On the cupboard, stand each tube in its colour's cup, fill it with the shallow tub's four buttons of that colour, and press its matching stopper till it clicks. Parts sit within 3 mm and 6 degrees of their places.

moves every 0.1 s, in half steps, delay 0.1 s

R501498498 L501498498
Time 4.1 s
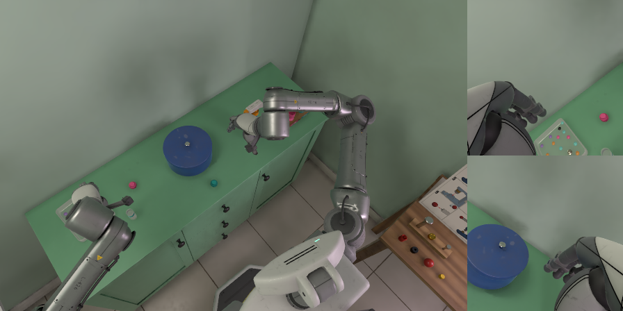C561 R520735393500600500439500580104t509490633i525612635m507613635r489613631e612711404 L418722327500600500561500421104t509510633i525388635m506387635r489387631e403708231

B501498496
B502492485
B504483470
B506474455
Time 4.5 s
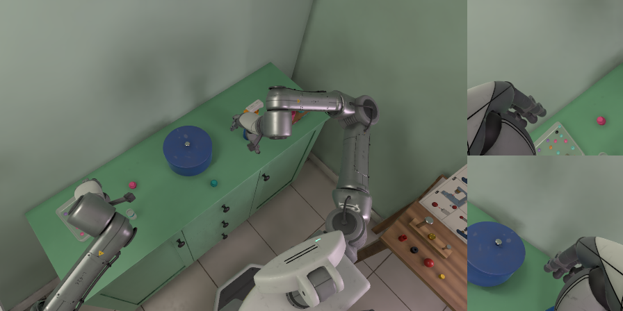C561 R524735395501600500442500581104t509490633i525612635m507613635r489613631e615711404 L420722332501600500558500419104t509510633i525388635m506387635r489387631e403708235

B508468443
B508463434
B509459428
B509458426
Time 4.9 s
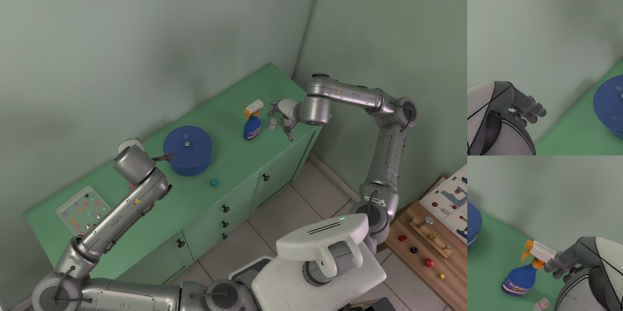C561 R559736410500600500457500590104t509490633i525612635m507613635r489613631e647711403 L446722367500600500544500410104t509510633i525388635m506387635r489387631e410708270

B509459427
B508461432
B507466440
B506473451
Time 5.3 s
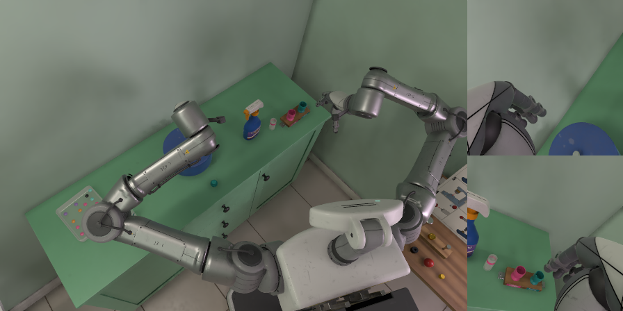C561 R602735419500600500476500597104t509490633i525612635m507613635r489613631e686711394 L483722400500600500524500403104t509510633i525388635m506387635r489387631e428708313

B505481465
B503489481
hold
hold
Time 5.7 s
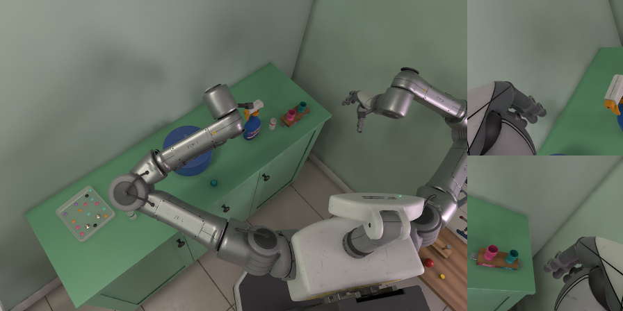C561 R621735420500600500484500599104t509490633i525612635m507613635r489613631e706711387 L500721411500600500516500401104t509510633i525388635m506387635r489387631e440708333

hold
hold
hold
hold
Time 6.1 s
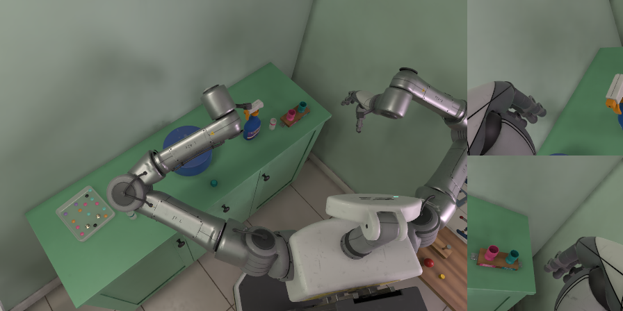C561 R620735420500600500484500599104t509490633i525612635m507613635r489613631e706711386 L499722411500600500516500401104t509510633i525388635m506387635r489387631e441708334

hold
hold
L520510501t500497501i500503501m500503500r500504500
L542522506t501493501i500507501m500507500r500507500
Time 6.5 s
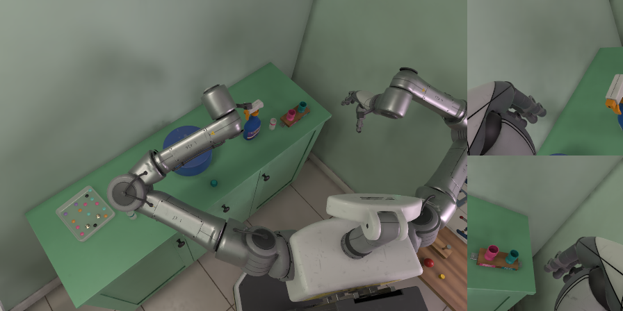C561 R620735420500600500484500599104t509490633i525612635m507613635r489613631e706711387 L500722411500600500516500401104t509510633i525388635m506387635r489387631e441708334

L565534513t502490500i500510500m500510500r500510500
L581542516t502489500i500510500m500511500r500510500
L591546517t501491499i500509499m500511500r500511500
L591548517t501491500i500509500m500511500r500511500
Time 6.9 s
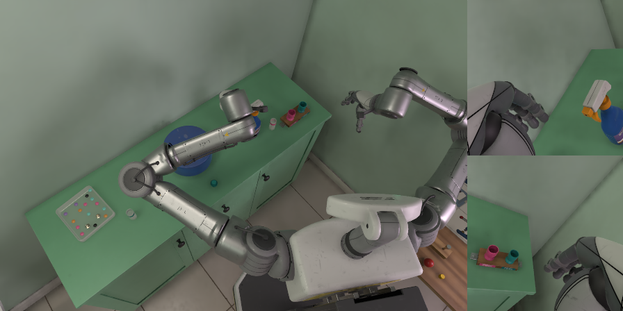C561 R620735420500600500484500599104t509490633i525612635m507613635r489613631e706711387 L514730414500600500516500401082t511498634i525400636m506399635r489399631e445712344

L591548517t502491500i500510500m500511500r500511500
L591548517t502490500i500511500m500511500r500511500e555512568
L589550515t501495500i500506500m500502500r500505500e552504560
L588548517t500489500i500505500m500503500r500505500e559512560
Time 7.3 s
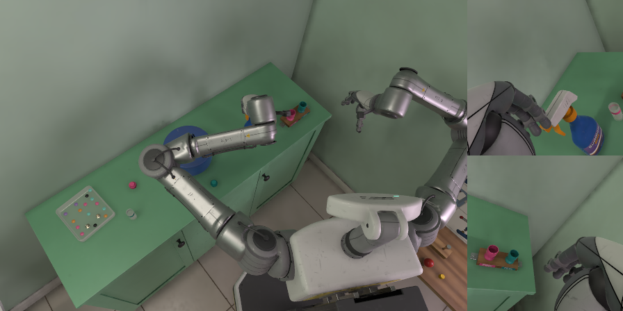C561 R620735420500600500484500599104t509490633i525612635m507613635r489613631e706711387 L533740418500600500516500401058t512487634i525412636m506413635r489413631e456717360

L587550518501502498500t500501500i500501500r500501500e563526559
L586552523t500498500i500504500m500505500r500503500
L578556529t500497500m500501500
L567560538t502479497i499511499m500505499
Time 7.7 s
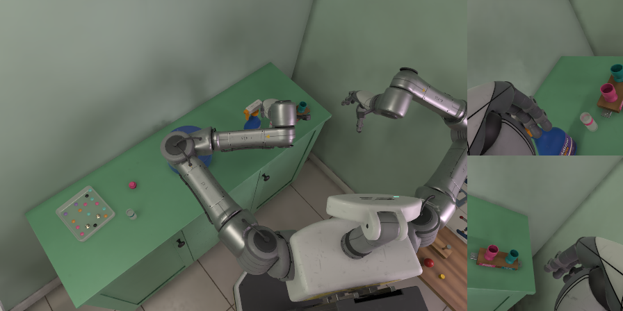C561 R620735420500600500484500599104t509490633i525612635m507613635r489613631e706712387 L552751423500600500515500401052t513484634i525416636m506415635r489415631e470721372

L550568550t500500501i500501500m500501500
L531570563t499503500m500501500
L509570570
L492568574
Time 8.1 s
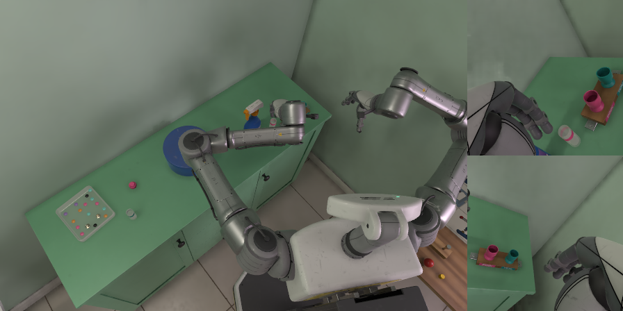C561 R620735420500600500484500599104t509490633i525612635m507613635r489613631e706712387 L561766435500600499515499401045t514479634i525419635m506417635r489416631e481730380

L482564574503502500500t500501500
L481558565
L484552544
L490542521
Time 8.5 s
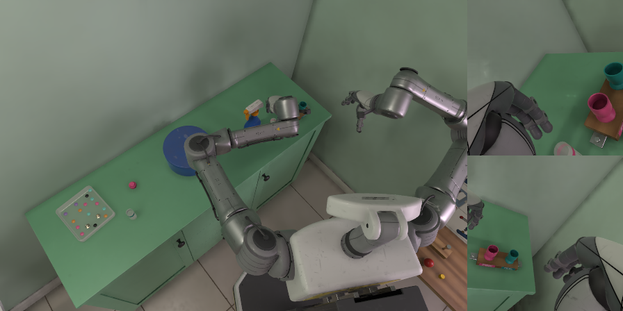C561 R620735420500600500484500599104t509490633i525612635m507613635r489613631e706712387 L559779450499600499514499401047t513481634i525418636m506417635r489416631e485737381

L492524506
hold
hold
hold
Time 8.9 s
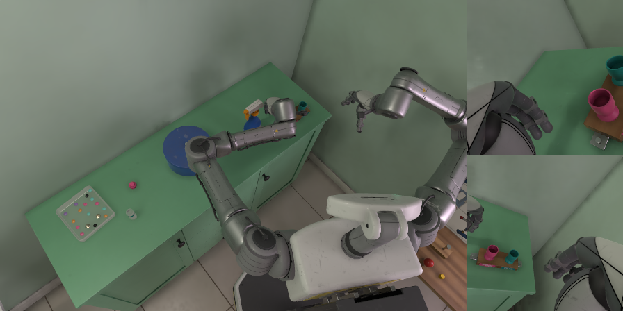C561 R620735420500600500484500599104t509490633i525612635m507613635r489613631e706712387 L558784451500600500514500401047t513481634i525418636m506417635r489416631e485741380

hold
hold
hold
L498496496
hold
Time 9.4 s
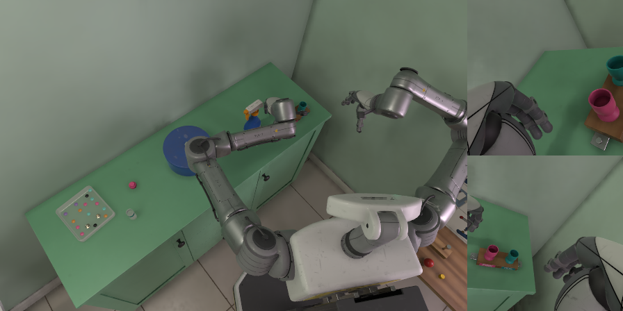C561 R620735420500600500484500599104t509490633i525612635m507613635r489613631e706712387 L558784451500600500514500401047t513481634i525418636m506417635r489416631e485741380

hold
hold
L516494484500512500500
L535488472500524500500
L547484463501532498500
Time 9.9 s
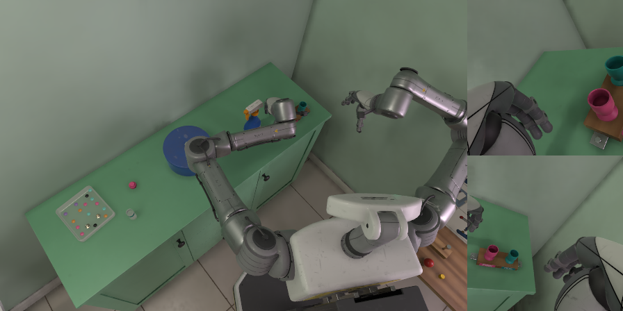C561 R620735420500600500484500599104t509490633i525612635m507613635r489613631e706712387 L559783450500600500511500401047t513481634i525418636m506417635r489416631e485741380

L548484462500534497500
L544488464498532499500
L539492470500528500500
L524506481500518500500
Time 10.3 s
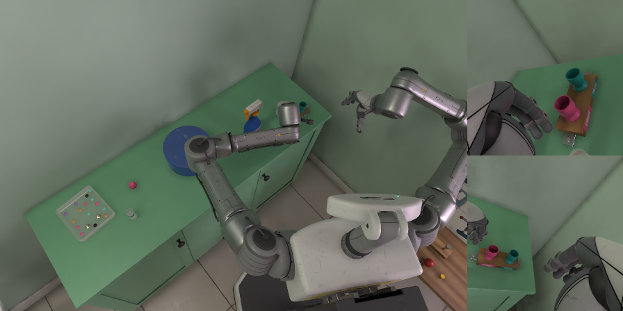C561 R620735420500600500484500599104t509490633i525612635m507613635r489613631e706712387 L569781443500600500488500401047t513481634i525418636m506417635r489416631e485740380

L509518489
L501516496
hold
hold
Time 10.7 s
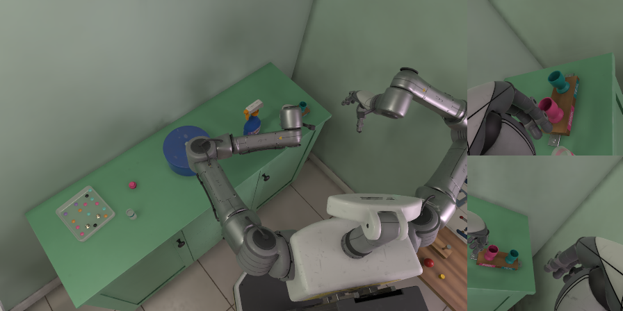C561 R620735420500600500484500599104t509490633i525612635m507613635r489613631e706712387 L573783441500600500480500402047t513481634i525418636m506417635r489416631e485741380

hold
L500514497t501497500i500504500m500503500r500503500
L500530497t501495500i500505500m500505500r500505500
L500538497i500505500r500505500
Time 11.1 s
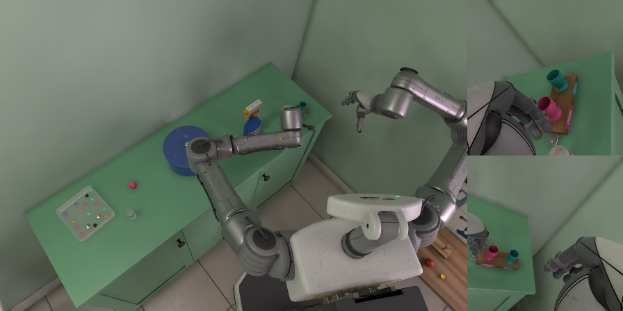C561 R620735420500600500484500599104t509490633i525612635m507613635r489613631e706712387 L573785441500600500480500402044t514480634i525420636m506418635r489418631e486742380

L500534497t501496500i500505500m500505500r500505500
L500526497t501497500i500505500m500505500r500505500
L498514499t500497500i500505500m500505500r500505500
Lt500497500i500505500m500505500r500505500
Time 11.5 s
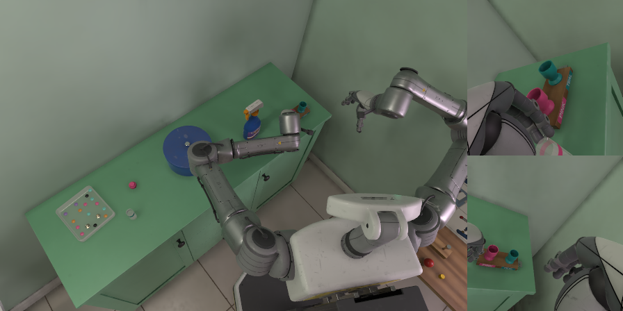C561 R620735420500600500484500599104t509490633i525612635m507613635r489613631e706712387 L573792441500600500480500402033t514475634i525426636m506425635r489424631e486747379

L497500497t501497500i500505500m500505500r500505500
Lt501496500i500505500m500505500r500505500
Li500506500m500505500r500505500
Lt501496500i500506500m500505500r500505500
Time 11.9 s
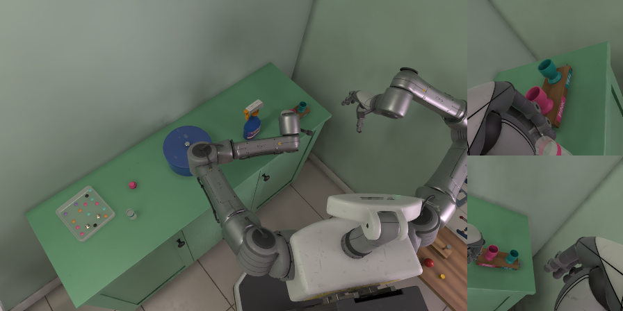C561 R620735420500600500484500599104t509490633i525612635m507613635r489613631e706712387 L573793441500600500480500402024t515471634i525432636m506431635r489431631e486748379

L498494499t500501500i500501499m500505500r500505500
L500474500500502500500m500505500r500505500
L500452506500504500500t501495499i500505499m500500499r500506500
L506434521500514500500t501488498i499508499m500500499e502450513
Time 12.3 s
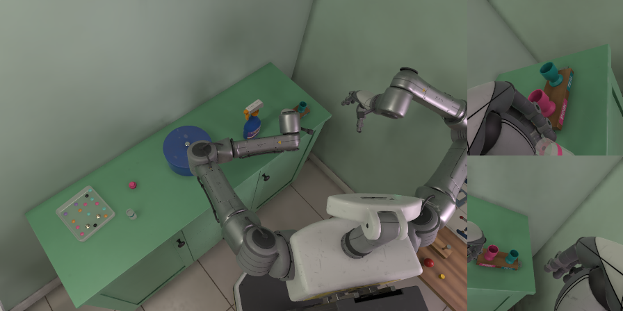C561 R620735420500600500484500599104t509490633i525612635m507613635r489613631e706712387 L573789441500600500479500402022t515473634i525434635m506435636r489437631e486747379

L509426539501524498500t501488498i499507499e507438516
L514430554498530499500t501489498i499507498m500502500e514442517
L517442564498532499500t501488497i499509497m500503499
L519460571501532498500t501487497i499510497
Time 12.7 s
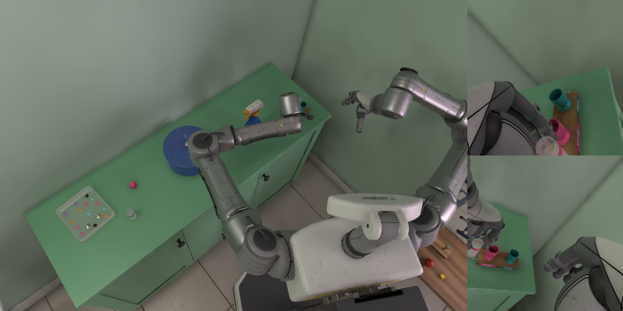C561 R620735420500600500484500599104t509490633i525612635m507613635r489613631e706711387 L576776450500600499462499407020t515471634i525434636m506434636r489440631e488735382

L519478571503528500500t501486496m500503498
L514504551501518498500t501485496i498511496
L506520526t501485496
L501520508t501486496
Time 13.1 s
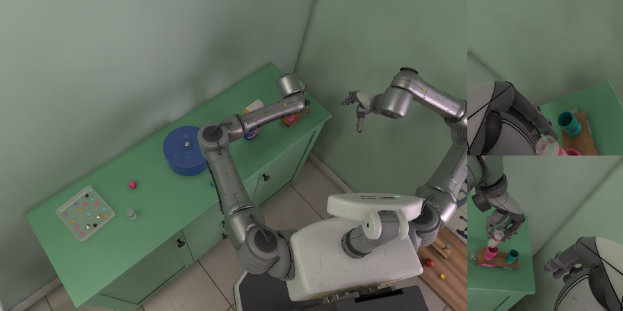C561 R620735420500600500484500599104t509490633i525612635m507613635r489613631e706711387 L579773463500600499447499415019t515470634i526435636m506435635r489440631e496730386

Lt501486496m500503499
L497500497503500500500t501486496
Lt501486496
Lt501486496
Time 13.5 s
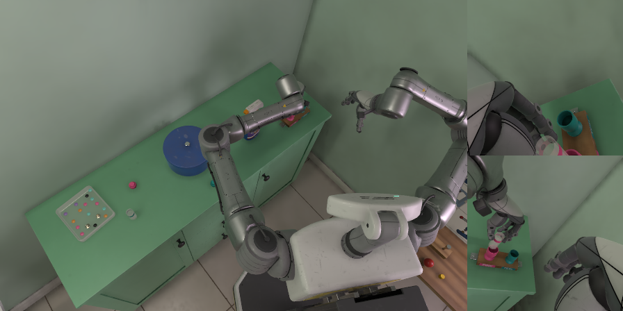C561 R620735420500600500484500599104t509490633i525612635m507613635r489613631e706711387 L579775464500600500447500415019t515470634i526435636m506435635r489440631e497732386

L500500497500500497500t501486496
L501502498498500487500t501486496
L500504500494500479500t501486496
L497506500496500483500t502486496
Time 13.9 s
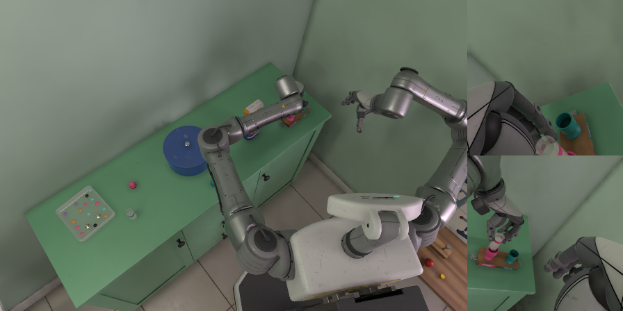C561 R620735420500600500484500599104t509490633i525612635m507613635r489613631e706711387 L580776464506600499447502415019t515470634i526435636m506435635r489440631e496733386

L497506497498500493500t502486496
L500506497t502486497
L500510497
L500514497
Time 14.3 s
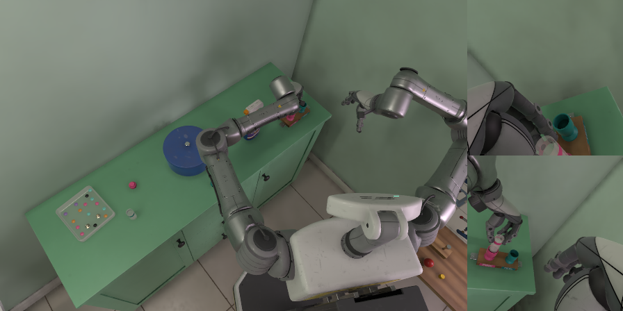C561 R620735420500600500484500599104t509490633i525612635m507613635r489613631e706711387 L580778464511599497447503415019t515470634i526435636m506435635r489440631e495736385

L498514496
L497514497
L498512499
L500506497
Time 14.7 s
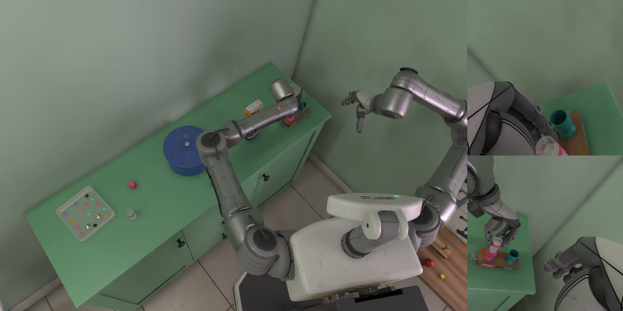C561 R620735420500600500484500599104t509490633i525612635m507613635r489613631e706711387 L580781464511599497447503415019t515470634i526435636m506435635r489440631e495738385

Lt502485496i497512496m500502500
hold
hold
Lt501493498i499506498m500501499
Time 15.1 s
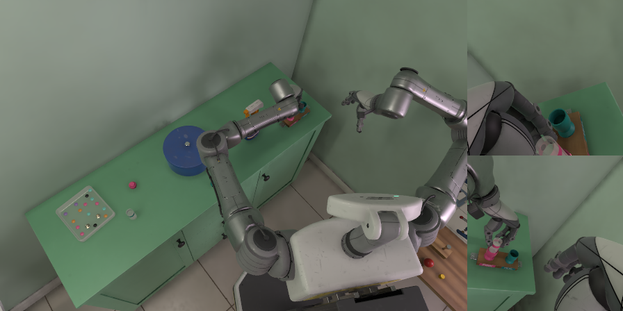C561 R620735420500600500484500599104t509490633i525612635m507613635r489613631e706711387 L580781464511599497447503415019t515470634i525435636m506435635r489440631e495739385

Lt500501500i501500500m500500499
Lm500499500r500499500
Li500499500
Lt500501500m500498500r500498500
Li500499500r500498500
Lt499505500i500495500m500494500r500494500
Lt499507500i500488499m500490500r500490500
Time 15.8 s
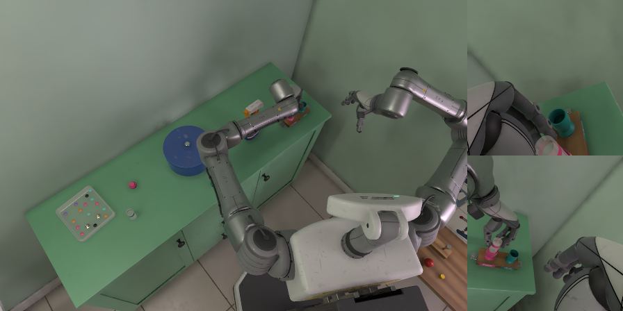C561 R620735420500600500484500599104t509490633i525612635m507613635r489613631e706711387 L580782464511599497447503415024t515473634i525432636m506432635r489438631e495739385

Lt499509500i500487499m500488500r500488500
Lt499507500i500489500m500490501r500485500
Lt499504500m500494500r500488500
Lt500501500m500497500r500491500
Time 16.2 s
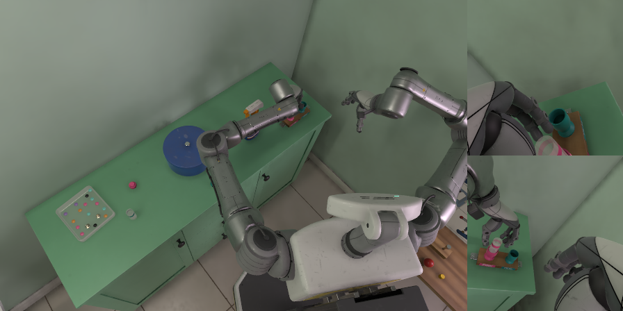C561 R620735420500600500484500599104t509490633i525612635m507613635r489613631e706711387 L580782464511599497447503415047t513482634i525418636m506419635r489423631e495739385

Lt500499500r500496500
hold
L497486497
L496464499
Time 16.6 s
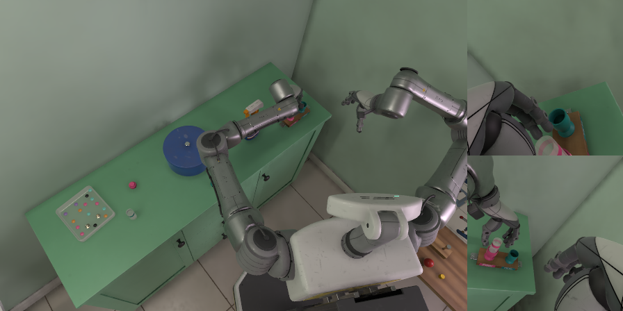C561 R620735420500600500484500599104t509490633i525612635m507613635r489613631e706711387 L580782464511599497447503415048t513482634i525417636m506418635r489417631e495739385

L483452501
L465456507500498500500e484470497
L439466514500494500500e474474494
L415472523499494502500e466478487
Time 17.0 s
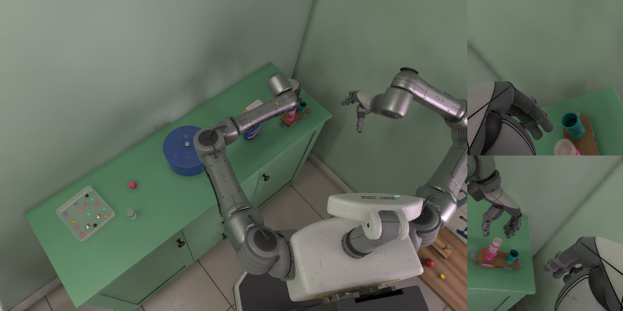C561 R620735420500600500484500599104t509490633i525612635m507613635r489613631e706711387 L575773466511599497448503414048t513481634i525417636m506418635r489417631e493734385

L399476527499494502500e462484483
L396476527499492502500e463482482
L396478524500492503500e466482484
L395478519502492501500e463484482
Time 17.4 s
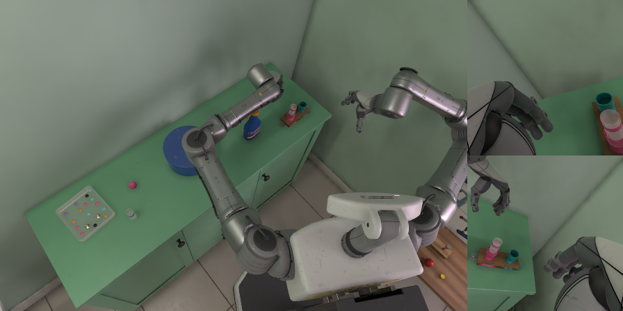C561 R620735420500600500484500599104t509490633i525612635m507613635r489613631e706711386 L555768471510599497453502412048t513481634i525417636m506418635r489417631e484730381

L394480505502494501500
L393484488499494502500
L397490467499492502500
L404496450500490503500
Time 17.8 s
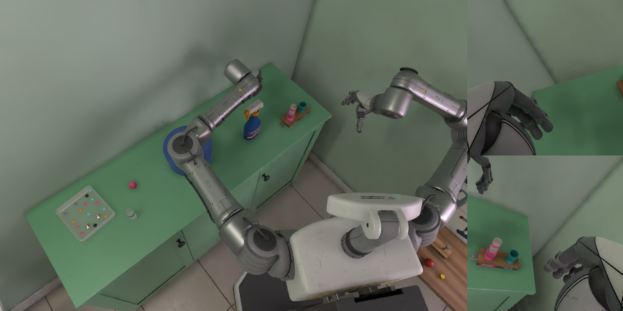C561 R620735420500600500484500599104t509490633i525612635m507613635r489613631e706711386 L533765472509600498457502410048t513481634i525417636m506417635r489417631e474727375

L411500435500490503500
L420504424499492502500
L425508418499492502500e431492426
L429508416499492502500
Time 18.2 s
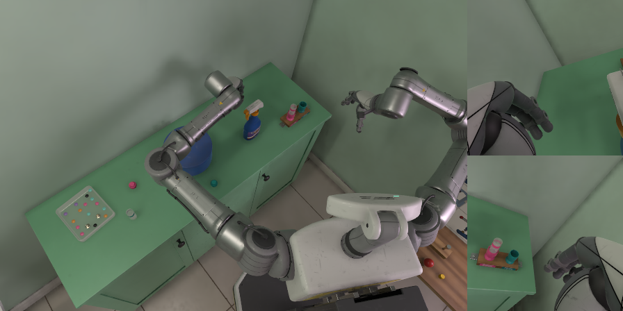C561 R620735420500600500484500599104t509490633i525612635m507613635r489613631e706711386 L514766458508600499463502407048t513481634i525417636m506417635r489417631e458727361

L430508415499494502500
L430510415499494502500
L430508415497494500500
L430508415497492500500
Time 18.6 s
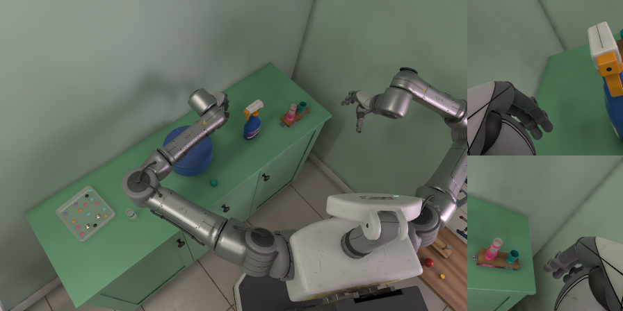C561 R620735420500600500484500599104t509490633i525612635m507613635r489613631e706711386 L499768441506600500468502405048t513481634i525417636m506417635r489417631e444725343

L430508415499492502500
L430510415499494502500
L430508415499494502500
L430508415497494500500
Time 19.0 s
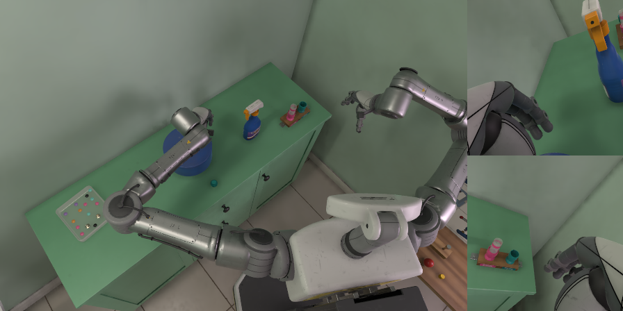C561 R620735420500600500484500599104t509490633i525612635m507613635r489613631e706711386 L484770423505600500473502404048t513481634i525417636m506417635r489417631e435719322

L430508415497492500500
L432508416499492502500
L432508416499494502500
L430508415499494502500
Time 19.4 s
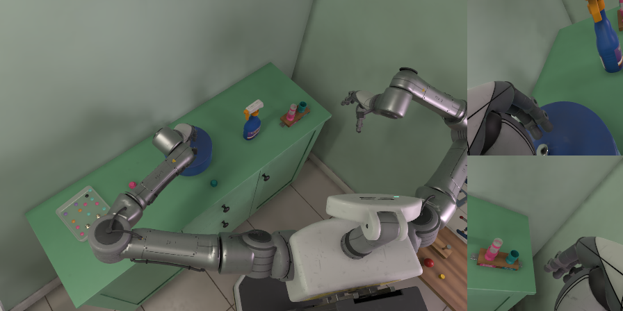C561 R620735420500600500484500599104t509490633i525612635m507613635r489613631e706711387 L469772406504600500479501402048t513481634i525417636m506417635r489417631e433708301

L430508415499492502500
L430508415499492502500
L432508416499492502500
L431508418499492502500
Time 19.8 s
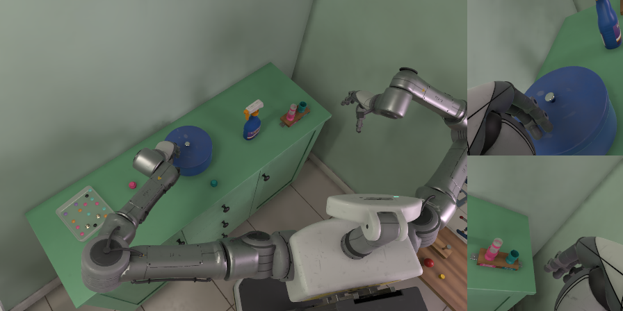C561 R620735420500600500484500599104t509490633i525612635m507613635r489613631e706711387 L454774388503600500484501401048t513481634i525417636m506417635r489417631e437693283

L429508416499492502500e530454452
L430508415499494502500
L432506416497494503500
L430508415497492503500
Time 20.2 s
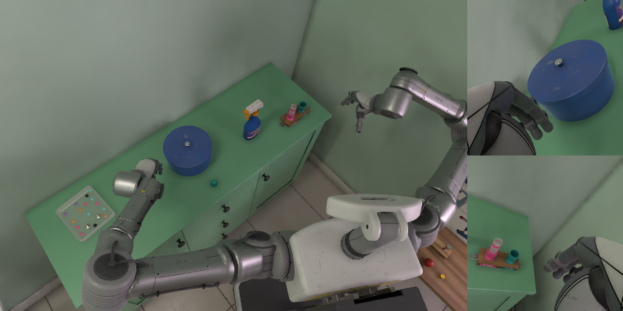C561 R620735420500600500484500599104t509490633i525612635m507613635r489613631e706711387 L439776371502600501489501401048t513481634i525417636m506417635r489417631e444681272

L429508416499492502500
L429506416499494502500
L434506420499494502500
L440508426497494503500
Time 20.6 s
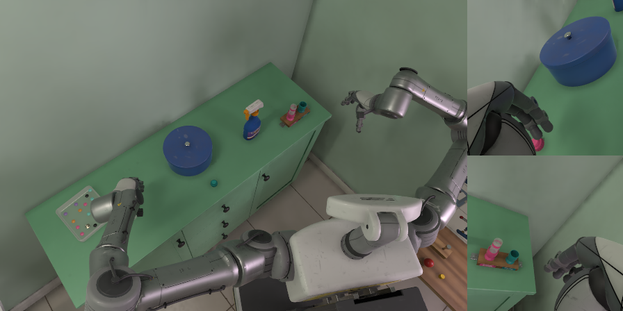C561 R620735420500600500484500599104t509490633i525612635m507613635r489613631e706711387 L424778354501600501494501400048t513481634i525417636m506417635r489417631e449678263

L456514444
L477522468499498502500
L492522488
hold
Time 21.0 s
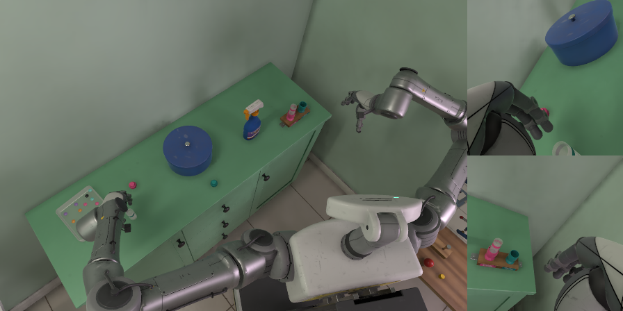C561 R620735420500600500484500599104t509490633i525612635m507613635r489613631e706712387 L416782344500600501497501400048t513481634i525417636m506417635r489417631e450681258

hold
hold
hold
hold
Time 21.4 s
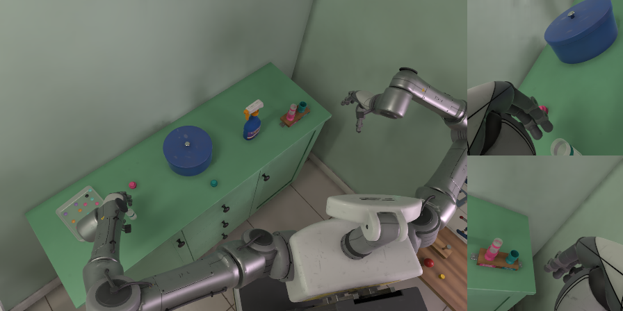C561 R620735420500600500484500599104t509490633i525612635m507613635r489613631e706711387 L416783344500600500497500400048t513481634i525417636m506417635r489417631e450681259

hold
L504498498
L506498500
hold
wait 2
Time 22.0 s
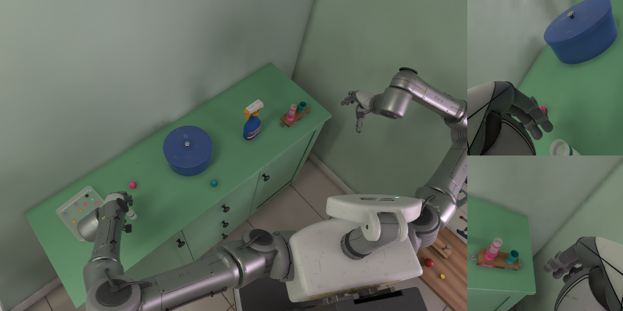C561 R620735420500600500484500599104t509490633i525612635m507613635r489613631e706711387 L416783344500600500497500400048t513481634i525417636m506417635r489417631e450681259

L505504507t501496500i500505499m500503500r500504500
L510512513t501494500i500507499m500505500r500505500
L507524511r500505500
L503530503t501495500i500504500m500505500r500505500
L501528498500500500500t501496500i500504500m500505500r500505500
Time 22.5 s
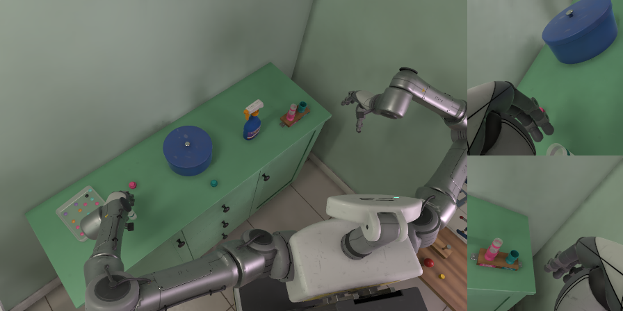C561 R620735420500600500484500599104t509490633i525612635m507613635r489613631e706711387 L417786346500600500497500400038t514477634i525423635m506422635r489421631e448681261

L503522497t501496500r500505500
L503514497t501496500i500504500m500505500r500505500
L503508497t501496500i500504500m500504500r500505500
Lt501496500m500505500r500505500
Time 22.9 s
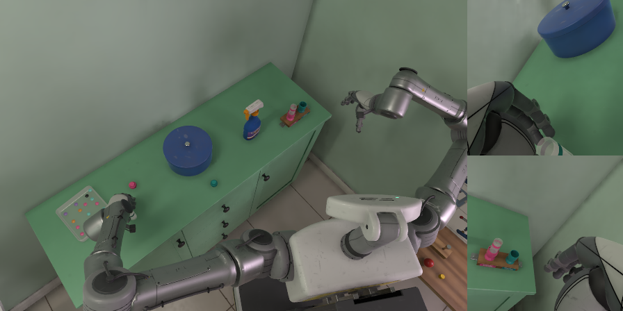C561 R620735420500600500484500599104t509490633i525612635m507613635r489613631e706711387 L417791346500600500497500400028t515472634i525427635m506427635r489427631e446683263

Lt501496500i500504500m500505500r500505500
Lt500499500i500504500m500505500r500505500
L501494498t500501500i499504500m500499500r500505500
L504478501t501495499i499500500m500501500r500503500
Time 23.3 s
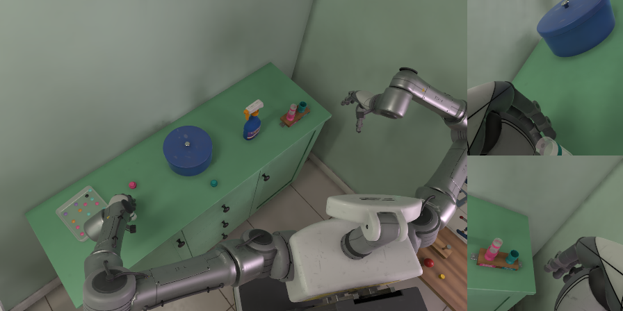C561 R620735420500600500484500599104t509490633i525612635m507613635r489613631e706711387 L417792346500600500497500400022t515470635i525431635m506432636r489434631e446684264

L511460509t501488497i499502499m500502499r500501500
L528454529t502484496i499504498m500504498
L545456552500502500500t501490497m500504498
L558456568500504500500t500491498i499506498m500505498
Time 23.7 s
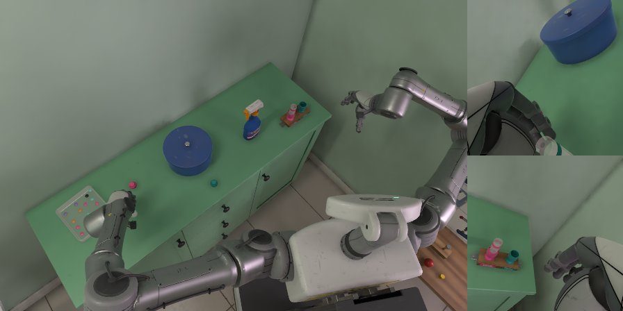C561 R620735420500600500484500599104t509490633i525612635m507613635r489613631e706711387 L420785349500600500497500400020t516468634i525431635m506431636r489436631e448681263

L564456576500506500500t500491498r500501500
L568456578t500490498
L568454578501504498500t500490498
L568454578501504498500t500488497i500507499
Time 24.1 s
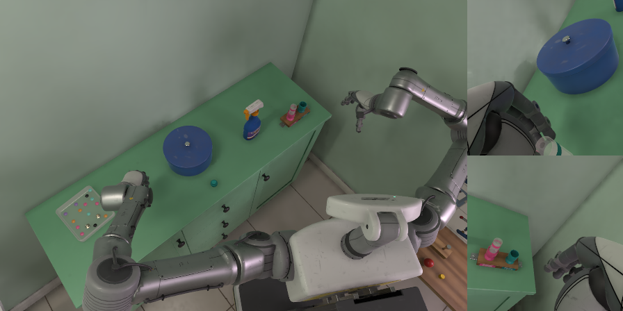C561 R620735420500600500484500599104t509490633i525612635m507613635r489613631e706711387 L432776365500600499494499400020t516468634i525431635m507431635r489437631e448677269

L568452578503504500500t501487496i500508498m500506498
L568454578503504500500t500490498i500505499m500505499
L566454577503504500500t500489497i499506498
L566454577503504500500t500488497m500506498
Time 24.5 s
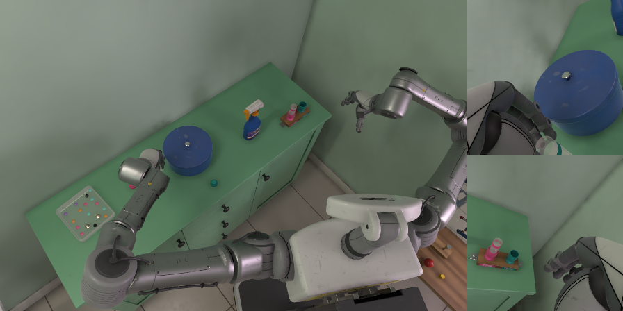C561 R620735420500600500484500599104t509490633i525612635m507613635r489613631e706711387 L446767381500600499491499400020t516467634i526432635m507431636r489437631e444682275

L566454577501504498500t501486496i499507498
L568454578501506498500t500486496
L568454578t500486496
L566454577502504501500t500488497i499506498e480576601
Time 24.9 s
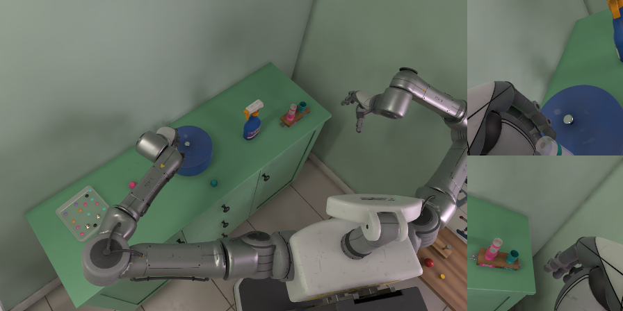C561 R620735420500600500484500599104t509490633i525612635m507613635r489613631e706711387 L460758398501600500488500401020t516468634i526432635m507431636r489437631e436696287

L568454578502504501500t500490497m500505498e491566610
L568454578502506501500t500489497e503554618
L568454578t500489497
L568454578502504501500t500490497i499504499m499504498
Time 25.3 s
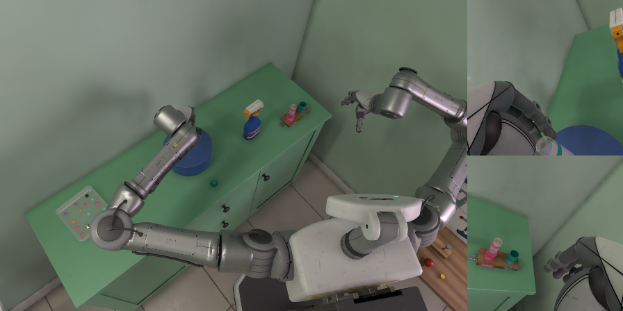C561 R620735420500600500484500599104t509490633i525612635m507613635r489613631e706711387 L473749415500600500485500401020t515468634i526432635m507431636r489437631e434710309

L569454577501504498500t500489497i499505499m499505498
L567454575501506498500t500490497m500504498
L566454577502506501500t500491498
L566454577t500489497i499506498m500505498
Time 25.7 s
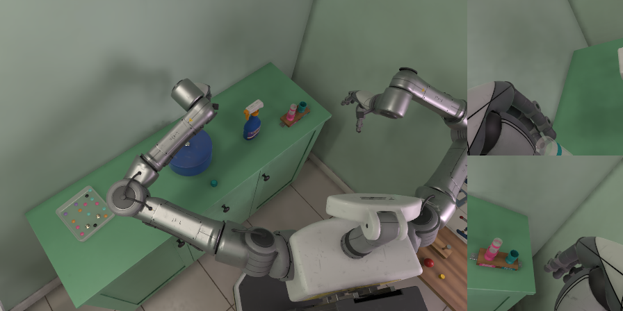C561 R620735420500600500484500599104t509490633i525612635m507613635r489613631e706711387 L487739432501600499481500402020t516468634i525431635m506431635r489437631e440715333

L566454577502504501500t500488497i499507498
L566454577503504500500t500486496
L567456575503504500500t500486496
L571462574503504500500t500486496
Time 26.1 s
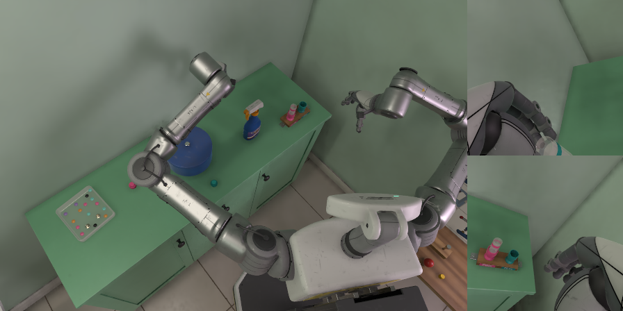C561 R620735420500600500484500599104t509490633i525612635m507613635r489613631e706711387 L501730449501600499478499402020t516468634i525432635m506431635r489437631e452713354

L578474569503506500500t500486496i499507498m500506498
L587490561t500487496e577486567
L592506552502504501500t500487496
L594526538503504500500t500487496
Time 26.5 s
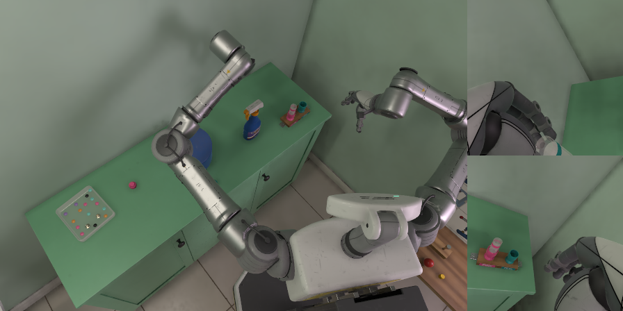C561 R620735420500600500484500599104t509490633i525612635m507613635r489613631e706711387 L518725464501600499475499403020t516467634i525432635m506431635r489437631e468709370

L596542526503504500500t500487497
L592554515503504500500t500487497
L593558508503504500500t500487497
L591562504503504500500t500487496
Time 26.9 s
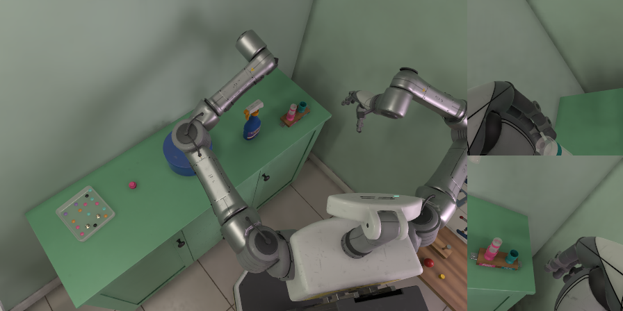C561 R620735420500600500484500599104t509490633i525612635m507613635r489613631e706711387 L538732470500600499472499404020t516467634i525432635m506431635r489437631e481712379

L591562504501504498500t499491498i499505499m500504499
L591562504501506498500t499491498e559530526
L591562504t499491498e557528525
L590560502503504500500t499489497i499506498m500505498
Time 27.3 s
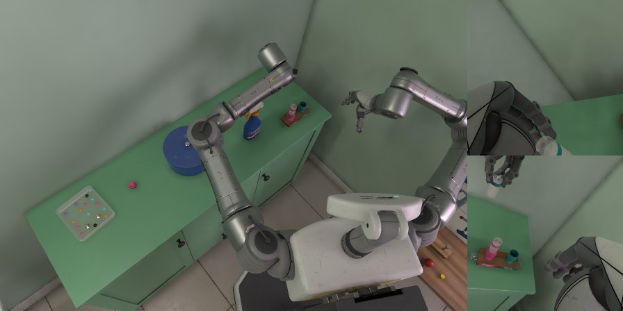C561 R620735420500600500484500599104t509490633i525612635m507613635r489613631e706711387 L558746472500600500468500405020t516468634i525431636m506431636r489437631e491719385

L590560502501504498500t500488497i499507498
L590562505500504500500t500486496i499508498m500506498
L590560505500504500500t500486496
L585558504503504500500t500486496
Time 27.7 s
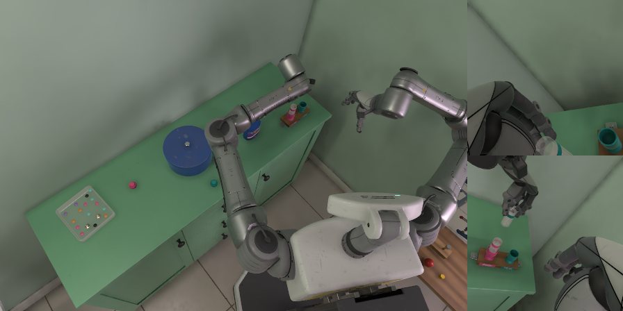C561 R620735420500600500484500599104t509490633i525612635m507613635r489613631e707711386 L577759473500600499466500406020t516468634i525432635m506431636r489437631e505726389

L578554503503504500500t499486496
L552550500t499487496
L524540499501502498500t499487496
L504524498t499487496
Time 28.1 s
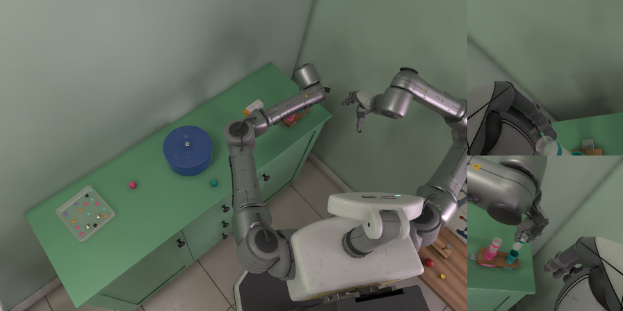C561 R620735420500600500484500599104t509490633i525612635m507613635r489613631e706711387 L593771475500600500463499407020t516467634i526432636m506431636r489437631e518732391

Lt499491498i499505498m500504498
Lt499491498
Lt499491498
Lt499490498
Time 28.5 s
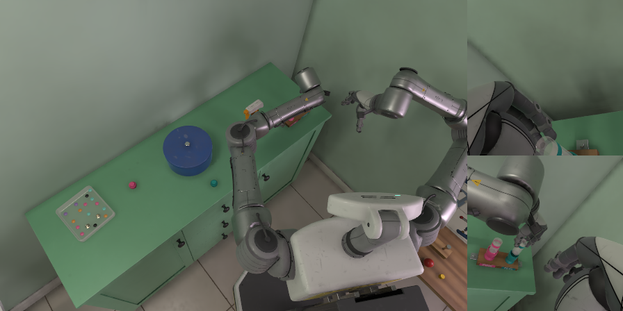C561 R620735420500600500484500599104t509490633i525612635m507613635r489613631e706711387 L594774475500600500463500407020t515468634i525432635m506431635r489437631e519734391

Lt499490498
L495498496t499490497m500504499
L494498495t499490497
Lt499490497
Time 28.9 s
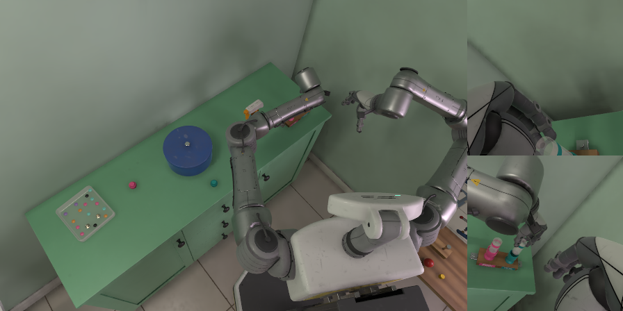C561 R620735420500600500484500599104t509490633i525612635m507613635r489613631e706711387 L594774475500600500463500407020t515468635i525432635m506432635r489437631e519734391

Lt499491498
Lt499491498
Lt499491498
L500500497t499490498
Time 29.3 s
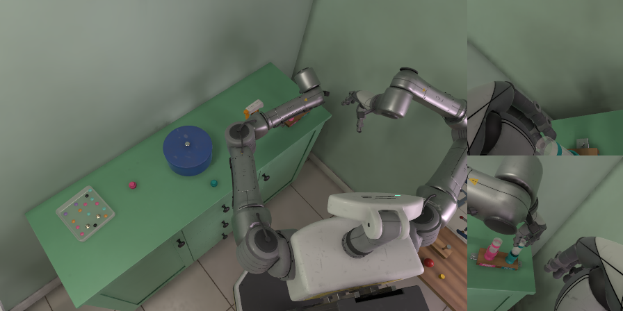C561 R620735420500600500484500599104t509490633i525612635m507613635r489613631e706711387 L594774475500600500463500407020t515468634i525432635m506431636r489437631e518734391

L501506498502500501500t499490498
L501510498502500504500t499490497
L498512499t499490497
L498512499t499490497
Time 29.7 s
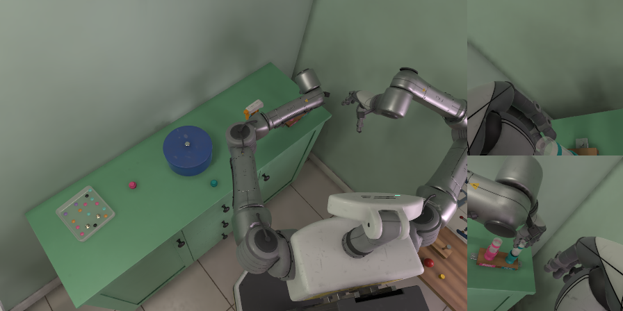C561 R620735420500600500484500599104t509490633i525612635m507613635r489613631e706711387 L594776475499600500463500407020t515468635i525432635m506431636r489437631e519735391

L497514497t499490498e503506500
L498514496t499490498e503506500
L498514496t499490498e501506498
L500510497t499490497
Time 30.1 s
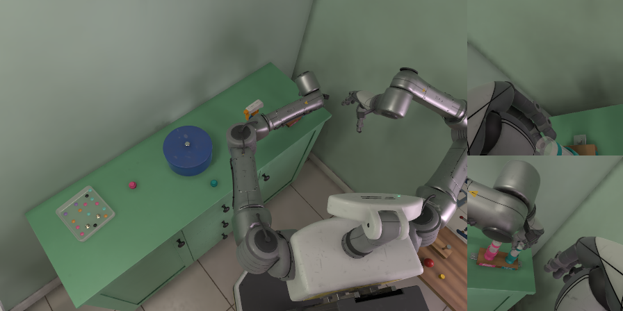C561 R620735420500600500484500599104t509490633i525612635m507613635r489613631e706711387 L594779475498600501463500407020t515468635i525432635m506431636r489437631e519736391

L498504499t499490497
Lt499490497
L497500497t499490498
Lt498490498
Lt499490497
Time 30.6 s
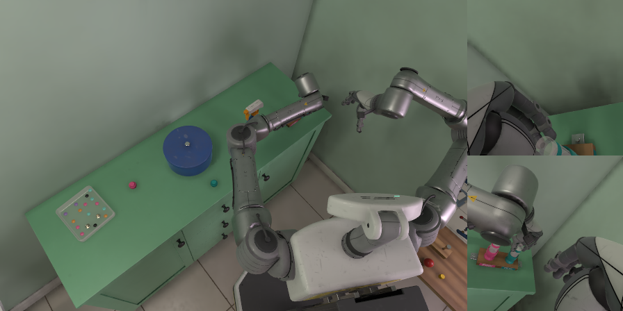C561 R620735420500600500484500599104t509490633i525612635m507613635r489613631e706711387 L594781475498600501463500407020t515468635i525432635m506431636r489437631e519737391

R500498497 Lt499491498
R515498497 Lt500497499i500502499m500501499
R534498497 Lt500501500i500499500m500499500
R552498497 Lr500499500
R561498496 Lt500501500i500499500m500499500r500498500
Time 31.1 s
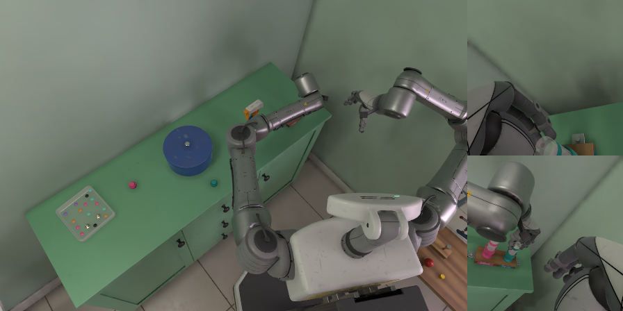C561 R624735420500600500484500599104t509490633i525612635m507613635r489613631e710711384 L594781475499600501463500407022t515469634i526431635m507431635r489437631e519737391

R555498497 Lt500501500i500499500m500499500
R541498498 L498496496t500503500i500497500m500497500r500497500
R523498498 L497478497t499506500i500494500m500494500r500492500
L494458498t499508500i500491500m500491500r500489500
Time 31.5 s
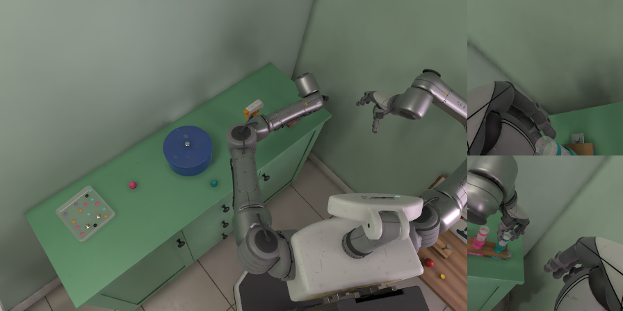C561 R635735420500600500484500599104t509490633i525612635m507613635r489613631e719710373 L594781475498600501463500407025t515471635i526429635m507429636r489435631e519737391

L483450489t499507500i499492501m500492500r500489500
L470456480r500490500
L459468474i499498500
L459478474
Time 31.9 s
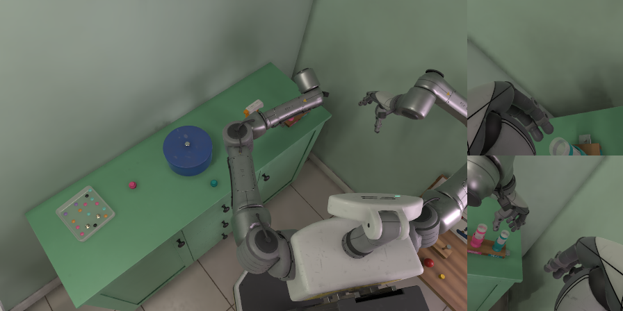C561 R636735420500600500484500599104t509490633i525612635m507613635r489613631e720710372 L591772473498600501463500407043t514479635i525420636m507420636r489422631e515733391

L470488483
hold
hold
L500498497
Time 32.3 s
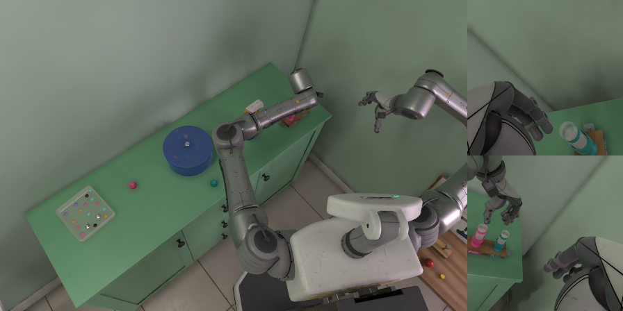C561 R636735420500600500484500599104t509490633i525612635m507613635r489613631e720710372 L585770470499600501463500407044t514479635i524420635m507419636r489419631e508733389

hold
hold
R495496496
R497496495
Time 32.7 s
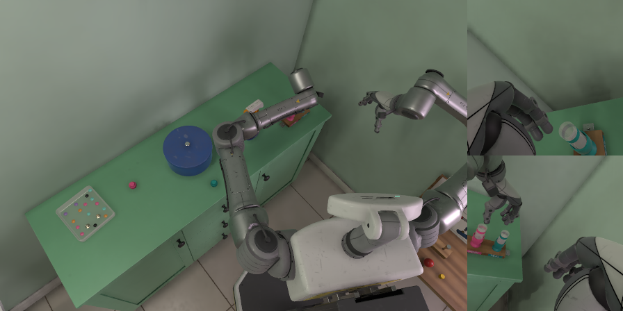C561 R636735420500600500484500599104t509490633i525612635m507613635r489613631e720710372 L585770470498600501463500407044t514479635i524420635m507419636r489419631e508732389

R497496495
hold
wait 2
Lt500501500i500497501m500502499
Lt498509501i498488502m499515491r499509496
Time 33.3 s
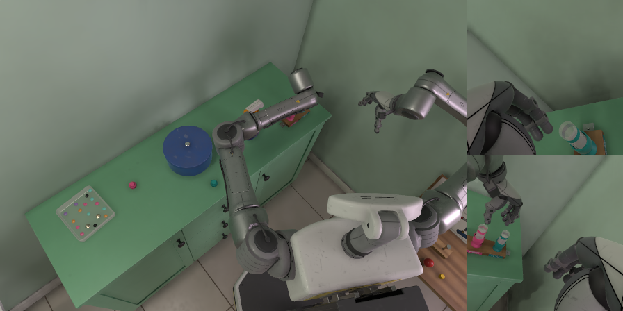C561 R636735420500600500484500599104t509490633i525612635m507613635r489613631e720710372 L585770470498600501463500407044t514479635i524419635m507419636r489419631e508732389

Lt497520501i495479501m499530471r499529481
Lt496527499i495477499m500530459r500537459
Lt497522497i494480497m501516460r501525451
Lm501503476r502510464
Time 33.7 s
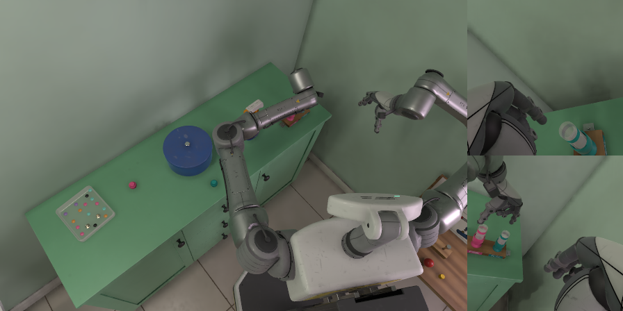C561 R636735420500600500484500599104t509490633i525612635m507613635r489613631e720710372 L585770470498600501463500407063t510502635i520396636m506451600r488454601e508732389

Lm501502490r501501481
Lm500501494r500500492
Lt500498501i499501500m500501496
L480496502501498498500t501493501i499504501
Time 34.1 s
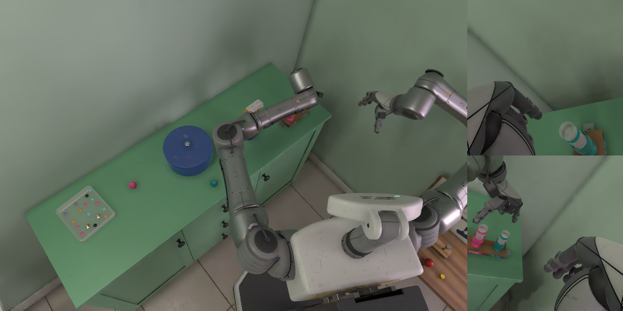C561 R636735420500600500484500599104t509490633i525612635m507613635r489613631e720710372 L585770470498600501463500407073t509510633i517388634m507453582r489457573e508732389

L455494504501496498500t502489501i500507501
L424490509500494500500t502488500i500509501
L404488511498492499500t501490500i500510500e446490486
L392486513498490499500t502491497i500510500
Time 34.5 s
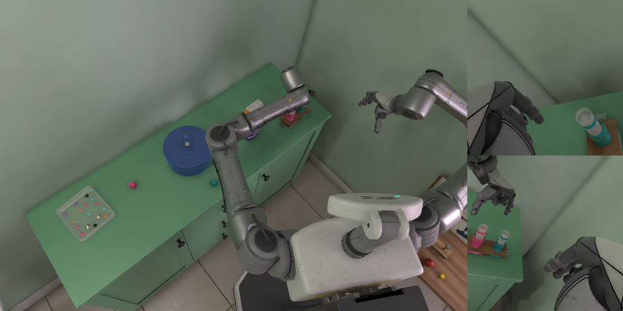C561 R636735420500600500484500599104t509490633i525612635m507613635r489613631e720710372 L574768472499600501466501406056t511498634i516397636m507453581r489457572e502733388

L391486515500490500500t502490494i500511496
L389486516500490500500t502490491i500511493
L391488515500490500500t502490491i500510490
L389488511500490500500t502490494i500509492
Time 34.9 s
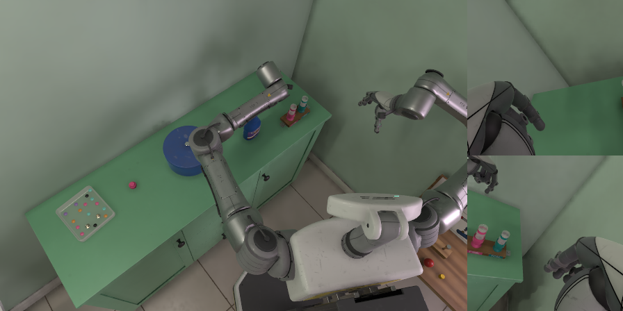C561 R636735420500600500484500599104t509490633i525612635m507613635r489613631e720710372 L552766475499600501473500404036t513485627i516412630m507453580r489457572e489731384

L389488508500490500500t502491497i501509495e453490476
L388488499500490500500i501510498e450486473
L388490489500490500500i501510500
L390492478500490500500t500498500i501510500
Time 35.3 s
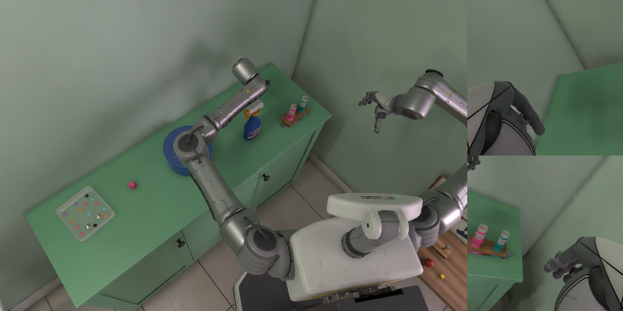C561 R636735420500600500484500599104t509490633i525612635m507613635r489613631e720710372 L528764477499600501480501402020t515475622i517424624m507453580r489457572e478729378

L392494469500490500500t501497500i501505500
L396496459500492500500t501495500i501505500
L399498449500492500500
L402500443499490502500t501495500
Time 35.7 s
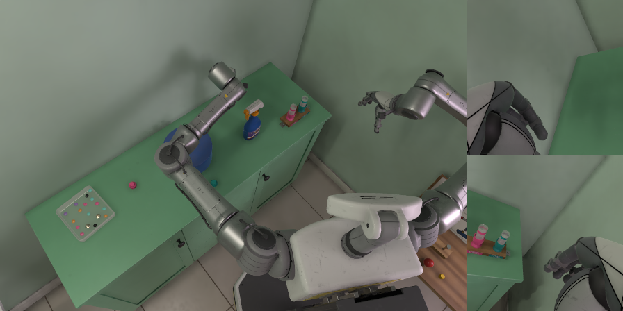C561 R636735420500600500484500599104t509490633i525612635m507613635r489613631e720710372 L506763470499600501486501401013t516471622i518431624m507453580r489457572e464729368

L404500440497490500500t501495500e442488438
L408502438498492499500t500498500i500503499r500500499
L411504435498494499500t500498500i499500500
L412510431498492499500
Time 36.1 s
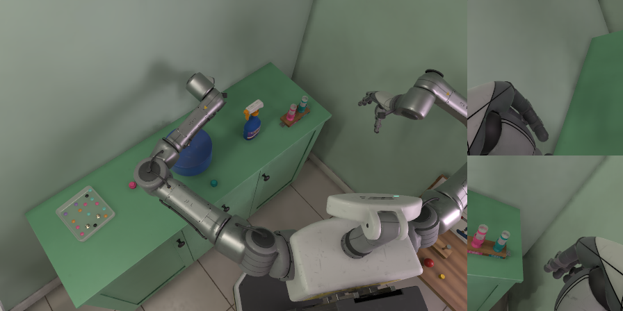C561 R636735420500600500484500599104t509490633i525612635m507613635r489613631e720710372 L486764458499600501493501400007t517467622i519434624m507453580r489457571e451727353

L413512429500490500500i500499500
L417516427500488500500
L421518423497488500500r500500501
L422518421497490500500
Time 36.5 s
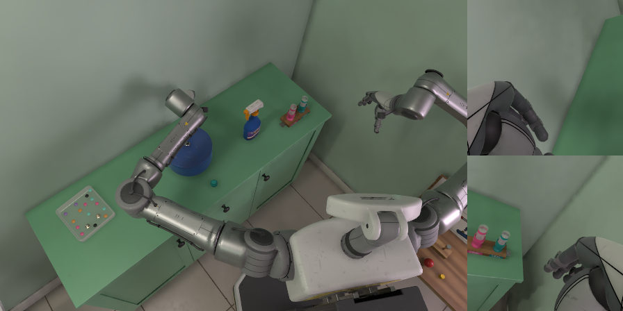C561 R636735419500600500484500599104t509490633i525612635m507613635r489613631e720710372 L468767443500600501500501400007t517466622i518433624m507453580r489457571e440726335

L424518423498490499500
L425520421498490499500e477468415
L425520421500490500500
L425520421500492500500
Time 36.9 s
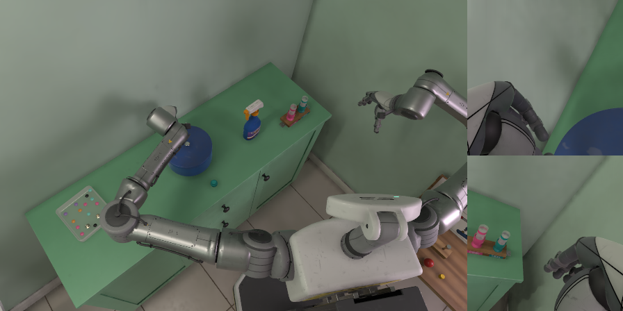C561 R636735419500600500484500599104t509490633i525612635m507613635r489613631e720710372 L452771426500600501508501400007t517466622i519433624m507453580r489457572e434721316

L425520421498492499500
L424520420498490499500
L424520420500490500500
L425520421500490500500
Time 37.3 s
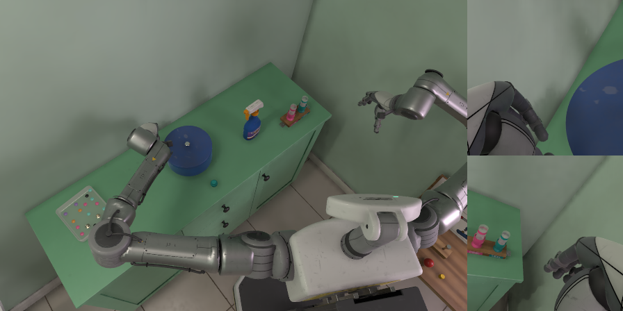C561 R636735419500600500484500599104t509490633i525612635m507613635r489613631e720710372 L436776410500600501514501401007t517466622i519433624m507453580r489457572e432712299

L425518421499490502500
L425520421497490500500
L425520421498490499500
L425520421500492500500
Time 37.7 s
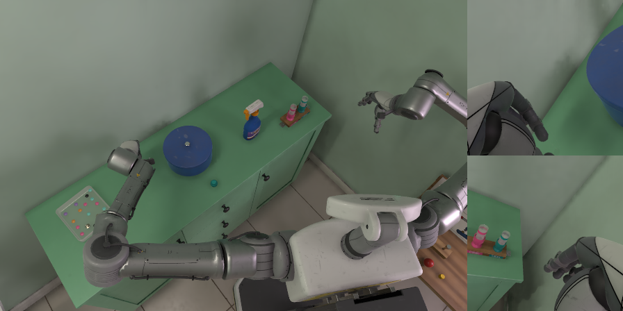C561 R636735419500600500484500599104t509490633i525612635m507613635r489613631e720710372 L420781394500600500521500402007t517466622i519433624m507453580r489457572e435701287

L424520420500490500500
L425518421500490500500
L424518423499490502500
L425518421499490502500
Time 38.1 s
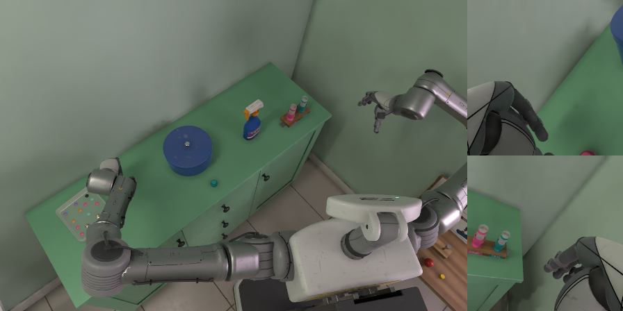C561 R636735419500600500484500599104t509490633i525612635m507613635r489613631e720710372 L404785377500600500528500404007t517466622i519433624m507453580r489457572e438692281

L425520421500490500500
L425518421500492500500
L425518421499492502500
L428518424497490500500
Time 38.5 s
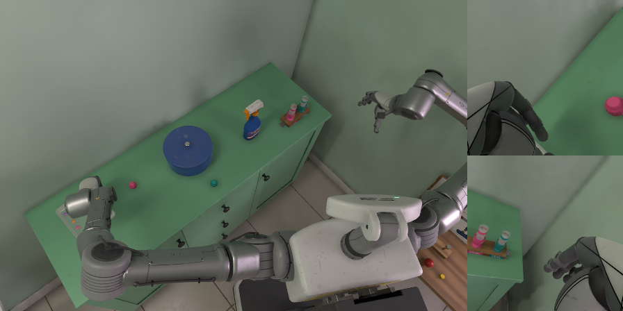C561 R635735419500600500484500599104t509490633i525612635m507613635r489613631e720710372 L387790361500600501534501406007t517466622i519433624m507453580r489457572e439690279

L430518425497490500500
L448518443
L472520468500498500500
L490516487
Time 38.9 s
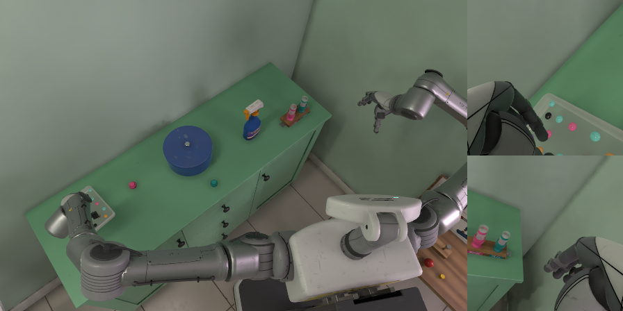C561 R635735419500600500484500599104t509490633i525612635m507613635r489613631e720710372 L375794348500600500539500408007t517466622i519433624m507453580r489457572e438693280

L498506493
L501500496499498502500
hold
hold
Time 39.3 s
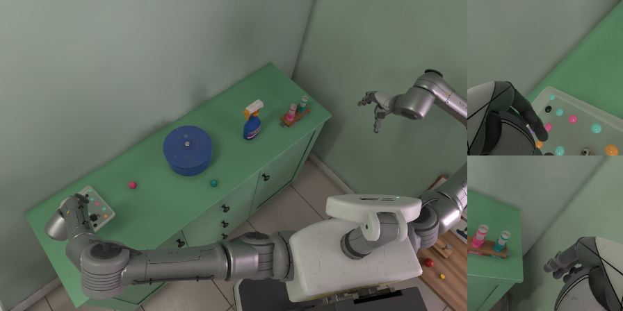C561 R635735419500600500484500599104t509490633i525612635m507613635r489613631e720710372 L374796347500600500540500408007t517466622i519433624m507453580r489457572e437694280

hold
hold
L504496498
L506496500
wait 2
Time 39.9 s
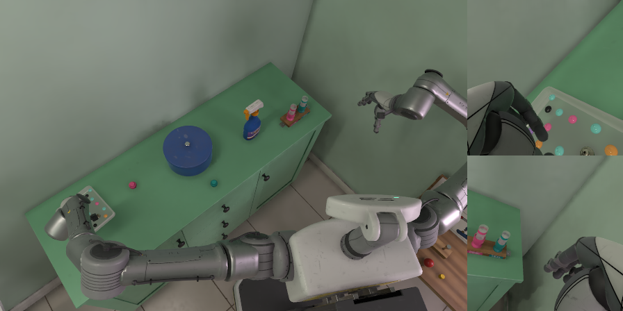C561 R635735419500600500484500599104t509490633i525612635m507613635r489613631e720710372 L374796347500600500540500408007t517466622i519433624m507453580r489457572e437694280

L503498500
L503506503
L503514505
L502524504
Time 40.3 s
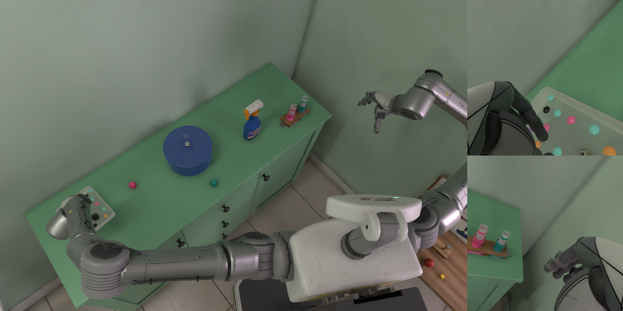C561 R636735419500600500484500599104t509490633i525612635m507613635r489613631e720710372 L374797348500600500540500408007t517466622i519433624m507453580r489457572e437695280

L502528501
L503524500
L503514497
L503506497
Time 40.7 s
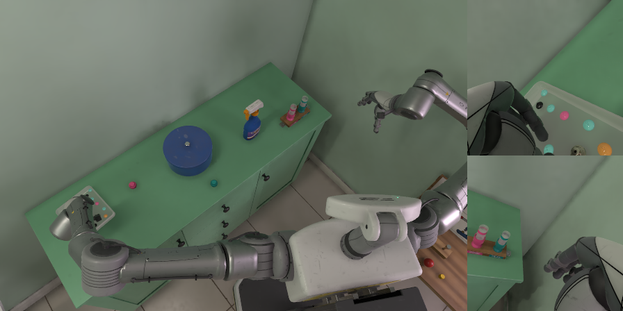C561 R635735419500600500484500599104t509490633i525612635m507613635r489613631e720710372 L375803349500600500540500408007t517466622i519433624m507453580r489457572e436698282

hold
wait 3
L503500497500502500500
L503502497i499500500
hold
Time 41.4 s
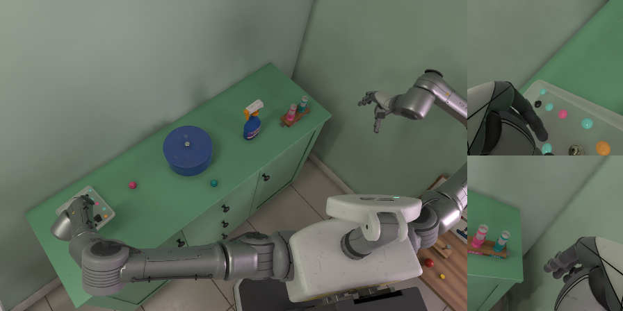C561 R635735419500600500484500599104t509490633i525612635m507613635r489613631e720710372 L375803349500600500540500408006t517466622i519433624m507453580r489457572e436699282

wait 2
Lt500497500i500503501
Lt501495500i501504501
hold
Lt501495500i501505500
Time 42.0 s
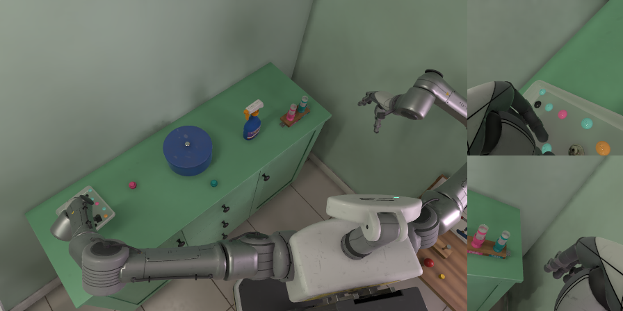C561 R636735419500600500484500599104t509490633i525612635m507613635r489613631e720710372 L375803349500600500539500408003t517464622i519435623m507453580r489457572e436699283

Lt501495500i500504500
Lt500499500i499500500
Lt500497498i500503498m500500499r500500498
Lt500495498i500504498m500500496r500500497
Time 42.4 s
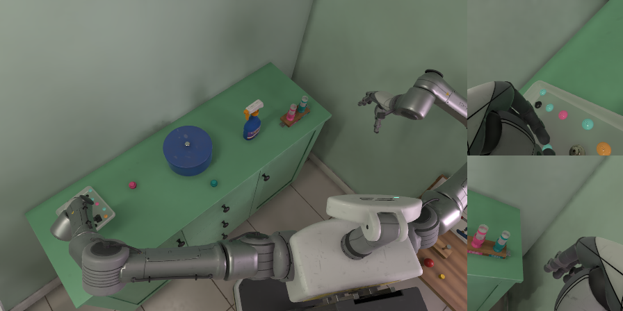C561 R636735419500600500484500599104t509490633i525612635m507613635r489613631e720710372 L375803349500600500539500408000t518461623i519438624m507453580r489457572e436699283

L501488498r500500497
L503462500m500500496r500500497
L514446509t500495498i501505498m500500497r500500497
L533448523500504500500
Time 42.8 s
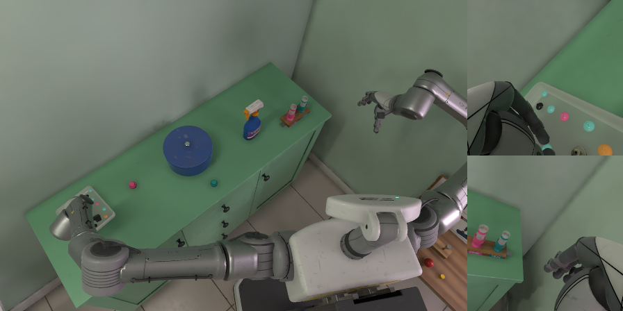C561 R635735420500600500484500599104t509490633i525612635m507613635r489613631e720710372 L375801349500600500539500408000t518461623i519437624m507453576r489457568e436697282

L554458541500508500500t500495498m500500497r500500497
L570464554500510500500
L580466563500510500500t500495498m500500497r500499497
L583464565502510501500
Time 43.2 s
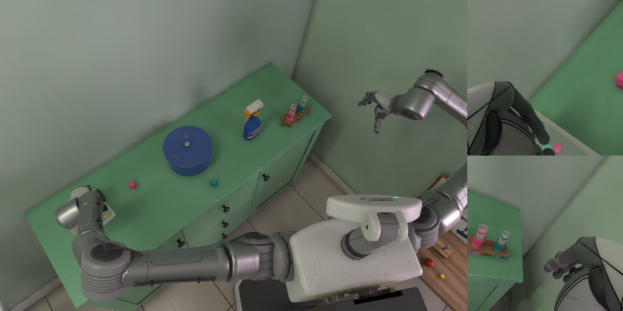C561 R636735419500600500484500599104t509490633i525612635m507613635r489613631e720710372 L385792357500600499535499406000t518461623i519437624m507453573r489456565e439691279

L585462564503512500500t500495498m500499498r500499498
L583462565503512500500
L583464565501512498500
L583466565501510498500
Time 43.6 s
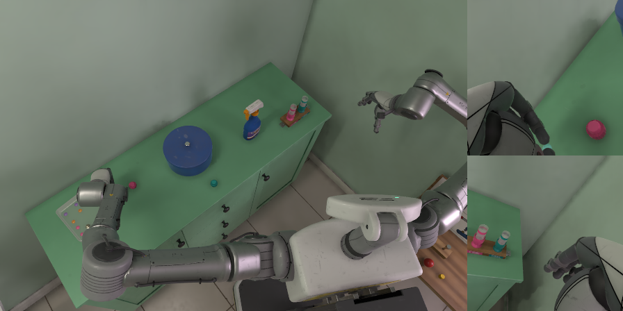C561 R636735419500600500484500599104t509490633i525612635m507613635r489613631e720710372 L402784371500600500527500404000t518461622i519437624m507452570r489455562e440687279

L582464564501510498500
L580464563501512498500
L582462564501512498500
L582464564500512500500
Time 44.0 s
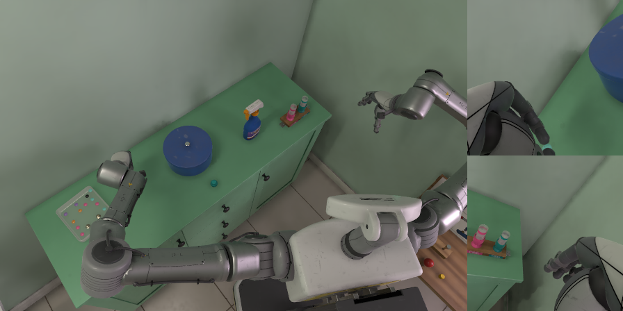C561 R636735419500600500484500599104t509490633i525612635m507613635r489613631e720710372 L419777385500600500520500402000t518461622i519437624m507452570r489455562e439690281

L583464565500512500500
L583464565501510498500
L585464564501510498500e481552550
L582464564502512501500t500495498m500500499r500499499
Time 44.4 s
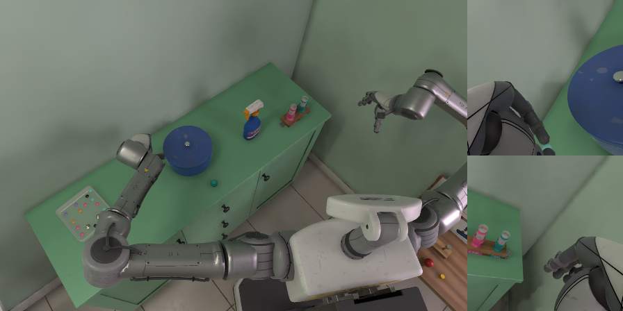C561 R636735419500600500484500599104t509490633i525612635m507613635r489613631e720710372 L436770399500600500512500401000t518461622i519437624m507452570r489455562e435699287

L582464564502512501500t500495498
L583466563500512500500t500495498
L582464564501512498500t500495498
L582462564501512498500t500495498
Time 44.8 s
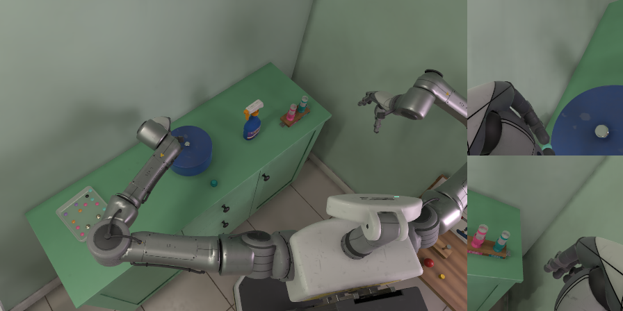C561 R636735419500600500484500599104t509490633i525612635m507613635r489613631e720710372 L453763412500600500504500400000t518461622i519437624m507452569r489454561e433710300

L582462564500510500500t500495498
L582464564500510500500t500495498
L585464564502512501500t500495498e525522597
L583466563502512501500t499495498
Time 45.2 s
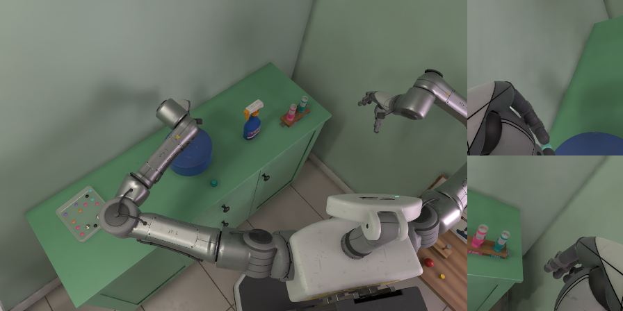C561 R636735420500600500484500599104t509490633i525612635m507613635r489613631e720710372 L470756426500600499496499400000t518461622i519437624m507452569r489454561e435719320

L583466563502512501500t499495498
L586470562501514498500t499495498
L587474561501514498500t499495498
L589480559502510501500t499495498
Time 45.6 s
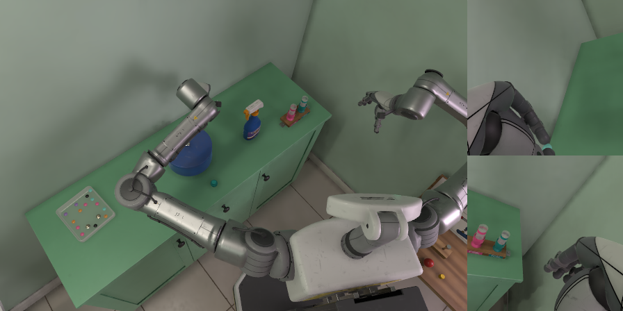C561 R636735420500600500484500599104t509490633i525612635m507613635r489613631e720710372 L488749440500600499486499401000t518461622i519437624m507452569r489454561e442721340

L591484556502508501500t499495498
L593488555503510500500t499495498
L594492553503510500500t499495498e563500574
L595496552501510498500t499495498e567496572
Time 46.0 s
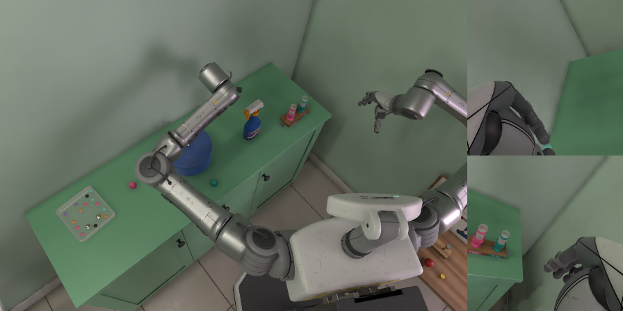C561 R636735420500600500484500599104t509490633i525612635m507613635r489613631e720710372 L507746453500600499479499402000t518461622i519437624m507452569r489454561e454722358

L596500550501510498500t499495498
L597506546503510500500t499495498
L597512540503512500500t499495498
L598516536503512500500t499496498
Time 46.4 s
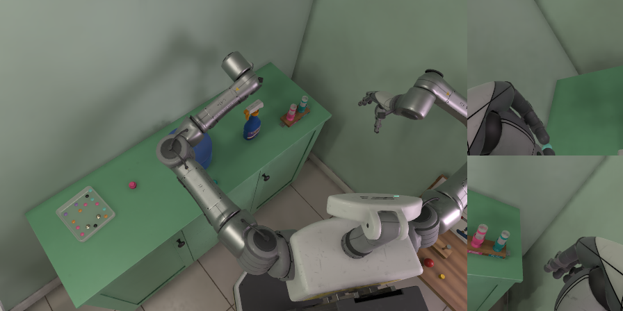C561 R636735420500600500484500599104t509490633i525612635m507613635r489613631e720710372 L527746464500600499472499404000t518461622i519437624m507452569r489454561e469722372

L599524529503510500500t499496498
L601530520503510500500t499495498
L601536514501512498500t499495499
L597542509501512498500t499495499e566518530
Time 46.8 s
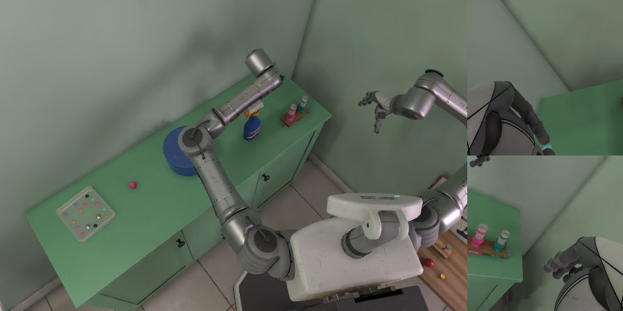C561 R636735420500600500484500599104t509490633i525612635m507613635r489613631e720710372 L549751471500600500464500407000t518461622i519438624m507452569r489454561e484724382

L597544506501512498500t499495498
L597544503503510500500t499495498
L598544502501510498500t499495498
L597546503501510498500t499495498
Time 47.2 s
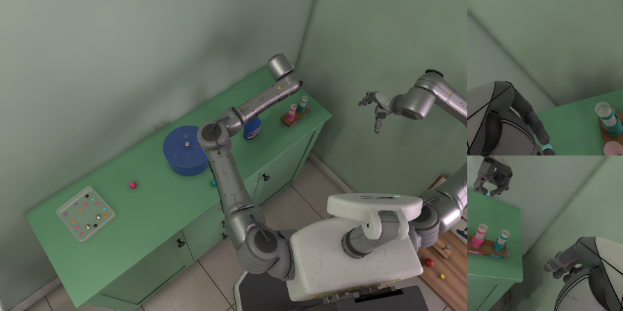C561 R636735420500600500484500599104t509490633i525612635m507613635r489613631e720710372 L570760473500600499456499410000t518461623i519438624m507452569r489454561e498728387

L592544502501512498500t499495498
L584544503503510500500t499495498
L562542500503508500500t499495498
L533540499t499495498
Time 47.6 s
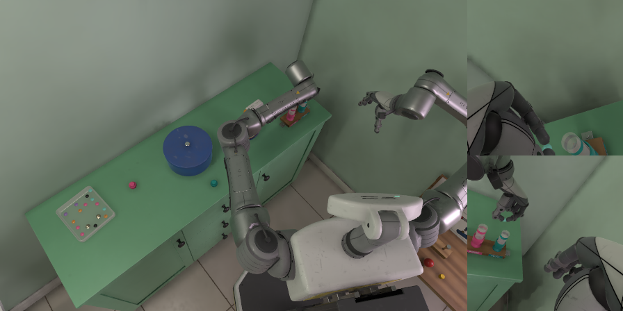C561 R636735420500600500484500599104t509490633i525612635m507613635r489613631e720710372 L590770474500600499449499414000t518461623i519438624m507452569r489454561e514732391

L510532498t499495498
Lt499495498
Lt499495498
Lt499495498
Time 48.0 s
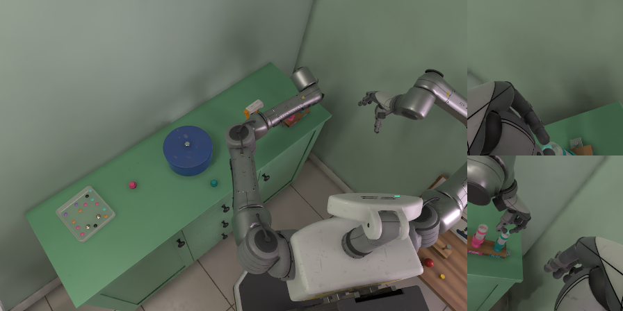C561 R636735420500600500484500599104t509490633i525612635m507613635r489613631e720710372 L594777475500600500447500415000t518461623i519438624m507452569r489454561e518736391

Lt499495498
Lt499495498
L497498497t499495498i501505497
L495498496t499495498
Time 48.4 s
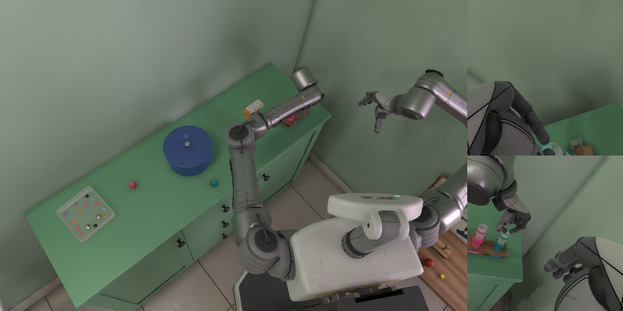C561 R636735420500600500484500599104t509490633i525612635m507613635r489613631e720710372 L595776475500600500447500415000t518461623i519438624m507452569r489454561e518736391

L494498495t499495498
Lt499495498
Lt499495498
L500498497t499495498
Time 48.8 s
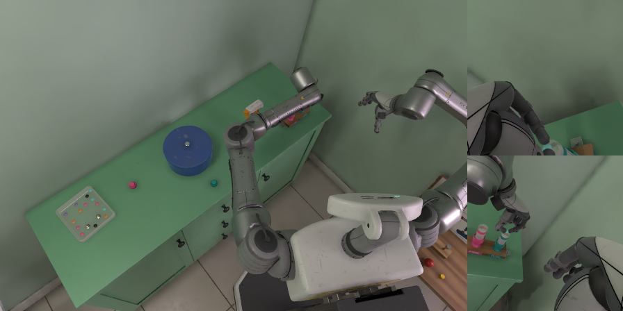C561 R636735420500600500484500599104t509490633i525612635m507613635r489613631e720710372 L594776474500600500447500415000t518461623i519438623m507452569r489454561e517736390

Lt499496499i501504499
Lt499498499i500501499
Lt500501500i500499500
hold
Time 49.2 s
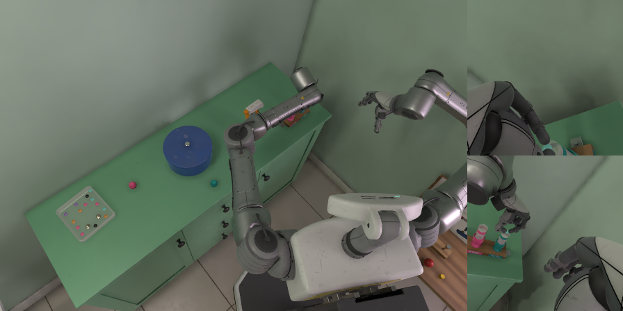C561 R636735420500600500484500599104t509490633i525612635m507613635r489613631e720710372 L594776474500600500447500415000t518461623i519438623m507452569r489454561e518736390

Lt500502500i500499500
Lt499504500i499496500m500501504r500501503
Lm500500506r500501506
Li499497501m500500507
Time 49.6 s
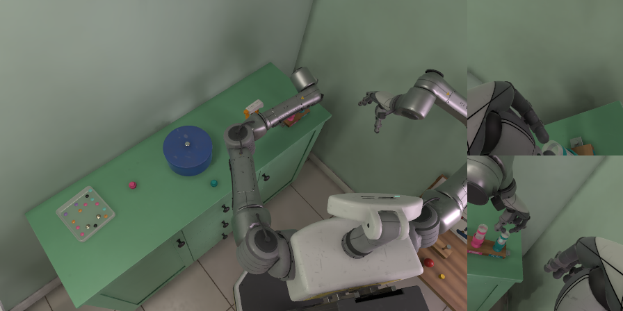C561 R636735420500600500484500599104t509490633i525612635m507613635r489613631e720710372 L594776474500600500447500415004t517464623i519435623m507453571r489455563e518736390

L497496497m500500503r500501506
L493484496m500500502r500501504e499486502
L484470497500498500500m500500502r500501503
L457462498500494500500r500500502
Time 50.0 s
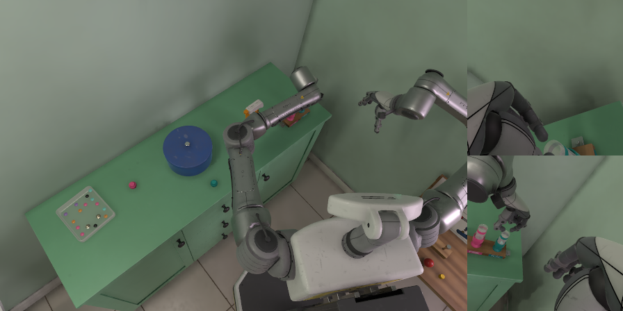C561 R636735420500600500484500599104t509490633i525612635m507613635r489613631e720710372 L593775474500600500447500415006t517466623i518433624m507453576r489456570e517735391

L429464497500492500500m500500502
L406466496498490499500m500500502
L396462499498488499500m500500502
L392460498500486500500
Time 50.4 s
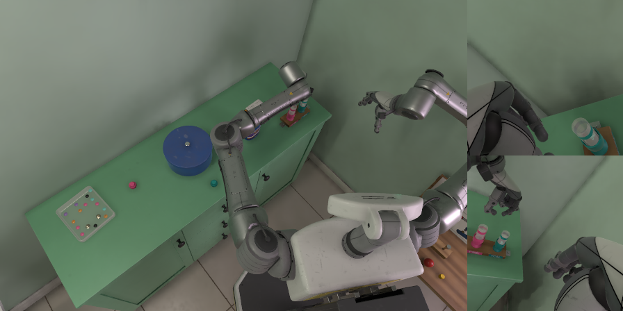C561 R636735420500600500484500599104t509490633i525612635m507613635r489613631e720710372 L578767474500600500453500412006t517466623i518433624m507453579r489456571e507732389

L392462498500486500500e433482480
L393464496499488502500e437478478
L393464493499488502500e440480475
L393466488498486499500e436486470
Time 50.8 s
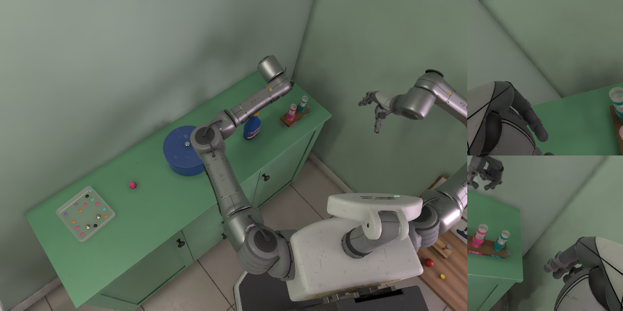C561 R636735420500600500484500599104t509490633i525612635m507613635r489613631e720710372 L556760474500600501462501408006t517466623i518433624m507453579r489456571e491729385

L391472481498486499500e435490466
L391480474499486502500e436492464
L392482466499488502500e432492456
L394488458500488500500
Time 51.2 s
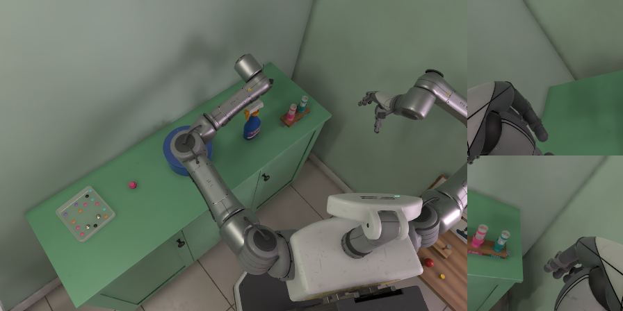C561 R636735420500600500484500599104t509490633i525612635m507613635r489613631e720710372 L533755470500600501471501404006t517466623i518433624m507453579r489456571e476726377

L395492453498488499500
L398498450497486500500
L401500447499488502500
L402504446500490500500
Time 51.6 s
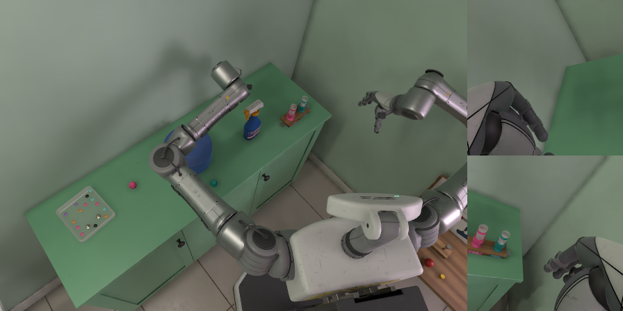C561 R636735419500600500484500599104t509490633i525612635m507613635r489613631e720710371 L511754461500600500480500402006t517466623i518433624m507453579r489456571e461726365

L402508443498490499500
L404512440497488500500e447496429
L405516438497486500500e450492423
L408520438500486500500e454494422
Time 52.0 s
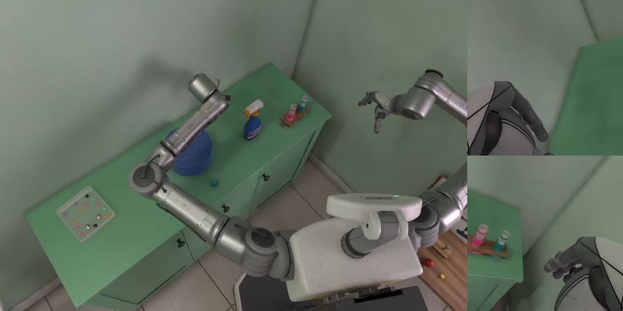C561 R636735419500600500484500599104t509490633i525612635m507613635r489613631e720710372 L491756449500600500489500401006t517466623i518433624m507453579r489456571e448726349

L410522437500486500500e458492417
L412526434499484502500
L414526435497486500500
L414528435498488499500
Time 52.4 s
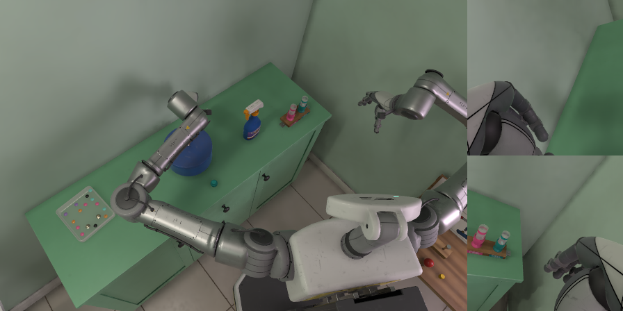C561 R636735419500600500484500599104t509490633i525612635m507613635r489613631e720710372 L472761436500600500499500400006t517466623i518433624m507453579r489456571e438724331

L414528435500488500500
L415528433500486500500
L415526433500486500500
L415528433498488499500
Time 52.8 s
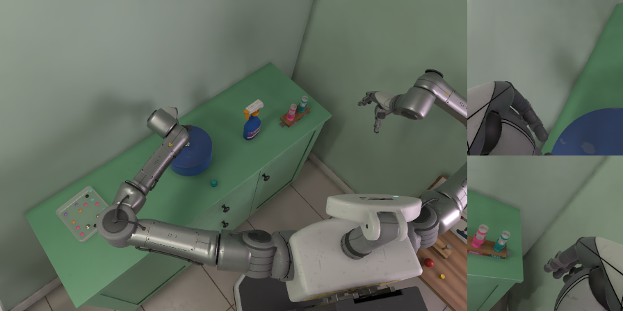C561 R636735419500600500484500599104t509490633i525612635m507613635r489613631e720710372 L454767422500600501509500400006t517466623i518433624m507453579r489456571e433720312

L414528435499488502500
L414526435499486502500
L415526433500486500500
L415526433500486500500
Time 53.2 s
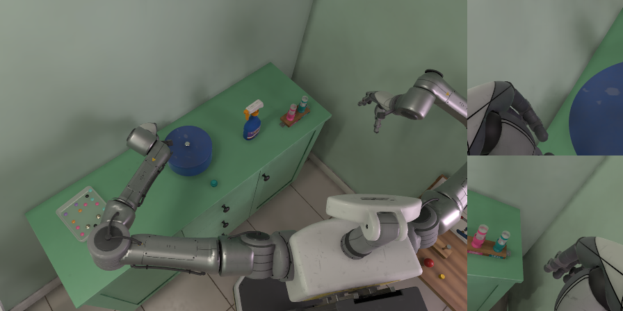C561 R636735419500600500484500599104t509490633i525612635m507613635r489613631e720710372 L435774409500600500518500402006t517466623i518433624m507453579r489456571e432711297

L414528435500488500500
L414528435500488500500
L414528435499486502500
L415526433499486502500
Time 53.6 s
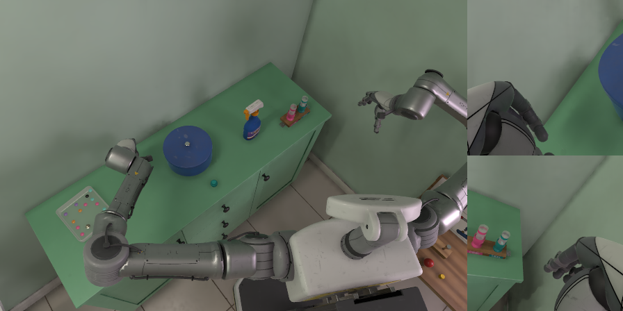C561 R636735419500600500484500599104t509490633i525612635m507613635r489613631e720710372 L417780395501600500527500404006t517466623i518433624m507453579r489456571e434702287

L415526433500486500500
L415526433500488500500
L415526433499488502500
L414526435499486502500
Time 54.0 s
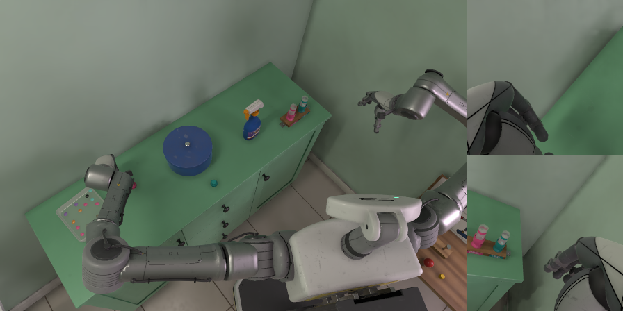C561 R636735419500600500484500599104t509490633i525612635m507613635r489613631e720710372 L398786381501600500536500407006t517466623i518433624m507453579r489456571e436697284

L415526436500486500500
L418526436500488500500
L423524440500488503500
L445524456
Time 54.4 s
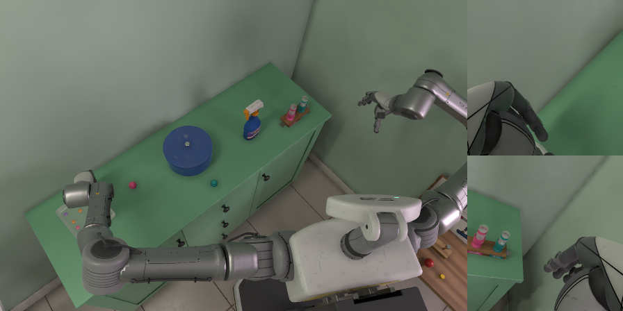C561 R635735419500600500484500599104t509490633i525612635m507613635r489613631e720710372 L381792368501600500544500410006t517466623i518433624m507453579r489456571e436698283

L471522475499494502500
L491514489
L498504496
hold
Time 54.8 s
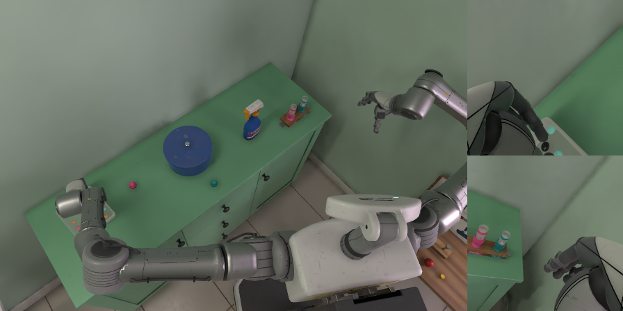C561 R635735419500600500484500599104t509490633i525612635m507613635r489613631e720710372 L375797364501600500548500412006t517466623i518433624m507453579r489456571e435701284

hold
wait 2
L504496498
L506496500
hold
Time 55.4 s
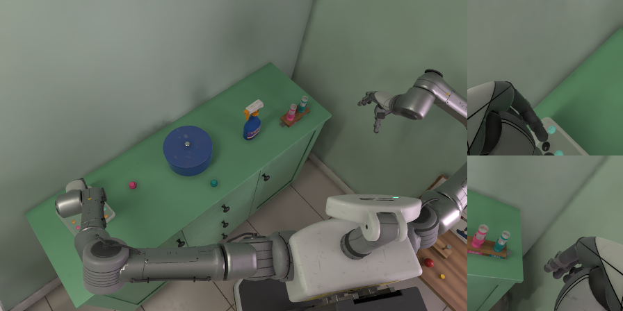C561 R635735419500600500484500599104t509490633i525612635m507613635r489613631e720710372 L375796364500600500548500412006t517466623i518433624m507453579r489456571e435701284

hold
hold
L503518497500506500500
L503536497500510500500
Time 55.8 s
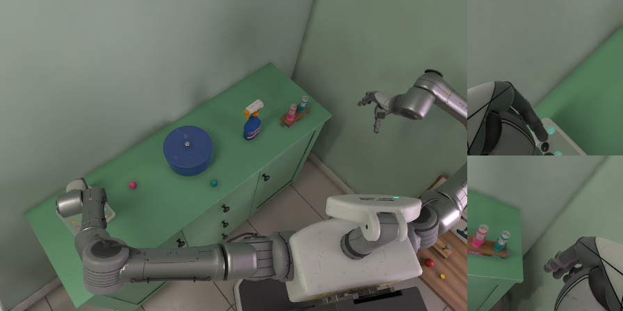C561 R635735419500600500484500599104t509490633i525612635m507613635r489613631e720710372 L375797364500600500547500412006t517466623i518433624m507453579r489456571e435701284

L503538497
L501524498
L501508498
L503502497
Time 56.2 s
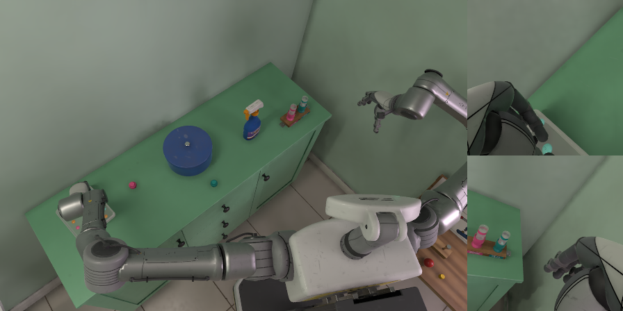C561 R635735419500600500484500599104t509490633i525612635m507613635r489613631e720710372 L375803364500600500544500410006t517466623i518434623m507453579r489456571e434706285

hold
hold
Lt500498500i500501501
Lt501494500i500504501
hold
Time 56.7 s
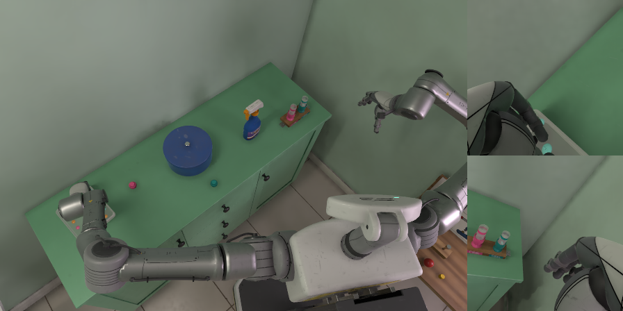C561 R636735419500600500484500599104t509490633i525612635m507613635r489613631e720710372 L375803364500600500544500410006t517465623i518434623m507453579r489456571e434706285

L503502497t501494500i501505500
Lt501494500i501505500
Lt500498499i500501500
Lt500495498i500504498m500500499r500500498
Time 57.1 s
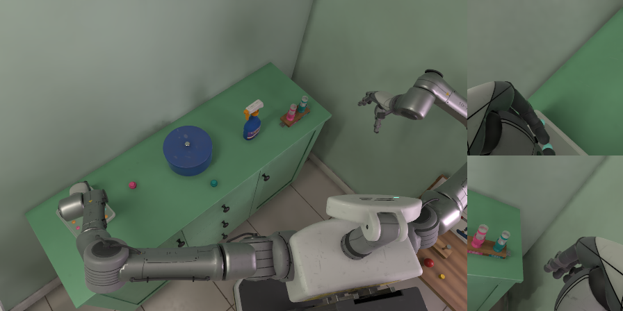C561 R636735419500600500484500599104t509490633i525612635m507613635r489613631e720710372 L375803364500600500544500410000t518460623i519437624m507453579r489456571e434706285

Lt501495497i501505497m500500496r500500497
L503498497t501493498i501506498r500500497
L504476498m500500497r500500497
L509454502500502500500m500500497r500500497
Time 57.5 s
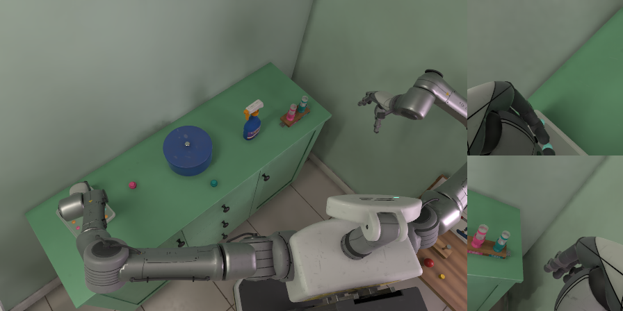C561 R636735419500600500484500599104t509490633i525612635m507613635r489613631e720710372 L375803364500600500544500410000t518460623i519437624m507453576r489456569e434706285

L524446515502504501500
L545456530500506500500t501494497m500500497r500499497
L566464546500510500500t501494497m500500497r500499497
L580470557500512500500
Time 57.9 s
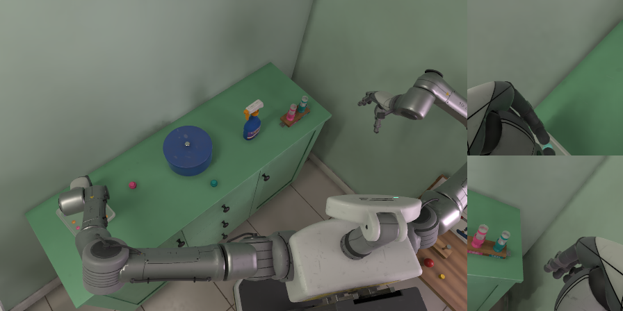C561 R636735419500600500484500599104t509490633i525612635m507613635r489613631e720710372 L380795367500600500542500409000t518460623i519437624m507453573r489456565e435700283

L586470562500512500500m500499498r500499498
L587468561501512498500
L589468559501512498500
L587470561501512498500
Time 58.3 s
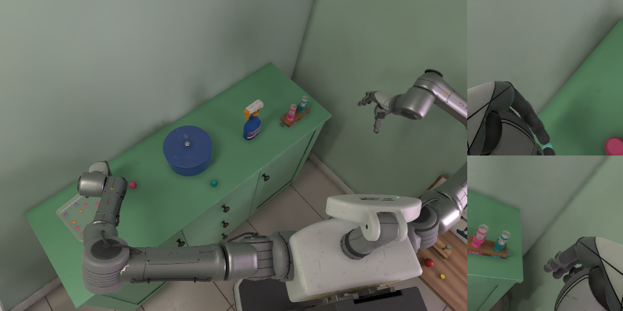C561 R635735420500600500484500599104t509490633i525612635m507613635r489613631e720710372 L397789380500600500534500406000t518460623i519437624m507452570r489454562e436698284

L587470561500512500500
L587470561500512500500
L587468561501514498500e491526526
L587470561501514498500
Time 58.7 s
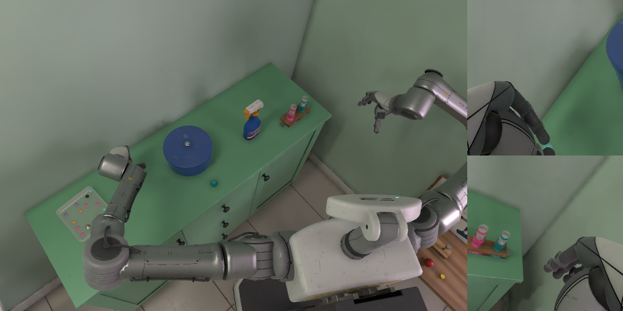C561 R636735419500600500484500599104t509490633i525612635m507613635r489613631e720710372 L415783393499600499525499403000t518460623i519437624m507452570r489454562e435702286

L586468562500512500500
L587470561500512500500
L587470561501512498500
L587470561501512498500
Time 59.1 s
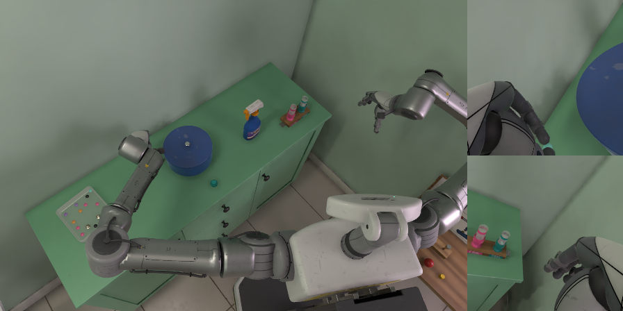C561 R636735419500600500484500599104t509490633i525612635m507613635r489613631e720710372 L433777406500600499516499401000t518460623i519437624m507452570r489454562e433709294

L586468562500512500500
L587470561500512500500
L587470561500512500500
Re499500502 L587470561503514500500e514530583
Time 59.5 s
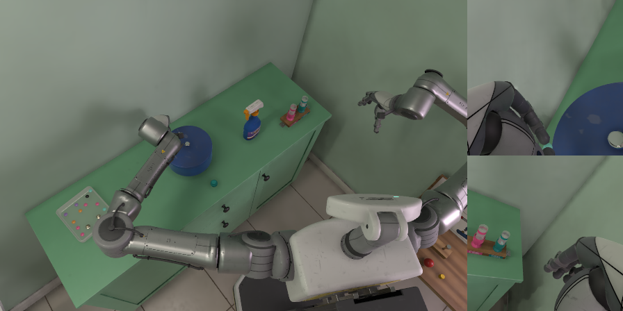C561 R636735419500600500484500599104t509490633i525612635m507613635r489613631e720710372 L451771420500600499508499400000t518460623i519437624m507452570r489454562e432718307

L586468562503514500500
L586470560500512500500
L586470560500512500500
L587470561500512500500
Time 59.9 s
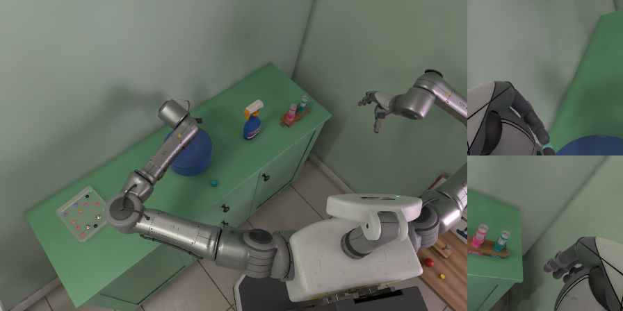C561 R636735419500600500484500599104t509490633i525612635m507613635r489613631e720710372 L469765433500600500499500400000t518460623i519437624m507452570r489454562e436724325

L587472561500514500500
L589474559503516500500
L590476555503514500500
L591480553502512501500
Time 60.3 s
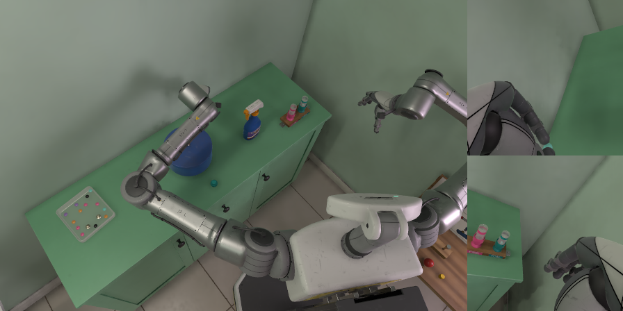C561 R636735420500600500484500599104t509490633i525612635m507613635r489613631e720710372 L487759446500600499488499401000t518460623i519437624m507452570r489454562e444727343

L594484553502510501500e559500582
L594488553501510498500e562500576
L596492550501510498500e564500570
L596496547503510500500
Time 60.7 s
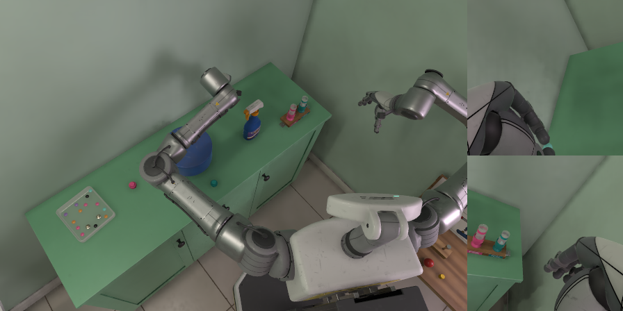C561 R636735420500600500484500599104t509490633i525612635m507613635r489613631e720710372 L507756458500600499480499402000t518460623i519437624m507452570r489454562e456727360

L597500543503512500500
L599502541501512498500
L601506536503512500500
L603510530503512500500
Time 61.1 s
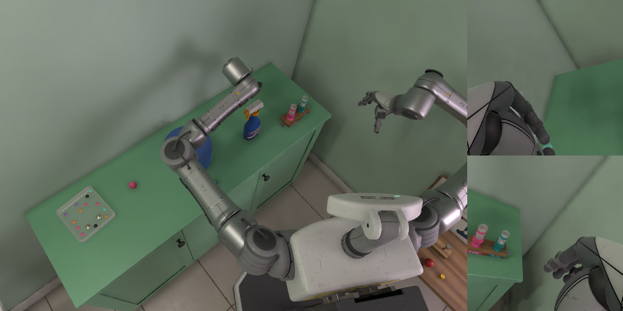C561 R636735420500600500484500599104t509490633i525612635m507613635r489613631e720710372 L527756468500600499472499404000t518460623i519437624m507452570r489454562e471727373

L603514521503512500500t500495498i501507496m500500499
L604518517501512498500
L603522508501512498500e569508533
L604526504502512501500e572508529
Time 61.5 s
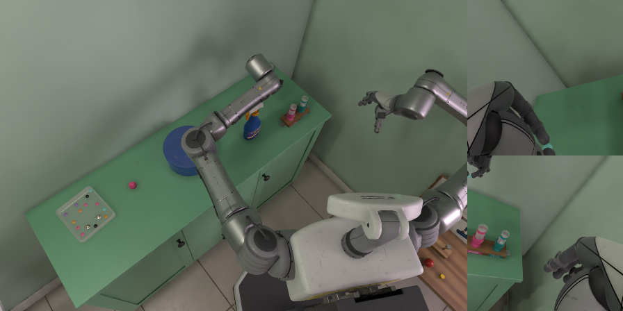C561 R636735420500600500484500599104t509490633i525612635m507613635r489613631e720710372 L550759474500600499463499407000t518460623i519438624m507452570r489454562e486729382

L603528498502512501500e572510527
L602530497501512498500
L602530497501512498500
L602530497501512498500
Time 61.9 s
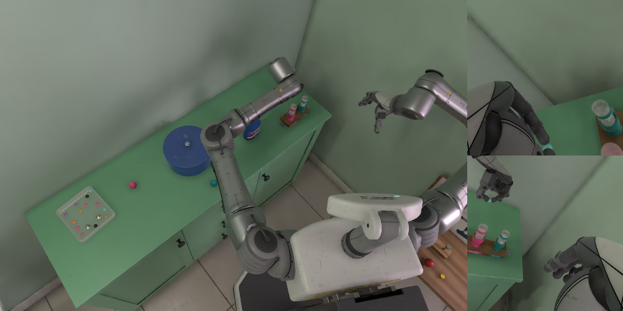C561 R636735420500600500484500599104t509490633i525612635m507613635r489613631e720710372 L572765475500600499455499411000t518461623i519438624m507452569r489454562e501730388

L595528496501512498500
L578528495501510498500
L548532496
L519532496
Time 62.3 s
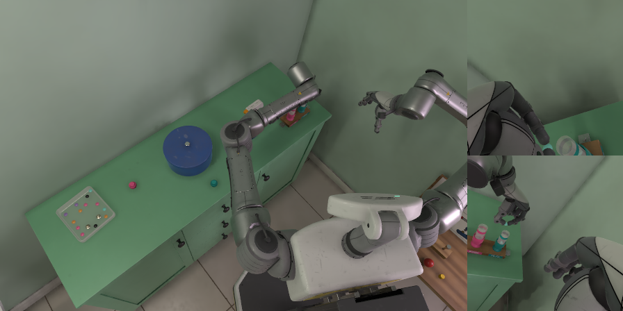C561 R636735420500600500484500599104t509490633i525612635m507613635r489613631e720710372 L592772475500600499448499415000t518461623i519438624m507452569r489454562e516733391

L503522497
hold
hold
hold
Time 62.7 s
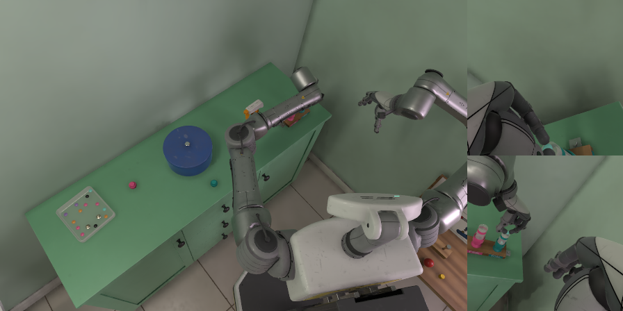C561 R636735420500600500484500599104t509490633i525612635m507613635r489613631e720710372 L595777475500600499448499415000t518461623i519438624m507452569r489454562e518736391

hold
L497498497
L494498495
hold
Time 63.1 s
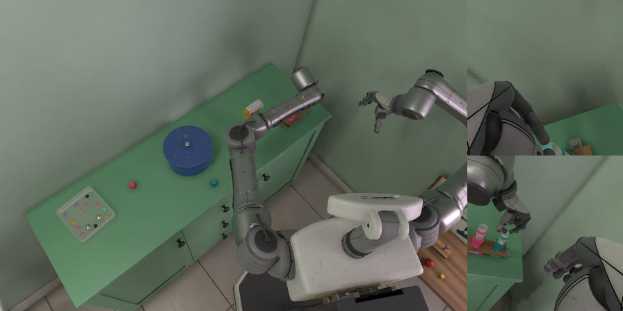C561 R636735420500600500484500599104t509490633i525612635m507613635r489613631e720710372 L595777475500600500448500415000t518461623i519438624m507452569r489454562e518736391

hold
hold
Lt501495498i501504498
Lt500498499i500501499
Lt500501500i500499500
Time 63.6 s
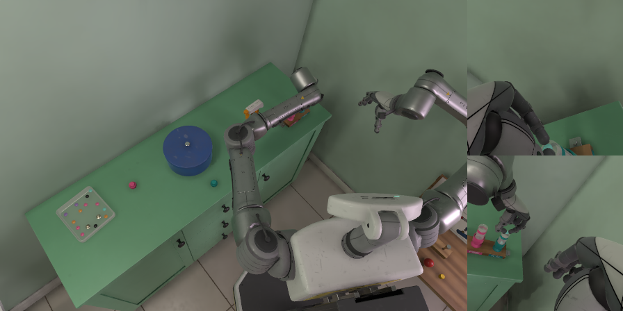C561 R636735420500600500484500599104t509490633i525612635m507613635r489613631e720710372 L594777474500600500448500415000t518461623i519438624m507452569r489454562e518736391

hold
Lt500502500i500499500
Lt499504500i499497500m500501504r500501503
Lt499504499i499496500m500500506r500501505
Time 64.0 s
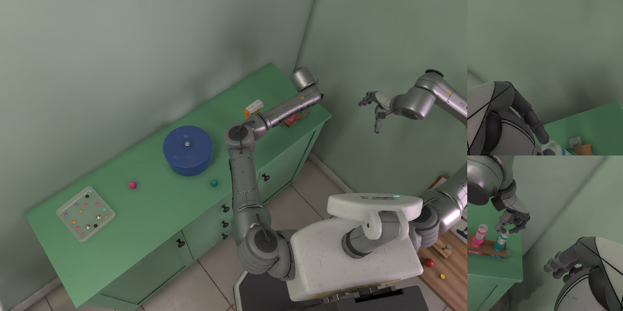C561 R636735420500600500484500599104t509490633i525612635m507613635r489613631e720710372 L594777474500600500448500415001t518462623i519437623m507452569r489454562e518736391

Lm500501508r500502507
Lm499500506
Lm499501504r500501504
L497496497m500500502
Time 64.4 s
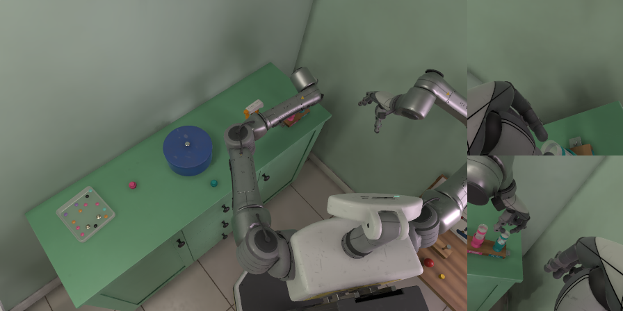C561 R636735420500600500484500599104t509490633i525612635m507613635r489613631e720710372 L594777474500600500448500415006t517465622i518433624m507453578r489457569e518736391

L491484498m500500502
L481470497
L456466497502494501500e469482497
L427472496502488501500e447488492
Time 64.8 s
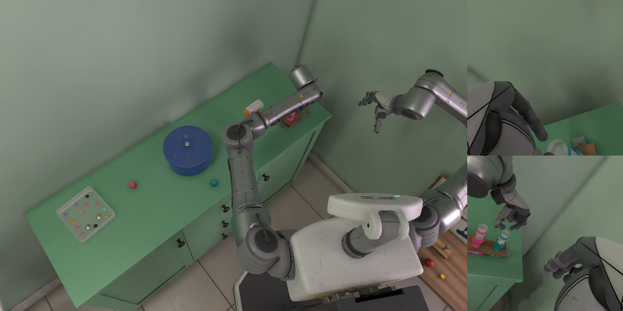C561 R636735420500600500484500599104t509490633i525612635m507613635r489613631e720710372 L592773474500600500448500415006t517466622i518432624m507453580r489457571e516735391

L403474497500486500500e432490487
L393474496498484499500
L392472495498484499500
L392472495500484500500
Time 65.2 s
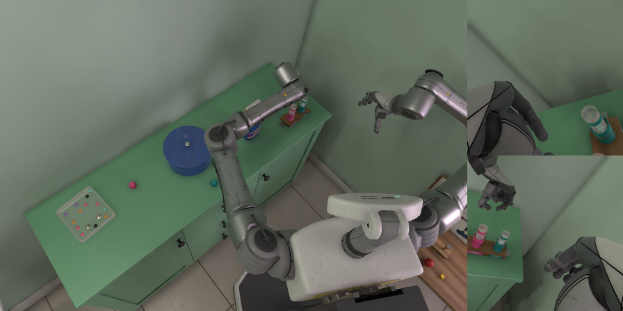C561 R636735420500600500484500599104t509490633i525612635m507613635r489613631e720710372 L572768474500600500458500409006t517466622i518432624m507453580r489457571e502733388

L392472495499484502500
L389472495497484500500
L390472496498484499500e441482474
L390472496500484500500
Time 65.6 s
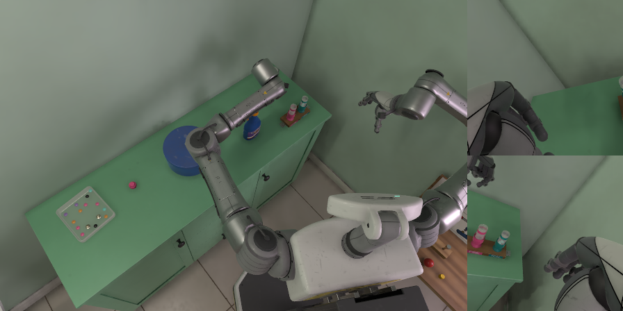C561 R636735420500600500484500599104t509490633i525612635m507613635r489613631e720710372 L549762474500600500468500405006t517466622i518432624m507453580r489457571e487731383

L390472494499484502500
L390474491499484502500
L391480484500484500500
L391488474500486500500
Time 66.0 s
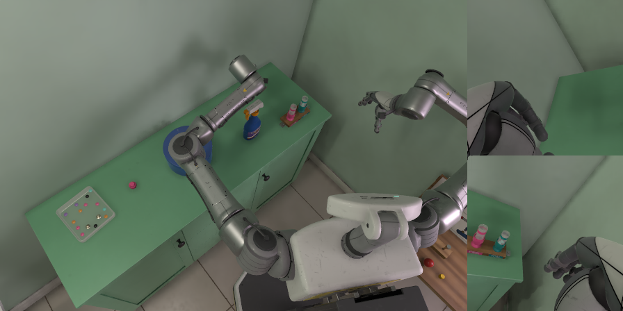C561 R636735420500600500484500599104t509490633i525612635m507613635r489613631e720710371 L526757473500600500480500402006t517466622i518432624m507453580r489457571e475728376

L395494461500484500500
L399500452500482500500e437496444
L406508441499482502500
L412516434499482502500
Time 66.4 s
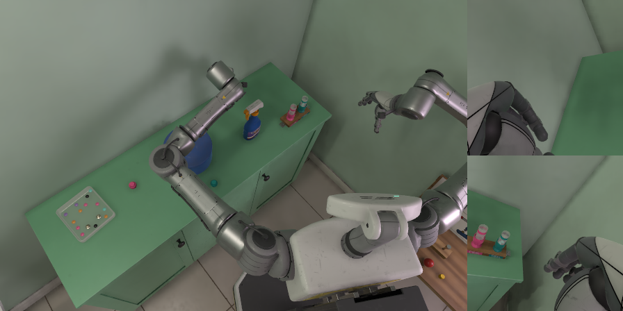C561 R636735420500600500484500599104t509490633i525612635m507613635r489613631e720710371 L504757464500600501492501400006t517466622i518432624m507453580r489457571e461727365

L417522427498482499500
L421524426498484499500
L421524423497484500500
L423524424499484502500
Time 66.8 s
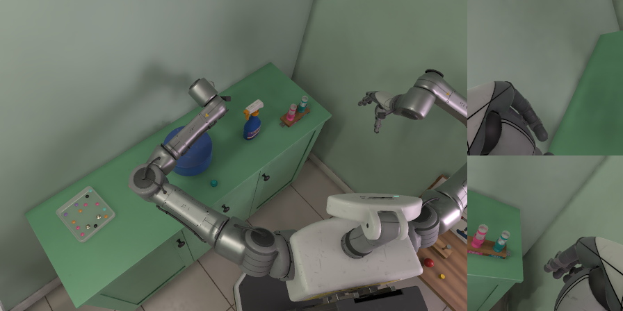C561 R636735419500600500484500599104t509490633i525612635m507613635r489613631e720710371 L487761449500600501504501400006t517466622i518432624m507453580r489457571e448729348

L421524423500484500500
L423524424498484499500
L421524423498484499500e468478418
L423524424497484500500e473472414
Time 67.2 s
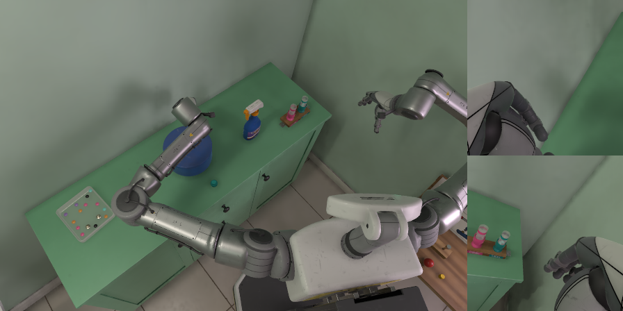C561 R636735419500600500484500599104t509490633i525612635m507613635r489613631e720710372 L471767434500600501516501401006t517466622i518432624m507453580r489457571e438727329

L421524423499484502500e476470414
L423524424500484500500e483470415
L423524424500484500500e489460417
L423524424498484499500
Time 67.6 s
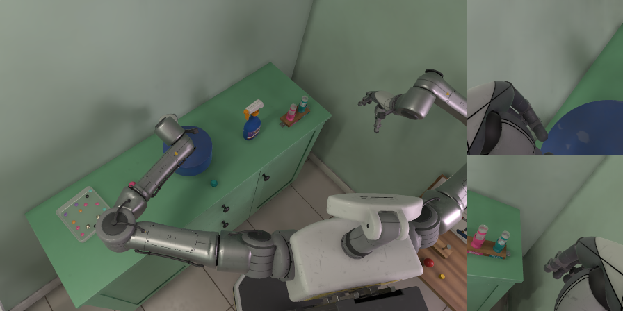C561 R636735419500600500484500599104t509490633i525612635m507613635r489613631e720709372 L454772418500600501528501404006t517466622i518432624m507453580r489457571e433720310

L423522424498484499500
L423522424500484500500
L423524424499484502500
L423524424499484502500
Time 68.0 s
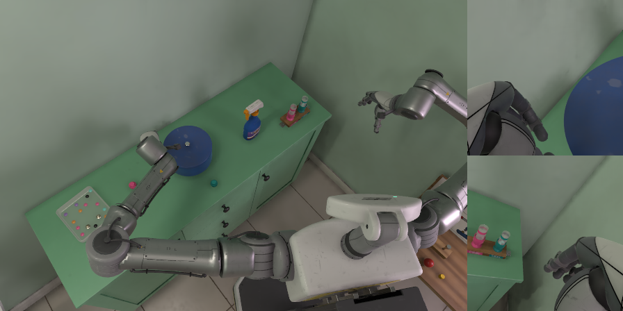C561 R636735419500600500484500599104t509490633i525612635m507613635r489613631e720710372 L437777402500600501539501408006t517466622i518432624m507453580r489457571e433709293

L423524424500484500500
L423524424500484500500
L423522424500484500500
L422522421500484500500
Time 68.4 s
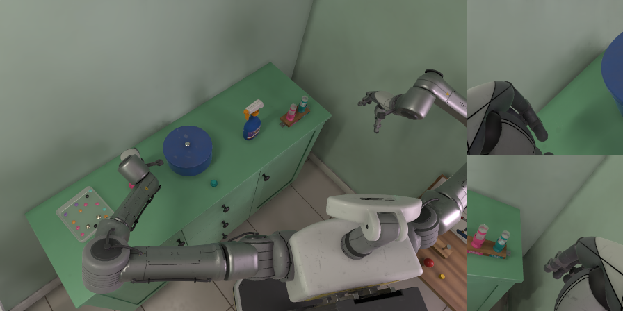C561 R636735419500600500484500599104t509490633i525612635m507613635r489613631e720710372 L421783387500600500549500413006t517466622i518432624m507453580r489457571e436696284

L424524423500484500500
L424524423499484502500
L423524424499484502500
L423522424500482500500
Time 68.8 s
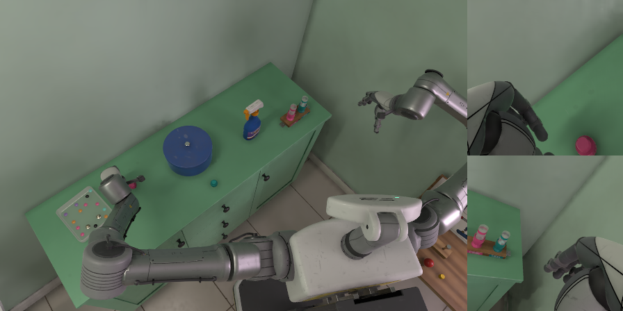C561 R636735419500600500484500599104t509490633i525612635m507613635r489613631e720710372 L404788371500600500559500419006t517466622i518432624m507453580r489457571e440688280

L426522427500484500500
L433522430500486500500
L455524451500490500500
L478524473
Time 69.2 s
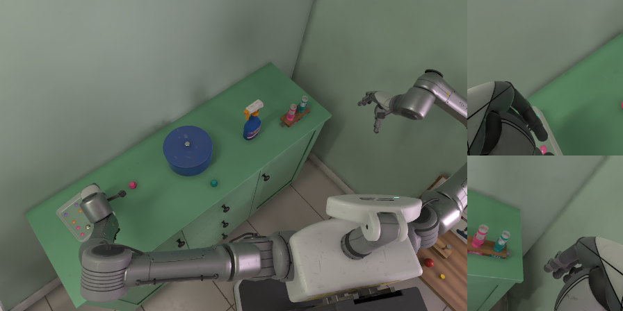C561 R635735419500600500484500599104t509490633i525612635m507613635r489613631e720710372 L389793356501600500567500426006t517466622i518432624m507453580r489457571e440687278

L495514490500498503500
hold
hold
L503498497
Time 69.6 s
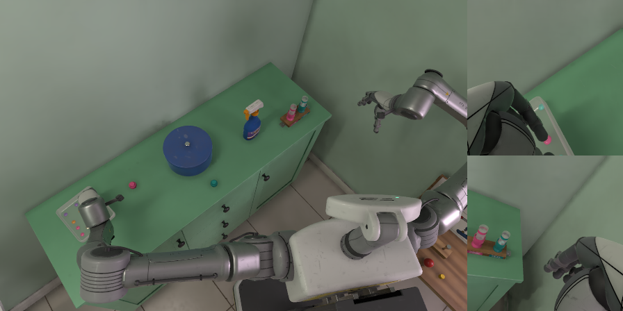C561 R635735420500600500484500599104t509490633i525612635m507613635r489613631e720710372 L387796355500600500568500427006t517466622i518432624m507453580r489457571e439690277

hold
L505504494
L509510492
L508516494
L504522495
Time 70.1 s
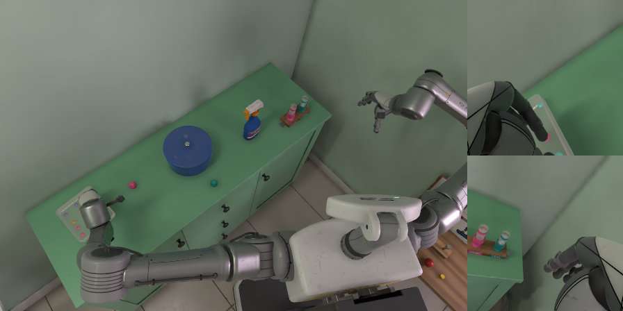C561 R635735419500600500484500599104t509490633i525612635m507613635r489613631e720710372 L388797354499600500568500427006t517466622i518432624m507453580r489457571e439690277

L503524497
L504524498
L503516497
L503510497
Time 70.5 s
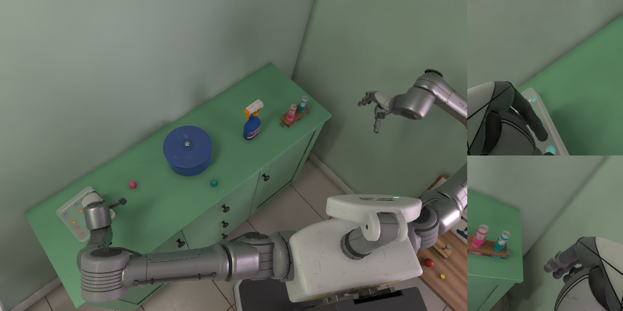C561 R635735419500600500484500599104t509490633i525612635m507613635r489613631e720710372 L388802354500600500568500427006t517466622i518432624m507453580r489457571e438694278

hold
hold
hold
hold
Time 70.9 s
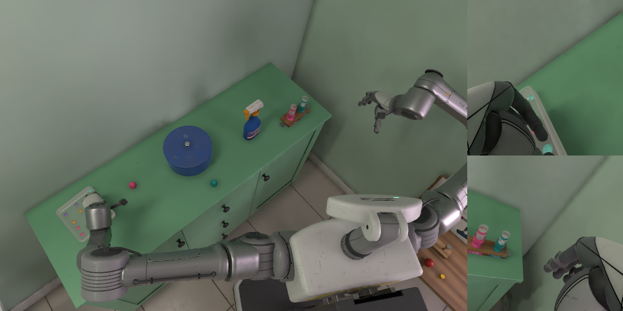C561 R636735419500600500484500599104t509490633i525612635m507613635r489613631e720710372 L388803354499600500568501427006t517466622i518433623m507453580r489457571e437695278

Lt500499500i500501501
Lt501496500i501504501
hold
L503502497t500496500i500504500
Lt501496500i500504500
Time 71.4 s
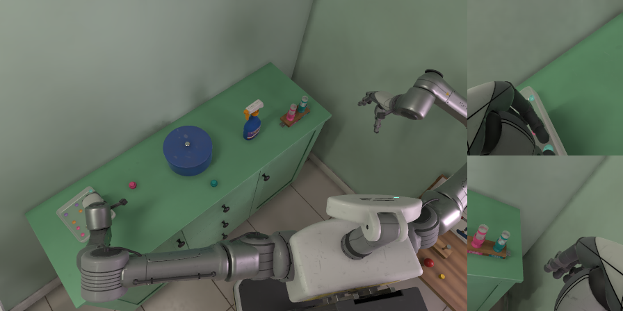C561 R636735419500600500484500599104t509490633i525612635m507613635r489613631e720710372 L388803354499600500568501427001t518462622i519437623m507453580r489457571e437695278

Lt501496500i500504500
L503502497498500499500t500499500i500499500
Lt500497499i500502499m500500499r500500499
L503498497t500496498i500504498m500500496r500500497
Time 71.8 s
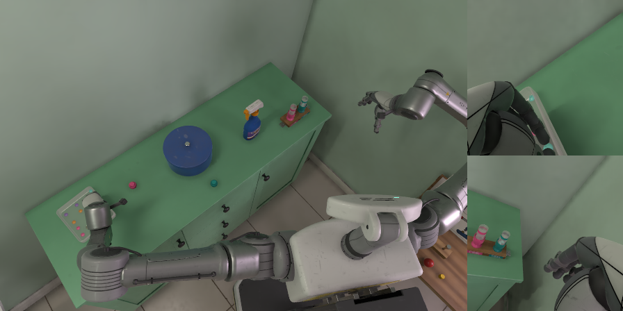C561 R636735419500600500484500599104t509490633i525612635m507613635r489613631e720710372 L388803354500600500568500427000t518461622i519438623m507453580r489457571e437695278

L504476498
L509452502t500495498m500500496r500500497
L527446515500504500500m500500497r500500497
L548452533500508500500t500495498m500500497r500500497
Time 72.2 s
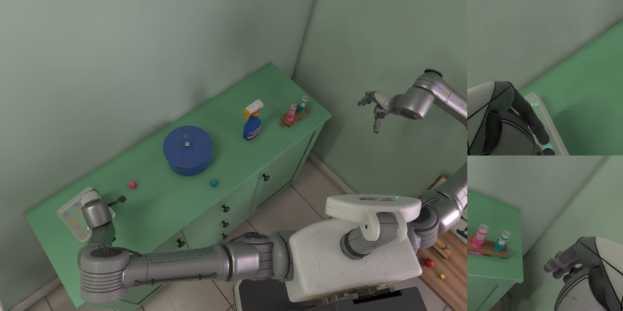C561 R635735419500600500484500599104t509490633i525612635m507613635r489613631e720710372 L389798355500600500568500427000t518461622i519438623m507453575r489457568e439691277

L565460553500512500500t500495498m500500497r500499497
L578462563500516500500
L584462568500518500500t500495498i501505498m500500497r500499498
L585460567502518501500
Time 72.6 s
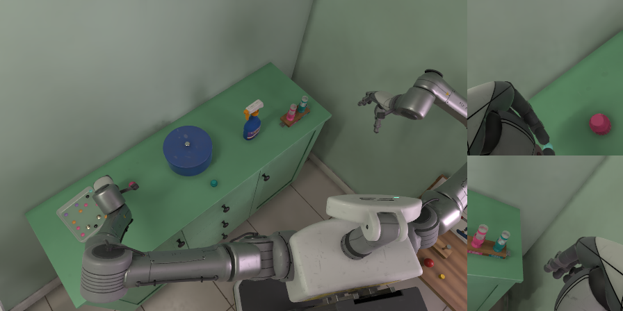C561 R635735420500600500484500599104t509490633i525612635m507613635r489613631e720710372 L403789367500600500561500421000t518461622i519438623m507453572r489456564e441687278

L585460567500516500500t500495498m500499498r500499498
L584460568500516500500
L584462568500516500500
L584460568500516500500
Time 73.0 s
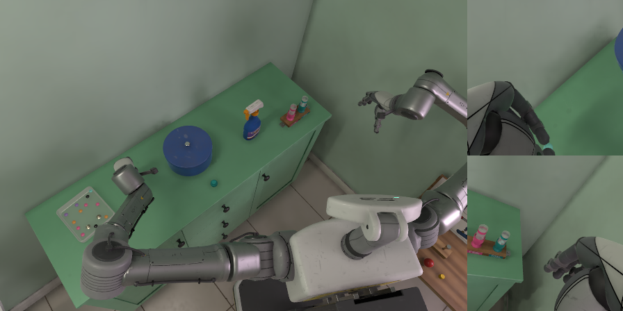C561 R636735419500600500484500599104t509490633i525612635m507613635r489613631e720710372 L420781381500600500551500414000t518461622i519438623m507452570r489455562e440688280

L582460567501518498500
L582460567501518498500
L584460568500516500500
L584462568500516500500
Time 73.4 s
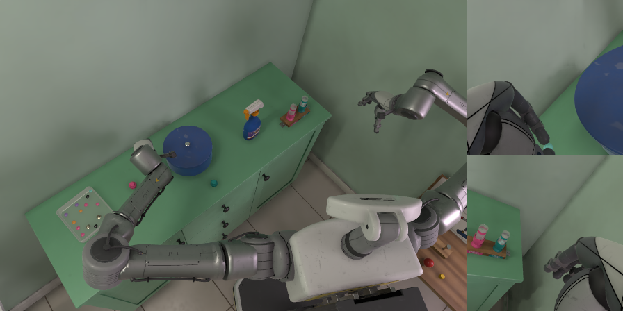C561 R636735419500600500484500599104t509490633i525612635m507613635r489613631e720710372 L438773396500600500540500408000t518461622i519438623m507452570r489455562e436698285

L582462570500516500500
L584460568500516500500e489562578
L582460567502516501500e499552588
L582460567502516501500
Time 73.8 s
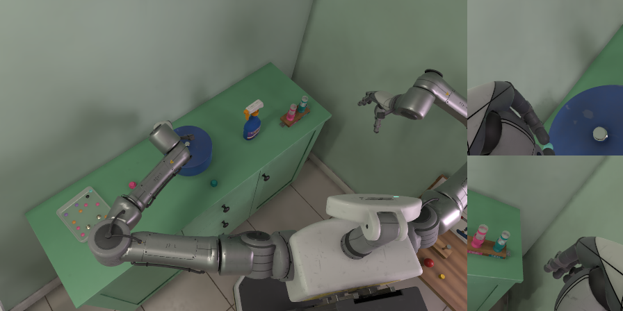C561 R635735420500600500484500599104t509490633i525612635m507613635r489613631e720710372 L455766410500600500529500404000t518461622i519438623m507452570r489455562e432712299

L582462567500518500500
L582462567501518498500
L582462567501516498500
L582460567500516500500
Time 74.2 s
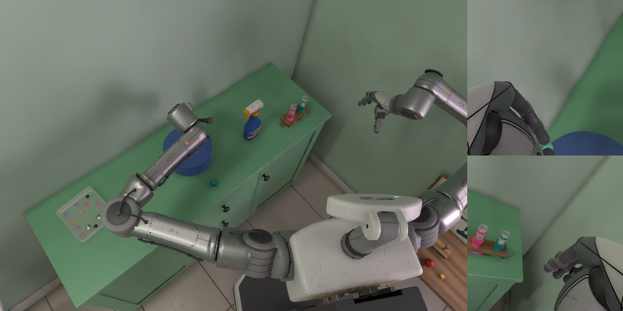C561 R636735420500600500484500599104t509490633i525612635m507613635r489613631e720710372 L472758425500600500517500401000t518461622i519438623m507452570r489455562e435720319

L584460568502518501500
L585464567503518500500
L586468565503518500500
L588472564501520498500e553498589
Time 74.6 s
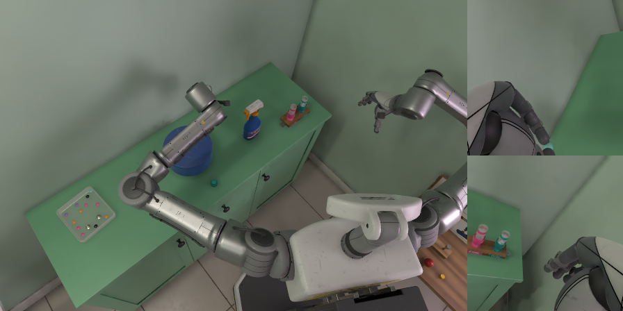C561 R636735420500600500484500599104t509490633i525612635m507613635r489613631e720710372 L490751440500600500504500400000t518461622i519438623m507452570r489455562e442724340

L589476562500516500500
L593480560502514501500
L596488560503514500500
L596492557503514500500
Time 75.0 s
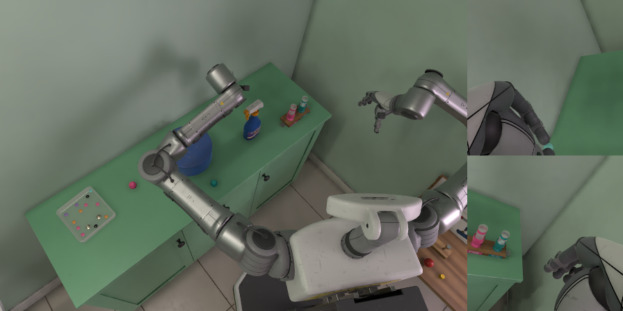C561 R636735420500600500484500599104t509490633i525612635m507613635r489613631e720710372 L509746453500600499492499400000t518461622i519438623m507452570r489455562e455723358

L595498555503514500500
L598502551503516500500
L599510544503516500500
L601516538503516500500e577506552
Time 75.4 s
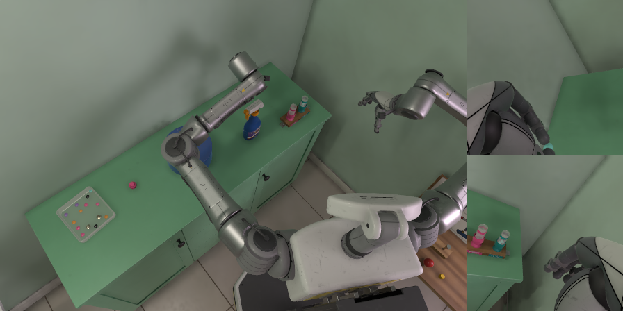C561 R636735420500600500484500599104t509490633i525612635m507613635r489613631e720710372 L530746465500600499481499402000t518461622i519438623m507452570r489455562e470723373

L603524533501516498500e576504546
L603530524501518498500
L601538517504518498500
L599544510504516498500
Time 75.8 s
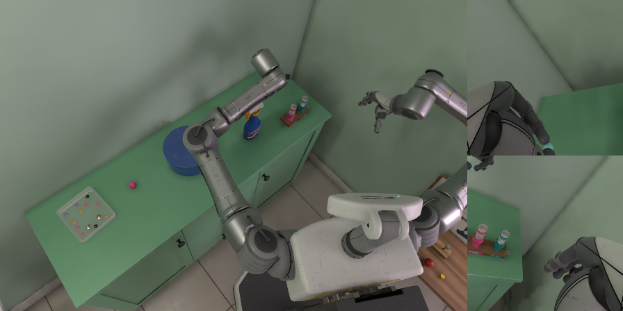C561 R636735420500600500484500599104t509490633i525612635m507613635r489613631e720710372 L552752472499600499468499405000t518461622i519438623m507452570r489455562e486724382

L598548505501516498500
L600548503501516498500
L600548503503516500500
L598548502503516500500
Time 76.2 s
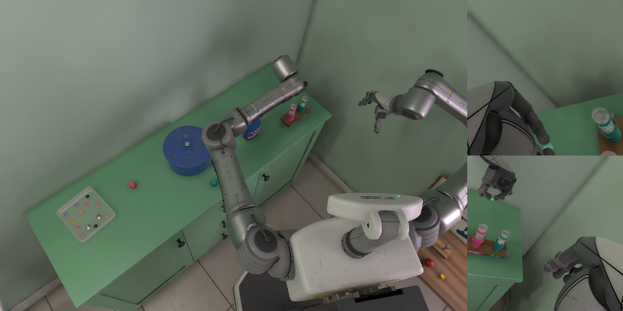C561 R636735420500600500484500599104t509490633i525612635m507613635r489613631e720710372 L574762474500600499457499410000t518461622i519438623m507452570r489455562e500729388

L592548502501516498500e573516512
L581544500501514498500
L551544499501508498500
L523540498
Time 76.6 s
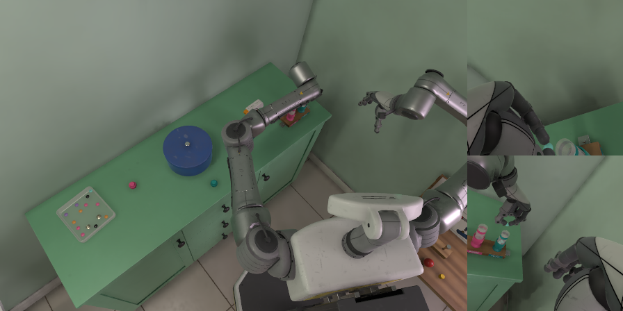C561 R636735420500600500484500599104t509490633i525612635m507613635r489613631e720710372 L593772475499600499448499415000t518461622i519438623m507452570r489455562e516732391

L503526500
hold
L497498497
L498498496501500498500t500496499i501504498
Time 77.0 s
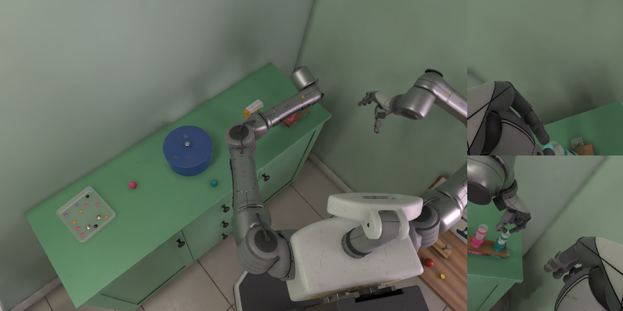C561 R636735420500600500484500599104t509490633i525612635m507613635r489613631e720710372 L594777475500600500447499415000t518461622i519438623m507452570r489455562e519736391

Lt500497499i500503499m500500501r500500501
Lt500498499i500502499
Lt500499500i500501500
Lt500501500i500499500m500500499r500500499
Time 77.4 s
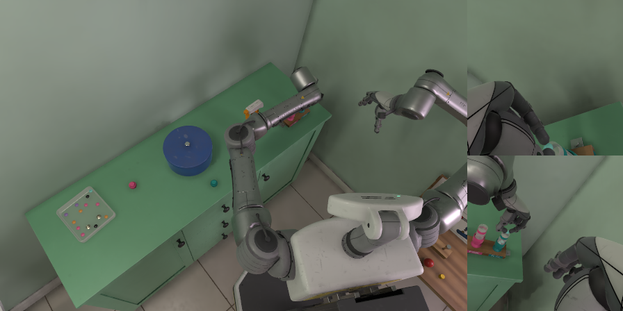C561 R636735420500600500484500599104t509490633i525612635m507613635r489613631e720710372 L594777475500600500447500415000t518461622i519438623m507452570r489455563e518736391

Lr500500499
Lt500501500i500498500
Lt500503500i500497500m500500503r500501502
Lt499504500i499497500m500500506r500501505
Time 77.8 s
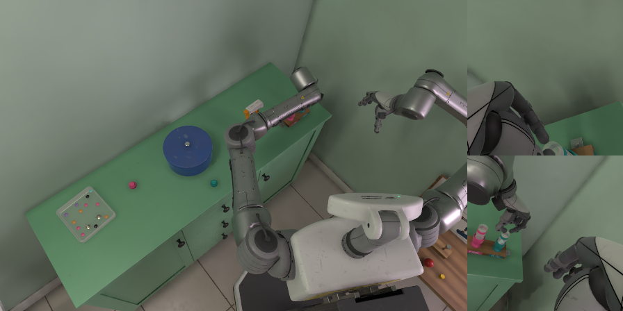C561 R636735420500600500484500599104t509490633i525612635m507613635r489613631e720710372 L594777475500600500447500415001t518462622i519436624m507452569r489455562e518736391

Lm500501508r500501506
Lm500500506r500501506
Lm500500502r500501504
L497494497m500500502r500500503
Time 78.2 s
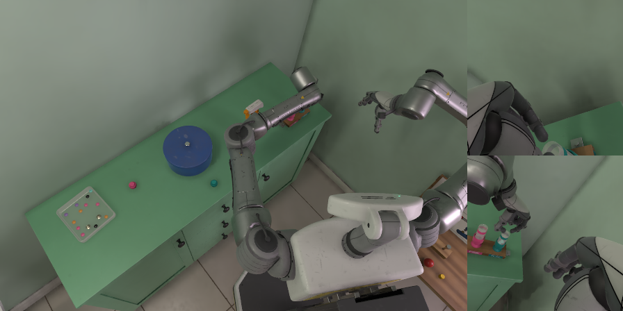C561 R636735420500600500484500599104t509490633i525612635m507613635r489613631e720710372 L594777475500600500447500415006t517465622i518433624m507453577r489456569e518736391

L493482496m500500502
L483468496r500500501
L456464497500496500500m500500502
L427466496500492500500
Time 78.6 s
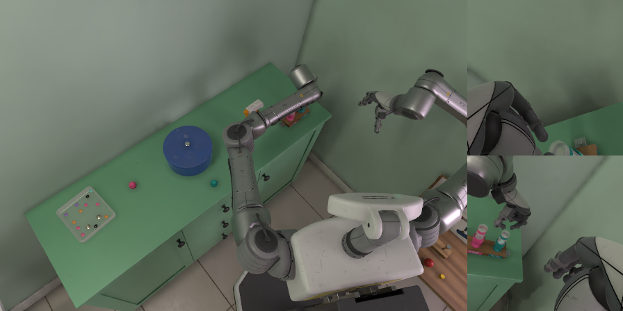C561 R636735420500600500484500599104t509490633i525612635m507613635r489613631e720710372 L592773475500600500448500415006t517465622i518433624m507453579r489456571e517735391

L406466496500490500500
L399462496500488500500
L395462495500488500500e432484484
L395462495500488500500e432476482
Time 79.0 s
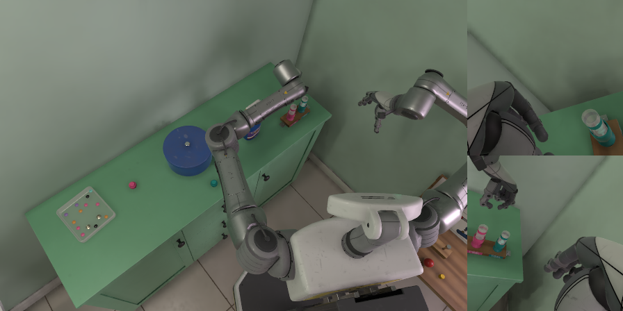C561 R636735420500600500484500599104t509490633i525612635m507613635r489613631e720710372 L573765474500600501455501411006t517465622i518433624m507453580r489457571e503733388

L393464493497488500500e437482478
L394464492497488500500e443484478
L393468488500488500500e437484473
L393472480500488500500e433490464
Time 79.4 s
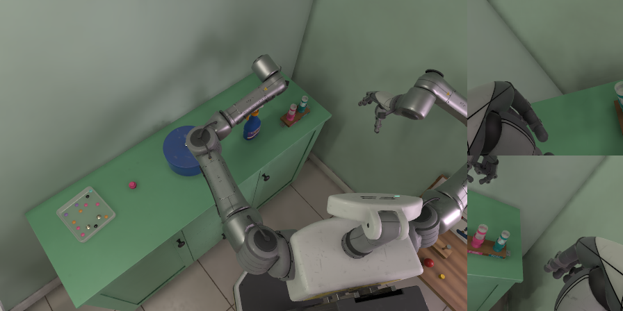C561 R636735420500600500484500599104t509490633i525612635m507613635r489613631e720710372 L551758473500600500463500407006t517465622i518433624m507453580r489457571e488729383

L393478472500490500500e434496463
L394480468497490500500e437494460
L396488462497488500500e435496453
L398492456500488500500e433494449
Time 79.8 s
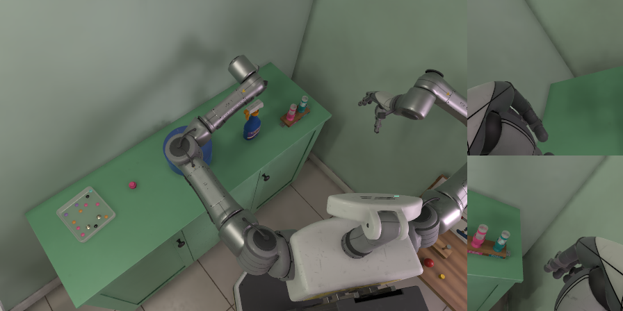C561 R636735419500600500484500599104t509490633i525612635m507613635r489613631e720710371 L528754468500600500470500405006t517465622i518433624m507453580r489457571e473727374

L401496450500490500500e434502442
L401498447497490500500e436500436
L400502444497490500500
L403506444498490499500
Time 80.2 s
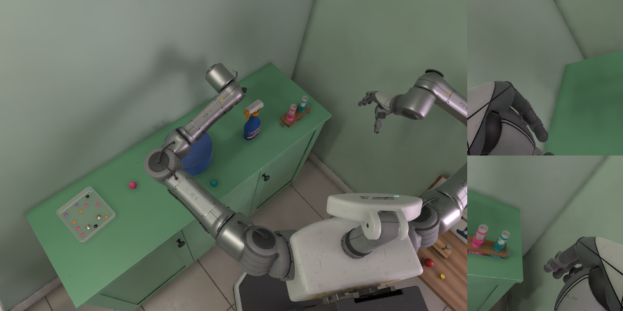C561 R636735419500600500484500599104t509490633i525612635m507613635r489613631e720710371 L507754458500600501478501402006t517465622i518433624m507453580r489457571e458727361

L406508441500490500500
L407512440499490502500
L408516438497488500500
L411520438498486499500
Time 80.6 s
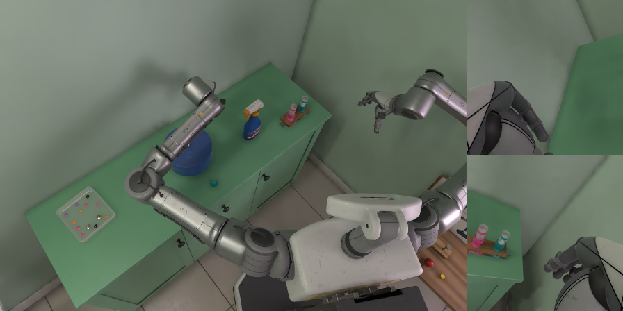C561 R636735419500600500484500599104t509490633i525612635m507613635r489613631e720710372 L488756446500600501485501401006t517465622i518433624m507453580r489457571e445726345

L412524436500486500500
L414526435500488500500
L417526435497488500500e469478419
L414526435497488500500
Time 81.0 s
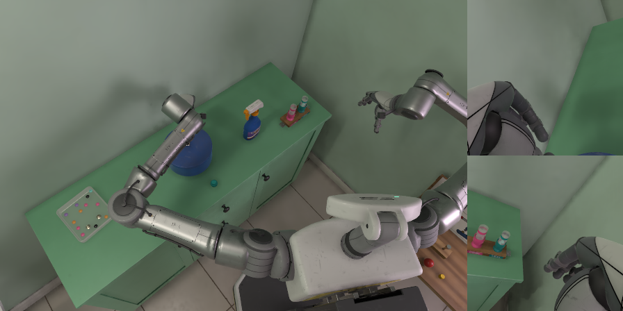C561 R636735419500600500484500599104t509490633i525612635m507613635r489613631e720710372 L469761433500600501495501400006t517465622i518433624m507453580r489457571e437725327

L417526435500490500500
L417526435500490500500
L415526433500488500500
L417526435500488500500
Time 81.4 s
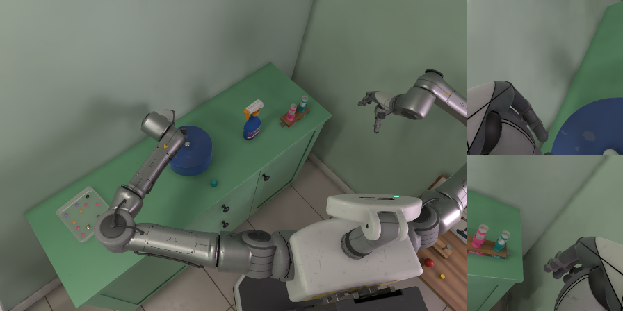C561 R636735419500600500484500599104t509490633i525612635m507613635r489613631e720710372 L451767419500600501503501400006t517465622i518433624m507453580r489457571e433718308

L417526435499488502500
L417526435499488502500
L417526435500488500500
L415526433500488500500
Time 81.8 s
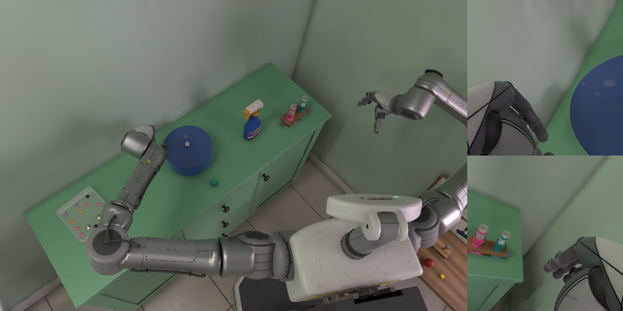C561 R636735419500600500484500599104t509490633i525612635m507613635r489613631e720710372 L433773406500600501511501401006t517465622i518433624m507453580r489457571e433709294

L415526433500490500500
L417526435500490500500
L417526435500488500500
L417526435499488502500
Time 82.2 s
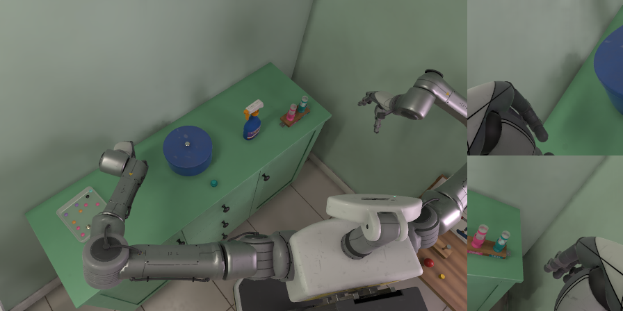C561 R636735419500600500484500599104t509490633i525612635m507613635r489613631e720710372 L415779392501600501519501402006t517465622i518433624m507453580r489457571e435699286

L417526435499488502500
L417524435500488500500
L417526435500488500500
L417524435499488502500
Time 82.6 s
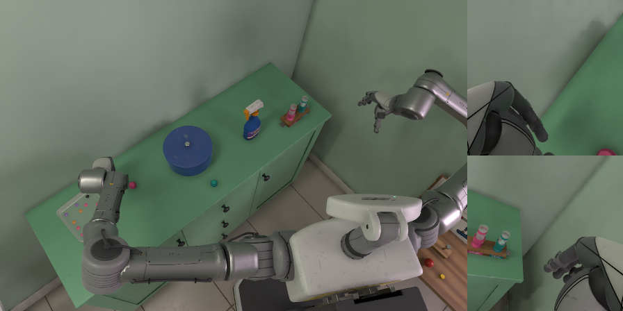C561 R636735419500600500484500599104t509490633i525612635m507613635r489613631e720710372 L397785379501600501528501404006t517465622i518433624m507453580r489457571e437695283

L417524435499488502500
L417524435499488502500
L420524437499490502500
L427524441499490502500
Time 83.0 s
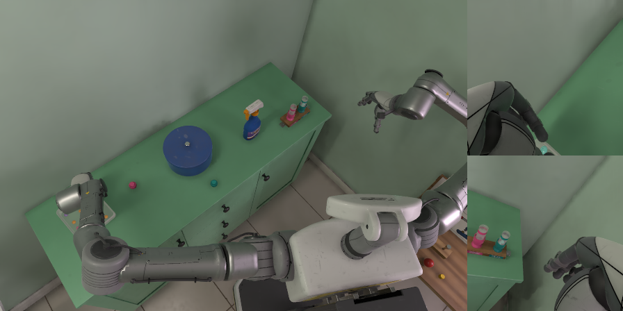C561 R635735419500600500484500599104t509490633i525612635m507613635r489613631e720710372 L379791365500600501536501407006t517465622i518433624m507453580r489457571e436697283

L450524457
L474522475499496502500
L492512491
hold
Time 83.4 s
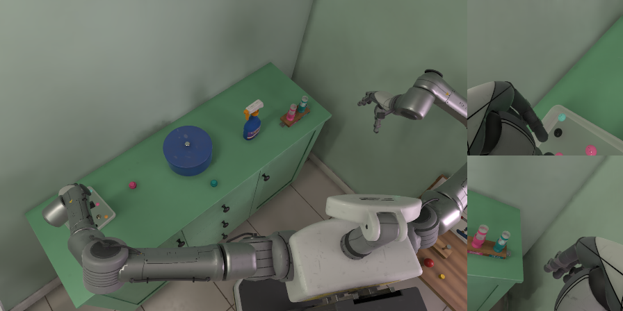C561 R635735419500600500484500599104t509490633i525612635m507613635r489613631e720710372 L369797358500600500540500408006t517465622i518433624m507453580r489457571e435702284

L503498497
L501498498500500500500
L501498498
hold
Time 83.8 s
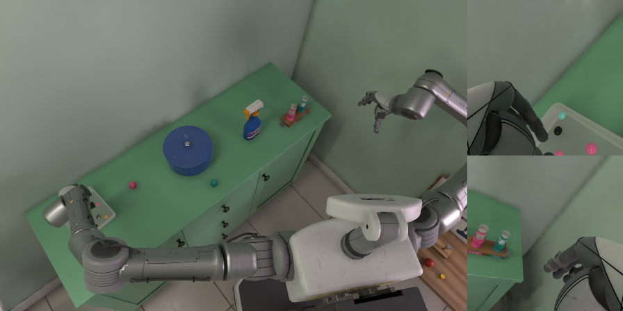C561 R636735419500600500484500599104t509490633i525612635m507613635r489613631e720710372 L369797358500600500540500408006t517465622i518433624m507453580r489457571e434703284

hold
hold
L504496498
L506496500
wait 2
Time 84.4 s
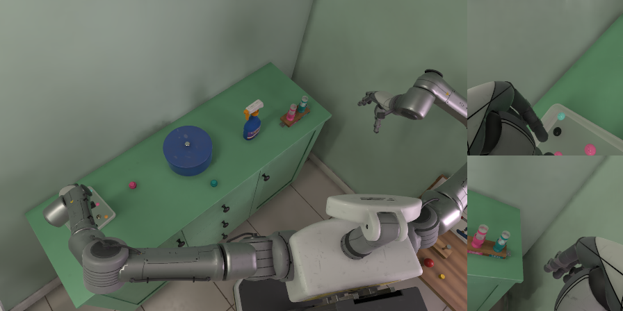C561 R635735419500600500484500599104t509490633i525612635m507613635r489613631e720710372 L370797358500600500540500408006t517465622i518433624m507453580r489457571e434703284

hold
L504504495
L504514493
L502524494
L503528497
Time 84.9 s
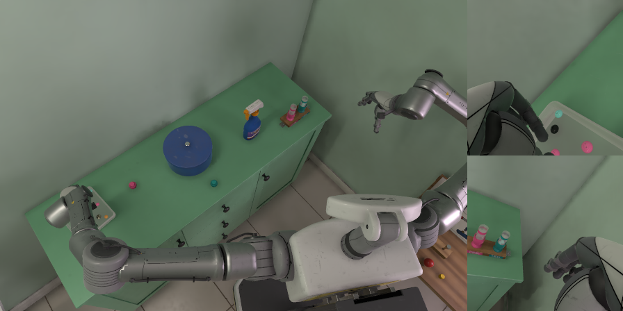C561 R636735419500600500484500599104t509490633i525612635m507613635r489613631e720710372 L370799358500600500540500408006t517465622i518433624m507453580r489457571e434703284

L501522498
L503514497
L503506497
Li500499500
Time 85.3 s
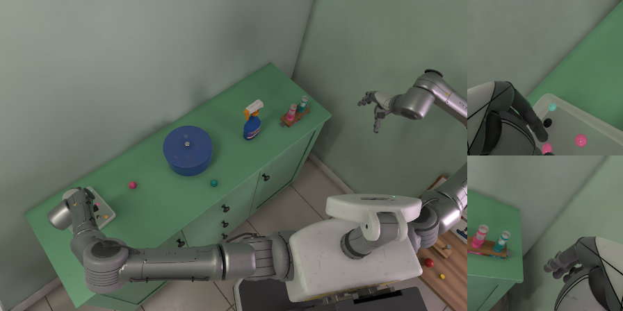C561 R635735419500600500484500599104t509490633i525612635m507613635r489613631e720710372 L370803358500600500540500408006t517465622i518434623m507453580r489457571e434706285

hold
Li500499501
Lt500498500i500501501
Lt501495500i500504501
hold
Lt501495500i501504500
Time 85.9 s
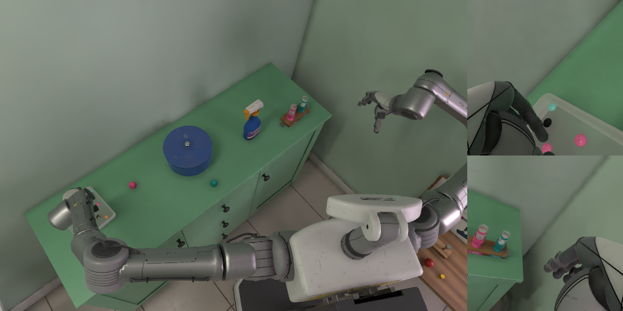C561 R636735419500600500484500599104t509490633i525612635m507613635r489613631e720710372 L370803358500600501540500408003t517464622i519435623m507453580r489457571e433707285

Lt501495500i501504500
Lt500498500i500502500
Lt500497499i500502499m500500499r500500499
Lt500495498i500504498m500500497r500500497
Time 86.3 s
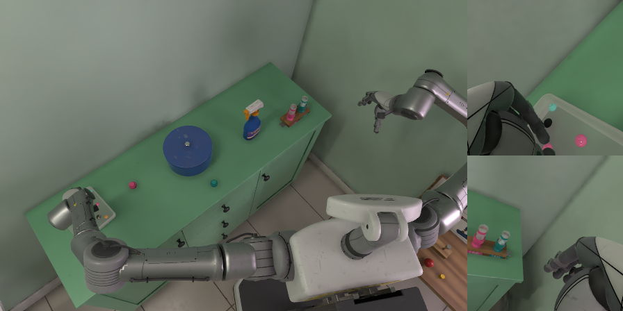C561 R636735419500600500484500599104t509490633i525612635m507613635r489613631e720710372 L370803358500600501540501408000t518460623i519437624m507453580r489457571e434707285

L503498497m500500496
L504476498i501505498r500500497
L507452501m500500497r500500497
L525444514500504500500m500500497r500500497
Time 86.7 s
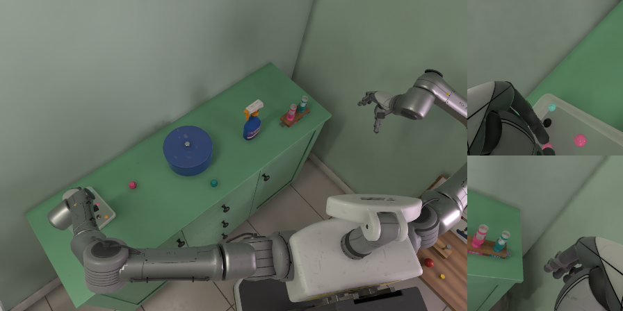C561 R635735420500600500484500599104t509490633i525612635m507613635r489613631e720710372 L370802358500600500540500408000t518460623i519437624m507453577r489457568e434705284

L548454527500508500500t500497499i500504499m500500497r500499497
L568464544500512500500
L581466553500512500500m500499499
L588466556500514500500
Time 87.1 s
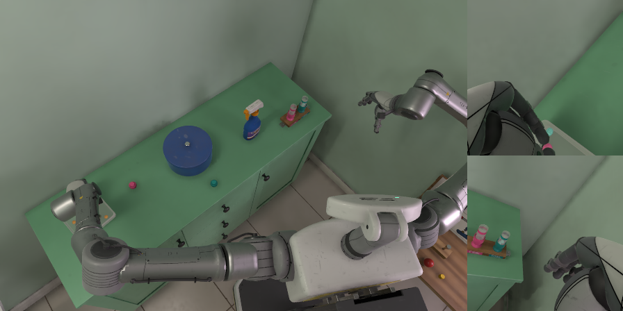C561 R636735419500600500484500599104t509490633i525612635m507613635r489613631e720710372 L379793363500600500535500406000t518460623i519437624m507453573r489456565e436698283

L590466558501514498500t501496498
L590466558501514498500i501504498
L590466558501514498500t501494498i501506498m500500499r500499499
L588466556501514498500i501506497m500500498
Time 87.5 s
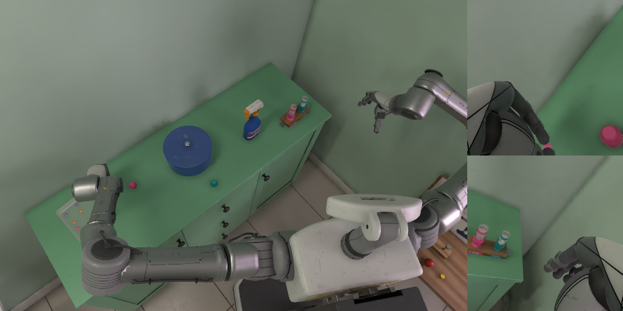C561 R636735419500600500484500599104t509490633i525612635m507613635r489613631e720710372 L397786376500600500526500403000t518460622i519437624m507452573r489456564e437693282

L588468556501514498500r500499498
L588466556500512500500m500500498
L590468555500512500500
L590466555501514498500
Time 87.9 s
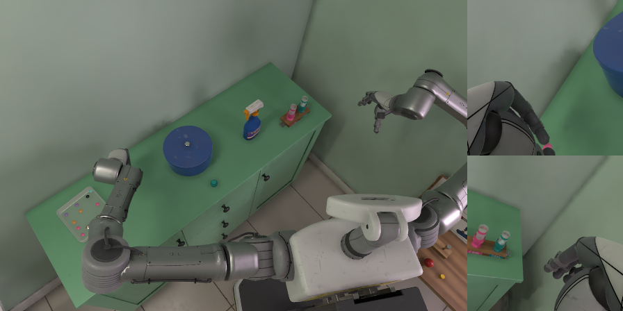C561 R636735419500600500484500599104t509490633i525612635m507613635r489613631e720710372 L415780388500600499516500401000t518460623i519437624m507452571r489454563e437695283

L588466556501514498500
L588466556501514498500e486544535
L588468556501514498500e487548547
L590466558500514500500e487554552
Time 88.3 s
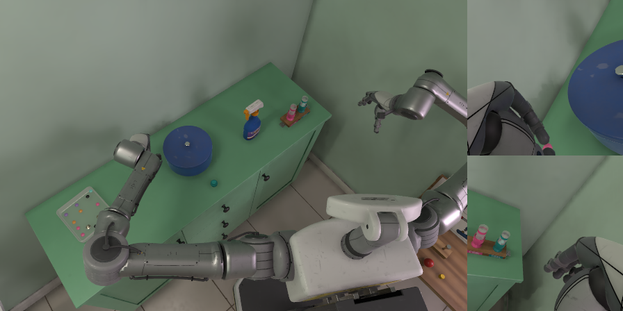C561 R636735419500600500484500599104t509490633i525612635m507613635r489613631e720710372 L434773400500600500507500400000t518460623i519437624m507452570r489454562e434702288

L590466558500514500500e489558559
L588466556502514501500e496550570
L588468556501514498500t500495498i501505498e501546577
L588466556501514498500t500496498i501504498m500500501r500500501e506546583
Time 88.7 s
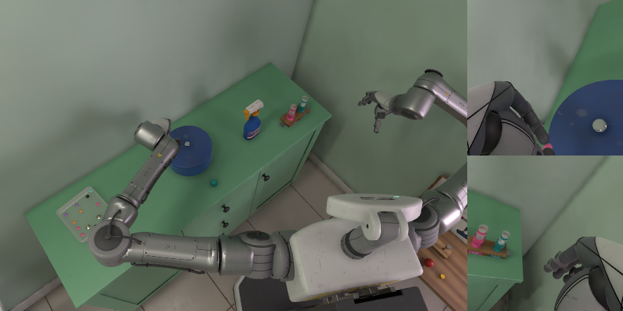C561 R636735419500600500484500599104t509490633i525612635m507613635r489613631e720710372 L452766413500600500497500400000t518460623i519437624m507452570r489454562e432713300

L587466555500514500500m500500502r500501502
L588468554500514500500t500496499
L588466556500512500500t500496499m500500502
L588466556503512500500
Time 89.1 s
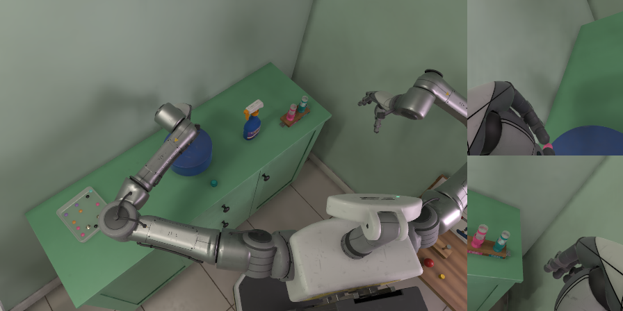C561 R636735420500600500484500599104t509490633i525612635m507613635r489613631e720710372 L471760425500600500487500401000t518460622i519437624m507452572r489455564e434721318

L588466556503514500500
L587468555500514500500
L590466555500514500500
L590466555500514500500
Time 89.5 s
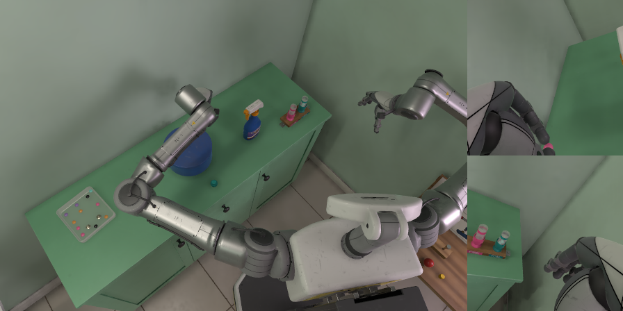C561 R636735419500600500484500599104t509490633i525612635m507613635r489613631e720710372 L489753437500600500477500403000t518460623i519437624m507452573r489455564e441725337

L587466555503512500500
L587466555503512500500
L587468555503514500500
L587468555500514500500e569480577
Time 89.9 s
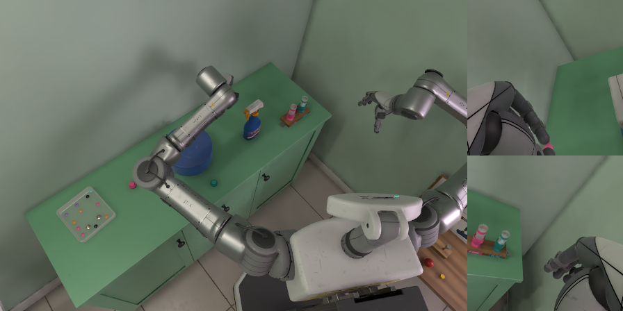C561 R636735420500600500484500599104t509490633i525612635m507613635r489613631e720710372 L508746450500600500468500405000t518460623i519437624m507452573r489455564e453724356

L588470554500514500500t500495498i500505498
L592476549503516500500i501505498
L596488545503520500500t501494498m500500499r500499499
L597506535503516500500t500494498i501506498m500500498
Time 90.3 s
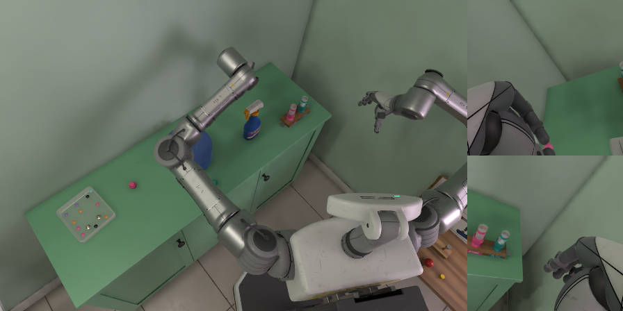C561 R636735420500600500484500599104t509490633i525612635m507613635r489613631e720710372 L527741461500600499458499409000t518460623i519437624m507452573r489455564e468720371

L598522523503512500500i501506497r500499498
L594540509503512500500m500500498
L591552501501514498500
L585562493501512498500
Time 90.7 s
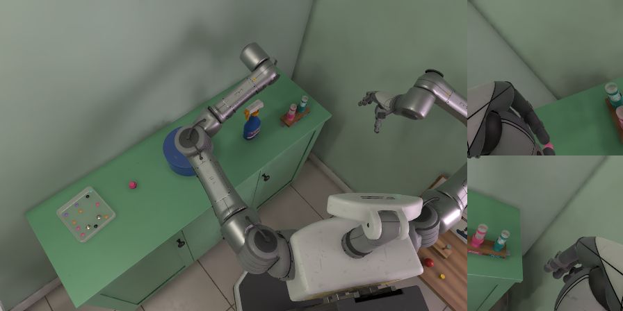C561 R636735420500600500484500599104t509490633i525612635m507613635r489613631e720710372 L548745467499600499448499415000t518460623i519437624m507452571r489454562e482722380

L583568486501512498500i501505498e540536518
L580568483501514498500t500495498
L580568483501514498500i500504498m499500501r500501501
L578566485501514498500t500496498m499500502r500501502
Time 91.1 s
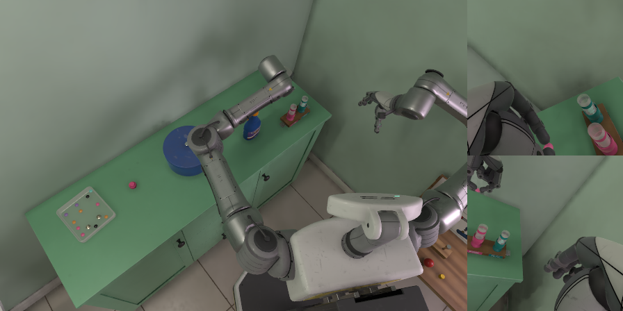C561 R636735420500600500484500599104t509490633i525612635m507613635r489613631e720710372 L566759466500600499440499420000t518460623i519437624m507452570r489454562e490729384

L570564486501512498500
L545558491m500500502r500500502
L521546494
L504526495
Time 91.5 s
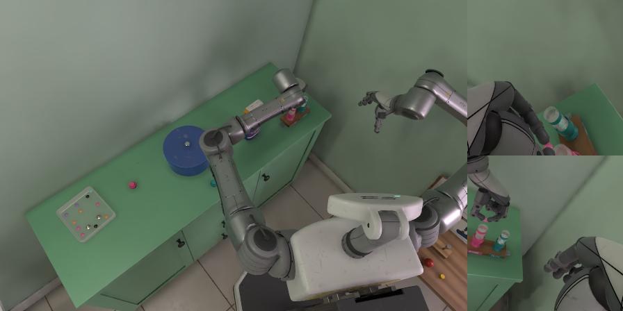C561 R636735420500600500484500599104t509490633i525612635m507613635r489613631e720710372 L580773463500600500434500425000t518460623i519437624m507453572r489455564e498738386

hold
hold
hold
hold
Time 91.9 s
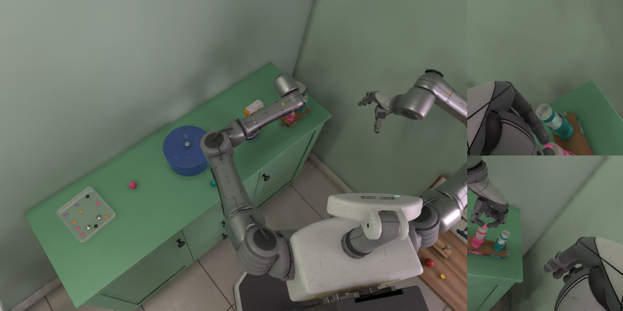C561 R636735420500600500484500599104t509490633i525612635m507613635r489613631e720710372 L581776463500600500434500425000t518460622i519437624m507453572r489455565e499740386

hold
L495500496
hold
L495498496
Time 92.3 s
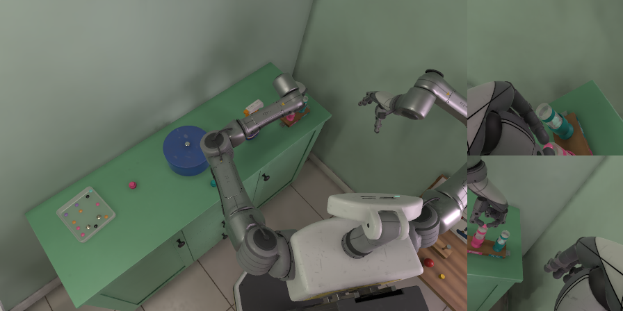C561 R636735420500600500484500599104t509490633i525612635m507613635r489613631e720710372 L580776463500600500434500425000t518460622i519437624m507453572r489455565e499740386

L497498497500502500500
hold
hold
Lt500498500i500503499
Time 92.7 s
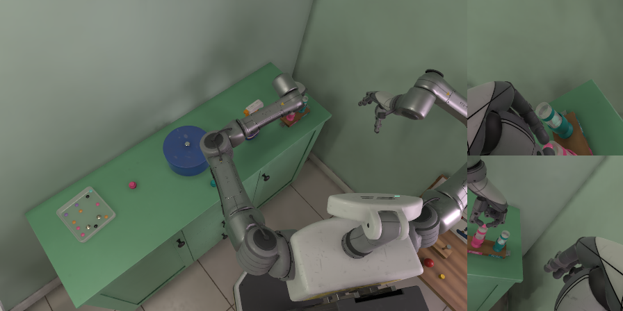C561 R636735420500600500484500599104t509490633i525612635m507613635r489613631e720710372 L580777463500600500433500426000t518460622i519437624m507453572r489455565e498740386

Lt500499500i500501500
Lt500501500i500499500
hold
Lt500502500i500498500
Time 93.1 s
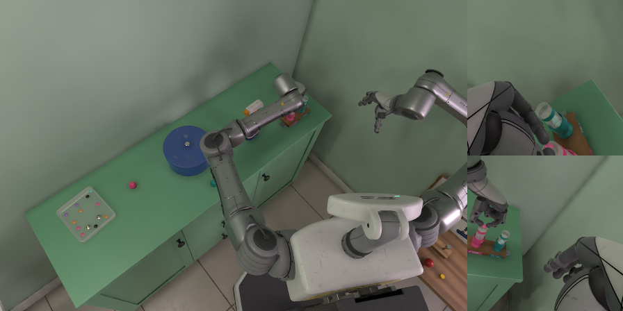C561 R636735420500600500484500599104t509490633i525612635m507613635r489613631e720710372 L580776463500600500433500426000t518460623i519437624m507453572r489455565e498740386

Lt499505500i499496500m500500502r500501503
Lm500499504r500501505
Li500498500r500501505
Lm500500502
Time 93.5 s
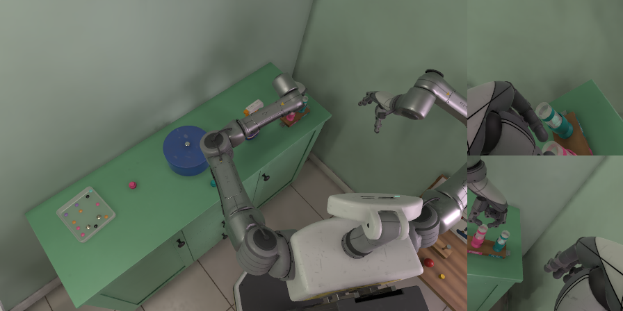C561 R636735420500600500484500599104t509490633i525612635m507613635r489613631e720710372 L580776463500600500433500426006t517465623i518433624m507452575r489456569e498740386

Lm500500502
L495490496m500500502r500500501
L491472492500498500500m500500502
L478454486500494500500m500500502
L455440475500490500500
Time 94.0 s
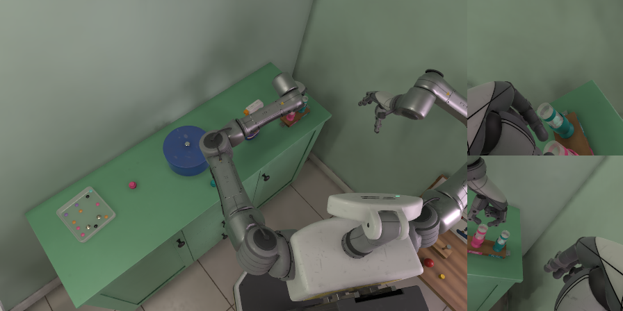C561 R636735420500600500484500599104t509490633i525612635m507613635r489613631e720710372 L579774463500600500434500425007t517465623i519433624m507452578r489456571e497739385

L438432465500486500500m500500502
L427426459500484500500m500501501
L424424459500484500500e435458474
L424424459497484500500
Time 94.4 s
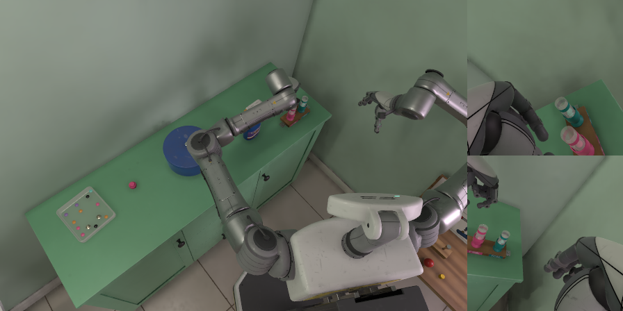C561 R636735420500600500484500599104t509490633i525612635m507613635r489613631e720710372 L568761457500600501441501419006t517465623i519433624m507453580r489456571e486734382

L423426458497484500500
L421428457497482500500
L418432454499482502500
L414440453499482502500
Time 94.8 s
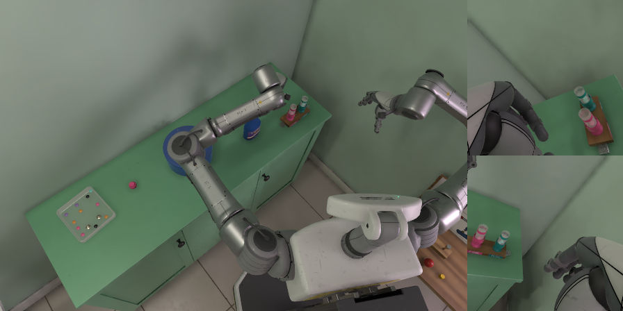C561 R636735420500600500484500599104t509490633i525612635m507613635r489613631e720710372 L552746448500600501451501413006t517465623i519433624m507453580r489456571e473725375

L408450451498482499500
L405460448498482499500
L402472446497484500500
L401484447497484500500
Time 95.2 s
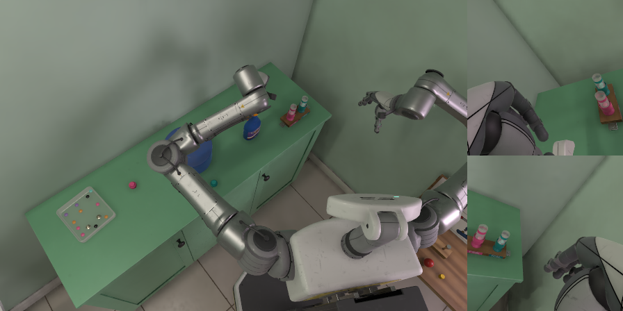C561 R636735420500600500484500599104t509490633i525612635m507613635r489613631e720710372 L534736439501600501463501407006t517465623i519433624m507453580r489456571e459720363

L399494446499484502500
L399502446499484502500
L399508446497486500500e445486407
L401514447497486500500
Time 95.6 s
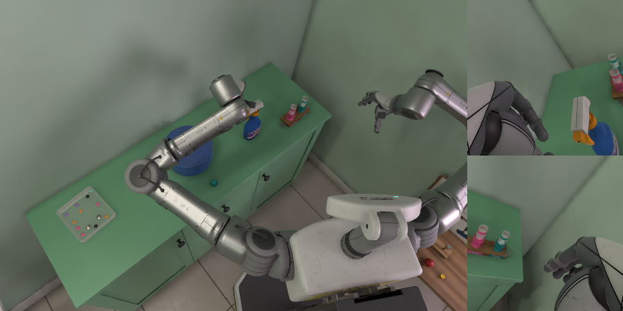C561 R636735420500600500484500599104t509490633i525612635m507613635r489613631e720710372 L513734428500600501474501403006t517465623i519433624m507453580r489456571e446718346

L402520446497486500500
L403528447499482502500
L405534448500480500500
L409538449500480500500
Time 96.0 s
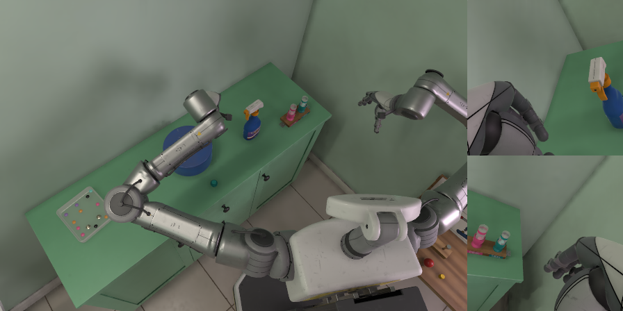C561 R636735419500600500484500599104t509490633i525612635m507613635r489613631e720710372 L492738417500600500485500401006t517465623i519433624m507453580r489456571e436715324

L409542449499480502500
L411542451499482502500
L409544452500484500500
L411544451500484500500
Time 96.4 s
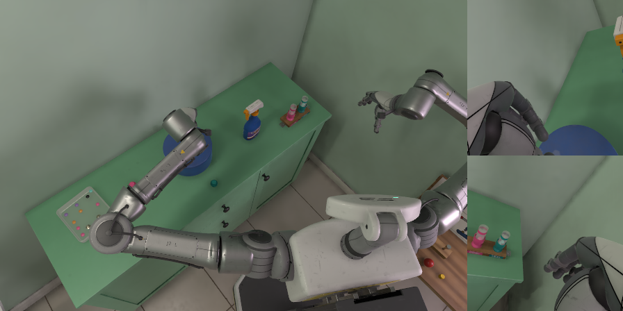C561 R636735419500600500484500599104t509490633i525612635m507613635r489613631e720710372 L473747407500600500499500400006t517465623i519433624m507453580r489456571e433708302

L411544451500482500500
L411544451500482500500
L411542451500484500500
L411542451499484502500
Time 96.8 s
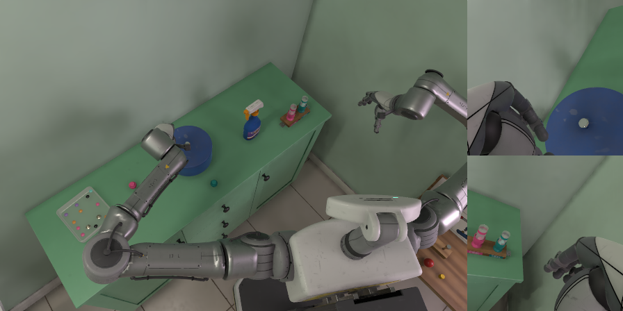C561 R636735419500600500484500599104t509490633i525612635m507613635r489613631e720710372 L454757397501600500511500401006t517465623i519433624m507453580r489456571e437694285

L411544451499482502500
L411544451500482500500
L412544449500484500500
L412544449502484501500
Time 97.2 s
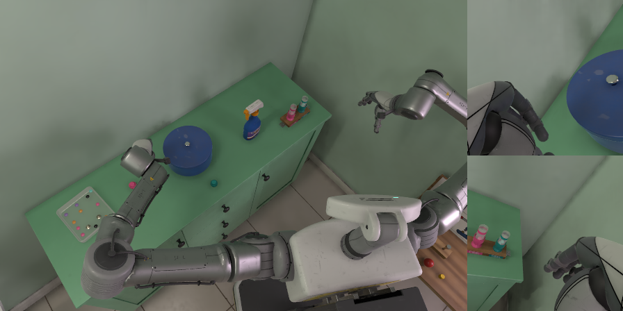C561 R636735419500600500484500599104t509490633i525612635m507613635r489613631e720710372 L435766387501600500523500403006t517465623i519433624m507453580r489456571e442684279

L411544451500482503500
L409542449499482502500
L411544451500484500500
L411544451500484500500
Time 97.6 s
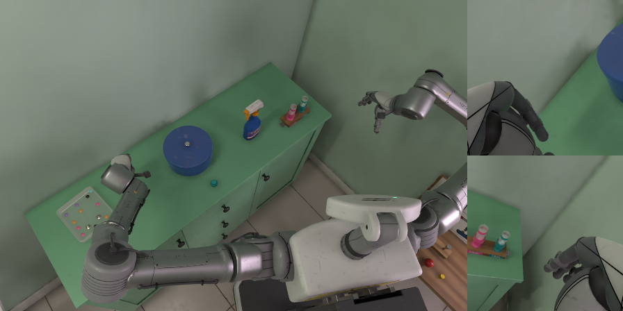C561 R636735419500600500484500599104t509490633i525612635m507613635r489613631e720710372 L416776377500600500535500406006t517465623i519433624m507453580r489456571e443682278

L411544451499482502500
L411542451500482503500
L414540453500484503500
L414540453502484501500
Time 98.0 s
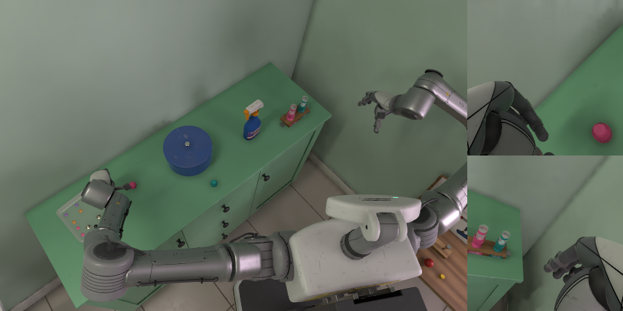C561 R635735419500600500484500599104t509490633i525612635m507613635r489613631e720710372 L397786367501600500546500411006t517465623i519433624m507453580r489456571e441686279

L424538459500486500500
L451534474499490502500
L478524489
L493510496500498503500
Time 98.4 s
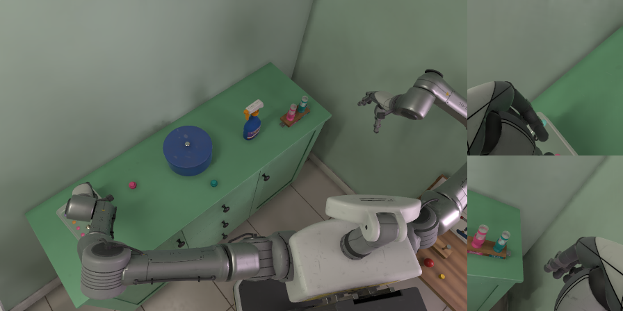C561 R635735419500600500484500599104t509490633i525612635m507613635r489613631e720710372 L382795359501600500554500416006t517465623i519433624m507453580r489456571e438693280

hold
L501496498
hold
hold
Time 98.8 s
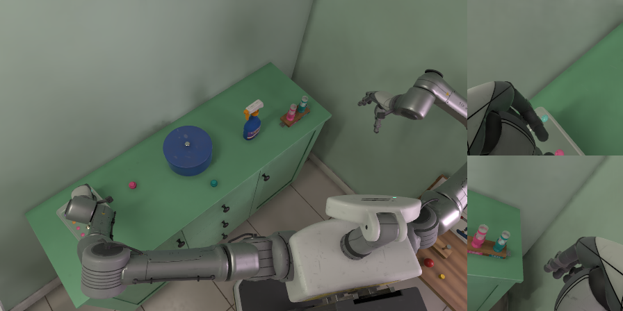C561 R636735419500600500484500599104t509490633i525612635m507613635r489613631e720710372 L381796358500600500555500416006t517465623i519433624m507453580r489456571e438694280

hold
L506496500
L507496501
hold
hold
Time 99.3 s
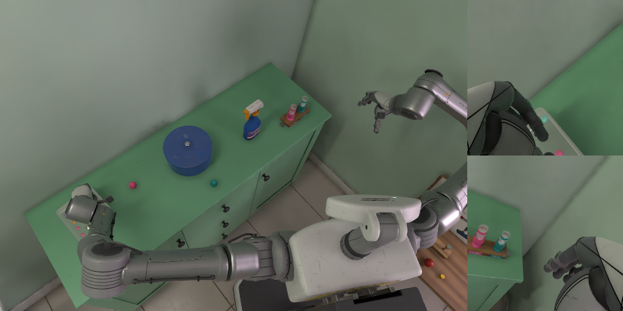C561 R635735419500600500484500599104t509490633i525612635m507613635r489613631e720710372 L381796359500600500555500416006t517465623i519433624m507453580r489456571e438694280

L503502497
L501518498500494500500
L504536498500490500500
L504536498
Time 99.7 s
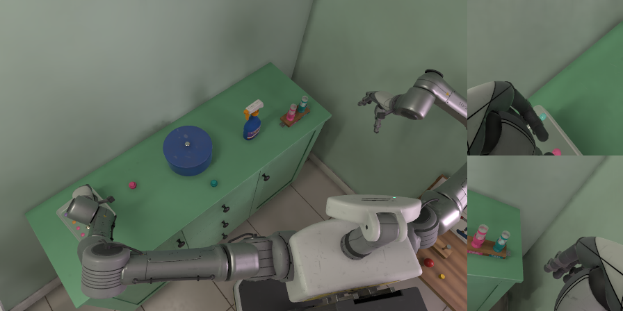C561 R636735419500600500484500599104t509490633i525612635m507613635r489613631e720710372 L381799359500600500557500418006t517465623i519433624m507453580r489456571e437695281

L503526497
L503510497
hold
hold
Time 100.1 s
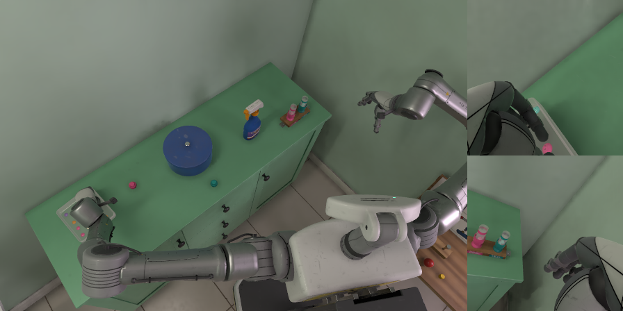C561 R636735419500600500484500599104t509490633i525612635m507613635r489613631e720710372 L381803359500600500559500419006t517465623i519433623m507453580r489456571e436699281

Li499500500
Lt501497499i500501500
L503502497t501494500i500504501
L503502497
Lt501495500i500504500
Lt501495500i501505500
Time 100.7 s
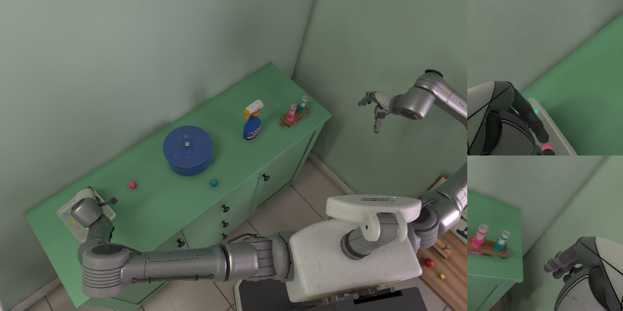C561 R636735419500600500484500599104t509490633i525612635m507613635r489613631e720710372 L381803359500600500559500419000t518461622i519437624m507453580r489456571e436699281

Lt500498499i500502499
Lt501495498i501505498m500500497r500500498
Lr500500497
L503498497t501494498m500500496r500500497
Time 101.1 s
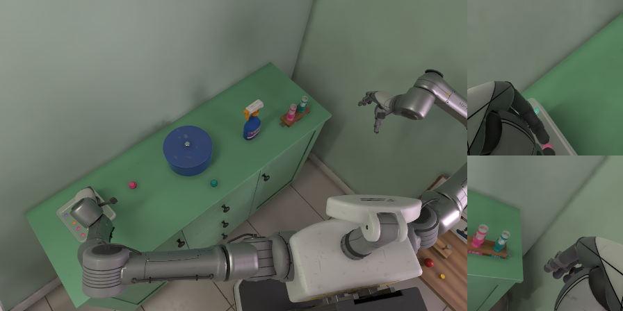C561 R636735419500600500484500599104t509490633i525612635m507613635r489613631e720710372 L381803359500600500559500419000t518460623i519437623m507453579r489456571e436699281

L504476498m500500497r500500497
L512450502
L532440512500506500500m500500497r500500497
L557446522500510500500t500497499i500504499m500500497r500499497
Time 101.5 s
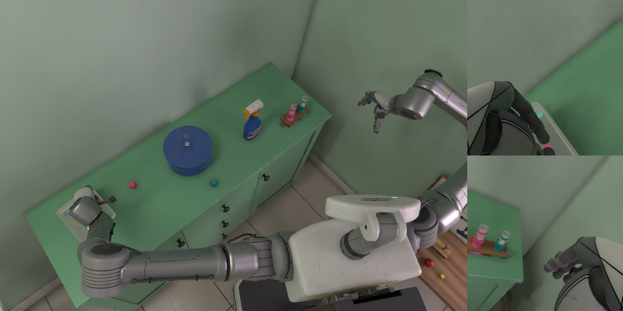C561 R635735419500600500484500599104t509490633i525612635m507613635r489613631e720710372 L381799359500600501559500419000t518459623i519437624m507453575r489456567e437696280

L577452536500514500500m500499498
L589452544500516500500r500499500e511472491
L595452546500518500500i501504498m500500501
L595452546500518500500t500496499m500500501
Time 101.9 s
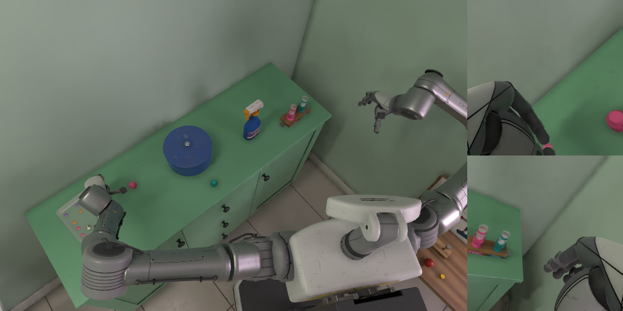C561 R636735419500600500484500599104t509490633i525612635m507613635r489613631e720710372 L396788366500600500551500414000t518460623i519437624m507453572r489455564e440688279

L596454545498518499500t500496498i501505497
L595452546500518497500t501495498m500499499r500500499
L595454546501518498500t501494497i501506497m500499498r500500498
L595454546500518500500
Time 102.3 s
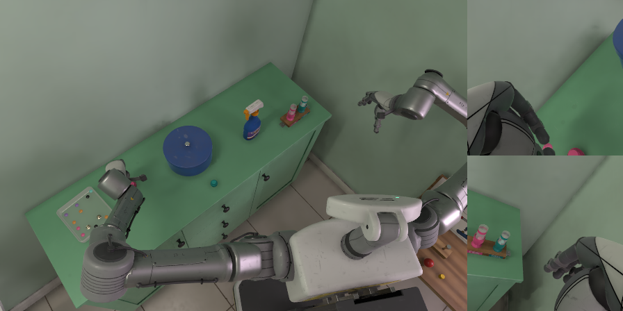C561 R636735419500600500484500599104t509490633i525612635m507613635r489613631e720710372 L415779377500600500539500408000t518460623i519437624m507453573r489455565e442684278

L595452546500518500500m500500498r500499498
L593452545500518497500t501494498
L592452546501518498500
L592452546500518500500
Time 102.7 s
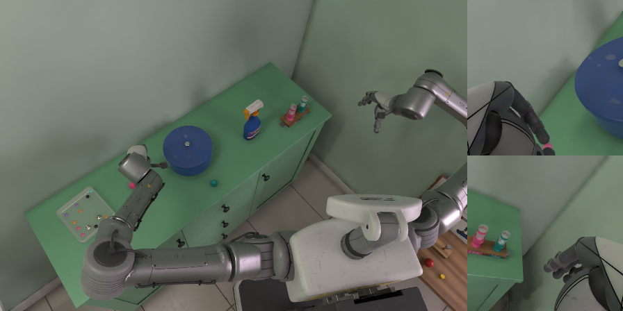C561 R636735419500600500484500599104t509490633i525612635m507613635r489613631e720710372 L435769387500600500527500404000t518460622i519437624m507452570r489454562e441685279

L593452548500518500500
L592452546500518500500
L593452548501518498500
L592452546500518497500e476574572
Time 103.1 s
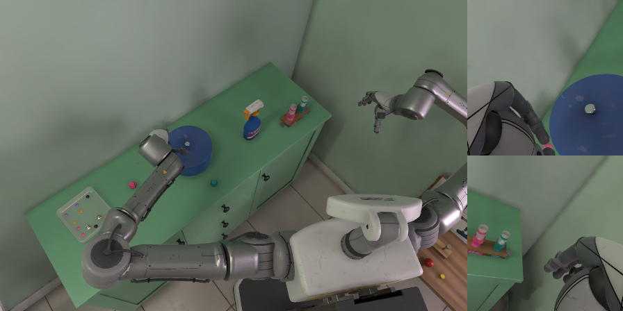C561 R636735419500600500484500599104t509490633i525612635m507613635r489613631e720710372 L454759397499600500514500401000t518460623i519437624m507452570r489454562e436695286

L592452546500518500500
L593452548500518500500
L593454548500518500500
L593452548500520500500
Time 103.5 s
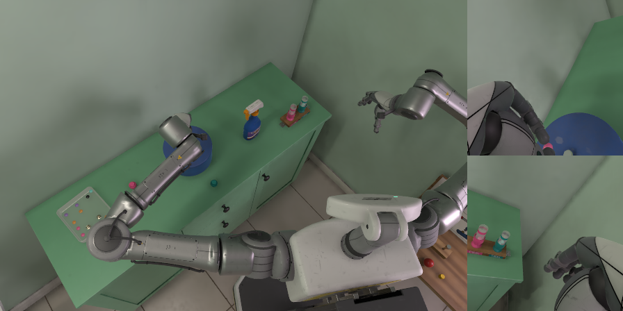C561 R636735419500600500484500599104t509490633i525612635m507613635r489613631e720710372 L473750407500600500502500400000t518460623i519437624m507452570r489454562e433710302

L595456546500522500500
L595460546501524498500i501505498
L596466547501520498500t500496499i500504499m500500501r500501501
L598470549500516500500m500500502r500501502
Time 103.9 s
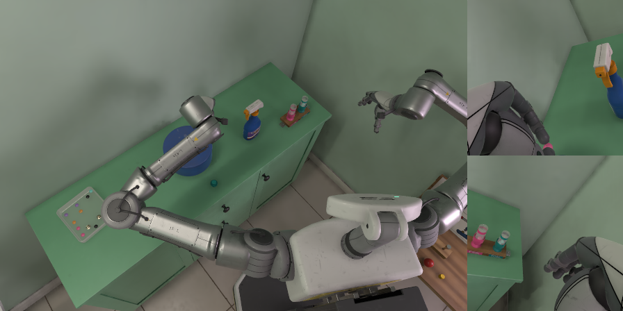C561 R636735420500600500484500599104t509490633i525612635m507613635r489613631e720710372 L493741417500600500486500401000t518460623i519437624m507452570r489454562e436717325

L599478550500514500500
L599484550501514498500i501504498m500500502r500500502
L599492550503514500500
L599498550503516500500
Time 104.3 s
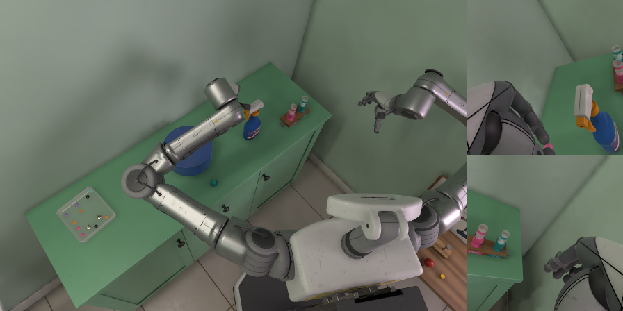C561 R636735420500600500484500599104t509490633i525612635m507613635r489613631e720710372 L514736428500600499475499403000t518460623i519437624m507452572r489455564e447719348

L598508549503518500500t501495498i501505498e566510577
L596518547501518498500e564510573
L593528548501518498500i501506497m500500499r500500499
L592540546501518498500t501494498m500500498r500500498
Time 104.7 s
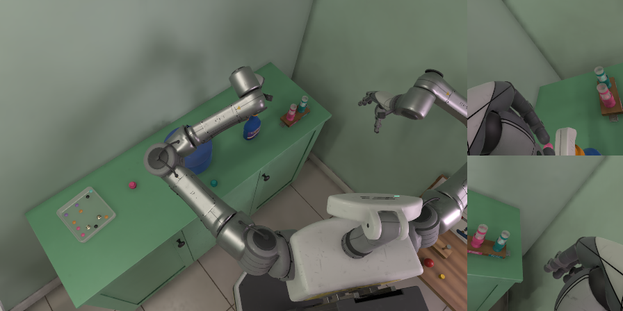C561 R636735420500600500484500599104t509490633i525612635m507613635r489613631e720710372 L535738439500600499463499407000t518460623i519437624m507452573r489455565e461721365

L587550545503518500500
L582558543503518500500m500500498r500500498
L579564540504518498500
L576570538503518497500
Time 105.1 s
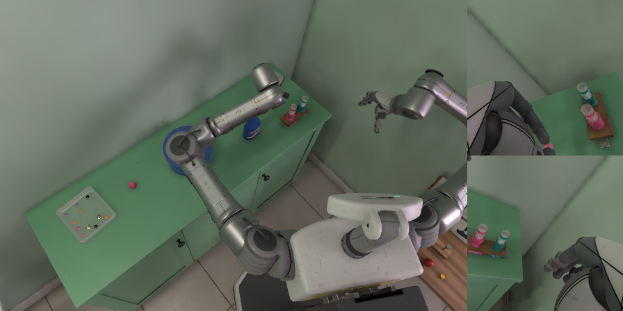C561 R636735420500600500484500599104t509490633i525612635m507613635r489613631e720710372 L554747449499600499451499413000t518460623i519437624m507452571r489455563e475726376

L574574539501518498500
L571572539501518498500
L570570538504518498500
L564568533504516498500
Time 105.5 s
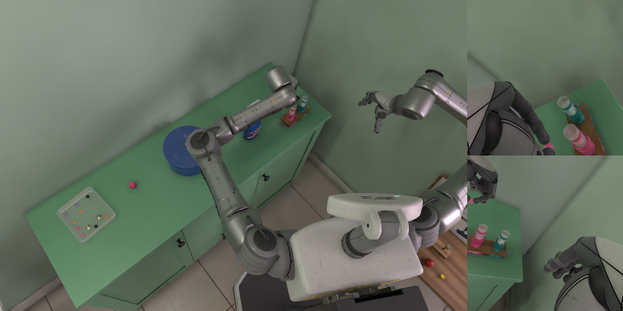C561 R636735420500600500484500599104t509490633i525612635m507613635r489613631e720710372 L570762458499600499439498420000t518460623i519437624m507452570r489455562e490734383

L542560522
L518550510
L502530501501500498500
Lt501495498
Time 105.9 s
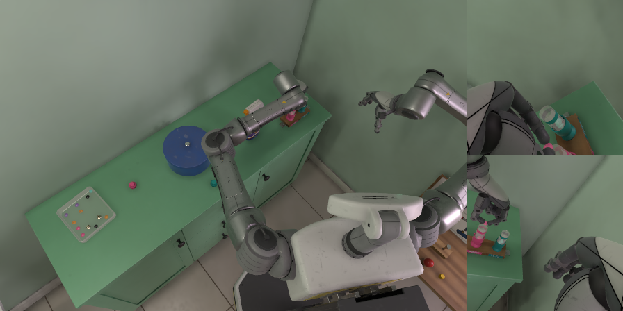C561 R636735420500600500484500599104t509490633i525612635m507613635r489613631e720710372 L581775463499600499434499425000t518460623i519437624m507452570r489455562e500740386

L497500497501500498500t500496498i500504498m500500501r500500501
Lm500500502r500500502
Lt500497499i500503499
Lt500499500i500501500m500500499r500500499
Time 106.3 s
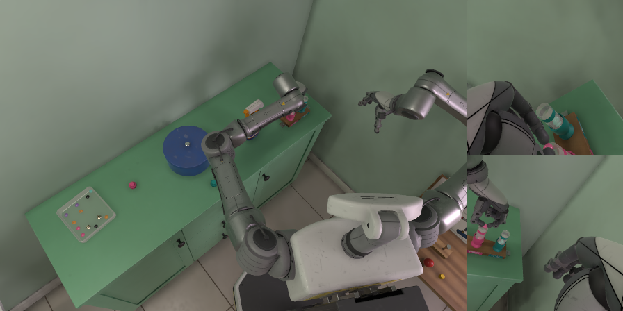C561 R636735420500600500484500599104t509490633i525612635m507613635r489613631e720710372 L581777464500600500434500425000t518460623i519437624m507452571r489455563e499741386

Lt500501500i501500500
Li500499500
Lt500501500i500498500
Lt499503500i499497500m500500502r500501502
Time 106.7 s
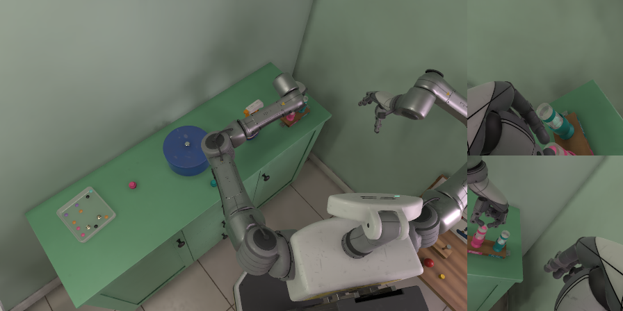C561 R636735420500600500484500599104t509490633i525612635m507613635r489613631e720710372 L581777464500600500434500425000t518461623i519437624m507452570r489455562e499741386

Lt499505500i499496500m500501506r500501505
Lm500500507r500501506
Li500499499m499500506r500501506
Lm499500505
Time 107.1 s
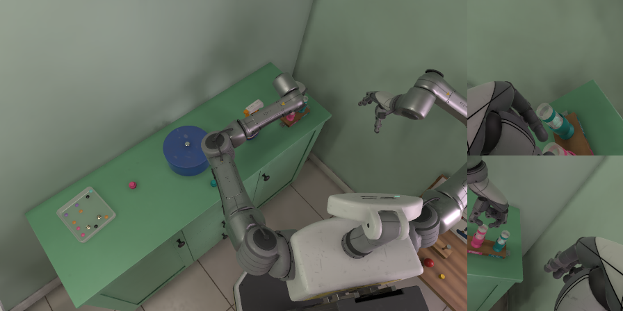C561 R636735420500600500484500599104t509490633i525612635m507613635r489613631e720710372 L581777464500600500434500425006t517465623i518433624m507453576r489456567e499741386

L497496497m500500502r500500503
L493482499m500500502
L482468503500498500500r500500501
L455462509500492500500e480474499
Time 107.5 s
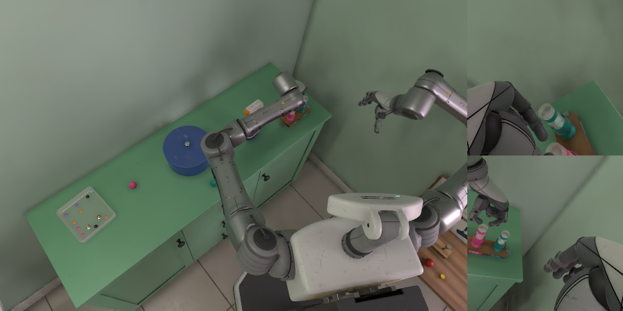C561 R636735420500600500484500599104t509490633i525612635m507613635r489613631e720710372 L580774464500600500434500425006t517466623i518433623m507453579r489456571e499740386

L429466516500484500500m500500501e465476492
L411464522500480500500
L400462525500480500500
L397460526500480500500
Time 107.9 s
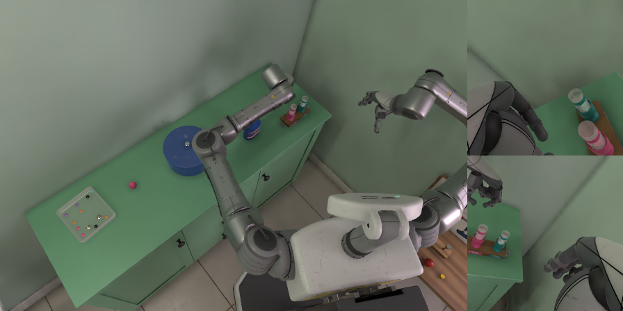C561 R636735420500600500484500599104t509490633i525612635m507613635r489613631e720710372 L565767468500600500443500418006t517466623i518433623m507453580r489457571e492736384

L397460526500478500500
L395462521500478500500
L393466515500480500500
L392474500502482501500
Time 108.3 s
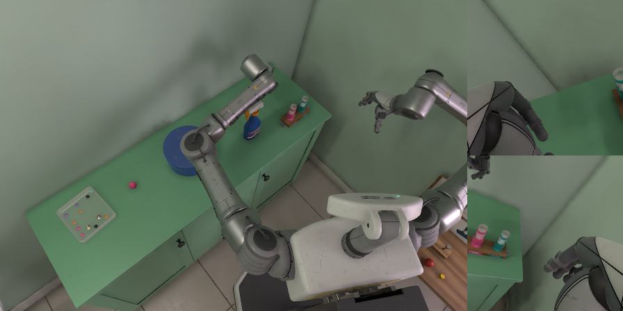C561 R636735420500600500484500599104t509490633i525612635m507613635r489613631e720710371 L543759474501600500456500410006t517466623i518433623m507453580r489457571e483731381

L391482486502480501500e443490465
L394490468500476500500e437494460
L398500453500472500500e432500450
L407510440499472502500e433510443
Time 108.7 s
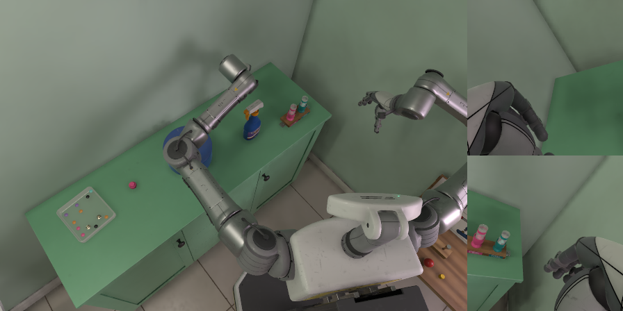C561 R636735420500600500484500599104t509490633i525612635m507613635r489613631e720710371 L521757470501600501471501404006t517466623i518433623m507453580r489457571e471729373

L412516431499476502500e432512435
L416520426498478499500
L417520425498478499500
L418520423497478500500
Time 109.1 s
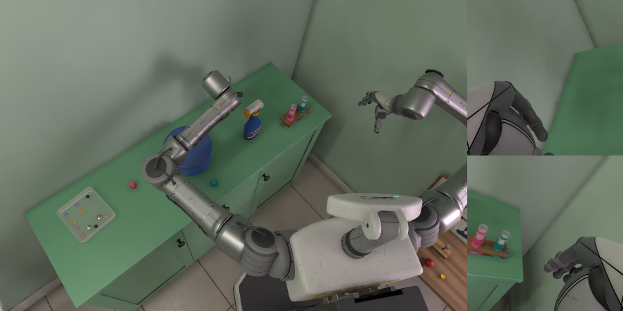C561 R636735420500600500484500599104t509490633i525612635m507613635r489613631e720710371 L502760456501600501489501401006t517466623i518433623m507453580r489457571e455731358

L418520423497480500500
L419520426497480500500
L419520426500478500500
L419520426500478500500
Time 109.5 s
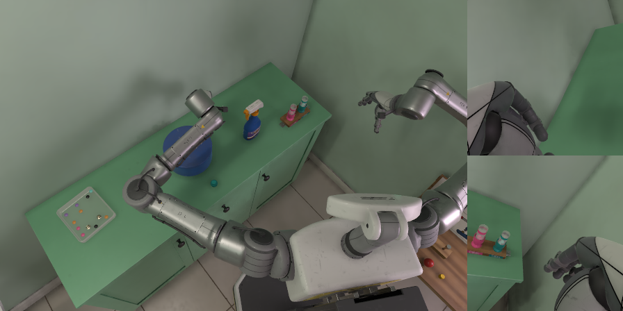C561 R636735419500600500484500599104t509490633i525612635m507613635r489613631e720710372 L485764440500600501504501400006t517466623i518433623m507453580r489457571e443732340

L418520423498480499500
L418520423497480500500e470472414
L419520426497478500500e475462416
L419520426499478502500e479460414
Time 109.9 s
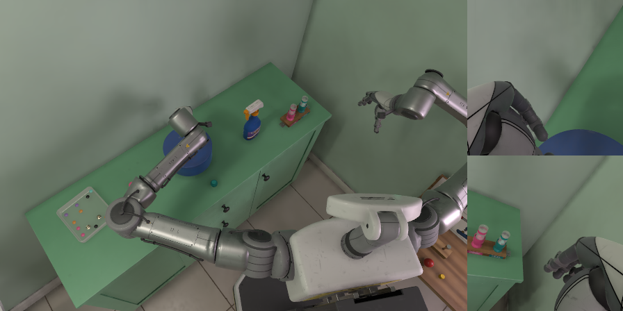C561 R636735419500600500484500599104t509490633i525612635m507613635r489613631e720710372 L467769425500600501520501402006t517466623i518433623m507453580r489457571e435728321

L420520424500478500500
L419516426500480500500
L418522423498480499500
L417520425498478499500
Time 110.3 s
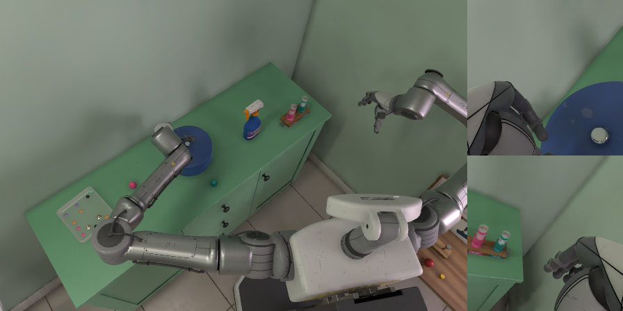C561 R636735419500600500484500599104t509490633i525612635m507613635r489613631e720710372 L450773409500600501535501406006t517466623i518433623m507453580r489457571e432718301

L420518424499478502500
L420518424499478502500
L420520424500478500500
L419518426500478500500
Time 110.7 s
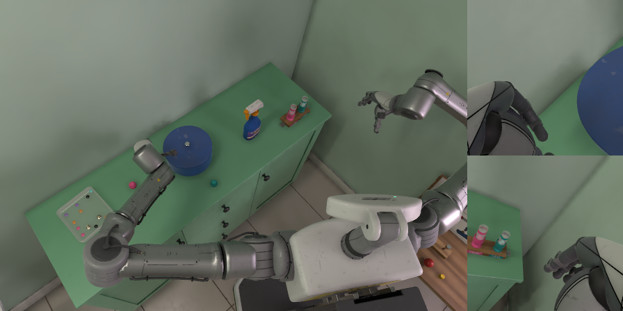C561 R636735419500600500484500599104t509490633i525612635m507613635r489613631e720710372 L433778394500600500549500413006t517466623i518433623m507453580r489457571e434703287

L418518423499478502500
L420518424500478500500
L420520424500480500500
L419520426500480500500
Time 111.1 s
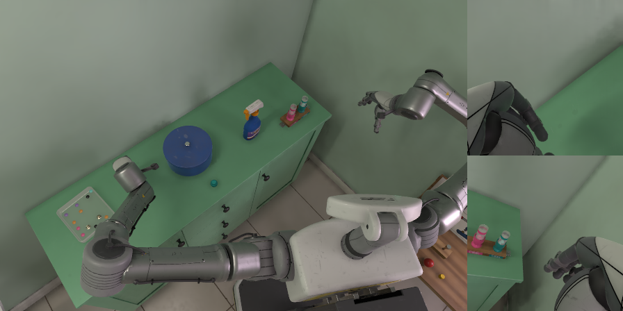C561 R636735419500600500484500599104t509490633i525612635m507613635r489613631e720710372 L415782378501600501562500422006t517466623i518433623m507453580r489457571e440688281

L420518424500478500500
L420518424499478502500
L420518424499478502500
L420520424500478500500
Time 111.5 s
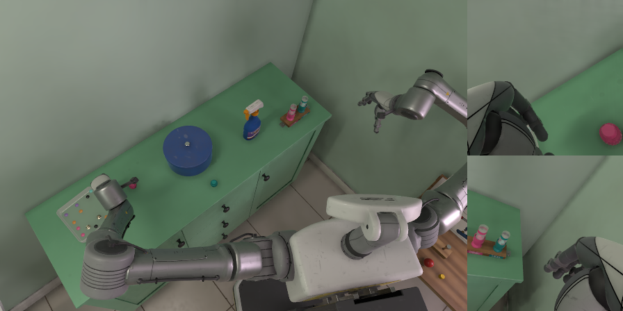C561 R636735419500600500484500599104t509490633i525612635m507613635r489613631e720710372 L398787363501600500573500432006t517466623i518433623m507453580r489457571e442683279

L420520424500478500500
L420520424499478502500
L421518426500478503500
L423516427500480503500
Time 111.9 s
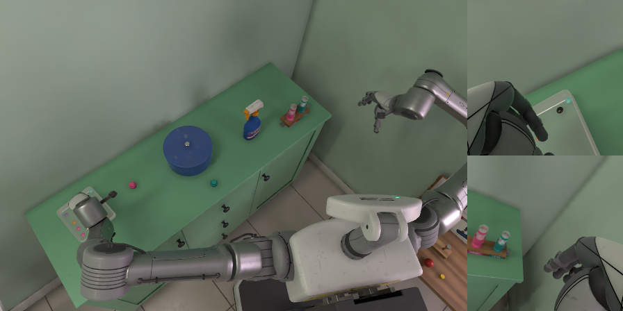C561 R635735419500600500484500599104t509490633i525612635m507613635r489613631e720710372 L381791347501600500583499445006t517466623i518433623m507453580r489457571e442684278

L429516432500480500500
L452520451500486500500
L477522475
L494512492
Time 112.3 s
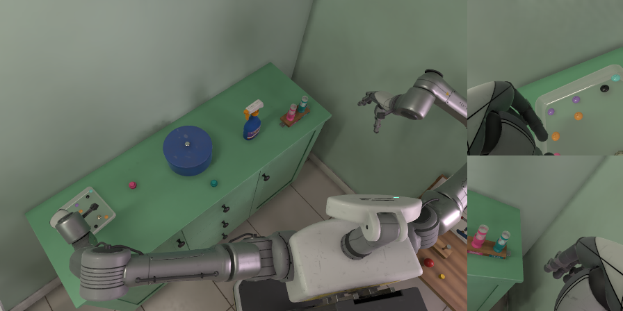C561 R635735419500600500484500599104t509490633i525612635m507613635r489613631e720710372 L368796335501600501589499455006t517466623i518433623m507453580r489457571e440688278

hold
L503496500
hold
hold
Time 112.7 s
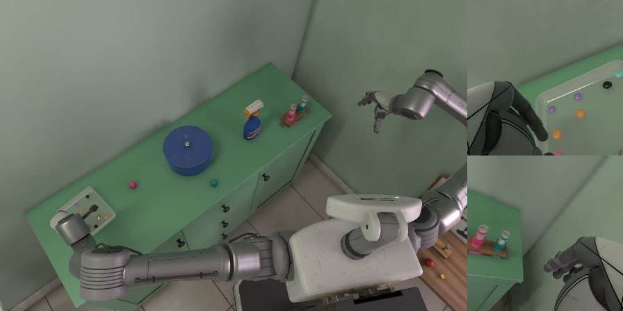C561 R636735419500600500484500599104t509490633i525612635m507613635r489613631e720710372 L367797335501600500589500455006t517466623i518433623m507453580r489457571e439690278

L505504497499498502500
L508512496
L508522496
L503528497
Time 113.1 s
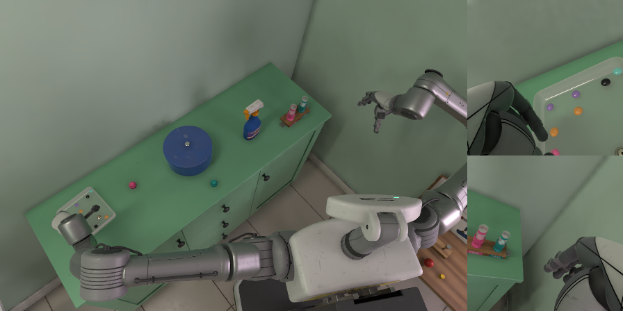C561 R635735419500600500484500599104t509490633i525612635m507613635r489613631e720710372 L368799335500600500589500455006t517466623i518433623m507453580r489457571e439690278

L501524498
L503516497
L504506498
hold
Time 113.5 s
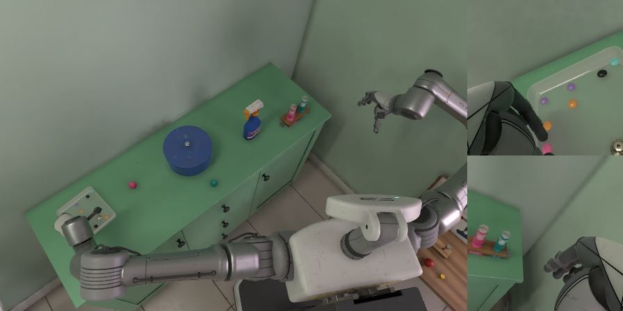C561 R635735419500600500484500599104t509490633i525612635m507613635r489613631e720710372 L368803335500600500590500455006t517466623i518433623m507453580r489457571e438694278

Li500500501
hold
Lt501498500i500501501
Lt501494500i500504501
hold
Lt501494500i500505500
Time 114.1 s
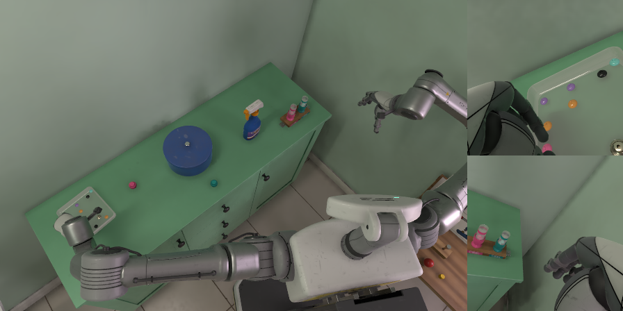C561 R636735419500600500484500599104t509490633i525612635m507613635r489613631e720710372 L368803335500600500590500455001t518462623i519435624m507453580r489457571e438694278

Lt501494500i501505500
Lt500498499i500501499
Lt501495498i501504498m500500498r500500498
Lt501495497i501505497m500500496r500500497
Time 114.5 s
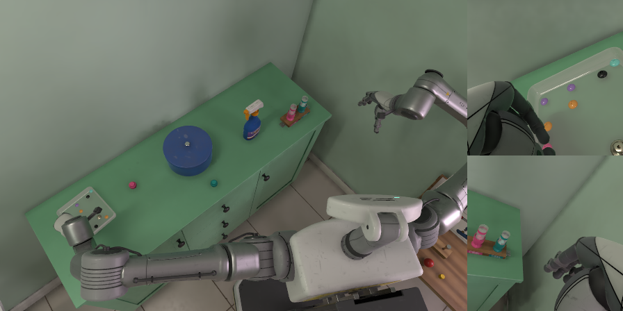C561 R636735419500600500484500599104t509490633i525612635m507613635r489613631e720710372 L368803335500600500590500455000t518459623i519436624m507453580r489457571e438694278

L503498497r500500497
L504476498m500500497r500500497
L509454502500502500500m500500497r500500497
L525448514500506500500t500496499i500504499m500500497r500500497
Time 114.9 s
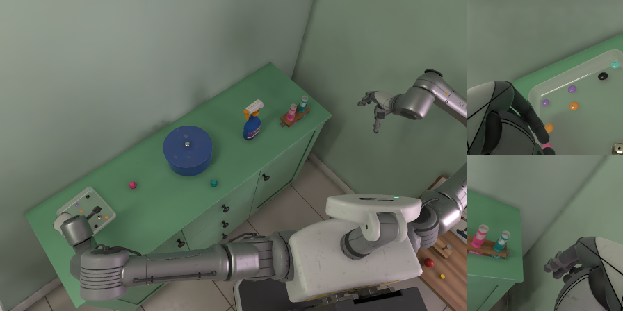C561 R635735420500600500484500599104t509490633i525612635m507613635r489613631e720710372 L368801335500600500589500455000t518460623i519436624m507453576r489456567e438693278

L545456527500510500500m500500497r500499498
L565464544500516500500m500499499
L577468557500520500500
L585470564500520500500
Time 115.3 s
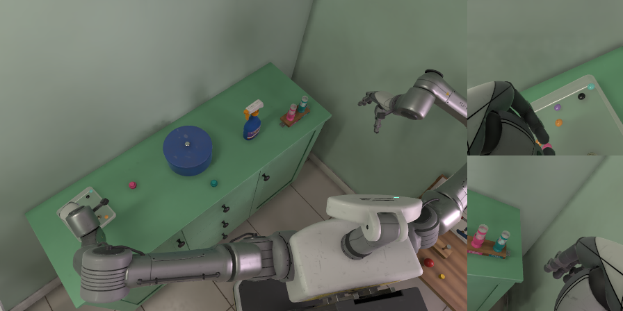C561 R636735419500600500484500599104t509490633i525612635m507613635r489613631e720710372 L378792343500600500585500447000t518460623i519437624m507453573r489456565e442685277

L586468562500520500500
L586468562501522498500
L586468562501522498500t501495498i501505498m500500499
L586470562501522498500t501494498i501506498r500499499
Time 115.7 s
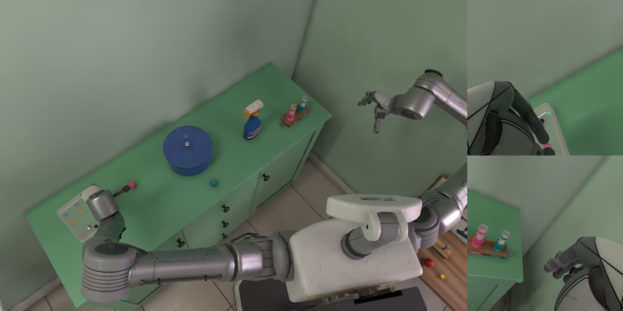C561 R636735419500600500484500599104t509490633i525612635m507613635r489613631e720710372 L396786357499600500576500435000t518460623i519437624m507452573r489456565e444680277

L586470562500520500500m500500498r500499498
L585468564500520500500i501506497
L583468563500522497500m500500498
L583468563501522498500r500500499
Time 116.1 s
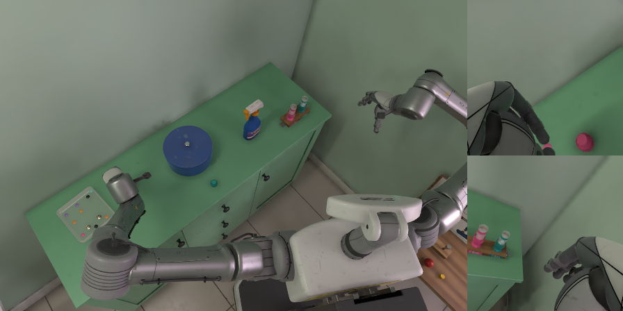C561 R636735419500600500484500599104t509490633i525612635m507613635r489613631e720710372 L413780370499600500566500425000t518460623i519437624m507452571r489455563e445678279

L586468562501520498500
L586468562500520500500
L583468563500522500500
L583468563500522500500
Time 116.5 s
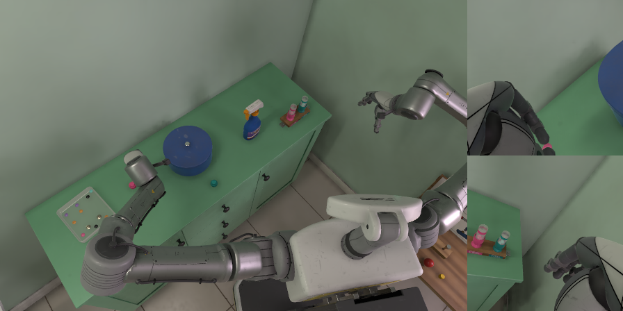C561 R636735419500600500484500599104t509490633i525612635m507613635r489613631e720710372 L431773384500600500553500415000t518460623i519437624m507452570r489455562e442683281

L585468564501520498500
L583468563501520498500i501505498
L585470564500522500500e469620565
L585470564500522500500e481602581
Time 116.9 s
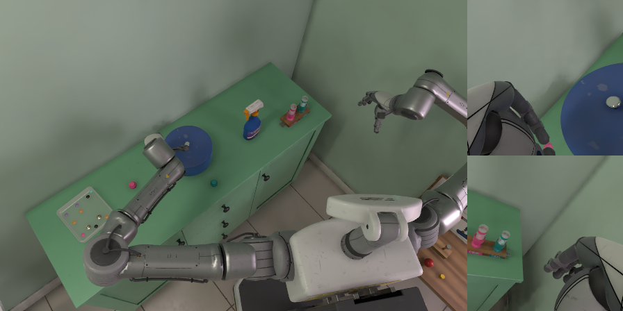C561 R636735419500600500484500599104t509490633i525612635m507613635r489613631e720710372 L448767398500600500540500408000t518460623i519437624m507452570r489455562e434703287

L586468565500522500500t500495498i500504498m500500501e492586593
L586468562500520500500i501505498r500500501e500572597
L586468562500520500500i501504498e510560606
L585468564501520498500t500496498m500500502r500500502
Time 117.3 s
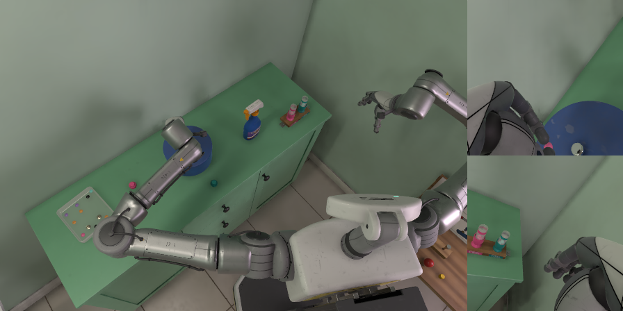C561 R636735420500600500484500599104t509490633i525612635m507613635r489613631e720710372 L466761411500600499525499403000t518459623i519437624m507452570r489455563e432721305

L583468563503522500500
L583466563503522500500m500500502r500501502
L585468561500520500500i500503499
L585468564500520500500
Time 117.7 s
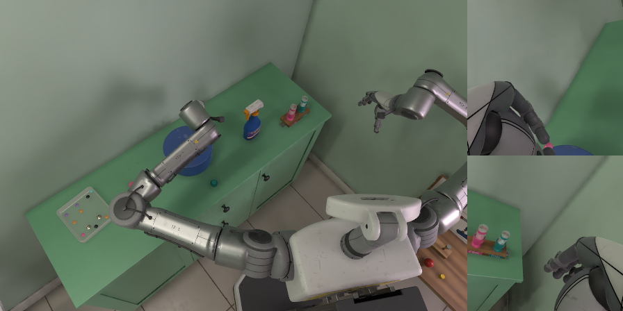C561 R636735419500600500484500599104t509490633i525612635m507613635r489613631e720710372 L484754425500600500510500401000t518460623i519437624m507453572r489455565e437729326

L585468564501522498500
L583470563503522500500
L582468561503520500500
L582468561503520500500i501504498
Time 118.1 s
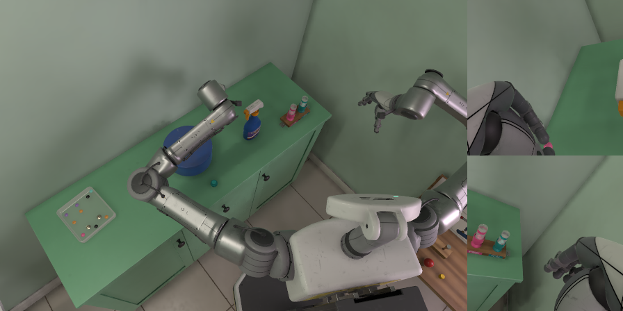C561 R636735420500600500484500599104t509490633i525612635m507613635r489613631e720710372 L501748439500600499494499400000t518459623i519437624m507453573r489456565e447730347

L583468563501520498500t500495498i501505498r500500499
L585472561501522498500m500500499r500499499
L585472561503522500500t501494498i501506498m500500498r500499498
L587482555503526500500r500499498
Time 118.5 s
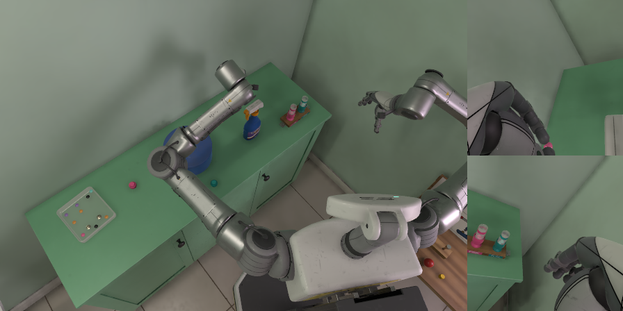C561 R636735420500600500484500599104t509490633i525612635m507613635r489613631e720710372 L519742453500600499479499402000t518459623i519437624m507453572r489455564e460728364

L591494548503528500500i501506497m500499498e570490557
L593512539501524498500e566496548
L595526530501520498500e566508543
L592544518503518497500
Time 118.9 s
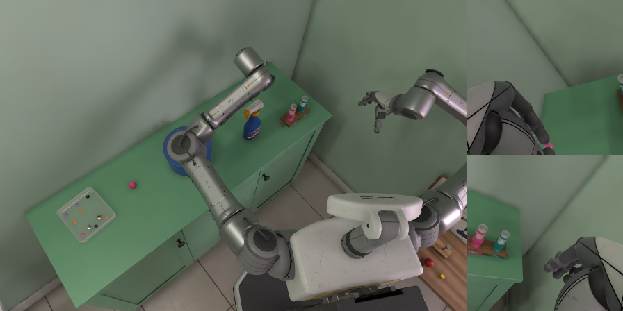C561 R636735420500600500484500599104t509490633i525612635m507613635r489613631e720710372 L539742463499600499462498408000t518459623i519437624m507452570r489454563e475725376

L590554508504518498500
L585566499503520500500
L583568494501520498500
L582568493501520498500
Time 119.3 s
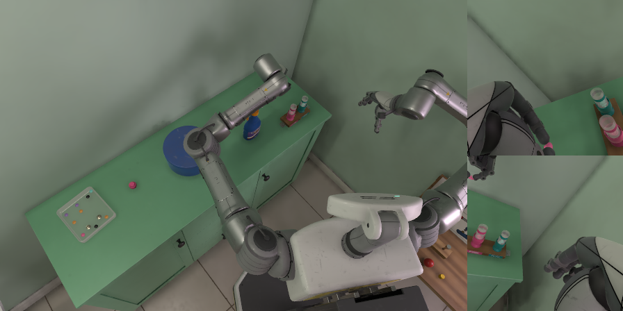C561 R636735420500600500484500599104t509490633i525612635m507613635r489613631e720710372 L559754465499600499449499414000t518460623i519437624m507452570r489454563e486731382

L582568493501520498500
L579566493501522498500
L570562494501520498500
L546556495501512498500
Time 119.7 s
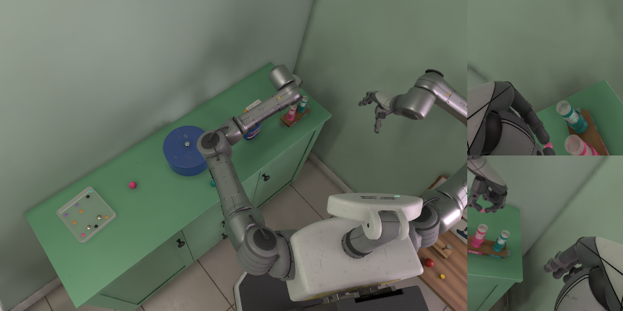C561 R636735420500600500484500599104t509490633i525612635m507613635r489613631e720710372 L576769464499600499436499423000t518460623i519437624m507452570r489454563e497739385

L519546496
L504526495t501495498i501505498
Lt500496498i500504498m500501501
Lm500501502r500501501
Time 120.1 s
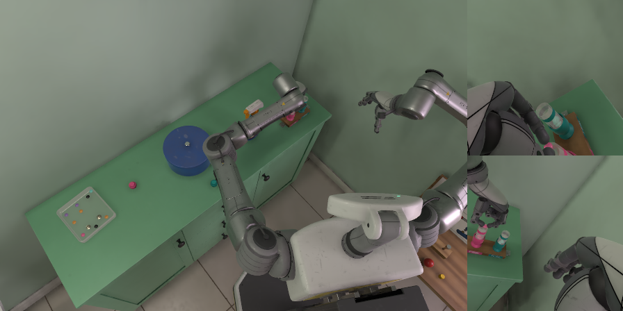C561 R636735420500600500484500599104t509490633i525612635m507613635r489613631e720710372 L581777464500600500433500425000t518460623i519437624m507452570r489454563e501744385

Lr500501502
Lm500500502
hold
L495498496
L494498495
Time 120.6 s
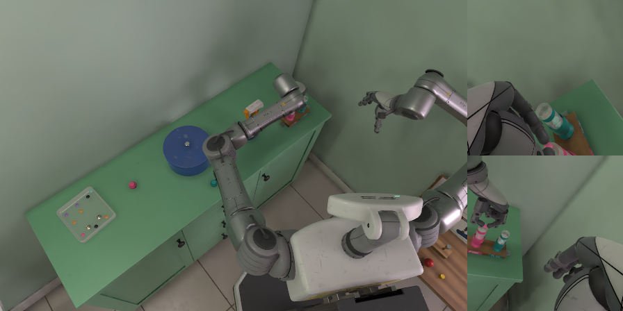C561 R636735420500600500484500599104t509490633i525612635m507613635r489613631e720710372 L581777464500600500434500425000t518460623i519437624m507453572r489455564e501744385

hold
L497498497
hold
hold
Lt500498499i500502499
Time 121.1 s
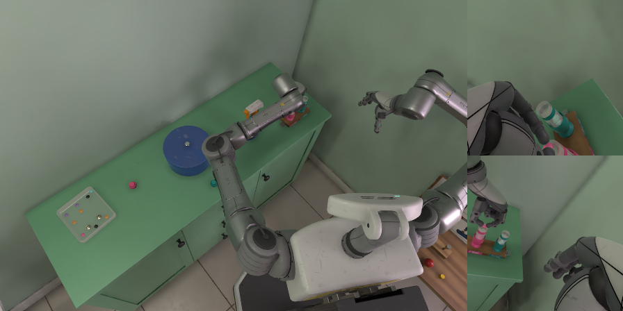C561 R636735420500600500484500599104t509490633i525612635m507613635r489613631e720710372 L580777463500600500434500425000t518460623i519437624m507452573r489455564e500745385

Lt500499500i500501500
Lt500501500i500499500
hold
Lt500502500i500498500
Lt499505500i499497500m500500502r500501502
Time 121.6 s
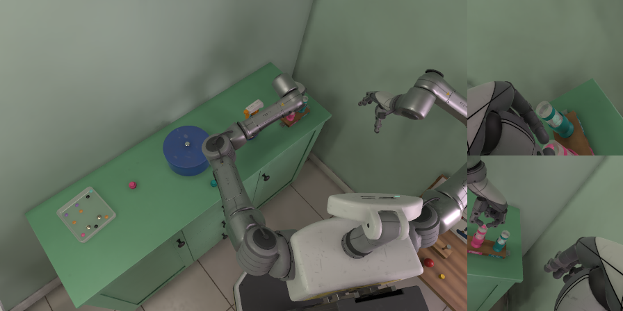C561 R636735420500600500484500599104t509490633i525612635m507613635r489613631e720710372 L580777463500600500434500425000t518460623i519436624m507452573r489455564e500745385

Li499497500r500501504
Li500498500m500500502r500501505
Lm500500502r500500504
Lm500500502r500500503
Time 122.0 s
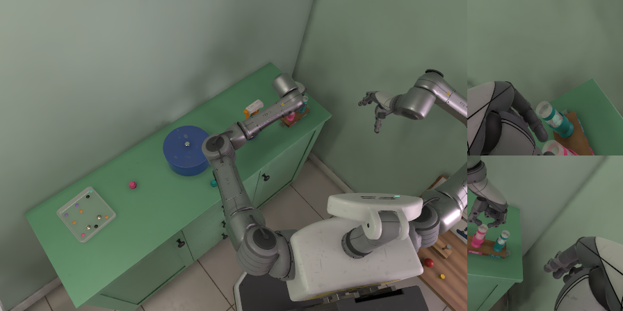C561 R636735420500600500484500599104t509490633i525612635m507613635r489613631e720710372 L580777463500600500434500425006t517465623i518433624m507452574r489457568e500745385

L497492497m500500502
L490476499m500500502
L475460502501498498500m500500502
L449450507504496498500m499500502
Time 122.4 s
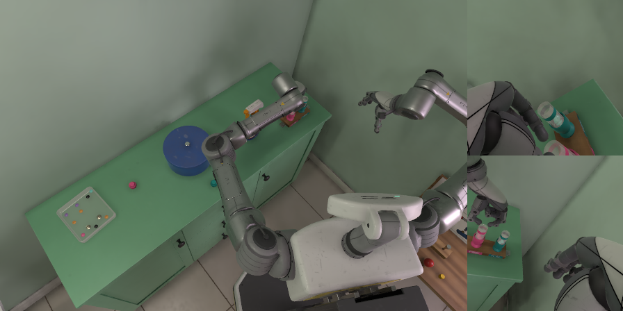C561 R636735420500600500484500599104t509490633i525612635m507613635r489613631e720710372 L579775464500600500434500425006t517465623i519433624m507453577r489457571e500743385

L426446513504494498500m499500502
L411442516504494498500m500500502e451466487
L406440518505494497500
L403440515505494497500m500500501
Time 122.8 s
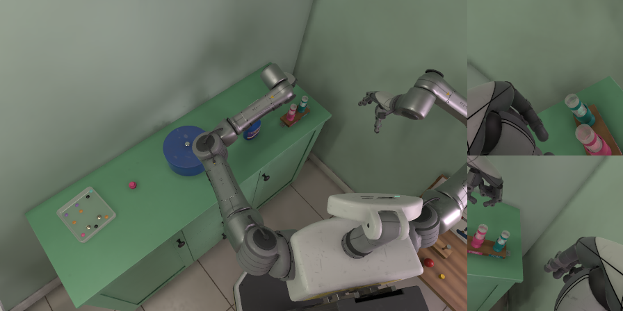C561 R636735420500600500484500599104t509490633i525612635m507613635r489613631e720710372 L566765467501600503436503423006t517465623i519433624m506453579r489457571e491738383

L403446510505494497500
L398454500504494498500
L394466489504494498500
L392476476505492497500
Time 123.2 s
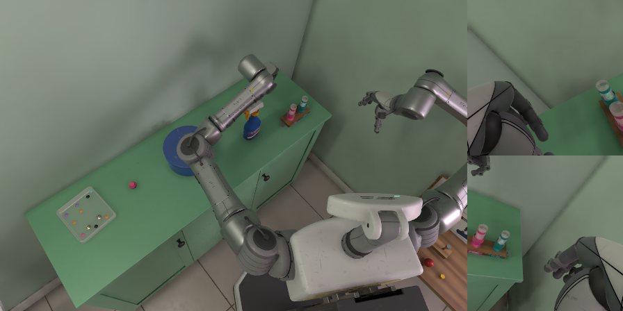C561 R636735420500600500484500599104t509490633i525612635m507613635r489613631e720710372 L546754469503600507440507420006t517465623i519433624m507453580r489457571e479733378

L393492465505492497500
L397504455505492497500
L401512447505492497500e424516425
L403518444505492497500e427512420
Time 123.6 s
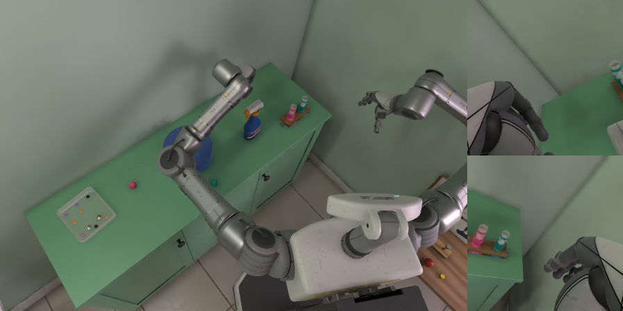C561 R636735420500600500484500599104t509490633i525612635m507613635r489613631e720710371 L523751463505599512445512418006t517465623i519433624m507453580r489457571e464735366

L406522441505494497500e434514418
L404524440505494497500
L404522440504494498500
L406522441503494497500
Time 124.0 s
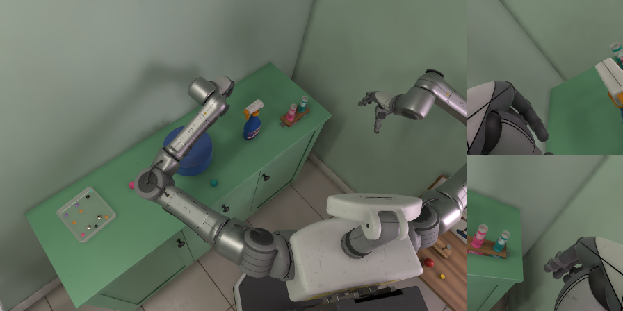C561 R636735419500600500484500599104t509490633i525612635m507613635r489613631e720710371 L503756451506598517449518416006t517465623i519433624m507453580r489457571e448738347

L407522442504494495500
L407522442505494497500
L406522441504492498500
L407522440504492498500
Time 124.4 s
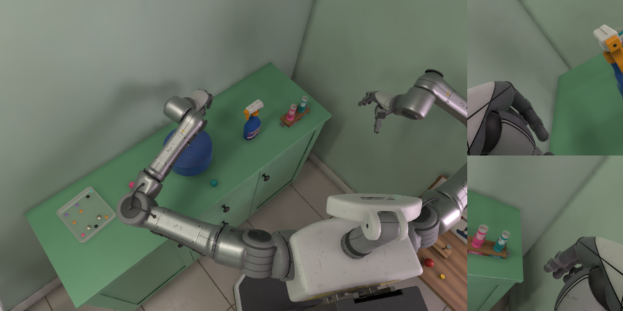C561 R636735419500600500484500599104t509490633i525612635m507613635r489613631e720710372 L483760440508597521454522414006t517465623i519433624m507453580r489457571e438738327

L406522441504494498500
L407522442505494497500
L407520442505494497500
L406520441503494497500
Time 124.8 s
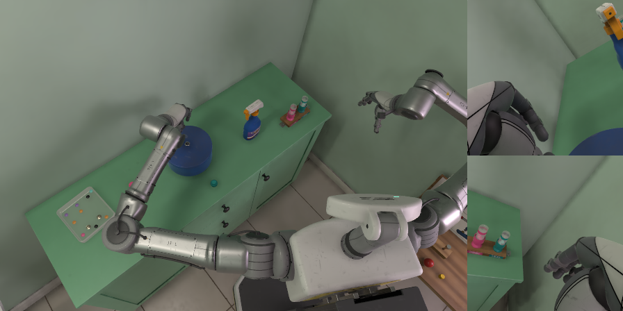C561 R636735419500600500484500599104t509490633i525612635m507613635r489613631e720710372 L463765428508596526459527413006t517465623i519433624m507453580r489457571e433733307

L407522440503492497500
L409522441504492498500
L409522441504494498500e500480448
L407520442504494498500
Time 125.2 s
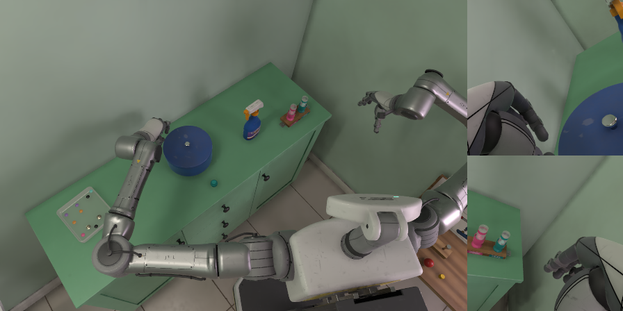C561 R636735419500600500484500599104t509490633i525612635m507613635r489613631e720710372 L444770416509595530464531412006t517465623i519433624m507453580r489457571e431727292

L407520442504494498500
L409522441504494498500
L409522441505492497500
L407522440505492497500
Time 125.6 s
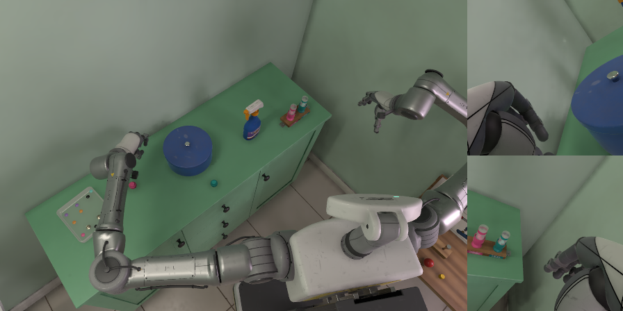C561 R636735419500600500484500599104t509490633i525612635m507613635r489613631e720710372 L424774404509594534468535412006t517465623i519433624m507453580r489457571e432728282

L409522441503494497500e506542484
L409524441503494497500e504538495
L409522444504494498500e504538501
L410524442504494498500e505538507
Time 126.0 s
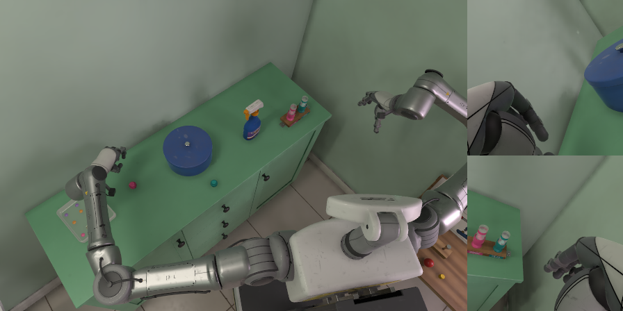C561 R635735419500600500484500599104t509490633i525612635m507613635r489613631e720710372 L404779392510592538474539412006t517465623i519433624m507453580r489457571e433737277

L410522442504494498500e503534518
L407522442504492498500e500524528
L416520447503492497500e499520538
L436516459501496498500e499512541
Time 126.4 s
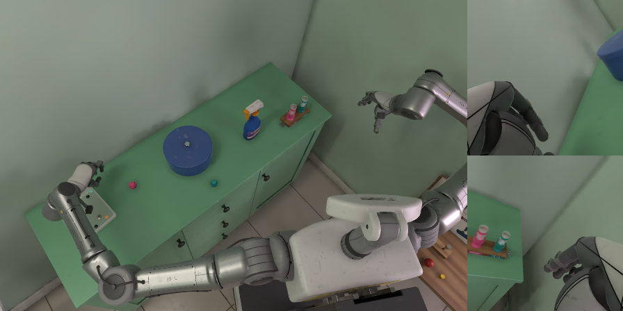C561 R635735419500600500484500599104t509490633i525612635m507613635r489613631e720710372 L384784380509590543479544413006t517465623i519433624m507453580r489457571e434744279

L455512470500498500500
L470506480500498500500
L482504487
L492502494
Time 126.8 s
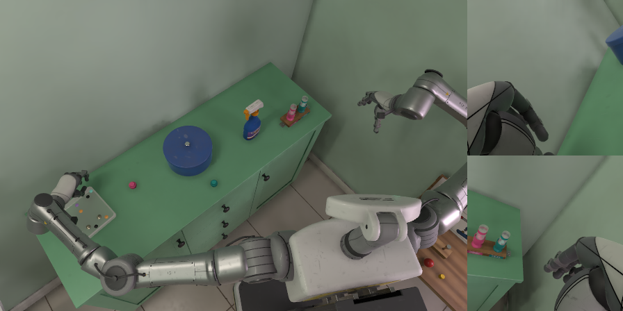C561 R635735420500600500484500599104t509490633i525612635m507613635r489613631e720710372 L372787373510589545481546413006t517465623i519433624m507453580r489457571e434746286

hold
L504496498500498500500
L504496498
hold
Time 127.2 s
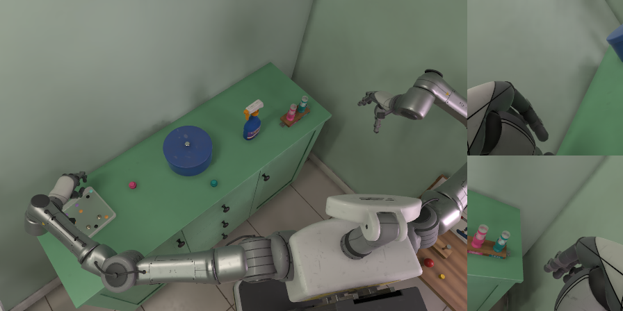C561 R635735420500600500484500599104t509490633i525612635m507613635r489613631e720710372 L371787372509589545482545413006t517465623i519433624m507453580r489457571e434746287

hold
hold
L506496500
L507496501
hold
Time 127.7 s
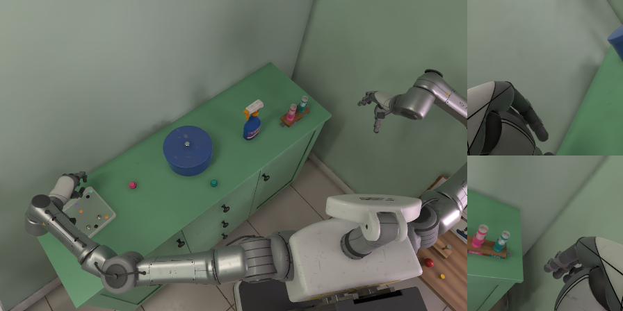C561 R635735420500600500484500599104t509490633i525612635m507613635r489613631e720710372 L371787373509589545482545413006t517465623i519433624m507453580r489457571e434746286

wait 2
Lt500499500i499497501m500500501
Lt502488502i499483505m499499514r500501505
Lt507459498i501445502m498475546r499494532
Lt511442487i504426487m497421551r495453557
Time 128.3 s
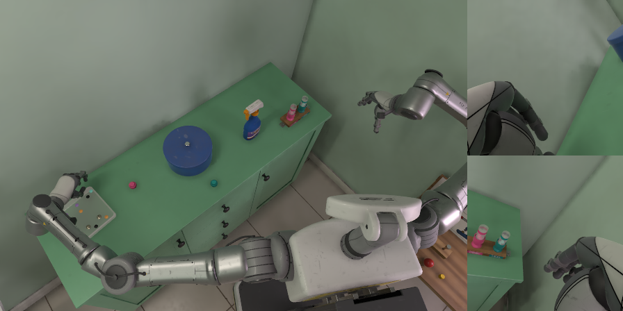C561 R635735419500600500484500599104t509490633i525612635m507613635r489613631e720710372 L372787373509589545482546413006t517463623i518428626m506453583r489457572e434746286

Lt511445478i507439480m499389517r491404540
Lt507467480i510466478m500411488r491400506
Li507487488r499436482
Lt501497496i503499500m500489490
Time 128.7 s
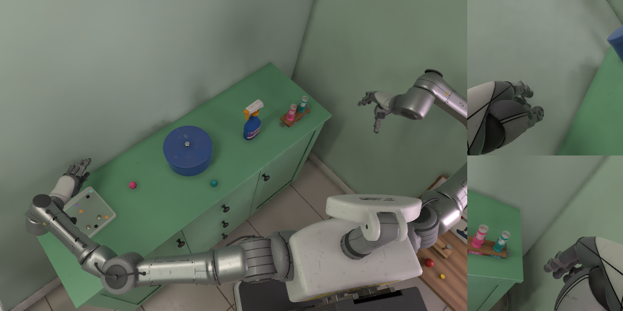C561 R635735419500600500484500599104t509490633i525612635m507613635r489613631e720710372 L372787373509589545482546413035t529402608i524352611m504349623r481372626e434746286

Lt499506502i495520518m500514510r498494495
Lt497520500i490555531m499569519r499532513
Lt495538491i492585525m501606489r502584500
Lt494547483i497578509m503591453r505597460
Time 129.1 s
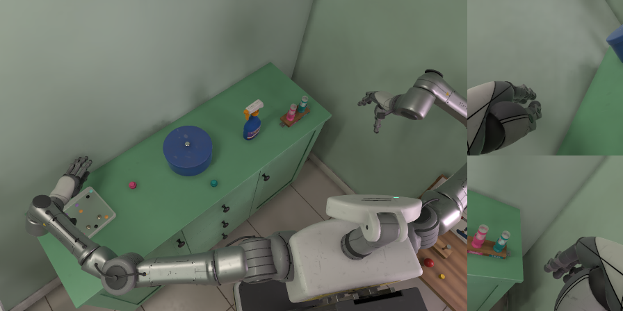C561 R635735419500600500484500599104t509490633i525612635m507613635r489613631e720710372 L372787373509589545482546413022t529403605i522369626m504362630r484360619e434746286

Lt496536483i500547499m502545447r505565442
Li501520497
Lt500504497i500503499
Lt500502499i500505498r500500497
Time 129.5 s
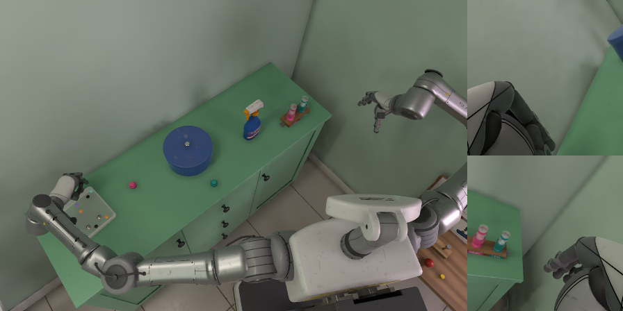C561 R635735419500600500484500599104t509490633i525612635m507613635r489613631e720710372 L372787373509589545482546413000t523450588i518443636m506453582r489457574e434746286

L504504498
L501514498i500505499
L501524498i501503499
L501526498i500503499
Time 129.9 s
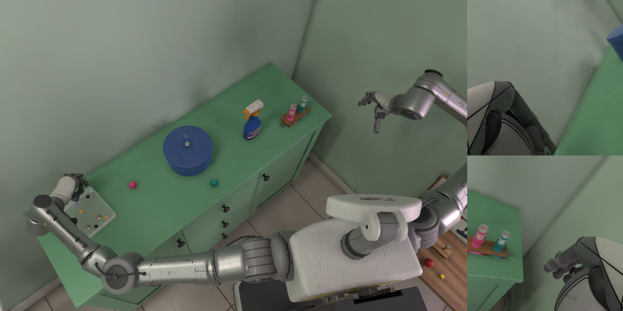C561 R636735419500600500484500599104t509490633i525612635m507613635r489613631e720710372 L372789373509589545482545413000t523452587i518448634m506453581r489457571e434747287

L503520497i500500501
Li500501500
Li500499501
hold
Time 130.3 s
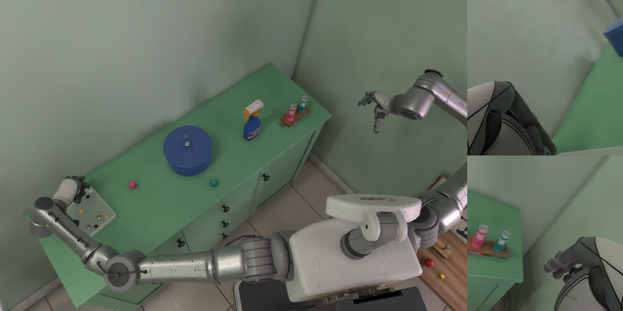C561 R635735419500600500484500599104t509490633i525612635m507613635r489613631e720710372 L371793373509589545482546413000t523452587i519449634m506453581r489457571e434749288

hold
L498506496
L497514495
L498520496
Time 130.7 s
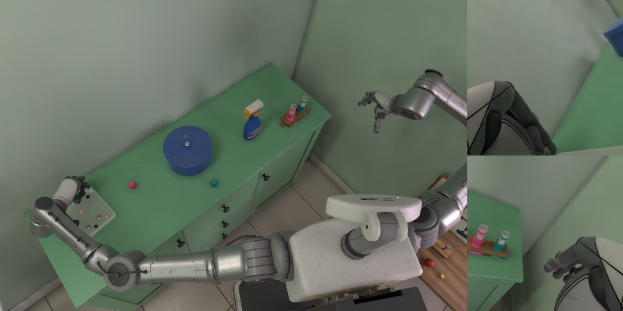C561 R636735419500600500484500599104t509490633i525612635m507613635r489613631e720710372 L371794372509589545482545413000t523452587i519448634m506453581r489457571e434749289

L501518498
L503514500
L504508498
L503506497
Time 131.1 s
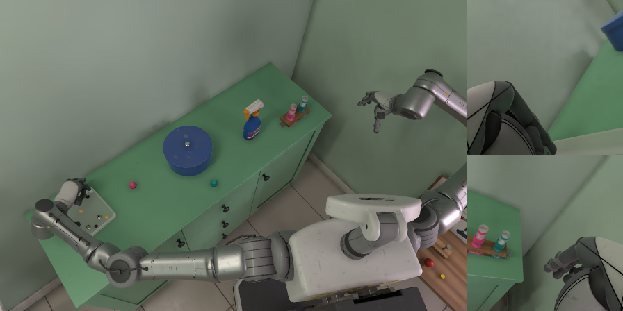C561 R635735419500600500484500599104t509490633i525612635m507613635r489613631e720710372 L371798372509589545482546413000t523452587i519448634m506453581r489457571e435751291

hold
L501500498
hold
hold
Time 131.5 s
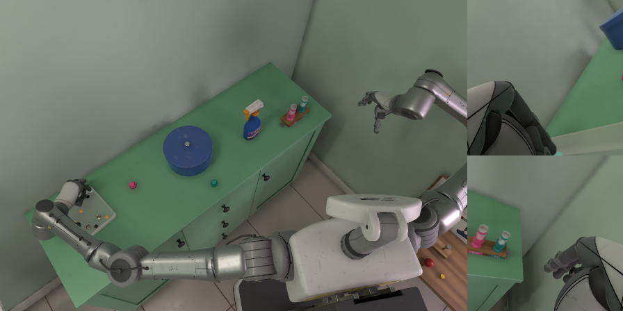C561 R636735419500600500484500599104t509490633i525612635m507613635r489613631e720710372 L371799372509589545482546413000t523452587i519448634m506453581r489457571e435751292

hold
L505500494
L509500489
L510500485
L511498481i499501500
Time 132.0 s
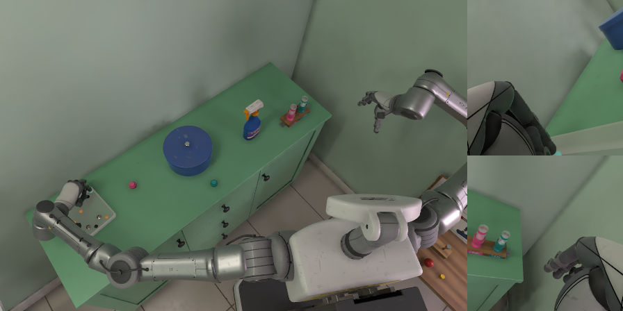C561 R635735420500600500484500599104t509490633i525612635m507613635r489613631e720710372 L371799371509589545482546413000t523452587i519447635m506453581r489457571e435752290

L511500478
L512500479i500503499
L514500478i500503499e500496472
L514500478i500503499
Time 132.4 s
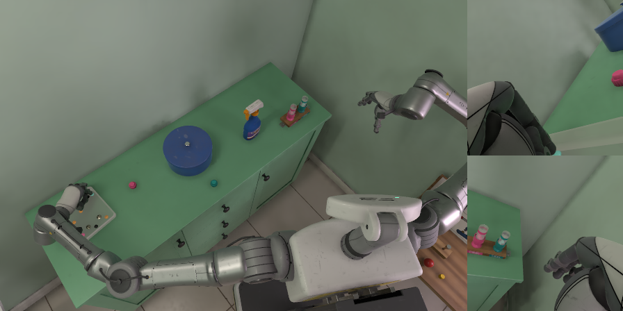C561 R635735419500600500484500599104t509490633i525612635m507613635r489613631e720710372 L373799368509589545482546413000t523452587i518447635m506453581r489457571e436753284

L514500478
L512500479
L511500478
L511500481
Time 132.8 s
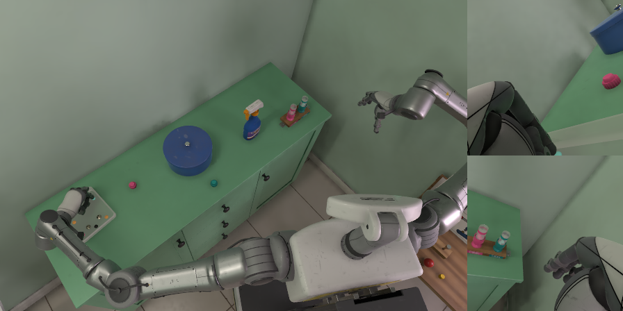C561 R636735419500600500484500599104t509490633i525612635m507613635r489613631e720710372 L375799364509589545482545413000t523452587i519448634m506453581r489457571e436752277

L509498486
L505496494
L503490497
L501480498
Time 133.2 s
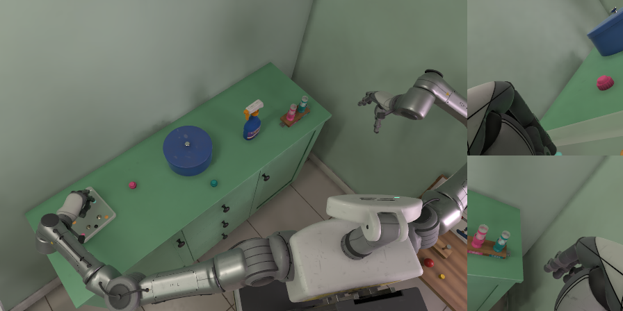C561 R635735419500600500484500599104t509490633i525612635m507613635r489613631e720710372 L376799361509589545482546413000t523452587i519449634m506453581r489457571e437752273

L503468500i499500500
L504464498i500499500
L504474498
hold
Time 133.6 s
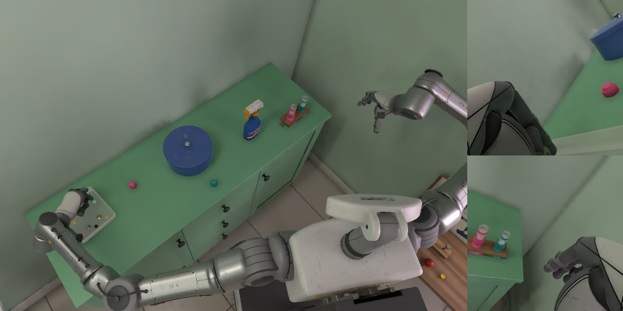C561 R635735419500600500484500599104t509490633i525612635m507613635r489613631e720710372 L376794361509589545482545413000t522452587i519449634m506453581r489457571e437749272

hold
L501498498
hold
hold
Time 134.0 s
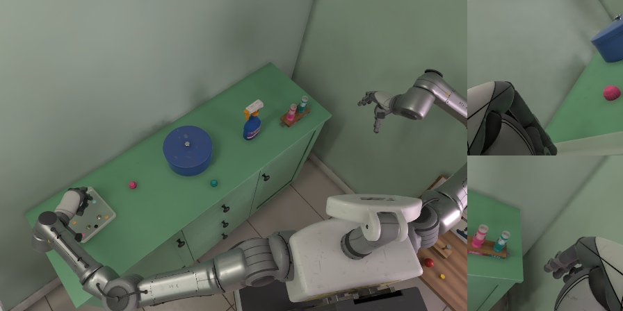C561 R635735420500600500484500599104t509490633i525612635m507613635r489613631e720710372 L376793361509589545482545413000t522453587i519451634m506453581r489457571e436749272

L503496497
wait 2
L499494476
L496494452e502488476
L494492427
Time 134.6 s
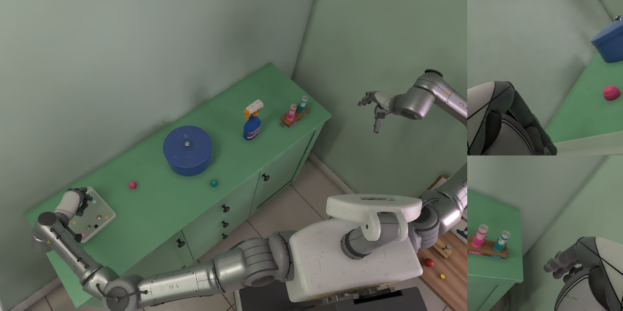C561 R635735420500600500484500599104t509490633i525612635m507613635r489613631e720710372 L376793359509589545482545413000t522453587i519451634m506453581r489457571e437748270

L493490413
L492490404
L492492404
L491494414e505486473
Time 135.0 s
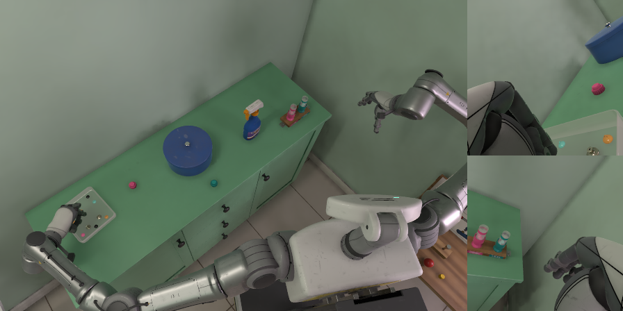C561 R635735419500600500484500599104t509490633i525612635m507613635r489613631e720710372 L374791342509589545482546413000t522453587i519451634m506453581r489457571e438746261

L494496430
L496504455
L501514477
L501510493
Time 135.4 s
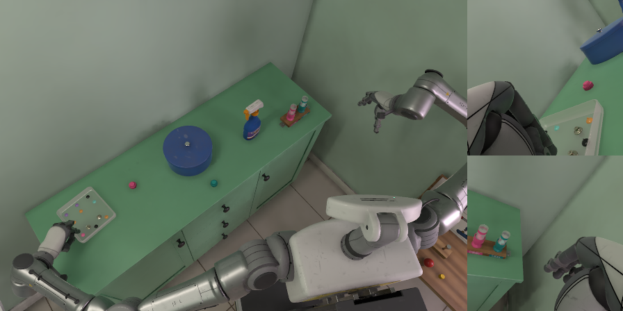C561 R636735419500600500484500599104t509490633i525612635m507613635r489613631e720710372 L373791328509589545482546413000t522453587i519451634m506453581r489457571e440744256

L503502497
hold
hold
L503508500
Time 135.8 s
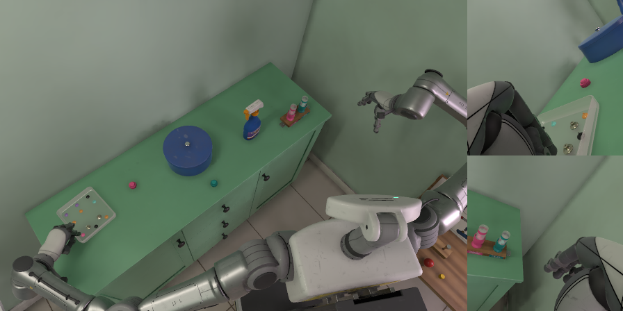C561 R635735420500600500484500599104t509490633i525612635m507613635r489613631e720710372 L372793327509589545482546413000t522453587i519451634m506453581r489457571e440745256

L503518500
L503522500
L503518500
L504514498
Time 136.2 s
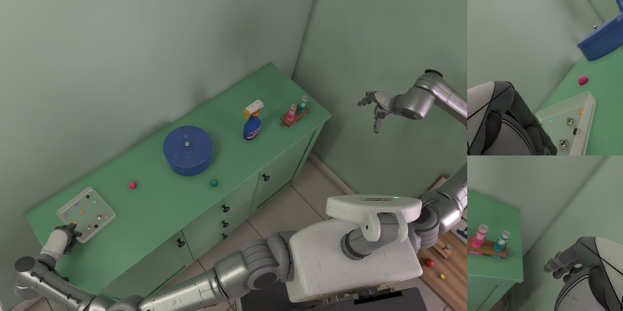C561 R635735419500600500484500599104t509490633i525612635m507613635r489613631e720710372 L373796327509589545482546413000t522453587i519451634m506453581r489457571e440747257

L501510498
L501506498
L501504498
hold
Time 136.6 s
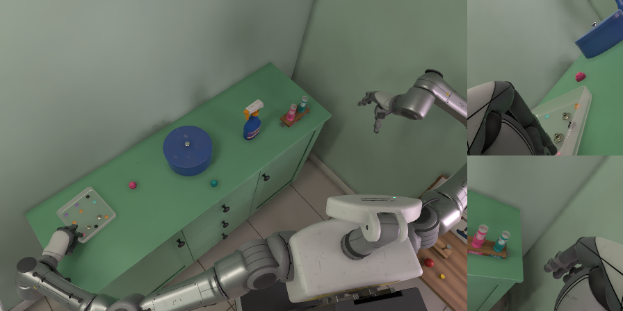C561 R635735419500600500484500599104t509490633i525612635m507613635r489613631e720710372 L373799327509589545482546413000t522453587i519451634m506453581r489457571e440749258

hold
L500500503i500499500
L499500510
L498500514
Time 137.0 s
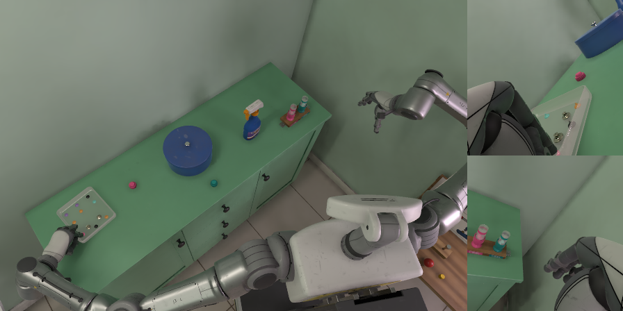C561 R636735419500600500484500599104t509490633i525612635m507613635r489613631e720710372 L372799328509589545482546413000t522453587i519451633m506453581r489457571e440749259

L496500517
L496500517
L494500519i499498501
L496500517
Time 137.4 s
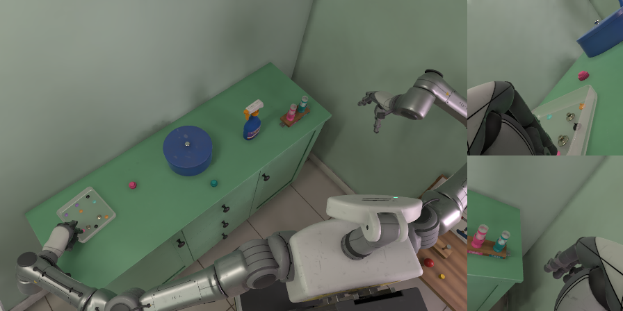C561 R635735419500600500484500599104t509490633i525612635m507613635r489613631e720710372 L371799331509589545482546413000t522453587i519451633m506453581r489457571e439750262

L496500517i499496501
L496500517i499496501
L494500519i499495501
L496500517
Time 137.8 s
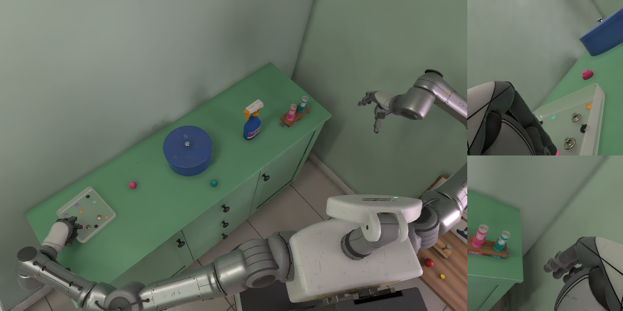C561 R635735419500600500484500599104t509490633i525612635m507613635r489613631e720710372 L370799335509589545482546413000t522453587i519450634m506453581r489457571e438750266

L496500517i499495502
L496500517i499494502
L497500516i499495501
L499498510i499499500
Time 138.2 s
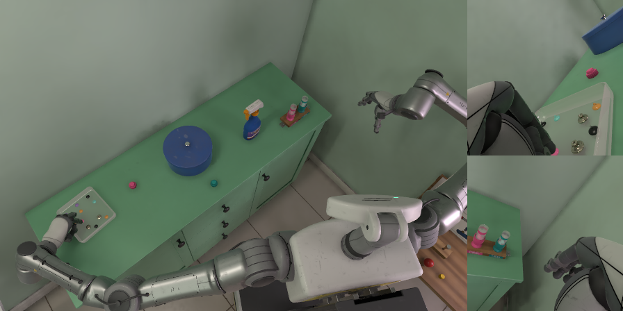C561 R636735419500600500484500599104t509490633i525612635m507613635r489613631e720710372 L369800339509589545482546413000t522452587i518445636m506453581r489457571e437750271

L502496504i499498500
L502488501i500501500
L501480498499500502500i500502500
L501468498493500502500i501504499e496472489
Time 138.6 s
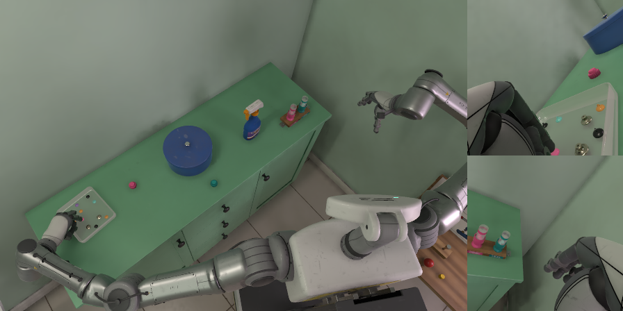C561 R635735419500600500484500599104t509490633i525612635m507613635r489613631e720710372 L368799340509589544482545413000t522452587i518443636m506453581r489457571e437750272

L503464500486500504500i501504499
L505470504476500506500
L505480504468500507500
L505484504465500507500
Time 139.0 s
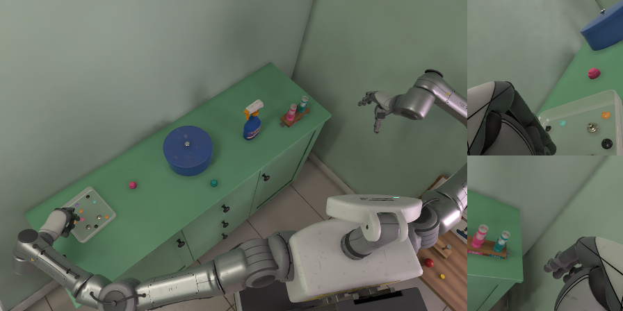C561 R636735419500600500484500599104t509490633i525612635m507613635r489613631e720710372 L369793340506594532481533407000t522452587i519448635m506453581r489457571e436743268

L505484504465500507500
L503484505462500507500
L503484505465500507500
L503490503478500505500
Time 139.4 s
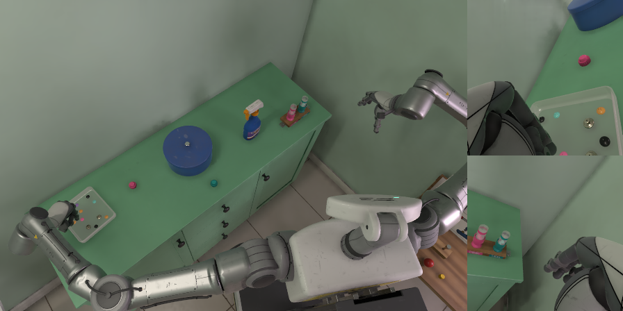C561 R635735419500600500484500599104t509490633i525612635m507613635r489613631e720710372 L369791341502600506480506402000t522452587i519448635m506453581r489457571e434733270

hold
hold
hold
Lt499500508i498491502
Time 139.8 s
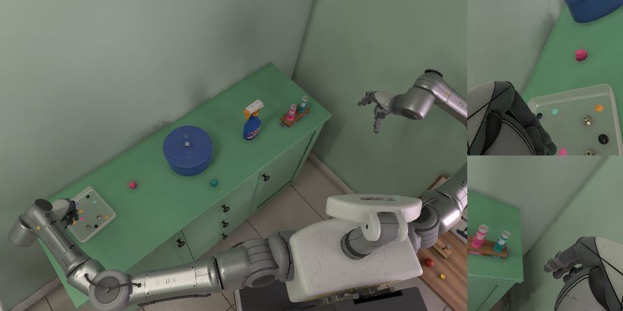C561 R635735419500600500484500599104t509490633i525612635m507613635r489613631e720710372 L369790340500600500480500402000t522452587i519448635m506453581r489457571e434730272

Lt496508531i497472505
Lt490533546i497456503
Lt488552537i499454500
Lt491547516i500463495
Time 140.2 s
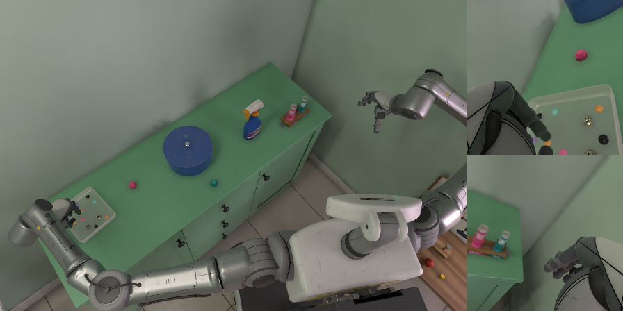C561 R635735419500600500484500599104t509490633i525612635m507613635r489613631e720710372 L369790341500600500480500402018t516469627i516416639m506453581r489457571e433730272

Lt495529500
Lt498512498
hold
hold
L503498500500498500500t501496501i500499500e501490498
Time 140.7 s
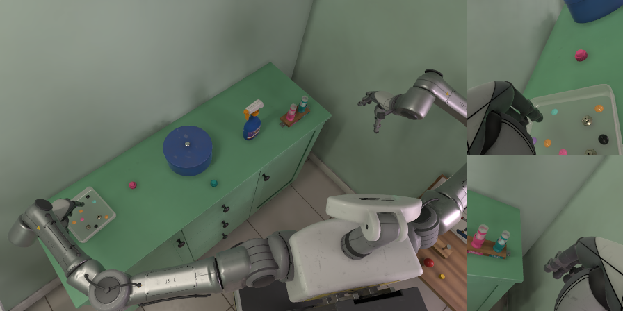C561 R635735419500600500484500599104t509490633i525612635m507613635r489613631e720710372 L369790341500600500480500402071t509510633i516392635m506453581r489457571e433730272

L503498500500494500500t501493501i500503500e502490494
L503498500502494501500t502490501i500506500
L503498500502494501500t502490500i500509500
L503502500500492500500t502491500i500510500
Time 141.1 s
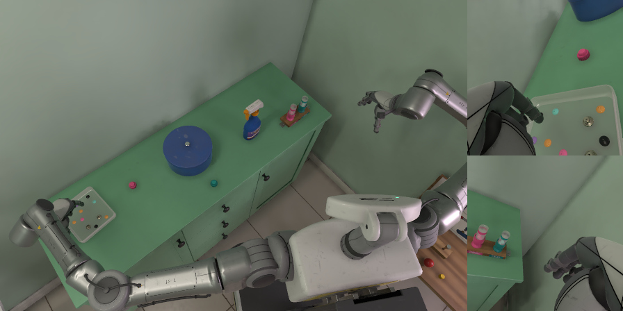C561 R635735420500600500484500599104t509490633i525612635m507613635r489613631e720710372 L369790341500600500483500402062t510503634i516395636m506453581r489457571e434728271

L503500500500492500500t502491497i500510496
L502498501500494500500t502491494i500511493
L503500500500494500500t503490491i500510490
L504500501500494500500t502490490i500509491
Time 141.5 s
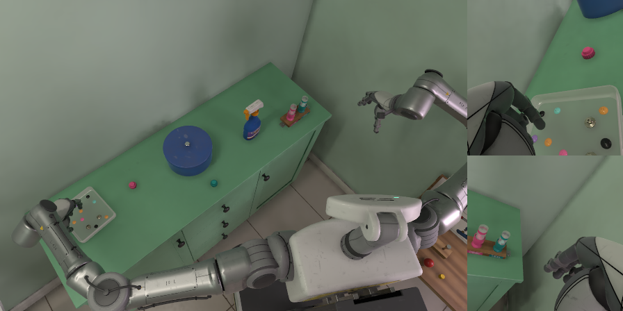C561 R635735419500600500484500599104t509490633i525612635m507613635r489613631e720710372 L369791341500600500488500401043t512490632i516409632m506453581r489457571e434728270

L503500500502494501500t502490494i500509495
L503498500502494501500t502491497i501510498
L503500500500492500500t501493499i501511500
L503500500500492500500i502511500
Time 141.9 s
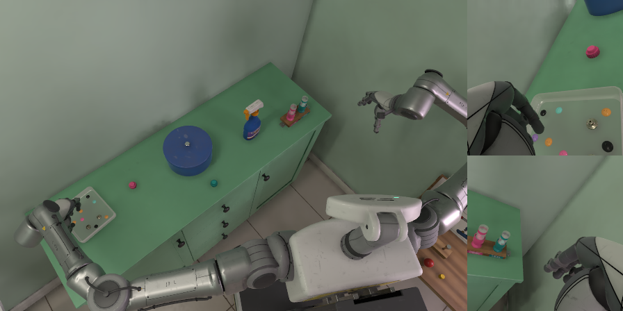C561 R635735419500600500484500599104t509490633i525612635m507613635r489613631e720710372 L369792342500600500492500400024t515478623i517422624m506453581r489457571e434727268

L503500500500494500500t501497500i501505500
L503500500500494500500t501496500i501505500
L503498500500494500500t501494500i500503500
L503498500502492501500
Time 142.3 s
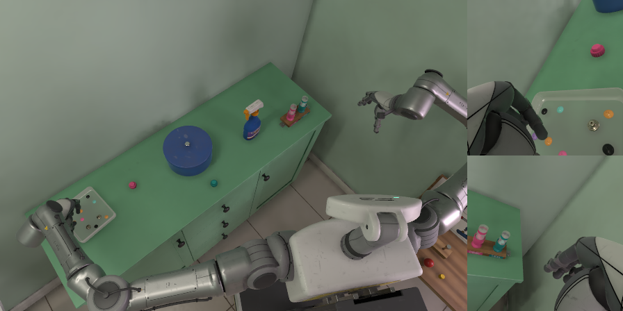C561 R635735419500600500484500599104t509490633i525612635m507613635r489613631e720710372 L369793342501600500497500400015t516473622i518431624m506453580r489457571e434727267

L503500500502494501500t501495500
L503502500500494500500t500499500i500502499
L504502501t500497499i500505498m501500498r500499498
L503502500500498500500t500498500i499500500m500499500r500499500
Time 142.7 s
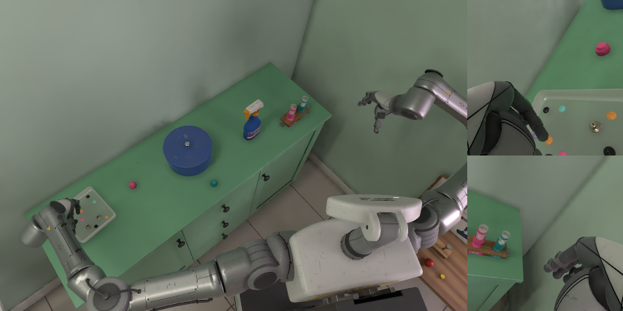C561 R635735419500600500484500599104t509490633i525612635m507613635r489613631e720710372 L369793342500600500502500400008t517467622i519433624m506453580r489457571e435726266

L503502500500498500500i500502499m500499500r500500499
L503502500i500498501r500500501
L503502500500498503500m500500501
L501504498r500500501
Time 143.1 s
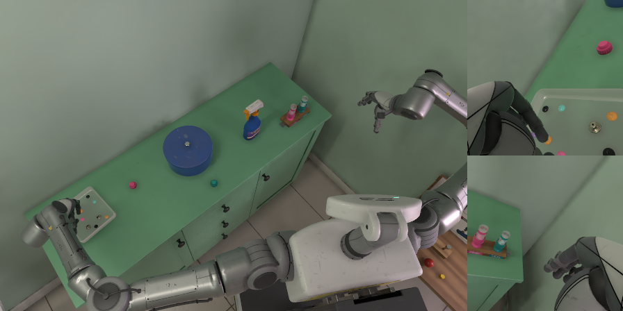C561 R635735419500600500484500599104t509490633i525612635m507613635r489613631e720710372 L369794343501600500504500400005t517465622i519434623m507453580r489456571e435726266

L501502498500498500500
L503502500
L503502500500498500500
hold
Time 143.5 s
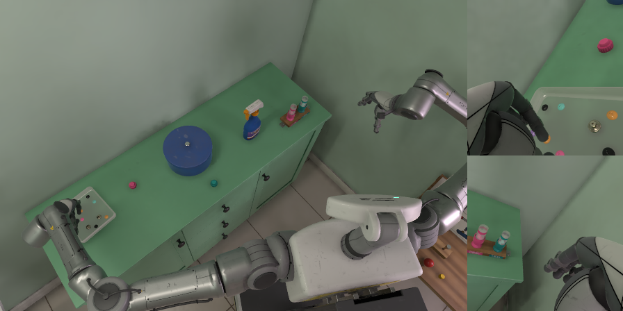C561 R635735419500600500484500599104t509490633i525612635m507613635r489613631e720710372 L369795343500600500505500400006t517465622i519433624m507453580r489456571e435727266

hold
hold
L504520498
L504540498e499522507
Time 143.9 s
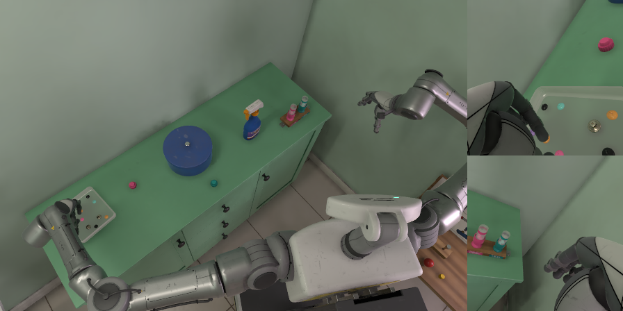C561 R635735419500600500484500599104t509490633i525612635m507613635r489613631e720710372 L369796343500600500506500400006t517465622i519433624m507453580r489456571e435727266

L503540500
L501526498
hold
L504502498
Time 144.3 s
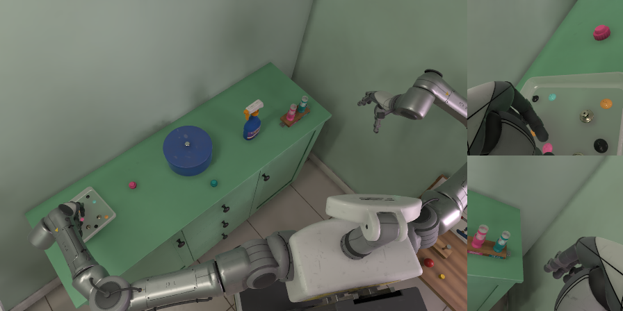C561 R635735420500600500484500599104t509490633i525612635m507613635r489613631e720710372 L369803343500600500506500400006t517465622i519434623m507453580r489456571e435731267

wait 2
Li499499501
Lt500499500i499500501
Lt501496500i500504501
hold
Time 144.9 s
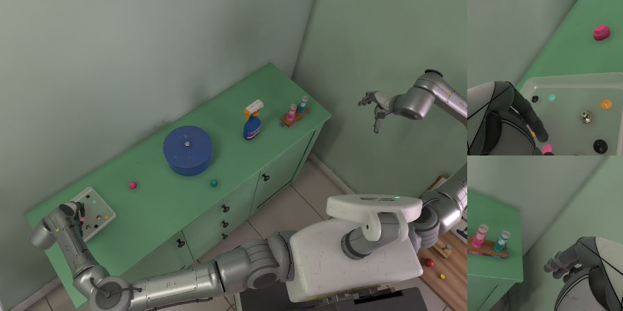C561 R636735419500600500484500599104t509490633i525612635m507613635r489613631e720710372 L369804343500600500506500400005t517465622i519434623m507453580r489456571e435731267

Lt501496500
Lt501496500i501504500
Lt499500500i500499500
Lt500497499i500502499m500500499r500500499
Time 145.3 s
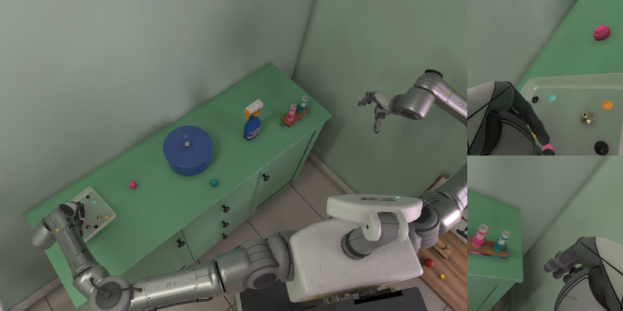C561 R636735419500600500484500599104t509490633i525612635m507613635r489613631e720710372 L369803344500600500506500400000t518461622i519438623m507453580r489456571e435731267

Lt500496498i500504498m500500496r500500497
L503496497
L503474497m500500496r500500497
L509452502m500500497r500500497
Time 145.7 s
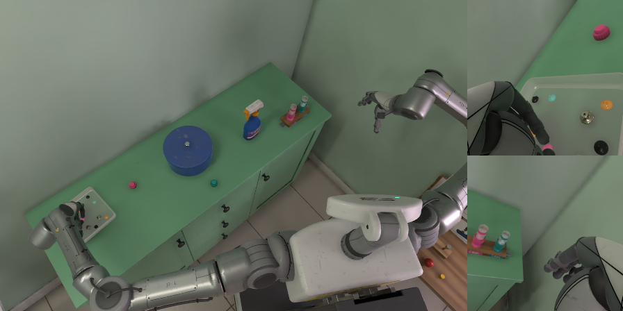C561 R636735419500600500484500599104t509490633i525612635m507613635r489613631e720710372 L369804343500600500506500400000t518461622i519438623m507453577r489456569e435731267

L529448519500504500500t500497499i500503499m500500497r500500497
L548458536500508500500t500498499i500502499m500500497r500500497e500458500
L567466554500510500500r500499498
L578470566500512500500
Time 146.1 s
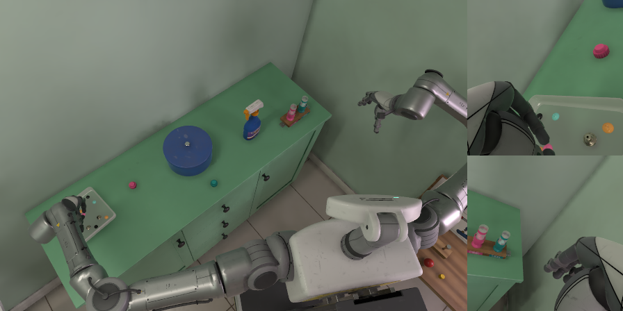C561 R636735419500600500484500599104t509490633i525612635m507613635r489613631e720710372 L374795347500600500503500400000t518461622i519438623m507453573r489456566e435724265

L585472570501514498500m500500501r500499500
L585470570501514498500t500497499i500503499m500500501e499460523
L585470570501514498500t500497499
L587470571500514500500t500496499i501504498m500499499r500500499
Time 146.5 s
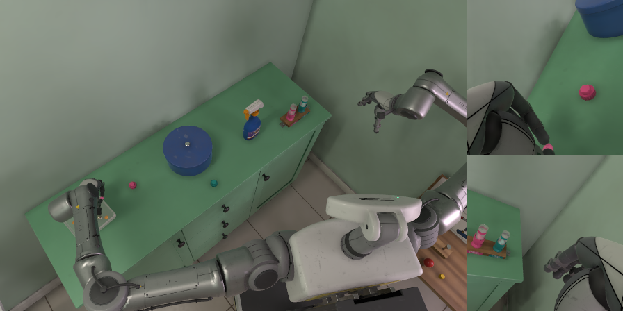C561 R635735419500600500484500599104t509490633i525612635m507613635r489613631e720710372 L391789362500600500494500400000t518461622i519438623m507453573r489455565e435715268

L587470571501512498500t500496499m500499498
L588470569501512498500t500496499i501505498m500499497r500499498e501450548
L585470567503514500500t500496499e500466547
L581470566503514500500e494504535
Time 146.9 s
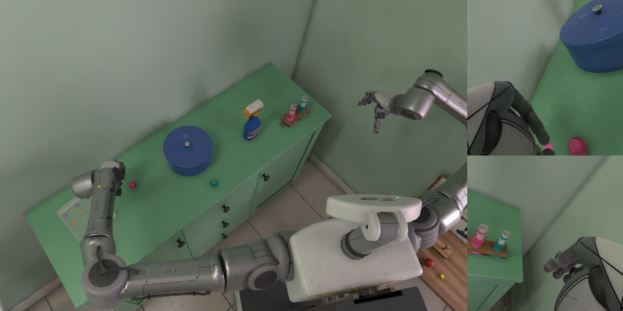C561 R635735419500600500484500599104t509490633i525612635m507613635r489613631e720710372 L409784377500600499484499401000t518461622i519438623m507452571r489455564e435706277

L582470567501512498500r500500499e487548528
L585470570501514498500
L585472570503514500500t500496499i500503499
L585472572502514501500t500497499i500502499m500500501r500500501
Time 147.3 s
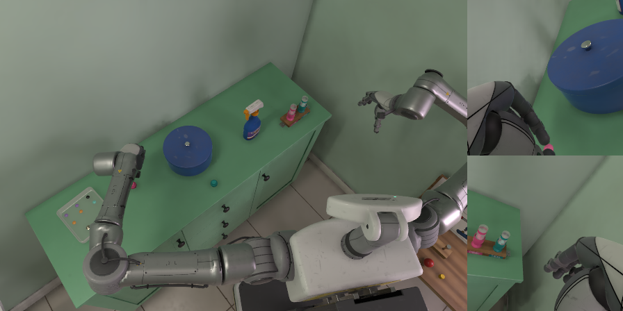C561 R635735419500600500484500599104t509490633i525612635m507613635r489613631e720710372 L426778392500600499475499403000t518462622i519439623m507452570r489454562e433711283

L585470572502514501500m500501502r500501502
L587470571501514498500t500497499m500501503
L585470570501512498500t500497499i500503499r500501502
L585470570501512498500
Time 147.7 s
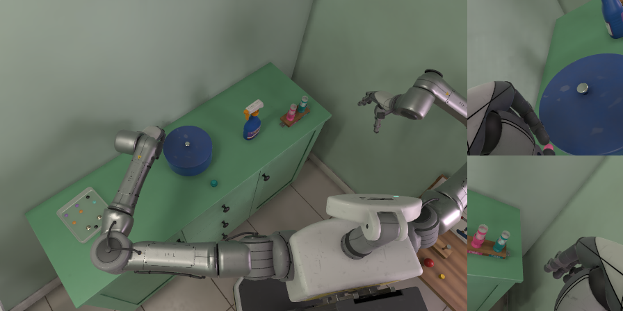C561 R636735420500600500484500599104t509490633i525612635m507613635r489613631e720710372 L444773407500600499465499406000t518461622i519438623m507453572r489455564e431725297

L585470570503514500500
L585472570502514501500
L585472570500514500500
L585472570501514498500
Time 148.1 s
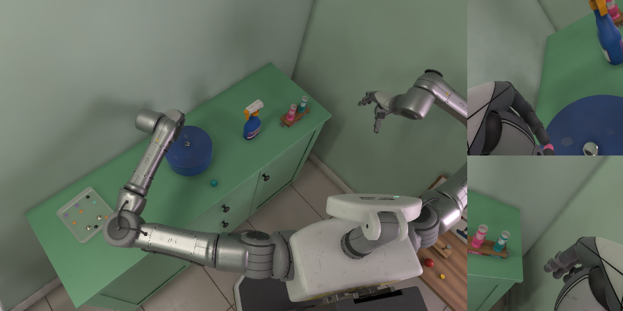C561 R636735419500600500484500599104t509490633i525612635m507613635r489613631e720710372 L461767422500600499456499410000t518461622i519438624m507453573r489456565e434733316

L585472570503512500500
L584472568502512501500
L584470568502514501500
L585470570501514498500
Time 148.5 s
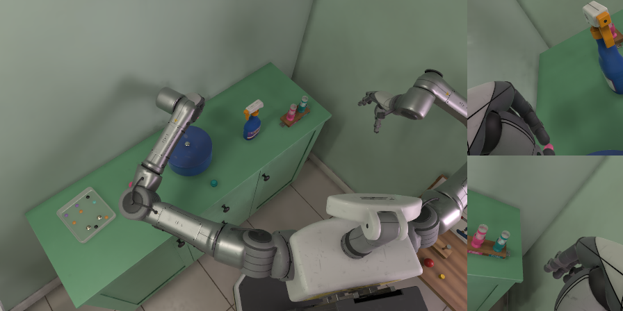C561 R636735420500600500484500599104t509490633i525612635m507613635r489613631e720710372 L479762438500600499448499415000t518461622i519438624m507453573r489456565e442737337

L585472570501514498500
L584472568503512500500
L584470568503512500500t500497499i501504498
L584472568502514501500t500496499
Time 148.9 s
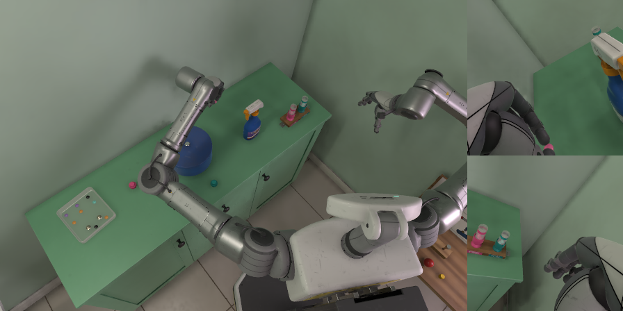C561 R636735420500600500484500599104t509490633i525612635m507613635r489613631e720710372 L497756453500600499439499421000t518461622i519438624m507453573r489456565e454735356

L585474570502514501500t500496499i501505498m500499499r500499499
L585474567503514500500t500495498m500499498r500499498
L590482558503516500500t500495498
L598490549503518500500t500495498i501506497m500500498r500500498
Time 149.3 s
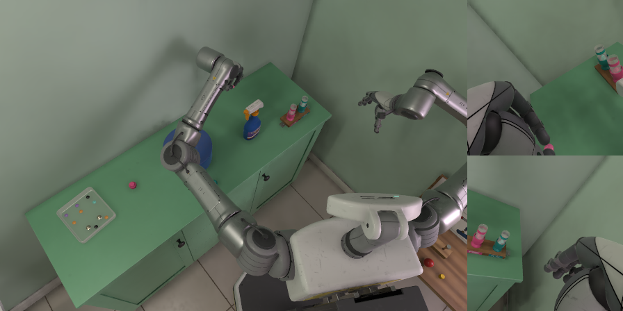C561 R636735420500600500484500599104t509490633i525612635m507613635r489613631e720710372 L515751468500600499431499427000t518461623i519439624m507452572r489455564e472730373

L603504530503516500500t500495498e578488545
L606516514503512500500e564498533
L603530496503512500500
L599540482501512498500t500495499i501505498
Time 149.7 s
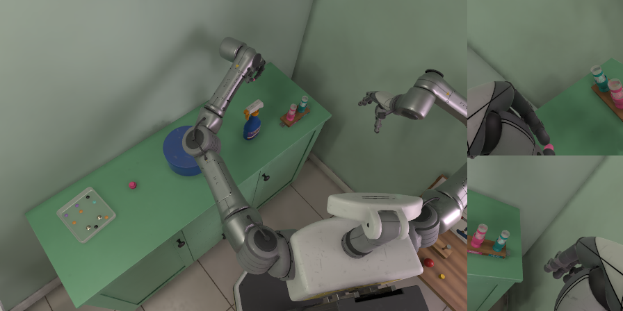C561 R636735420500600500484500599104t509490633i525612635m507613635r489613631e720710372 L537751476500600499423499436000t518461622i519439624m507452570r489455562e488727383

L595546471501512498500t500496499i501504498
L595548468501514498500t500497499m500500501r500500501
L595548465501514498500t500497499m500500502r500500502
L594548467500514500500m500500503
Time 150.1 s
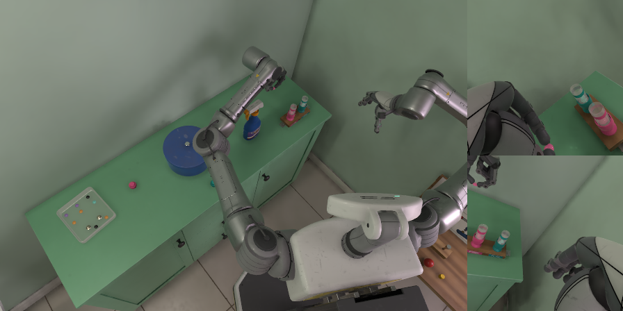C561 R636735420500600500484500599104t509490633i525612635m507613635r489613631e720710372 L558761471500600500418500443000t518461623i519439624m507452570r489455562e495734385

L588546467500512500500r500500502
L581544469501512498500
L553544477
L526542488
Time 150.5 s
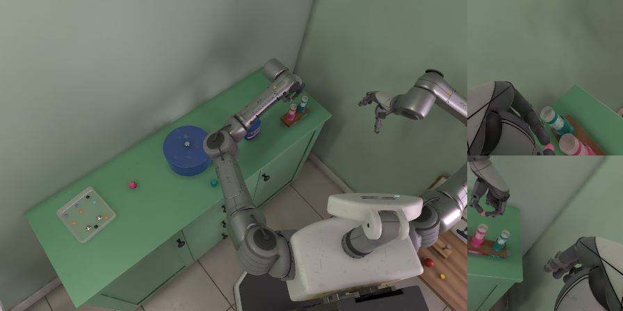C561 R636735420500600500484500599104t509490633i525612635m507613635r489613631e720710372 L577771465499600500413500451000t518461623i519439624m507452573r489455565e503741387

L504526495
hold
hold
hold
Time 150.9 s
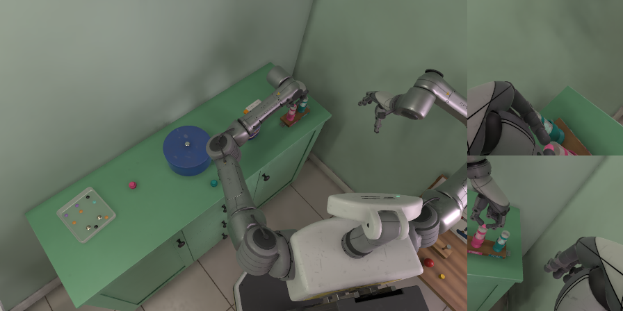C561 R636735420500600500484500599104t509490633i525612635m507613635r489613631e720710372 L580777464500600500412500452000t518461623i519439624m507452573r489455565e504745386

L500498497
hold
L495500496
hold
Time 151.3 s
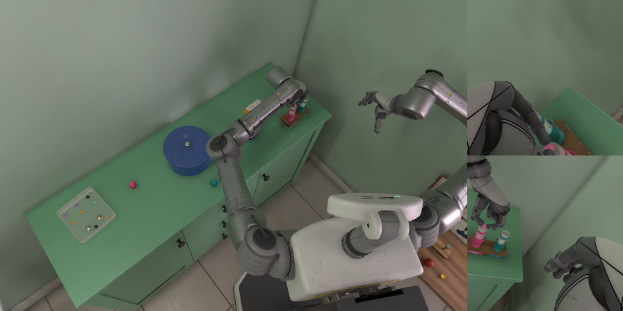C561 R636735420500600500484500599104t509490633i525612635m507613635r489613631e720710372 L581777464500600500412500452000t518461623i519439624m507452573r489455565e504745386

hold
hold
Lt500498499i500502499
Lt500499500i500501500
Lt500501500i500499500
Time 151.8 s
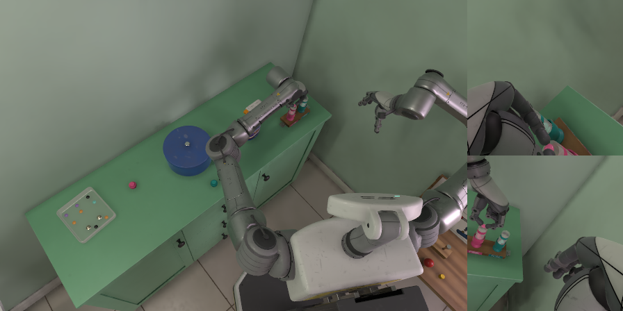C561 R636735420500600500484500599104t509490633i525612635m507613635r489613631e720710372 L580777464500600500412500452000t518461623i519439624m507452573r489455565e504745386

hold
Lt500502500i500498500
Lt499504500i499495500m500501503r500501503
Lm500501505r500501504
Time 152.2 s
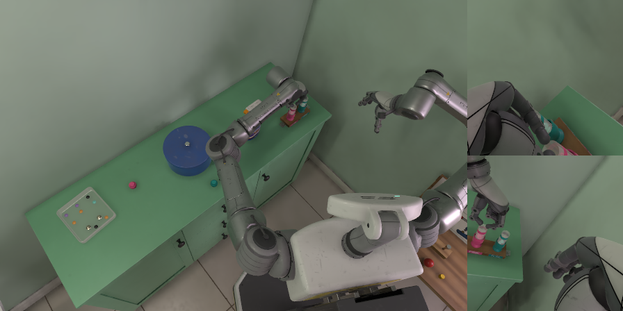C561 R636735420500600500484500599104t509490633i525612635m507613635r489613631e720710372 L580777464500600500412500452002t517463623i519437624m507452573r489455565e504745386

Lm500500505r500501505
hold
Lt500500499m500500502r500501502
L497490497m500500502
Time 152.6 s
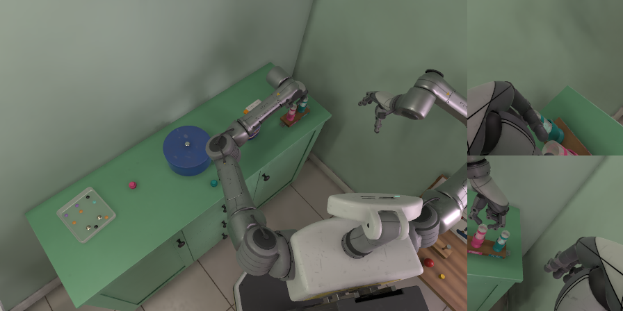C561 R636735420500600500484500599104t509490633i525612635m507613635r489613631e720710372 L580777464500600500412500452006t517466623i519433624m507453578r489456570e504745386

L490472499r500500501
L473456501500496500500
L446446504500488500500
L424442509500484500500e457462495
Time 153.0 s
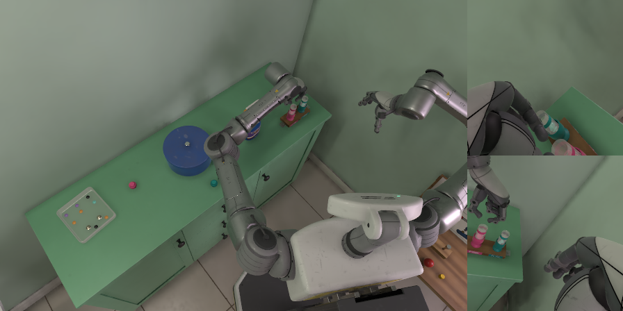C561 R636735420500600500484500599104t509490633i525612635m507613635r489613631e720710372 L577771464500600500413500450006t517465622i519433624m507453580r489456571e502743386

L412436512500482500500e454460492
L409434512500480500500
L409436509498480499500
L407440505500480500500
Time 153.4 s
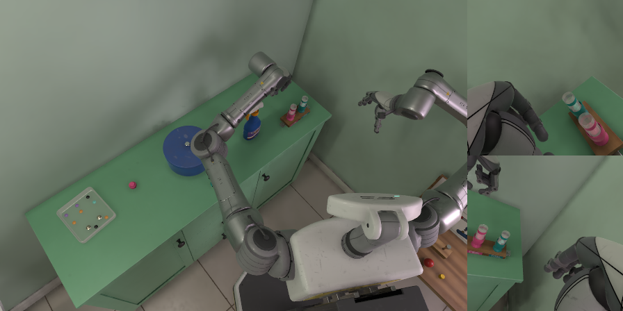C561 R636735420500600500484500599104t509490633i525612635m507613635r489613631e720710372 L558758467500600501421500439006t517465622i519433624m507453580r489456571e492736384

L402446498499482502500
L398458487499482502500
L394474473500480500500
L396490462500478500500
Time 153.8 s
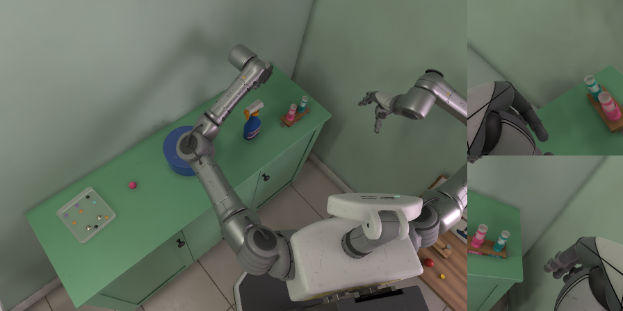C561 R636735420500600500484500599104t509490633i525612635m507613635r489613631e720710372 L538748466500600500430500428006t517465622i519433624m507453580r489456571e481730379

L398504450500474500500
L404516443499474502500
L408524438497478500500e428518431
L410526437497480500500e430514425
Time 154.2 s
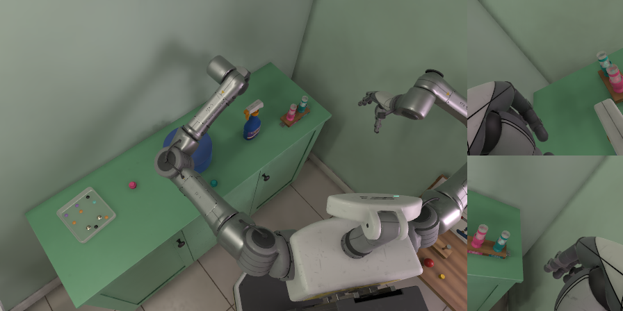C561 R636735419500600500484500599104t509490633i525612635m507613635r489613631e720710371 L517750456500600501444500417006t517465622i519433624m507453580r489456571e464734367

L411528438498480499500
L411528438498480499500
L411528438499480502500
L411526438499480502500
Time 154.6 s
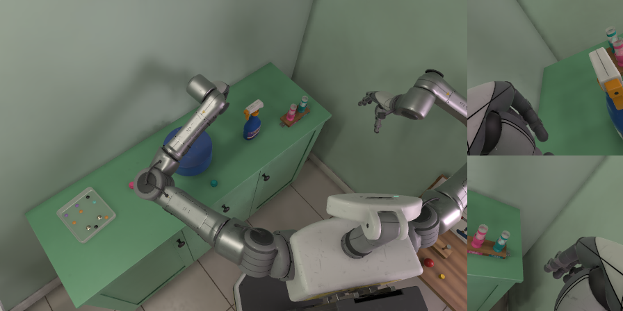C561 R636735420500600500484500599104t509490633i525612635m507613635r489613631e720710371 L498756443500600501457501410006t517465622i519433624m507453580r489456571e450737350

L411528438498482499500
L410526437498482499500
L411526438499480502500
L411526438499480502500
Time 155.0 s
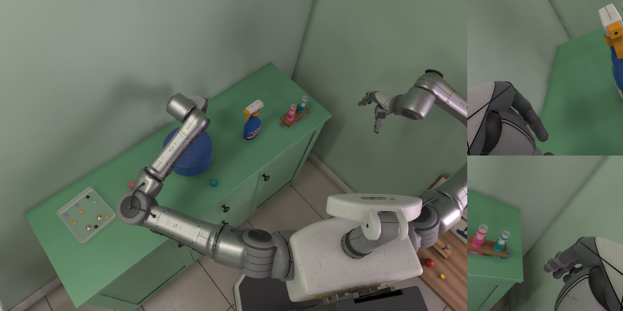C561 R636735419500600500484500599104t509490633i525612635m507613635r489613631e720710371 L479761430500600501470501405006t517465622i519433624m507453580r489456571e439737330

L411528438497480500500
L411526438498480499500
L412526436500480500500
L412526436499480502500
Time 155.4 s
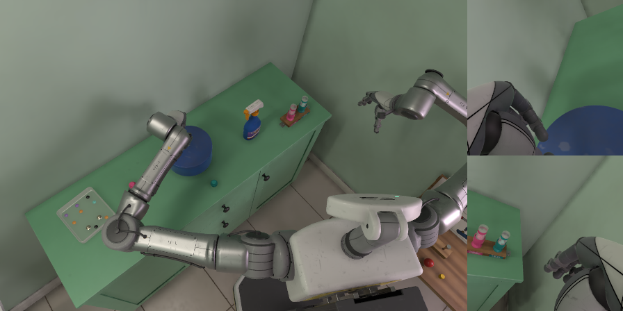C561 R636735419500600500484500599104t509490633i525612635m507613635r489613631e720710372 L460767418501600500485500401006t517465622i519433624m507453580r489456571e433733311

L412526436499480502500
L411526438500480500500e497448426
Re496504505 L411526438500480500500e502440433
L412526436499480502500
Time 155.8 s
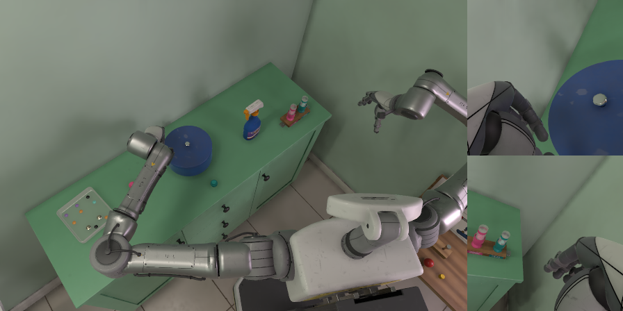C561 R636735420500600500484500599104t509490633i525612635m507613635r489613631e720709372 L442773405501600500499500400006t517465622i519433624m507453580r489456571e431723293

L414528438499480502500
L411522438500480500500
L411526435500480500500
L415526436499480502500e530388515
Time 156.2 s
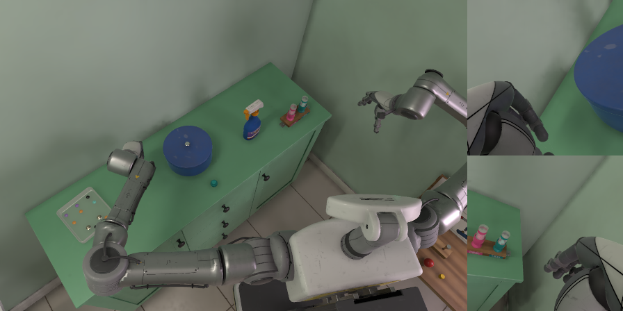C561 R635735419500600500484500599104t509490633i525612635m507613635r489613631e720710372 L423779392501600500514500401006t517465622i519433624m507453580r489456571e434708282

L415526436499480502500e529404527
L412522436500480503500e519446518
L411524435499480502500
L411524435499480502500
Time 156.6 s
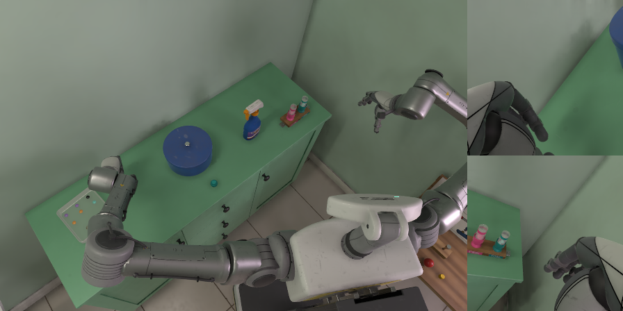C561 R636735420500600500484500599104t509490633i525612635m507613635r489613631e720710372 L404785379500600500528500404006t517466622i519433624m507453580r489456571e439688286

L411524435500480500500
L414524435499480502500
L417524437499480502500
L430524449499484502500
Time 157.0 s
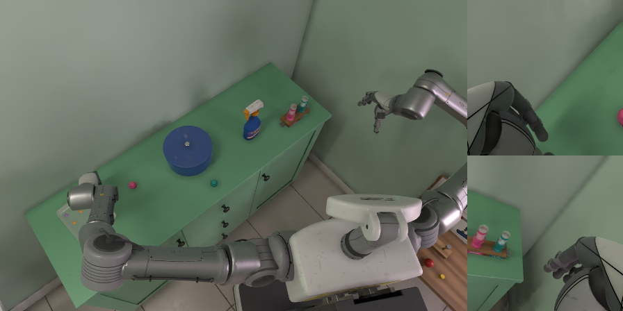C561 R635735419500600500484500599104t509490633i525612635m507613635r489613631e720710372 L385791366500600500542500409006t517466622i519433624m507453580r489456571e438691284

L457524467499490502500
L481520482
hold
hold
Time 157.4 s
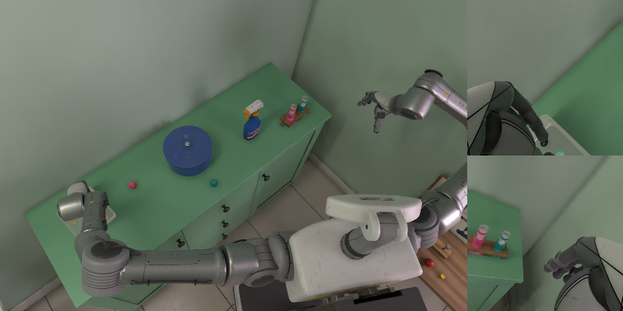C561 R635735419500600500484500599104t509490633i525612635m507613635r489613631e720710372 L377796361500600500547500412006t517466622i519433624m507453580r489456571e436698282

hold
hold
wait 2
L503496500
hold
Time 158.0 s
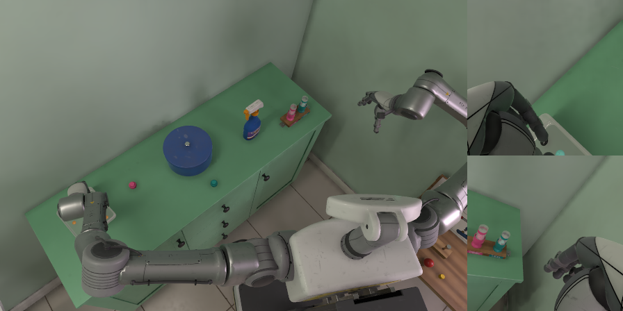C561 R635735419500600500484500599104t509490633i525612635m507613635r489613631e720710372 L377796361500600500547500412006t517466622i519433624m507453580r489456571e436698282

hold
hold
L505508497
L505518497
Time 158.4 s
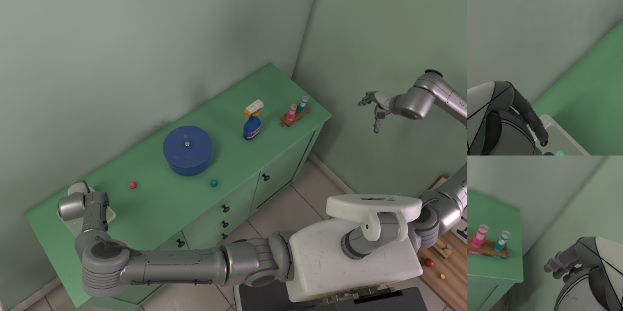C561 R635735419500600500484500599104t509490633i525612635m507613635r489613631e720710372 L377796361500600500547500412006t517466622i519433624m507453580r489456571e436698282

L504528495
L501528498
L501524498
L501514498
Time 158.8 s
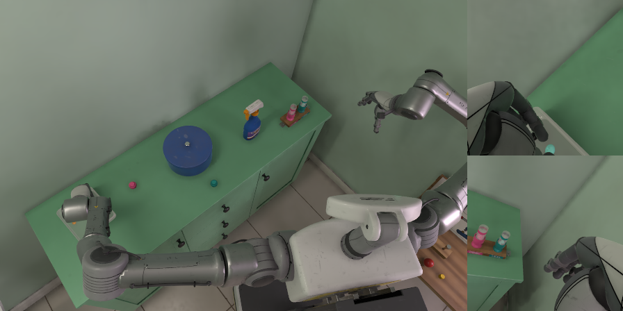C561 R635735419500600500484500599104t509490633i525612635m507613635r489613631e720710372 L377802361500600500547500412006t517466622i519433624m507453580r489456571e435703280

L503504497
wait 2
L501500498
Lt500499501i500501501
Lt501496501i500504501
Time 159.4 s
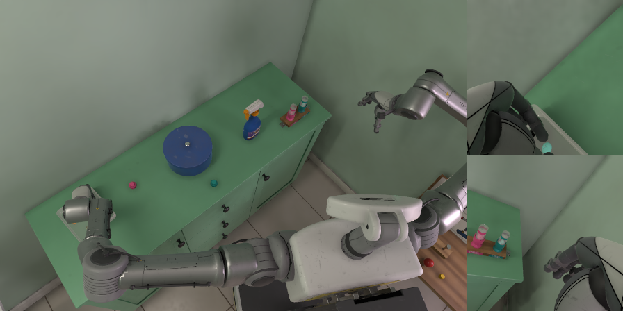C561 R636735419500600500484500599104t509490633i525612635m507613635r489613631e720710372 L377804361500600500547500412006t517466622i519434623m507453580r489456571e434705280

hold
Lt501494500i500504501
Lt501494499i500505500
Lt501494499
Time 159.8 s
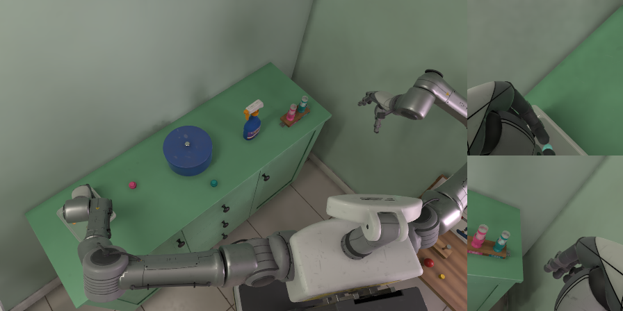C561 R636735419500600500484500599104t509490633i525612635m507613635r489613631e720710372 L377803361500600500547500412000t518461623i519438624m507453580r489456571e434706280

L503502497t500497499i500502499
Lt501494497i501505497m500500497r500500497
L503498497t501494497
L504476498t501493498i501506498m500500496r500500497
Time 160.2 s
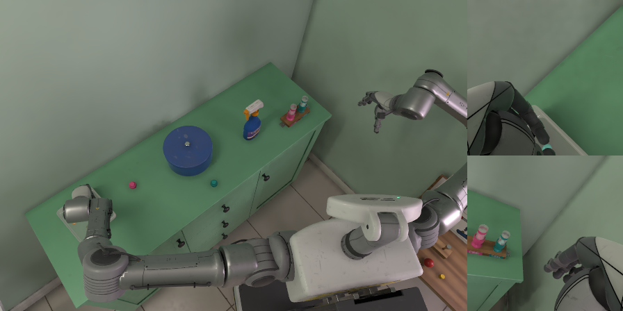C561 R636735419500600500484500599104t509490633i525612635m507613635r489613631e720710372 L378803361500600500547500412000t518461623i519437624m507453579r489456570e434705280

L509454502t501493498m500500497r500500497
L524446515500502500500m500500497r500500497
L544456529500506500500m500500497r500500497
L563464546500510500500t501494498m500500497r500499497
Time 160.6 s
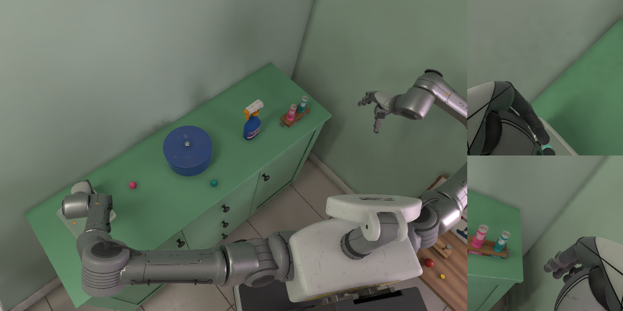C561 R636735419500600500484500599104t509490633i525612635m507613635r489613631e720710372 L381796363500600500546500411000t518460623i519437624m507453575r489456566e436698282

L577468557500512500500
L586470562501512498500m500500497r500499498
L588470564501512498500
L587470561501514498500i501506497m500499498r500499498
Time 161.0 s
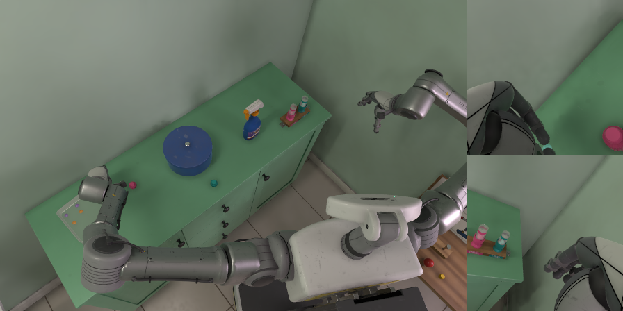C561 R635735420500600500484500599104t509490633i525612635m507613635r489613631e720710372 L396789376500600500539500408000t518460623i519437624m507453571r489455563e438693284

L587468561501514498500
L587468561501514498500
L586470562500512500500
L586470562500512500500
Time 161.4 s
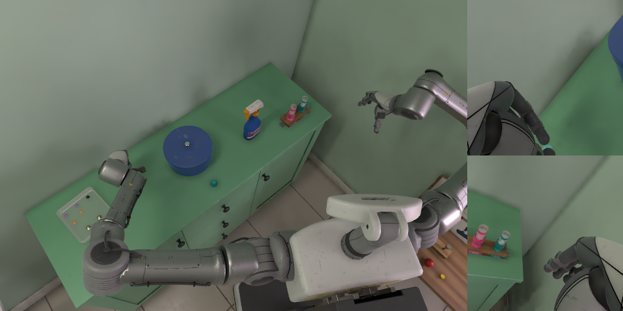C561 R636735419500600500484500599104t509490633i525612635m507613635r489613631e720710372 L414783389500600500530500405000t518460623i519437624m507452570r489454562e436699283

L586470562501514498500
L586468562501514498500
L586468562500514500500
L586470562500512500500
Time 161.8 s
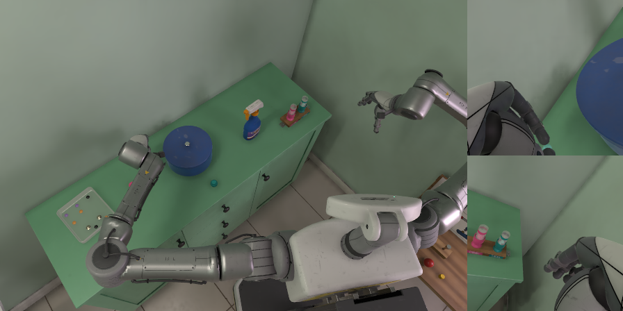C561 R635735419500600500484500599104t509490633i525612635m507613635r489613631e720710372 L432777402500600500521500402000t518460623i519437624m507452570r489454561e432717287

L586470562500512500500
L585470564501514498500
L585470564501514498500
L585470561502512501500
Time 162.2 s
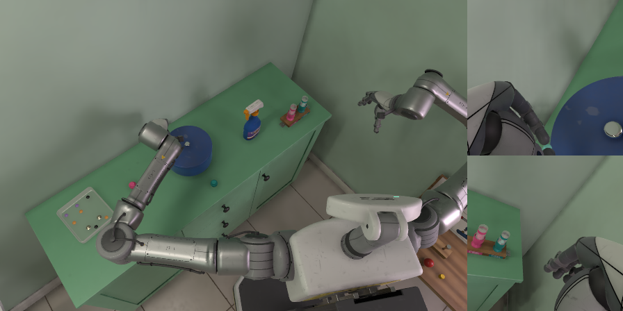C561 R636735420500600500484500599104t509490633i525612635m507613635r489613631e720710372 L450771416500600500511499401000t518460623i519437624m507452570r489454561e432729303

L585468561502512501500
L585468561501514498500
L585470561501514498500
L586470562500512500500
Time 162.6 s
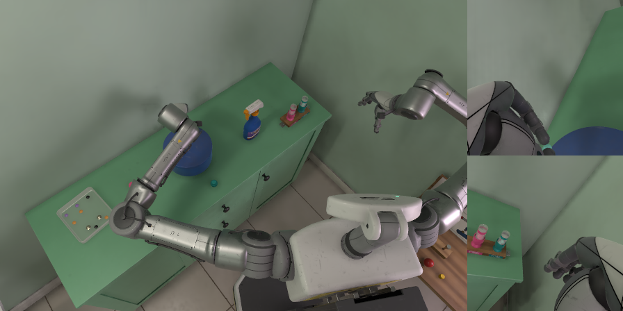C561 R636735420500600500484500599104t509490633i525612635m507613635r489613631e720710372 L467765430500600500502500400000t518460623i519437624m507452570r489454561e436736321

L585470561502512501500
L587470561502514501500
L586474560501516498500
L587478558501516498500
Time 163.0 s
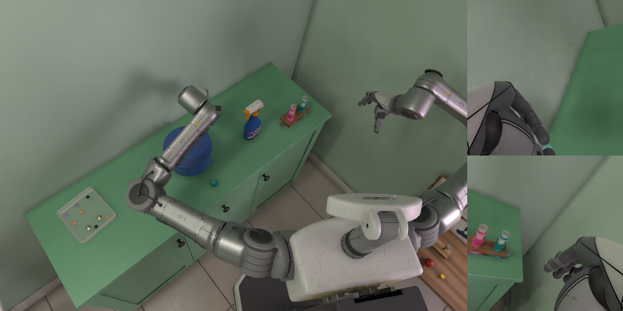C561 R636735420500600500484500599104t509490633i525612635m507613635r489613631e720710372 L485760443500600499492499400000t518460623i519437624m507452570r489454561e444738341

L591482556501512498500
L593484555502510501500
L594486553503510500500
L594492550503512500500
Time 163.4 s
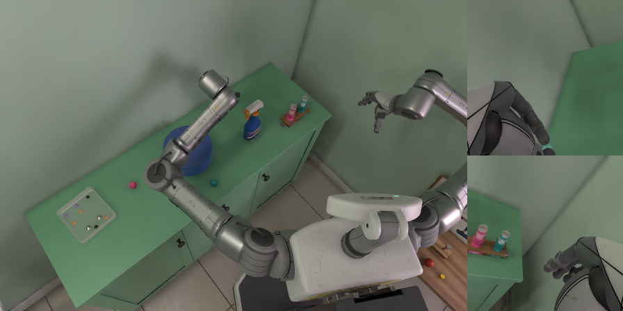C561 R636735420500600500484500599104t509490633i525612635m507613635r489613631e720710372 L505756456500600499483499401000t518460623i519437624m507452570r489454561e456738358

L595496549503512500500
L596500547503512500500
L597502543502512501500
L600506537501512498500e572492551
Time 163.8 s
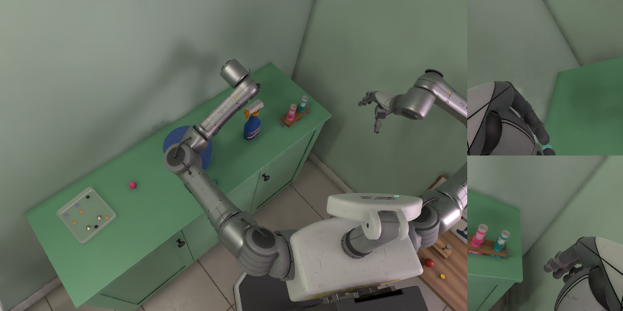C561 R636735420500600500484500599104t509490633i525612635m507613635r489613631e720710372 L525756466500600499474499403000t518460623i519437624m507452570r489454561e470737371

L602510531501512498500
L600514524503512500500
L602518518503514500500
L603524511501514498500
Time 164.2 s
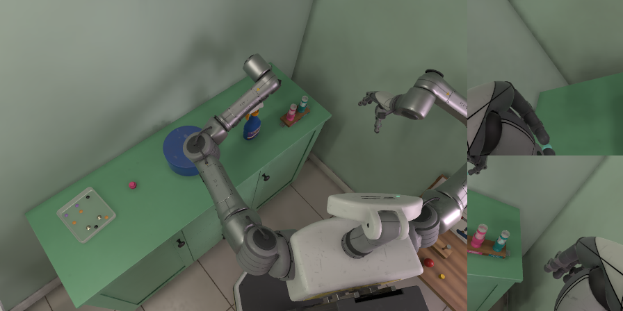C561 R636735420500600500484500599104t509490633i525612635m507613635r489613631e720710372 L547759473499600499466499406000t518460623i519437624m507452570r489454561e486735381

L603528506501512498500
L602528500503512500500
L603528498503512500500
L603528498501512498500
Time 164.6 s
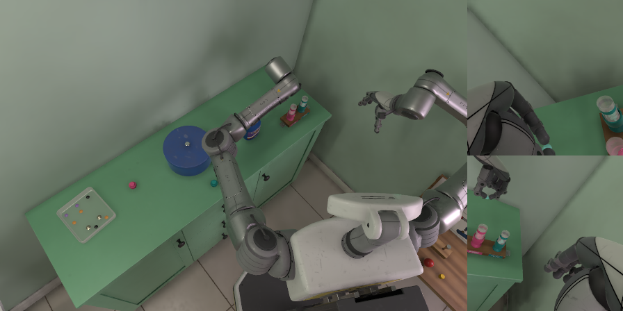C561 R636735420500600500484500599104t509490633i525612635m507613635r489613631e720710372 L569765475499600499457499410000t518460623i519437624m507452570r489454561e501738387

L601530499501512498500
L591530498501512498500e569502511
L576528496501510498500
L547530498501506498500
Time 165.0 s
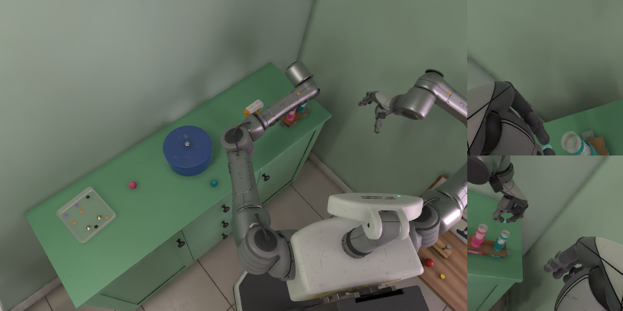C561 R636735420500600500484500599104t509490633i525612635m507613635r489613631e720710372 L590771475500600499449499414000t518460623i519437624m507452570r489454561e516739390

L520532498
L503522497
hold
hold
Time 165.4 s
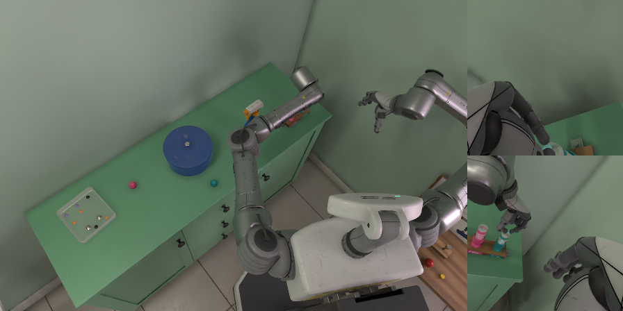C561 R636735420500600500484500599104t509490633i525612635m507613635r489613631e720710372 L594777475500600499448499415000t518460623i519437624m507452570r489454561e521741390

hold
hold
L497498497
L494498498
hold
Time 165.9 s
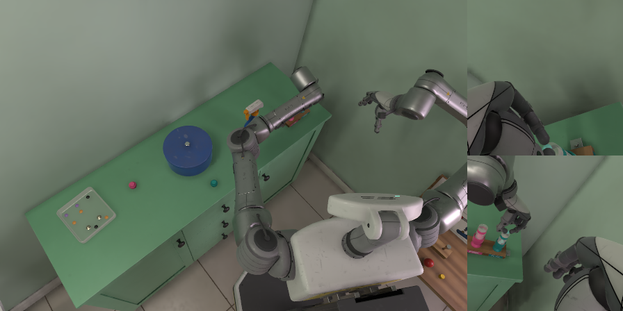C561 R636735420500600500484500599104t509490633i525612635m507613635r489613631e720710372 L594777475500600500448500415000t518460623i519437624m507452570r489454561e521742390

hold
hold
Lt500497499i501503499
Lt500501500i500501500
Li500499500
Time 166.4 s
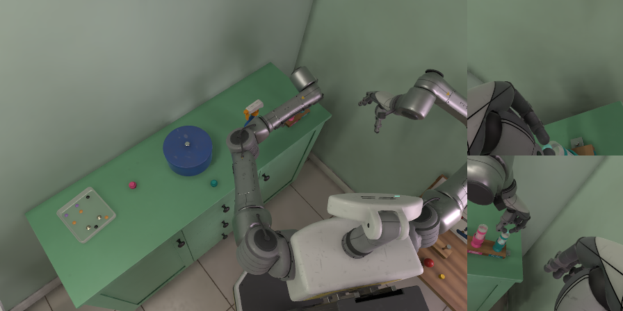C561 R636735420500600500484500599104t509490633i525612635m507613635r489613631e720710372 L594777475500600500448500415000t518460623i519437624m507452570r489454561e521742390

hold
Lt500502500i500498500
Lt499505500i499495500m500501505r500502505
Lt499505499m499500506r500501506
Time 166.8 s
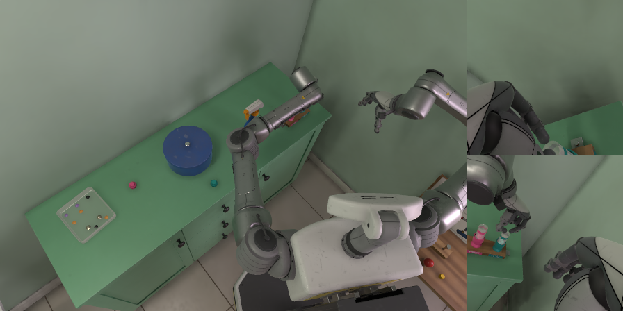C561 R636735420500600500484500599104t509490633i525612635m507613635r489613631e720710372 L594777475500600500448500415001t518461623i519436624m507452570r489454561e521742390

Lt500503499i500498499m499500507r500501506
Lm500500506r500501505
Lm500501504r500501504
L498486496m500500502
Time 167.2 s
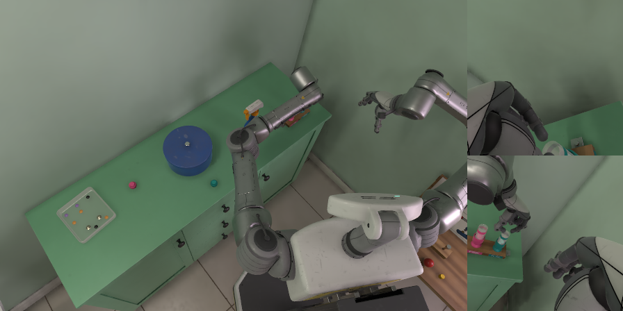C561 R636735420500600500484500599104t509490633i525612635m507613635r489613631e720710372 L594777475500600500448500415007t517466622i519433624m507452577r489456568e521742390

L498462496m500500501
L497446497m500500501
L497444497
L498458496
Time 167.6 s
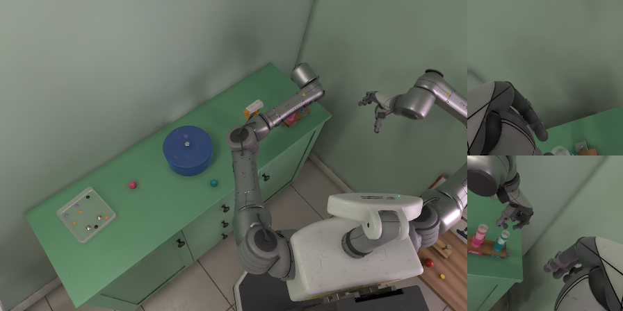C561 R636735420500600500484500599104t509490633i525612635m507613635r489613631e720710372 L594771475500600500448500415006t517466622i519433623m507453580r489457571e521738390

hold
L500494497
hold
hold
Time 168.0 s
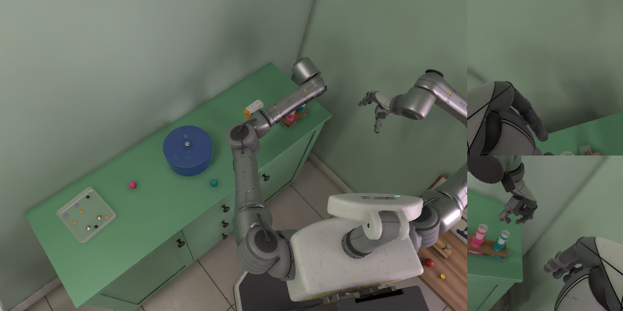C561 R636735420500600500484500599104t509490633i525612635m507613635r489613631e720710372 L594766475500600500448500415006t517466622i519433623m507453580r489457571e521736391

Lt500501501i499498502
Lt498508507i498489509
L497498497t495523513i497472513
Lt493537510i498466509
Lt494534504i500471502
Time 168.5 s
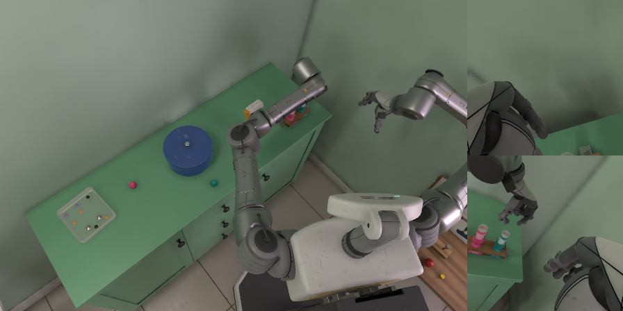C561 R636735420500600500484500599104t509490633i525612635m507613635r489613631e720710372 L594766475500600500448500415021t515474630i516420633m507453580r489457571e521735391

Lt497522499i501482498
Lt499510498
hold
Lt500502499
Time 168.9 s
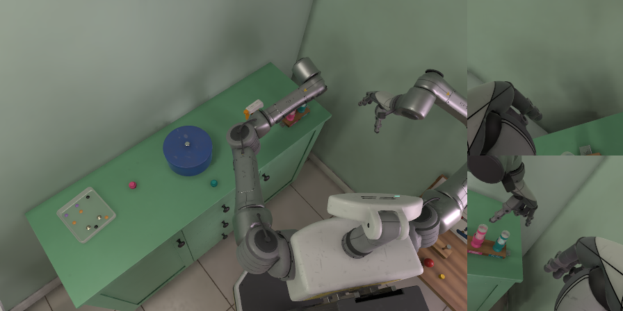C561 R636735420500600500484500599104t509490633i525612635m507613635r489613631e720710372 L594766475500600500448500415071t509508634i516389635m507453580r489457571e521735391

L492500485500502500500t500498501i500504501
L479504463500508500500t501494501i500507501
L465510439500512500500t502491500i500509500
L452514420500516500500t502490500i500506499
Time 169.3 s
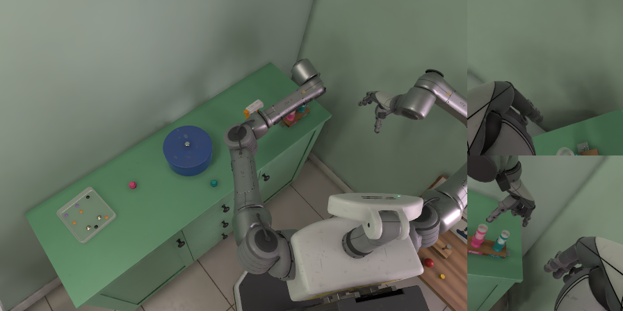C561 R636735420500600500484500599104t509490633i525612635m507613635r489613631e720710372 L592766472500600500446500416067t509507634i517395636m507453580r489457571e517737390

L446516409500518500500t502490500e408534472
L444516408497518500500t502490500i500504499
L441516408497518500500t502489500i500507500
L439518411497518500500t502489500i500510500
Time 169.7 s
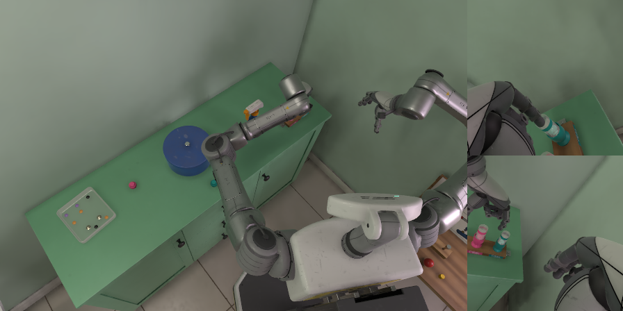C561 R636735419500600500484500599104t509490633i525612635m507613635r489613631e720710372 L582769455500600501436501423050t511494634i517402636m507453580r489457571e498745384

L433518415497518500500t501496500i500511500
L428518418497520500500t501497500i500504500
L424518423497520500500t500498500i499504500
L420518427497522500500
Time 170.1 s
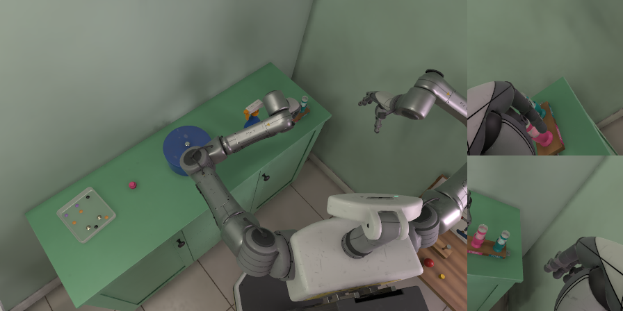C561 R636735420500600500484500599104t509490633i525612635m507613635r489613631e720710372 L569773437500600502427501432036t513485634i517414636m507453580r489457571e480751374

L418518430497522500500i500503500
L413518432497522500500t499502500i500501500
L414518435497520500500t500497500i501505500m500500499r500500499
L412518436497520500500t500501500i500501500m500500501r500500501
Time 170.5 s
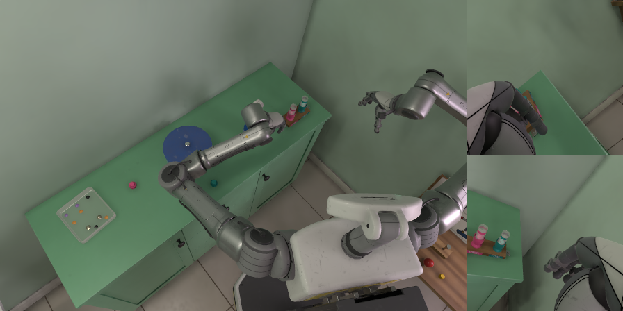C561 R636735420500600500484500599104t509490633i525612635m507613635r489613631e720710372 L552777423500600502417501444033t513484634i516416636m507453580r489457571e462752359

L412518436497520500500m500500501
L412518436497520500500t500499500i500498500m500500501r500500501
L412518436497518500500
L412518436497518500500
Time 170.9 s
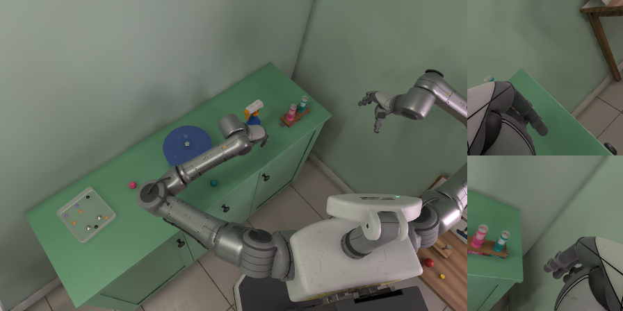C561 R636735420500600500484500599104t509490633i525612635m507613635r489613631e720710372 L534781410500600501410501456033t513484634i516417636m507453581r489457572e448750342

L412516436497520500500
L412516436497520500500
L414518438497520500500
L414518438499520502500
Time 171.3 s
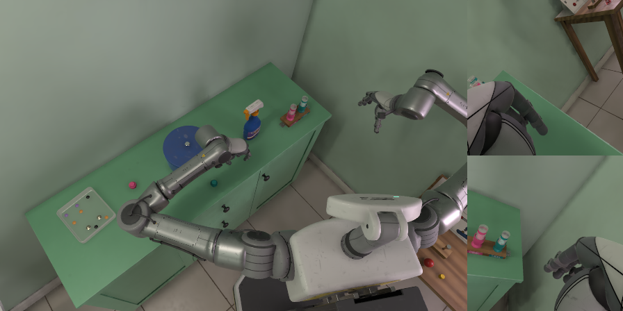C561 R636735419500600500484500599104t509490633i525612635m507613635r489613631e720710372 L516785397500600501405501469031t513482634i516417636m507453581r489457572e438743323

L417516440499518502500
L423516445497518500500
L440518457497514500500
L467524474
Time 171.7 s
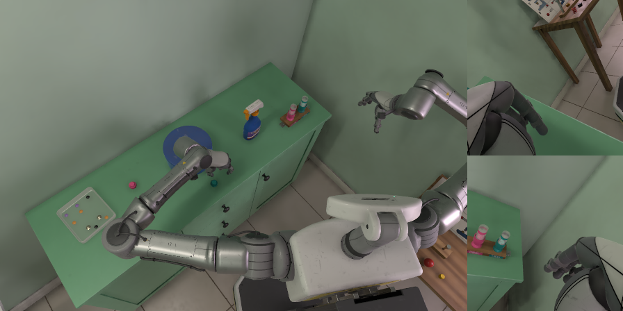C561 R636735419500600500484500599104t509490633i525612635m507613635r489613631e720710372 L499789385500600501402500482031t513482634i516417636m507453581r489457572e433735306

L485522490
hold
L500500497
hold
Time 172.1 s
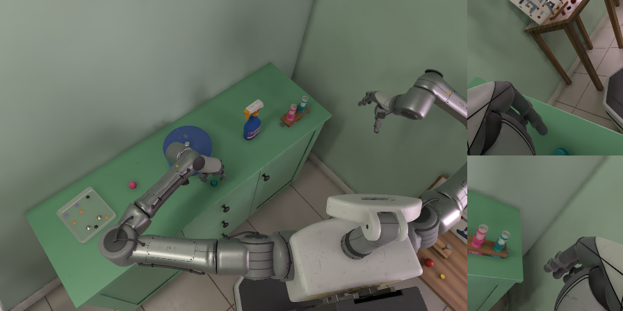C561 R636735420500600500484500599104t509490633i525612635m507613635r489613631e720710372 L494793381500600500401500485031t513482634i516417636m507453581r489457572e432734303

hold
hold
hold
L503500500
hold
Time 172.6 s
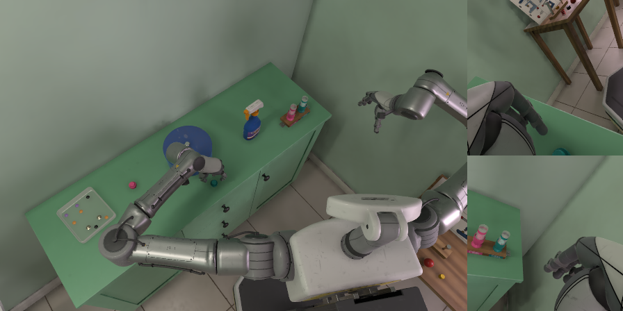C561 R636735419500600500484500599104t509490633i525612635m507613635r489613631e720710372 L494793381500600500401500485031t513482634i516417636m507453581r489457572e432734302

hold
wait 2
Rr500491501
Rr499460495
Ri501500500r500434467
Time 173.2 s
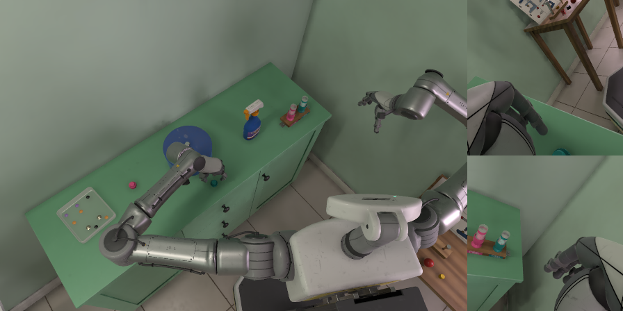C561 R636735419500600500484500599104t509490633i525612635m507613635r489608632e720710372 L495793381500600500401500485031t513482634i516417636m507453581r489457572e432734303

Rr500444446
Rr502472451
Rr501494474
Rr501498491
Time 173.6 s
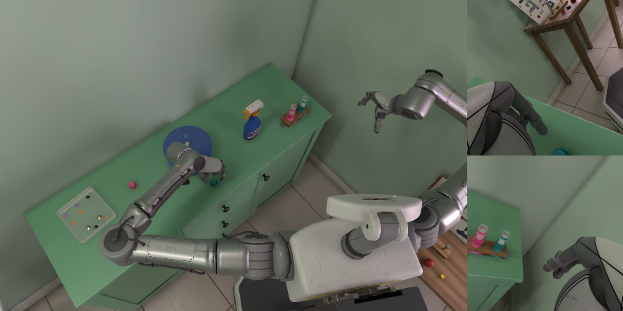C561 R636735419500600500484500599104t509490633i526612635m507613635r489543579e720710372 L495793381500600500401500485031t513482634i516417636m507453581r489457572e432734303

Rr500500495
Rt501505501i500496501m500497500r500501496 L500506500t501497500i500504500
Rt501509501i500493501m500493500 L502520501t501495500i500505500
Rt502511500i500490500m500490500 L502528501i500505500
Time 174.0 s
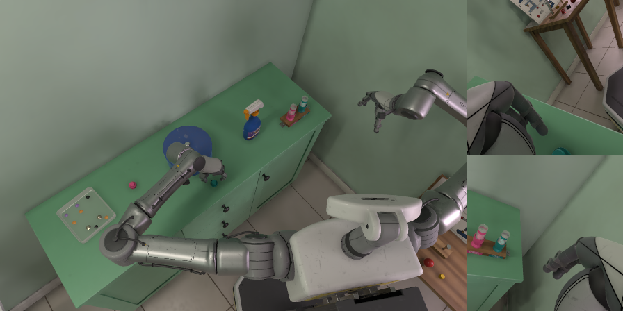C561 R636735419500600500484500599102t509493634i526610636m507611635r489543572e720710372 L494794382500600500401500485029t513481634i516418636m507453581r489457572e432734303

Rt502510500i500490500m500489500 L500530500t501496500i500506500
Rt502509500i500491499m500489500 L500526500t501497500i500506500
Rt502510500i500491500m500489500 L501516498t501497500i500506500
Rt502511500i500490500m500489500 L501506498t501497500i500506500
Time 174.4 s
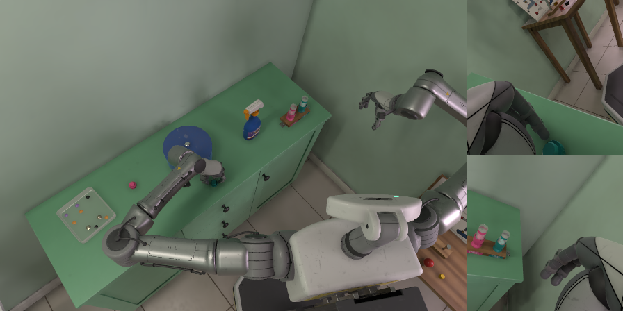C561 R636735420500600500484500599075t511506634i526597635m506597635r489543571e720710372 L495800382500600499401500485020t514476634i517425636m507453581r489457572e433739303

Rt502510500i500489500m500489500 Lt501496500i500506500
Rt500503500i500498500m500498500 Li500506500
Rt500498500i500500499m501500500 Lt500499500
Rt500501500i500498500m500498500 Lt500496499i500506498m500500499r500500499
Rt500502500i500497500m500498500 Lt501490498i502511497m500500496r500500497
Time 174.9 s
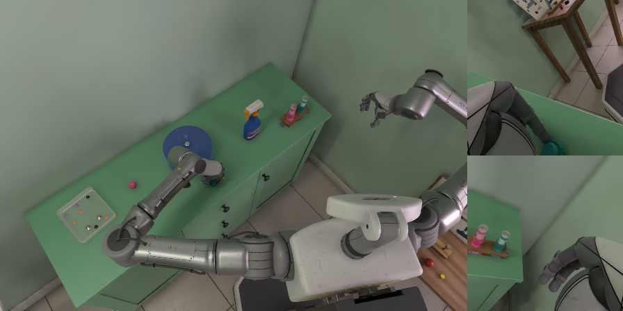C561 R636735419500600500484500599058t513514634i526589635m507589635r489543571e720710372 L495801382500600500401500485016t515474634i517431636m507453581r489457572e433739303

R493494502498500506500t500508499i500495500m500495499r500501498 L501486498t501485496i502514495
R478488508491500516500t500501500i500499500m500498500r500501500 L504462501t501485497i502513496m500500496r500500497
R466482516486500525500t500503500i500498500m500498500 L512446508502498494500t501484497i502514496m500500497r500500497
R460480519483500530500t500498500i500501500m500500501r500499501 L524444518503494481500t501484497m500500497r500500497
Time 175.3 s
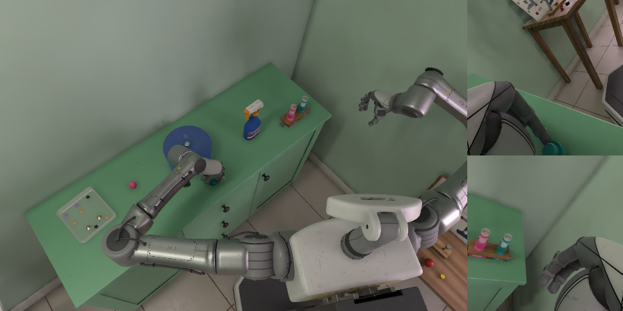C561 R633734420495600497484502599049t513519634i526584635m507584635r489544570e719711373 L495797382500600500401500485014t515473634i517433635m507453577r489457569e433737304

R458480519483500533500t500499500 L535442530505490473500t501484497m500500497r500500497
R456480518482500534500i500501500 L544438535504488467500t501485496m500500497r500500497
R456480518482500534500 L550434537504488464500t501485496i502515495m500500497r500499497e506520521
R456480518483500533500 L550434540505488463500t501485496m500500497r500499497e506522521
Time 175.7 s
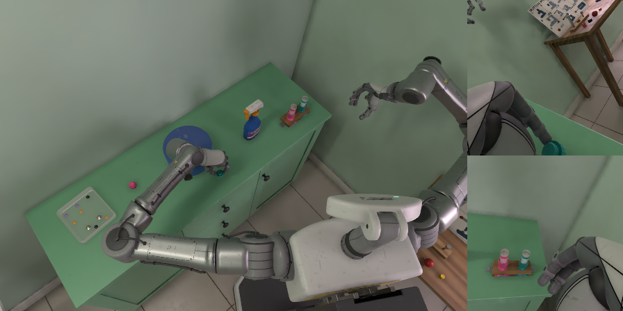C561 R623730424473595484483511598051t513517634i526585635m507584636r489543571e715716378 L502785388517599503404517480014t515472634i517432636m507453573r489456565e433738305

R456480518483500533500 L552432541507488461500t501485496m500500497r500499497
R456482518482502534500 L551434538505488463500t501485496m500500497r500499498
R455482519483502535500 L551434538505486463500t501485496m500499498
R456482518484500534500 L553436540505486463500t501485496m500499498r500498499
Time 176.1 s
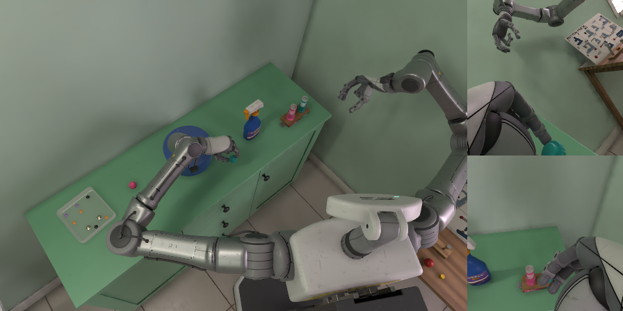C561 R613725428451583472479520596051t513517634i526585635m507584636r489543571e710722384 L514771397541591509414542473014t515473634i517433636m507453569r489455561e434742310

R456482518483500533500 L553436540507486461500t501485496
R456484518483502533500 L551434538508486462500t501485496
R453484518482502534500 L553434540508486462500t501485496e520536535
R455482517482500534500 L554436538507488464500t501485496e520534538
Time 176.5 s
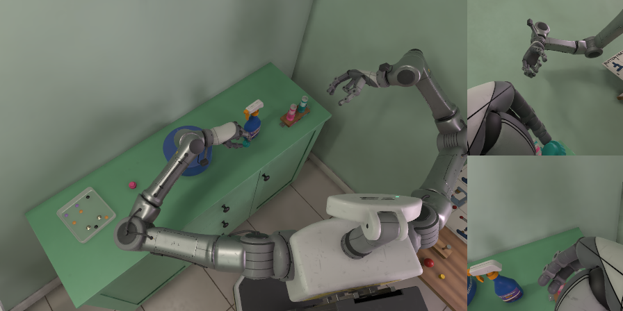C561 R602721432434565463474526593051t513517634i526585635m507584636r489543571e704730389 L525757406562576518431564467014t515473634i517433636m507452567r489453560e437750315

R455482517482500534500 L554436538505486463500t501485496e525536542
R453484518484502534500 L554436538507486461500t501485497i502514496e526536540
R452484517484502534500 L554438538507486461500t501485497e526530543
R451484514482500534500 L557436538508486462500t501485497e527524549
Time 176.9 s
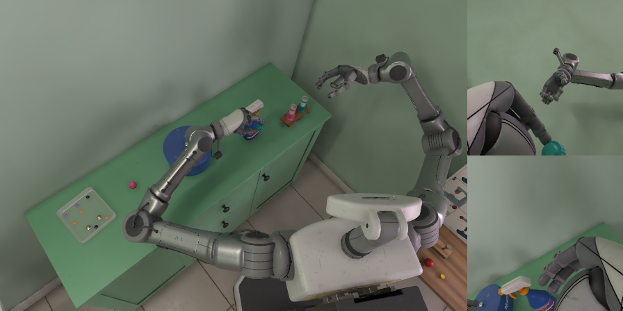C561 R592717436421542456467531589051t513517634i526585635m507584636r489543571e697739393 L537743415578557526453581464014t515473634i517433636m507452567r489453560e441756323

R453484515482500534500 L557438538508486462500t501485496e529516553
R452484517482502534500 L557436538507486461500t501485496e527504557
R456484515484502531500 L557438538505486463500t501485496
R463488510485500527500 L557438538505486463500t500485496
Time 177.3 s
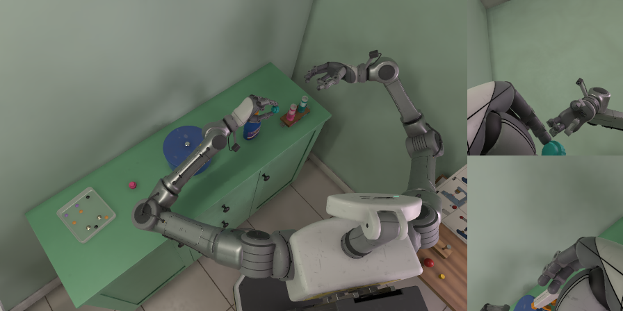C561 R581712440414516452459534585051t513517634i526585635m507584636r489543571e687749396 L549728424587533536479591465014t515472634i516432636m507452567r489453560e446758333

R475490505490500518500 L557438535507486464500t500485496
R489496501495502509500 L555442534506486465500t500485496
R498496499 L545452527505488473500t500485496
L533468517503492481500t500486496
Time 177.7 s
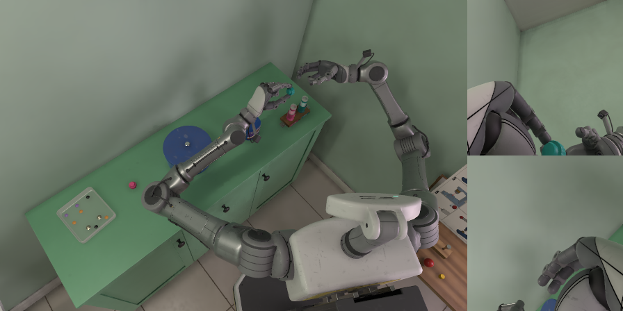C561 R575710442413500451455535582051t513517634i526585635m507584636r489543571e681755397 L560715433589509545507594468014t515472634i516432636m507452567r489453560e454756347

L518482507503496490500t500486496
L507492501501498496500t500485496
Lt500485496
Lt500485497
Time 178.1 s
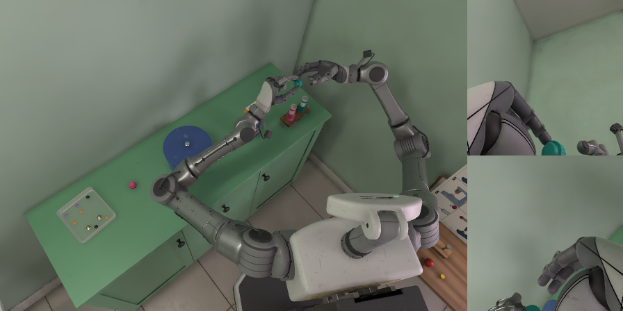C561 R576710442412500452455534582051t513517634i526585635m507584636r489543571e681755397 L565710436588500548516594470014t515472634i516432636m507452567r489453560e458757353

Lt500485497
Lt500485496
Lt500485496
R503498497 Lt500485496
Lt500486496
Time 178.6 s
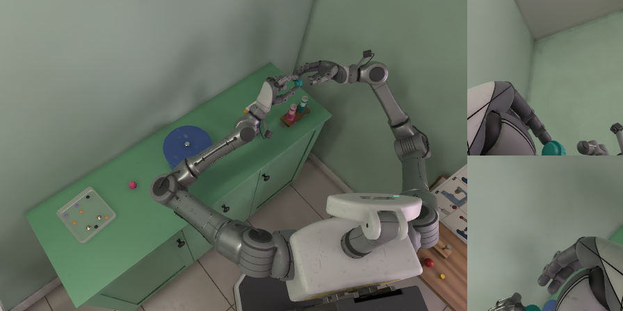C561 R576710442412500452455534582051t513517634i526585635m507584636r489543571e681755397 L565710436588500548516594470014t515472634i516432636m507452567r489453560e458756353

Lt500486496
Lt500486496
Lt500485496
R498500496t500502500i500498500m500497499 Lt500485497
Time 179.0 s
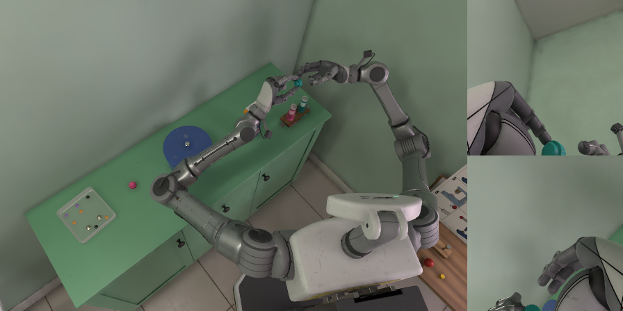C561 R576710442412500452455534582051t513517634i526585635m507584636r489543571e681755397 L565710436588500548516594470014t515472634i516432636m507452567r489453560e458756353

R489502491500498503500t501505500i500495500m500494499 Lt500485497
R479506482499496504500 Lt500486497i503515495
R473504480497496503500t501504500i500495500m500495500 Lt500485496
R473500482497498503500t501503500i500495500m500496500 Lt499485496
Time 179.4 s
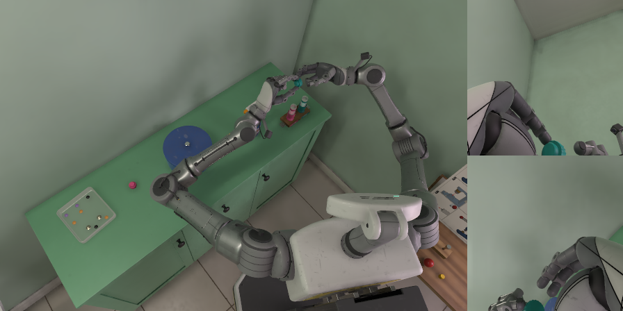C561 R573711440413498450453534581042t514521634i526581635m507579635r489543571e680757397 L565710436588500548516594470014t515472634i517432636m507452567r489453560e458756353

R480498486t500503500i500495500m500496500 Lt500485496
R489498491t500503500i500495500m500496500 Lt500485496
R497498495t500503500i500495500m500496500 Lt500485496
Rt501503500i500495500m500496500 Lt500485496
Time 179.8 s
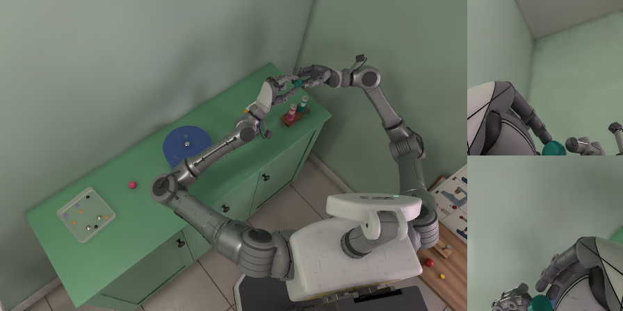C561 R569711438414497450452534581033t514525634i526574635m507574635r489543571e678757397 L565710436588500548516594470014t515473634i517433636m507452567r489453560e458756353

R500498497t501503500i500495500m500496500 Lt500485496
Rt501504500i500495500m500496500 Lt500485496
Ri500495500m500496500 Lt500485496
Rt500499500i500495500m500499500 Lt500485496
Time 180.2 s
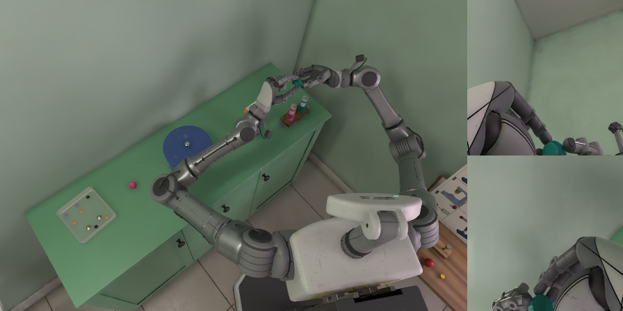C561 R569711438414497450452534581025t515527634i526568636m507569635r489543571e677757397 L565710436588500548516594470014t515473634i517433636m507452567r489453560e458756353

Rt500506499i499497499m500498499 Lt500485496
Rt501517496i499493497m500493497r500501497 Lt500485497i501514496
Rt502522494i498492496m500492496r500500497 Lt500488498i501510497
Rt502520495r500500497 Lt500496499i501504499
Rt502519495i498490497m499491497r500500497 Lt500501500i501500500
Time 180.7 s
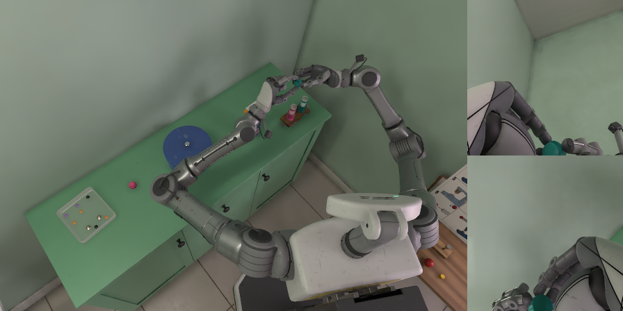C561 R569711438414497450452534581023t515529634i526568635m507568635r489544569e677757397 L565710436588500548516594470014t515473634i517432636m507452567r489453560e458756353

Rt502520494r500500497
Rt502520494i499489497m499490497r500500497 Lt500501500i500499500
Rt502521494r500501497
Rt501521494r500501497 Lt500503500i500497500
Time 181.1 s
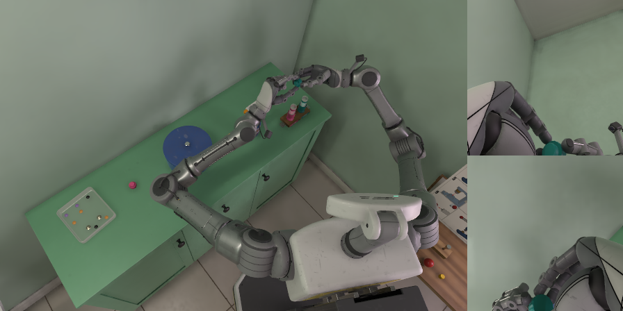C561 R569711438414497450452534581022t515530634i526568635m506568635r489543565e677757397 L565710436588500548516594470017t514475634i517431636m507452567r489453560e458756353

Rt502522494i498489497m500489496r500501497 Lt499506499i500491499m500501504r500501503
Rt502522493 Lt498509500i499488500m500501506r500501505
Rt502523493i497488496m500489495r500501498 Lt499508500i499489500m500500508r500501506
Rt502523493 Lt499504500m499500507r500501506
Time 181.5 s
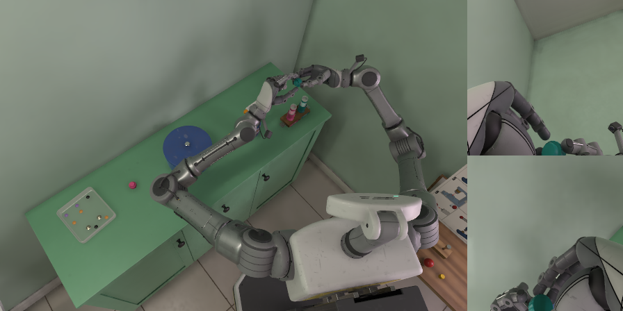C561 R569711438414497450452534581022t515530634i526567635m506568635r489545562e677757397 L565710436588500548516594470026t514480634i517423635m507453571r489454563e458756353

Rt502524493i498487496m500488495r500502499 Lt500501500m499500506r500501505
R503498497t502525492 L498498496t500498500m500501504r500502504
R512498502t502525492 L485498490
R519500508501498498500t502526492m499488495 L471498481m500500501r500501502
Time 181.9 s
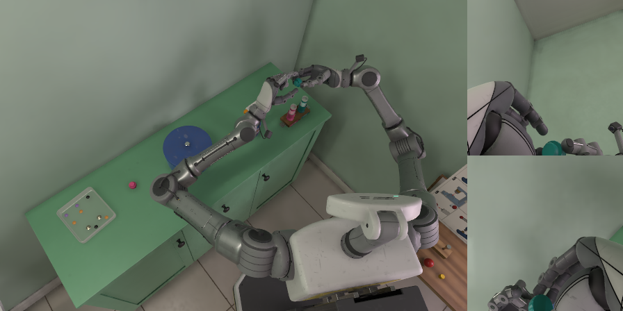C561 R569711438414497450452534581022t515529634i526567635m507568635r489546560e678757397 L565710436588500548516594470033t513484634i517417636m506453579r489456570e458756353

R520512517508498491500t502526491i497487495 L467502480497500503500
R517524520514498480500t502527491 L466510482496500507500
R516534524519498471500t502527490i497486495m499487494 L451520480492498512500
R516536527521498468500t502527490 L434532473489498517500
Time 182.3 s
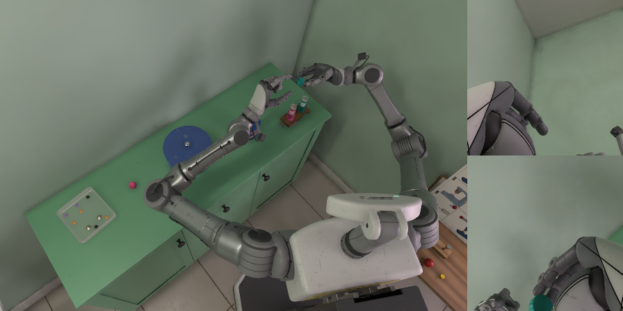C561 R573714441414505449453534582022t515530634i526567635m506568635r489547560e679755397 L558711433587503548514594468031t513482634i516417636m507453580r489457571e453755346

R516536527521498468500t502527491 L419538466488498521500
R518538525521498468500t502527491 L412542465486498522500
R518538525521498468500t502527491 L410542463485498524500
R516538527521498468500t502527491 L409544465485500524500
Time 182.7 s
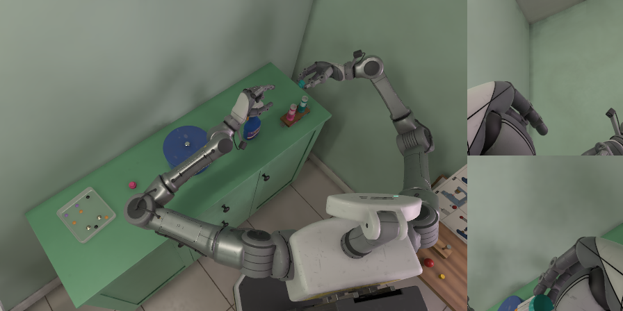C561 R577723447419531450459531586021t515530634i526567635m506568635r489547560e681747399 L542720427585519549502592460031t513482634i516417636m507453580r489457572e441747329

R516538527521498468500t502527491 L412544465483500523500
R516540527521498468500t501527491 L411546466483498523500e483506418
R518538525523498470500t501527491 L409544465485498524500e488502424
R518540525523498470500t501527491 L409544465485498524500e493504431
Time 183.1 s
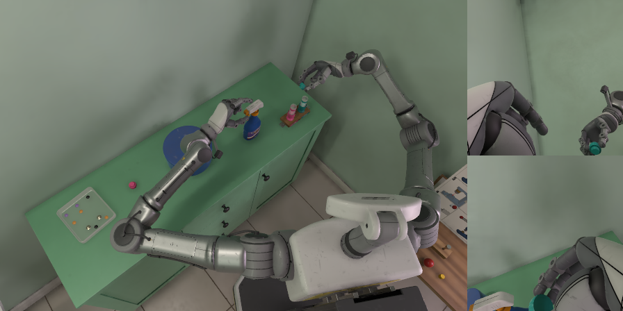C561 R580733454430556455464526589021t515530634i526567635m506568635r489547560e681740401 L522731419579539547488585450031t513482634i516416636m507453580r489457572e435746309

R516540524521498468500t501527491 L411544466484498525500
R516540524521498468500t501527491 L411544466484498525500
R515540526523498467500t501527491 L411544466483498523500
R515540526521498468500t501527491 L411546466483498523500e496482455
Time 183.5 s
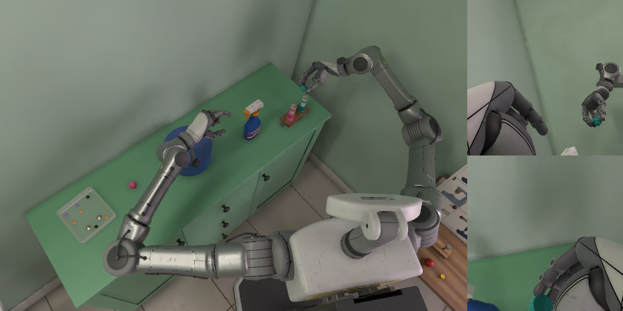C561 R584743460446576464467519592021t515530634i526567635m506568635r489547560e681735402 L503741412570557543474576440031t513482634i516416636m507453580r489457572e433745295

R516538524521498468500t501527491 L411546466484498525500e497476463
R518542525521498468500t501527491 L409546465484500525500e497474466
R516540524523498470500t501527491 L411544466484500525500
R515542523523498470500t500527491 L411546466484498525500
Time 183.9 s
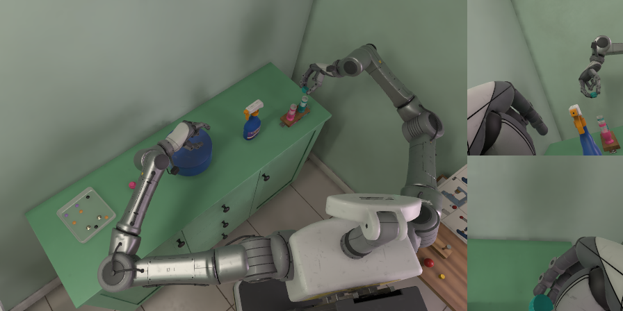C561 R588752466466591477469513594021t515530634i526567635m506568635r489547560e679731403 L483752405558573536464563432031t513482634i516416636m507453580r489457572e433741285

R515542523523498470500t500527491 L411546466484498525500
R515542523521498468500t500527491 L411546466483498523500e499472483
R513538519520498470500t500527491 L412546468482498524500
R510534516519498474500t500527491 L412546468484498525500
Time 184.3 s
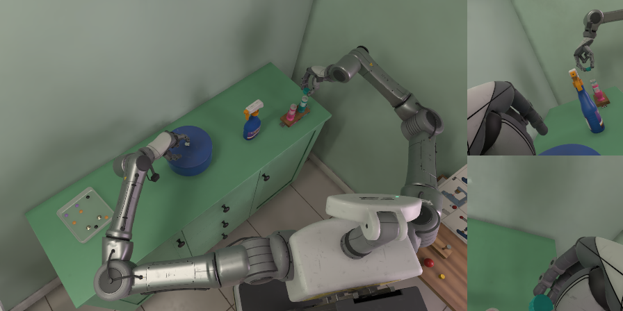C561 R592762472487599491469505595021t515530634i526567635m506568635r489547560e677728404 L464762398545585528455548425031t513482634i516416636m507453580r489457572e433736279

R509540511511498483500t500527491e486516504 L411546466484498525500
R508546506t500527491 L411548466484496525500
R506532502501500498500t500527491 L413548466484498525500e498474506
R503510500t500527491 L412548465484498525500
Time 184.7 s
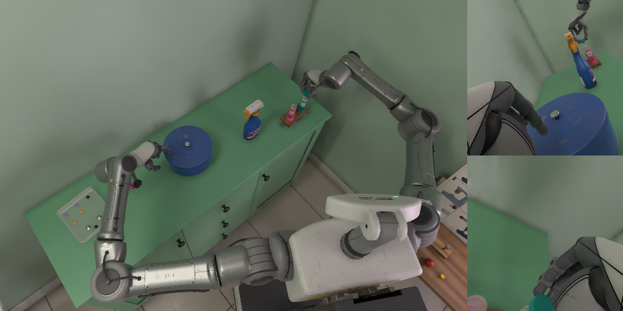C561 R594771475500600499468501595021t515530634i526567635m506568635r489547560e675730405 L444773391529594518450531419031t513482634i516416636m507453580r489457572e433731278

Rt500527491 L412548465484498525500
Rt500527491 L412548465484498525500
Rt499527491 L415546467484498525500
Rt499527491 L424544472485496524500
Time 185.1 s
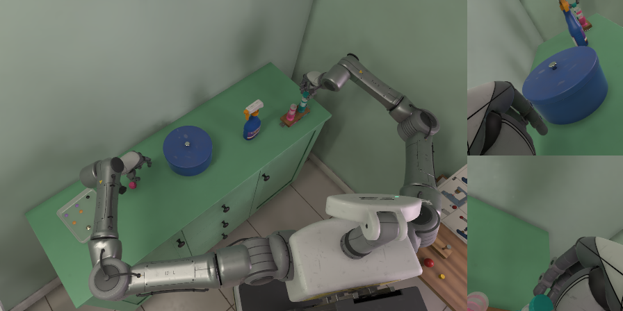C561 R594773475500600500468500595021t515530634i526567635m506568635r489547560e675731405 L425783383512599507447513416031t513482634i516416636m507453580r489457572e432728279

Rt499527491 L449540480490498518500
Rt499527491m501488495 L473534488
Rt499527491 L492522494e500512506
Rt499527491
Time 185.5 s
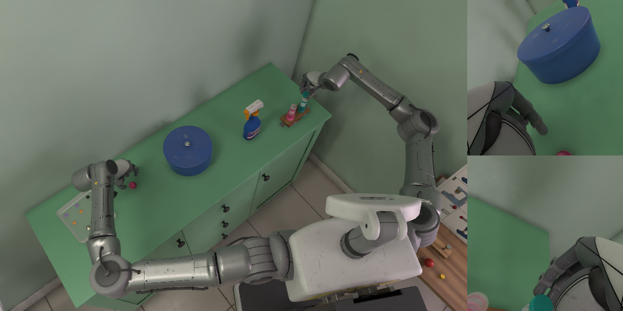C561 R594773476500600500468500595021t515530634i526567635m506568635r489547560e676731405 L412792379501600500447501415031t513482634i516416636m507453580r489457572e432730281

Rt499527491
Rt499527491
Rt499527491
Rt499527491
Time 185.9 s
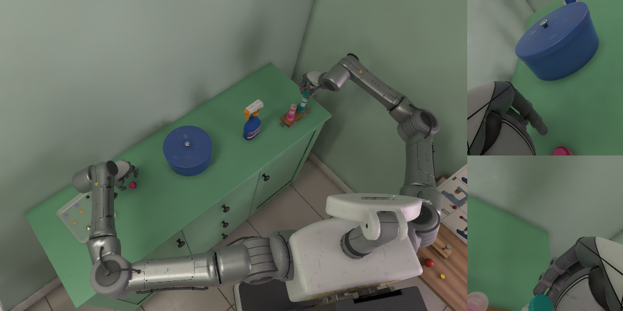C561 R594773476500600500468500595022t515530634i526567635m507568635r489547560e676731405 L412793379500600500447500415031t513482634i516416636m507453580r489457572e432730281

Rt499527491
R504498498t499527491
Rt499527491
Rt499527491
Rt499527491
Rt499527491
R501500498499500502500t499527491
R501504498494500500500t499527491
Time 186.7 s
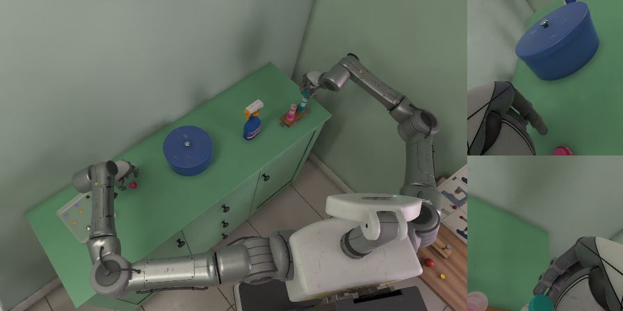C561 R594773476500600500468500595022t515530634i526567635m507568635r489547560e676731405 L412793379500600500447500415031t513482634i516416636m507453580r489457572e432730281

R504506498494500500500t499527491
R503508497t499527491
R503508497t499527491
R501508498t499527491
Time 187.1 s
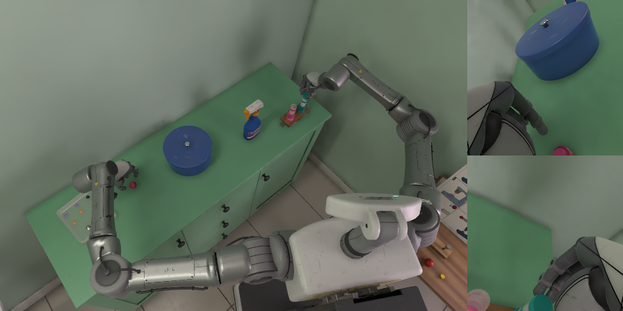C561 R594775475500600497468503595022t515530634i526567635m507568635r489547560e675731405 L412793379500600500447500415031t513482634i516416636m507453580r489457572e432730281

R501504498t499527491
Rt499527491
Rt499527491
Rt499527491
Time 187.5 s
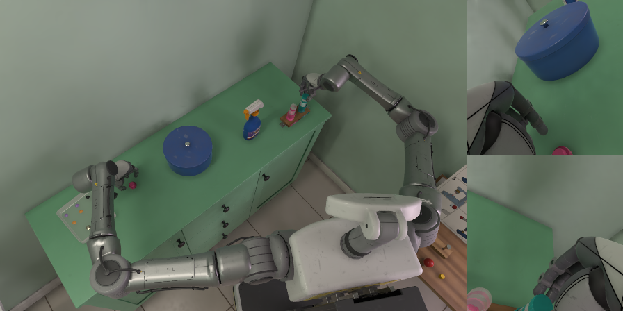C561 R594776475500600497468503595022t515530634i526567635m507568635r489547560e675732405 L412793379500600500447500415031t513482634i516416636m507453580r489457572e432730281

Rt499527491
R504500498t499527491
R504504498t499527491
R503506497t499527491
R501506498t499527491
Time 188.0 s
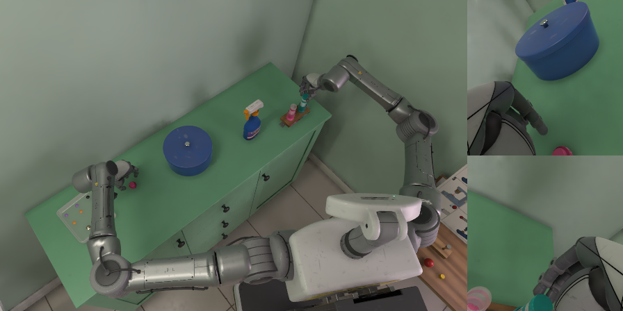C561 R594776475500600497468503595022t515530634i526567635m507568635r489547560e675732405 L412793379500600500447500415031t513482634i516416636m507453580r489457572e432730281

R501506498t499527491
Rt499527491
R503502500t499527491
R503498500t499527491
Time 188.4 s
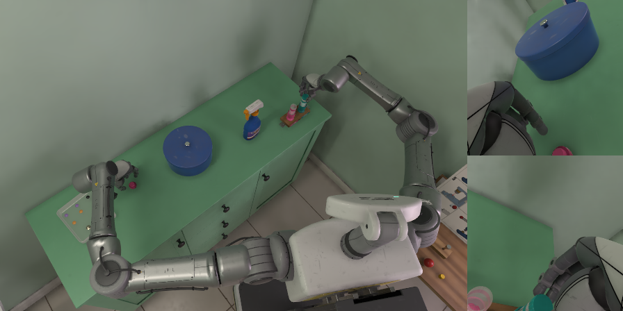C561 R594776475500600497468503595022t515530634i526567635m507568635r489547560e675732405 L412793379500600500447500415031t513482634i516416636m507453580r489457572e432730281

R501494498t499527491
R503490497t499527491
R503488497t499527491
Rt499527491
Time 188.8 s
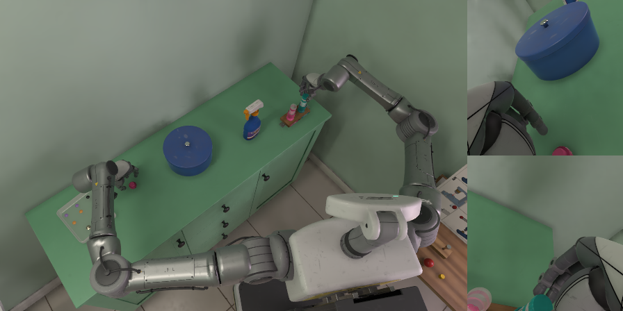C561 R594775475500600497468503595022t515530634i526567635m507568635r489547560e675732405 L412793379500600500447500415031t513482634i516416636m507453580r489457572e432730281

Rt499527491
Rt499527491
Rt499527491
R501502498t499527491
R501508498t499527491
R504510498t499527491
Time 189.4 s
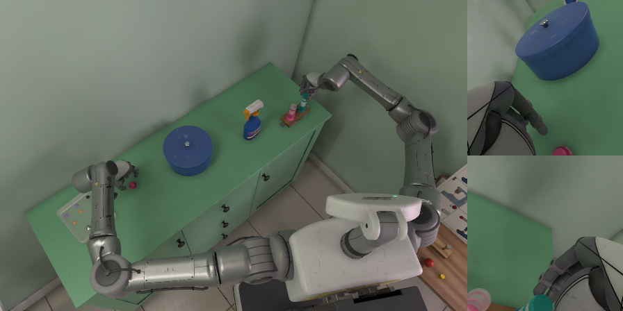C561 R594775475500600497468503595022t515530634i526567635m507568635r489547560e675732405 L412793379500600500447500415031t513482634i516416636m507453580r489457572e432730281

Rt499527491
Rt499527491
Rt499527491
Rt499527491
R501500498t499514497i499493498m499494498 L503504500t501497500i500504500
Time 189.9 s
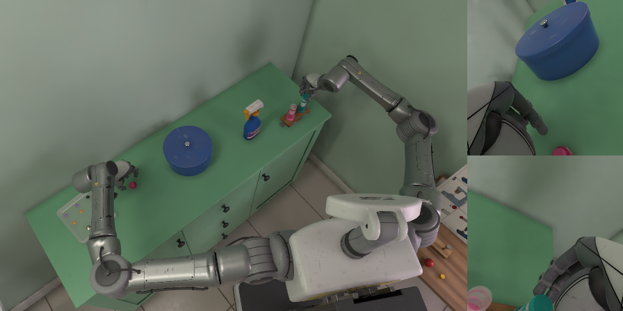C561 R594776475500600497468503595022t515530634i526567635m507568635r489547560e675732405 L412793379500600500447500415031t513482634i516416636m507453580r489457572e432730281

Rt500501500i500499500m500499500 L504516501t501496500i500506499
Rt500499500i500501500m500501500 L504526501
L503530500t501496500i500506500
Ri500501500m500501500 L501526498i500504500
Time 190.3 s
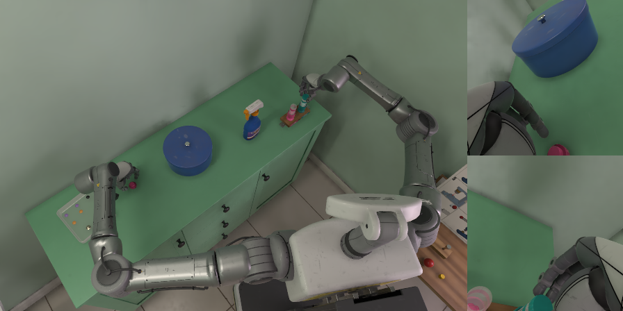C561 R594776475500600497468503595025t515527634i526568636m507569635r489547560e675732405 L412798379500600500447500415025t514479634i517422635m507453580r489457572e432732281

Rt500500499i500501500m500501500 L504514498t501497500
R503486497t499496500i500506500m500506500 L504506498t501497500i500505500
R500462494t499492500i499511500m500511500r500498505 Lt500496500
R493446486503498505500t498490500i499513500m500512500r500497507
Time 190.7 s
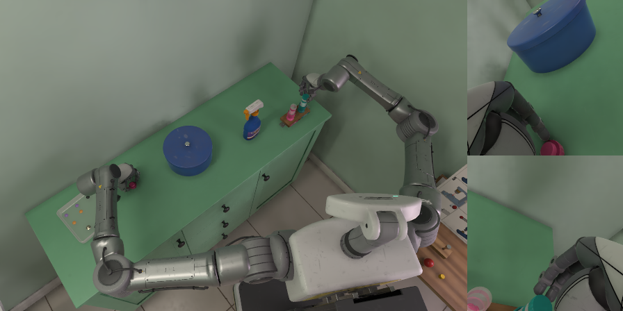C561 R594775475500600497468503595031t514525634i526572636m507573635r489547561e675732405 L412801380500600500447500415019t514475634i517427635m507453580r489457572e433735282

R485444477508492515500t499492500i500511500m500510500r500497507 Lt501496500i500505500
R479446466513488522500t499496500i500506500r500499506 Lt501496500i500505500
R472444458516484527500t500499500 Lt500499500i500501500
R469442456517484530500r500500503 L504484498t500494499i500506498m500500499r500500499
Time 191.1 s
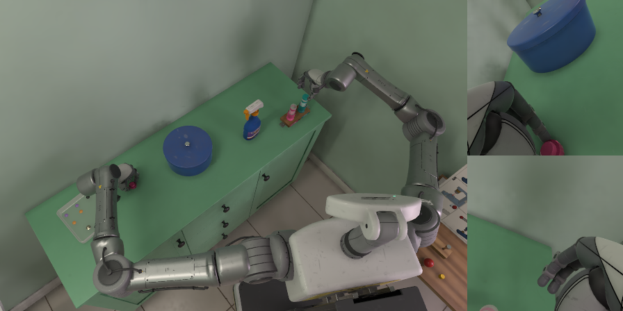C561 R589763470489599504463492593052t513516634i526584636m507585635r489543569e679729403 L412801380500600500447500415015t515472634i517429636m507453580r489457572e433735282

R468440454517484530500e529524485 L506460500t501489497i501511496m500500496r500500497
R466440453517484530500e524522487 L516440506497498495500t501486496i502514495
R468442454517484530500e522522487 L535432514489494483500t501486496i502512496m500500497r500500497
R468442454518484531500 L550428521484492476500t501485496i502513496m500500497r500500497
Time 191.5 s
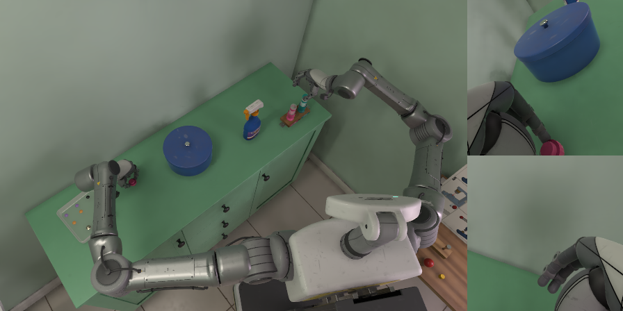C561 R581750461467593514456472585052t513517634i525585636m507585635r489543571e686732400 L415793380503600498448500414013t515472634i517431635m507453576r489457569e432732282

R467444456518484531500 L560424528482492472500t501485497m500500497r500500497
R467442456517482530500 L568422531483492470500t501486497m500500497r500500497
R468442454518482528500 L572426532485494474500t501486497m500500497r500499497
R466442453518484531500 L572434529485494477500t501485497m500500497r500499497
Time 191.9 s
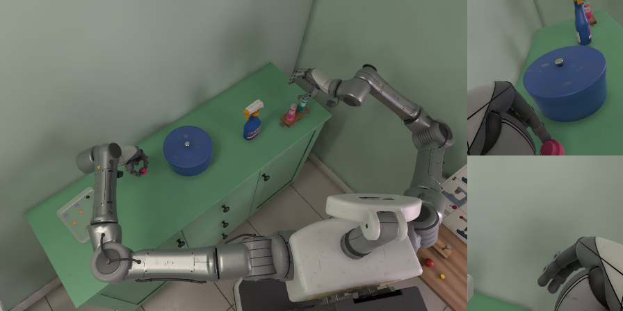C561 R573738453447582520455452575052t513517634i525585636m507585635r489543571e690736398 L428777386523596487453499412013t515471634i517431635m507453573r489457565e431728289

R467444456518484531500 L566446527485492474500t501485496m500500497r500499497e500504540
R465444457518482531500 L562454526483492470500t501485496m500500497r500499497e501508545
R465444457517482530500 L559460526482492469500t501486496m500499498
R465446457517484530500 L563460527482490469500t501486496m500499498r500499499
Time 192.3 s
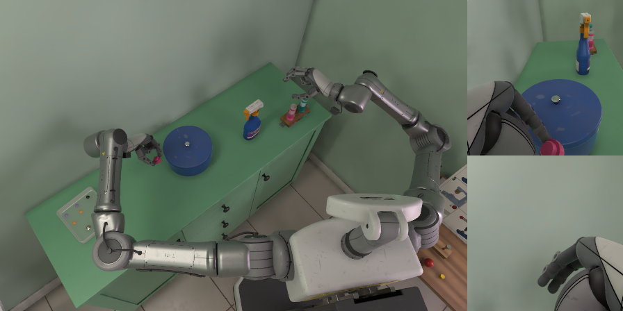C561 R565726444428566523458433562052t513517634i525585636m507585635r489543571e690741397 L442766392542588477457497410013t515471634i517431635m507453569r489455561e431727297

R464442456518484531500 L574456531482490469500t501486496m500499499r500498499
R465444455519484530500 L582454533482490469500t501486497
R467446456518484528500 L585452535483492467500t501486497
R470454464515486526500 L585450535483492467500t501486497
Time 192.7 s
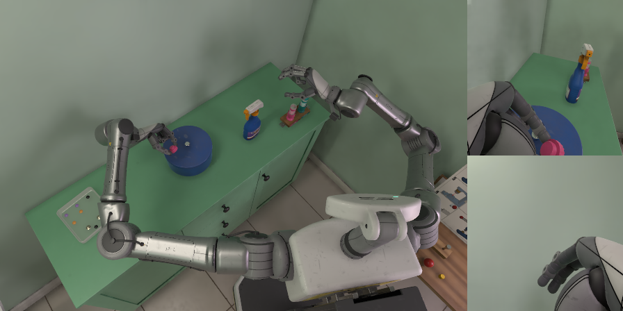C561 R556713435414547521467418548052t513517634i525585636m507585635r489543571e685747397 L459757399562573470463493407014t515471634i517431635m507452568r489453560e432730305

R478466473512490520500 L585452535482490469500t501485496
R487478484507492514500 L585452535480490468500t501485496
R496490492 L587452534482490466500t501485496e509512539
R501496496 L587454534483490467500t501486496e510514537
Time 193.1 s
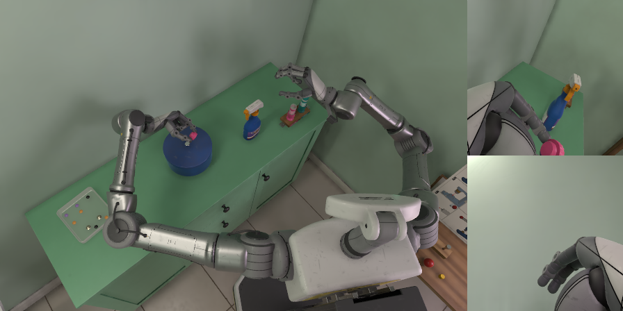C561 R552706430408535518475412540052t513517634i525585636m507585635r489543571e680751399 L477746407578551465466488407014t515471634i517431635m507452568r489453560e434734314

L587454534482490469500t500486496e512518536
L588452532482490469500t500486496e513520537
L588454532482488469500t500486497e513520534
L588454532483488467500t500486497e513518532
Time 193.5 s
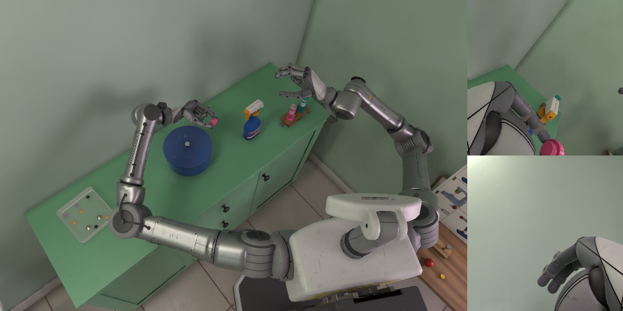C561 R552706430408534518475412540052t513517634i525585636m507585635r489543571e680750399 L495735414589528465469482407014t515471634i517431635m507452568r489453560e436736321

L589454534482488466500t500486497e514516536
L588454535480490468500t500485496
L588454532482490469500t500485496i502513497
L588456532482488469500t500485496
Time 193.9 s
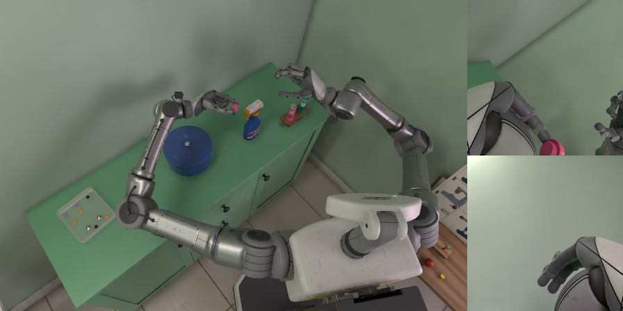C561 R552706430408534518475412540052t513517634i525585636m507585635r489543571e680750399 L514725422595501469470476408014t515471634i517431635m507452568r489453560e439739328

L591454532480488468500t500486496e525530542
L586456531482488469500t500486497i502514496e526528543
L580458529485490471500t500486497e525514542
L564466520488490477500t500486497
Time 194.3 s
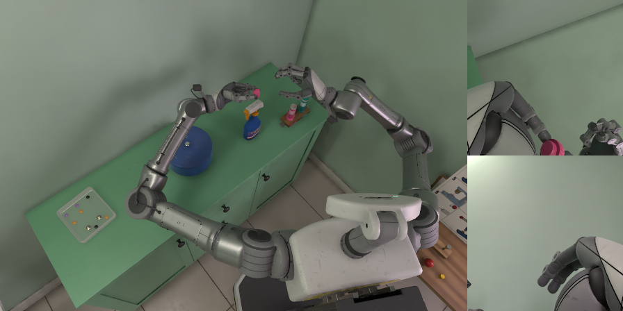C561 R552706430408534518475412540052t513517634i525585636m507585635r489543571e680751399 L532715429594476476470470409014t515471634i517430636m507452568r489453560e444744337

L544478513490492484500t500486496
L523490507t500486496
L510494501t500486496
Lt500486497
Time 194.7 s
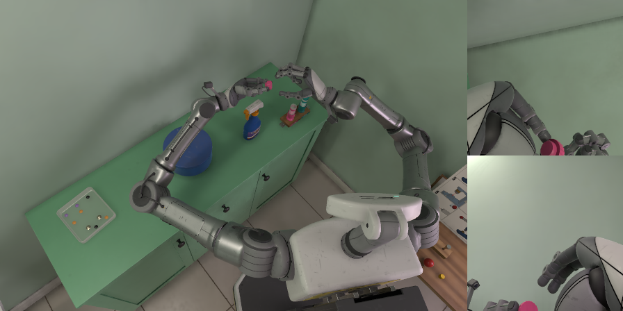C561 R552706430408534518475412540052t513517634i525585636m507585635r489543571e680750399 L540710432592466481470468410013t515471634i517430636m507452568r489453560e446743342

Lt500486497
L500498497498500499500t500486497
Lt500486496
Lt500486496
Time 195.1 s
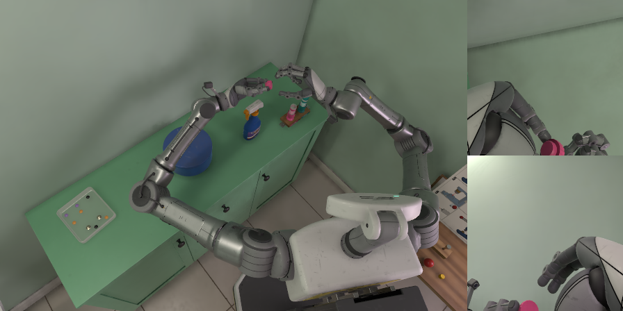C561 R552706430408534518475412540052t513517634i525585636m507585635r489543571e680750399 L540710432592466482470467410014t515471634i517430636m507452568r489453560e446743342

R494498498501502498500t501504500i500496500m500496500 Lt500486496
R479500500501502496500t501505500i500495500m500495500 Lt500486496
R467502501500504494500i500495500m500495500 Lt500486496
R466506503500504494500t501504500i500494500m500495500 Lt500486497
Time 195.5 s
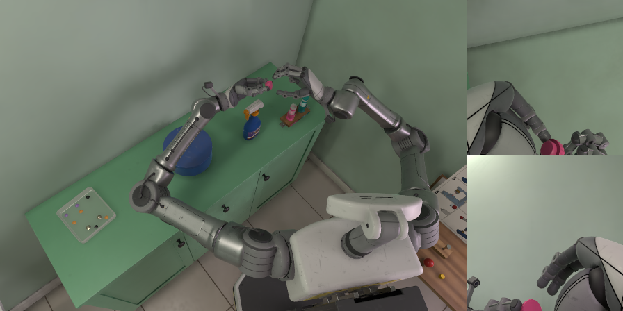C561 R549707431409536519473412540045t514520634i525581636m507581635r489543571e678751399 L540710432592466482470467410013t515471634i517430636m507452568r489453560e446743342

R475506502501504496500i500494500m500495500 Lt500486497
R484504500t500503500i500494500m500495500 Lt500486497
R496502499t500503500i500494500m500495500 L504498498t500486496
R500500497500500500500t501503500i500494500m500495500 Lt500486496
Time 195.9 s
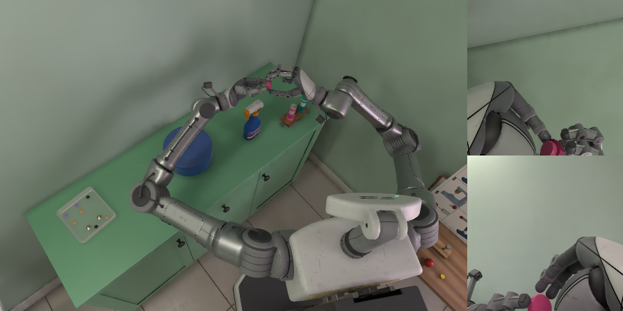C561 R544708431410539521472413540035t514524634i525574636m507575635r489543571e671753401 L540710432592465482470467410014t515471634i517430636m507452568r489453560e446743342

Rt501504500i500494500m500495500 Lt500486496
Ri500494500m500495500 Lt500486496
Rt501504500i500498499m500495500 Lt500486496
Rt500501500m500499500 Lt500486496
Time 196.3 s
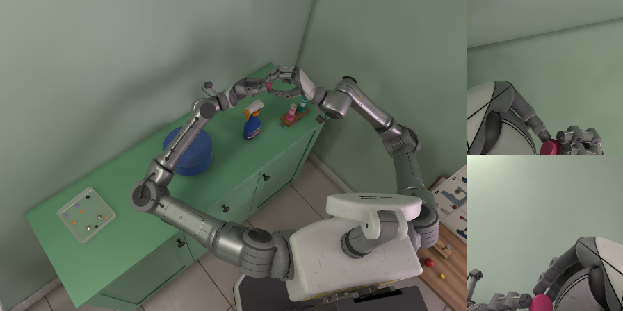C561 R544708431410539521472413540026t515527634i526568636m507570636r489543571e671753401 L540710432592466482470467410013t515471634i517430636m507452568r489453560e446743342

Rt501510498i499493498m499496498r500500499 Lt500486497
Rt502519495i498488497m499491496r500500497 Lt500486497
Rt502519495 Lt500486497
Rt501520494i498488496m500490496r500500497 Lt500493498i501507498
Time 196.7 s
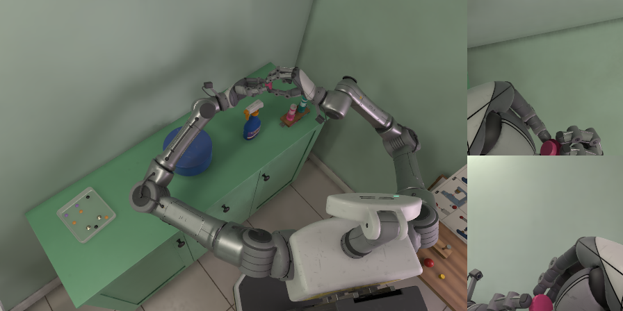C561 R544708431410539521472413540023t515529634i526567636m507569635r489543569e671753401 L540710432592466482470467410013t515471634i517430636m507452568r489453560e446743342

Rt501520494i498487496m500490496r500500497 Lt500500499i500501500
Rt501521494r500500497 Lt500501500i500499500
Rt501521494m499489496r500500497
Rt501522494r500501497 Lt500501500i500499500
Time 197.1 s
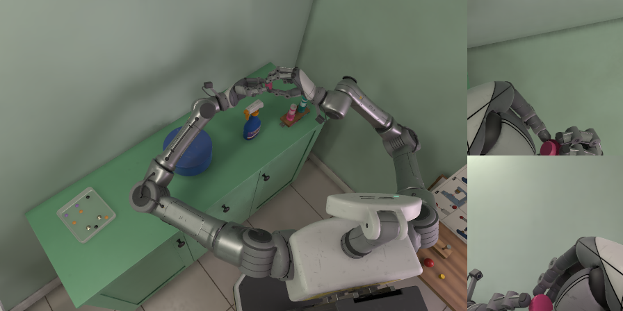C561 R543708431410539521472413541022t515529634i526566636m507568635r489543566e671753401 L540710432592465482470467410016t515472634i517428636m507452568r489453560e446743342

Rt502523493r500501497 Li500499500
Rt502523493i498487496r500501497 Lt499504500i500495500m500500501r500500501
Rt502523493 Lt499507500i500491500m500501506r500502505
Rt501523492m500489495r500501498 Lt499509500i500489500m500502508
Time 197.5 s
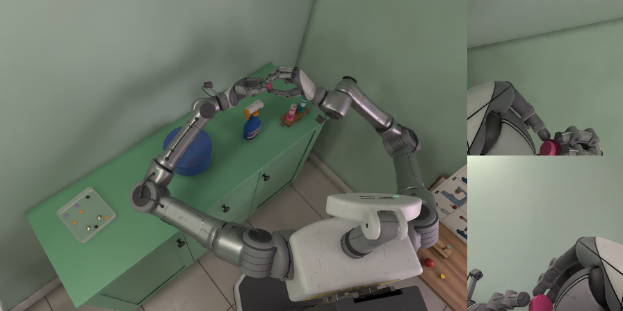C561 R544708431410539521472413540022t515529634i526566636m506568635r489545562e671753401 L540710432592465482470467410020t514475634i517425636m507452568r489453561e446743342

Rt501523492 Lt499506500i500493500m500502508r500501506
Rt501523492r500502499 Lm500500506r500501506
Rt501523493i497487495 Lm500499504r500501505
Rt501523493 Lm500499503r500502504
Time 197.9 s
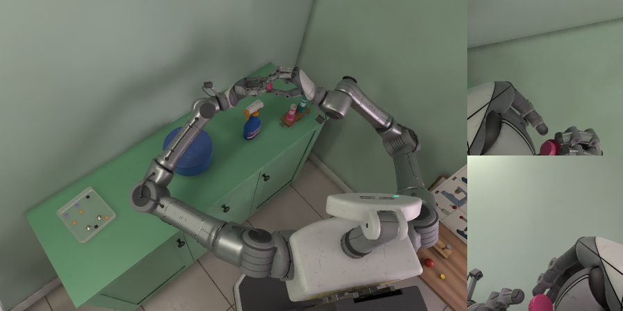C561 R544708431410539521472413540021t515529633i526566636m507568635r489546560e671753401 L540710432592466482470467410031t513482634i517416636m507453578r489455568e446743342

Rt501523493 Li499500500r500501502
R508496496t501523493 L493502499
R518490494t501523493 L479508503
R524498497498502496500t501524493m499490496e521490497 L465514504
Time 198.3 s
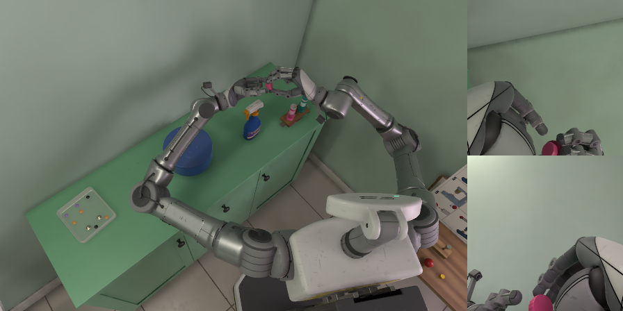C561 R544708431410539521472413540022t515529634i526566636m507567635r489547560e671753401 L538711433592466482470467410031t513482634i516416636m507453580r489457571e446743342

R523516507495504488500t501524493e523486498 L458514504
R524534518488508480500t501524493 L445516503
R528546526485510474500t501524493 L431516504
R531552529485512471500t501525492i498486495m500489495 L432518503e506532492
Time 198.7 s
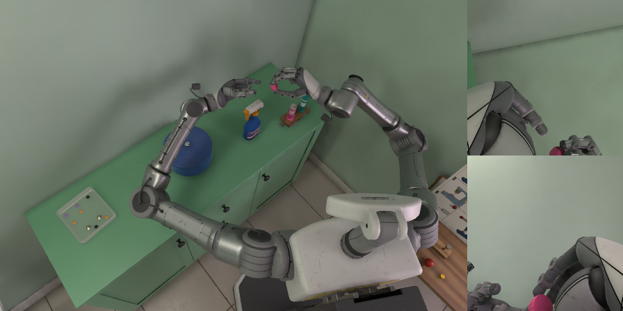C561 R550713434415549522465419547022t515529634i526566636m506567635r489547560e676750400 L528715434592466482470467410031t513482634i516416636m507453580r489457571e446747339

R532554530485514469500t501528491i497485495m500488495 L446514502e510532498
R535554530485514469500t501527491 L466508500e509522502
R534554531485514469500t501527491 L487502500
R532554530485512469500t501527491
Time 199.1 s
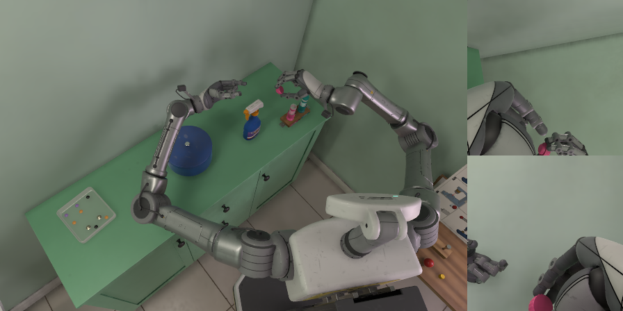C561 R557726441430568522454434559021t515529634i525566636m507568635r489547560e681744400 L517717435592466482470467410031t513482634i516416636m507453580r489457571e446752337

R532554530485512469500t501527491
R531554531485514469500t501527491
R531554531485514469500t501527491
R531554531485514469500t501527491
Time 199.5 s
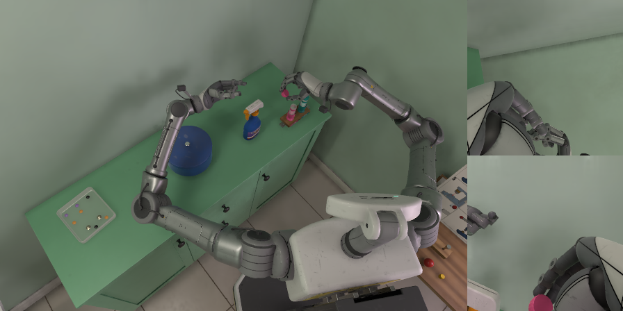C561 R564739448449584519447452570021t515529634i525566636m507568635r489547560e683738401 L517717435592466482470467410031t513482634i516416636m507453580r489457571e446753337

R531554531485512469500t501527491
R531556531485512469500t501527491
R530556533485514469500t501527491
R530556533485514469500t501527491
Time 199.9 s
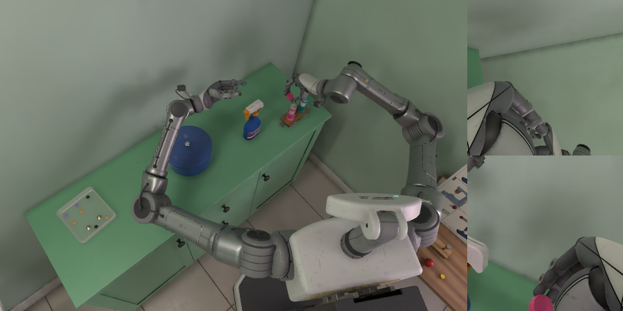C561 R571752455471595512446473580021t515529634i525566636m507568635r489547560e681733402 L518717435592465482470467410031t513482634i516416636m507453580r489457571e446753337

R530556533486514470500t501527491
R529554530486512470500t500527491e466496513
R525550526488512471500t500527491e460500513
R519546518490510478500t500527491
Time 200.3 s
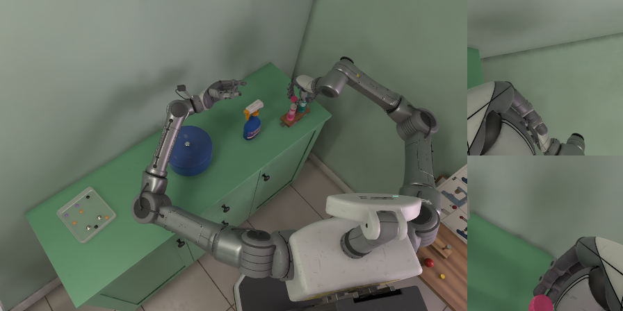C561 R578764462493600503450494586021t515529634i525566636m507568635r489547560e675730405 L517717435592466482470467410031t513482634i516416636m507453580r489457571e446753337

R511546509t500527491
R507536504t500527491
R506518500t500527491
Rt500527491
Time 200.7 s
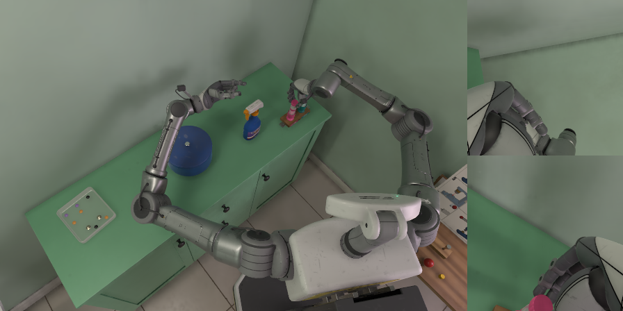C561 R580773464500600500453500588021t515529634i525566636m507568635r489547560e671732406 L517717435592465482470467410031t513482634i516416636m507453580r489457571e446753337

Rt500527491
Rt500527491
R501500498503500500500t500527491
R500504497504500501500t500527491
R501508496506500502500t500527491
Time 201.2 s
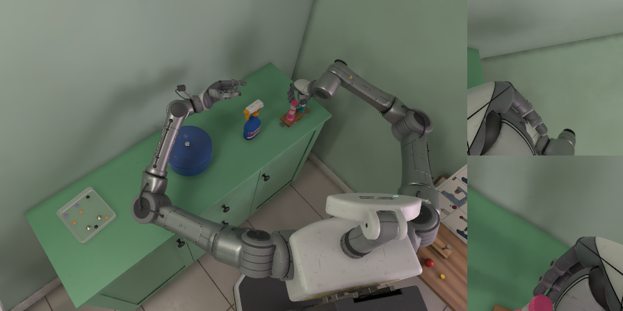C561 R580773464500600500453500588021t515529634i525566636m507568635r489547560e671733406 L517717435592465482470467410031t513482634i516416636m507453580r489457571e446753337

R503508497504500501500t500527491
R504508498t499527491
R501506498t499527491
R501504498t499527491
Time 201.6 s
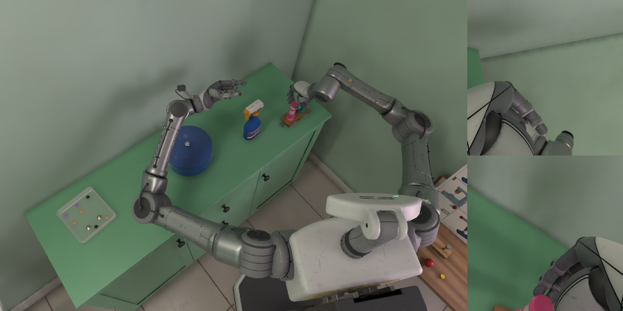C561 R580775464499600503452497588021t515529634i525566636m507568635r489547560e672734405 L517717435592466482470467410031t513482634i516416636m507453580r489457571e446753337

R501502498t499527491
Rt499527491
Rt499527491
Rt499527490
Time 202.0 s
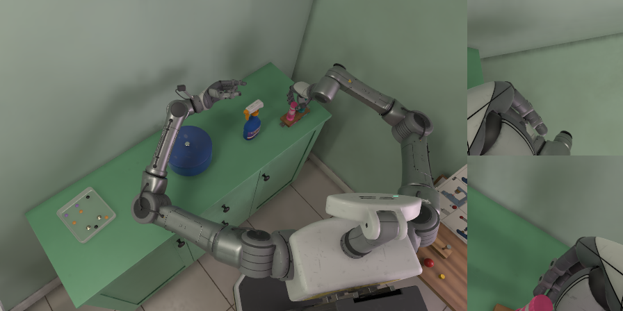C561 R580776464499600503452497588021t515529634i525566636m507568635r489547560e672734405 L517717435592465482470467410031t513482634i516416636m507453580r489457571e446753337

R501500498t499527490
R501504498t499527491
R501506498t499527491
R503506497t499527491
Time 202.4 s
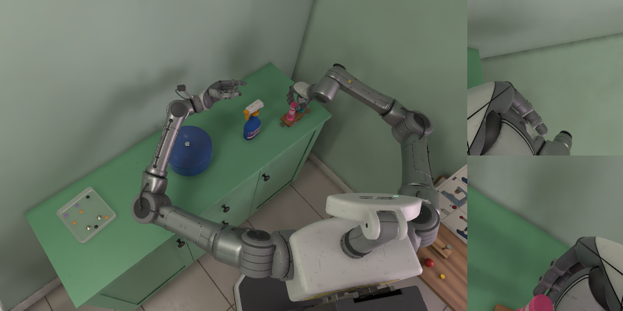C561 R580776464499600503452497588021t515529634i525566636m507568635r489547560e672734405 L517717435592466482470467410031t513482634i516416636m507453580r489457571e446753337

Rt499527491
Rt498527491
Rt498527491
R501500498t498527491 L501498498
R501494498t498527491
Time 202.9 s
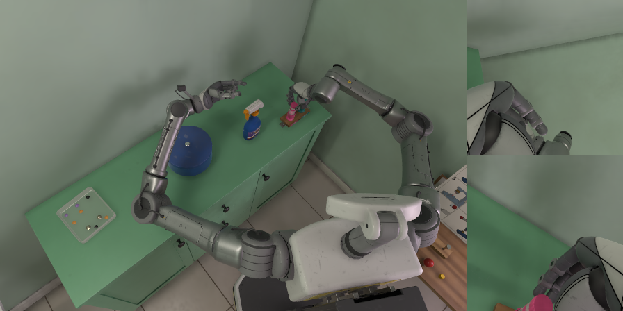C561 R580776464499600503452497588021t515529634i525566636m507568635r489547560e672735405 L517717435592466482470467410031t513482634i516416636m507453580r489457571e446753337

R501490498t498527491
R501488498t498527491
R501490498t498527491
Rt498527491
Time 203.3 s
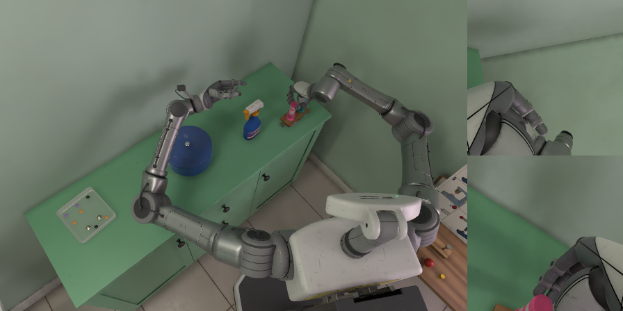C561 R580775464500600503452497588021t515529634i525566636m507568635r489547560e672734405 L517717435592465482470467410031t513482634i516416636m507453580r489457571e446753337

Rt498527491
Rt498527491
R501502498t498527491
R501508498t498527491
R501510498t497527491
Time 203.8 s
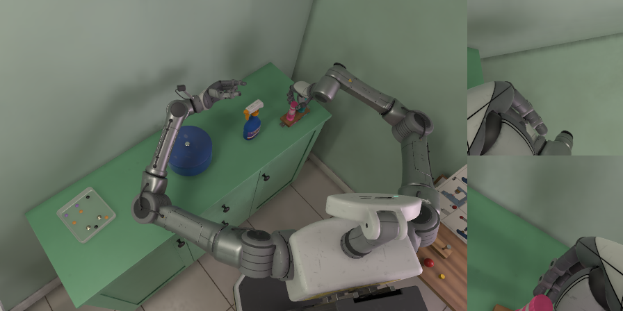C561 R580775464500600503452497588021t515529634i525566636m507568635r489547560e672734405 L517717435592466482470467410031t513482634i516416636m507453580r489457571e446753337

R501506498t497527491
Rt497527491
Rt497527491
Rt497527491
Rt498514497i499492498m500494498
Rt500501500i500499500m500499500
Rt500499500i500501500m500501500
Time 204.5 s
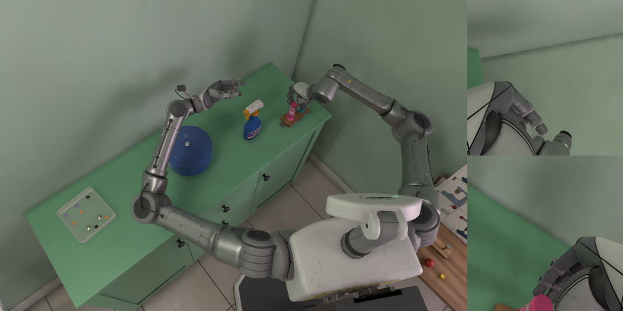C561 R580776464499600503452497588022t515529634i526566636m507568635r489547560e672734405 L517717435592466482470467410031t513482634i516416636m507453580r489457571e446753337

hold
Rt500500499i500501500m500501500
Ri500501500m500501500
Rt499496500i499506500m500506500
Rt499493500i500511499m500511499r500498505
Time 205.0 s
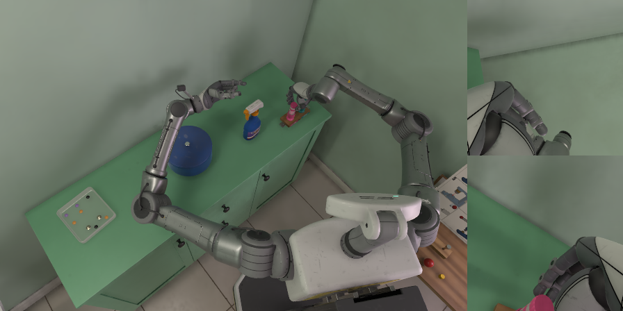C561 R580777464499600503452497588026t515527633i526568636m507570636r489547560e672735405 L517717435592465482470467410031t513482634i516416636m507453580r489457571e446753337

Rt498490500i500513499m500512499r500497507
Rt499494500m500507500r500497507
Rt500499501i500504500r500499506
hold
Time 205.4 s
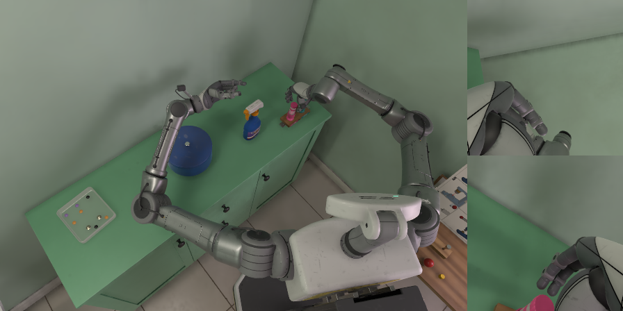C561 R580777464499600503452497588047t513518633i525581635m507582635r489544567e672735405 L517717435592465482470467410031t513482634i516416636m507453580r489457571e446753337

R504486498r500500503
R505466497t500501500
R516448493
R537442487
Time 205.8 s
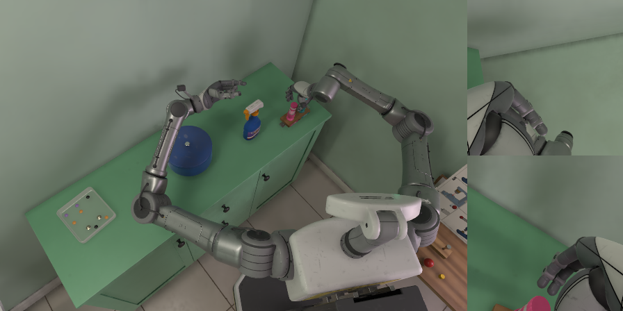C561 R580774464499600503452497588046t513519634i525582635m507582635r489543571e673733405 L517717435592465482470467410031t513482634i516416636m507453580r489457571e446753337

R558442481
R572438477
R577436474
R577436474
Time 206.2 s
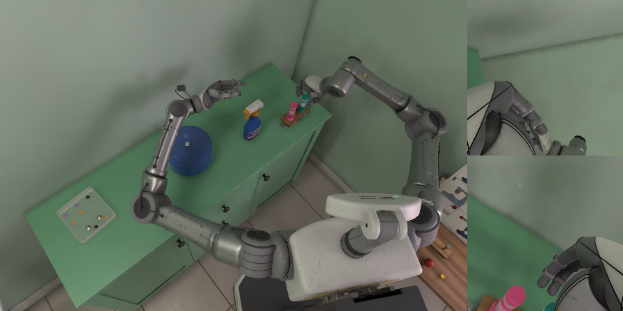C561 R590762460499600504453496588046t513520634i525582635m507582635r489543571e682726402 L517717435592466482470467410031t513482634i516416636m507453580r489457571e446753337

R566446477
R551458483e534488484
R533474489
R515488494
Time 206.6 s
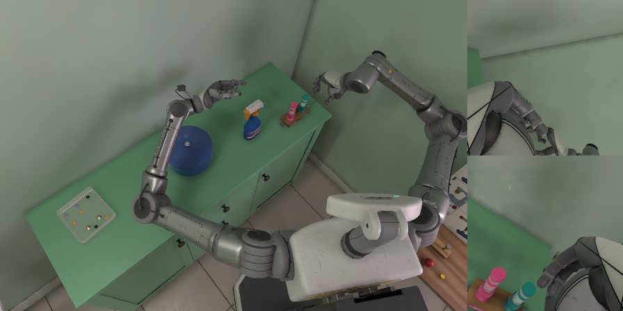C561 R604751456499600504452496588046t513520634i525582635m507582635r489543571e694721397 L517717435592466482470467410031t513482634i516416636m507453580r489457571e446753337

hold
hold
hold
hold
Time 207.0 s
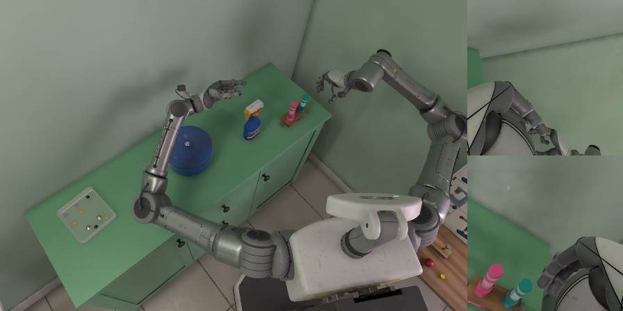C561 R606749456499600503452497588046t513520634i525582635m507582635r489543571e695721396 L517717435592466482470467410031t513482634i516416636m507453580r489457571e446753337

hold
hold
hold
hold
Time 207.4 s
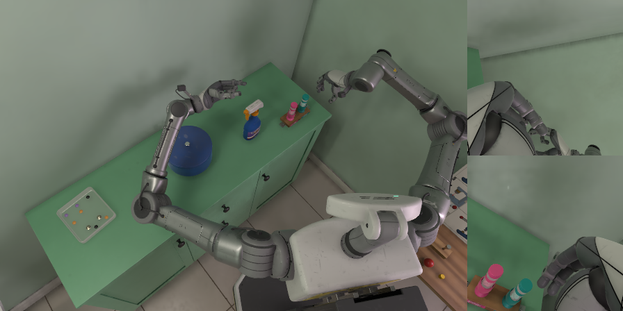C561 R606749455499600503452497588046t513520634i525582635m507582635r489543571e695721396 L517717435592466482470467410031t513482634i516416636m507453580r489457571e446753337

hold
hold
hold
hold
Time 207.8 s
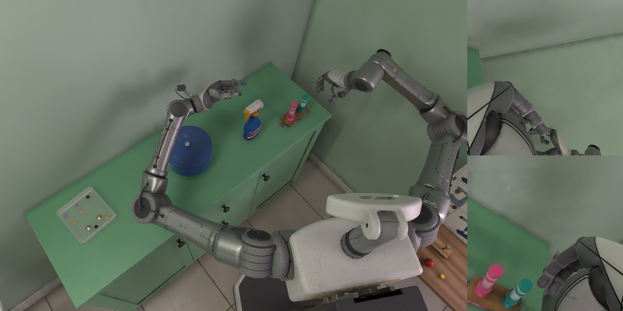C561 R606749456499600503452497588046t513520634i525582635m507582635r489543571e695721396 L517717435592466482470467410031t513482634i516416636m507453580r489457571e446753337

done
